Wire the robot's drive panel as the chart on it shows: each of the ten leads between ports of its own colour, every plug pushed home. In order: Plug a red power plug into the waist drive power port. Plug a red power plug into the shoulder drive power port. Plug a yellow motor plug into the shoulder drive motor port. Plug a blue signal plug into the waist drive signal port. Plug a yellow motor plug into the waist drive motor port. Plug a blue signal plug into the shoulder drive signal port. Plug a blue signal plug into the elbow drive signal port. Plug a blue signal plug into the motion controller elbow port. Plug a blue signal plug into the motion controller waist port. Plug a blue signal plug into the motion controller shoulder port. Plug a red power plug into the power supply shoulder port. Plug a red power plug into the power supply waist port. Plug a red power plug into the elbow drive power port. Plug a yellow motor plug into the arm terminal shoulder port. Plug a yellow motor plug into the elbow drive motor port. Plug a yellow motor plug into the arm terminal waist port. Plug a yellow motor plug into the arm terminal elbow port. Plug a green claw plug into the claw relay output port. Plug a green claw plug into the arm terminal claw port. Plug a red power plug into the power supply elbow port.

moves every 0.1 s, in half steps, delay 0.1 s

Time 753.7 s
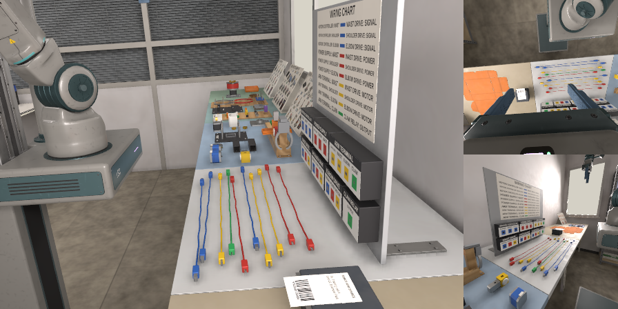C518 R458484433500600500497500600110e373448430

hold
R502500502
R507498510500498498500
R518498523499496492500e501490516
R531496538499494488500e502482530
R544496553499492484500e505476540
R557496570499490480500e509472547
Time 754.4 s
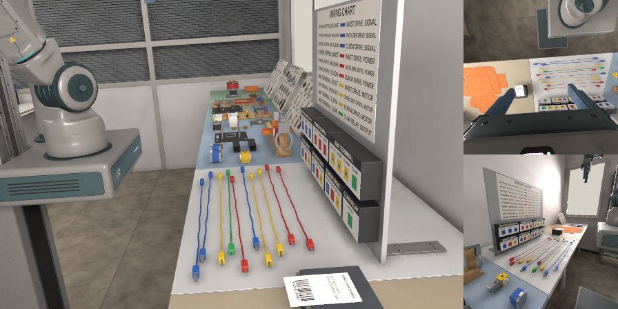C518 R462483437505600500495500600110e374446434

R566502583498488476500e512468557
R577506597500486474500e519466567
R586514608502486474500e527464574
R595526618502486474500e536466580
R601538623504486472500e544468583
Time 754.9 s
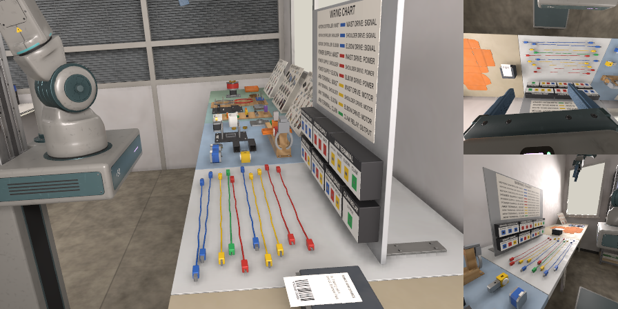C518 R480485459524597501485503599110e378437449

R603552625506486472500e552474584
R603564619508488473500e560478582
R600578611508490473500e570484579
R595590599508494475500e578490575
R586598584510500477500e583498568
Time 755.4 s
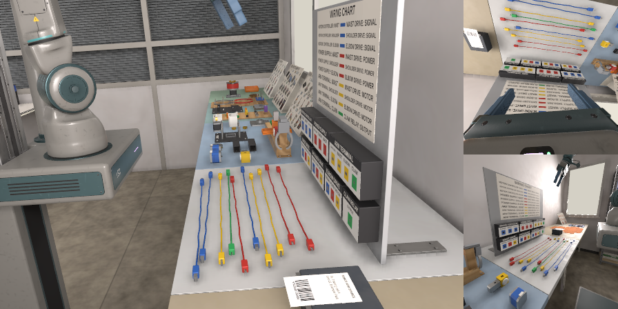C518 R505499490545589509475503597110e393431471

R579604569511504479500
R570608549509506479500
R559608534507508481500
R545604517507512483500
R534598504505516486500
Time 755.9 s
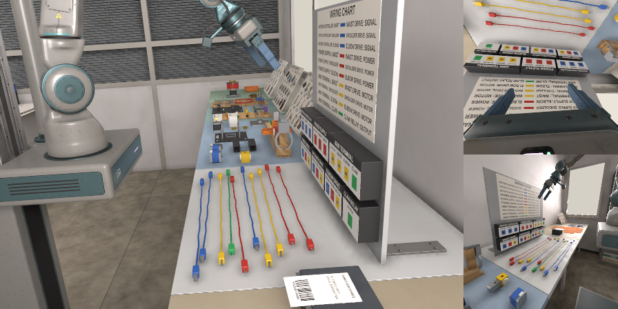C518 R525526506560579513478500598110e416432486

R526590494503516488500
R517580491501514490500
R509568483501514492500
R503556484500512494500e548520503
R501542486500510494500e538516501
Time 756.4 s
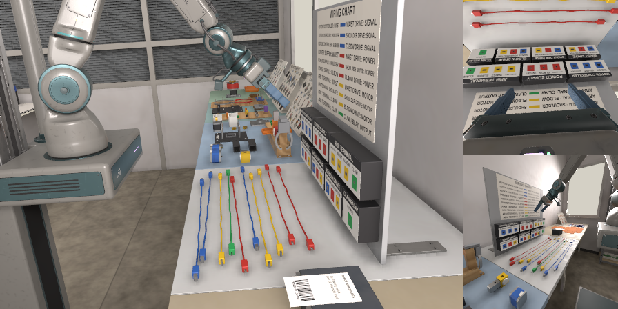C518 R531548505568573506492499600110e435438490

R499530488498508496500e526512500
R499518492
R500506496500502500500
hold
hold
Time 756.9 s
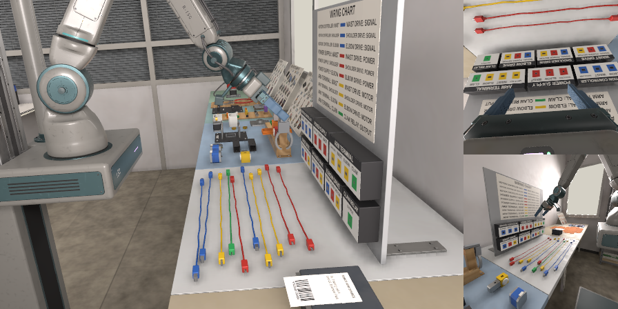C518 R531555502571571502498500600110e441441490

R501502520496494496460
R505504540491488491460
R507508566489478485460
R510510580489472481460
R510512583491468481460
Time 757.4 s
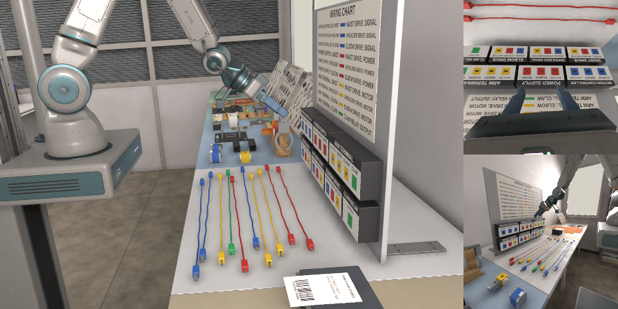C518 R532556512575565506487506599050e443442493

R510514584493466480500
R510518578497464482500
R509520574499462484500
R511522567503462486500
R510524561505460488500
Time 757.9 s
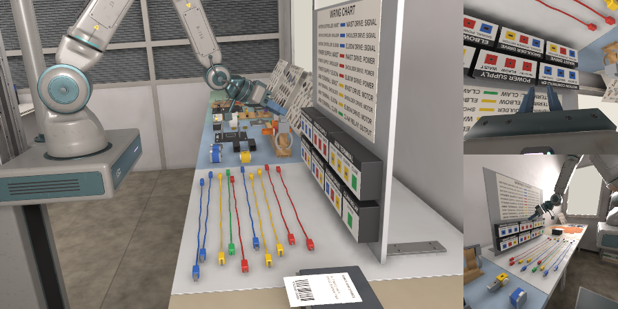C518 R535560532580554528459515590025e453449497

R508526556509460491500
R508528552510460495500
R505530548510460497500
R505532548510460499500
R506536550510460501500
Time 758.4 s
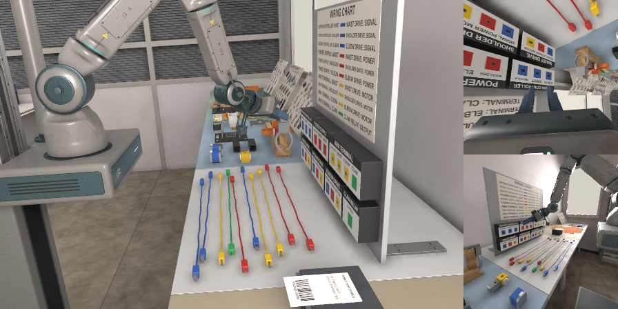C518 R537568546568546558431512571025e466460490

R504540552506460504500
R500544554502460506500
R498546556499460508500
R496550558493462511500
R494554559487464509500
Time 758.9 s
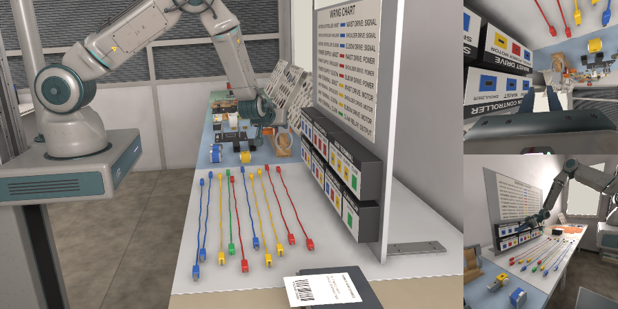C518 R537578561541546579410507543025e479475483

R492560559483464509500
R492568555479466510500
R495580542476468508500
R494590532476468508500
R497590516480472507500
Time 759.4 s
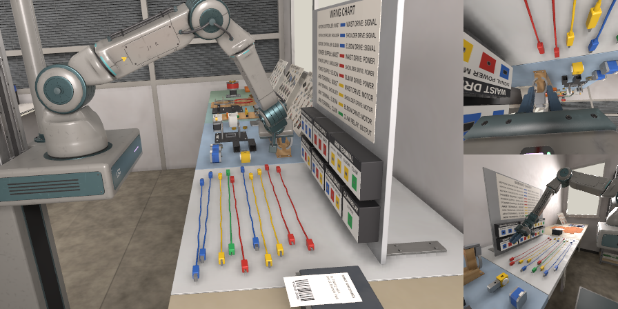C518 R535596574513562578401504513025e485489492

R500580506484478507500
R502560498488486505500
R500542496492492503500
R500522496
hold
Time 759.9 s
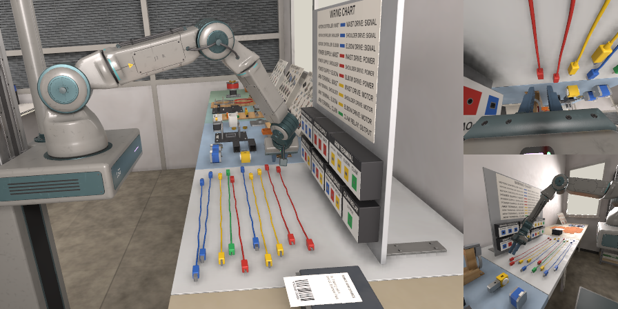C518 R535613575498570571400500498025e487503506

hold
hold
R498512502
R498526502500498500500
R498534502
R500532500
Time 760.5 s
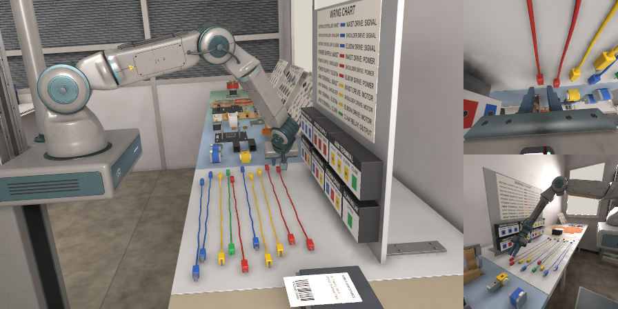C518 R535616576498570571400500497025e487506506

R498524500
R500516500
hold
hold
hold
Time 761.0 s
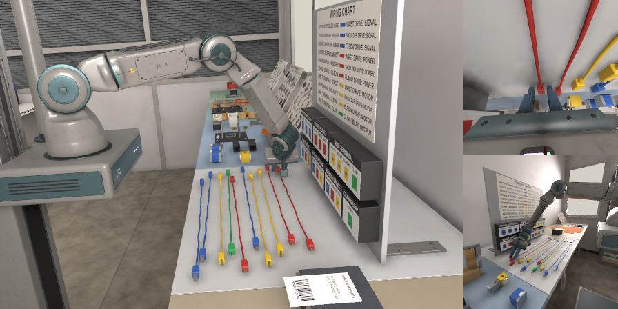C518 R535621576498570571400500497025e488511507

R500500500500500500475
hold
hold
hold
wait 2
R496478498502504498500
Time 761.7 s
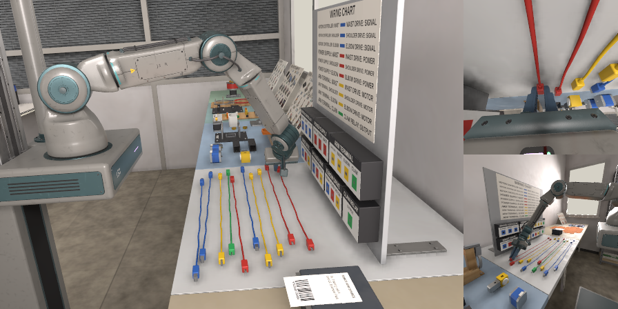C518 R535621576498570571400500497013e488511507

R492452499504506500500
R484424495512512501500
R475414490520518503500e499430426
R471422482524524502500
R468438476526524502500
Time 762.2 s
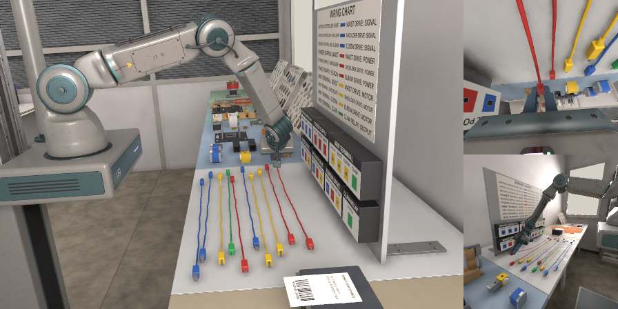C518 R532608575504565576400499506013e488499498

R468456478526526504500
R472464480524528504500
R481472483516532503500
R489478487508534503500
R495486492501536508500
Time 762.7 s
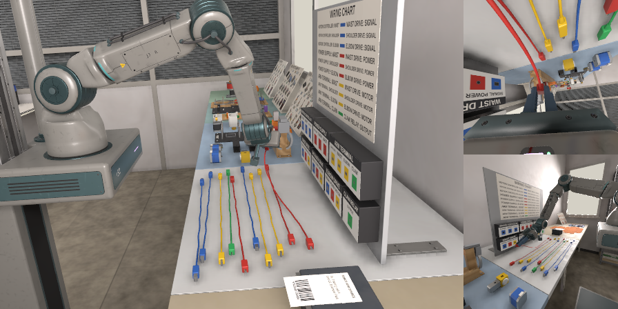C518 R525596569523549584405493530013e488494478

R503492492497536510500
R508496493493536511500
R510498495491536509500
R512500495491536509500
R514502493490538507500
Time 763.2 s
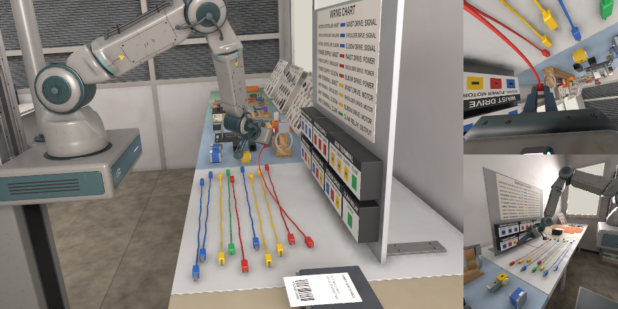C518 R526594567544554572420488558013e484484487

R515502491492538507500
R513504491492538507500
R513506489490538505500
R515508489490538505500
R515508489490536505500
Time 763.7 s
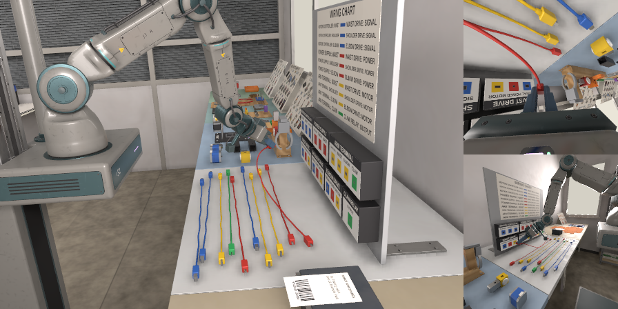C518 R529595565561562550444489582013e477478504

R517510487490536505500
R521512486490538505500
R525514488490538505500
R537518489490538505500
R545522489492536505500
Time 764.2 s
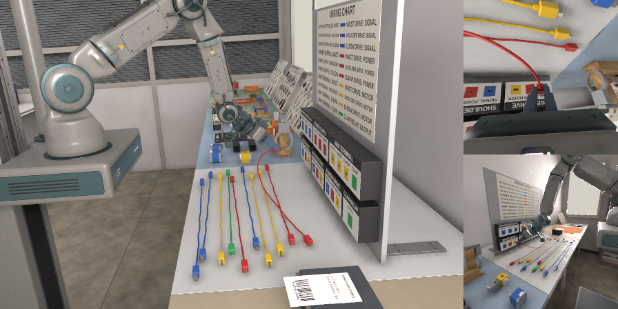C518 R534598562570568523474495596013e469478521

R554526492494530504500
R556526494494522504500
R548522497496514502500
R536516499
R518508499500502500500
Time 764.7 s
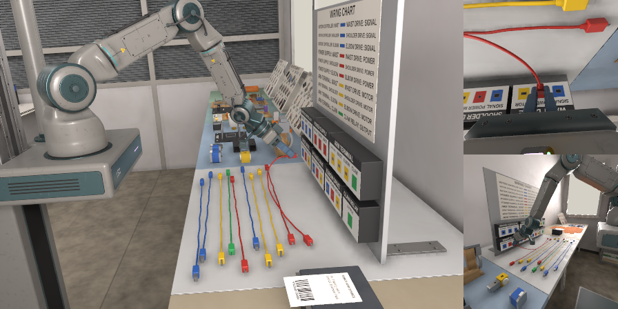C518 R547604560570571503497499600013e466487535

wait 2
R500498500
hold
R502500500
R504500500
R510500499
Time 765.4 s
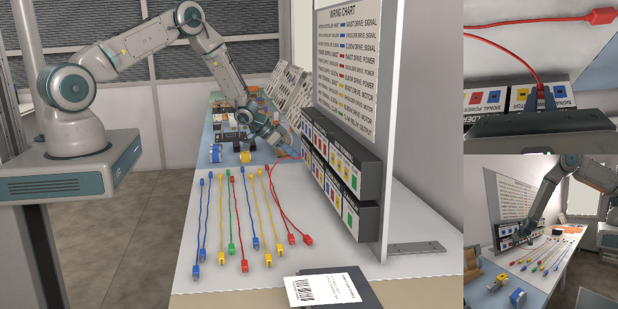C518 R549605560570571502498499600013e467489535

R512500499
R512500499
R512500501
R512500501
R514500501
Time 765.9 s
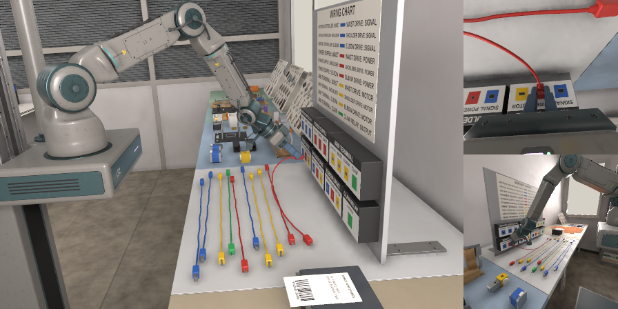C518 R552606560570571502498500600013e467491536

R516500501
R520500501
R522500500
R524500502500500498500
R528500502
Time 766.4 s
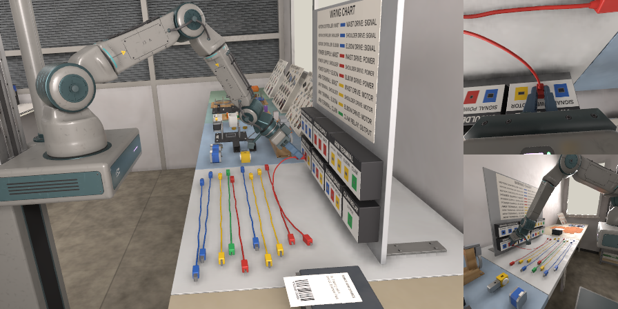C518 R553605560569572502498500600013e467491536

R526500502
R502500500500500498500
hold
hold
hold
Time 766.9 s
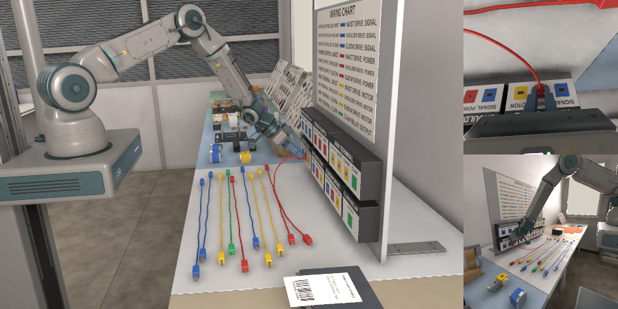C518 R554606560570572501498500600013e467491537

hold
R504500500
R500500500500500500500
hold
hold
hold
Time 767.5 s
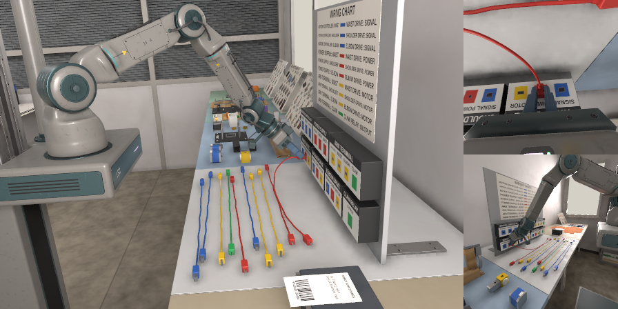C518 R554605560569572502498500600013e467492537

R500500500500500500511
hold
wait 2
R498496500
R488486499500500498500
R476474500
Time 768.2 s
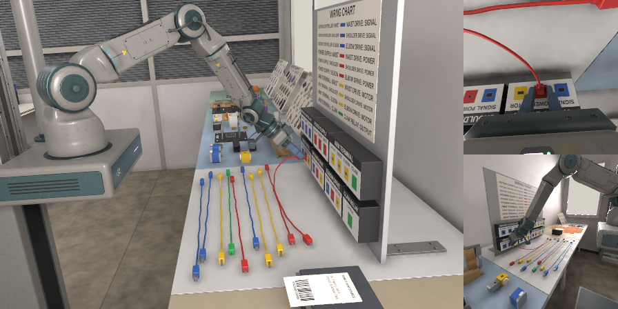C518 R554605560569572502498500600024e467491537

R460458501500496496500
R448448504500492494500
R440444506497482488500
R443448512495474482500
R455462515497470480500
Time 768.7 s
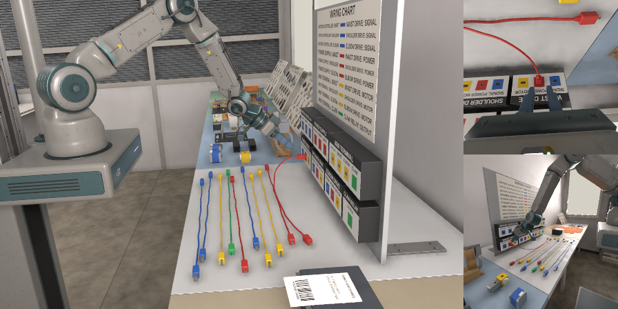C518 R543595561573568506491501600024e462479533

R469476516499468480500
R479486516499468482500
R483490517501466484500
R485492519501464486500
R489496517503464488500
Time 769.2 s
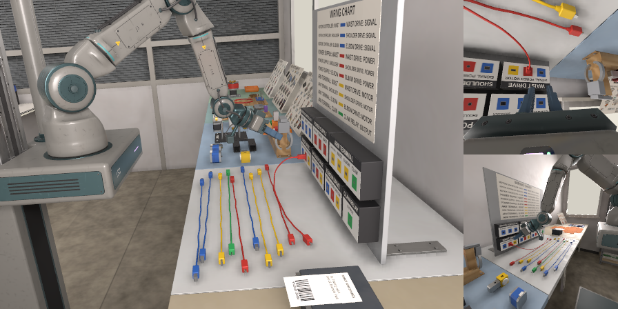C518 R535588565579555526464507593024e463474527

R491498519503462490500
R491500517503462490500
R493500517503462492500
R493502517504462494500
R495502516504462494500
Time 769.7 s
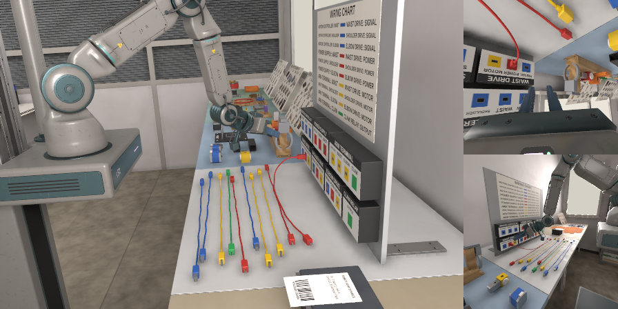C518 R532587570571547552437509577024e470476519

R493504517504462496500
R493504517504460498500
R493504517502460498500
R491504517500462500500
R487508519496462502500
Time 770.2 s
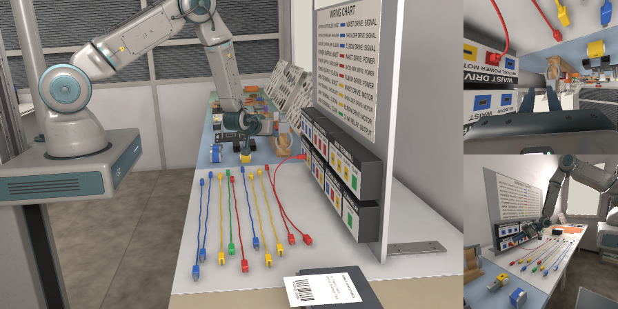C518 R531588574551543575415510552024e477481509

R487510519492462507500
R487512519489464509500
R485520519483468511500
R485534519477472512500
R489556517475474512500
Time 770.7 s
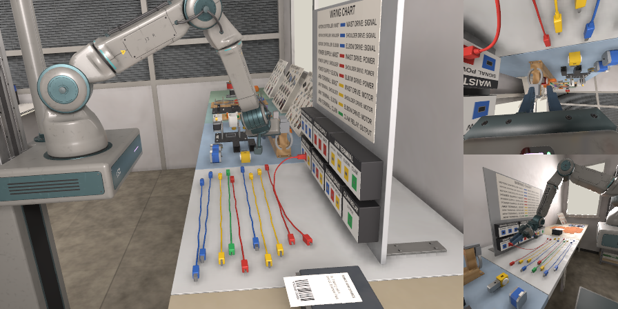C518 R528590579525549583403508524024e480484504

R493574513475474512500
R495580508479478510500
R494570506484484507500
R496554504490490505500
R498536502492494503500
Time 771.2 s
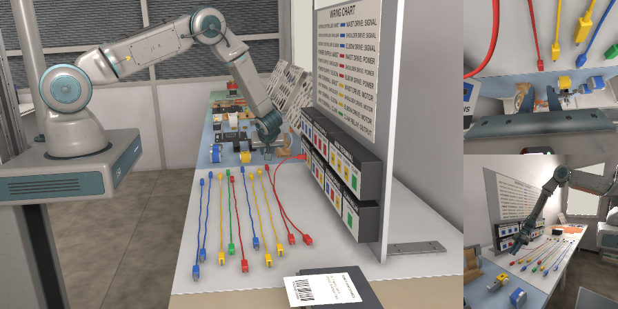C518 R525608582501567574400501501024e482496513

R500518500
hold
hold
hold
hold
R498514500
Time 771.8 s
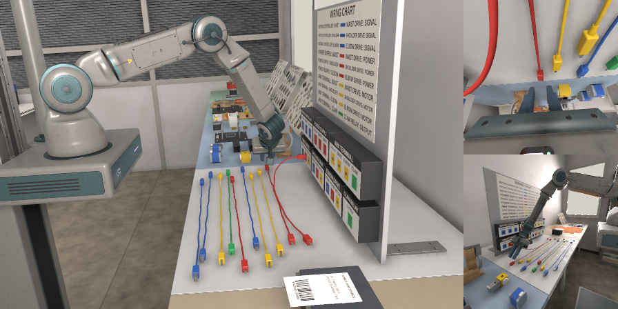C518 R525613583498570571400500498024e482500516

R498528500
R498536500
R500530500
R498522498
R500514500
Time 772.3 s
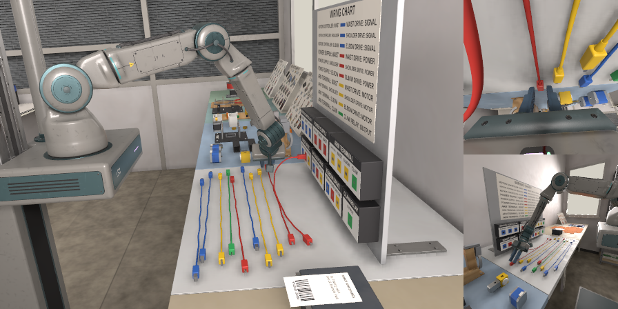C518 R525620583498570571400500498024e484505516

hold
R500504500
hold
hold
R500498500498498500476
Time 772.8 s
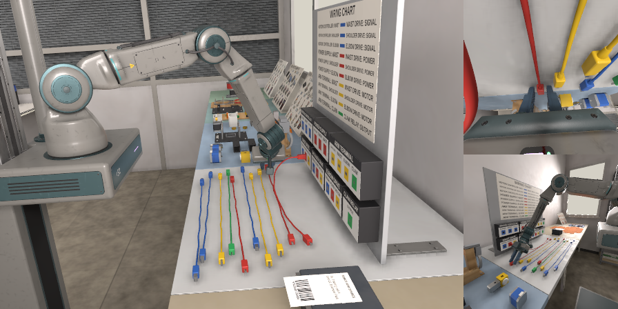C518 R525621583498570571400500498024e484507516

hold
R500500500500500500500
hold
hold
hold
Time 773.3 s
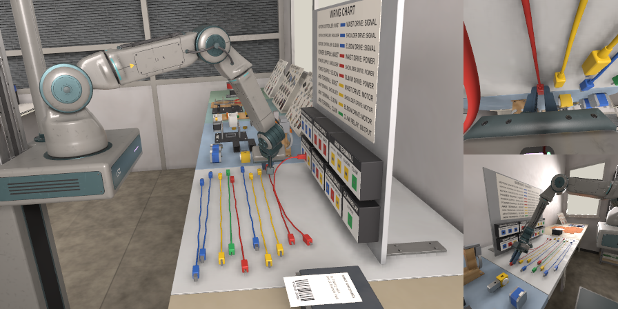C518 R525621583498570571400500498013e484507517

R502476498502504498500
R503450492502512496500
R502424474506522494500
R499416454506530496500
R495428432508536497500
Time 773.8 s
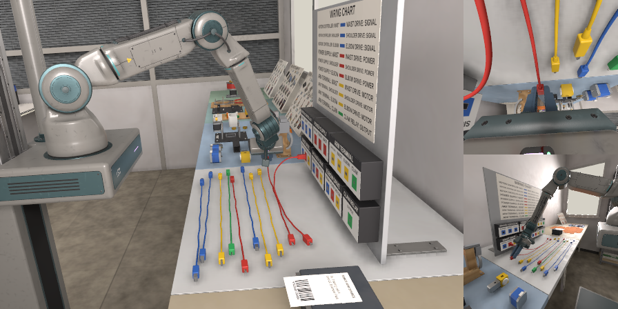C518 R525610579508568573400503509013e483497513

R490448422508538501500
R492470420506538502500e484448469
R497480426502538504500
R499488434500540504500
R506490437498540504500
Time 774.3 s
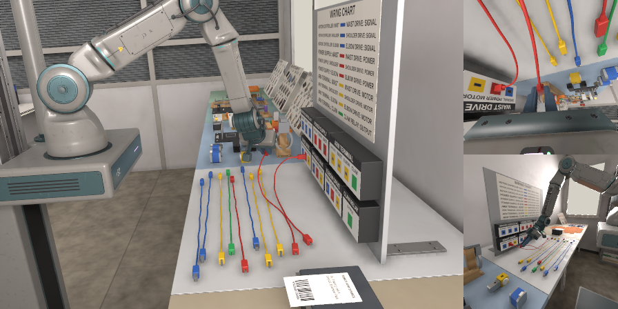C518 R524600560532566568409500542013e479480502

R508492441496540504500
R508494445496540504500
R510498445496540504500
R514498447498540504500
R516500445496540504500
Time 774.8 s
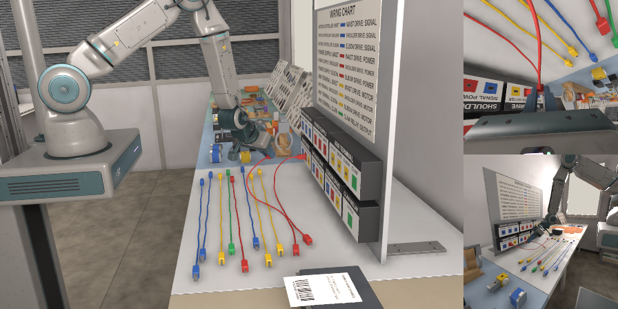C518 R526598545551569552430499571013e474474504

R516502445496540504500
R518502445496540504500
R522502444496540502500
R526506446494540502500
R530508448494540502500
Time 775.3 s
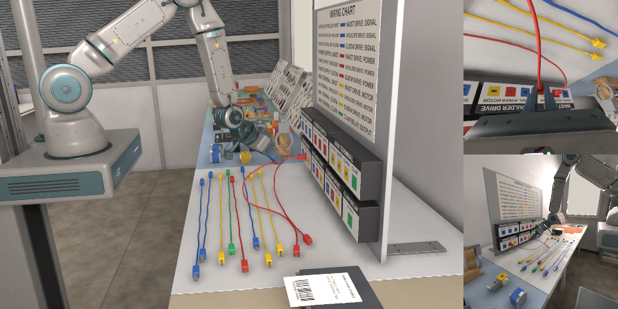C518 R531599531563572529459499591013e471472509

R542512449496540500500
R553516452500538500500
R558520466500534498500
R561520478502526496500
R551518490502518496500
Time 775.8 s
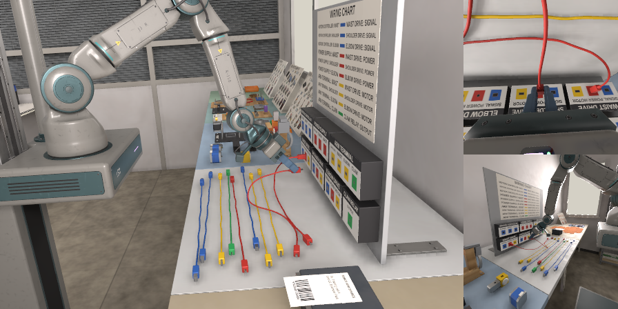C518 R543603520569572506491500600013e472477516

R538514493502512496500
R520506499
hold
hold
hold
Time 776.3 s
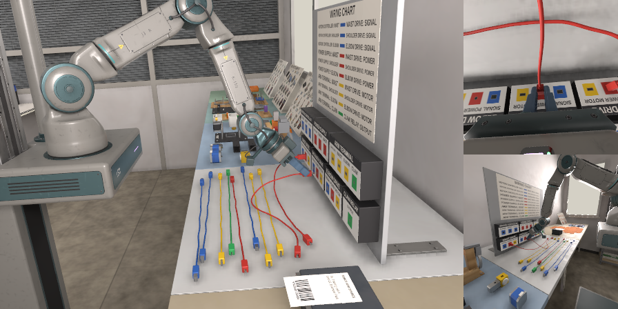C518 R550605519571571502498499600013e474483519

hold
R500500500
R504500498
R508502499
R510502499
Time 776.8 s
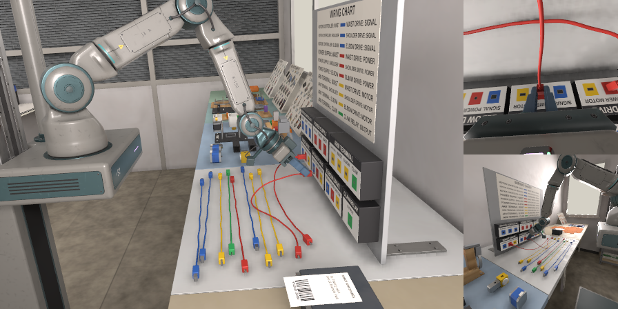C518 R551605519571571502498499600013e474483518

R512500499
R512498499
R512500499
R514500501500500500500
R516500501
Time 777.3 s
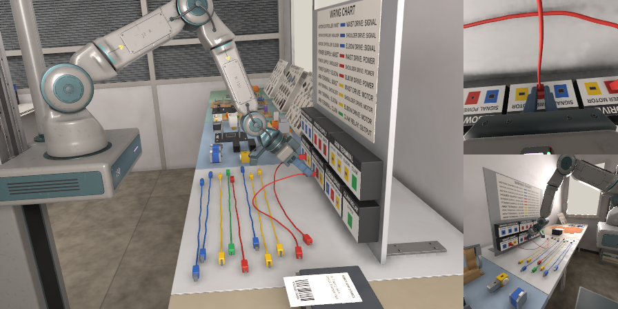C518 R553606519570571502498499600013e475484518

R520500501
R522500500
R526500500
R530500502
R526500502
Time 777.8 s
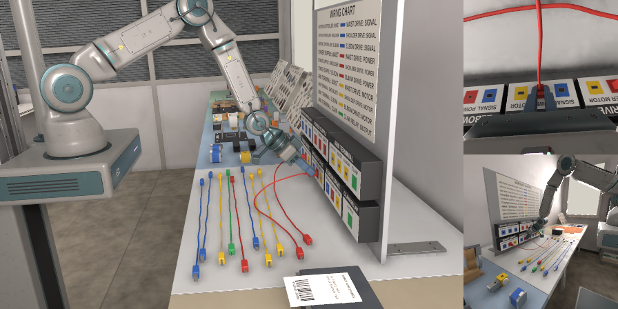C518 R555606519569572502498500600013e475484518

R502500500500500498500
hold
hold
hold
hold
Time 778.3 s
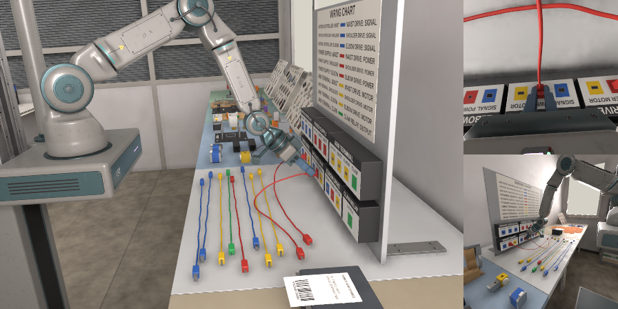C518 R555606519570572502498500600013e475484518

hold
R500500500
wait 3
R500500500500500500511
hold
hold
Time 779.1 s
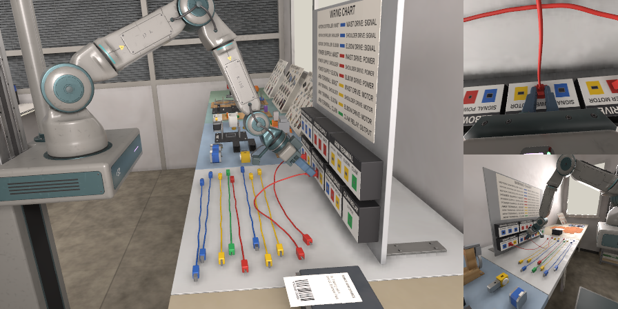C518 R555606519570572502498500600024e475484518

hold
R496496500
R488484499500500498500
R474470500500498498500
R456458505500492498500
R445452516500486498500
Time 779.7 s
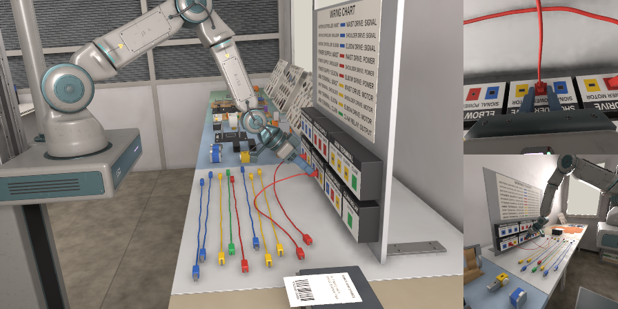C518 R552603519570571502497500600024e473481518

R440454528498474496500
R443462538498466494500
R453476541500462494500
R465486543500462494500
R471494544500460494500
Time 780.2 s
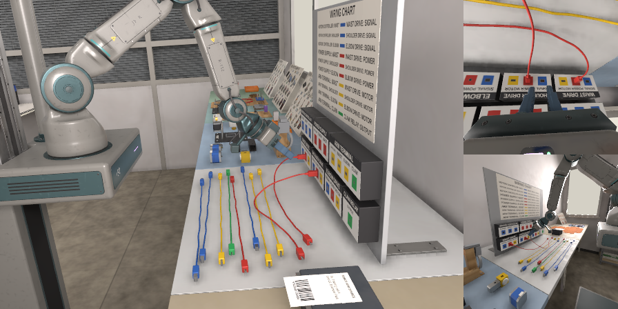C518 R538592526571568518474502597024e467469513

R473498546500460494500
R473500548502460496500
R475500550502460496500
R475502550504460498500
R476504552504462498500
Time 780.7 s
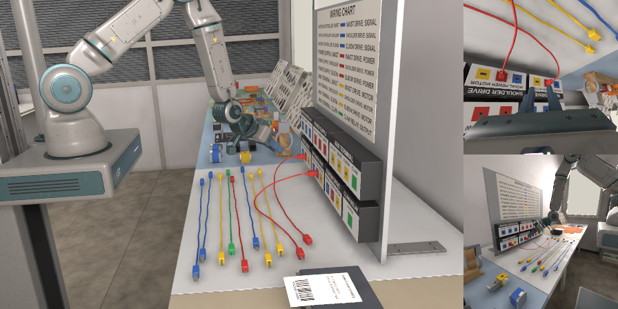C518 R531591538564565542443504582024e470469508

R478504554504462500500
R478506556502460500500
R478506554500460500500
R478508554500460500500e514516493
R480506552498460500500
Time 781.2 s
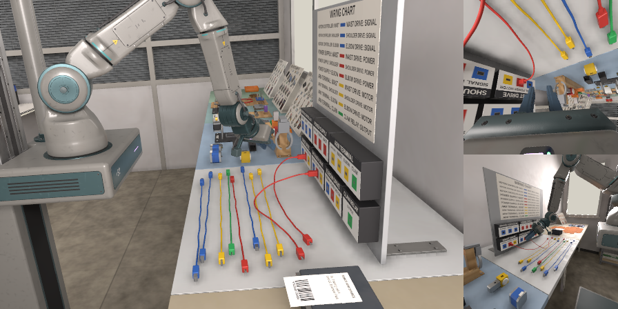C518 R525593552546563562418503557024e473472503

R479508550496460500500
R481512547494462500500
R483524545492462503500
R485544541492462505500
R488560535494464504500
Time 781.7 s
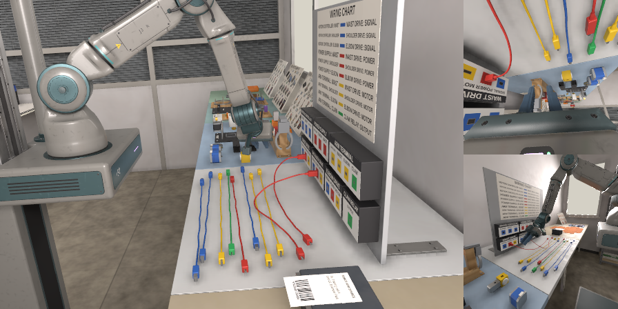C518 R520596565522566572403504526024e477477502

R492568527494468504500
R493562519496474504500
R495550510496482504500
R496532504498490504500
R500516502
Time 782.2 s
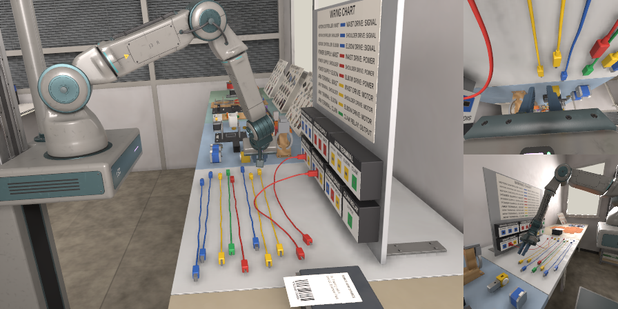C518 R518611572500570572400501500024e483492507

R500504502
hold
hold
R498512500
R496526500
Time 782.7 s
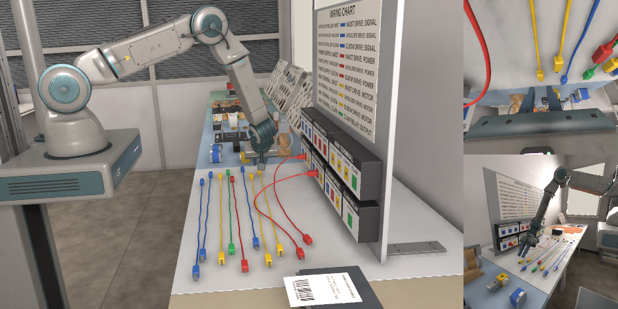C518 R518613572499570571400500498024e483494508

R498534500498500500500
R500530500
R500524500
R500516500
hold
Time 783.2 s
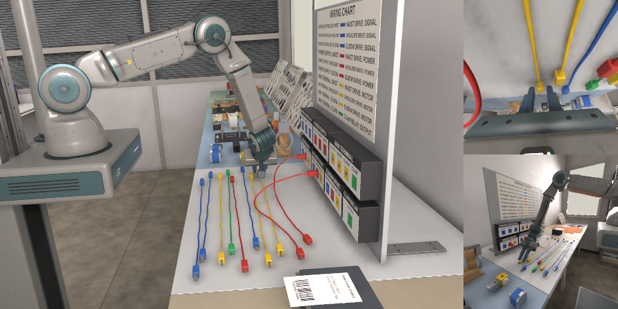C518 R517621572498571571400499498024e485500509

hold
hold
R500500498500500500476
hold
hold
hold
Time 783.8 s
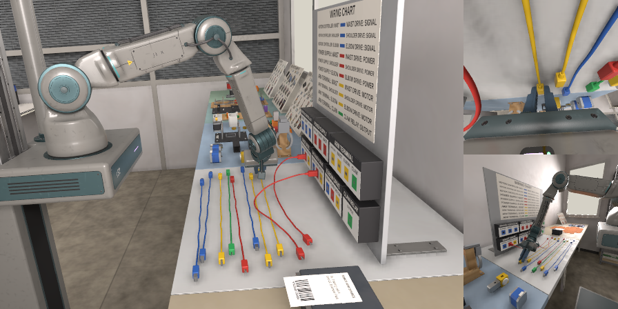C518 R517621572498571571400500498013e485501509

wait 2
R500478498500500502500
R500452494502502506500
R499426480505510516500
R498416466508516524500
R499424458510520529500
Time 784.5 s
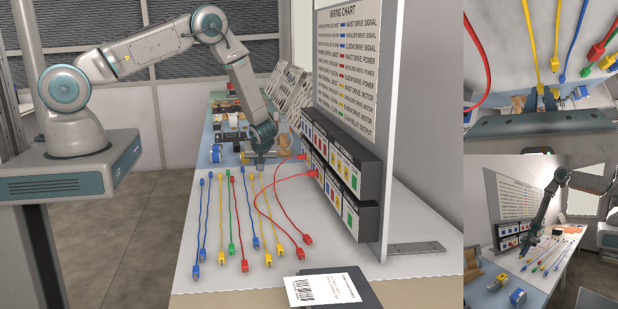C518 R517610569497569572400492503013e484494508

R501442454510522531500
R501460454512522529500
R501466454514524529500
R503472454514526527500
R505474454514526527500
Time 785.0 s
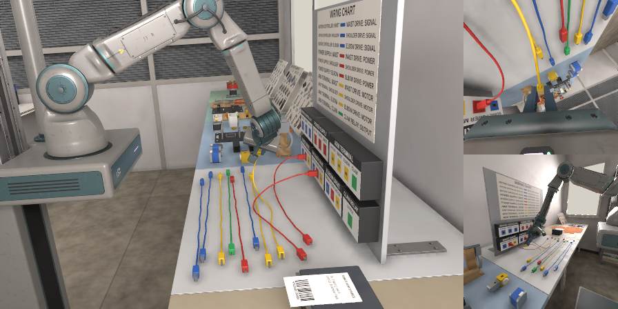C518 R517597558496560580408466521013e482484498

R505478454514526527500
R505480456512526525500
R505484456512526525500
R507484455514528525500
R509488455514528525500
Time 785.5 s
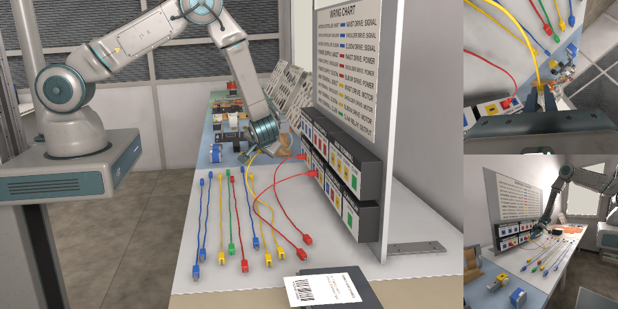C518 R519592546503550586426443535013e483482487

R509488455516528523500
R509490457516528521500
R511492455516528521500
R511492455516528523500
R511494455518528523500
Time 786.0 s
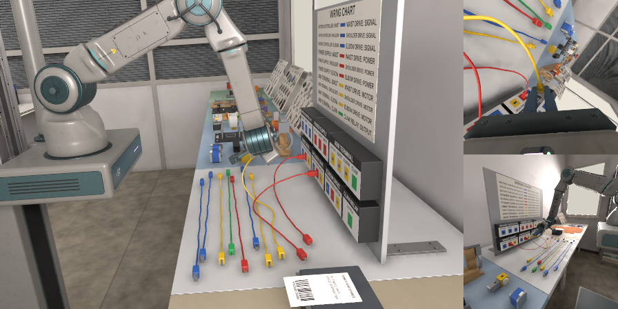C518 R521590534516540590449425542013e483483476

R513494457520528521500
R515496455519528519500
R517494455519528517500
R519494455521528517500
R519496455523528516500
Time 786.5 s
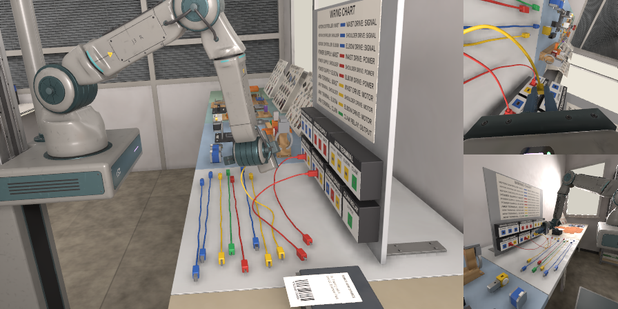C518 R525588523533529590474411538013e483486465

R521498454525528516500
R525498454525528514500
R529502456525528512500
R535508457527528510500
R541520463527528508500
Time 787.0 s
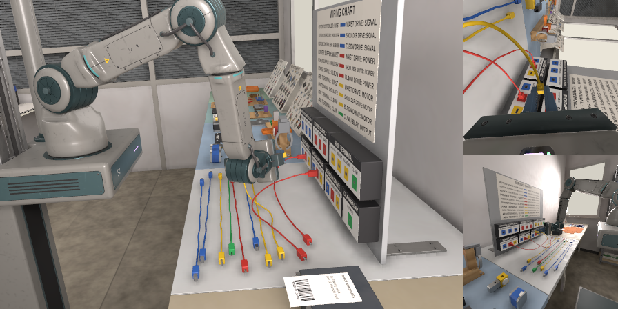C518 R532588511552515584495402521013e483492453

R554540474526526504500
R563558485524524502500
R562564494518520501500
R552556498510514501500e515576511
R538544501
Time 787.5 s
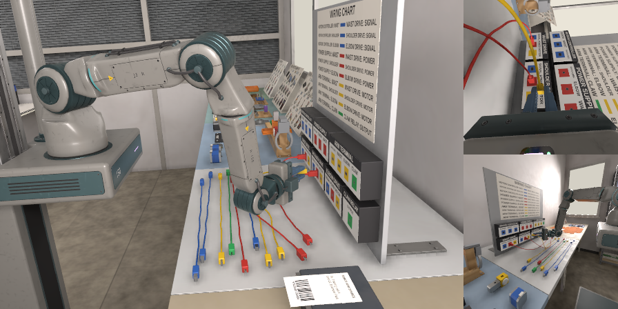C518 R546600506568501574500400501013e486513447

R526532502502502500500
R512518501
hold
hold
R500498500
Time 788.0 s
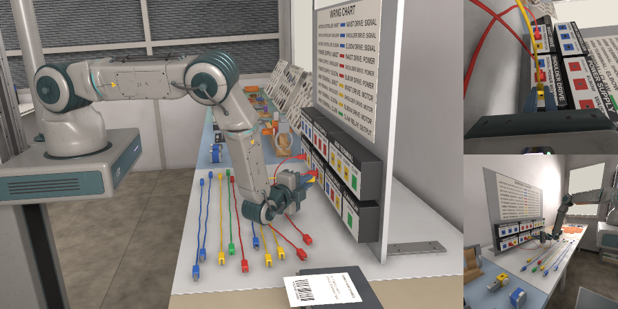C518 R551606507569500572500400499013e488522449

hold
hold
R502498500
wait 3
R500502498
R504502498498502500500
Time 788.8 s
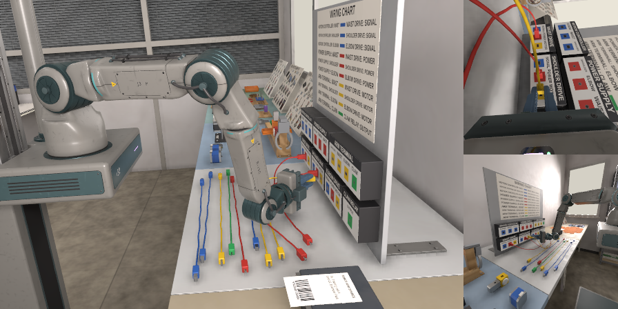C518 R551605507569500572500400499013e488521449

R506504500
R510500501
R512500499
R512500499
R510500499
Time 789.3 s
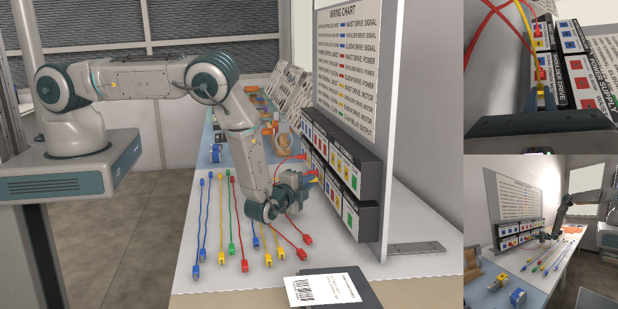C518 R553606506570500572500400500013e488522450

R512500501
R516500501
R518500499
R520500499
R524500500
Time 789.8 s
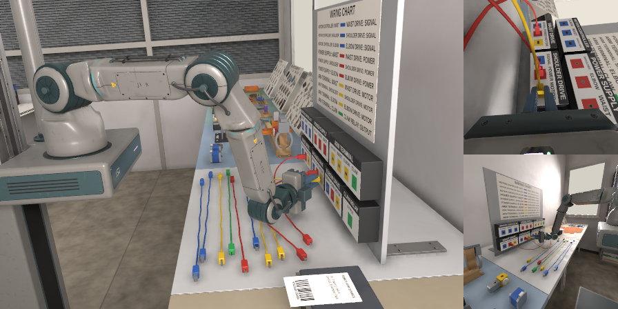C518 R554606506569500573500400500013e488523450

R524500500
R524500500
R504504500500500500500
R504502500500502500500
hold
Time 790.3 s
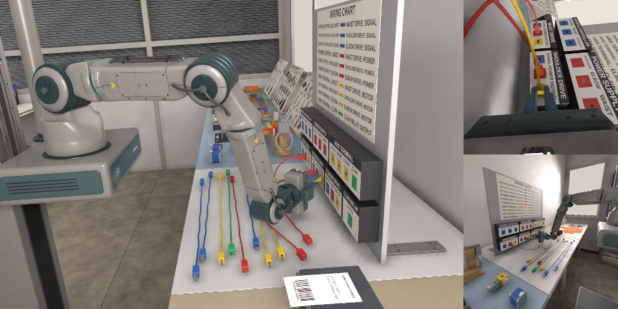C518 R555606506568500573500400500013e488523450

hold
hold
hold
R500500500500500500500
hold
hold
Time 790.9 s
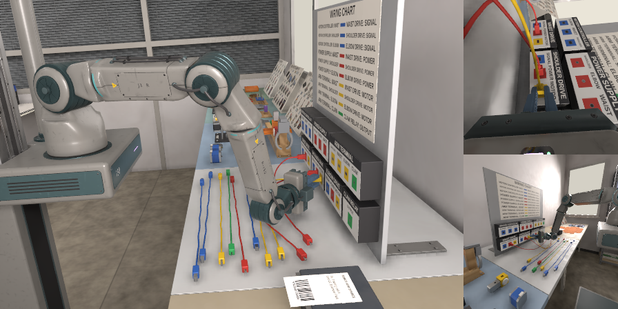C518 R555606506568500573500400500013e488523450

hold
hold
R500500500500500500511
hold
hold
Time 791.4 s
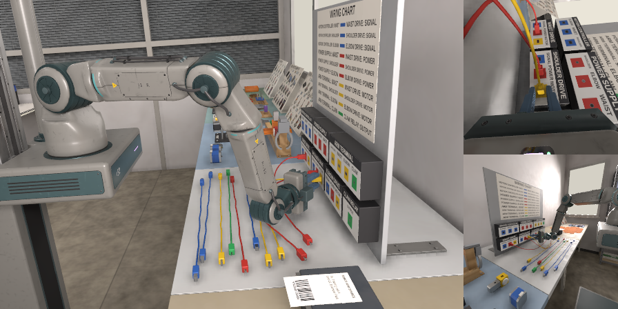C518 R555606506568500573500400500024e488523450

hold
R498500494498502500500
R489498485492502501500
R480490475484502501500
R474482472478502500500
R472476474472500500500
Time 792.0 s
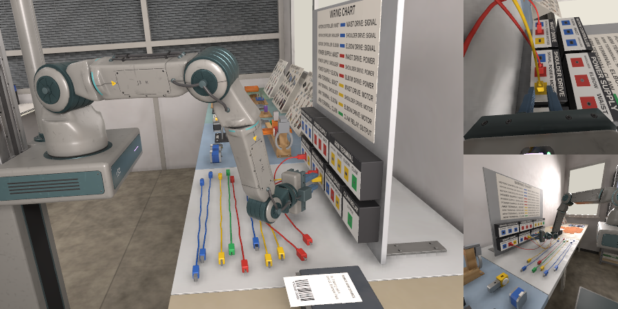C518 R553605504569504572500400505024e488519449

R474470478464500501500
R477462484460498499500
R475458490460498499500
R474460502462494497500
R471464516464488495500
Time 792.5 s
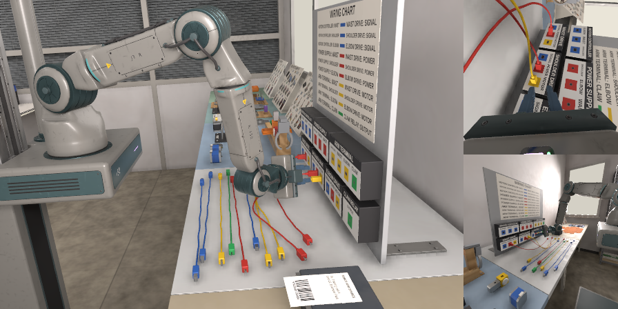C518 R547597498569525568499407536024e485497452

R464470531466480494500
R459476545471474492500
R456484557475470490500
R456492563479466487500
R457494567481466487500e497480546
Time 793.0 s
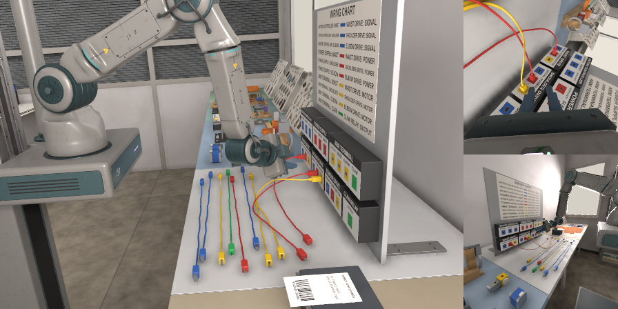C518 R537590507559540570484421559024e481481463

R459496569483466487500e498484550
R461498571483466485500
R463502569481468485500
R463502569481468483500
R465502571483468483500
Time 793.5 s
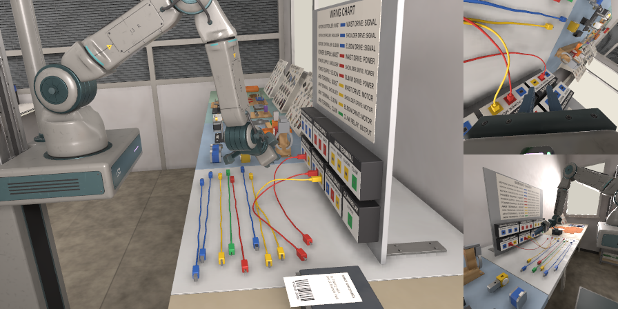C518 R527589523544546577459433562024e480477475

R467504573485468483500
R469506570485468481500
R469506570484468479500
R469506570484468479500
R471506570484468479500
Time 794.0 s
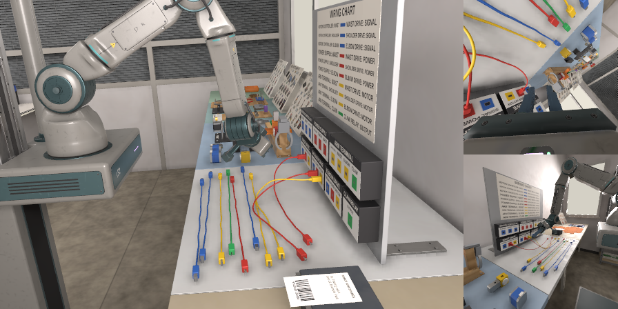C518 R518590543528552580430454555024e479475487

R471506570484468479500e490498559
R473508570486470479500e488500559
R475510572486470479500
R477516570486468479500
R477522566486468479500
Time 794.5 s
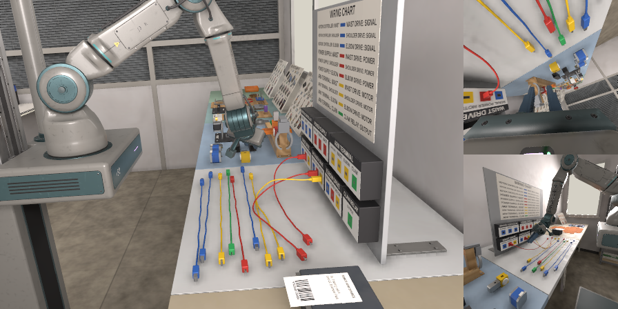C518 R511592561516559579410475537024e476475501

R478536562487468481500
R478552556487468483500
R479562548487468483500
R482564535489472487500
R488556525491478491500
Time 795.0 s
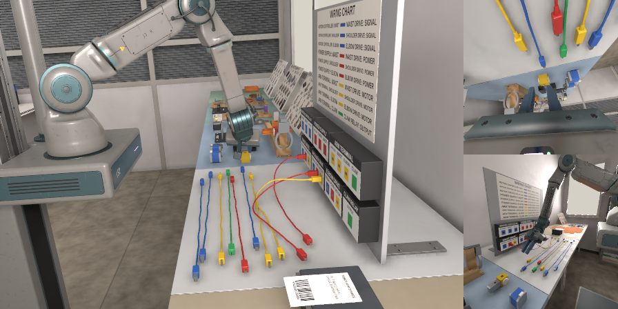C518 R505603577504566575401494510024e476482514

R491544515493484492500
R495530508496490496500
R496514502498496498500
hold
hold
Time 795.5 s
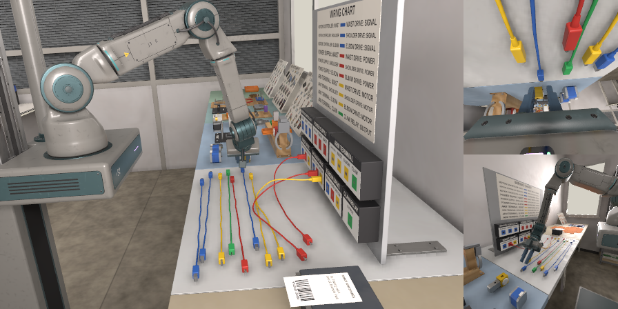C518 R503613581498570572400500497024e478491519

hold
R500514500
R498528500498500500500
R498536500
R498532500e505526512
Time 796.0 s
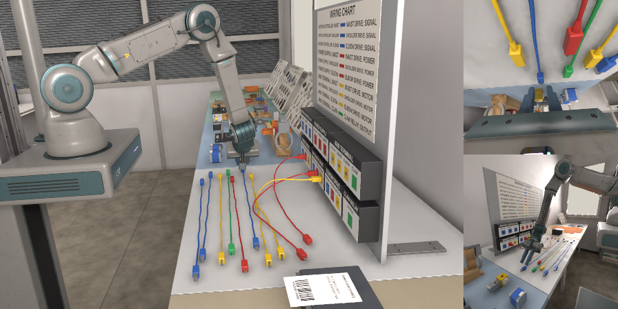C518 R502616581498570571400500497024e478493520

R500522500
R500514500
R500508498
hold
hold
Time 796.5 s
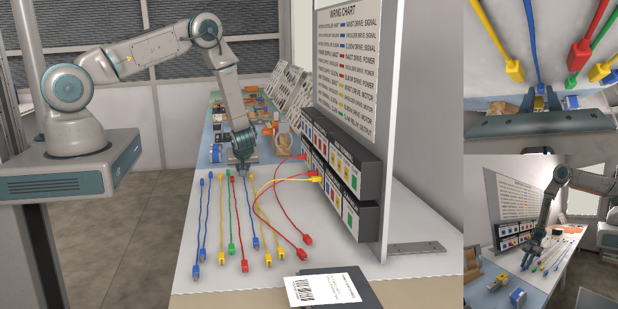C518 R502621581498570571400500497024e479497521

hold
R500498500500500500476
hold
R500500500
hold
hold
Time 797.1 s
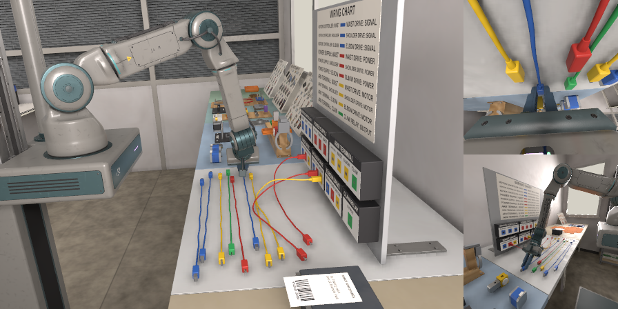C518 R502621581498570571400500497013e479497521

hold
R502478502500504504500
R504452502503508508500
R508424499505514514500
R512414495508520522500
R515422491508524528500
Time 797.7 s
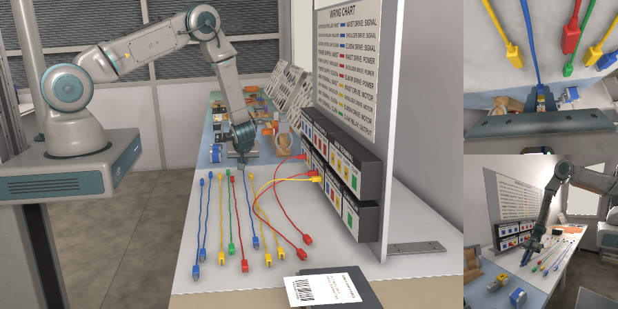C518 R503613581498569572400495503013e478490519

R515438487510524529500
R513452485510524531500
R515462483512524529500
R517470485512524529500
R517476487512524527500
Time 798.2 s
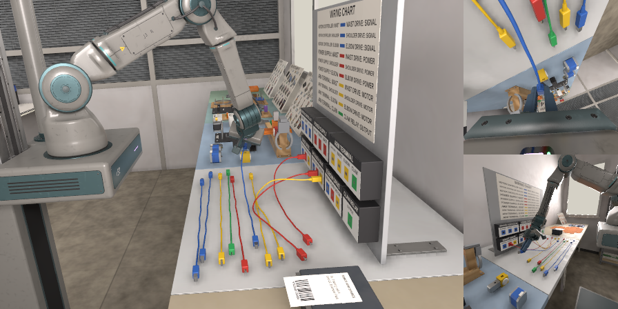C518 R507597578498562578408469523013e477481511

R519478489512526527500
R519480491514526525500
R521484490514526525500
R520488493516526525500
R522490494516528523500
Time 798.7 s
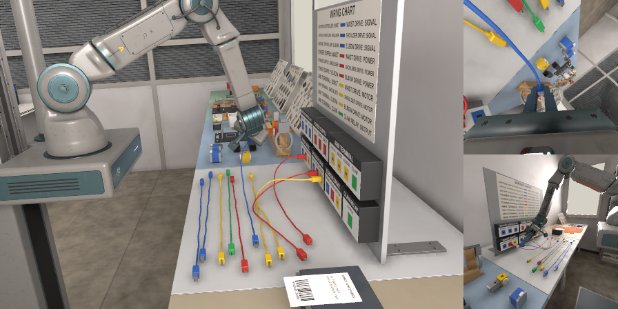C518 R512592575503553585425445537013e479481504

R522490494516528523500
R524490494518528521500
R524492496518528521500e509512485
R522494496518528521500
R522494498520528521500
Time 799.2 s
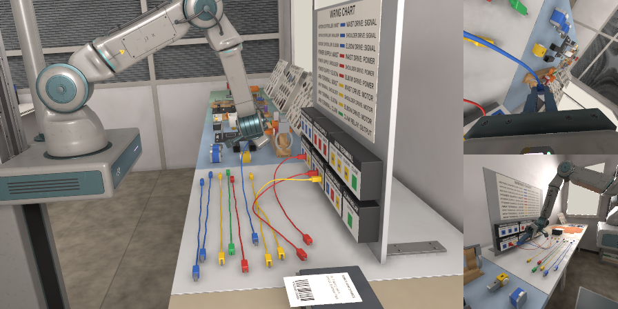C518 R517589574513543589446428543013e482484499

R522494496519528519500
R522494496519528519500
R520494499521528519500
R520496499523528516500
R520498499523528514500
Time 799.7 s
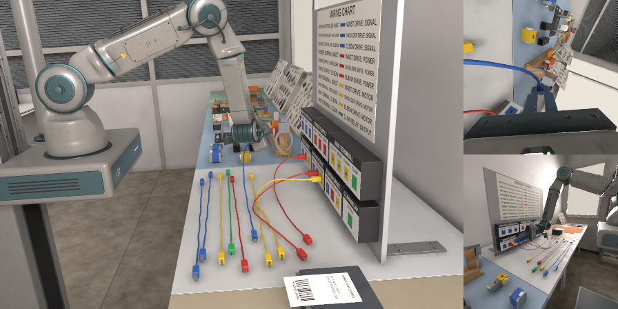C518 R523588573531530590474412539013e485488494

R520498499523528514500
R518500503525526514500
R522504500525526512500
R528512498527528508500
R536520497527528506500e516562503
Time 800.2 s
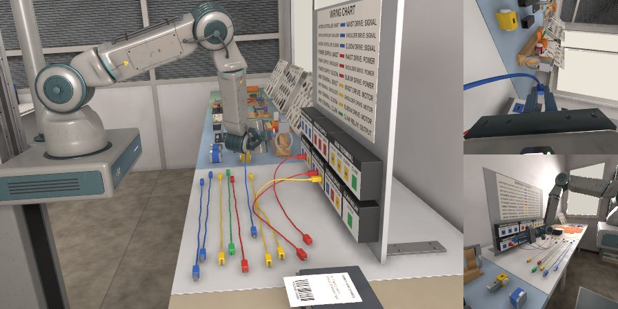C518 R529588573549517585493403523013e488497491

R552540494526526504500
R564556493524524502500
R561562490518520503500
R552556492512512501500
R538542495506506500500
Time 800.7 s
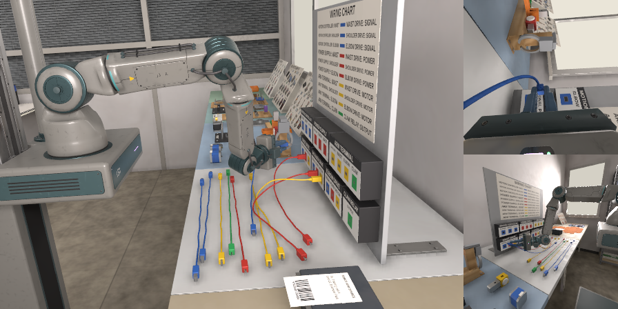C518 R542599572567502575500400502013e492518491

R526530498
R514516499
hold
hold
hold
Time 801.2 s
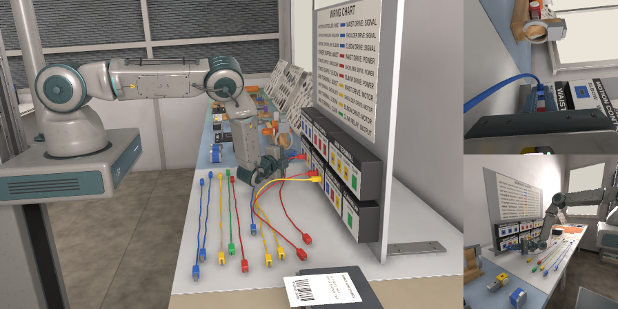C518 R548606571569500573500400499013e492527492

R502498500
R504500500500502500500
R508500499
R510500501
R512498501
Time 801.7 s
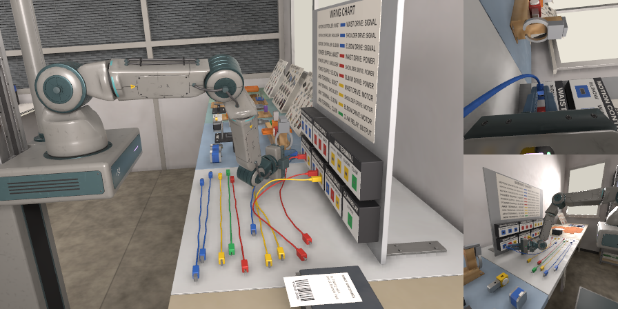C518 R549606571569500572500400500013e492527492

R512498501
R514498501
R514500501
R516498501
R518500501
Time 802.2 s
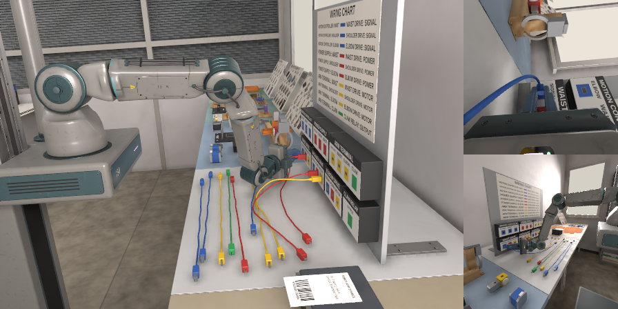C518 R551606571569499572500400499013e492528492

R520500501
R520500501
R522498500
R526498502498502502500
R530498502
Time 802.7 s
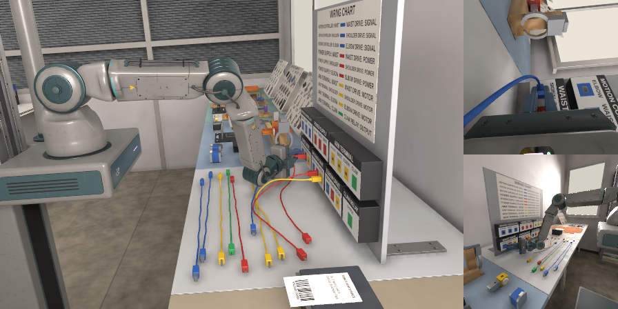C518 R553606571568499573500400499013e492529492

R498502500500500500500
hold
R496500500
hold
hold
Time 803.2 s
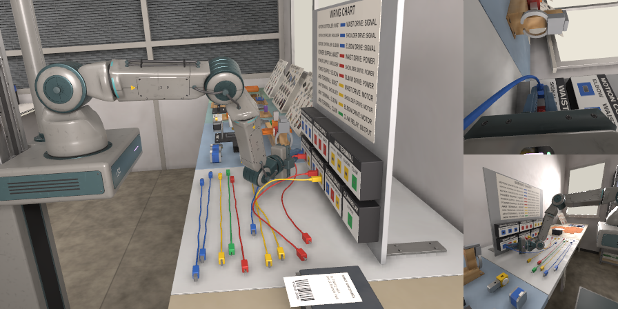C518 R553606571569499572500400499013e492529492

R500500500
R500500500498500502511
hold
hold
hold
R498498496498500500500
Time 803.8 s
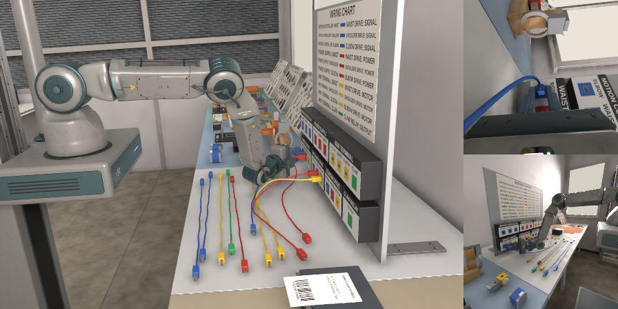C518 R553606571569500572501400500024e492528492

R487494489492500501500
R478490479486500499500
R474486474478500500500
R472480472472500500500
R472468474466500500500
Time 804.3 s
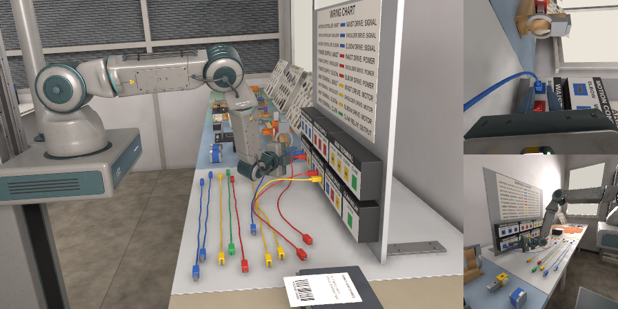C518 R549604567569509571500401512024e493521490

R474462478462498501500
R477460482460498499500
R475462486460494499500
R471468492462488497500
R468474494466480494500
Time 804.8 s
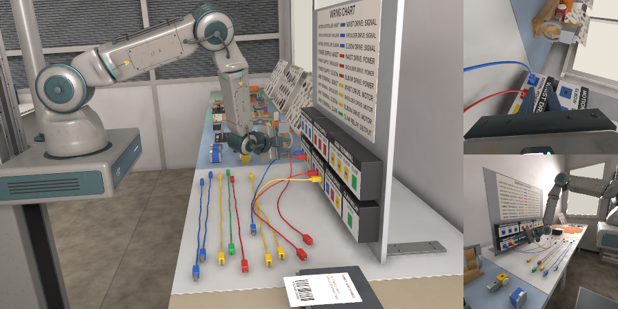C518 R542594562567532567499410544024e488496493

R464484497471474490500
R462492499477470488500
R460498501483466487500e490480505
R462500503485466487500e494488502
R464500503485466485500
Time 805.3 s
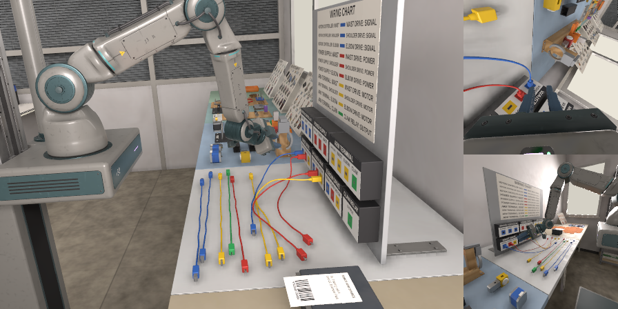C518 R532591561553541574476423559024e483484495

R466500502483466485500
R468502502483466485500
R470502502483468483500
R472502502483468481500
R474502502483468481500
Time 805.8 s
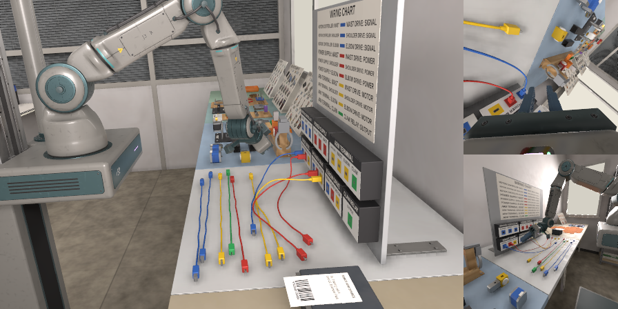C518 R524592562537546581449438559024e481481496

R474502504483468481500
R476504504483470481500
R478504504483470481500
R480504503482470479500
R482504503484470479500
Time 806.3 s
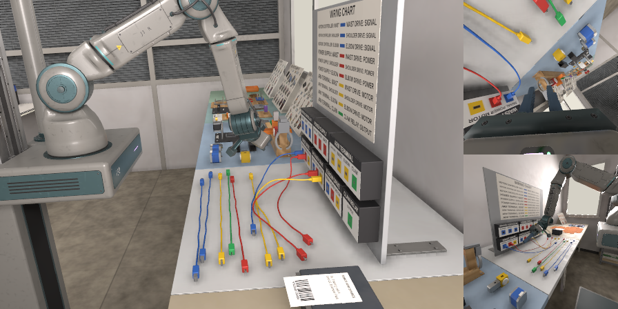C518 R518593563523554581424458549024e479479499

R482504505484470479500
R482504507484468479500
R484508505486468477500
R486516503486470477500
R486530499486470479500e498512526
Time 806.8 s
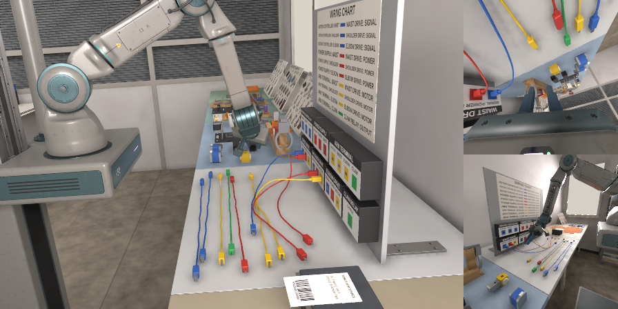C518 R513594564512561579406480529024e477477503

R486546497487468481500
R486558495487468483500
R489562493487472485500
R489558493489478489500
R493548492491486493500
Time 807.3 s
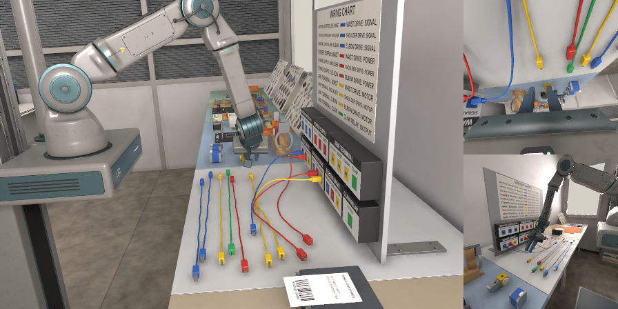C518 R510607563502568573400498505024e479484509

R497534492496490496500
R498516496
hold
hold
hold
hold
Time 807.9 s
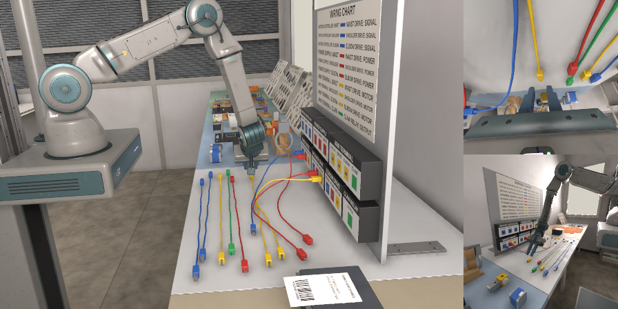C518 R509613562499570571400500499024e481489511

R498500502
hold
hold
hold
R500516498
R500532498498498500500
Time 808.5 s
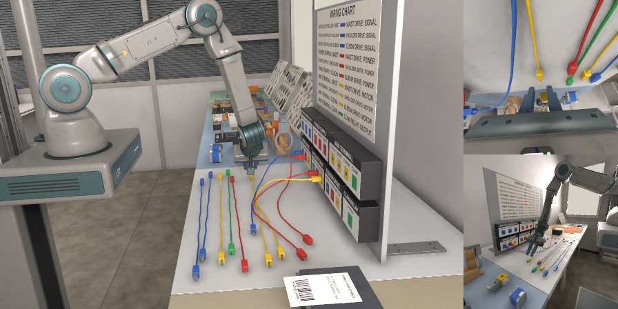C518 R509613562499570571400500499024e481489511

R500538498
R502530498
R500522498
R500516500
R500508500
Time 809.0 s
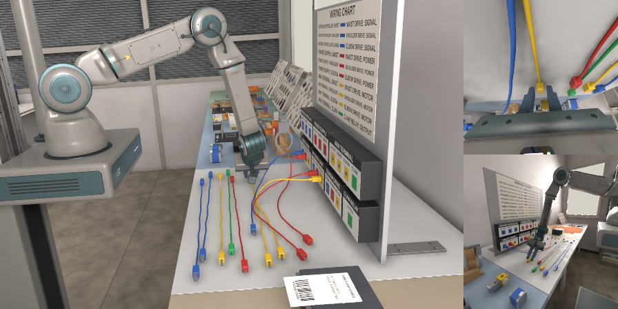C518 R509621562498571570400500498024e483496511

hold
hold
hold
R500500500500500500476
hold
hold
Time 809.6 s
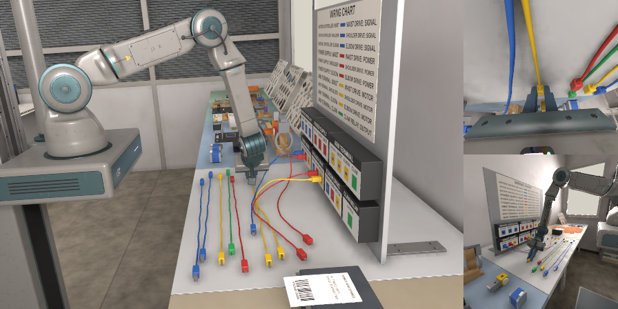C518 R509622562498571570400500498013e483497511

hold
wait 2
R500476502500500504500
R500452502503502508500
R504426498505510516500
R506420494508516524500
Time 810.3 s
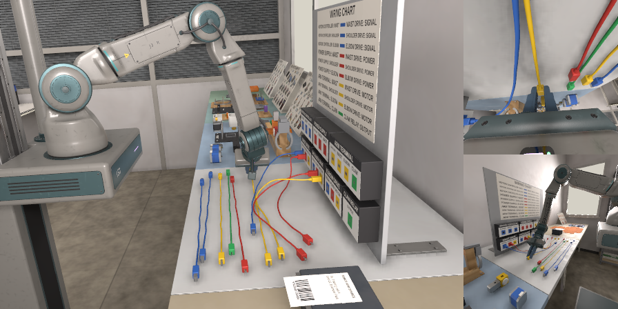C518 R509615562497570571400496499013e482493511

R509426491510520529500
R507444489512524529500
R507456489514526529500
R509462489514526527500
R509470489514524527500
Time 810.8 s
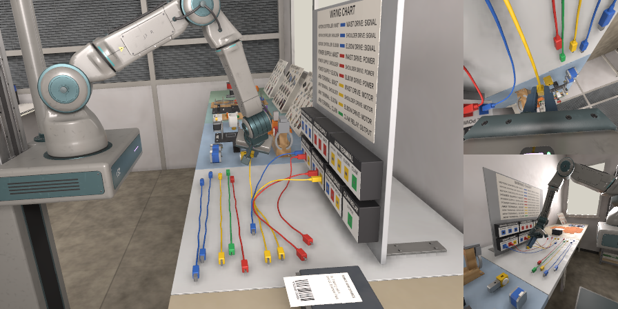C518 R511599560496562579406471518013e480483505

R509474489514526525500
R509476489514528525500
R511476491514528525500
R511480491514526525500
R511484491514528523500
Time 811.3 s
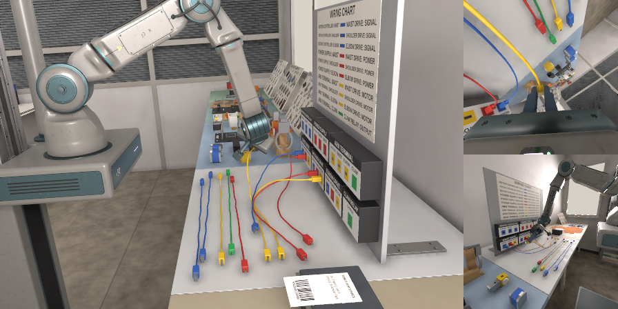C518 R514593558502552585420450532013e481481498

R513486491514528523500e505500484
R513486491516528523500e505502484
R513490489516528523500
R513492489516528521500
R515492491516528521500
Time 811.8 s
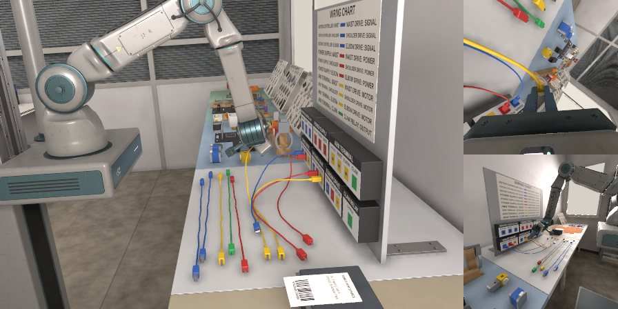C518 R517590555515542590444429543013e482482493

R515494491518528521500
R517494491520528521500
R517494491520528521500
R519496491521528519500
R521496488521528517500
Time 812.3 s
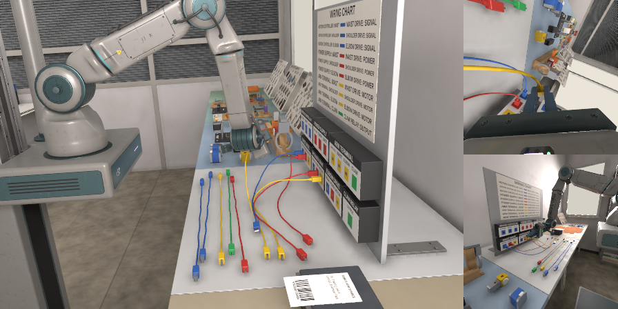C518 R522588553530532590470414541013e484484487

R523496488523528516500
R525496490523526516500
R528500492525526514500
R531502492527526512500
R537510491529526510500
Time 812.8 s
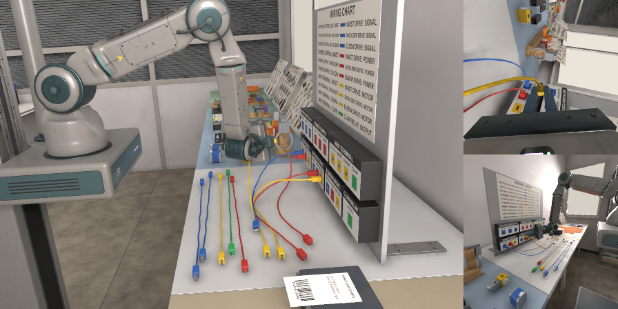C518 R528588550548519586491404526013e487491481

R544520493529526508500e519564487
R554540494527526506500e522584494
R564558497524524502500e520598501
R562562498518520501500
R552558498510514501500
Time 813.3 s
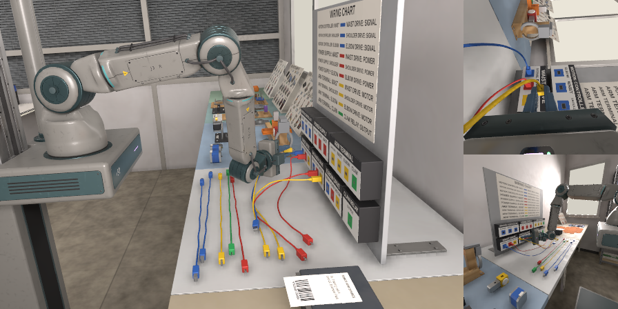C518 R542597549565502576500400503013e492509478

R538542499506508500500
R524532500
R512518501
R504506498
hold
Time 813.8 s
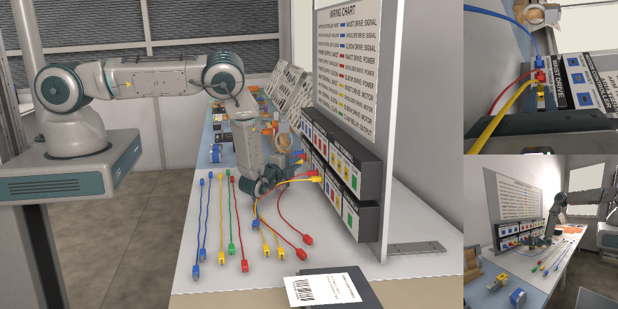C518 R549606549569499572500400499013e493524479

hold
hold
R502498500
R506498500500500502500
R510500501
R512500501
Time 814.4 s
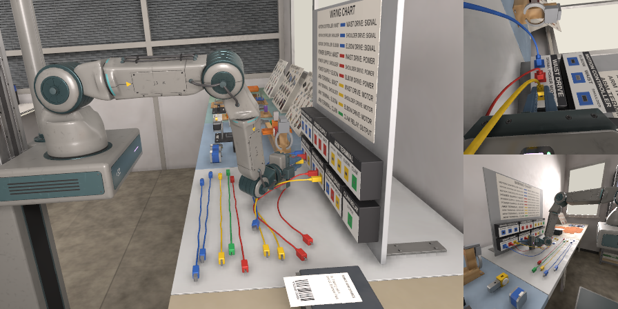C518 R550605548569500572500400499013e493523478

R512500501
R512500499
R512500499
R512500499
R516500501
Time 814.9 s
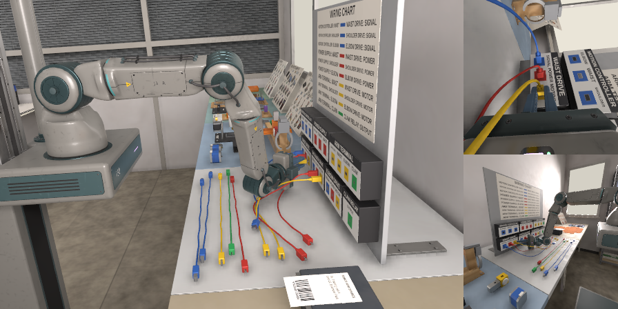C518 R552606548569500573501400499013e493524479

R520500501498502500500
R522500500
R524500502
R524500502
R526500502
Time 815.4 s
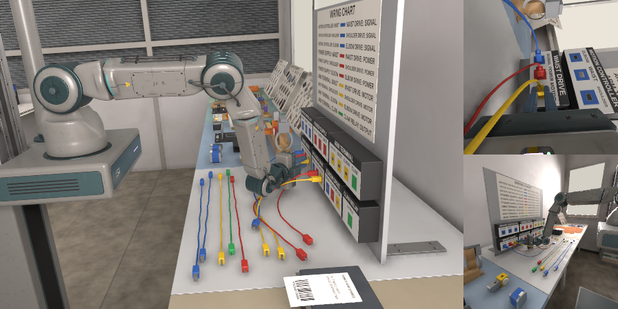C518 R554606548568501573501400500013e493524479

R530500502
R504502502500502500500
hold
hold
hold
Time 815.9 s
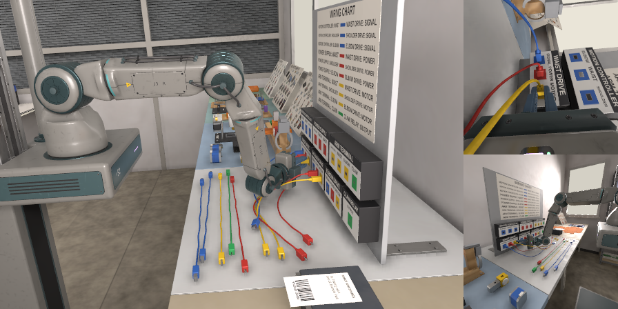C518 R554606548569500573500400500013e493524479

hold
hold
R502502500500500500500
hold
hold
hold
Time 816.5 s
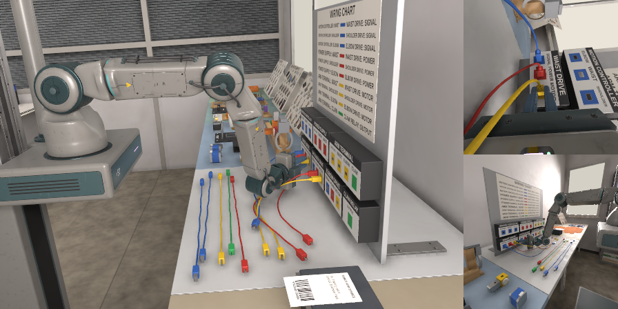C518 R554606548569500573500400500013e493525479

R500500500500500500500
hold
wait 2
R500500500500500500511
hold
hold
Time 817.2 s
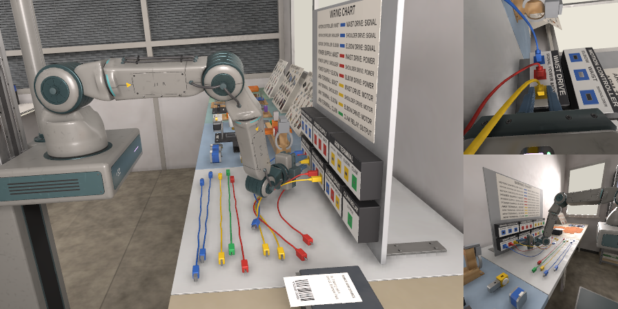C518 R554606548569500573500400500024e493525479

hold
R498500498498500500500
R491496489494500500500
R483492481488502501500
R476486474480502501500
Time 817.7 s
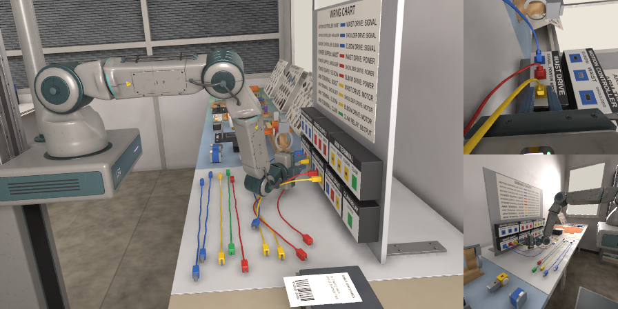C518 R553605547569502573500400503024e493523478

R472480472472500500500
R474470474466500498500
R474464480462500499500
R475460486460498499500
R471462492460496499500
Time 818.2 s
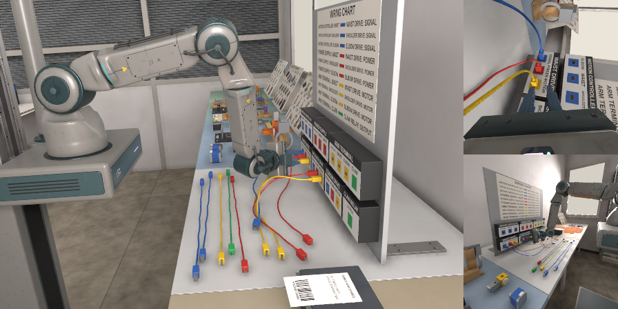C518 R546599541569522569500405530024e491504479

R464466499462490497500
R452472507465484492500
R441482516469478490500e473446540
R431490523473474488500
R428494529477470486500
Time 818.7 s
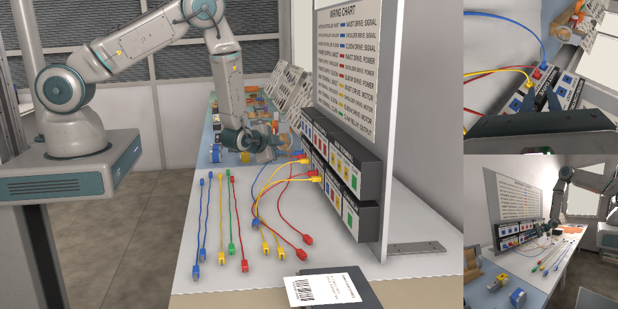C518 R534591542562539568488419557024e483484487

R428498529479470485500
R432500529481468485500
R434502529481468485500
R438502529483466485500
R440504528483466485500
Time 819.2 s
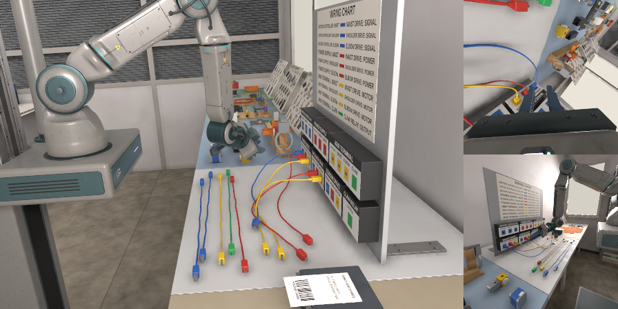C518 R516591550548545576461434564024e479478495

R444504528481468485500e483486537
R446504526481468483500
R444504528483468483500
R446506524483468483500
R448506526483468483500
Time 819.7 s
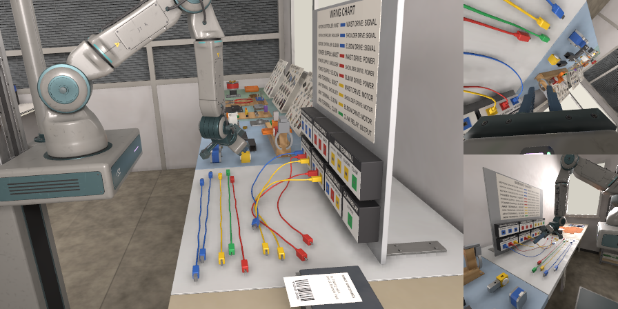C518 R502592557532551580434451558024e475475503

R448506526483466483500
R450508524485466483500
R449508522485468483500
R449510522485468483500
R449512522485468481500e477494542
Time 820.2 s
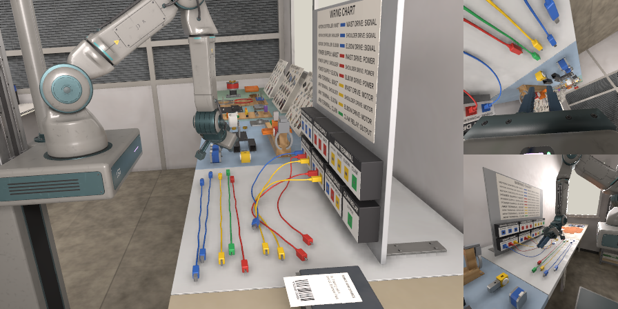C518 R488594563517559579414471541024e471472511

R453518519485468481500e479500544
R457526519487466481500e483508543
R461538521487466481500
R465550521489468483500
R473556520491472485500
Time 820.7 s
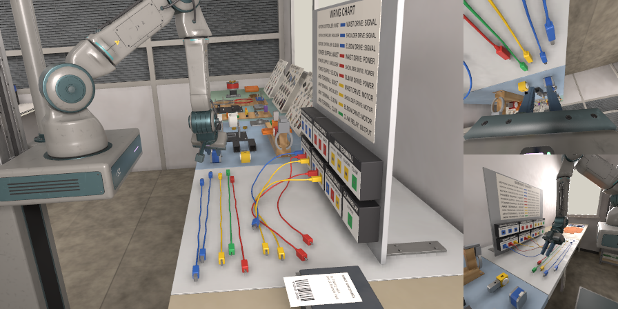C518 R477601568505567574402491515024e466474522

R483556515493476486500
R489546511493482490500
R493534509496488494500
R496518504
hold
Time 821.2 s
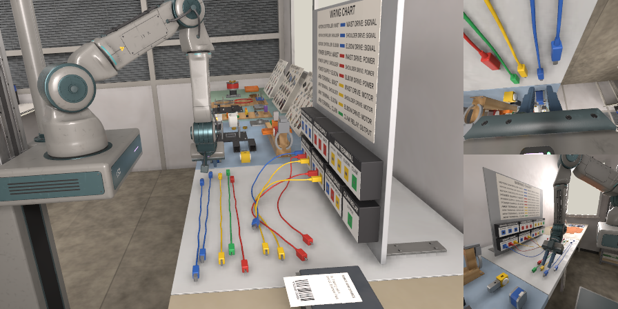C518 R473613572499570571400500498024e467483530

hold
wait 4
R502500500
hold
hold
R500502498
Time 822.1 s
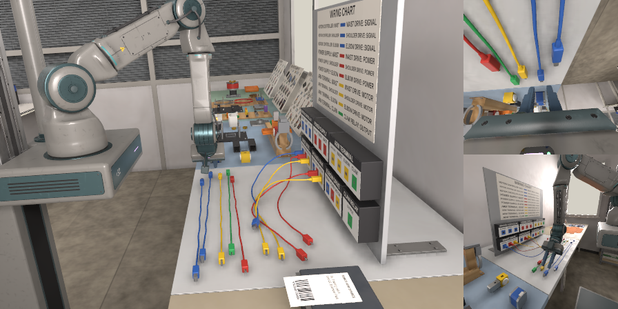C518 R473613572499570571400500499024e468484530

R498514498
R496528498
R496532500
R498530500e505530514
R500522500
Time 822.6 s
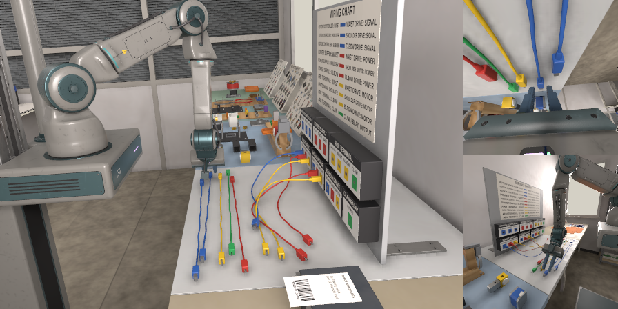C518 R473619571499570571400500499024e469489531

R500516498
R500508500
hold
hold
hold
R500498498500500500476
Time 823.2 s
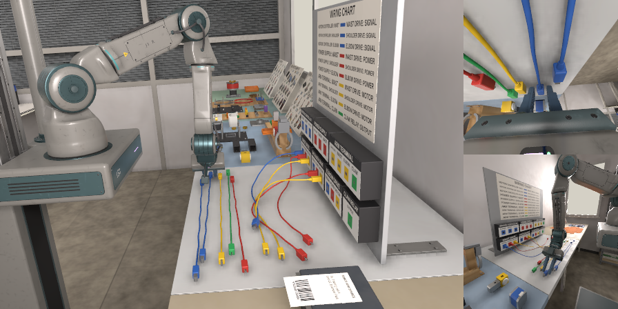C518 R473622571499570571400500499024e470492533

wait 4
R500500500
hold
hold
R500478498500504496500
R504452496501510492500
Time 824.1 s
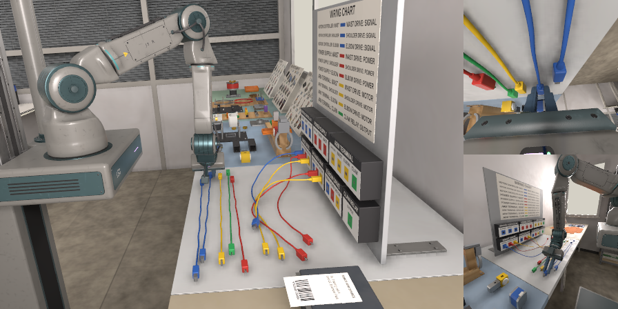C518 R473621571499570571400500499013e470492533

R513432491503518484500
R525426486502526478500
R537434483500528474500
R541444483498528470500e453460519
R545456481496526470500e454474527
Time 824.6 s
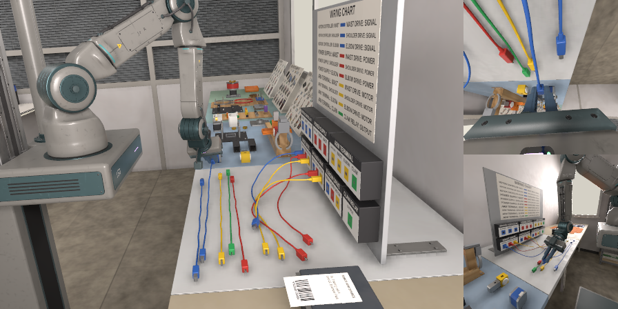C518 R477606569521568570402515516013e462478533

R549462480494526470500
R549468478492528471500
R548470476490528469500
R546474477490526469500
R545476479488526471500
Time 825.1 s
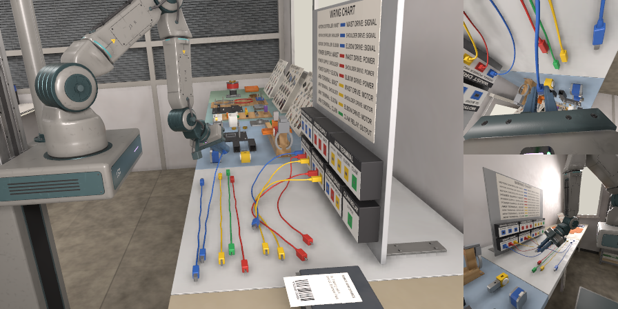C518 R489596563554562557416541535013e451473540

R544480477486526473500
R542482477486526473500
R540486475484526471500
R538490475482526471500
R536492475480524473500
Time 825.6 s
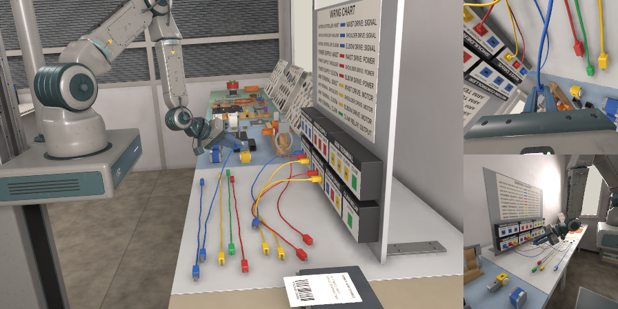C518 R501591557579551536438564546013e441475548

R536496475480524475500
R536498473478524475500
R536498471478526477500
R538496469476526480500
R540496467477528482500
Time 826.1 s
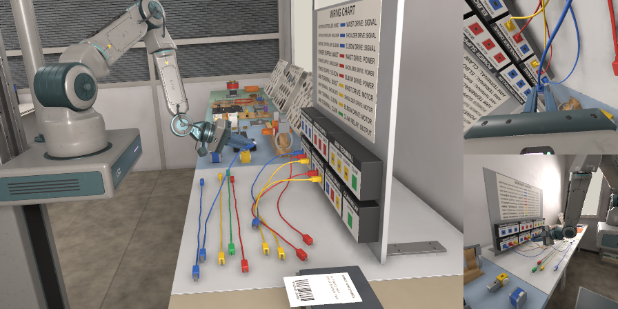C518 R510590550593536509464583543013e434485558

R542496467477528482500
R544496465477528484500
R545496461475530488500
R549496458477532490500
R551498458477532492500
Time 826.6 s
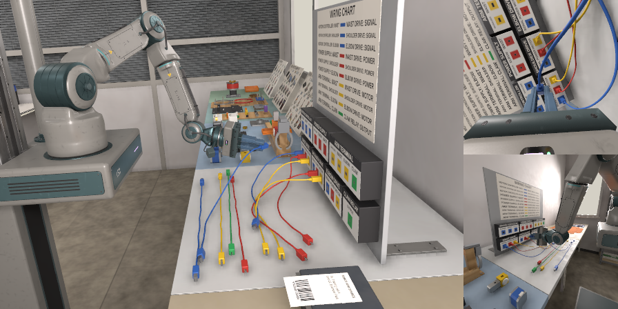C518 R520589542596521482485594531013e433495563

R551502460477532494500
R552510466478534496500
R554520472480534497500
R557540480480534497500
R557554488482532499500
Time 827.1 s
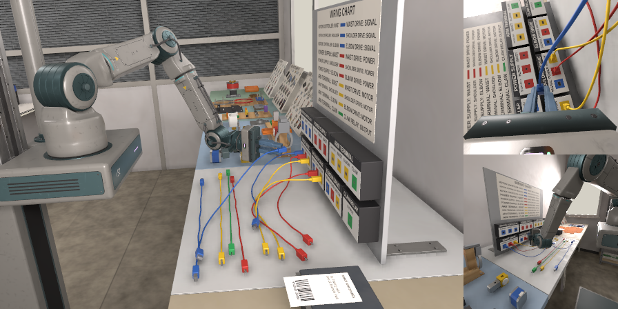C518 R535591532586508449498599512013e443508562

R554560494486526501500
R548554499490520501500
R536544499494510500500
R524530500498504500500
R512514501
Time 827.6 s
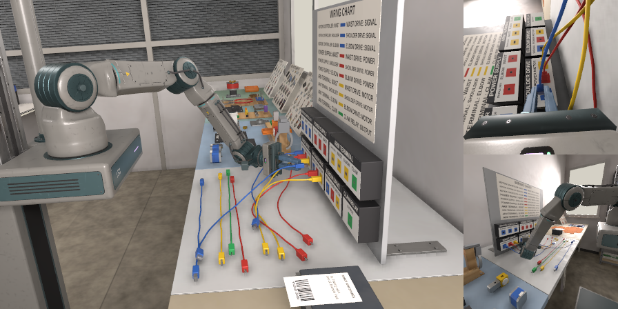C518 R547604530572501431499600501013e457531554

hold
R502500500
hold
hold
R502500500
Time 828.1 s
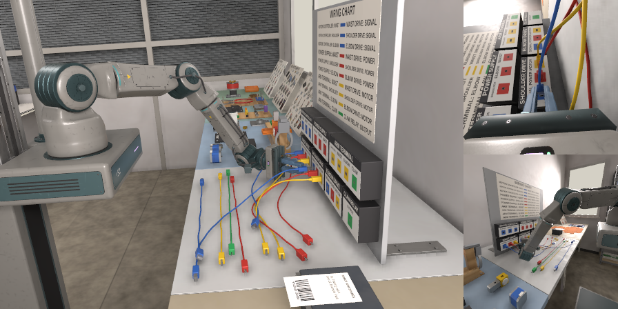C518 R549606530572501431499600501013e458534553

R506500500498500498500
R510500499
R512498499
R512498499
R512500499
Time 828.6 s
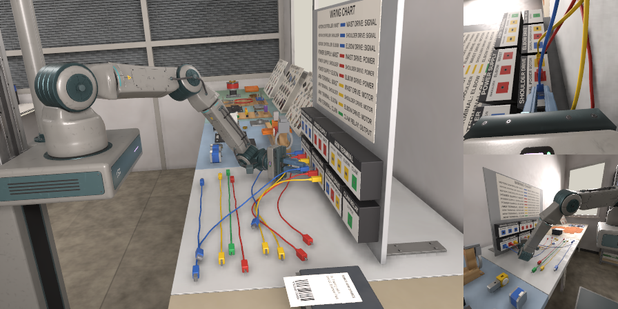C518 R551606530572500431500600500013e459535552

R512500499
R512500499
R516500501
R516500501
R518500501
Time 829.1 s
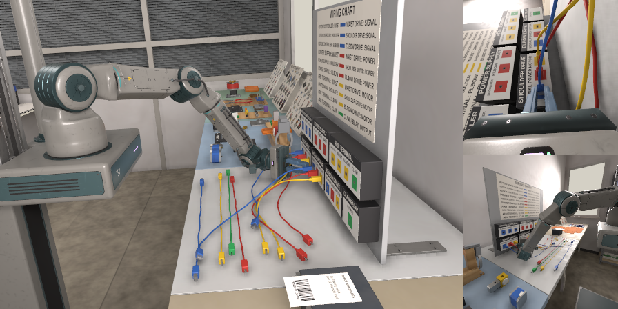C518 R553606530572500430500600500013e460537551

R522500500
R524500500
R524500498
R502500500500500500500
hold
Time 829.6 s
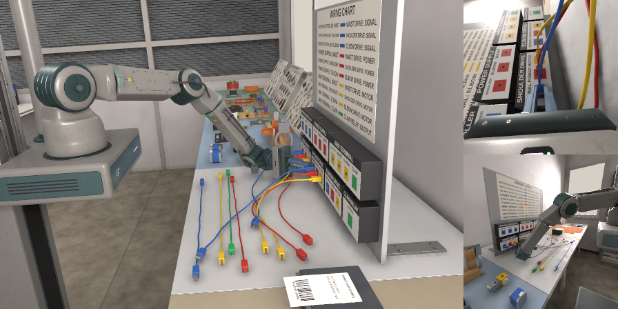C518 R554606530571500430500600500013e461539550

hold
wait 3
R500500500
hold
hold
hold
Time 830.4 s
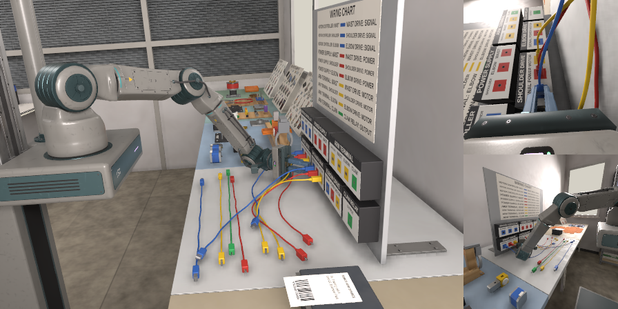C518 R554606530571499430500600499013e461538550

R500500500500500500511
hold
hold
hold
hold
R490498507506500500500
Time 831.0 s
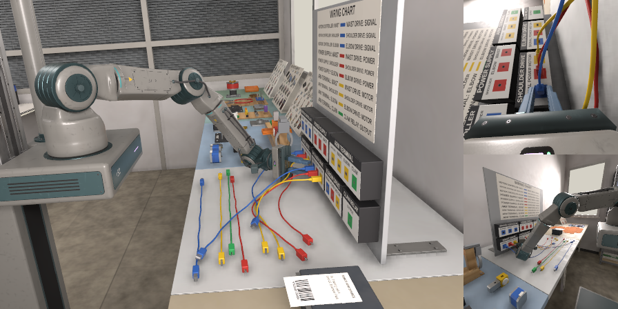C518 R554606530572499430500600499024e461538550

R481494517514498501500
R474486526520498501500
R472480524524500500500
R472474524532500502500
R473466520538500501500
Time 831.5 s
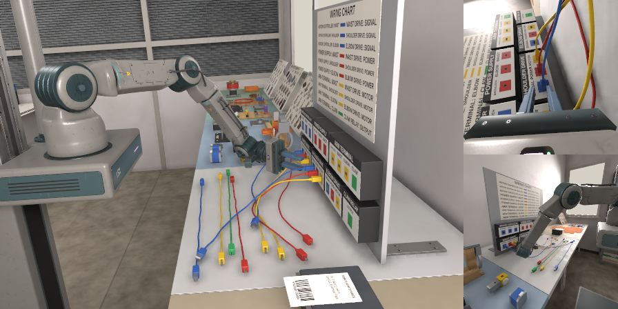C518 R549603535572510432500599515024e459529553

R475460510540502501500
R474462498538504501500
R469464482538506501500e485404489
R461468463538510497500
R452472441536514495500
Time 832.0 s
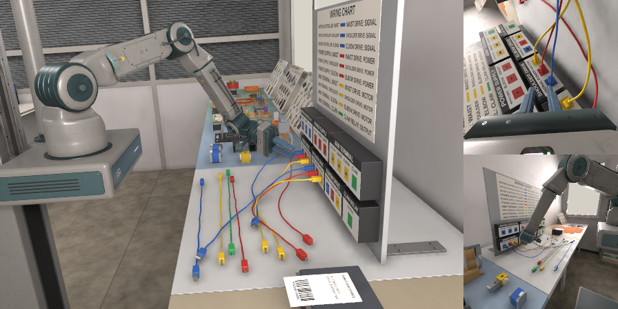C518 R541594535571534438500588548024e456503553

R447478426534518494500
R442484412531522490500
R439488406527524488500
R439492402525526486500e487460485
R443494400523526486500e491468487
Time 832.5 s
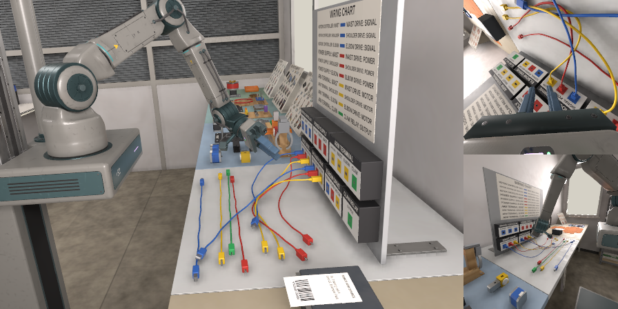C518 R527589515563545437517570569024e452484547

R445496398521526484500e495476488
R445498398521528484500e501480486
R446500396521530482500
R448500395519530481500
R450504395517530481500
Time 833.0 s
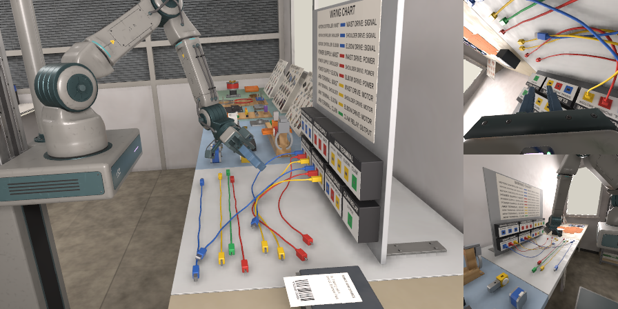C518 R513589488554549432544552573024e451478544

R451506397515532481500
R451506401515534483500
R451506403515534483500
R449508409513534485500
R450510413513534485500
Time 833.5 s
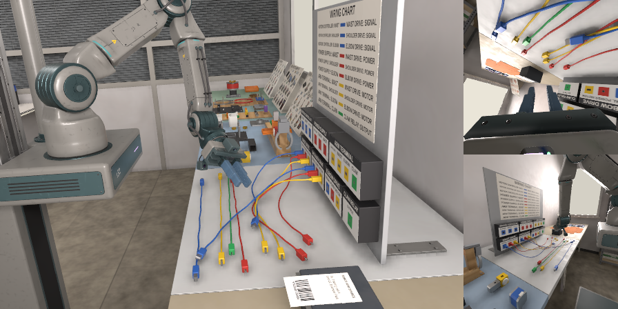C518 R500590462542551425571533562024e458479538

R450512419515534487500
R448512423515534487500
R449514427515534487500
R447516432517534489500
R449520433517534489500
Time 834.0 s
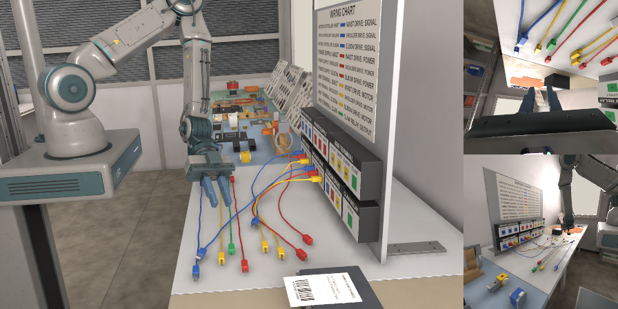C518 R487593442525557422590517541024e468479525

R449524435517534489500
R452538439515534489500
R458552443515532487500
R469562454513528489500
R478564470512520493500
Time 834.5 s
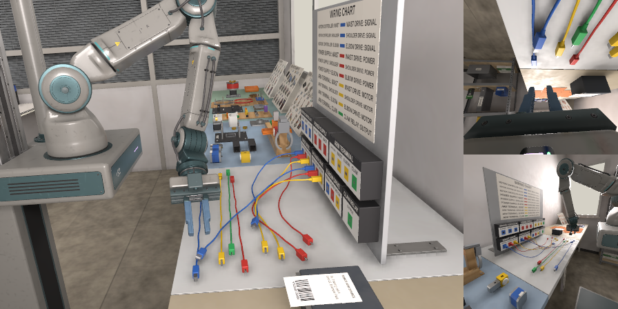C518 R475603427509566426599502514024e479482505

R489554485510512497500
R495538492506508498500
R500520498
hold
hold
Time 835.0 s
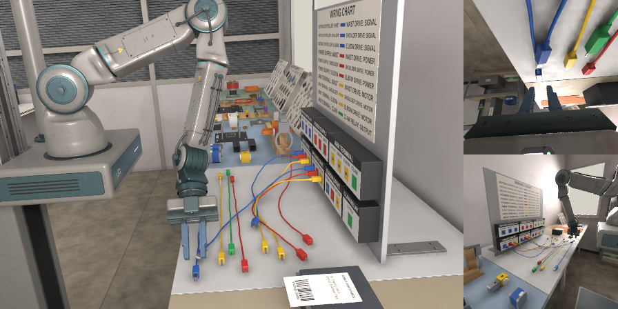C518 R473613423504570429600499505024e485490494

hold
R498514500502500502500
R498530498
R498536498502500502500
R500532500
R500522502
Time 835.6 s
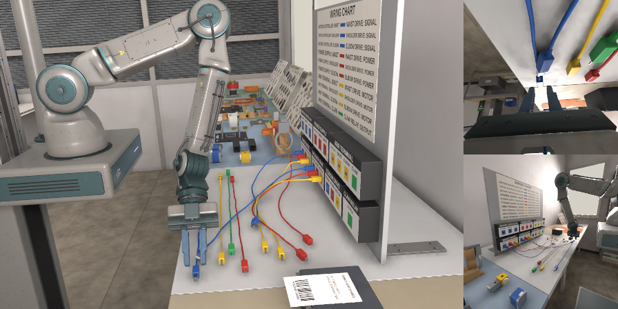C518 R473618423503571429600500505024e487495493

R500514500
R498508500
hold
hold
hold
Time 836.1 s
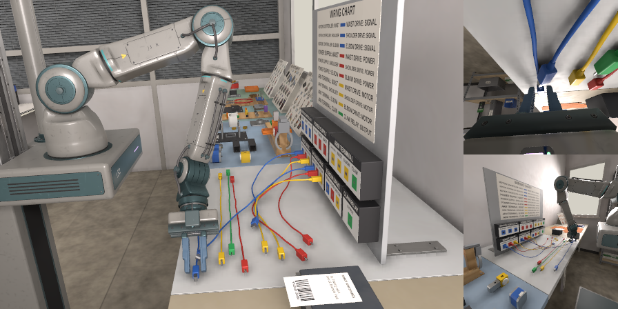C518 R473622423503571430600500505024e488498492

R500500500500500500476
hold
hold
hold
hold
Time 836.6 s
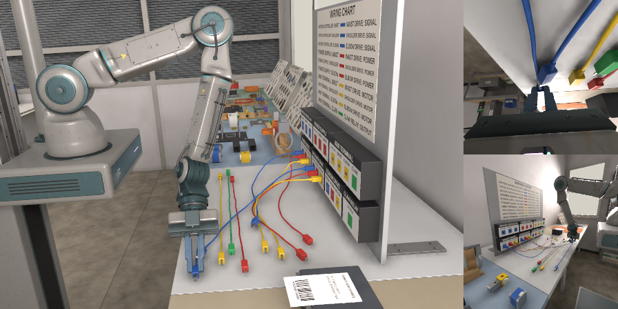C518 R473622423503571430600500505013e488498492

hold
R500476498500498498500
R504452498498492494500
R522430498499484484500
R546422503500478476500
R569430507502474474500
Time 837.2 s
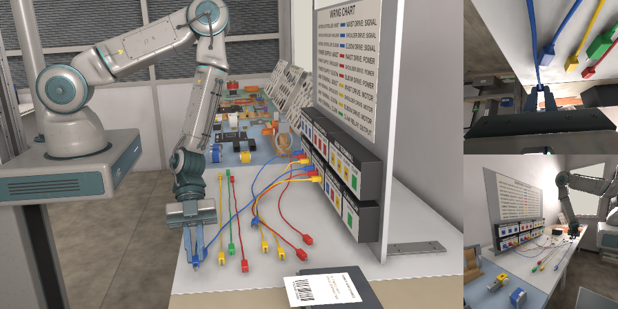C518 R474613423511570429599495511013e486490490

R581446512504472474500
R587460516506470473500
R590466520510470473500
R586470524512470473500
R582474528514470475500
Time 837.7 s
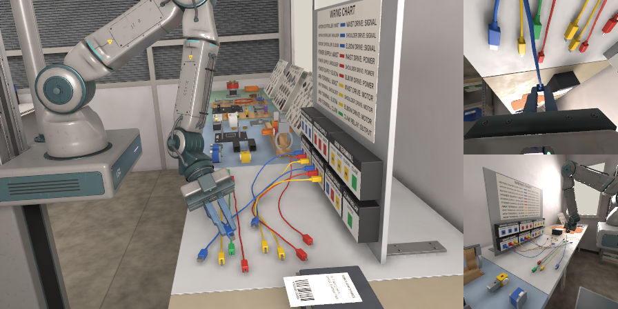C518 R495600427543567440590472533013e479475482

R577476533514470477500
R569478537516470477500
R563480544519470479500
R556484548519470481500
R548486551519468481500
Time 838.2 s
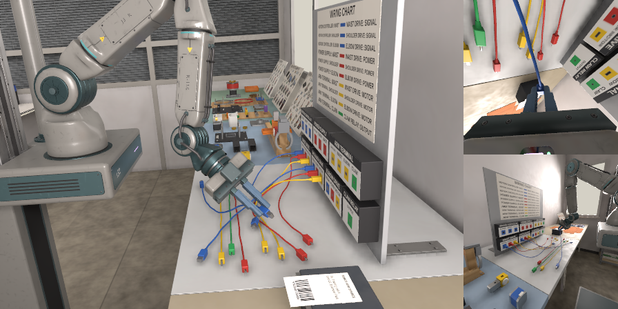C518 R513593436570562463571449549013e475470471

R542488555521468482500
R538490557521470482500e500508468
R534490560521470484500e502512472
R531492562523470484500e504516470
R526492560523470484500e506520468
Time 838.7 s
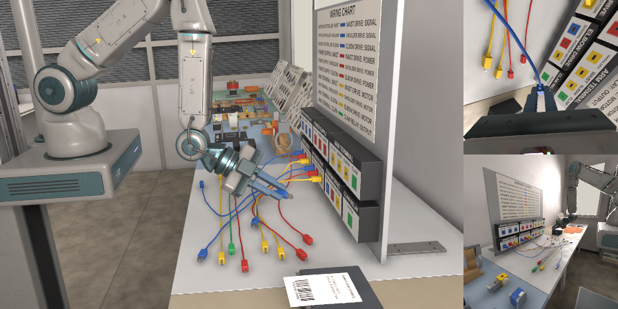C518 R524590450584553494548431554013e474471463

R524494558525470484500e510526467
R522494561525470484500
R518496559527472484500
R516496557527474484500
R514496557529476486500
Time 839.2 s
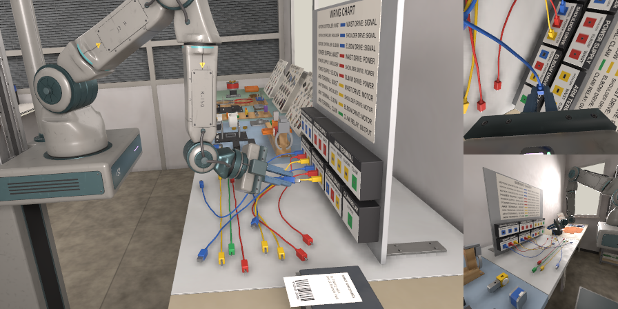C518 R531588465588539527523415546013e476477455

R512498557529476486500
R512500555529476488500
R516504553531476490500
R520510551532476494500
R525520546532476496500e522566492
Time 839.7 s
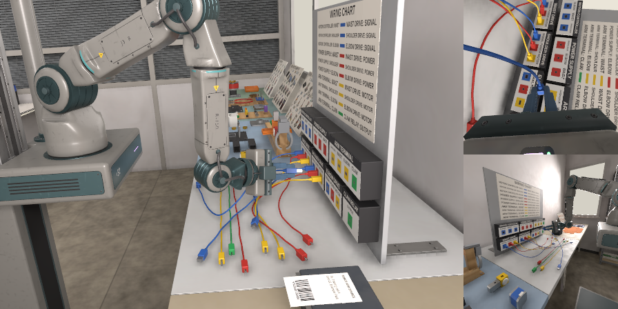C518 R534588480583518552505403525013e480489449

R539540535528476498500
R550558525524476498500
R553564512518482499500
R546558505510490501500
R534544502504494502500
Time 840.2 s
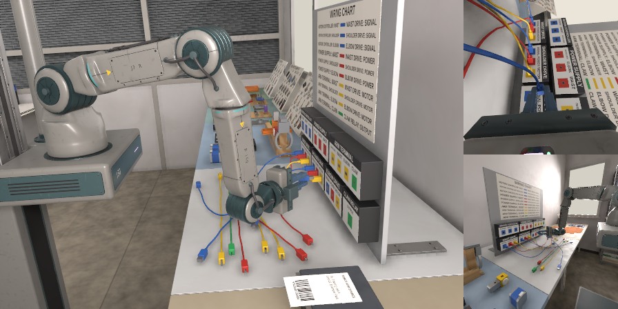C518 R545598488571502571500400502013e486511447

R526530500
R514518499500500500500
hold
hold
hold
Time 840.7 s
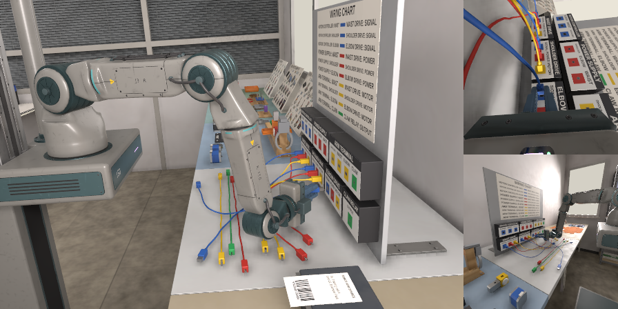C518 R550606488569500573500400500013e487520447

R502498500
R506498502502500500500
R510500501
R512500501
R512500501
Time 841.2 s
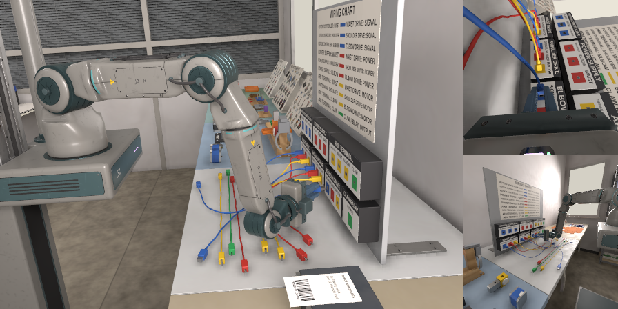C518 R552606489569500573500400499013e487521447

R512500501
R512500499500502500500
R512500499
R514498501
R516498501
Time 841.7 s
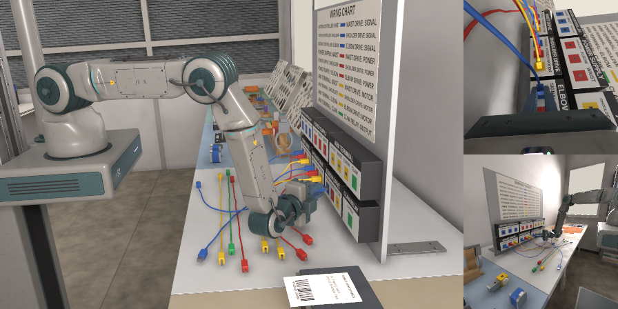C518 R554606489569500572500400499013e488522448

R516498501
R518498501
R522498500
R524498500
R522498500
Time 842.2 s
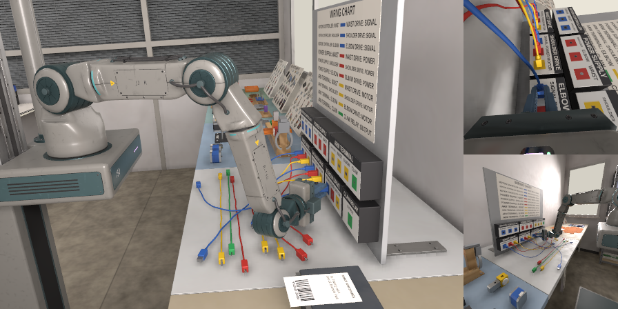C518 R556606489569500573501400499013e488522448

R502500500500502500500
hold
hold
hold
hold
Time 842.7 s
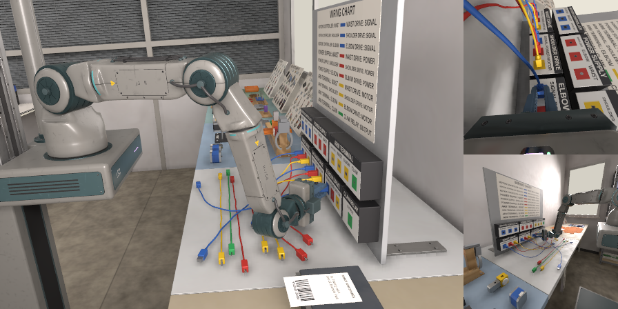C518 R556606489569500572501400499013e488522448

hold
R500500500
hold
hold
hold
R500500500500500500513
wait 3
R498500496498500500500
R489496487492500499500
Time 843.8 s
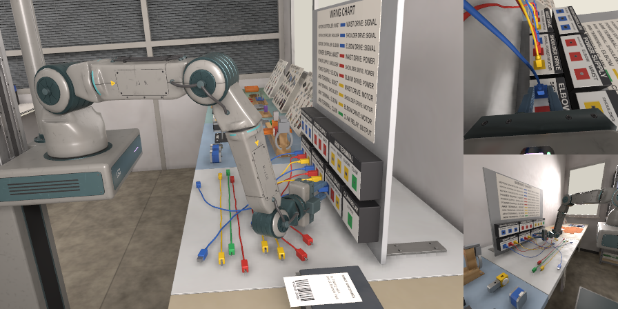C518 R556606489569500572501400499026e488522448

R478490477486500499500
R472484474480500499500
R472478474472500498500
R474470478466500498500
R475464482462498499500
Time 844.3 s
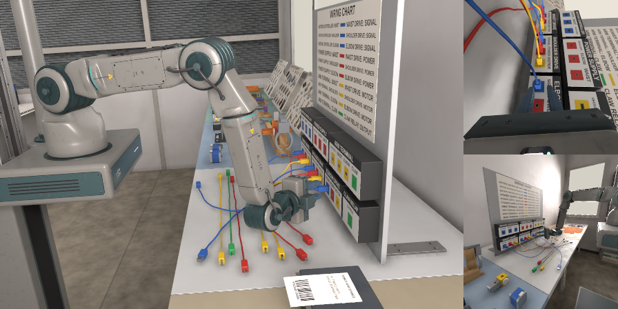C518 R551603483569510571500401514026e487513447

R475460488460496499500
R472462496462494499500
R463466511464488497500
R451472522468482494500
R440478532471474492500
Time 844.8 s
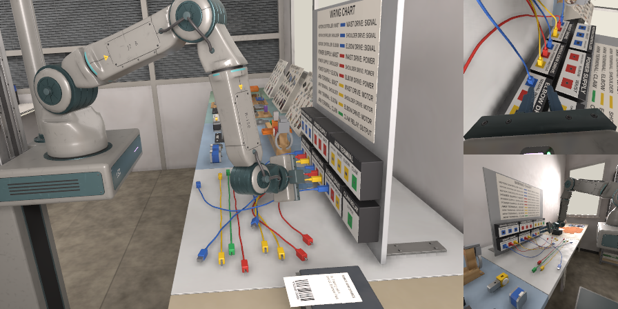C518 R544593482567532567496411546026e483490455

R435484541477470492500e489458537
R431488545481466489500
R431494549483466489500
R431498551483466489500
R433500551485466487500
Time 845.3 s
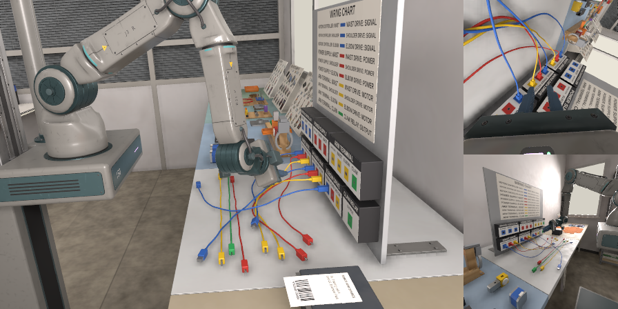C518 R527590492551541575475424559026e480480463

R435500551485466485500
R437502549485466485500
R437504549485466485500
R439506548487466483500
R441508550487468481500e501494540
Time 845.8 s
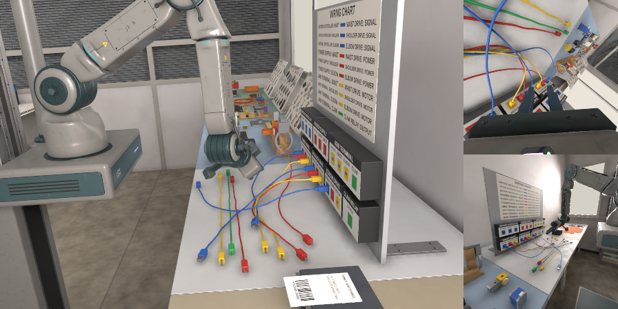C518 R510590505534547582448437558026e479476470

R441508550487468481500
R441508550487468481500
R441508550489468481500
R442510552490468479500
R442510554490468479500
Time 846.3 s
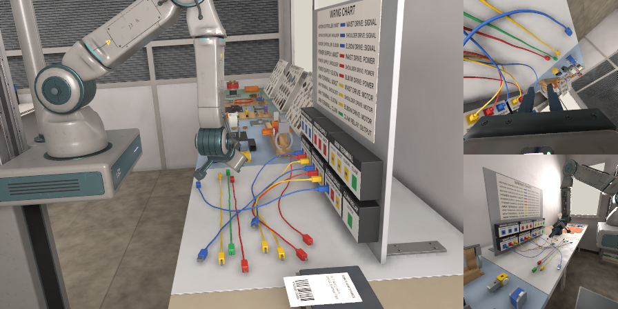C518 R495592517519552583423455546026e478474480

R442510554488468479500
R440510556488468479500
R436512559488468479500e490496559
R438516561488470479500e489500565
R442524558488470479500e491506567
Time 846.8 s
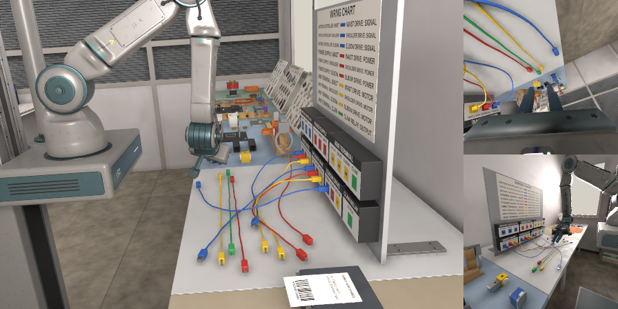C518 R479595532506558582406475524026e477473492

R448534556488468479500
R455546549487468481500
R465552545487470483500
R472554534489474487500
R482548523491478489500
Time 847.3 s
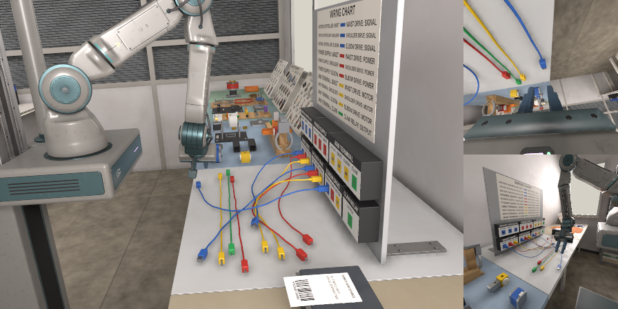C518 R467605546495566575400494499026e475478509

R489538515493484492500
R495526508496490494500
R498512504
hold
hold
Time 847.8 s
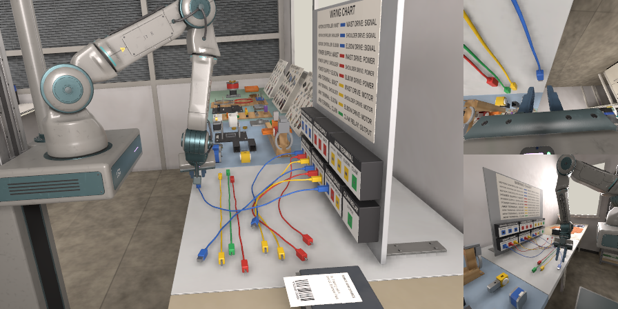C518 R464613550490570570401500486026e476484516

R500514500500504500500
R500528500498506500500e507530514
R500536498e511536513
R500532500500502500500e511534509
R500522500e508526505
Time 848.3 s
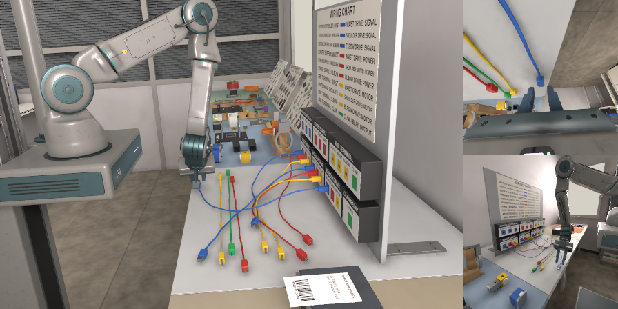C518 R464618549492571570401500488026e477489518

R500514500
hold
R500504498
hold
R500500500
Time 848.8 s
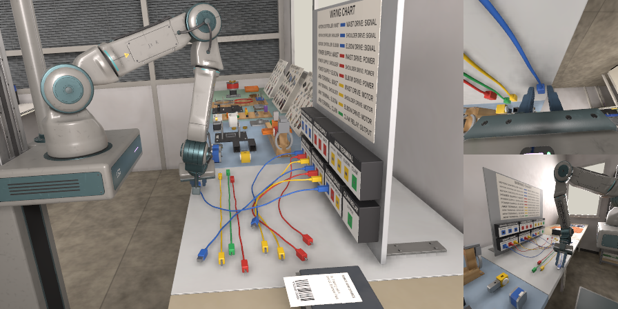C518 R464621549492571570401500489026e479493519

hold
hold
R500500500500500500474
hold
hold
hold
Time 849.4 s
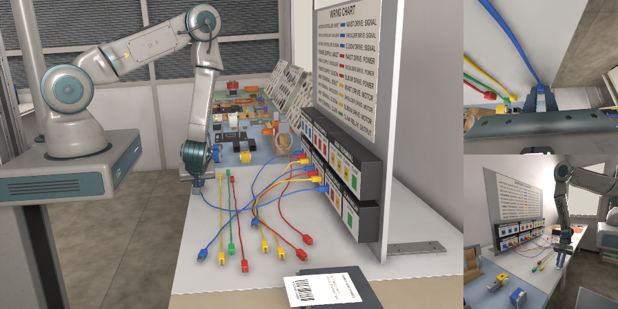C518 R464622549492571570401500489015e479493519

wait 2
R502478502
R508452505502504498500
R523428512505514492500
R537416519509524487500
R546422525511530487500e466436494
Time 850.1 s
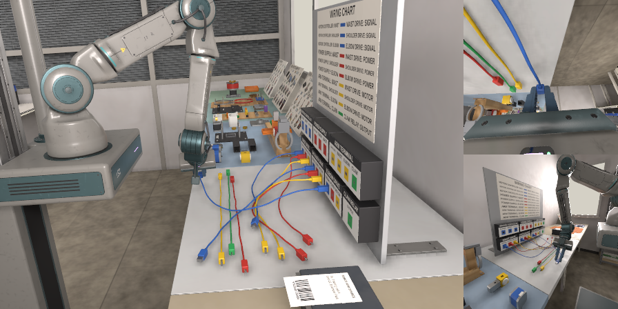C518 R467611551499569572400504495015e476485517

R550436525511534487500
R552450524509534485500
R554456524509534485500
R552460522507536485500
R552462522505536486500
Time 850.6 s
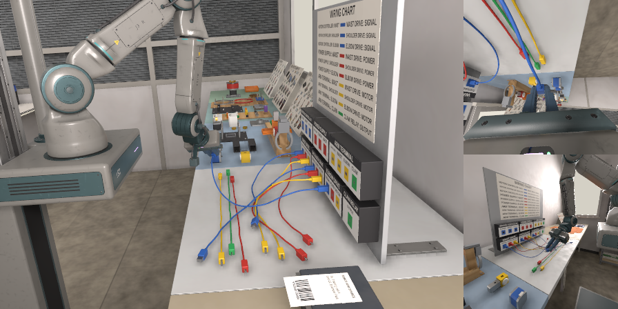C518 R480596557529561573404515525015e468473517

R552466520505536486500
R551468516503538488500
R551470514501538488500
R549472513501538490500
R549478509501538492500
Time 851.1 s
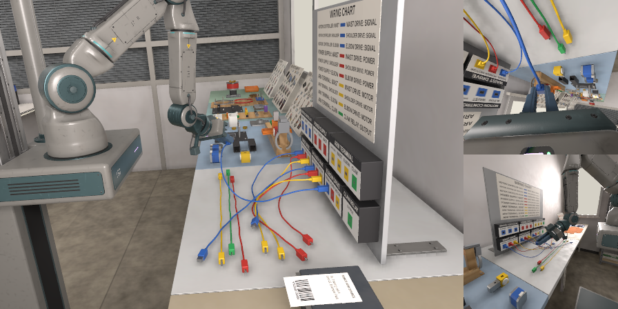C518 R493588562558555561420524555015e460468523

R549482507500538494500
R544486505500538496500
R544488503500540498500
R544490499500540500500
R544492499500538504500
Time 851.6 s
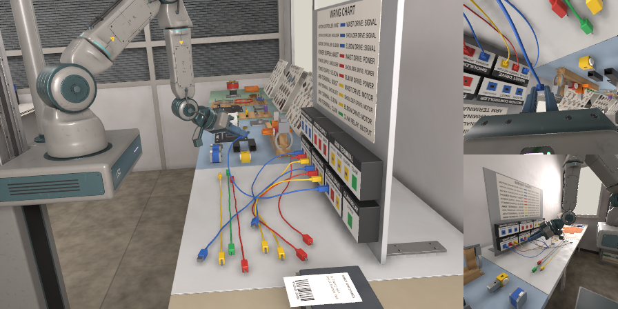C518 R505584563577552537444526579015e454466530

R546492503502538506500
R548492505505538508500
R551492510507536512500
R553492512511534515500
R555492516513532519500
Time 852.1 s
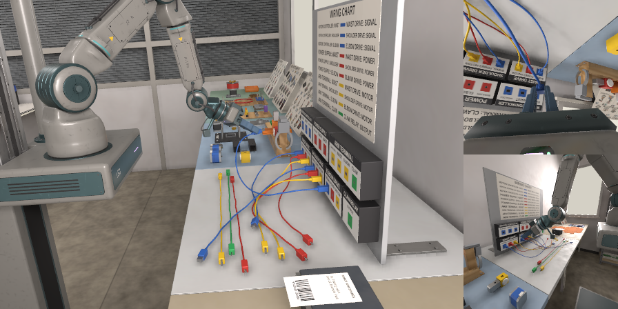C518 R518582565581557513471519594015e450466534

R560492520516528521500
R574492523517526519500
R588494520517524517500
R587498514515518513500
R575498507511512509500
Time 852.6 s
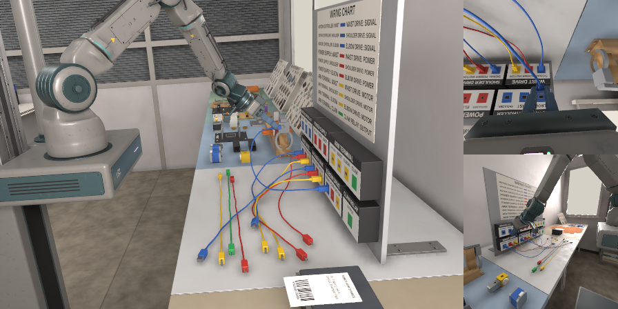C518 R536580570572569503493503600015e453469534

R556498500
R538500499502504502500
R520500499
R506500500
hold
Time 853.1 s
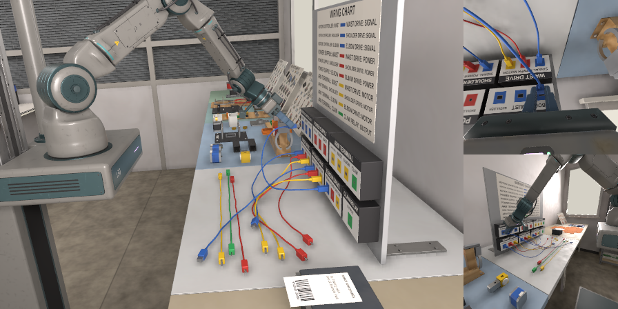C518 R547580571570571502498499600015e459474532

hold
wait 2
R502498500
R506498500498500502500
R510500499498500506500
R510500499498500506500
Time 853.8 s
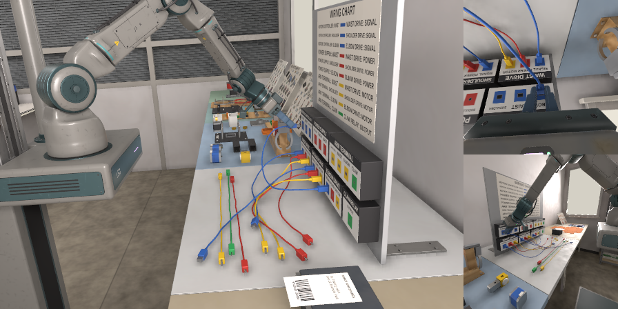C518 R548580571570571502498499600015e459474532

R510500499
R512498501
R512500501
R512500499
R514500499
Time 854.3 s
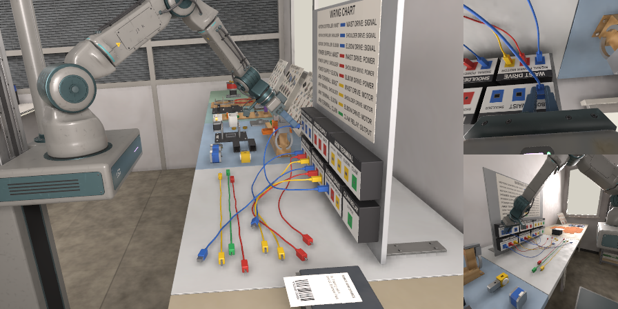C518 R550580571568573501498500600015e462476530

R516500501
R516500501
R518500501
R522500500
R524500500
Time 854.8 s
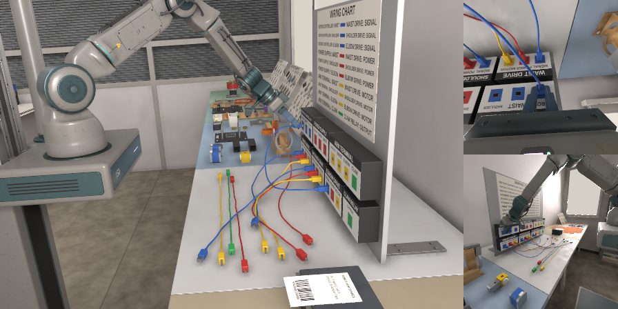C518 R552580571567574501498500600015e463477529

R502502500500500500500
R498500500500500498500
hold
hold
hold
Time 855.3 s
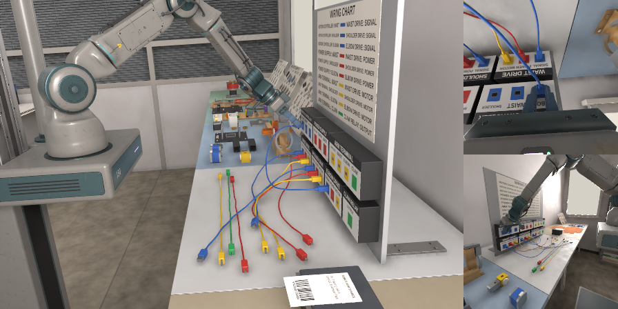C518 R553580571568573501498500600015e464477529

R498500500
hold
R504500500500500500500
R512500499
R510498499
R504500500
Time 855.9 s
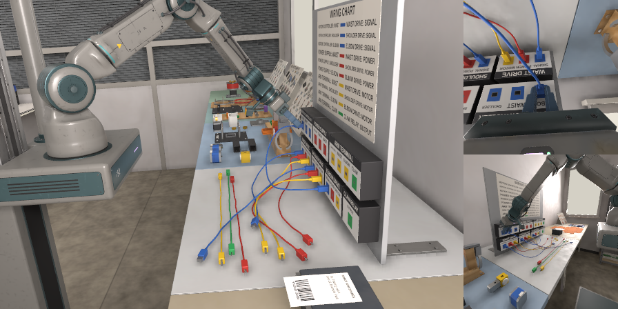C518 R553580571568574501498500600015e464477529

R502500500
R502500498
hold
hold
R502500498500500500511
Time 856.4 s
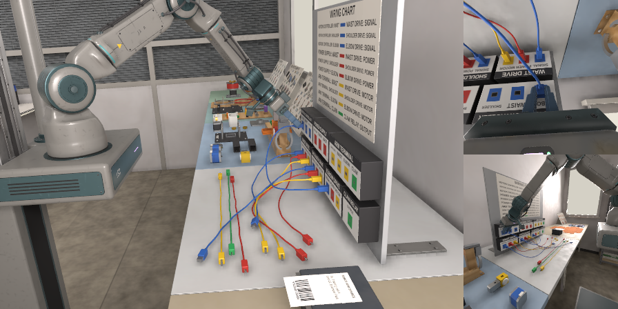C518 R553580571568574501498500600015e464477529

hold
hold
hold
R496496500
R484486501
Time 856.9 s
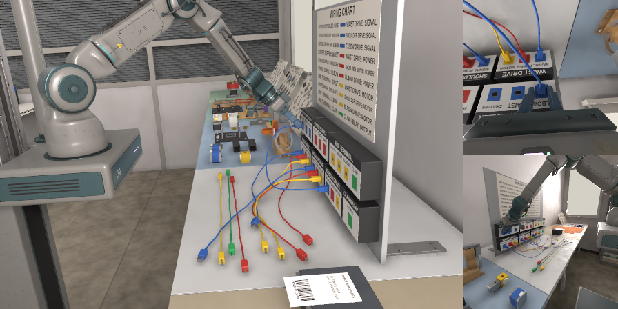C518 R553580571568574501498500600026e464477529

R468472498500502498500
R453460487502508498500
R446456474502514500500
R446466452500526500500
R452482439500536500500
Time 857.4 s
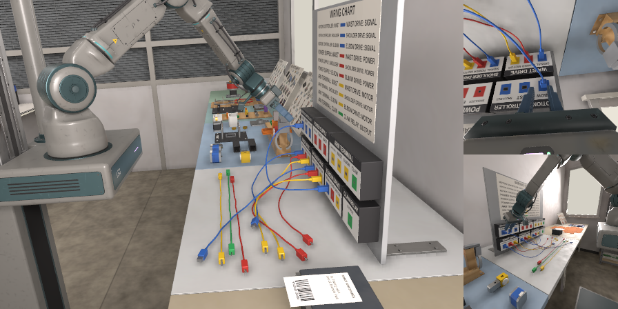C518 R545573568568573499503499600026e457468528

R463498432502540498500
R473508430502540498500
R477516427500540500500e494500506
R477516427500540500500
R477516427500540498500
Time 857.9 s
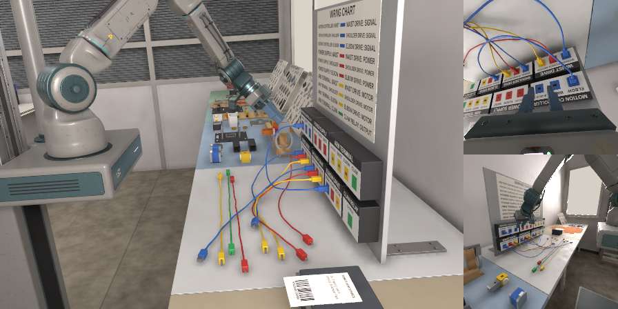C518 R536572551565572477535498594026e453464527

R475514426500540498500
R475514424502540500500
R471512424502540500500
R471510424500540498500
R469510424500540498500
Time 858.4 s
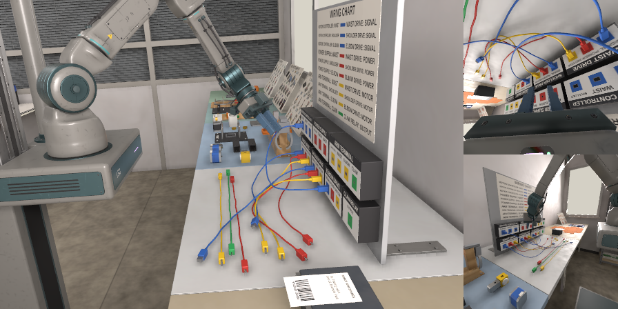C518 R529576532554572457565497575026e454464526

R469510424500540500500
R468508422500540500500
R468506422500540500500
R469506424500540500500e511500483
R471506426500540502500e513500483
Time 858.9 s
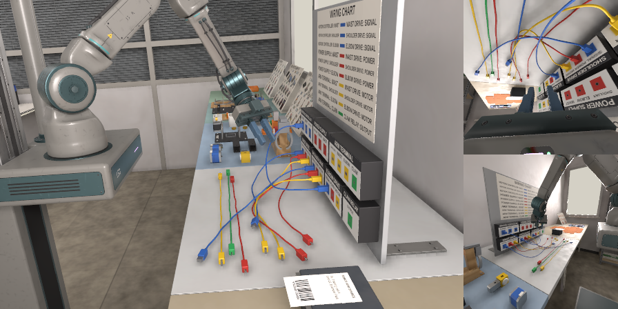C518 R521578513536572440588496548026e456463523

R471504428500540504500
R473502428500540504500
R473506428498538504500
R475516432498538506500
R477532437500540506500
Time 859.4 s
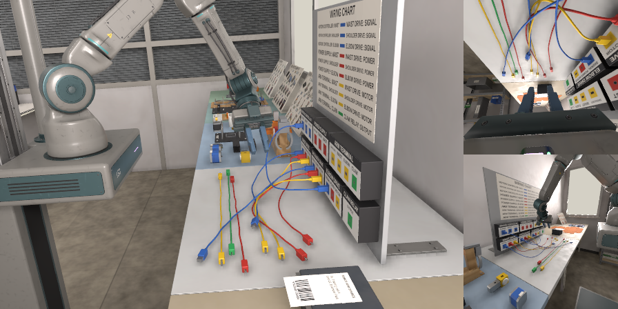C518 R514579494511572432599498514026e461464516

R480556441500540504500
R482580447498536502500e554566494
R485598457498532500500
R490600469498526498500
R492590476498520498500
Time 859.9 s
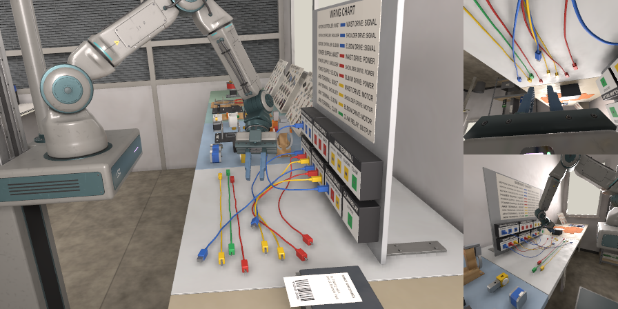C518 R509596480486572432598501481026e473477513

R495574484498514498500
R497554492498510500500
R500534496
R500516498500502500500
hold
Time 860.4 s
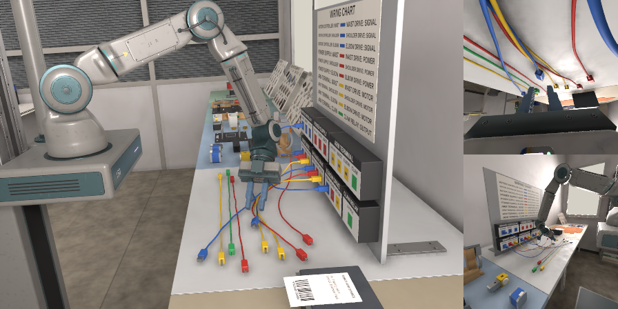C518 R507613476478570432595500469026e482493512

R500500498
hold
R500502498500496500503
R500512500502488500500e495504518
R500524498502482500500e494510525
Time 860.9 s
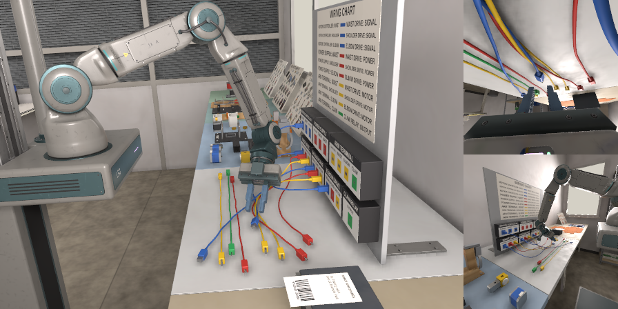C518 R507614475478570432595500470029e482493512

R500530498e499518516
R500530498500494500500e505522508
R500522498
R498514500
hold
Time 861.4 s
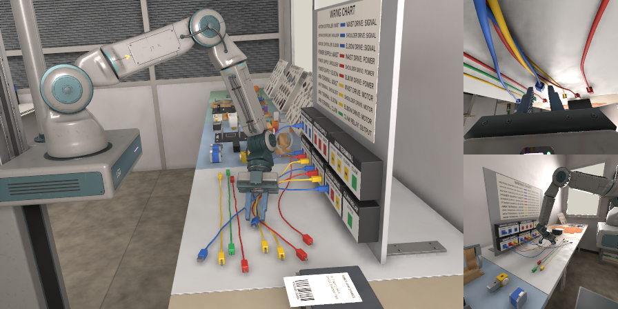C518 R507620475484571431598500478029e482498515

hold
hold
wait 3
R500500502
hold
hold
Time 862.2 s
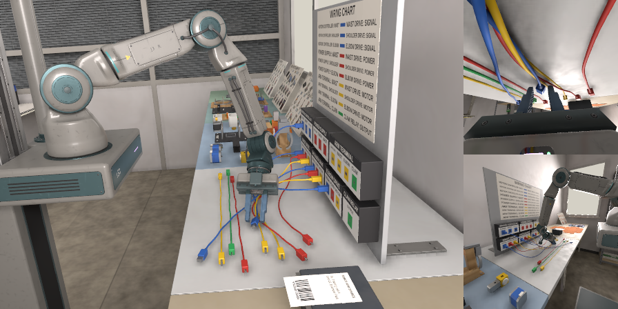C518 R507621475484571431598500478029e482498515

hold
R500500498500500500471
hold
hold
hold
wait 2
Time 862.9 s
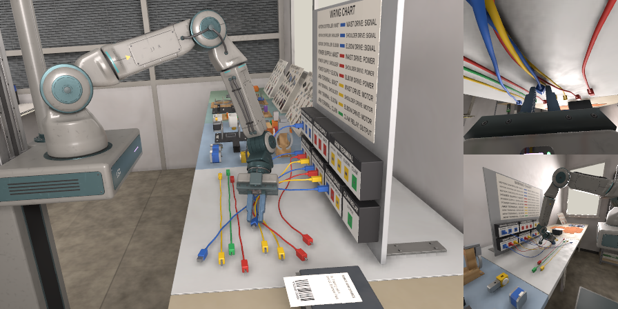C518 R507621475484571431598500478019e482498515

R496476506500494502500
R495452512500488504500
R494428527499478508500
R495418540497470514500
R498420550497464516500
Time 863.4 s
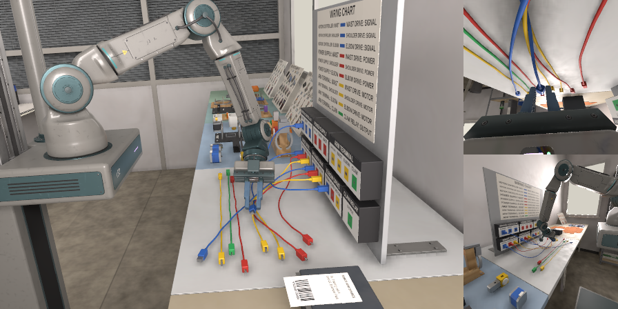C518 R506610479490570430599504490019e479490516

R500430554497464518500e459446519
R500442554497464520500e463458519
R502448558497464520500e467464516
R506450558495466518500
R508452560493466517500
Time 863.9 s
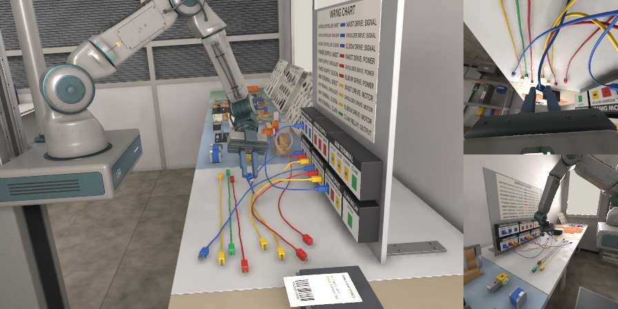C518 R506594493502568427595521522019e469476521

R510452561493464517500
R513452565493464517500
R517452565491464515500
R519452567491464513500
R521452569491464513500
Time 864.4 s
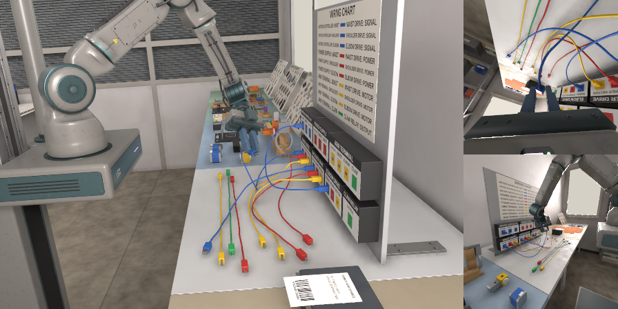C518 R510582510516564425580536548019e462470524

R523454571491464511500
R525458568491462511500e475492522
R527460568491462509500
R529464568490462507500
R533468568492462507500
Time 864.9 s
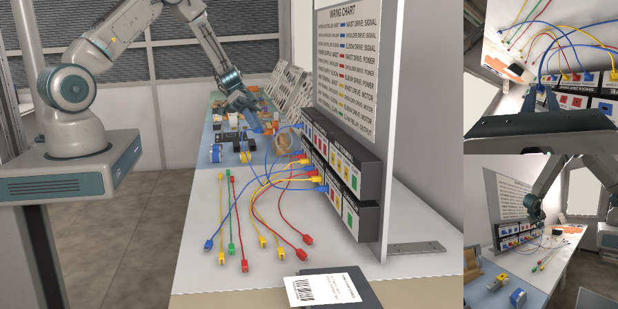C518 R516570528535561429557547568019e456467529

R535474566492460507500
R537478566494460504500
R541484565496460504500
R545490565496460504500
R548498561494460504500
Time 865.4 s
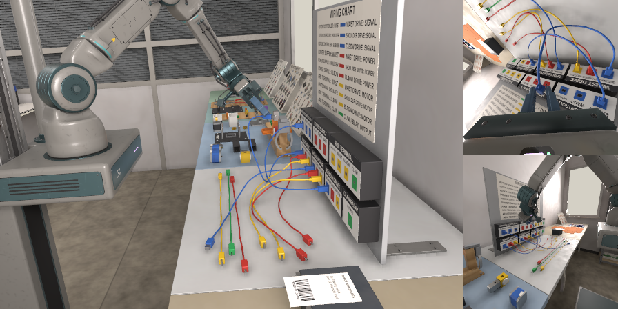C518 R525564545555559441528553580019e453467531

R552510556494460502500
R559532546490464501500
R567554533486468499500
R564564520488476497500
R555558508492484497500
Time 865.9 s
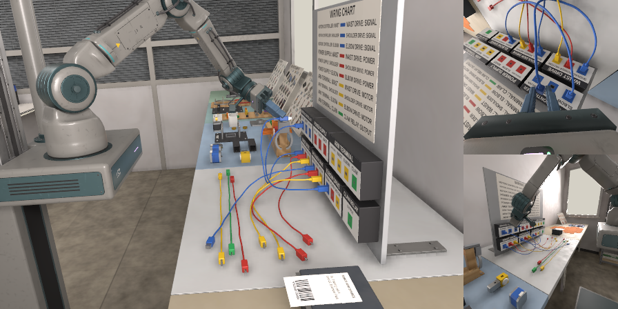C518 R540572557570556456501561579019e457475535

R538544501496492496500
R526532500498496498500
R514518499
R504506500
hold
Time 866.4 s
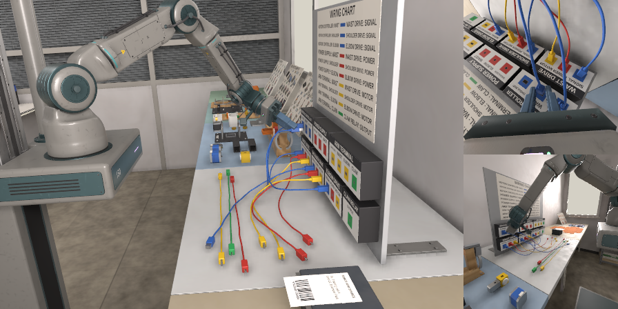C518 R548581558574553458498564577019e462486538

hold
hold
R502500498504500500500
R504500496512500499500
R506500496514500501500e497486492
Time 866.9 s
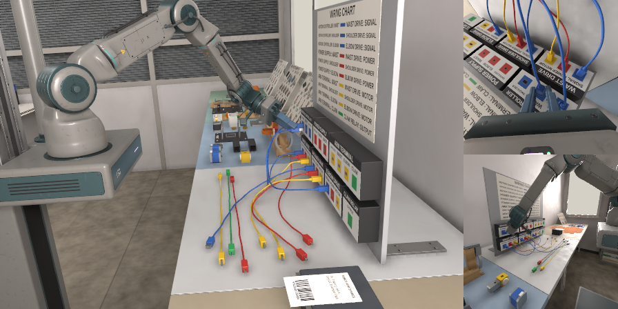C518 R548581558574553459498563578019e463486538

R506500498
R508500501
R510500499
R512500499
R510500499
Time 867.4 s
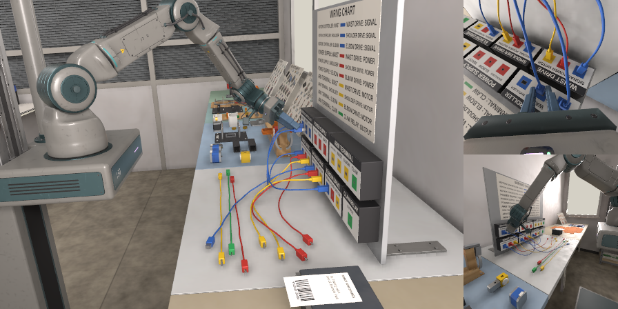C518 R550581557574556462498558582019e463485537

R510500501
R516500501502498498500
R520500501
R524500500
R528500500
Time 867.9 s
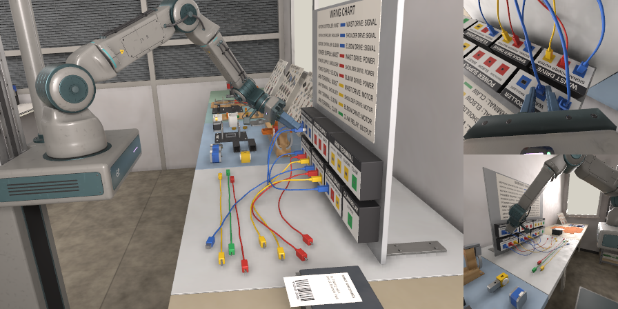C518 R551581558573557462499557582019e463486536

R500504498500500500500
hold
hold
hold
hold
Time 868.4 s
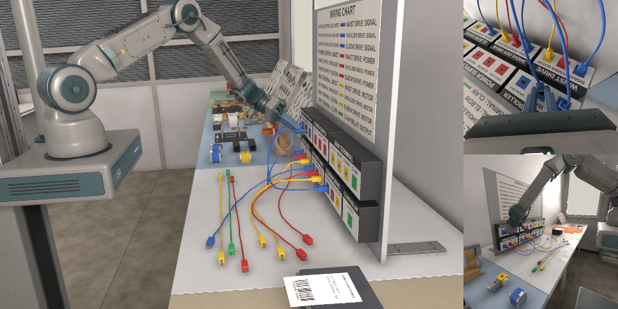C518 R551581557573557462498557582015e464486536

R502500500500498500500
R498498500502498498500
R492498501504498498500
R486498501510498497500
R486496501522498496500
R490496499532498494500
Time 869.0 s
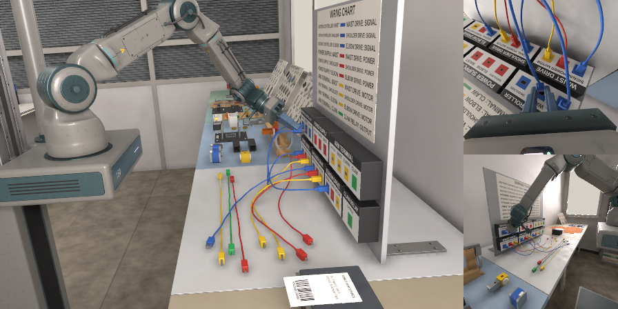C518 R550581558574557465498555584015e463484536

R496496498536498493500
R498498498538496493500
R500498500538496493500
R500496498538498493500
R500498500538498493500
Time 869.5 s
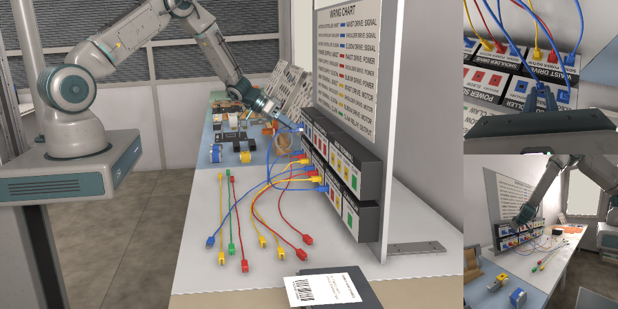C518 R549580558579560485498527596015e461476531

R500498500534498494500
R502500500528498496500
R502498500518498497500
R500498500508498499500
hold
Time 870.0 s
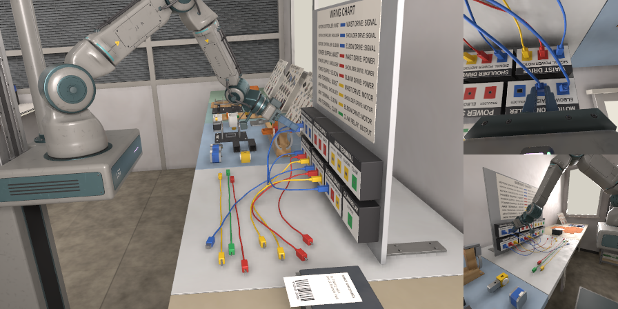C518 R549580558581558501497501600015e463473525

hold
hold
R502500500
R506502500502502502500
R510502499502502504500
R512500499
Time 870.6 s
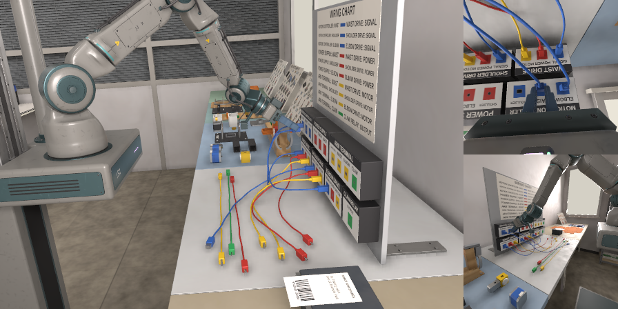C518 R550580558581559502498499600015e464472524

R512500499
R512500501
R512500499
R512498499
R516498501
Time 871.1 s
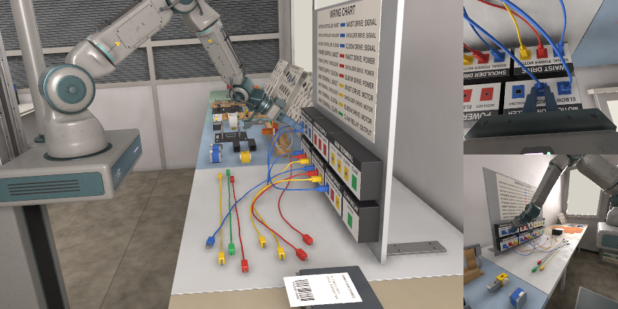C518 R552580558580560502498499600015e464473524

R518498501
R520498499
R522498500
R526498500
R528498500
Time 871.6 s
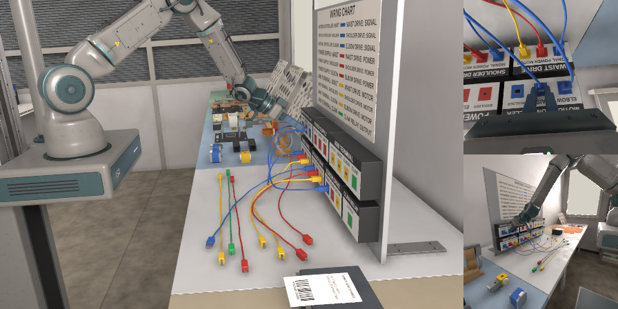C518 R553580558579561502498499600015e465474524

R502502500500500498500
R494500500
hold
hold
R496500500
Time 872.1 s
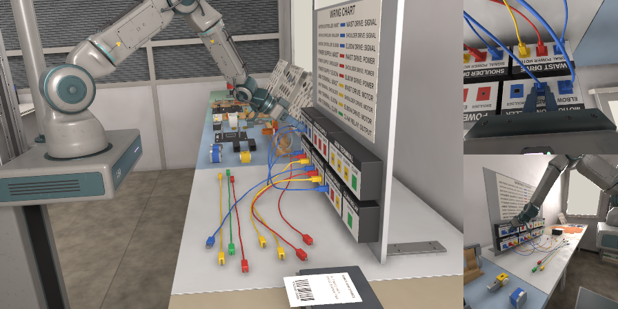C518 R554580558580560502498499600015e465474524

hold
R496498500500500498511
hold
hold
hold
R496498500
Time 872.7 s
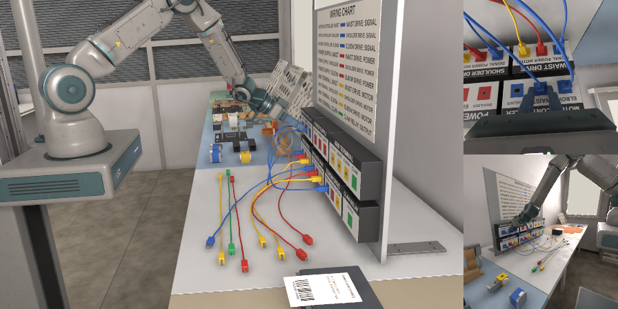C518 R554580558580560502498499600026e465474524

R486490497
R470480494500502500500
R453470485500506500500
R438466474500512500500
R428472451502524500500
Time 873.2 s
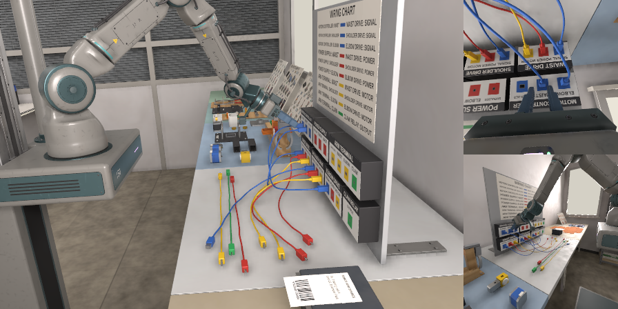C518 R547575556580560500500499600026e461469523

R427482433502534500500
R436494424502538500500
R446504422502538500500
R452512419502540500500
R454514419502540500500
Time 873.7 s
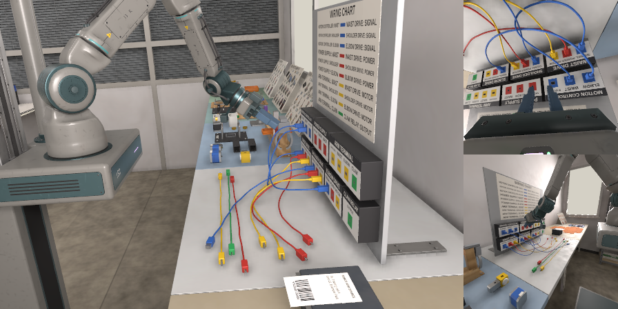C518 R530573538577560478529497596026e453461522

R454516419502540502500
R454518419502540502500
R452518419502540502500
R450520421502540502500
R450522419502540502500
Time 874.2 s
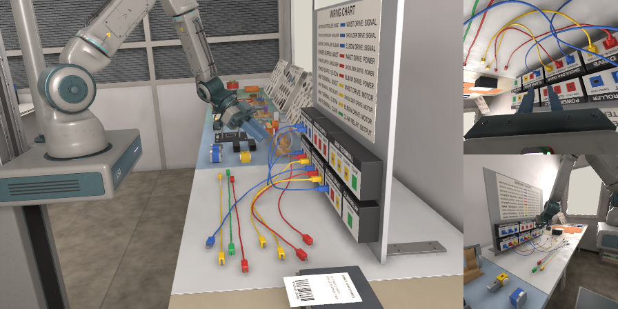C518 R518577518565561455560496580026e453460521

R450524419502540502500
R448524419502540504500
R446524422504538504500
R444524420504538504500
R446526420504538504500
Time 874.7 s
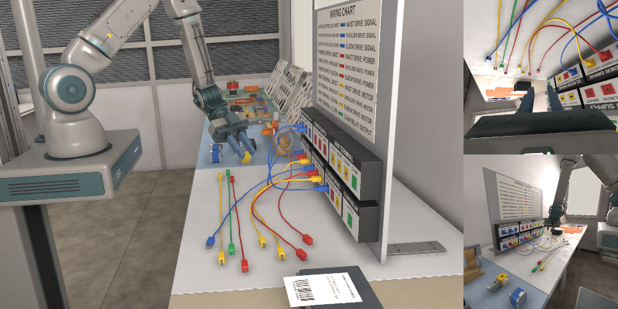C518 R505583497544564437584495555026e457461519

R446528418504538504500
R446530418506538504500
R446530416506538504500
R450532413506538506500
R452536413506538506500
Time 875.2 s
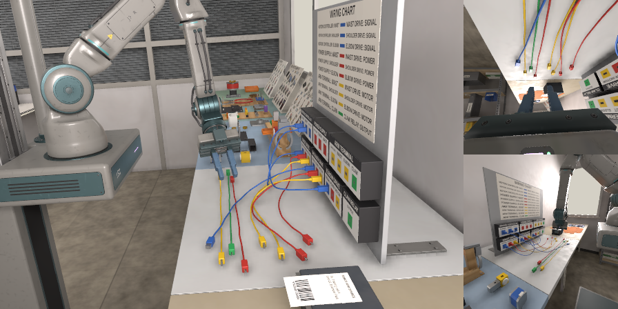C518 R491590476519568429597496523026e463464512

R454544417506538506500
R459556427504538504500
R466566442502538504500
R475568460500532502500
R482560473500526502500
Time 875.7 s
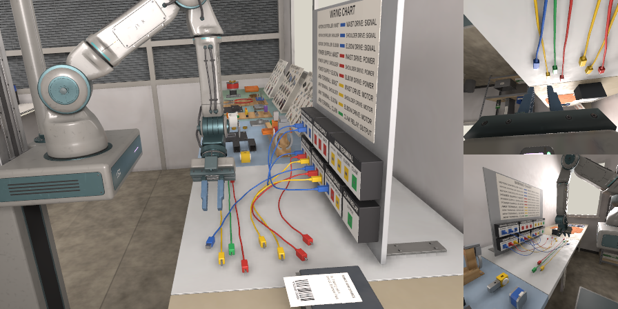C518 R481604458492571430599500489026e474473502

R487546485498518500500
R493532492498512500500
R498516498
hold
R500500500
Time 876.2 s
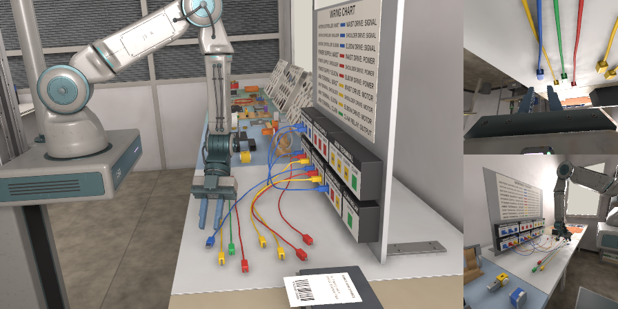C518 R478613455484570431597500477026e482484499

hold
R500504500
R502518500502496500500
R502530500502494500500
R502534500
R502530500500498500500
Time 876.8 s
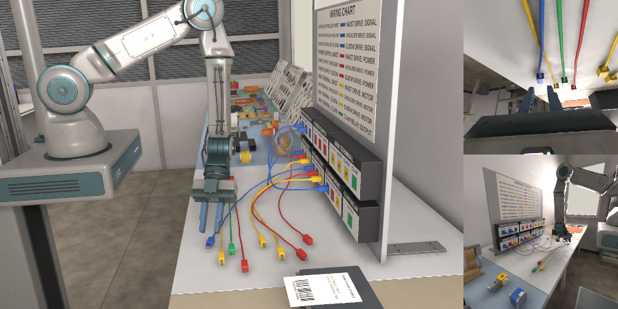C518 R479616455485571431598500479026e483487500

R500522500
R500514500
R500506500
hold
hold
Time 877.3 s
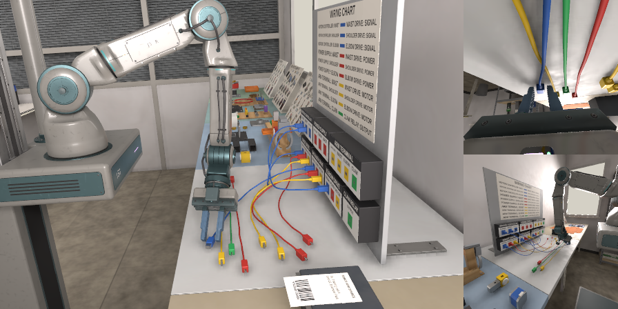C518 R479622455486571431598500480026e485492501

hold
R500500500500500500474
hold
hold
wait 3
R502480504500494500500
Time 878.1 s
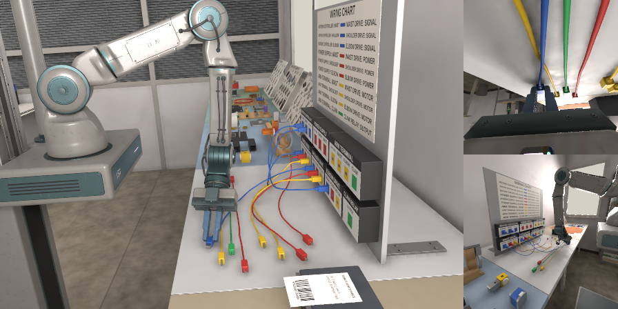C518 R479622455486571431598500480015e485492501

R505454510500488502500
R512428523500478502500
R521416535500470502500
R525420546500464502500
R528432548498462502500
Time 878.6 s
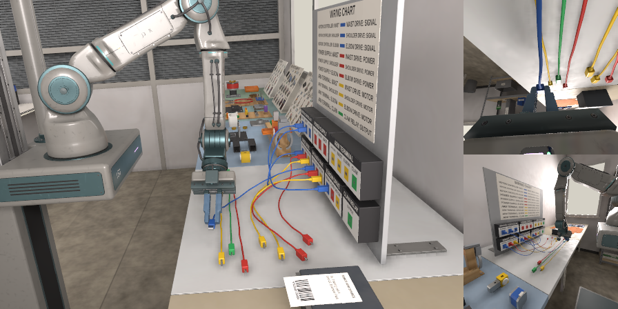C518 R481609459495571430600501495015e478479504

R530444550498462504500
R532452554500462504500
R532458558500462502500
R534462560500462500500
R539468563500462500500
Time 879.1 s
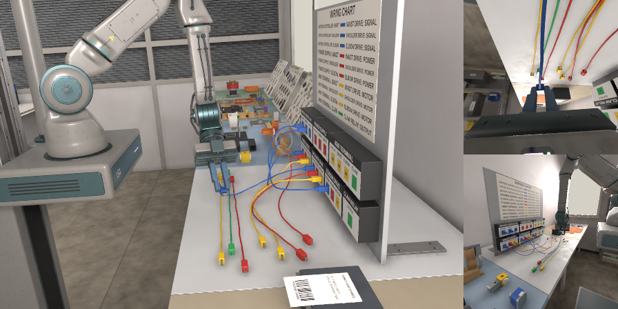C518 R489594472518571432596504529015e466465509

R541470567500462500500
R543474569498462500500
R545478573498462498500
R549482575498462496500
R550482577500462496500
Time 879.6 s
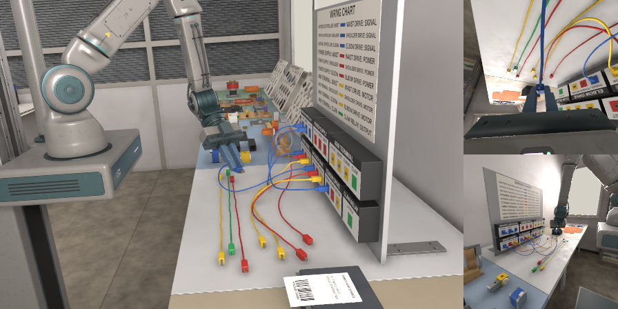C518 R499587490540570441581504559015e458460514

R552484577500462498500
R552484577500462498500
R554486578502462498500
R556484578504462498500
R560484576504462498500
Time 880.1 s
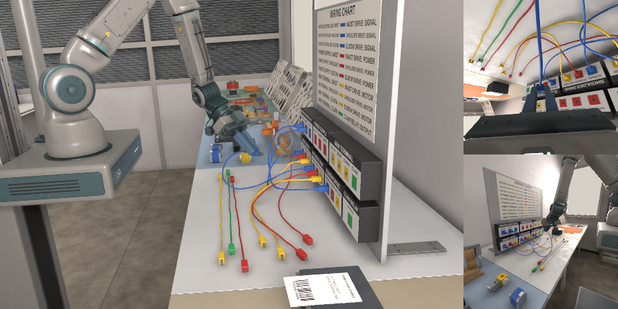C518 R512583510558569458557503582015e455459517

R562484576504460500500
R564486576504460500500
R566488576504462500500
R573494573504462502500
R579498569502462502500
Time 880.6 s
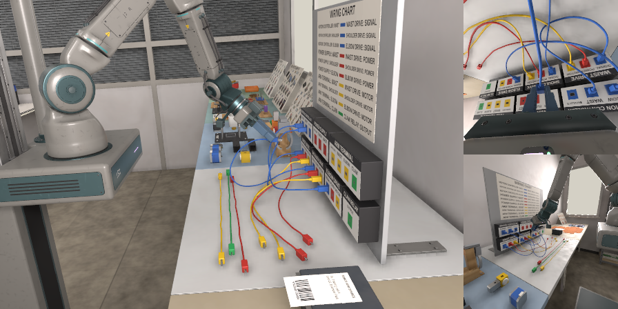C518 R528579530569570482526500597015e456460517

R576502555500468502500
R565506539500474502500
R550506527500482502500
R535506514500488500500
R519504507
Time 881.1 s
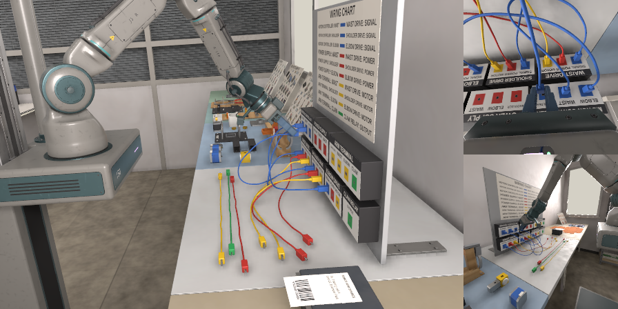C518 R546580543570571500500500600015e462465516

R506502502500498500500
hold
hold
hold
R506500500
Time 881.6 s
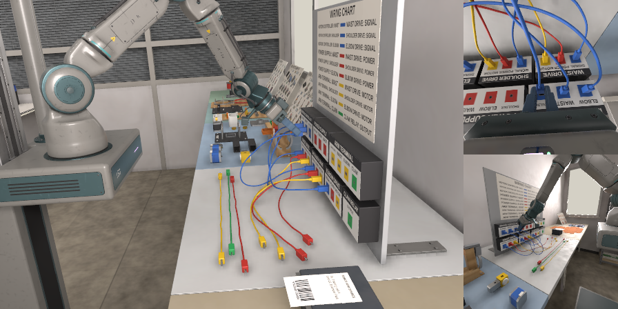C518 R548580544570571502497500600015e463467516

R510498501500502500500
R512498501
R512498501
R512500499
R512500499
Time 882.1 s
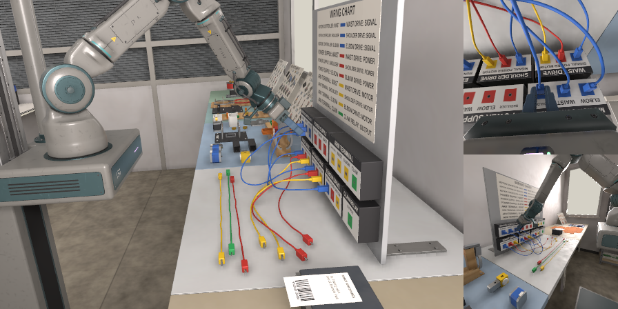C518 R551580544570571501498500600015e464468517

R512500499
R512500499
R516500501
R516500501
R518500501
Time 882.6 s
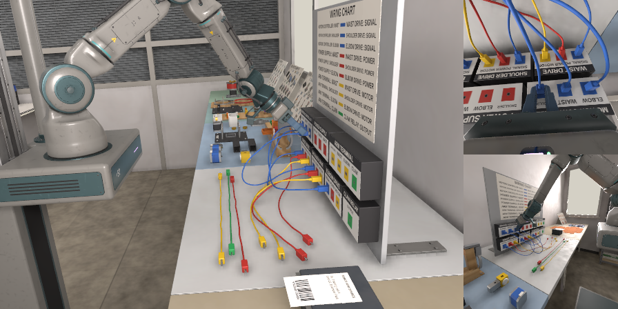C518 R553580544570572502498500600015e464469518

R522500500
R526500500
R502502500500500498500
hold
hold
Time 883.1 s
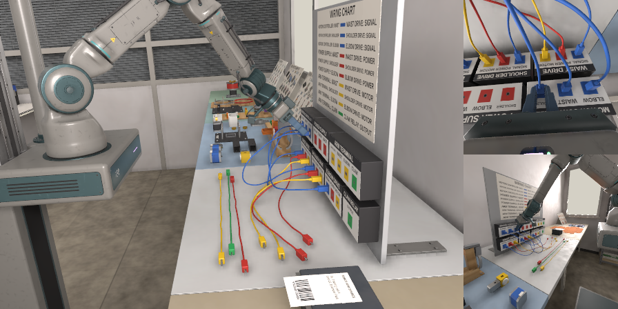C518 R553580544569572501498500600015e464469518

R502500500
hold
hold
R504500500500500498500
R508500499500498498500
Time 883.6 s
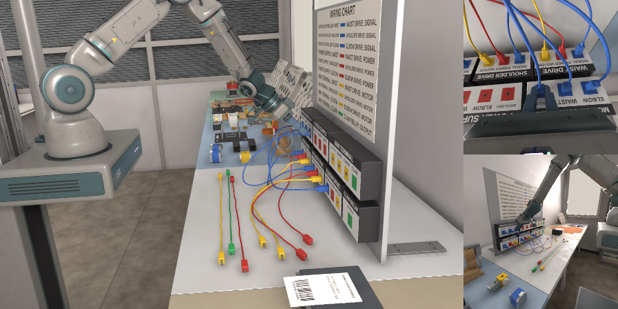C518 R553580544570572501498500600015e464469518

R512500499500498498500
R516500501
R520500501
R520500501
R524500500
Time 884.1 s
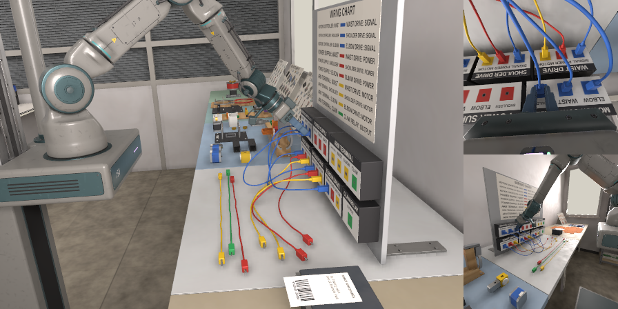C518 R554580544570571502497500600015e465469518

R528500502
R504502502500500500500
R504502502500500498500
hold
hold
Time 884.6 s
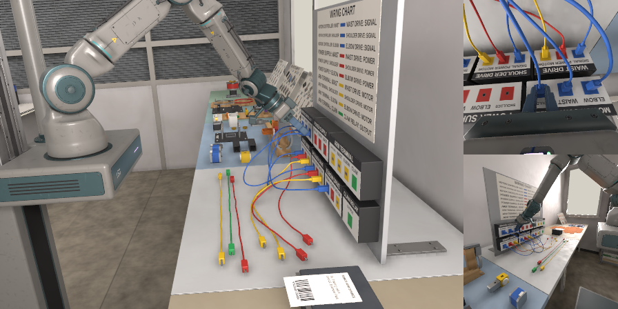C518 R554580544570572502498500600015e464469518

hold
hold
R502500500
hold
hold
hold
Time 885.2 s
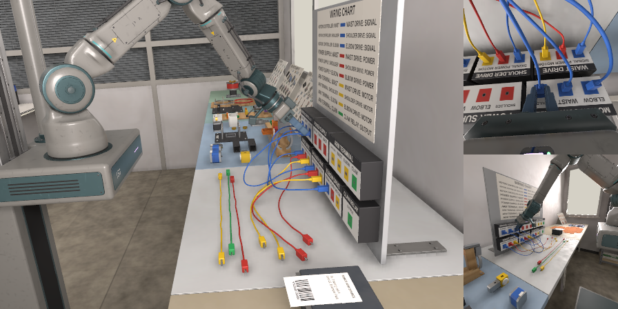C518 R554580544570571502498500600015e464469518

R500500500
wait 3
R500500500500500500511
hold
hold
R494494500
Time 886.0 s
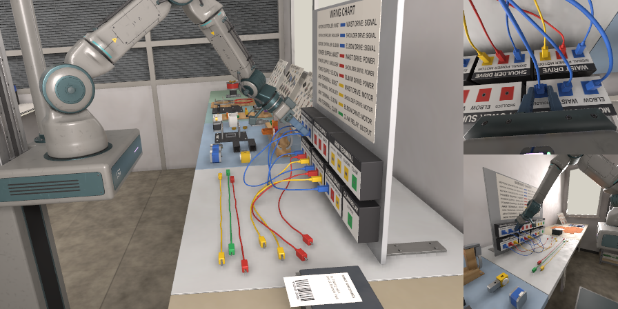C518 R554580544570571502498500600026e465469518

R486482499500500498500
R471468492502502498500
R457460481502506498500
R449458460502514498500
R445464434504524496500
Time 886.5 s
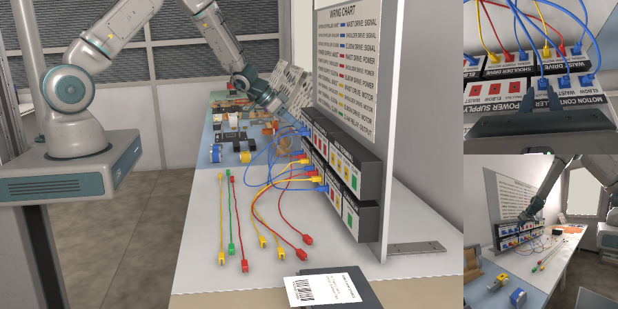C518 R547574542571570500500499600026e460463516

R453478409504530496500
R465494396506534494500
R474506392504538494500
R478512389502538494500
R478514389500536494500
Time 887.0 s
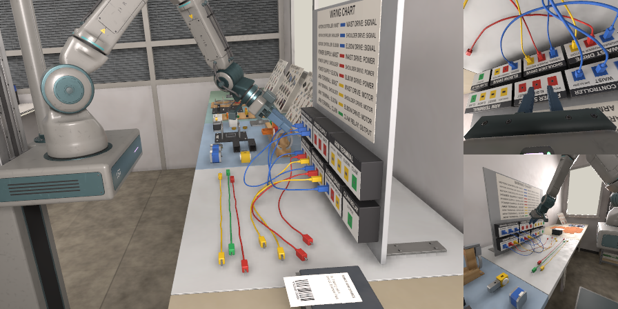C518 R538570518572567482528495596026e455455509

R478514385499536492500
R476516387497534492500
R476516387496534494500
R476518389494534496500
R478516387494534496500
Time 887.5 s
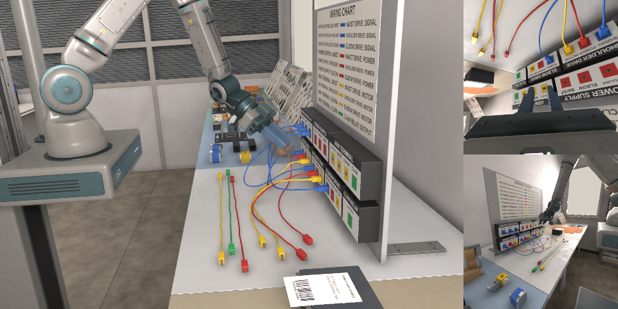C518 R532574489567562459556494583026e458456505

R480516389494534496500
R482514387494536498500e528520474
R488512393494536500500
R497510396496538502500
R505514407500538504500
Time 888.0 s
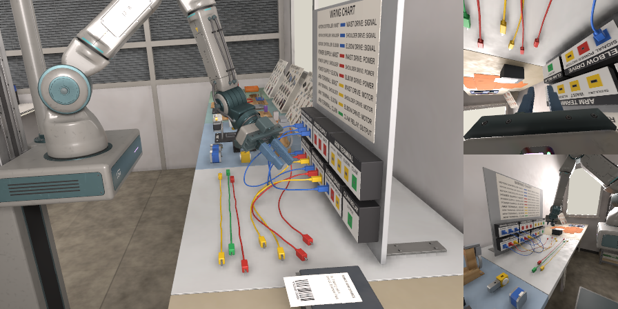C518 R528578460552559437579497562026e465461500

R510524415502538506500
R513546427504534506500
R512572439506528506500
R511594453510522505500
R510602465510516505500
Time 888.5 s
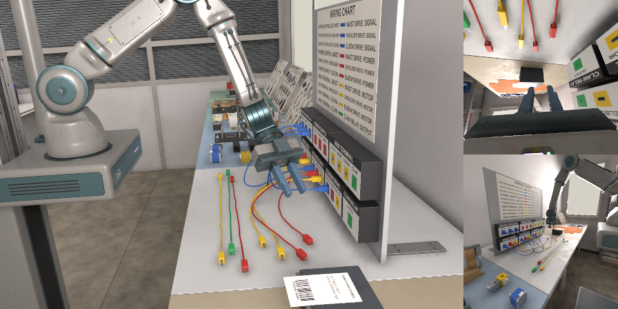C518 R530590441528563428593499536026e475472493

R506596475510512505500
R505582484508508503500
R503562490506506502500
R504546494506502500500
R502526496504502500500
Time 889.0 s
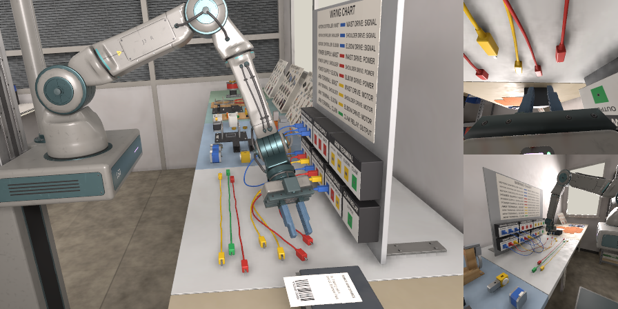C518 R532611436519569430596500527026e486489487

R500510498
hold
hold
R500502500500498500500
R498514500502490500500
R496528498502482502500
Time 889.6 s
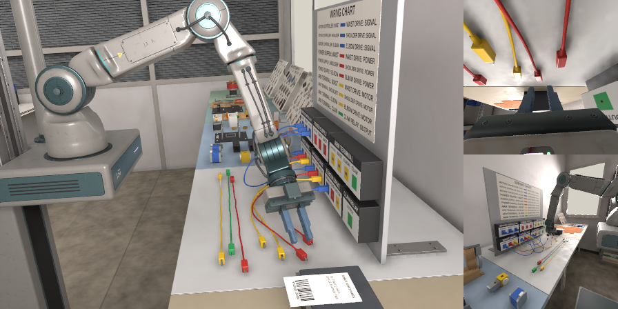C518 R532614435519570431596500526026e487492486

R496534498502486502500
R498530500
R500522500
R500516500
R500508500
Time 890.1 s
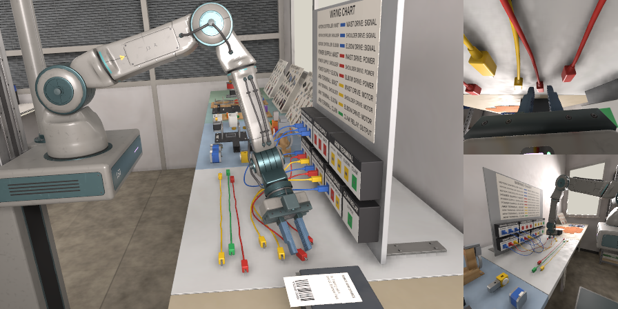C518 R531620435524571434594500534026e488497487

hold
hold
R500500500500500500474
hold
hold
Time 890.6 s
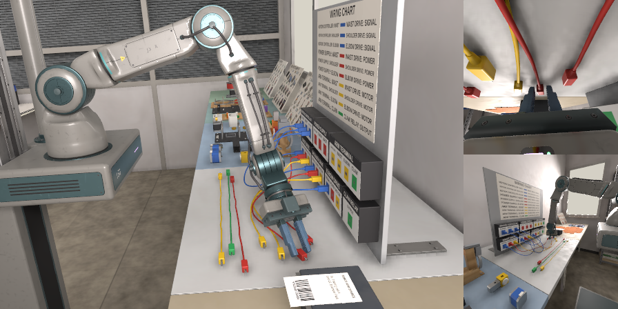C518 R531622435524571434594500534014e489498487

hold
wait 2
R494478502498496500500
R486452507498490502500
R471428520496484504500
R454418531496480506500
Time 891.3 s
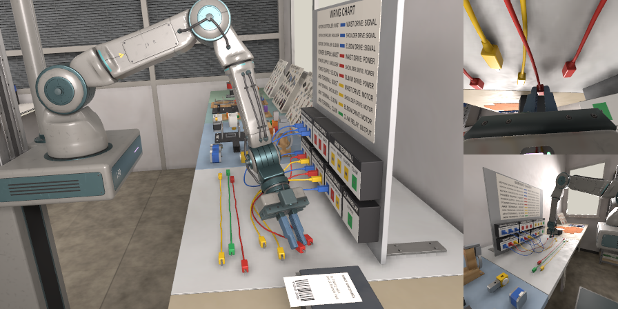C518 R530616436527571434592501539013e487493488

R441418546497480510500
R434426555497480512500
R432438565497480512500
R435444573497478512500
R444450582497474510500
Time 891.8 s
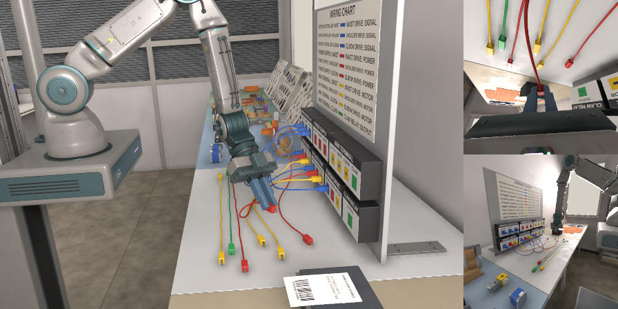C518 R516598448532571438584509554013e475472495

R454454591499472508500
R469462602498468504500
R482466610500466502500
R496474613502464500500
R510478614502462498500
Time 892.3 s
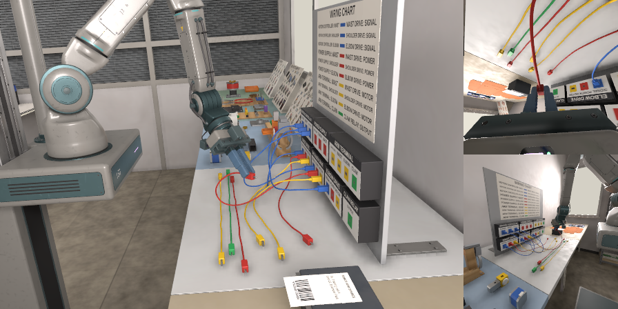C518 R505587472544572447566514574013e460458505

R528482612504462496500
R542482609506462496500
R559484602508462497500
R571484593510462497500
R584488586512462495500
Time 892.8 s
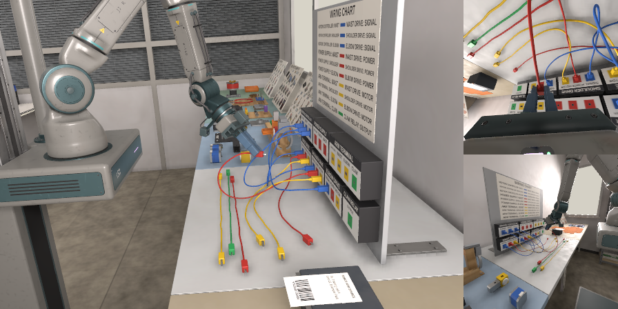C518 R515581503561573470535509593013e454455511

R592490578512464495500e527512480
R597494567510466495500e534520477
R600498559508468497500e539526479
R591502544504474498500e539530481
R578504528504482498500e537528483
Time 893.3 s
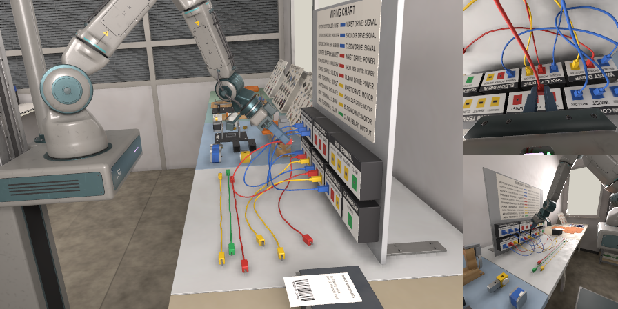C518 R539580522569572495506501600013e460459507

R557506514502488498500
R540504505502492498500
R522502500500496498500
R508500499
hold
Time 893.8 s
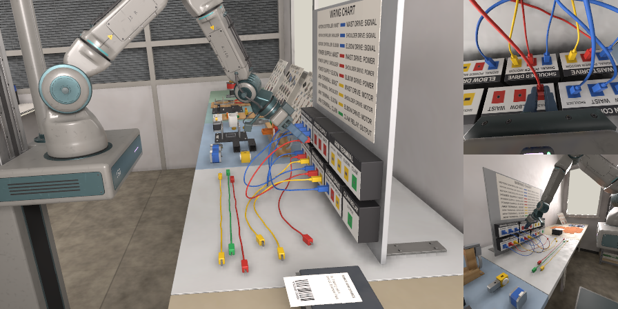C518 R550581525570571502497500600013e466464505

hold
R500500498
hold
R502500498
R502500496
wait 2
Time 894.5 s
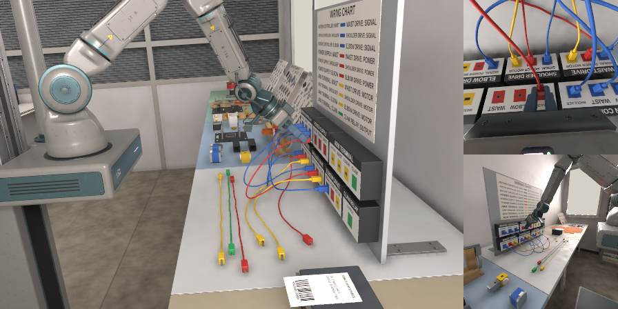C518 R550581524570571502498500600013e466464505

hold
hold
R504500504
R508500505502500500500
R510500503
R512500499
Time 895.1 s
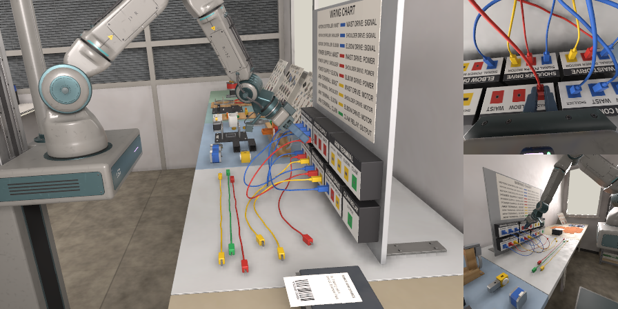C518 R551581525570571502498499600013e467464505

R512500499
R512500501
R514500501
R516500501
R520500503
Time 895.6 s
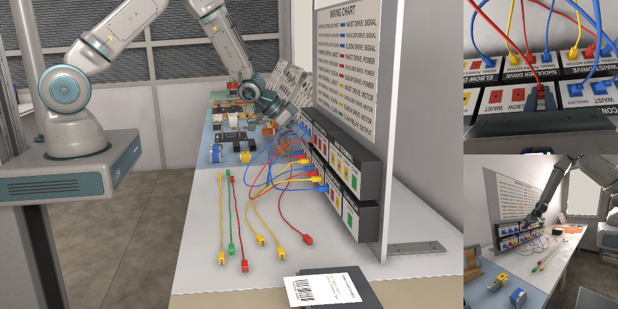C518 R553581525570572502498499600013e467465505

R522500502
R526500502
R530500502
R502502500500500500500
R502500500500500498500
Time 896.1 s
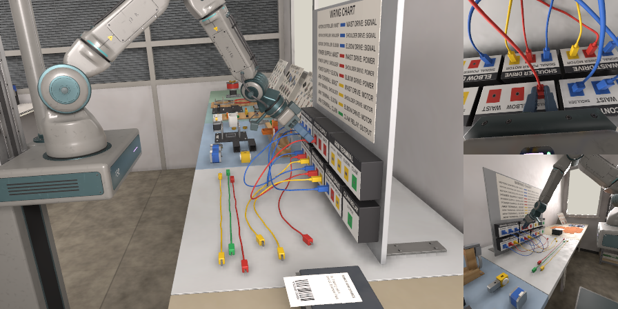C518 R555581525569572502498499600013e468466507

hold
hold
R504500500
hold
R500500500500500500500
hold
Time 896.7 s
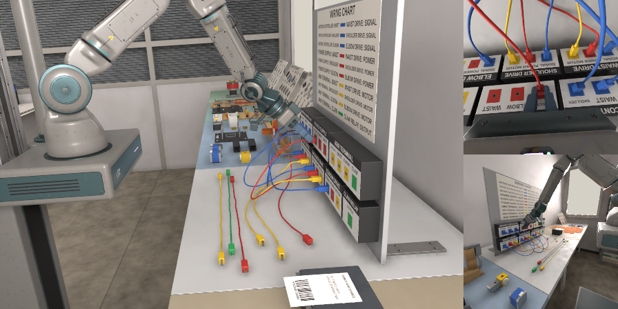C518 R554581525569572502498499600013e467466506

hold
hold
hold
R500500500500500500513
hold
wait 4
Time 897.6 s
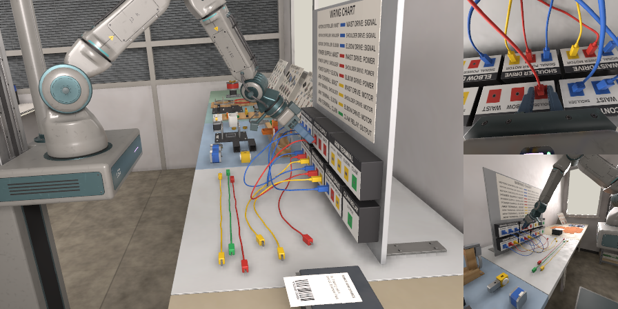C518 R555581525569572502498499600026e467466506

R494494498500500498500
R486482499
R469470492500502498500
R455458485502506498500
R443458466504514498500
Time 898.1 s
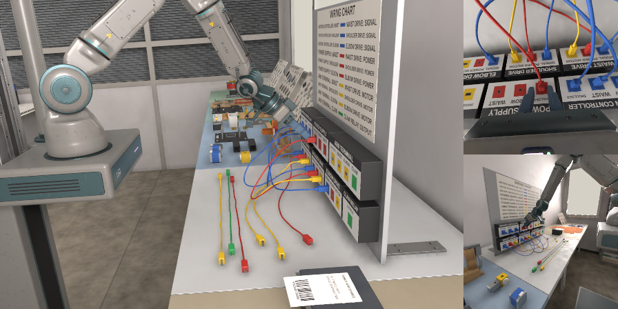C518 R550577524570571501499499600026e465462506

R442466442506526498500
R448482423506534496500
R460498417508538493500
R472510414506540494500
R479514409504540494500
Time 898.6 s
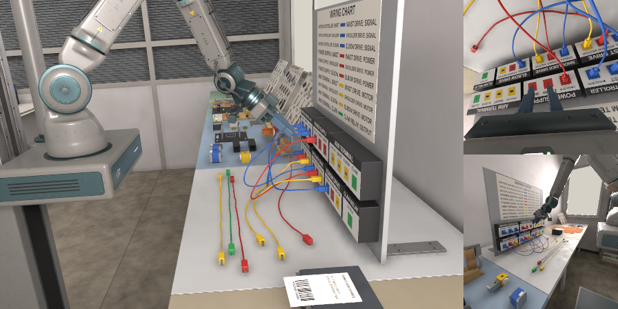C518 R538571507572568487524493597026e456453501

R485512405500540496500
R489508399498540496500
R496506394494538498500
R504504391490538501500e522516492
R508506393486538501500
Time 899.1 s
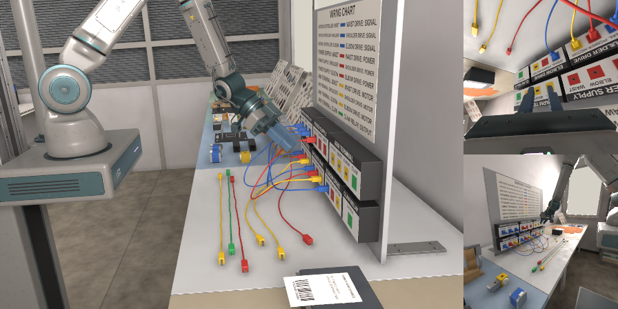C518 R535574482565566461556493583026e459455500

R511508401486538501500
R512516413486536501500
R513526423486536499500
R509550435492536501500
R507580451500534502500
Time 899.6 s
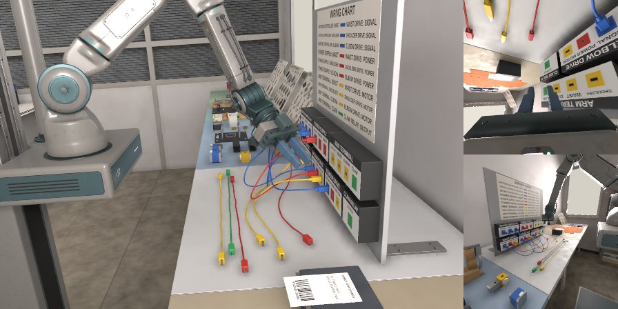C518 R538578458547560435580502560026e468464500

R502604466506532504500
R500614476512528505500
R499606486514522503500
R499590490514516503500
R498570496510512501500
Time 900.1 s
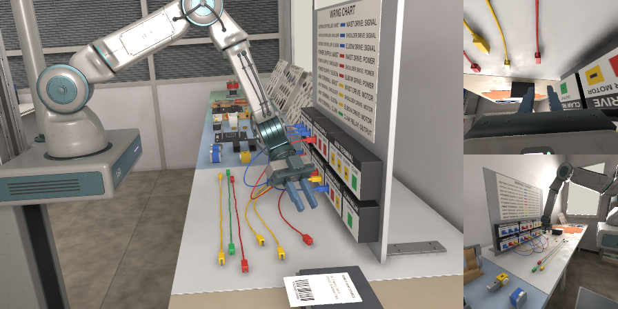C518 R538604451528566431592501539026e482484497

R500550498508508501500
R500530500506504500500
R500512500
hold
hold
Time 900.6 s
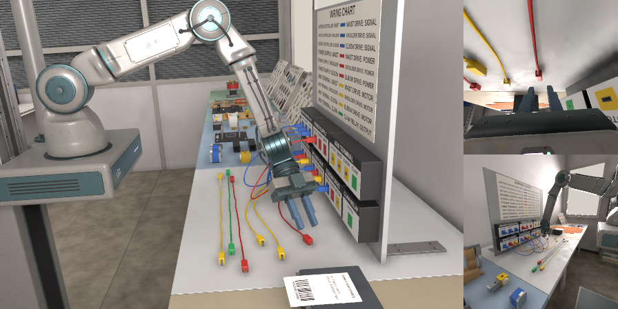C518 R538614451524570433594500534026e486493494

hold
hold
R500500502
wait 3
R498512498500500502500
R498526496502500502500
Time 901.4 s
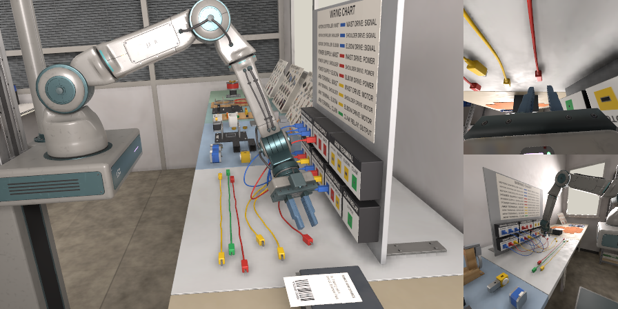C518 R538614451524570433594500534026e486493494

R498534496
R500532498
R498524500
R500516500
hold
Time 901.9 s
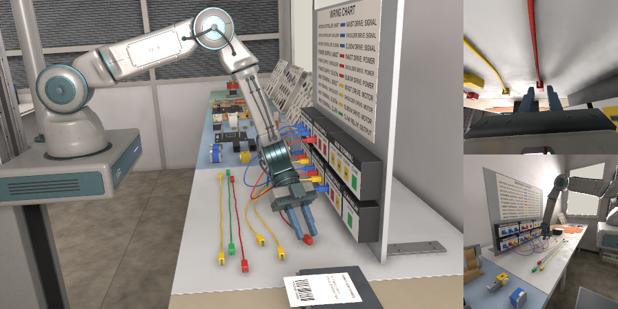C518 R538621450523571434594500534026e488499493

R500502500
hold
hold
R500500500500500500474
hold
hold
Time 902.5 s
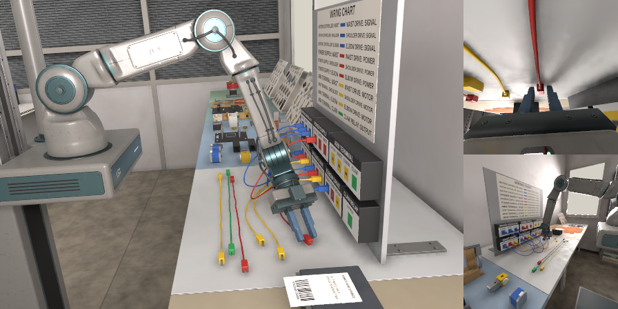C518 R538622450524571434594500534014e489499493

hold
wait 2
R494478500500498500500
R486454499498492500500
R470426504498486500500
R451416510498480502500
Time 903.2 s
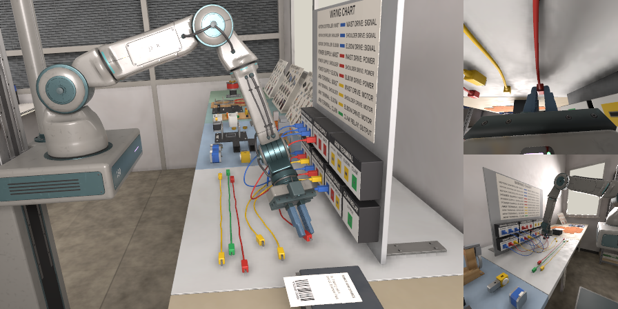C518 R537617450525571434593500536013e487495494

R435416519498476506500
R423424522497474508500
R418434528497472510500
R414442536497470512500
R419446546497466510500
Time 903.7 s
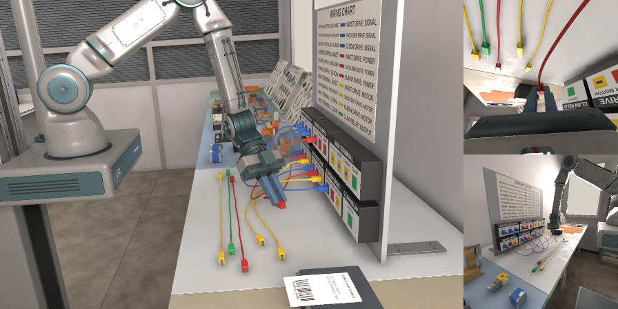C518 R520597455536571439583505555013e474471499

R430450557499464510500
R455460569499462508500
R484472579500462504500
R518482579502462502500
R545484573502462500500
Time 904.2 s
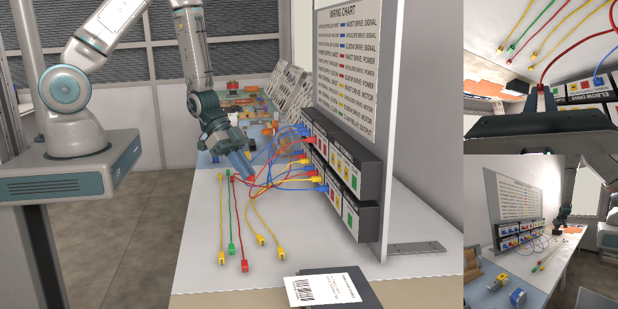C518 R506586471549573452560512579013e460456502

R567484563502460498500
R576486557504460496500
R586486550506462496500
R591486546506462496500
R599488543506462496500
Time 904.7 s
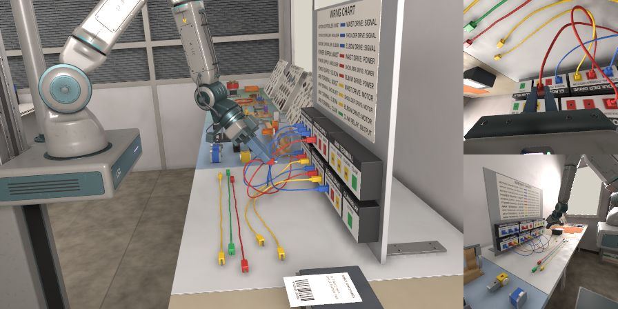C518 R522582487563573473530509595013e459455500

R603492541508462495500
R594496531508470495500
R580498522508478495500
R557500514508484497500
R539502507506490498500
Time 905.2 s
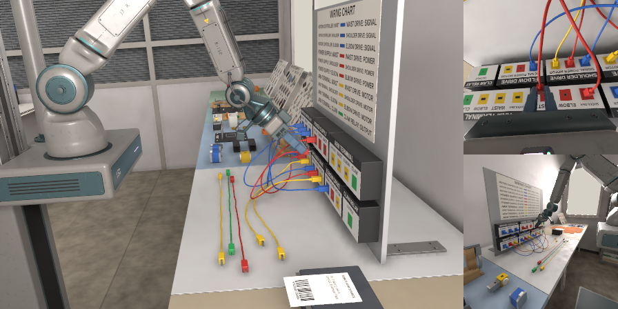C518 R546580497570571496503503600013e466459491

R520500503
R508500501
R500500500502500500500
hold
hold
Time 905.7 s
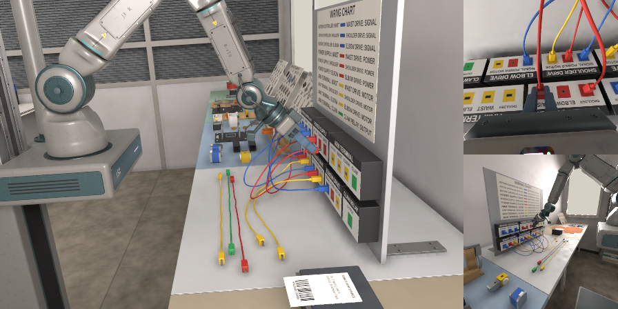C518 R551580498571571501498500600013e468462487

hold
hold
hold
R500502502
hold
hold
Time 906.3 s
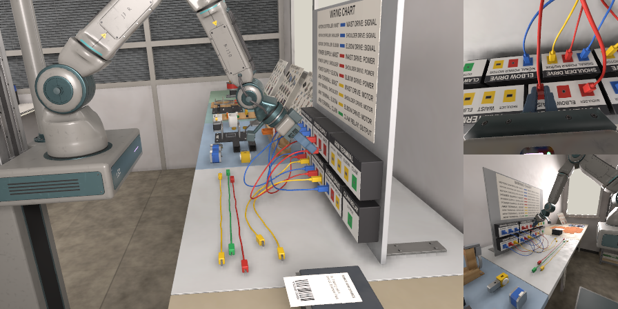C518 R551580498571571502498499600013e468462487

hold
hold
R504498498
R508498497
R512498497500498502500
R512498499
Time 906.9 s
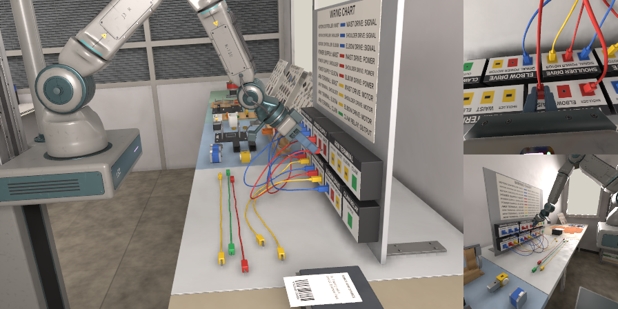C518 R552580498571571502498499600013e469462487

R512498501500500500500
R512500501
R514500499
R516500499
R520500499
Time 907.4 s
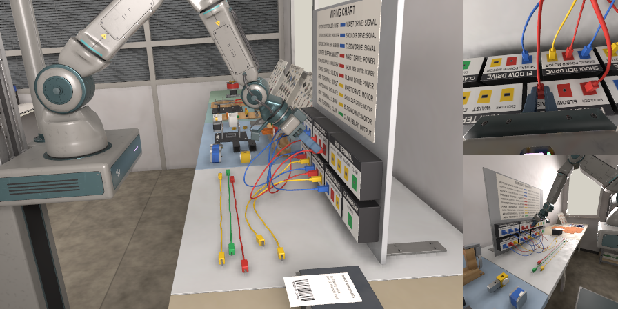C518 R554580498570572502497499600013e469463487

R522500500
R526500500
R528500500
R526500500
R502500500500500498500
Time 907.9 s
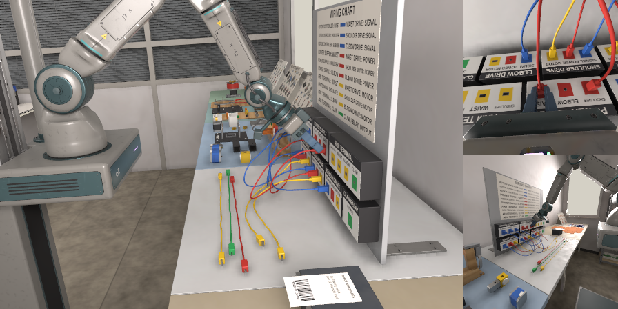C518 R556580498569572502498499600013e470463487

hold
hold
hold
hold
hold
R500500500500500500500
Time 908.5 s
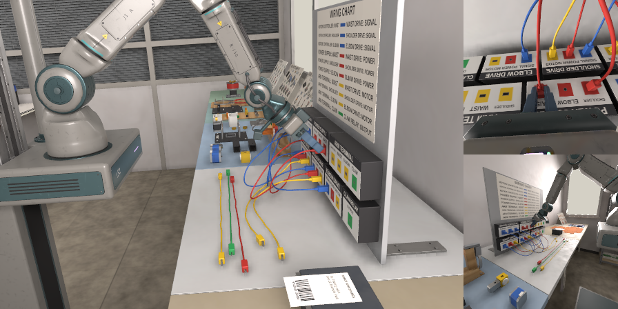C518 R556580498569572502498500600013e470463487

hold
hold
hold
R500500500500500500511
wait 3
R498496498
R488486497500500498500
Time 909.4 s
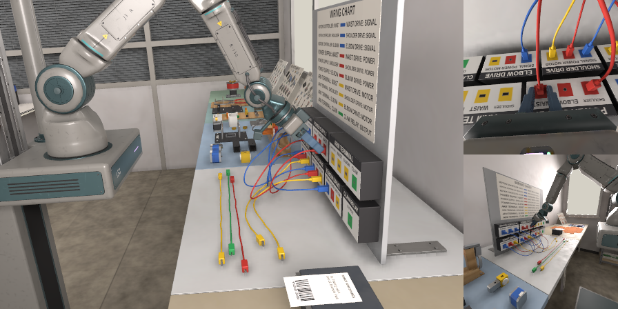C518 R556580498569572502498500600024e470463487

R476474496500502498500
R457462489500506498500
R444458478502512498500
R433464457504522496500
R431478439506530496500
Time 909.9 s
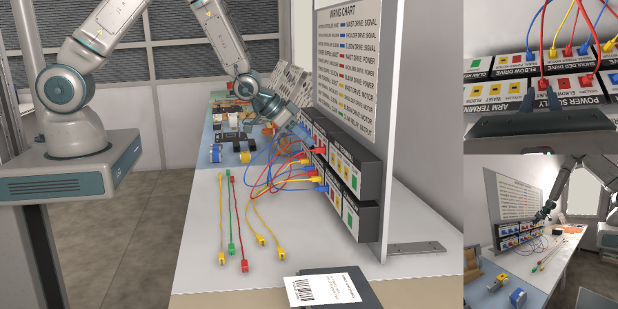C518 R548573496571571499502499600024e463456487

R441496430504536496500
R453510427504538496500
R457520429504538496500
R457522427504540496500
R455522429502540496500
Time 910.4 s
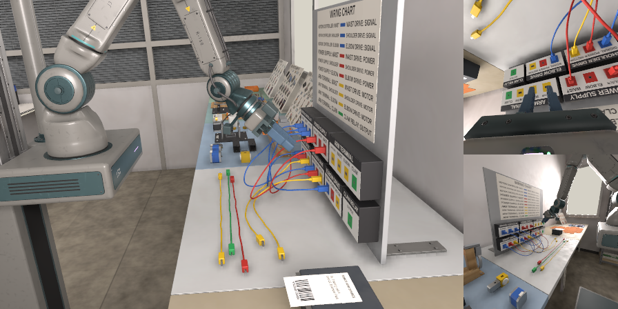C518 R533573478571568480532494595024e458451487

R455524433502540498500
R455526433502540498500
R455528435500538498500
R453528435500538500500
R451528437500540502500
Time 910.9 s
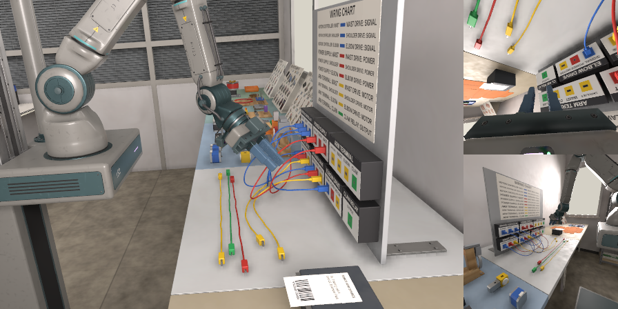C518 R522579461561567458562492578024e462455487

R453530437502540502500
R455534437500538502500
R459536435500538504500e529528484
R461540437502540506500
R463544436504540506500
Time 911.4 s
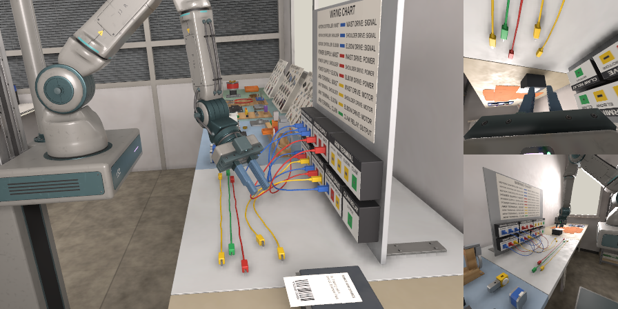C518 R510587444542568440585492552024e468461485

R468552440503538508500
R470564448501538508500
R475572460501536508500
R480572469498532506500
R484562479496526504500
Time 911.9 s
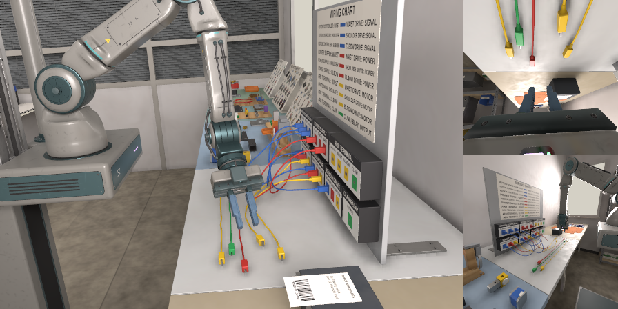C518 R502602430516571432598497520024e478474482

R489550489496518502500
R494534494498512502500
R498516498
R500504500
hold
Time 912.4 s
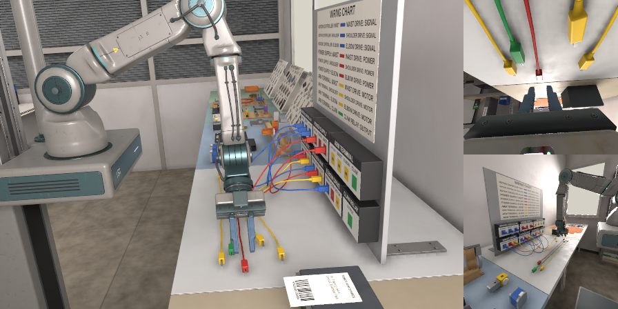C518 R499613427503570429600500505024e485486481

hold
R500514500502500500500
R498528500
R498536500502500500500
R500532500
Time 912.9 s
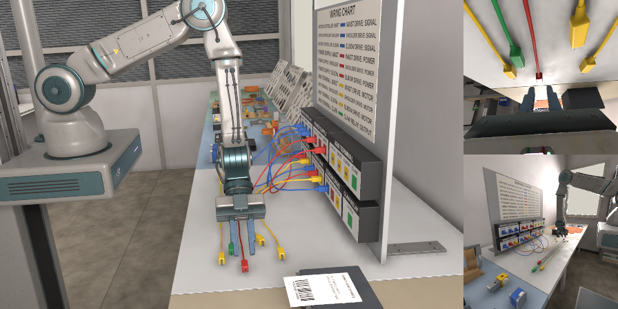C518 R499616427503571429600500505024e486488480

R500524500
R500514500
R500506500
R500502500
hold
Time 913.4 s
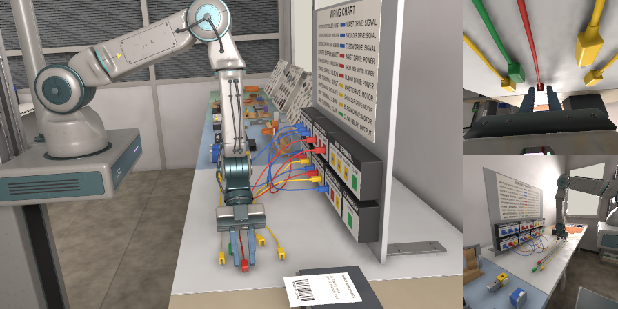C518 R499622427503571430600500505024e488493480

hold
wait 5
R500500498500500500476
hold
hold
hold
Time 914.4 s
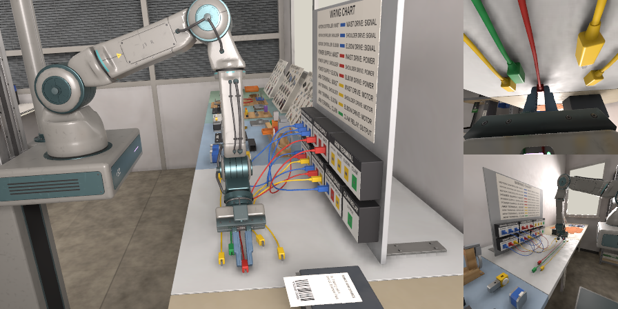C518 R499622427503571430600500505013e488493480

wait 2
R502478502500496500500
R506452504500492500500
R515428511500482498500
R521418519500472498500
R524428528500464500500
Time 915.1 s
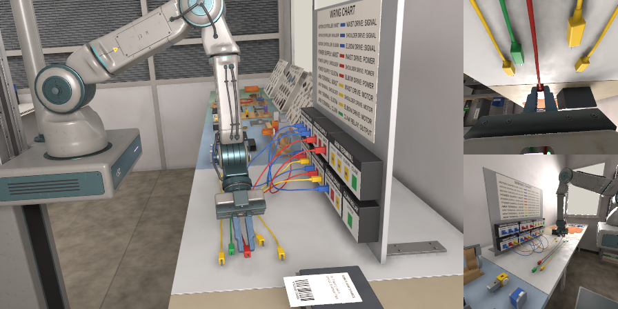C518 R501611428510571430599499514013e484485481

R523444534500462502500
R523462538500462502500
R521468541500462500500
R519472543502462500500e475466492
R517474543502462500500
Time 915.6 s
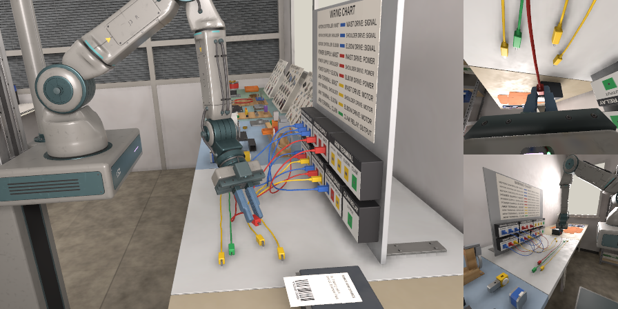C518 R507599438533571438589500546013e476471485

R515476543504462502500
R511478545504462502500
R509480545504462502500
R507482548504462502500
R509488547504462502500
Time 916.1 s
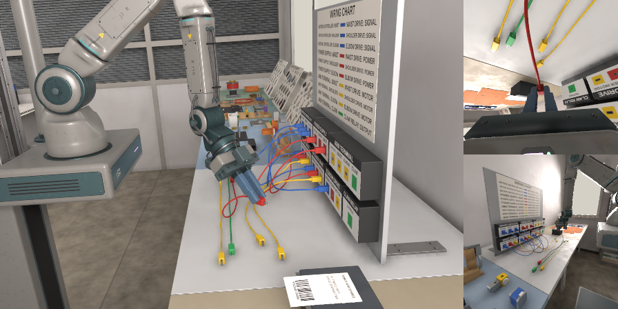C518 R510593449550573454568499573013e470463482

R510492549504462502500
R509500547502462502500
R513508547502462500500
R515520547500462500500
R519530545500462500500
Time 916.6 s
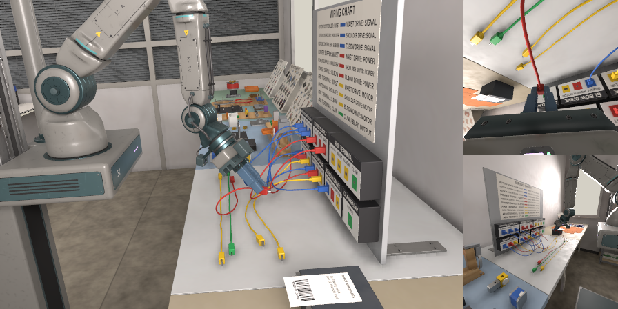C518 R513592462562575475540498592013e468461478

R529538544498462498500
R543542543498462496500
R565540541498466496500
R587532536498470496500
R600522529500478496500
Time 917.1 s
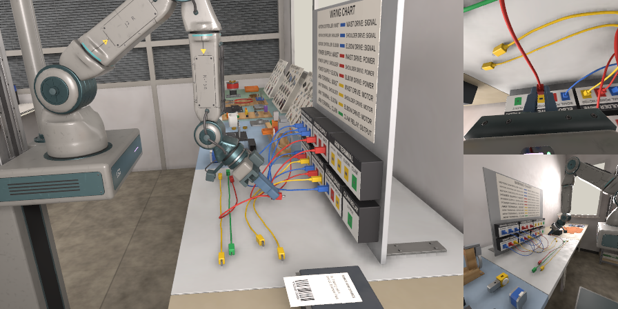C518 R525602473568573494509500600013e476471475

R604516521500484496500
R593508513500492496500
R577504509500496498500
R557500506502498498500
R538500501
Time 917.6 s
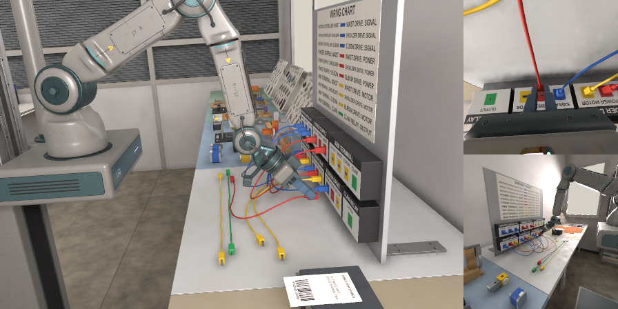C518 R548605477570571501498500600013e481479475

R520500499
hold
hold
hold
R502498502
R506498502
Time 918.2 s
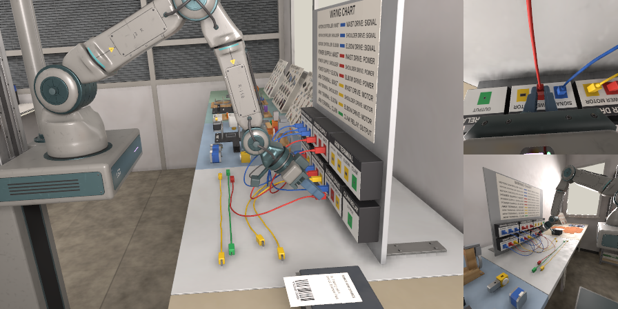C518 R552606477571571502498499600013e482481474

R508500501498500500500
R510502499
R510500501
R512500499
R514500501
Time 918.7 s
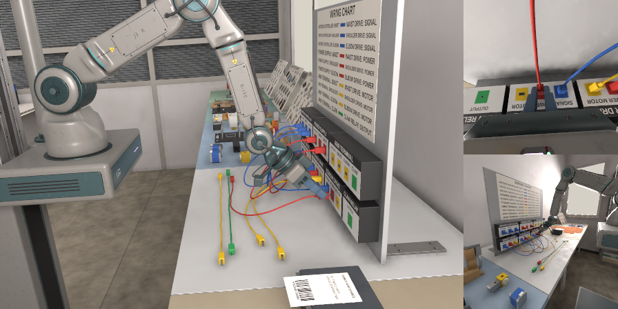C518 R554606478570571501498500600013e482481475

R516500501
R518500501
R520500501
R522500500
R526500502
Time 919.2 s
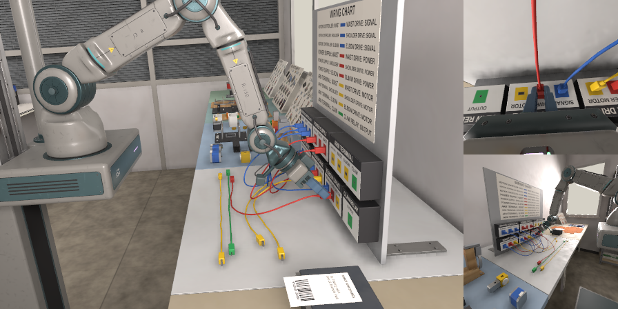C518 R555605478569572501498500600013e482481475

R530500502
R502502500500500500500
R502500500500500498500
hold
hold
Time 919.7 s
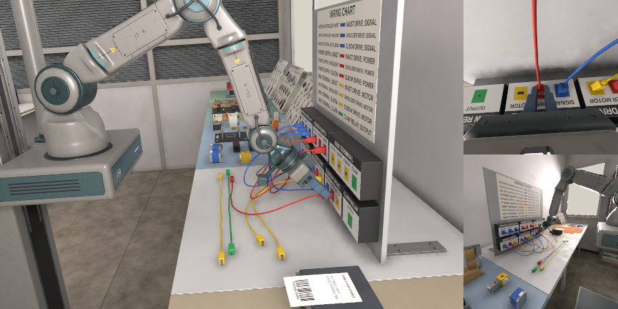C518 R556606478570572501498500600013e482482476

hold
hold
R500500500
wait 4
R500500500500500500513
hold
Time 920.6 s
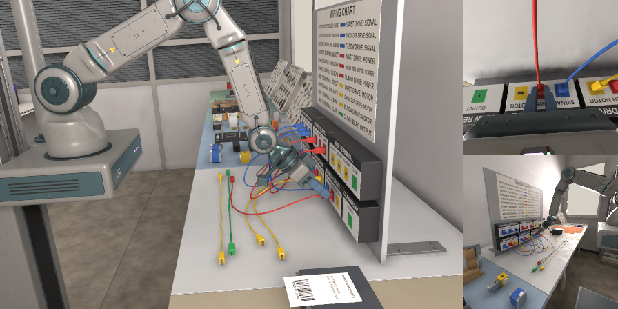C518 R556606478570571501498500600013e482482476

hold
hold
R492496501
R480488501
R462480501
R444478498
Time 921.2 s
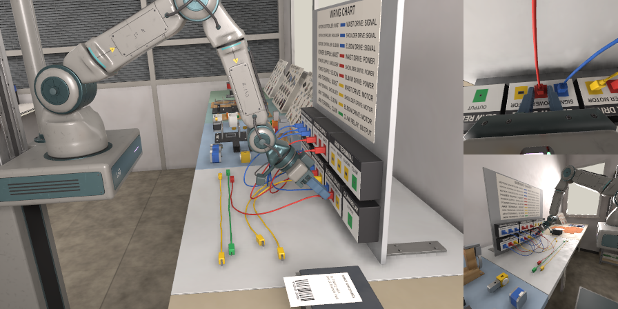C518 R554605478570571501498500600026e482480476

R424480497
R406484497502500498500
R397484493502504498500
R399478485500512496500
R420466478498522494500
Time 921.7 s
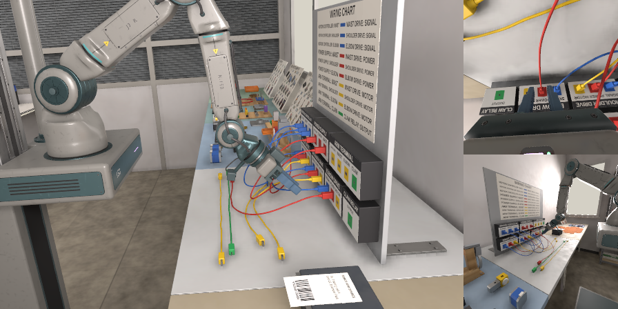C518 R534600477571571501499500600026e476472475

R448456472497532492500
R474450468497536490500
R490450467495538490500
R498452466495538490500
R500454466495538492500
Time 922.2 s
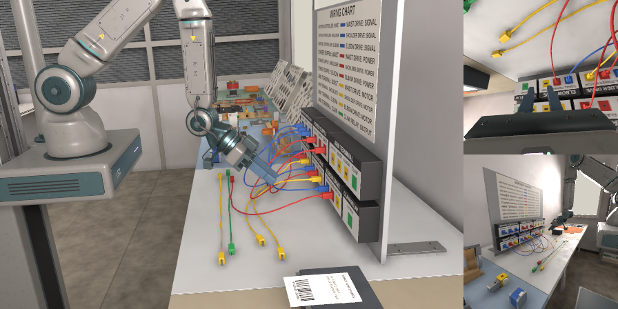C518 R521590470573566483522501598026e470463481

R499458464495538492500
R499462462495538492500
R499472460497538492500
R501480458497538492500
R501490454498538494500
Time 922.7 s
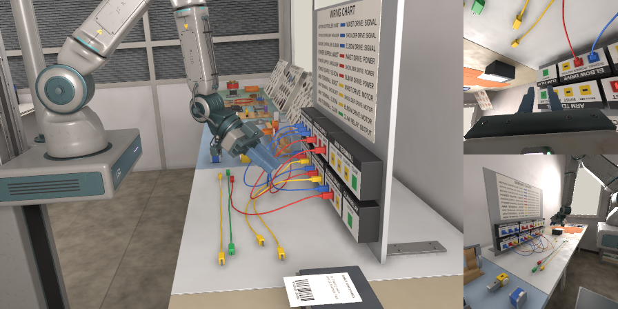C518 R521579460566560454556501583026e464457488

R501500454498538494500
R501504456498540494500
R501502458498540496500
R501500462498538496500
R501500462496538498500
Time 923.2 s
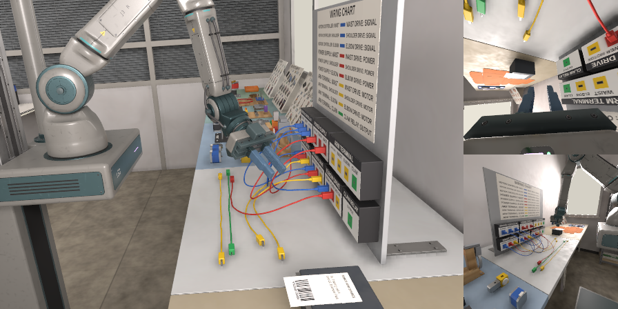C518 R521578449549556433581499559026e467461492

R499506464496538500500
R500514470498538500500e526530492
R498536474502538502500
R498566476508536503500
R499594482516530505500
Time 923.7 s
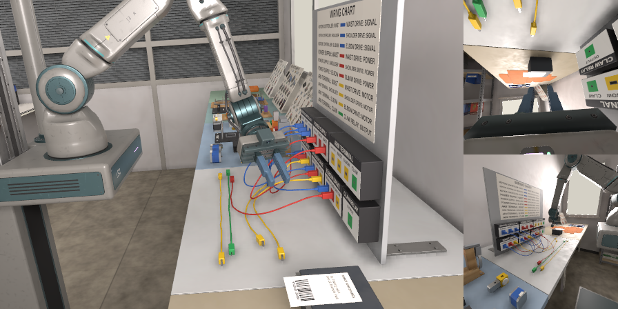C518 R521581440524554420596500528026e473468491

R499608490520524503500
R498604494520518501500
R498590498518514501500
R498570500514508501500
R500550500510504501500
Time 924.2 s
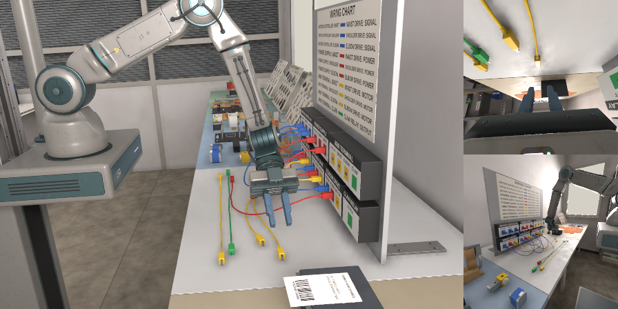C518 R521606438506567426600500507026e484485484

R500530502506502500500
R500512500504502500500
hold
hold
hold
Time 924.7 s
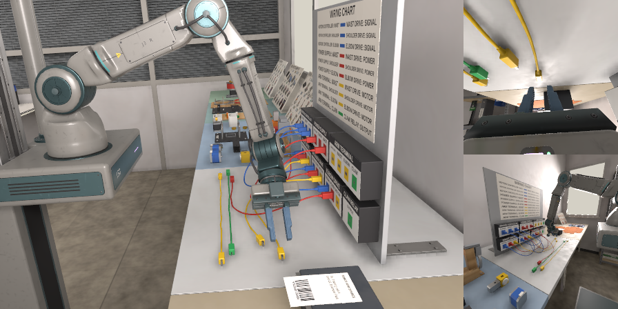C518 R521614438504570429600500505026e486490481

R498514500500496500500
R496528500500494500500
R496534500
R500530500
R500524500
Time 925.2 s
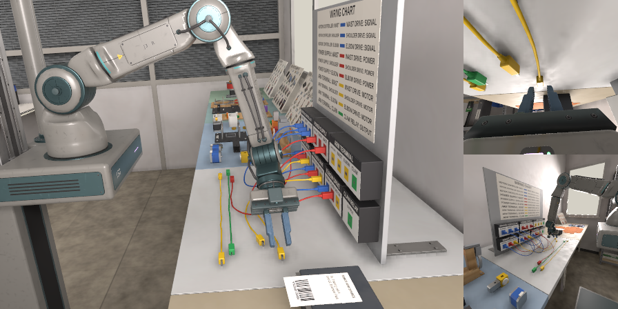C518 R520618438505570429600500507026e488494482

R500516500
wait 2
R500500500
hold
R500500500502500500474
hold
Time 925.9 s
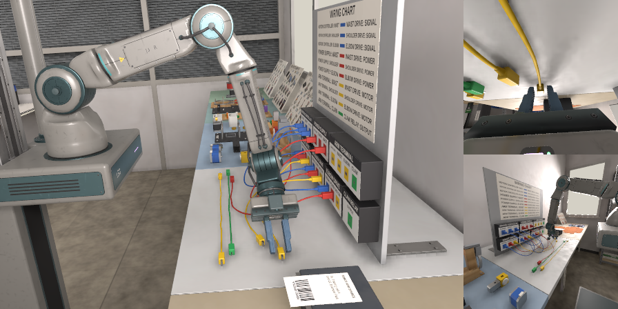C518 R520622438505570429600500507026e489497482

hold
hold
hold
hold
R500476500498496498500
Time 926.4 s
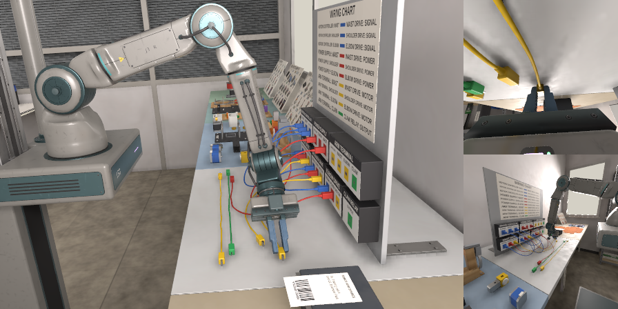C518 R520622438505571430600500507013e489496482

R500450502498490494500
R501418508499484486500
R501400514500478478500
R499396520502476474500
R498404522504476472500
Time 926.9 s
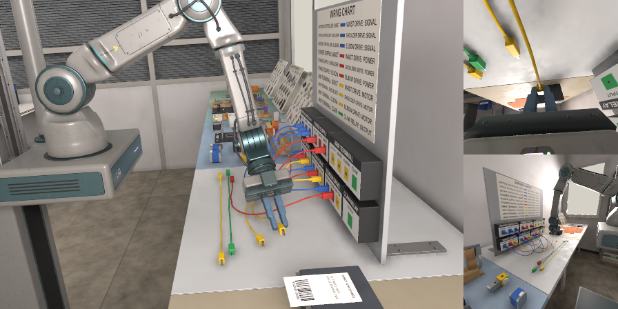C518 R520604440523569431597488521013e483482486

R500416522506476470500
R504426524510474469500
R506438526512474471500
R510446525514474473500
R514456527516472473500
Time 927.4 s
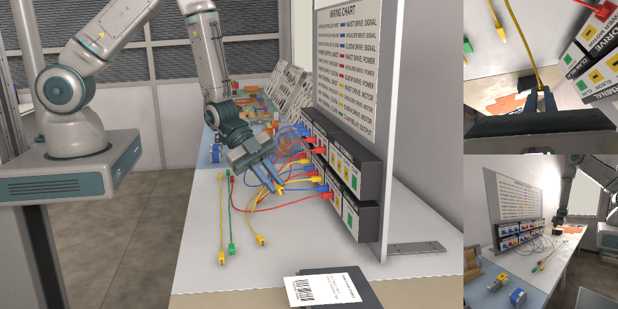C518 R521584446554564445584462539013e469462484

R518462527518472475500
R520470525518472477500
R522476523519470479500
R522482523521470480500
R524486522523470480500
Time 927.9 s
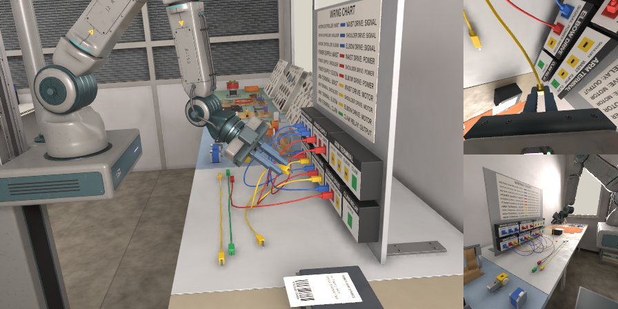C518 R525576452577556471562439549013e463456471

R522490525523470480500
R522492525523470482500
R520496523523470482500
R520498523523470482500
R520502523523470482500
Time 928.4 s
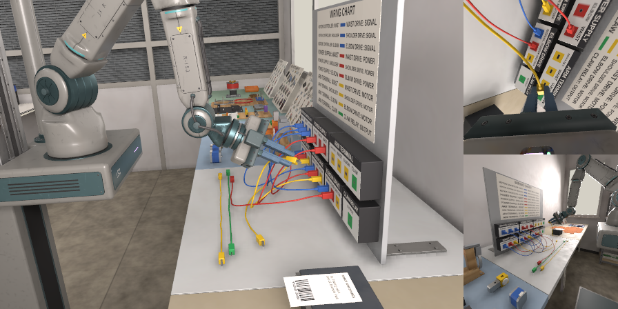C518 R531573459589545503539421547013e462459455

R518504525523470484500
R516508525525470484500
R514510525525470486500
R512512525525472486500
R512514525527472488500
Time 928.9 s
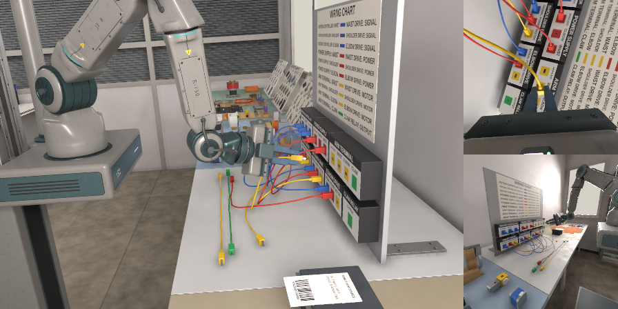C518 R535575465589529535516408536013e464470440

R516516527527472490500
R520518527528470492500
R528516528528472494500
R536516527528472496500
R546512527526476496500
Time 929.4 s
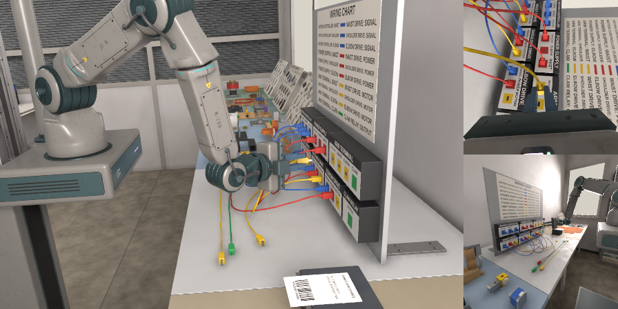C518 R540578472578510561502401514013e469486430

R550512523520480499500
R545506517514486499500
R535504512508492499500
R518502505
R506500502
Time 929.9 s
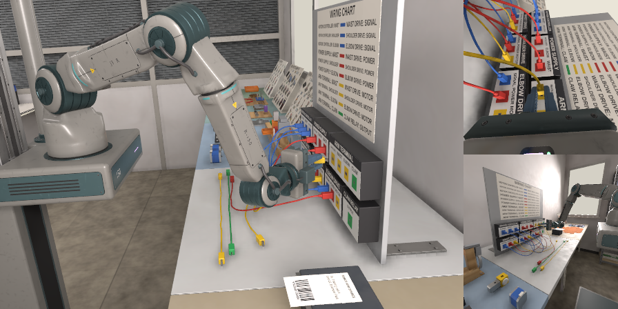C518 R551581477569500572500400500013e475500430

hold
hold
R502500500
R506500502
R508500501502498500500
R510500501
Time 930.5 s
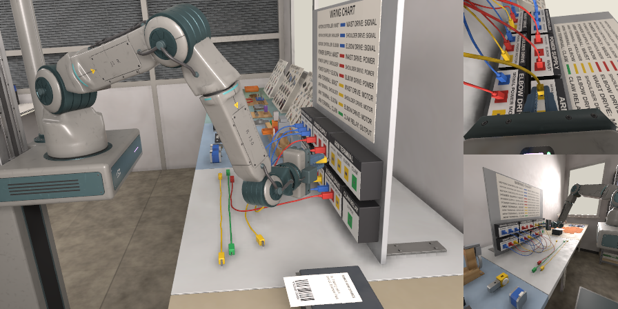C518 R552581477569500572500400500013e475500430

R512500499
R512500499
R512500499
R512500499
R516500501
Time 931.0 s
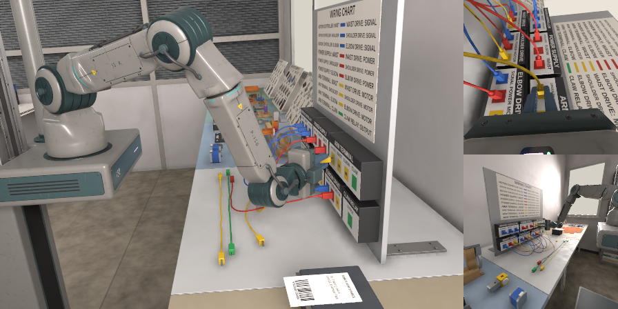C518 R554581477568499573500400499013e476502431

R518500501
R520500501
R524500500
R522500500
R524500500
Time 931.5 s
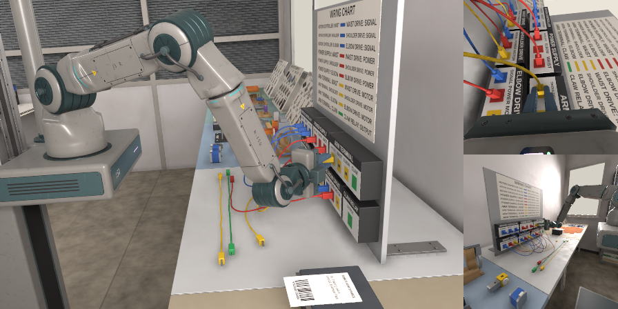C518 R556581477568499574500400499013e477503431

R530500502
R504502500500502500500
hold
hold
R506502502498502502500
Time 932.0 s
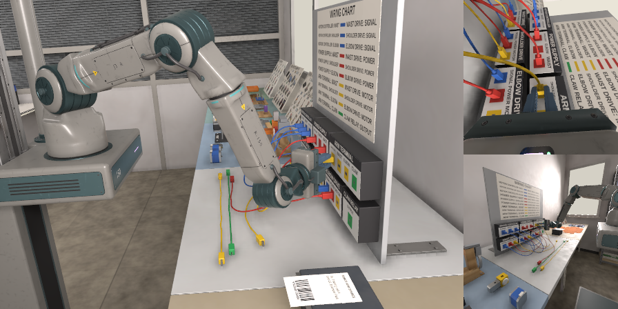C518 R556581477567499574499400499013e477503431

hold
hold
R502502500500500500500
hold
hold
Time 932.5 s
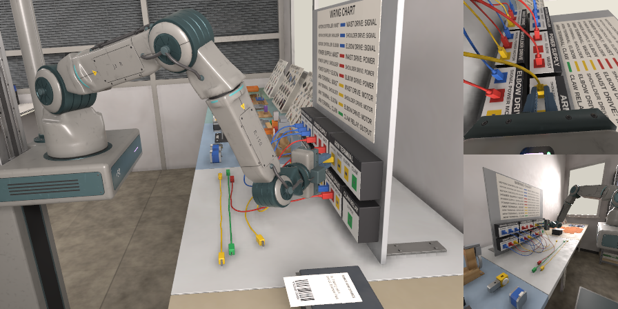C518 R556581477567499574500400499013e477503431

hold
R500500500500500500500
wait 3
R500500500500500500510
R500500500500500500508
hold
R493498492494502500500
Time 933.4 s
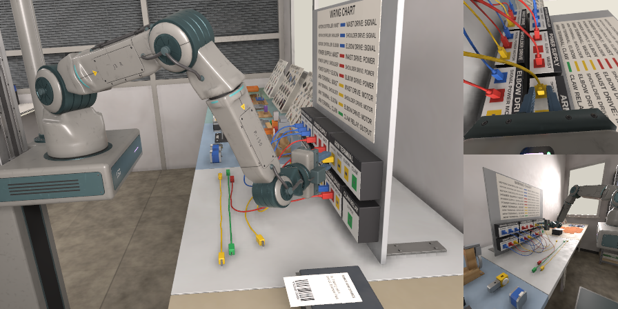C518 R556581477568499574500400499021e476503431

R487494483488504501500
R478488473480502501500
R474482472476500500500
R474472474468500498500
R474466478464500499500
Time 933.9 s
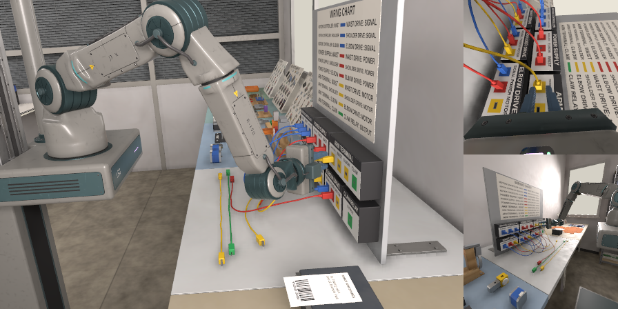C518 R552579473569508572500401511021e474494431

R477462482460502499500
R479462481460504501500
R478466477464510501500
R476474474468518502500
R475486466472526504500
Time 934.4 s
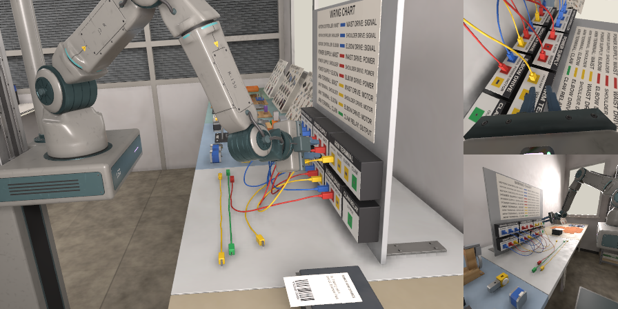C518 R546569467571531563501410544021e465473438

R475494462478532506500
R473504460484536505500
R473512460486536505500
R473518460486536505500
R471520460486536507500
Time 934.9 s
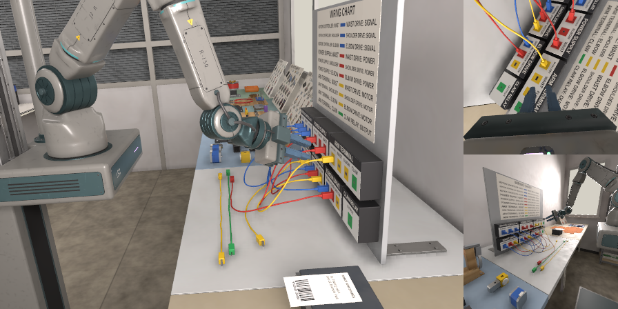C518 R539569457583544534519420557021e459461445

R467524462484536507500
R465528462483536509500
R465534464483536511500
R463536465485536511500
R460538467483534511500
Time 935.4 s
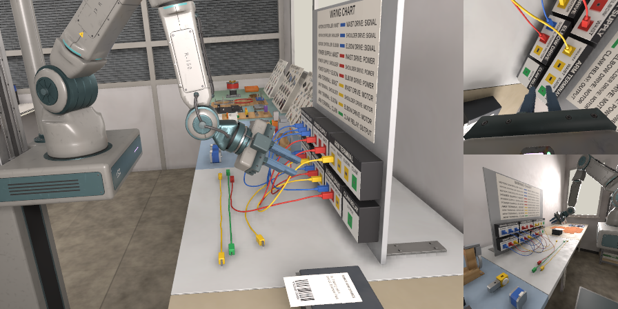C518 R531575447585552501542430558021e461459453

R458538471483534513500
R456536475481534515500
R452534479481532517500
R449530484481530517500e527516568
R445530486481530519500
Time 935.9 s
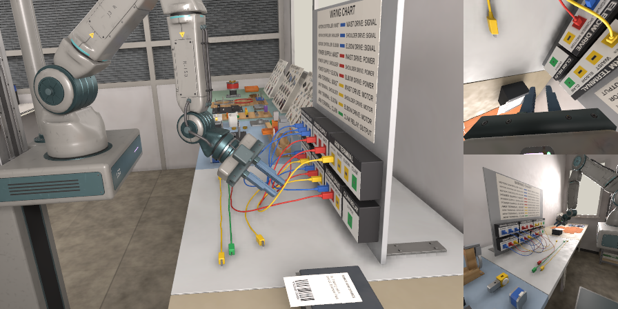C518 R520585440574560468566446551021e468462465

R443528492481530519500
R441526494481530521500
R440524496484530523500
R438526498484528523500
R440530500486528525500
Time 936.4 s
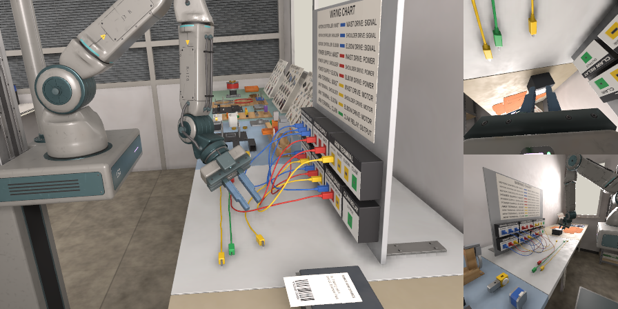C518 R504592437550564442586467538021e473467483

R442536500488528527500
R448546500492530527500
R452556497496530526500
R466560494502528522500
R475560494503524516500
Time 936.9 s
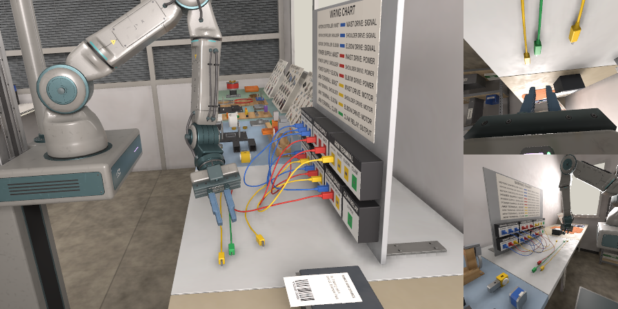C518 R490602437519566427598491517021e478477496

R488550495505518512500
R494538496505512508500
R498522496504506504500
hold
hold
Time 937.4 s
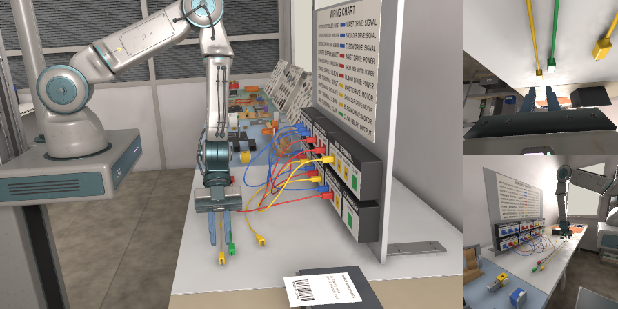C518 R486613436502569428600500503021e483486495

hold
R498512500502500500500
R496526498504500500500
R496534498
R498532500
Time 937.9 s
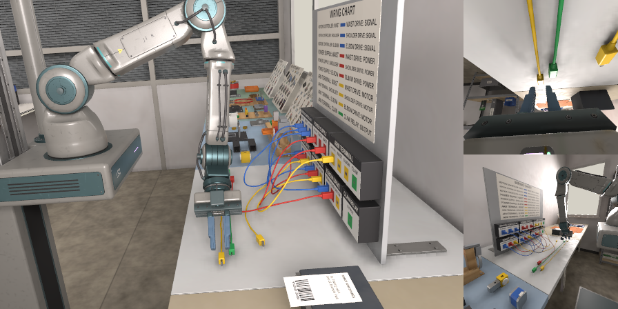C518 R486617436502571429600500503021e484488494

R500524500
R500514500
R500506500
hold
hold
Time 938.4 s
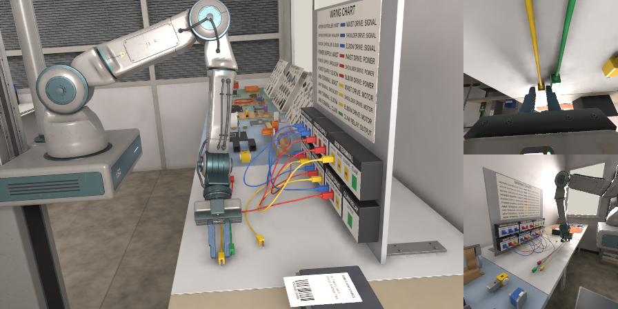C518 R486621436502571429600500503021e486493494

R500500500
R500500500500498500479
hold
R500500500500500500500
hold
hold
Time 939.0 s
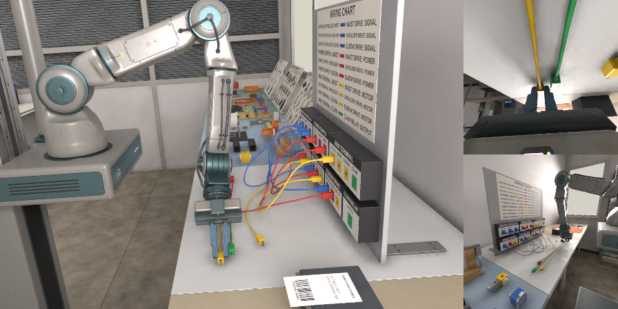C518 R486621436502571429600500503013e486493494

hold
R500478498500496496500e492478497
R504452498500490494500e481454493
R518428497501480488500e471428486
R534420496505474480500
R546428497510472475500
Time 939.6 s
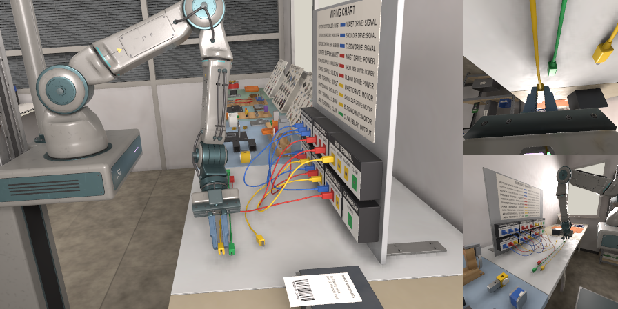C518 R487613435510571430599496511013e483485493

R552444498512472475500
R556458500514472477500
R556464502516472477500
R554466502516472477500
R553468506516472477500
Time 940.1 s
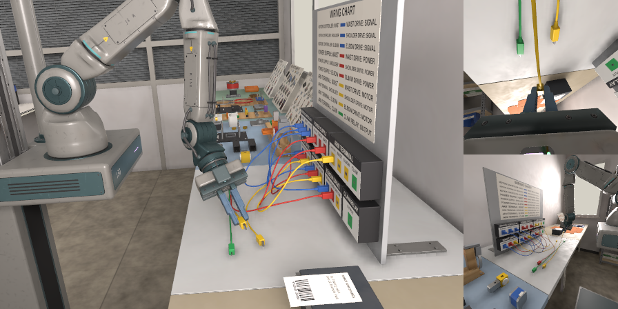C518 R500599435541572444591473532013e475469479

R549470511518472477500
R545472513518472477500
R539472513518472475500
R537472517518472475500
R533470520518472477500
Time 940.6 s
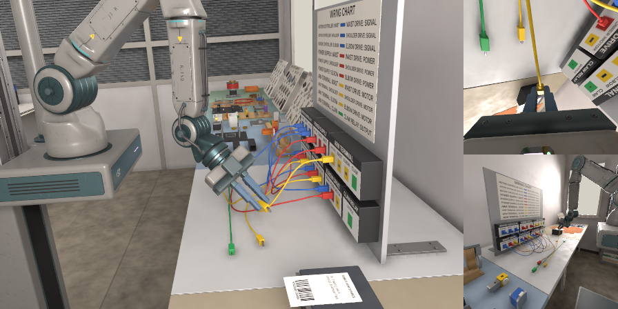C518 R512591438567567468573450546013e468463461

R530470522518474477500
R528474524518474475500
R526478526520474474500
R524480526522474476500
R522484527523474478500
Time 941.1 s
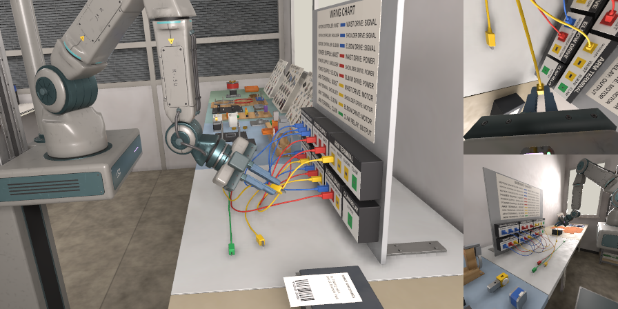C518 R519584443583556493551430551013e462464446

R522490528523474478500
R522496528523474480500
R522500530525474480500
R520504531527476482500
R520512531527476484500
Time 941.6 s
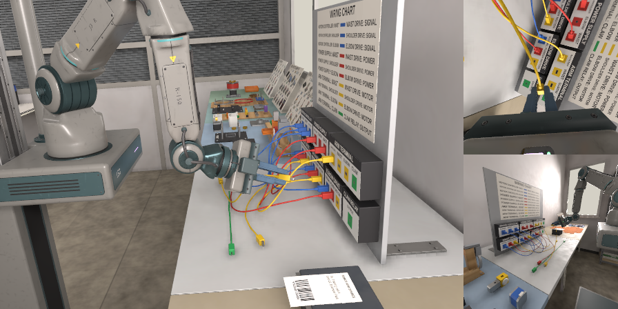C518 R526581451590536525523412542013e462473433

R520516533527476486500
R522520532529474488500
R526524530529474490500
R534532530529474492500
R542540527528474496500
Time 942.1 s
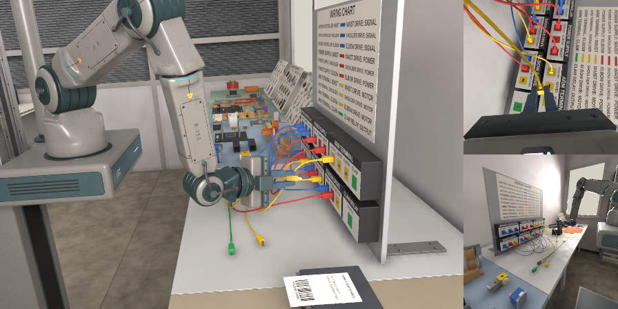C518 R532585459584515551505402521013e466490423

R556554524524474498500
R565564517520476499500
R563564514514480499500
R553554506508488501500
R538540503504494502500
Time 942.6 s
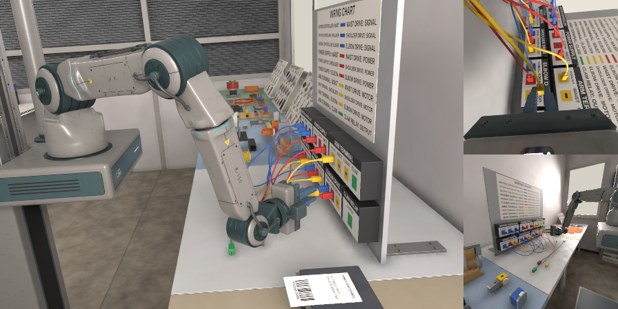C518 R546599465571501570500400501013e474516423

R526528500
R514516501500500500500
hold
hold
hold
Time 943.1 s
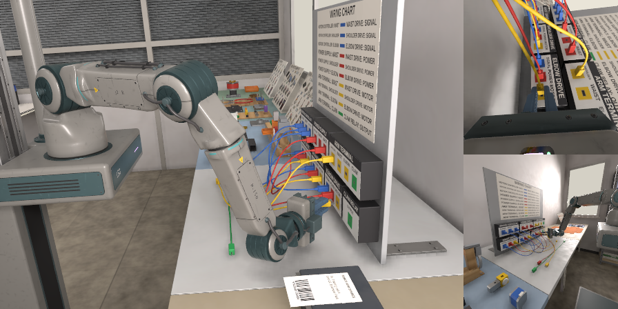C518 R552606465569500573500400499013e476525426

R502500498
R508500497
R510500499
R512500501
R512500501
R512500499
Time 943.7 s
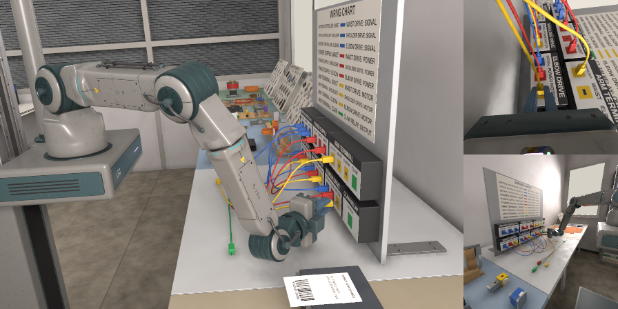C518 R554606465569500572500400499013e477526426

R512500499
R516500499
R518500499
R520500499
R522500500
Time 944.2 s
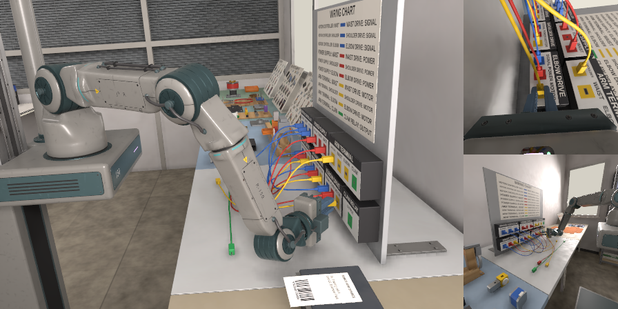C518 R556605465568500574500400499013e477527427

R524500500
R524500500
R528500500
R504502500500502500500
R504502500498504500500
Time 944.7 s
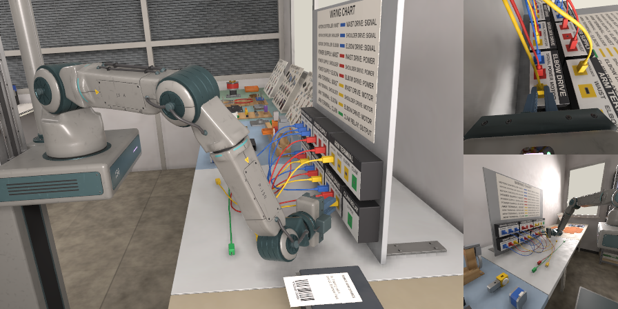C518 R557605465567499574500400499013e478528428

hold
hold
hold
hold
R502500500500500500500
hold
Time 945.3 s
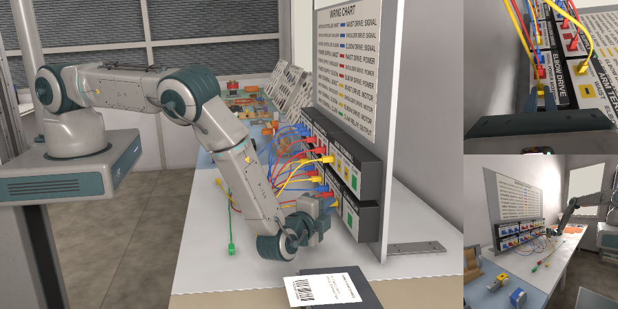C518 R557606465568500574500400500013e478527428

hold
hold
R500500500
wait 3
R500500500500500500513
hold
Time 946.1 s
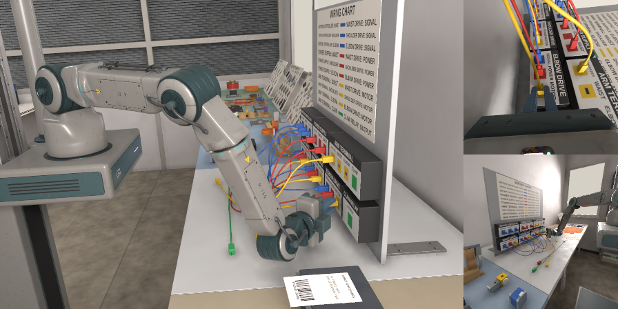C518 R557606465568500574500400500015e478527428

hold
R493498492496504500500
R487496481490504499500
R478488473482502499500
R474482472476500500500
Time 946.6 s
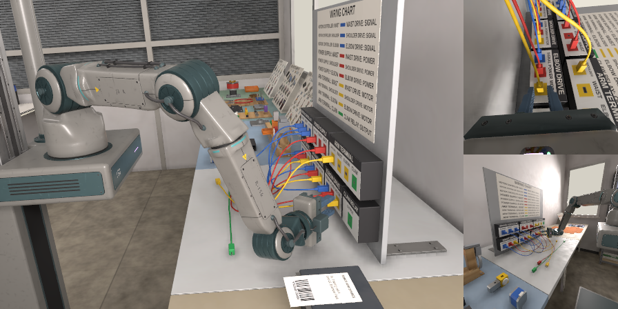C518 R555605463569503572499400504026e477525427

R472474476470500500500
R474466478464500499500
R477460482460500499500
R477456486460502499500
R473450488464508499500
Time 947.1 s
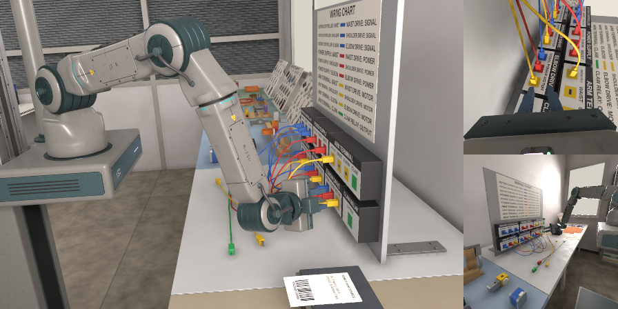C518 R548597457570524568499406534026e475505427

R467442490466514498500
R457438489470522500500
R451436489474528502500
R451440491478532502500
R453446493480534501500
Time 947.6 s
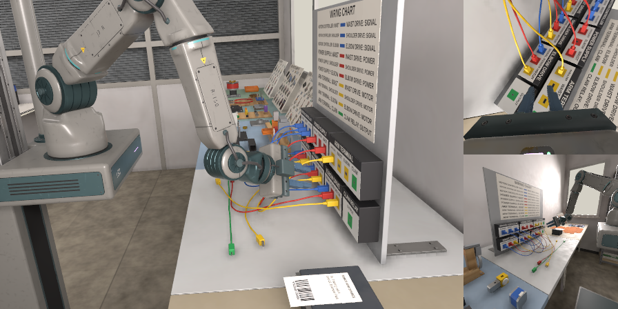C518 R538582454580540545508419558026e467477435

R462458495480534501500
R470468494480532501500
R478478496478532504500
R484484497478532506500
R490492499478532508500
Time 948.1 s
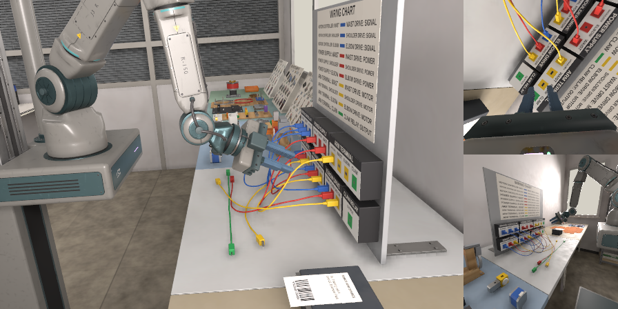C518 R529573453587547512528431567026e459460448

R496498498477532510500
R496502498477530510500
R494504500477530510500
R490506499477532512500
R486508499477532514500
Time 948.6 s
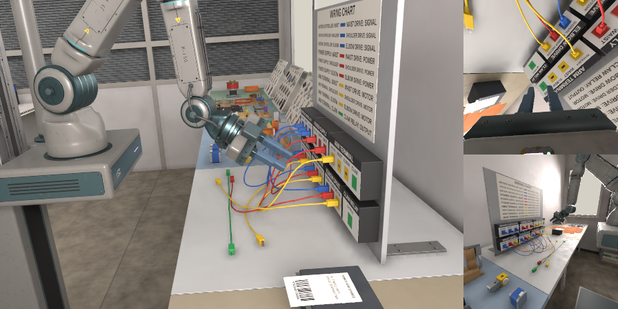C518 R527573452582553479551448568026e461455466

R482508499477530514500
R478508498477530514500
R474510498479530514500
R470512498479530516500
R466520498479530518500
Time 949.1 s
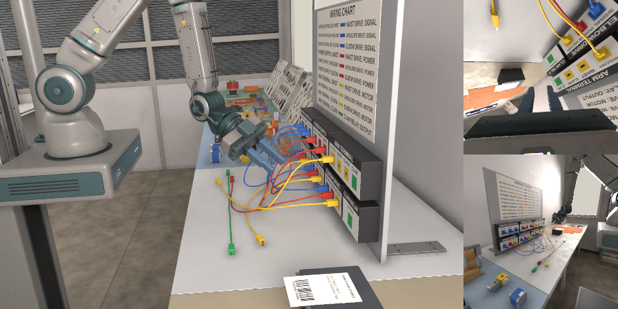C518 R521575452565556449574469560026e463456485

R466534500483530519500
R468560500490530523500
R472584502494530525500
R478602504502528524500
R482610507508524522500
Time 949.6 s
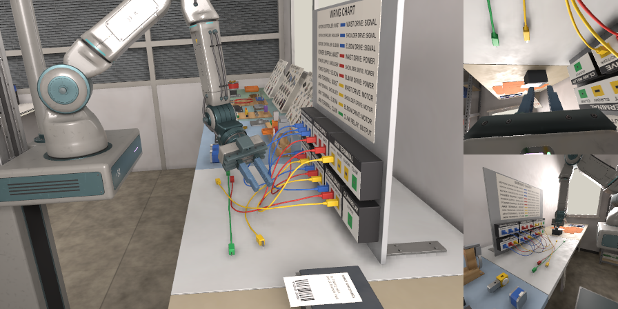C518 R512589452538559429591491541026e470466499

R488602505511520517500
R492586505511514513500
R496564502509510507500
R498544502506506506500
R500524502
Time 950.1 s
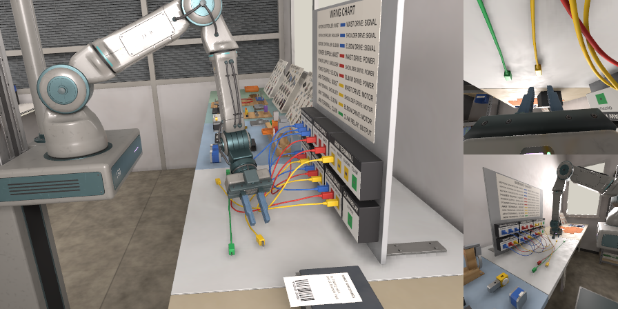C518 R510611453520568430596500527026e482484499

hold
R500502500502500500500
hold
hold
R498510500502496500500
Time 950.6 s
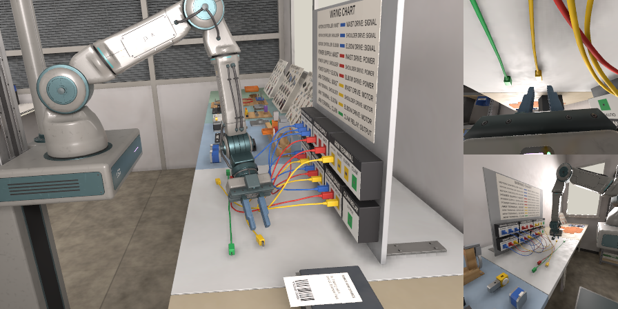C518 R510614453519570431596500527026e483486498

R496524498504490500500
R496532498502490502500
R498532500
R500526502
R500518500
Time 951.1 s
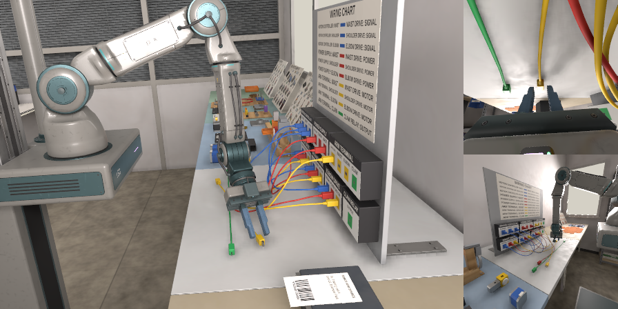C518 R509620453522571433595501531026e485490498

R500508500
hold
R500500500
hold
R500500500500500500474
hold
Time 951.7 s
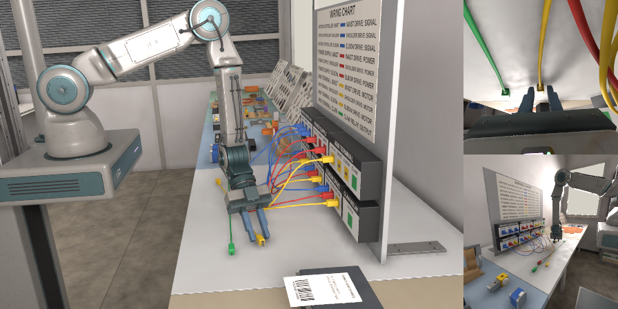C518 R509622453522571433595500531026e485493499

hold
hold
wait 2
R500476498502496496500
R502450498503492492500
R508422497507486483500
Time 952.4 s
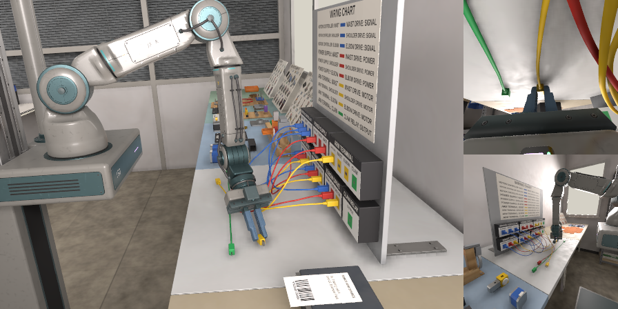C518 R510620453523571433595500532013e485491499

R514408497510482477500
R522408496514480473500
R526418496516480471500
R530430496518480471500
R530438498520480471500
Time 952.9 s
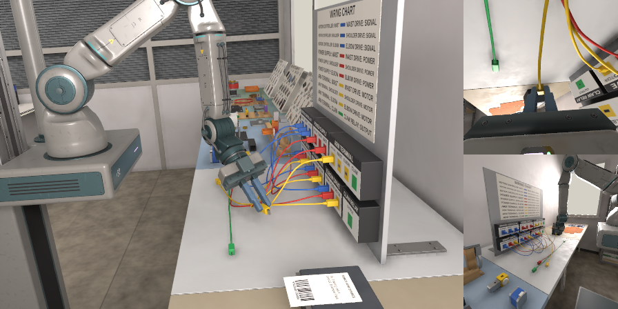C518 R514599452547570446586477545013e475471490

R528446498522480472500
R528450500522478472500
R528456502522476474500
R524460502522476474500
R522464502522476474500
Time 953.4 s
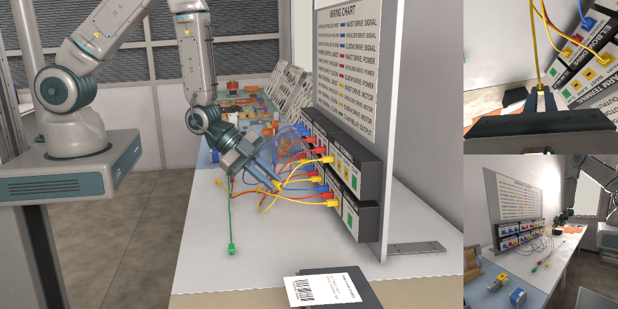C518 R520586452569564466570452552013e467460471

R522468504522476476500
R520474505522474476500
R518478505525474478500
R516484505525474478500
R519486507525474480500
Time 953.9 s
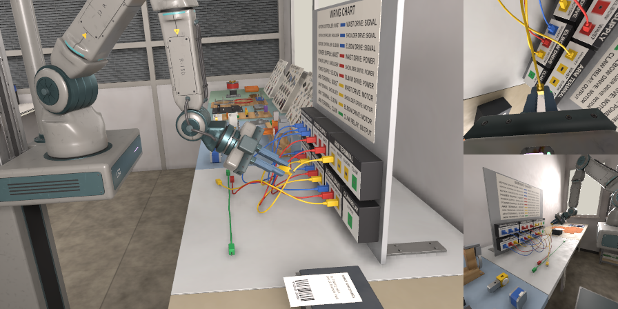C518 R526577453586550498544427552013e462460453

R519490509527474482500
R519492509527474482500
R517498509527474482500
R519502511527474484500
R519506513529474486500
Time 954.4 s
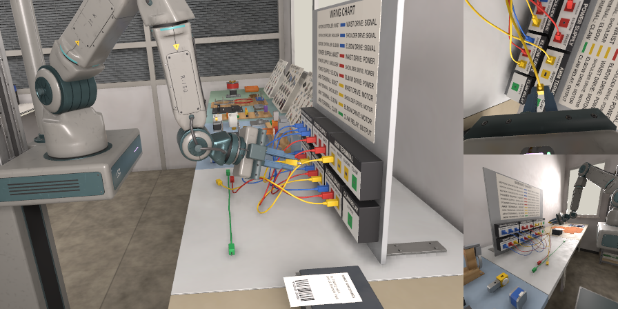C518 R531574456590533527520411540013e460468436

R519510513529474488500
R521516515529474490500
R525518514529474492500
R535518516530474494500
R547518517528472496500
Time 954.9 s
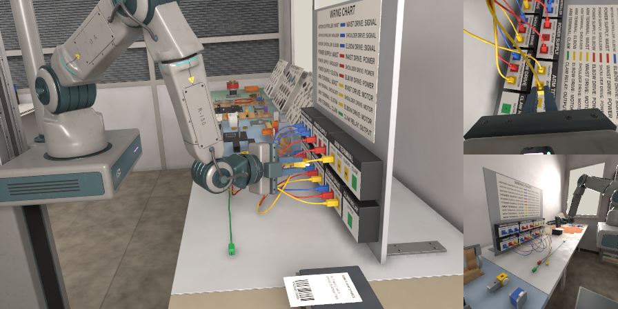C518 R536577459583513554504402518013e464484424

R557516518522474498500
R559512516516478499500
R549506511510484499500
R537504507504490500500
R520502503
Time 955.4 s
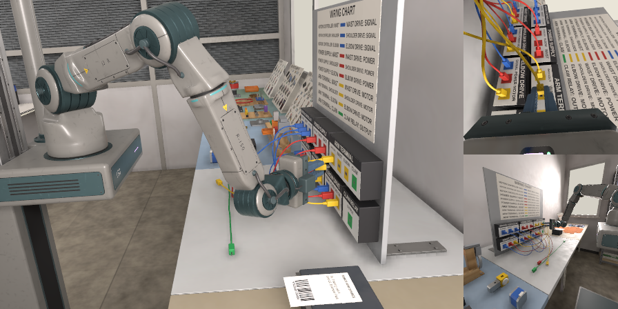C518 R548580463571500571500400500013e471500424

hold
hold
hold
hold
R504498500
R510498499
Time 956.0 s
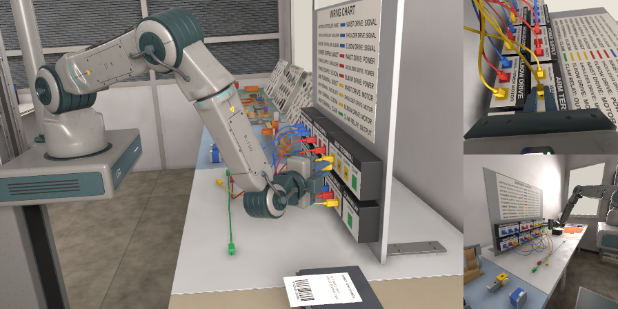C518 R552581464569500572500400500013e472502425

R512500499
R512500499
R510500499
R512500501
R514500501
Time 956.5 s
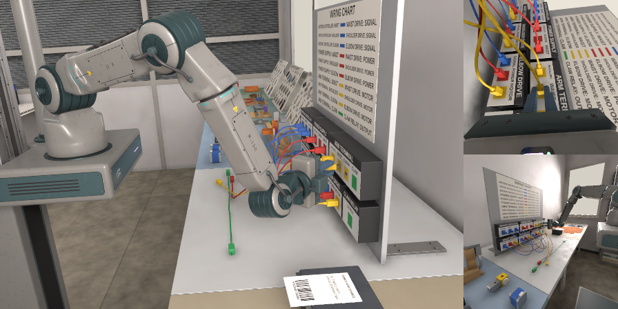C518 R555580464569500573500400500013e473503425

R514500501
R518500501
R520500501
R524500500
R522500500
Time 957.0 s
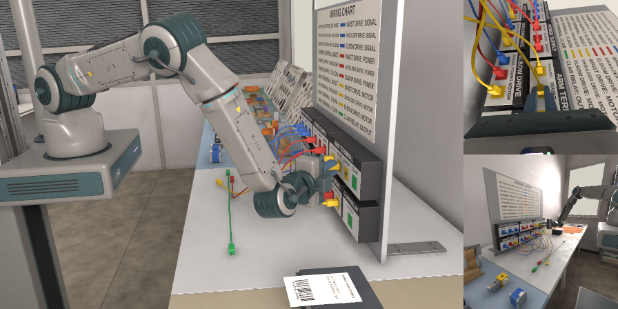C518 R557580464568500573500400500013e473504426

R524500500
R530500500
R504502500500502500500
R504502500500504500500
hold
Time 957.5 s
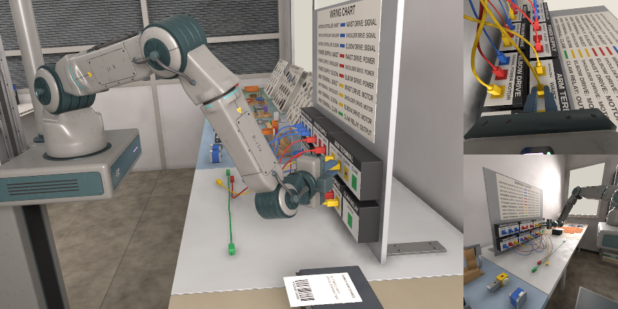C518 R557581464567499574500400499013e474505426

hold
hold
hold
R502502500500500500500
hold
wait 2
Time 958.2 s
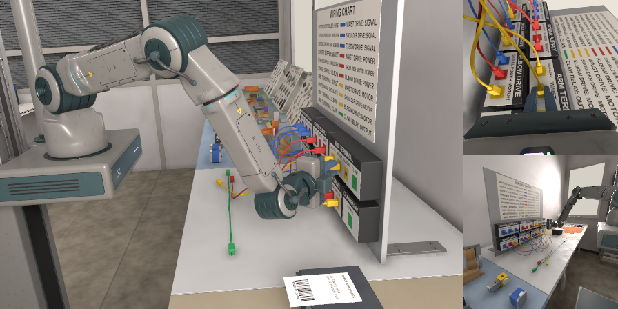C518 R557581464568499574499400499013e474505426

R500500500500500500500
hold
hold
hold
R500500500500500500514
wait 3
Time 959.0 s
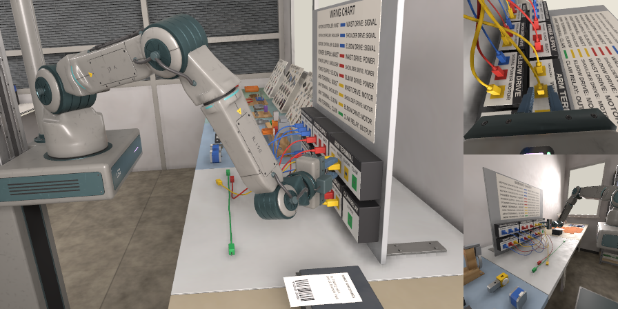C518 R557581464568499573499400499027e474505426

R498500498498500500500
R493496488494502502500
R485492481488504501500
R476486474480502499500
R472480474474500500500
R474470474466500500500
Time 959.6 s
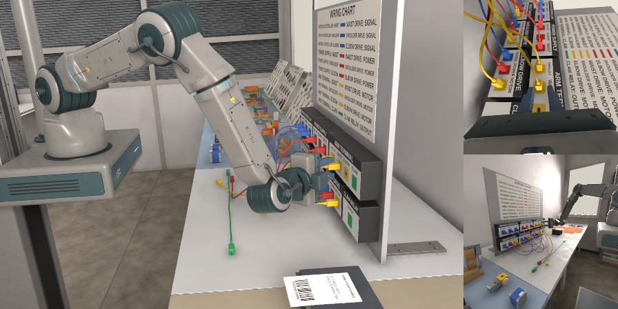C518 R553579459569507572500400510027e472499426

R474466480462500499500
R475462490460498499500
R476466500462496499500
R471472516462490497500
R464482533463486493500
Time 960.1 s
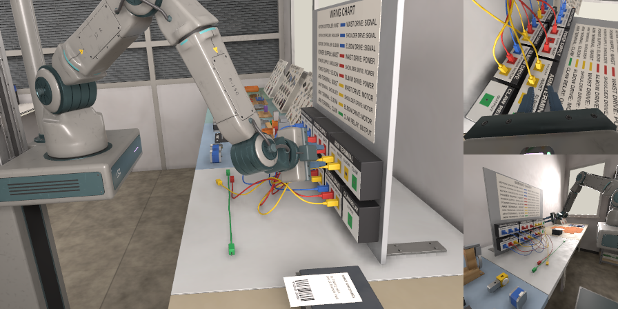C518 R546570456568529567498409542027e466479432

R457492549467480490500
R452502564473476488500
R451510574477472486500
R450514580479470483500
R450516580483468483500
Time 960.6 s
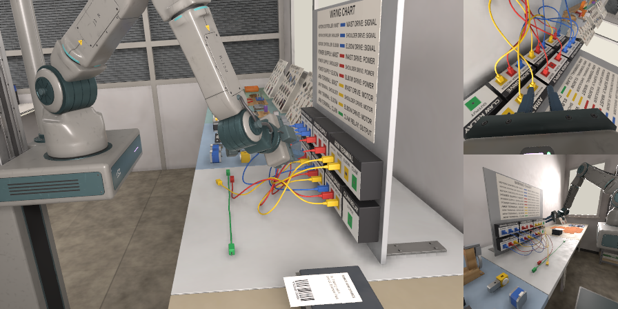C518 R535570471558540570478424562027e463468441

R450518580485468483500
R449520578485468483500
R451520578485468483500
R451520578487468483500
R453520576487466483500
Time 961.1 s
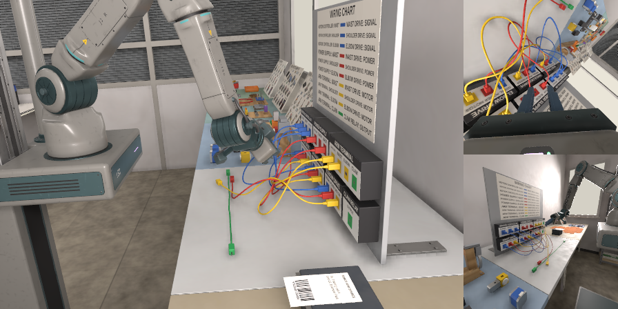C518 R522575492544543579450439561027e465467446

R453520576487466481500
R455520575489466481500
R453524574491466483500
R455524569491466483500
R455524569489466483500
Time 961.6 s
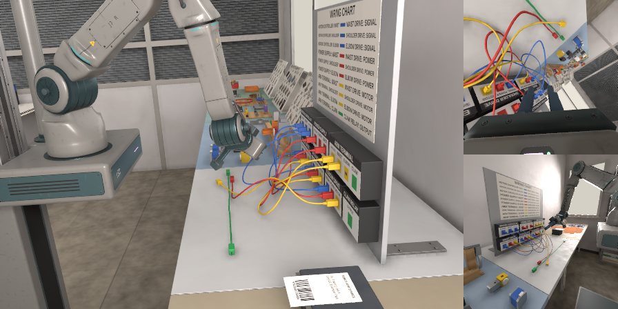C518 R510580511526545585424455547027e470469453

R455522569489466483500
R455522567491466483500
R456524563491466483500
R456526561491466483500
R456526561491466483500
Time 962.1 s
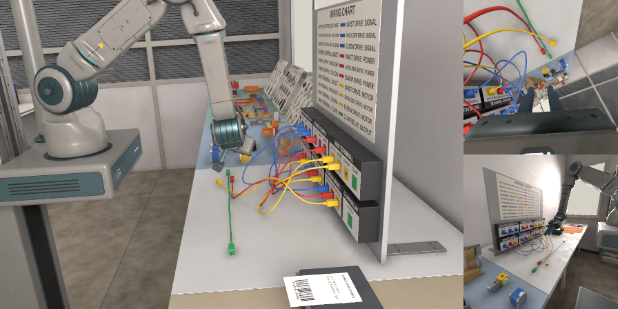C518 R498586528508550586407472525027e475472462

R456528559489466483500
R458530555489466483500
R460538553489466483500
R464544551489466485500
R469554548487466485500
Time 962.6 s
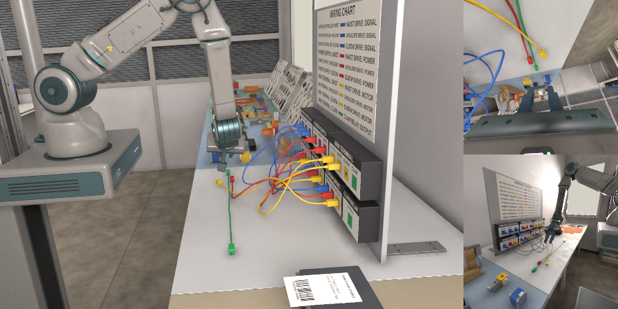C518 R487595543491558581401489497027e479475474

R475562544487468485500
R480562535489472485500
R488556525489478489500
R493544515491484493500
R495534510494490494500
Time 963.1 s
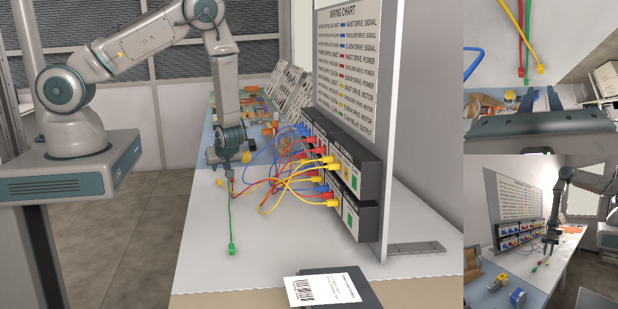C518 R482610552479568570404498473027e484484488

R498518504
R500506500498498498500
hold
hold
R498514500500496500500
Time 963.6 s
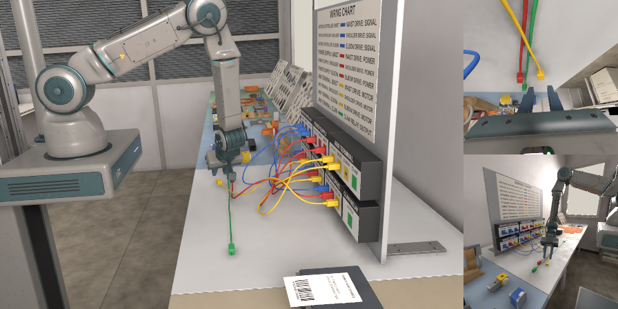C518 R482613553478570568405500469027e484487491

R498528500498492500500
R498534500
R498532500
R498524498500500500500
R500516500
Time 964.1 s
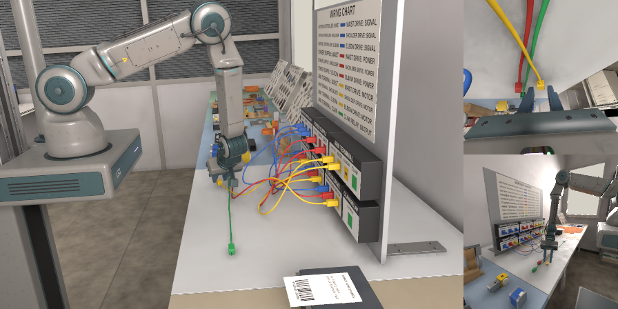C518 R481620553475570567406499466027e486493493

hold
hold
hold
R500500500500500500473
hold
hold
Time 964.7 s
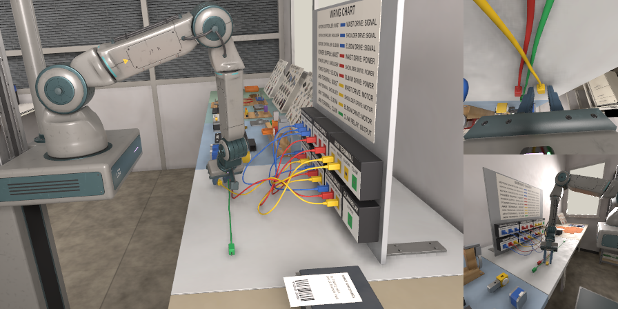C518 R481621553475570567406500465025e487495493

hold
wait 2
R502478494502506498500
R507452487502512498500
R518426469502524496500
R527418454500532496500
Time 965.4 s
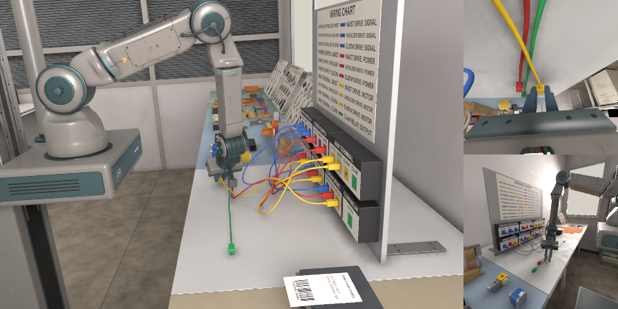C518 R482617552479570568405501469015e486491490

R534422437498538496500
R535434431496540498500
R537446427494540500500
R537454423494540500500
R538460421494540500500
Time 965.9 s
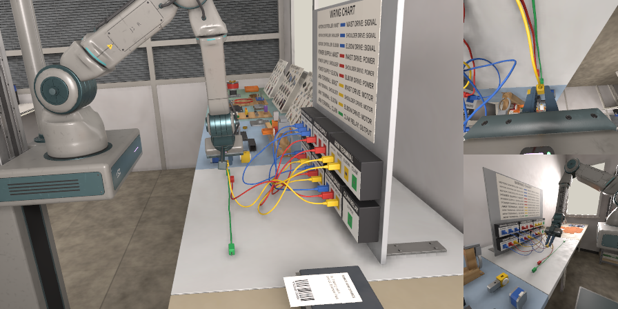C518 R490599537503572569400503502015e476471476

R540464421496540500500
R540468421496540502500
R540472419496540502500
R542474419498540500500
R542478419498540500500
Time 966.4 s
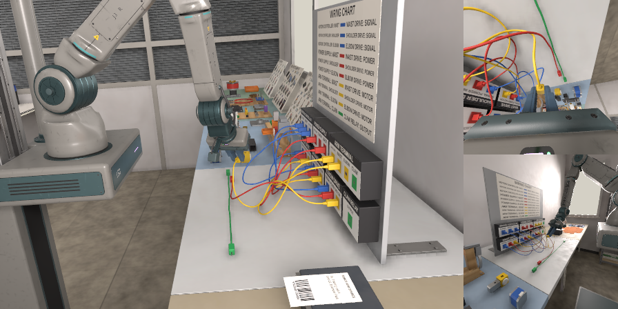C518 R500590516526575561407502537015e466460468

R542482419500540500500
R542484419500540500500
R544486417500540498500
R546486416498540498500
R546486416498540498500
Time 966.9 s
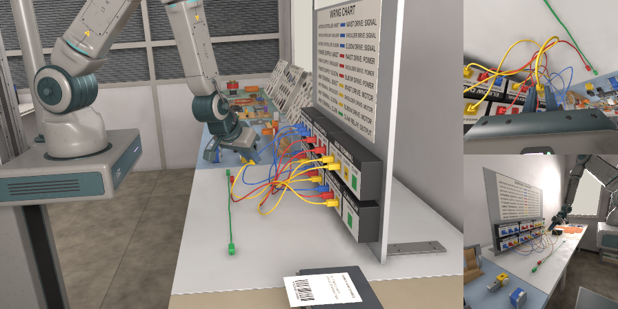C518 R512585495545575547426502567015e461456462

R548488414500540498500
R550490412500540498500
R554490410498540498500
R558490412498542498500
R562492411500542496500
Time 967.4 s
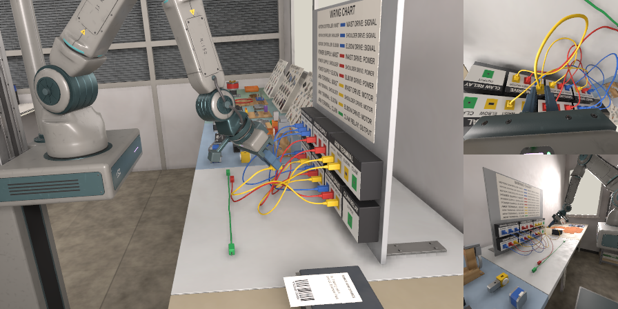C518 R524582473560575528454504589015e459455459

R570494417502540496500
R577494426502538496500
R576494446504534496500
R570496467506528494500
R557498484506520494500
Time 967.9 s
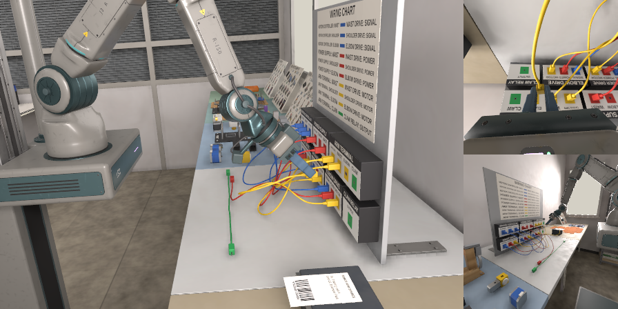C518 R543580453568573507487503599015e463459458

R542500493504512496500
R522500498502506498500
hold
hold
hold
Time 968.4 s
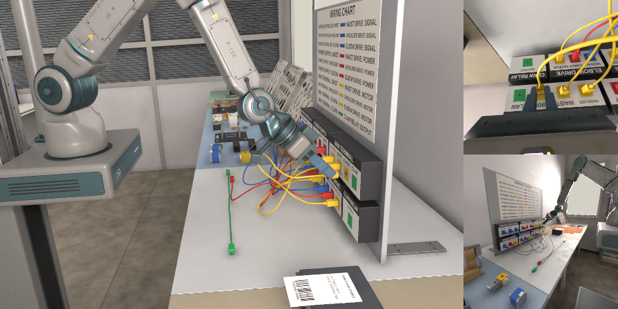C518 R552580451571571502497500600015e467463460

hold
R502498500
R506498500
R510500499
R512502499
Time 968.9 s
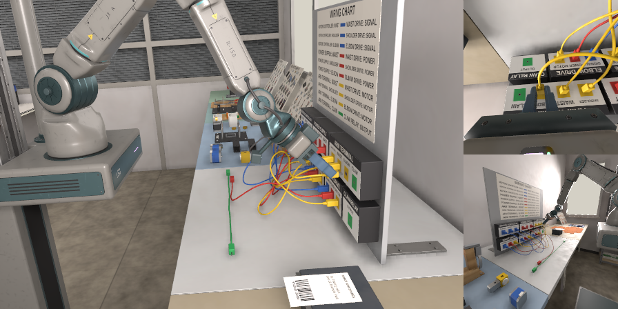C518 R552580451571571502497500600015e467463460

R512500499
R512500499
R512500501
R512498501
R514498501
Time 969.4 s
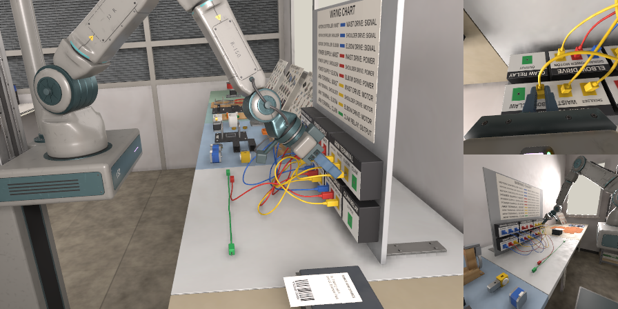C518 R555580451570571502497500600015e468464459

R518498501
R522498500
R524498500
R526498500
R524498500
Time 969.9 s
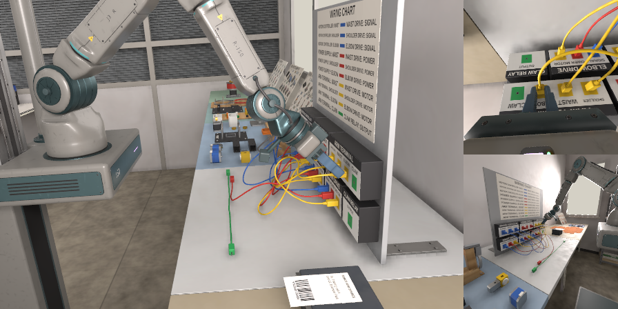C518 R557580451570572502497500600015e468465459

R530498500
R534498500
R504502500500500496500
hold
hold
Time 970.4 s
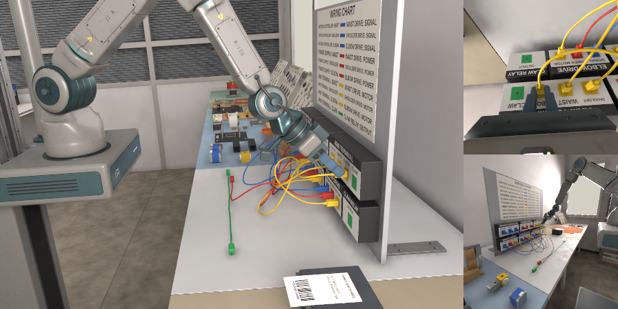C518 R557580451569572502497500600015e468465458

hold
hold
hold
R502502500500500500500
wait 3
R500500500
hold
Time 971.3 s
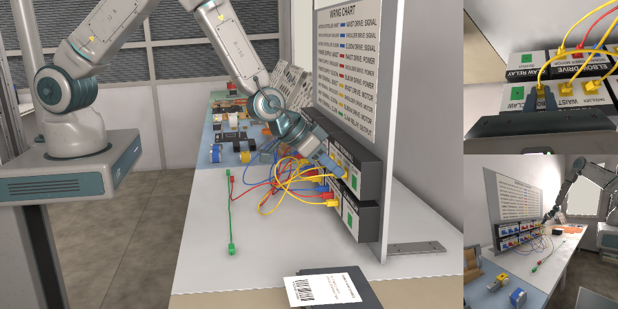C518 R557580451570571502497500600015e468465459

hold
hold
R500500500500500500510
R500500500500500500509
hold
hold
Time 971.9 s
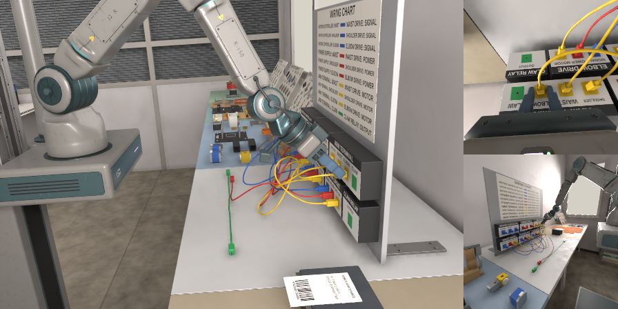C518 R557580451570571502497500600024e468465459

R498498500
R490488501500500496500
R478474504
R461462513500496498500
R448456526498492498500
R438462553494484496500
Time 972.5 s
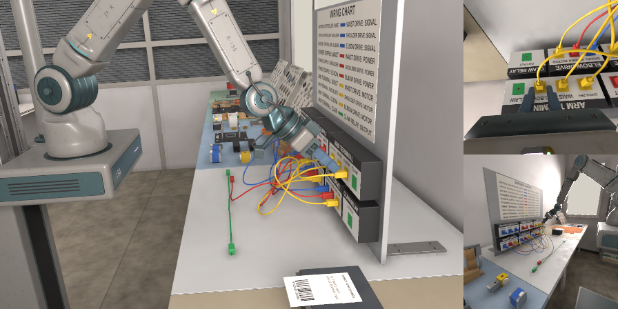C518 R552576452571570502497500600024e464460460

R438474581490478495500
R447492598490472495500
R455508605492468495500
R460520607494466494500
R458524609498466494500
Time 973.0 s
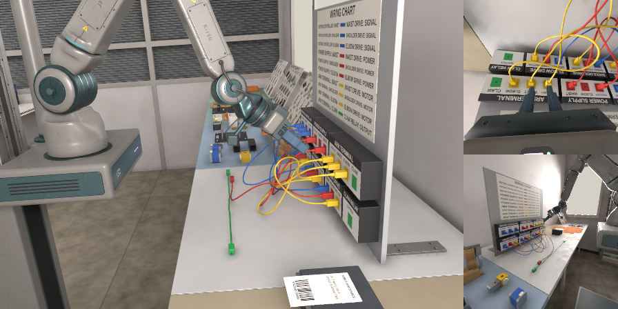C518 R538571472573568512476508597024e458452471

R456526609502464494500
R452528608506462496500
R450530608508462497500
R450530608510464499500
R448532608510462501500
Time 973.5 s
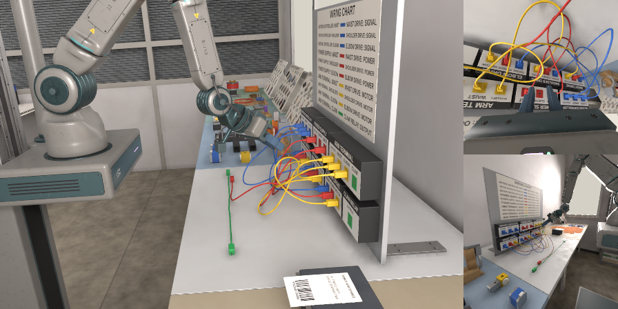C518 R526578500568564536448508585024e462455476

R447532606510462503500
R445532604508462503500e530532526
R445532604506462506500
R445532604502462506500
R447530602500464506500
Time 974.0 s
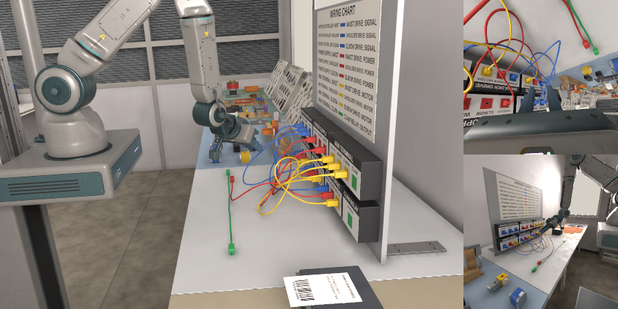C518 R512586527550562560423501563024e470463482

R445530604498464504500
R447532604496462504500
R449536600492462505500
R453542596492462503500
R458552591492462503500
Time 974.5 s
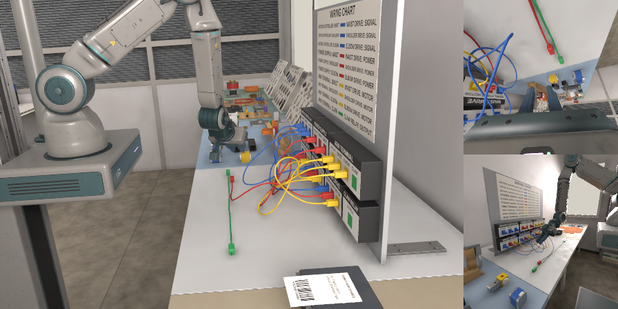C518 R498594554525565572406499535024e475470493

R464560581494462500500
R474560564494466500500
R483556545496472500500e522556528
R492544531498480500500
R493532519498486500500
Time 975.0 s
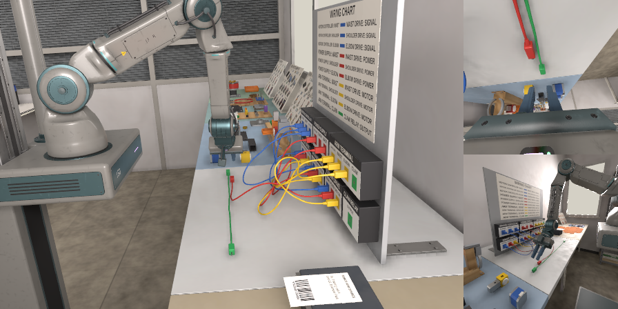C518 R490609573502569572400499504024e481485503

R497516508
hold
hold
R500502500
R498514498500500498500
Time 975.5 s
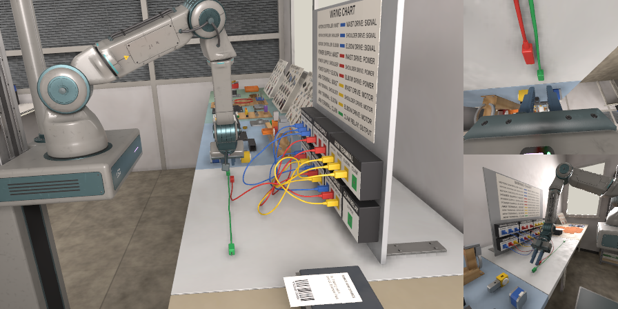C518 R489613575498570572400499498024e482489505

R496528498498500498500
R498534500
R500530500
R500524498
R500514498
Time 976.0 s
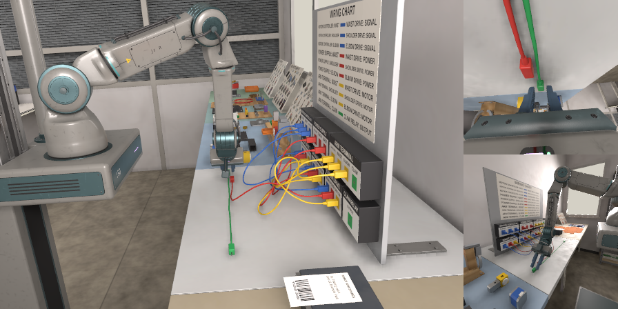C518 R489620575498570571400500498024e484494507

R500508500
R500502500
hold
hold
R500500500500500500476
hold
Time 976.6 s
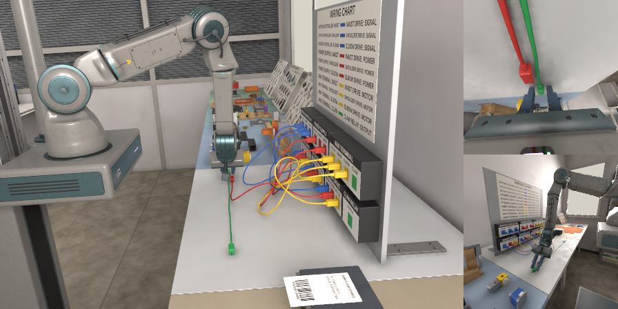C518 R489621575498570571400500498024e484496508

hold
hold
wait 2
R502478494500504500500
R503454484500508500500
R509434459502518502500
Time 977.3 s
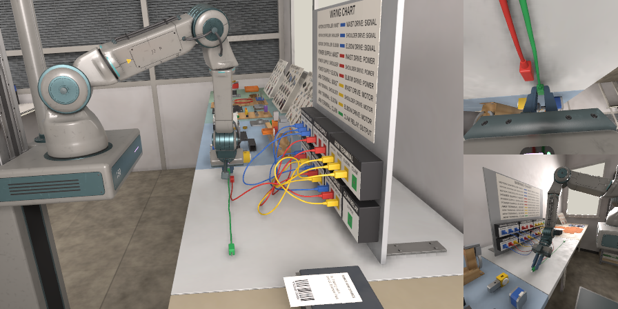C518 R489619575500570571400500500013e484495507

R515430433502526504500
R522440410500530506500
R525454400500532506500
R527468394500532506500
R526476390500532504500e486466447
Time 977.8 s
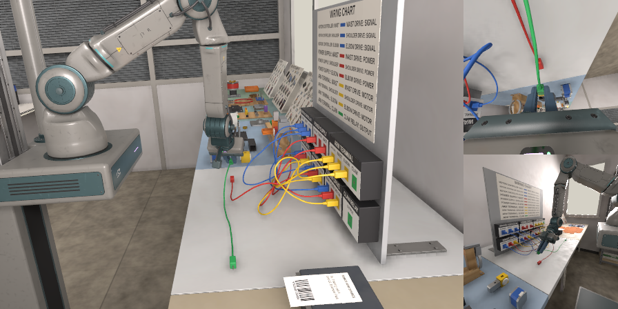C518 R494604554515570570403496524013e479478495

R524482390498534504500e486470449
R522484388498534504500e486474447
R520486386498534504500
R518486384500536502500
R514490385498536502500
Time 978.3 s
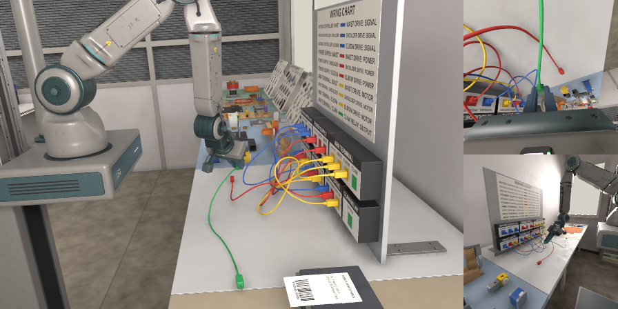C518 R500599525532572562415493552013e476470481

R512492385498536502500
R512494383498536504500
R514496383498538502500
R516498385498538502500
R520502384498536500500
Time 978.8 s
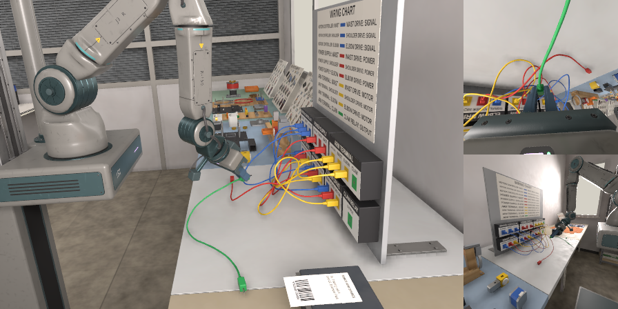C518 R503598495549573548437492577013e472467466

R526504384500536500500e493504456
R530508384500536498500
R534512387500536498500
R538514389500536496500
R546516392500536496500
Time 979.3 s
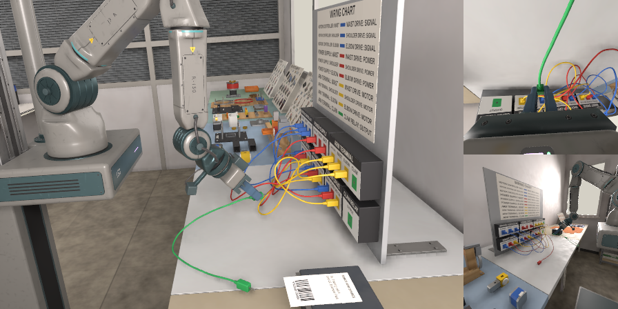C518 R511600466562573530464492593013e470468454

R557518398500534494500
R572518411498532494500
R585518428494528496500
R599514457492522499500
R605510482492516499500
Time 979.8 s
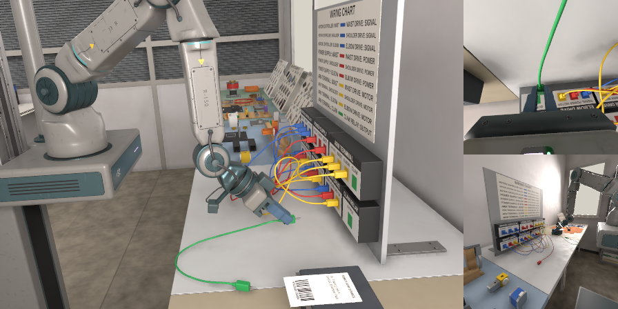C518 R529604443570571510491495599013e472476448

R598504499492510501500
R580502502494506500500
R560500504
R540500503
R520500503
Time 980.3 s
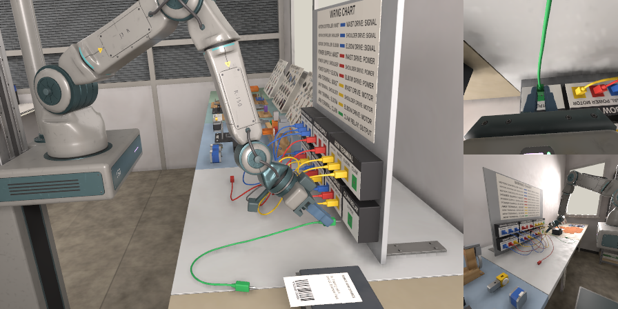C518 R550605442571571502498500600013e478482454

R508498501
hold
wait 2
R502500498
R508502497500502500500
R512502499
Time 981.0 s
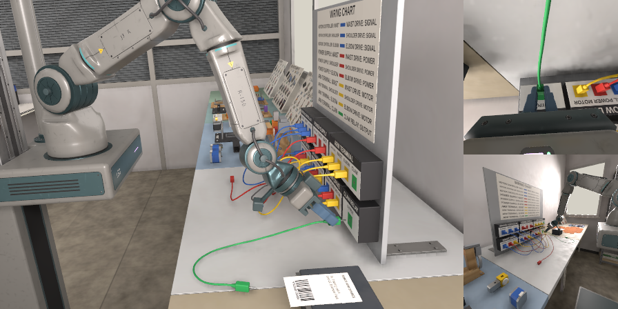C518 R551605442571571502497500600013e479482454

R512500501
R512498501
R510500499
R512500499
R514500499
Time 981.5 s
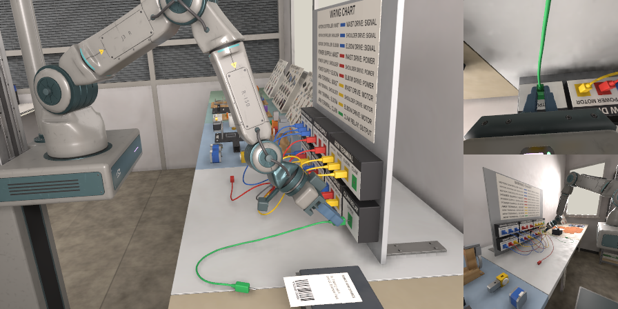C518 R554606442571571502498500600013e479483454

R516500499
R516500499
R518500501
R522500500
R524500500
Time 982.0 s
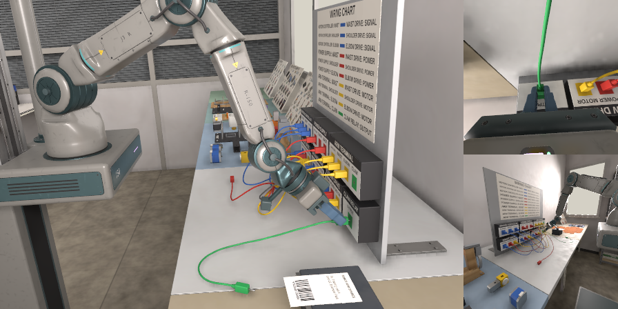C518 R556605442570571502498500600013e480484453

R526500500
R502502500500500500500
hold
hold
hold
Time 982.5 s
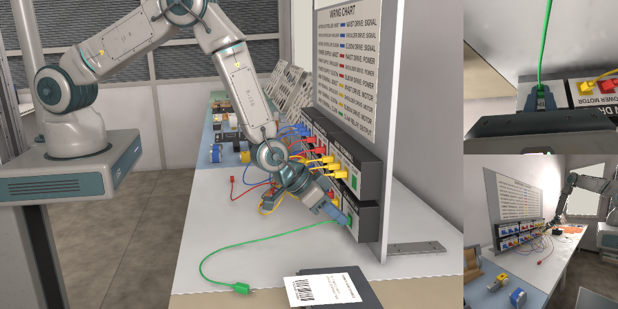C518 R557605442570571502498500600013e480484453

hold
hold
R500500500
hold
hold
hold
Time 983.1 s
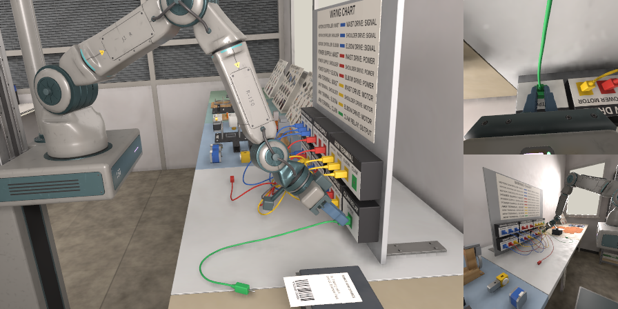C518 R557605442570571502498500600013e480484453

R500500500500500500513
hold
hold
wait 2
R492496501
R480488499500500498500
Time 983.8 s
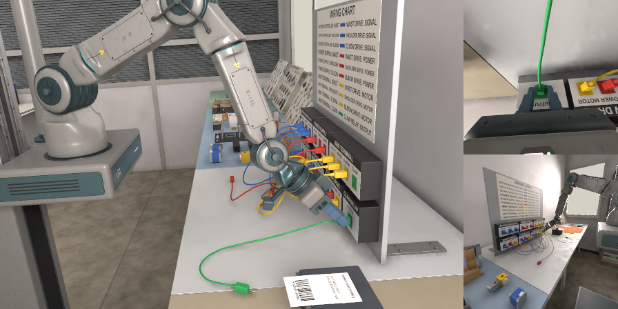C518 R557606442570571502498500600026e480484453

R460480499
R442478498
R422480498
R408486497
R397490495500502500500
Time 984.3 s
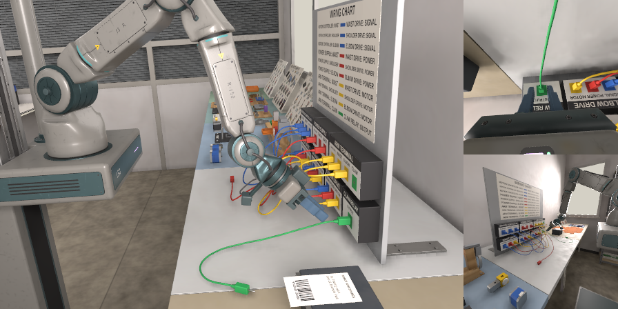C518 R543601441571571501498500600026e476477454

R397494491502504500500
R402488477502510500500
R411482458500516500500
R421478437500524498500
R432480421500530498500
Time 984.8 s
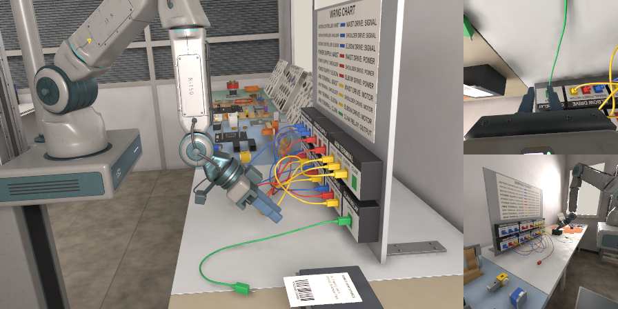C518 R518597435571570495507500600026e469470451

R438492412500534496500
R441504410500534496500
R444526420502532498500
R449548431502530500500
R463564455500524500500e532564472
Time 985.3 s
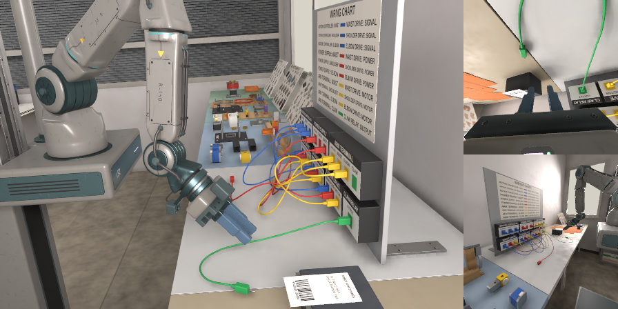C518 R502599414568569476535498594026e465470441

R478568473500516502500e537568483
R491558489500510504500e529556492
R496542494498506504500
R498524498
R500510500
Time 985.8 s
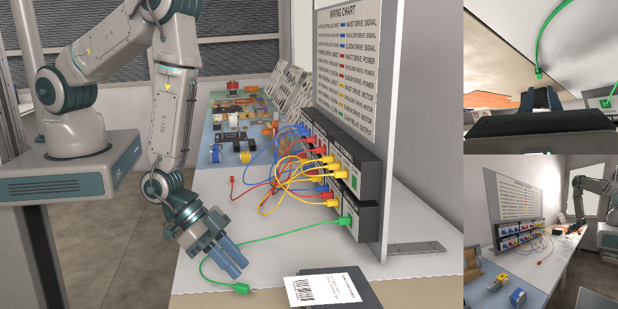C518 R498613408564570468545500589026e472484437

hold
hold
R498514500502502502500
R496526498
R496534498
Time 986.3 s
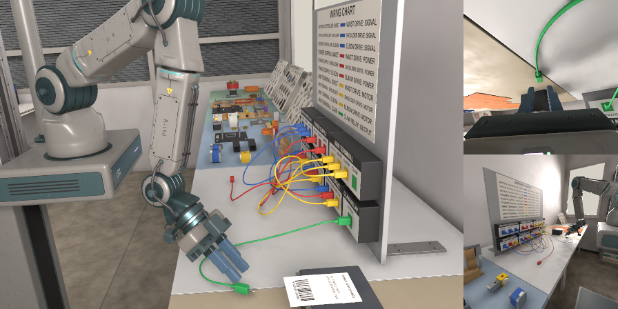C518 R498615408563571468546499589026e473486436

R500530500
R500524500
R500514500
R500508500
hold
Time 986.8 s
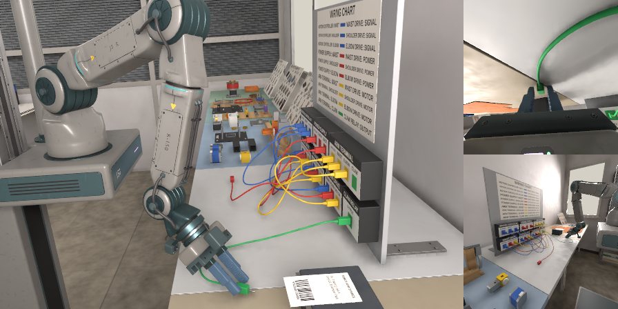C518 R497621408563571468546499589026e475493435

hold
hold
R500498500500500500474
hold
hold
hold
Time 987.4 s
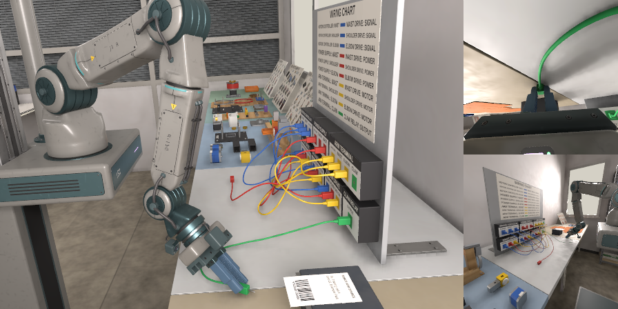C518 R498621408563571468546499589013e475493435

hold
hold
R502480502498496500500
R508456503498492498500
R521428509500490498500
R535412514500490496500
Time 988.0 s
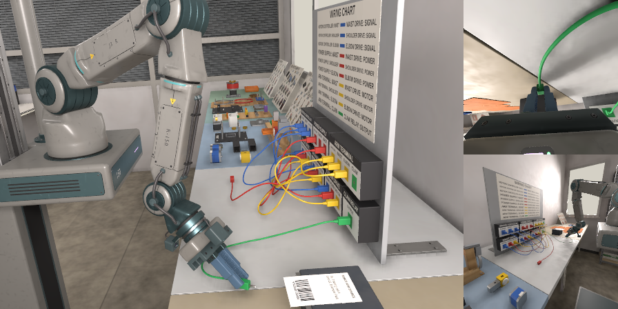C518 R498617408564570469544500590013e474489436

R551408518502490496500
R562416522502492498500
R570422525504490498500
R573426533504488496500
R571430543504482494500
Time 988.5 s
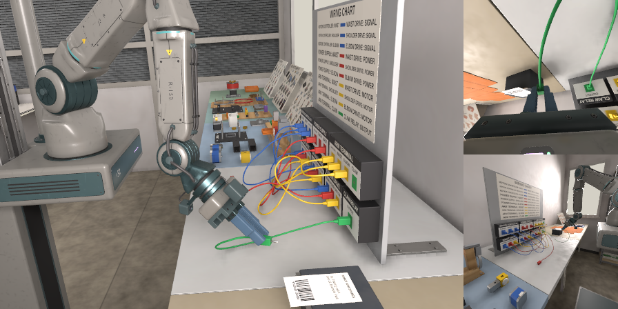C518 R512596413568569476536498593013e465469444

R572438553504476494500
R573448565502472496500
R575458569502472500500
R579474569500472506500
R584486556497474508500
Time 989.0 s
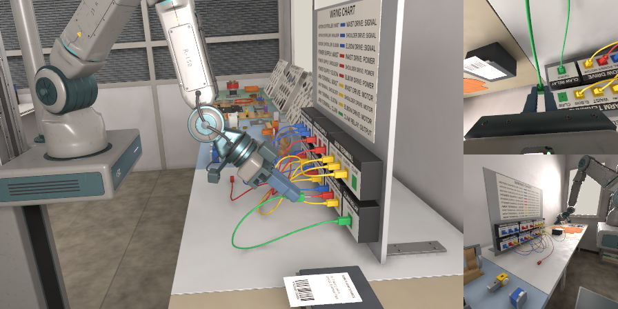C518 R530581428574567492516494599013e459459450

R579498538494478506500
R570506523494484504500
R551508510494490502500
R536506505496494500500
R518502503
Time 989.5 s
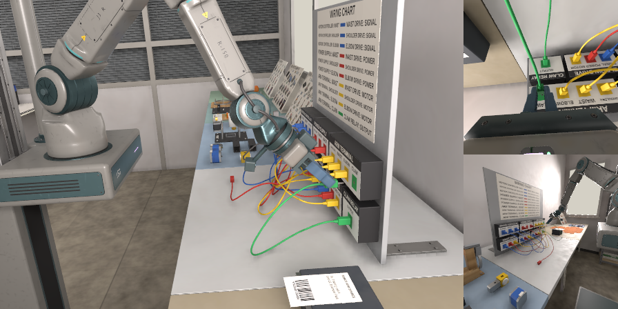C518 R549580437570571501499499600013e464463450

hold
hold
R502498500
R506498500
R510498499500498500500
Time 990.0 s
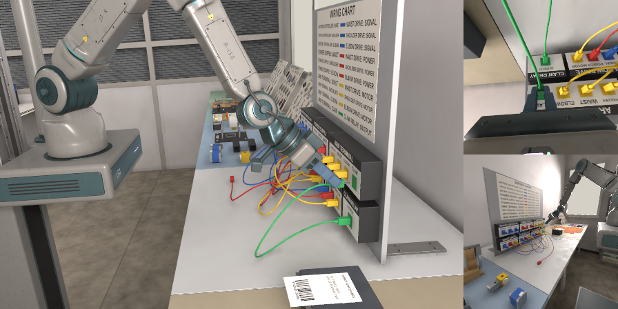C518 R552580437571571502498500600013e465464450

R510500499
R510500499
R510500499
R512498501
R512500501
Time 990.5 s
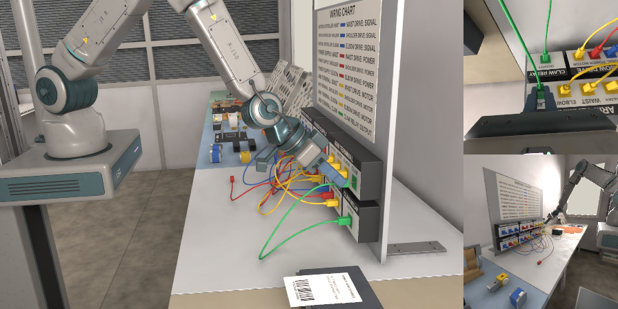C518 R554580437571571502497500600013e465466449

R514498499
R516498499
R518500499
R520500501
R522500500
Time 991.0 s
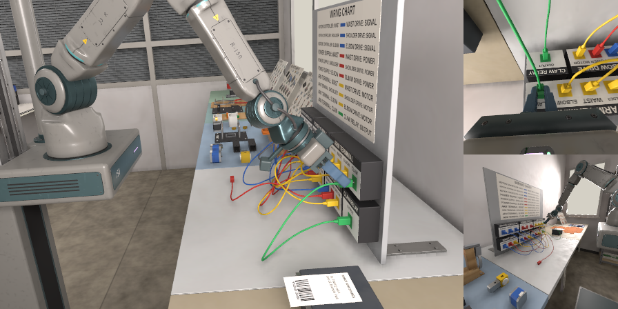C518 R556580437570571503497500600013e465467448

R524500500
R522500500
R502500500500500500500
R502500500500500498500
hold
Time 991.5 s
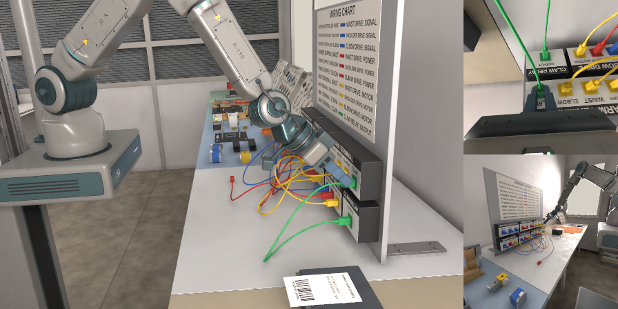C518 R557580437570572503497499600013e466467447

hold
hold
hold
R500500500
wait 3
R500500500500500500513
hold
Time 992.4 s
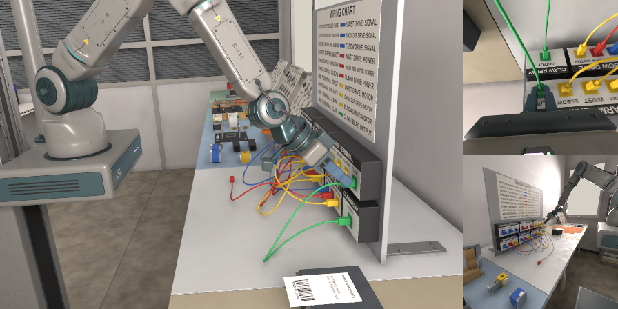C518 R557580437570571502497500600013e466467448

hold
hold
R498498500
R488488501
R476474504
R461462511498498498500
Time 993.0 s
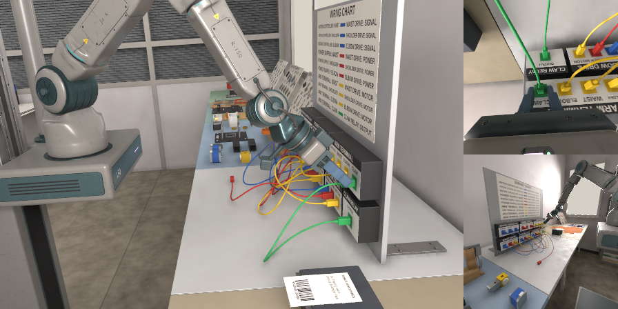C518 R556579437570571502497500600026e465466448

R448458524496492498500
R437462549494484496500
R437472573492476497500
R444492592490472495500
R455508601490468495500
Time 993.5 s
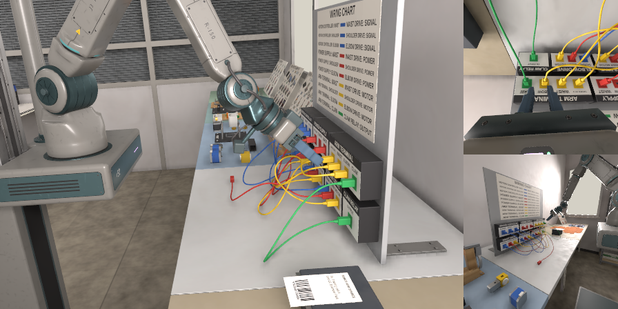C518 R541570449572569508484505599026e456454455

R460520607492466495500
R462522607496464494500
R460524607500464494500
R460524607504462494500
R456528607506462496500
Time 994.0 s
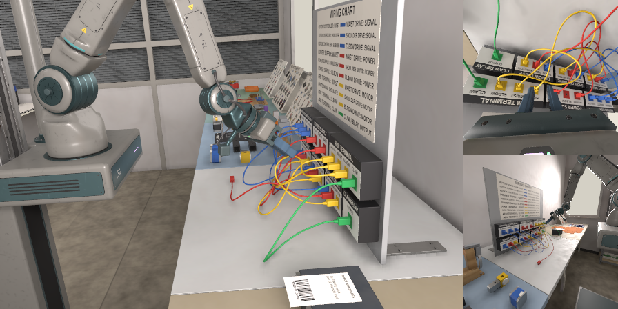C518 R531575476570566526456512589026e458453464

R455528605506462498500
R453528606508462499500
R453528606508462499500
R451532606506462502500
R451532604504462504500e532528526
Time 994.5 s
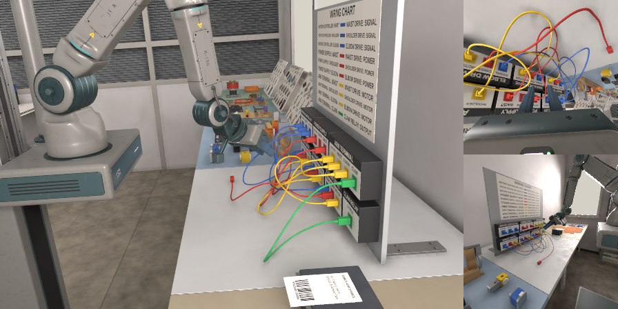C518 R519582504558562552429508570026e465459467

R451532604504462504500e530528532
R451532600502464506500
R451532600500464506500
R451534598498464506500
R451540596494464506500
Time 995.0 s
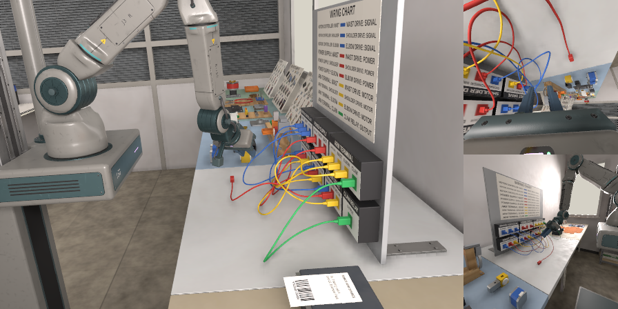C518 R506591530536563569410504543026e472466475

R452546592492464507500
R458556585492464507500
R463564577494464504500
R474562560494468502500
R481556543496474502500
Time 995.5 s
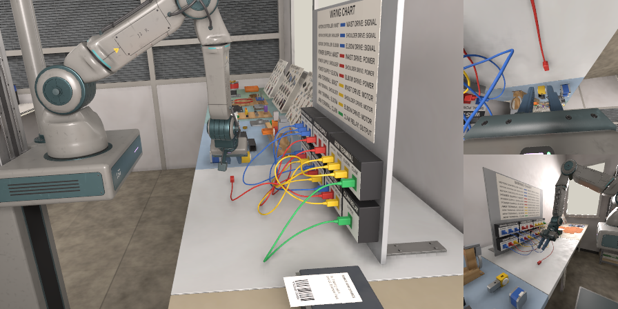C518 R495605552509568572401500512026e480478486

R488544527496480502500
R493532517498486500500
R499514508
hold
hold
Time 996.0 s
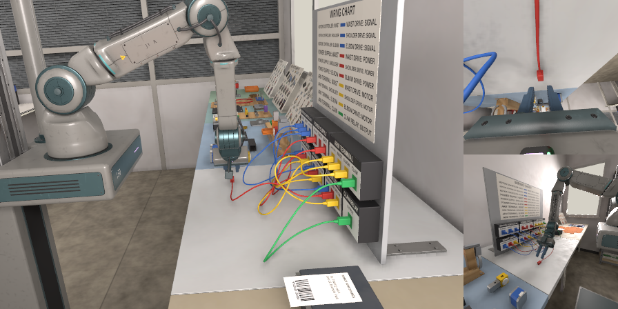C518 R493613558500570572400500499026e485488491

hold
R500502500
R498514500498500500500
R498528500
R498534500
R500532500
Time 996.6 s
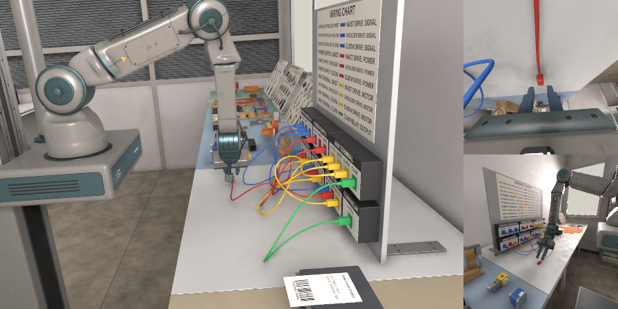C518 R493617558500571571400500499026e485490492

R500522500
R498516500
hold
hold
hold
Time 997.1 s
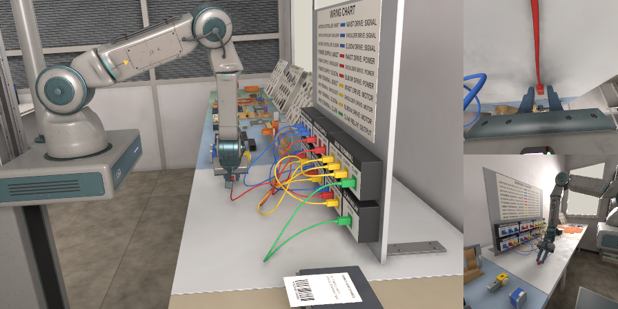C518 R492621558500571571400500500026e487495493

R500500500500500500474
hold
hold
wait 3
R502478498500504500500
R506452494500510500500e482452499
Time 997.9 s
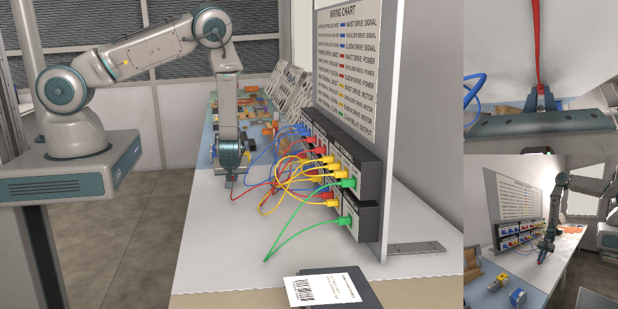C518 R492621558500571571400500500013e487495493

R513424483500522500500
R520412472500532498500
R527414464500536496500
R529426460500538496500
R533438458500540496500
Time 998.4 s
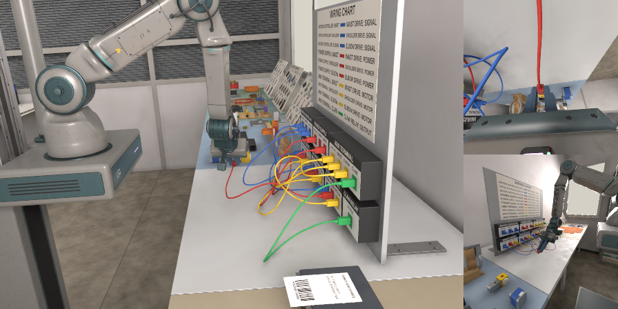C518 R496604552515571569402501520013e479477491

R535446455500540496500
R535454453498538498500
R535458453498538498500
R535464453500538500500
R535468455500540500500
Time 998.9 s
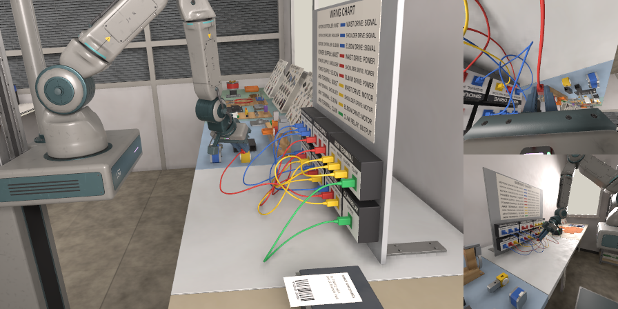C518 R505590541539571559415504553013e469463490

R537472455500540500500
R537476455500540500500
R541480455500538500500
R543482453500538502500
R547484453500540502500
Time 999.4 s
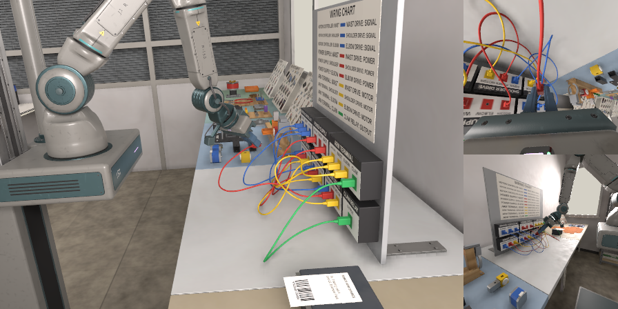C518 R515583529557571542438503579013e462456492

R551486450500540502500
R557490450500538502500
R565492449500538502500
R573496453500540502500
R582498462500538502500
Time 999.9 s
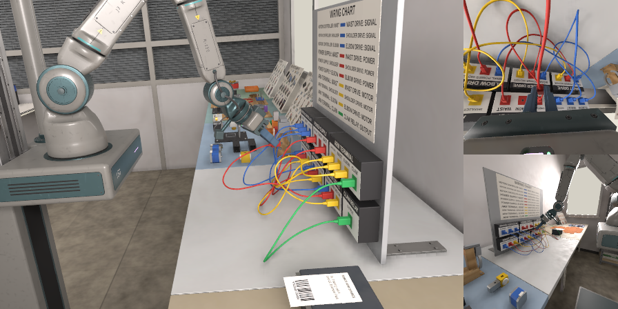C518 R529580516566572521469502595013e460455494

R583502476502532500500
R575502489504526498500
R556504498502520496500
R538502503502512496500
R520500503
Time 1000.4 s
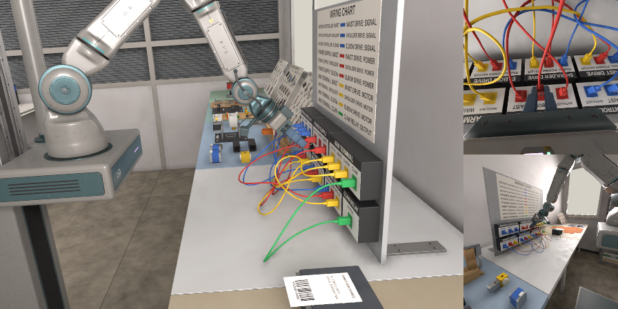C518 R548580511570572504495499600013e464461503

R508500499500502500500
hold
R498498502500500500500
hold
R502500498
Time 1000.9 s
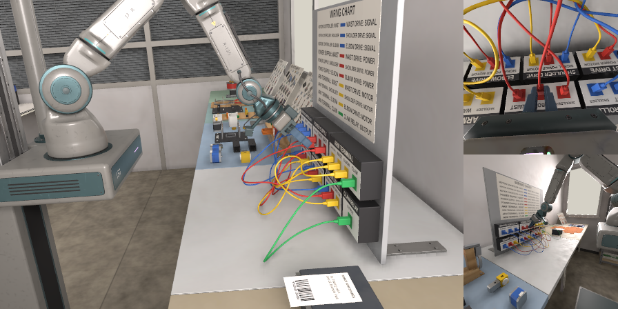C518 R550580512570571502498499600013e465463504

R504500500
R508500499
R510500499
R512500499
R512500499
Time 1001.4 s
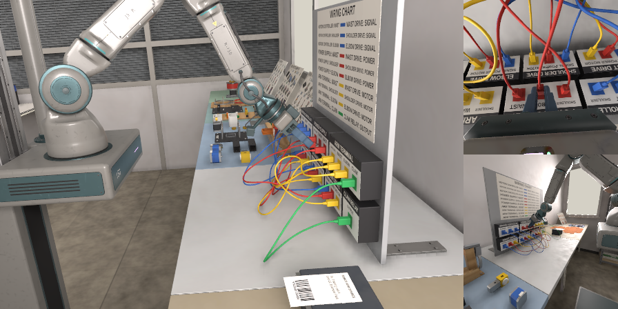C518 R552580511570571502497499600013e466463504

R512500499
R514500501500500498500
R518500501
R520500501
R522500500
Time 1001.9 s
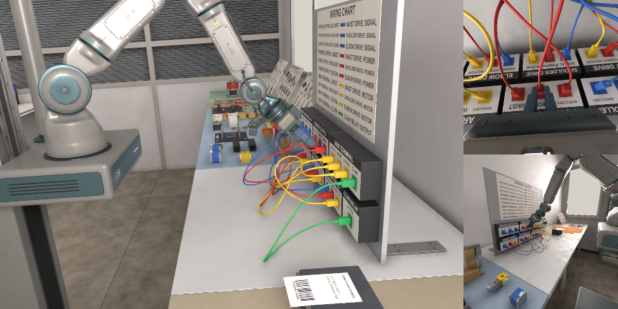C518 R553581511570571502498499600013e466464504

R526500500
R530500502
R502502500500500500500
R502500500500500498500
hold
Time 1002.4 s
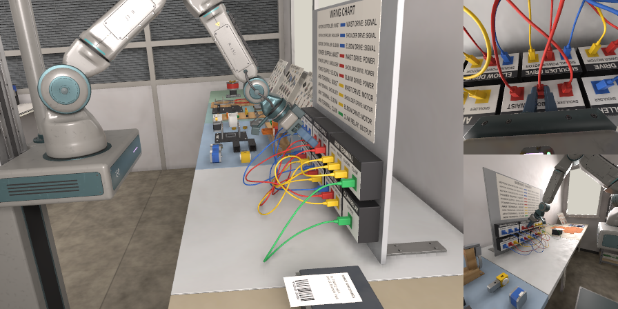C518 R555581511569572502498499600013e467465505

hold
hold
hold
R504500500500500498519
hold
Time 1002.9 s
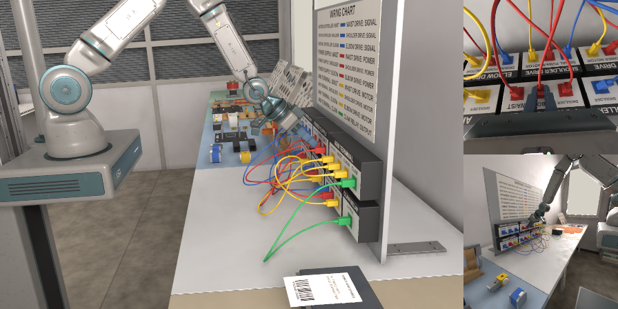C518 R555581511570571502498499600015e467464505

R502500500500500498500
R492492501
R482482499
R468470498
R458458499
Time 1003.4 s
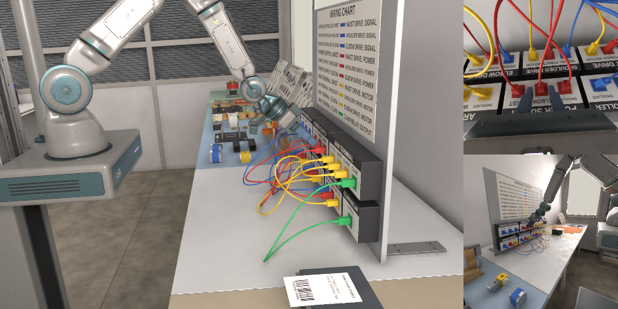C518 R553578511571571502498499600032e465463505

R444446498
R432436499
R424432497
R420430498
R428438497
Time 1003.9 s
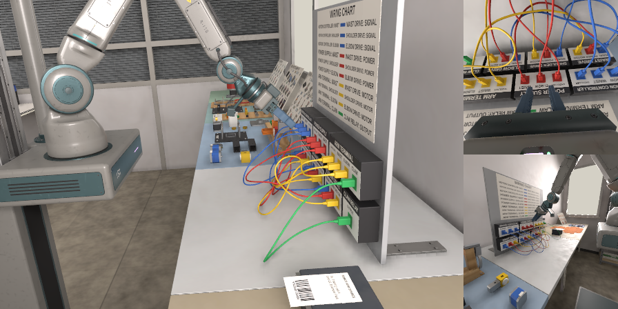C518 R536563511571570502497499600032e450449503

R438448498
R454462497
R466472498
R480484499
R492494501
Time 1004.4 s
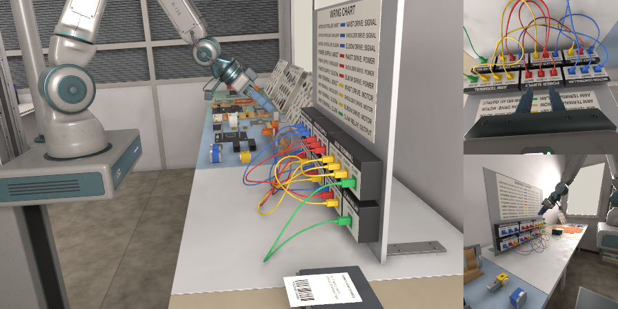C518 R523552510571570502497499600032e432439500

hold
hold
hold
hold
hold
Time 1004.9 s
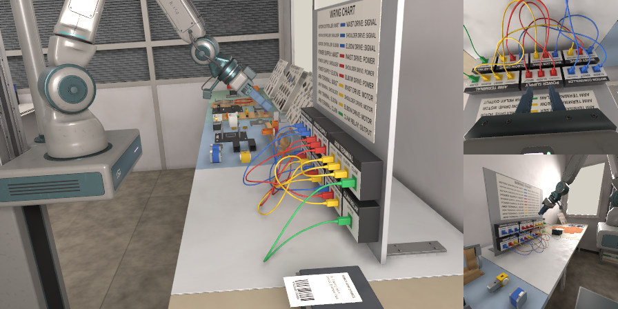C518 R523552510571571502498499600032e431439500

hold
hold
hold
hold
hold
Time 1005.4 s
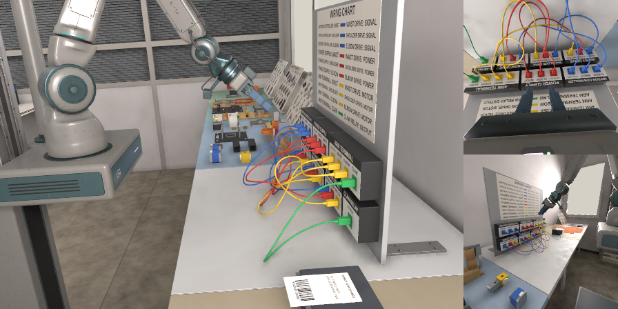C518 R523552510571571502498499600032e431439500

done
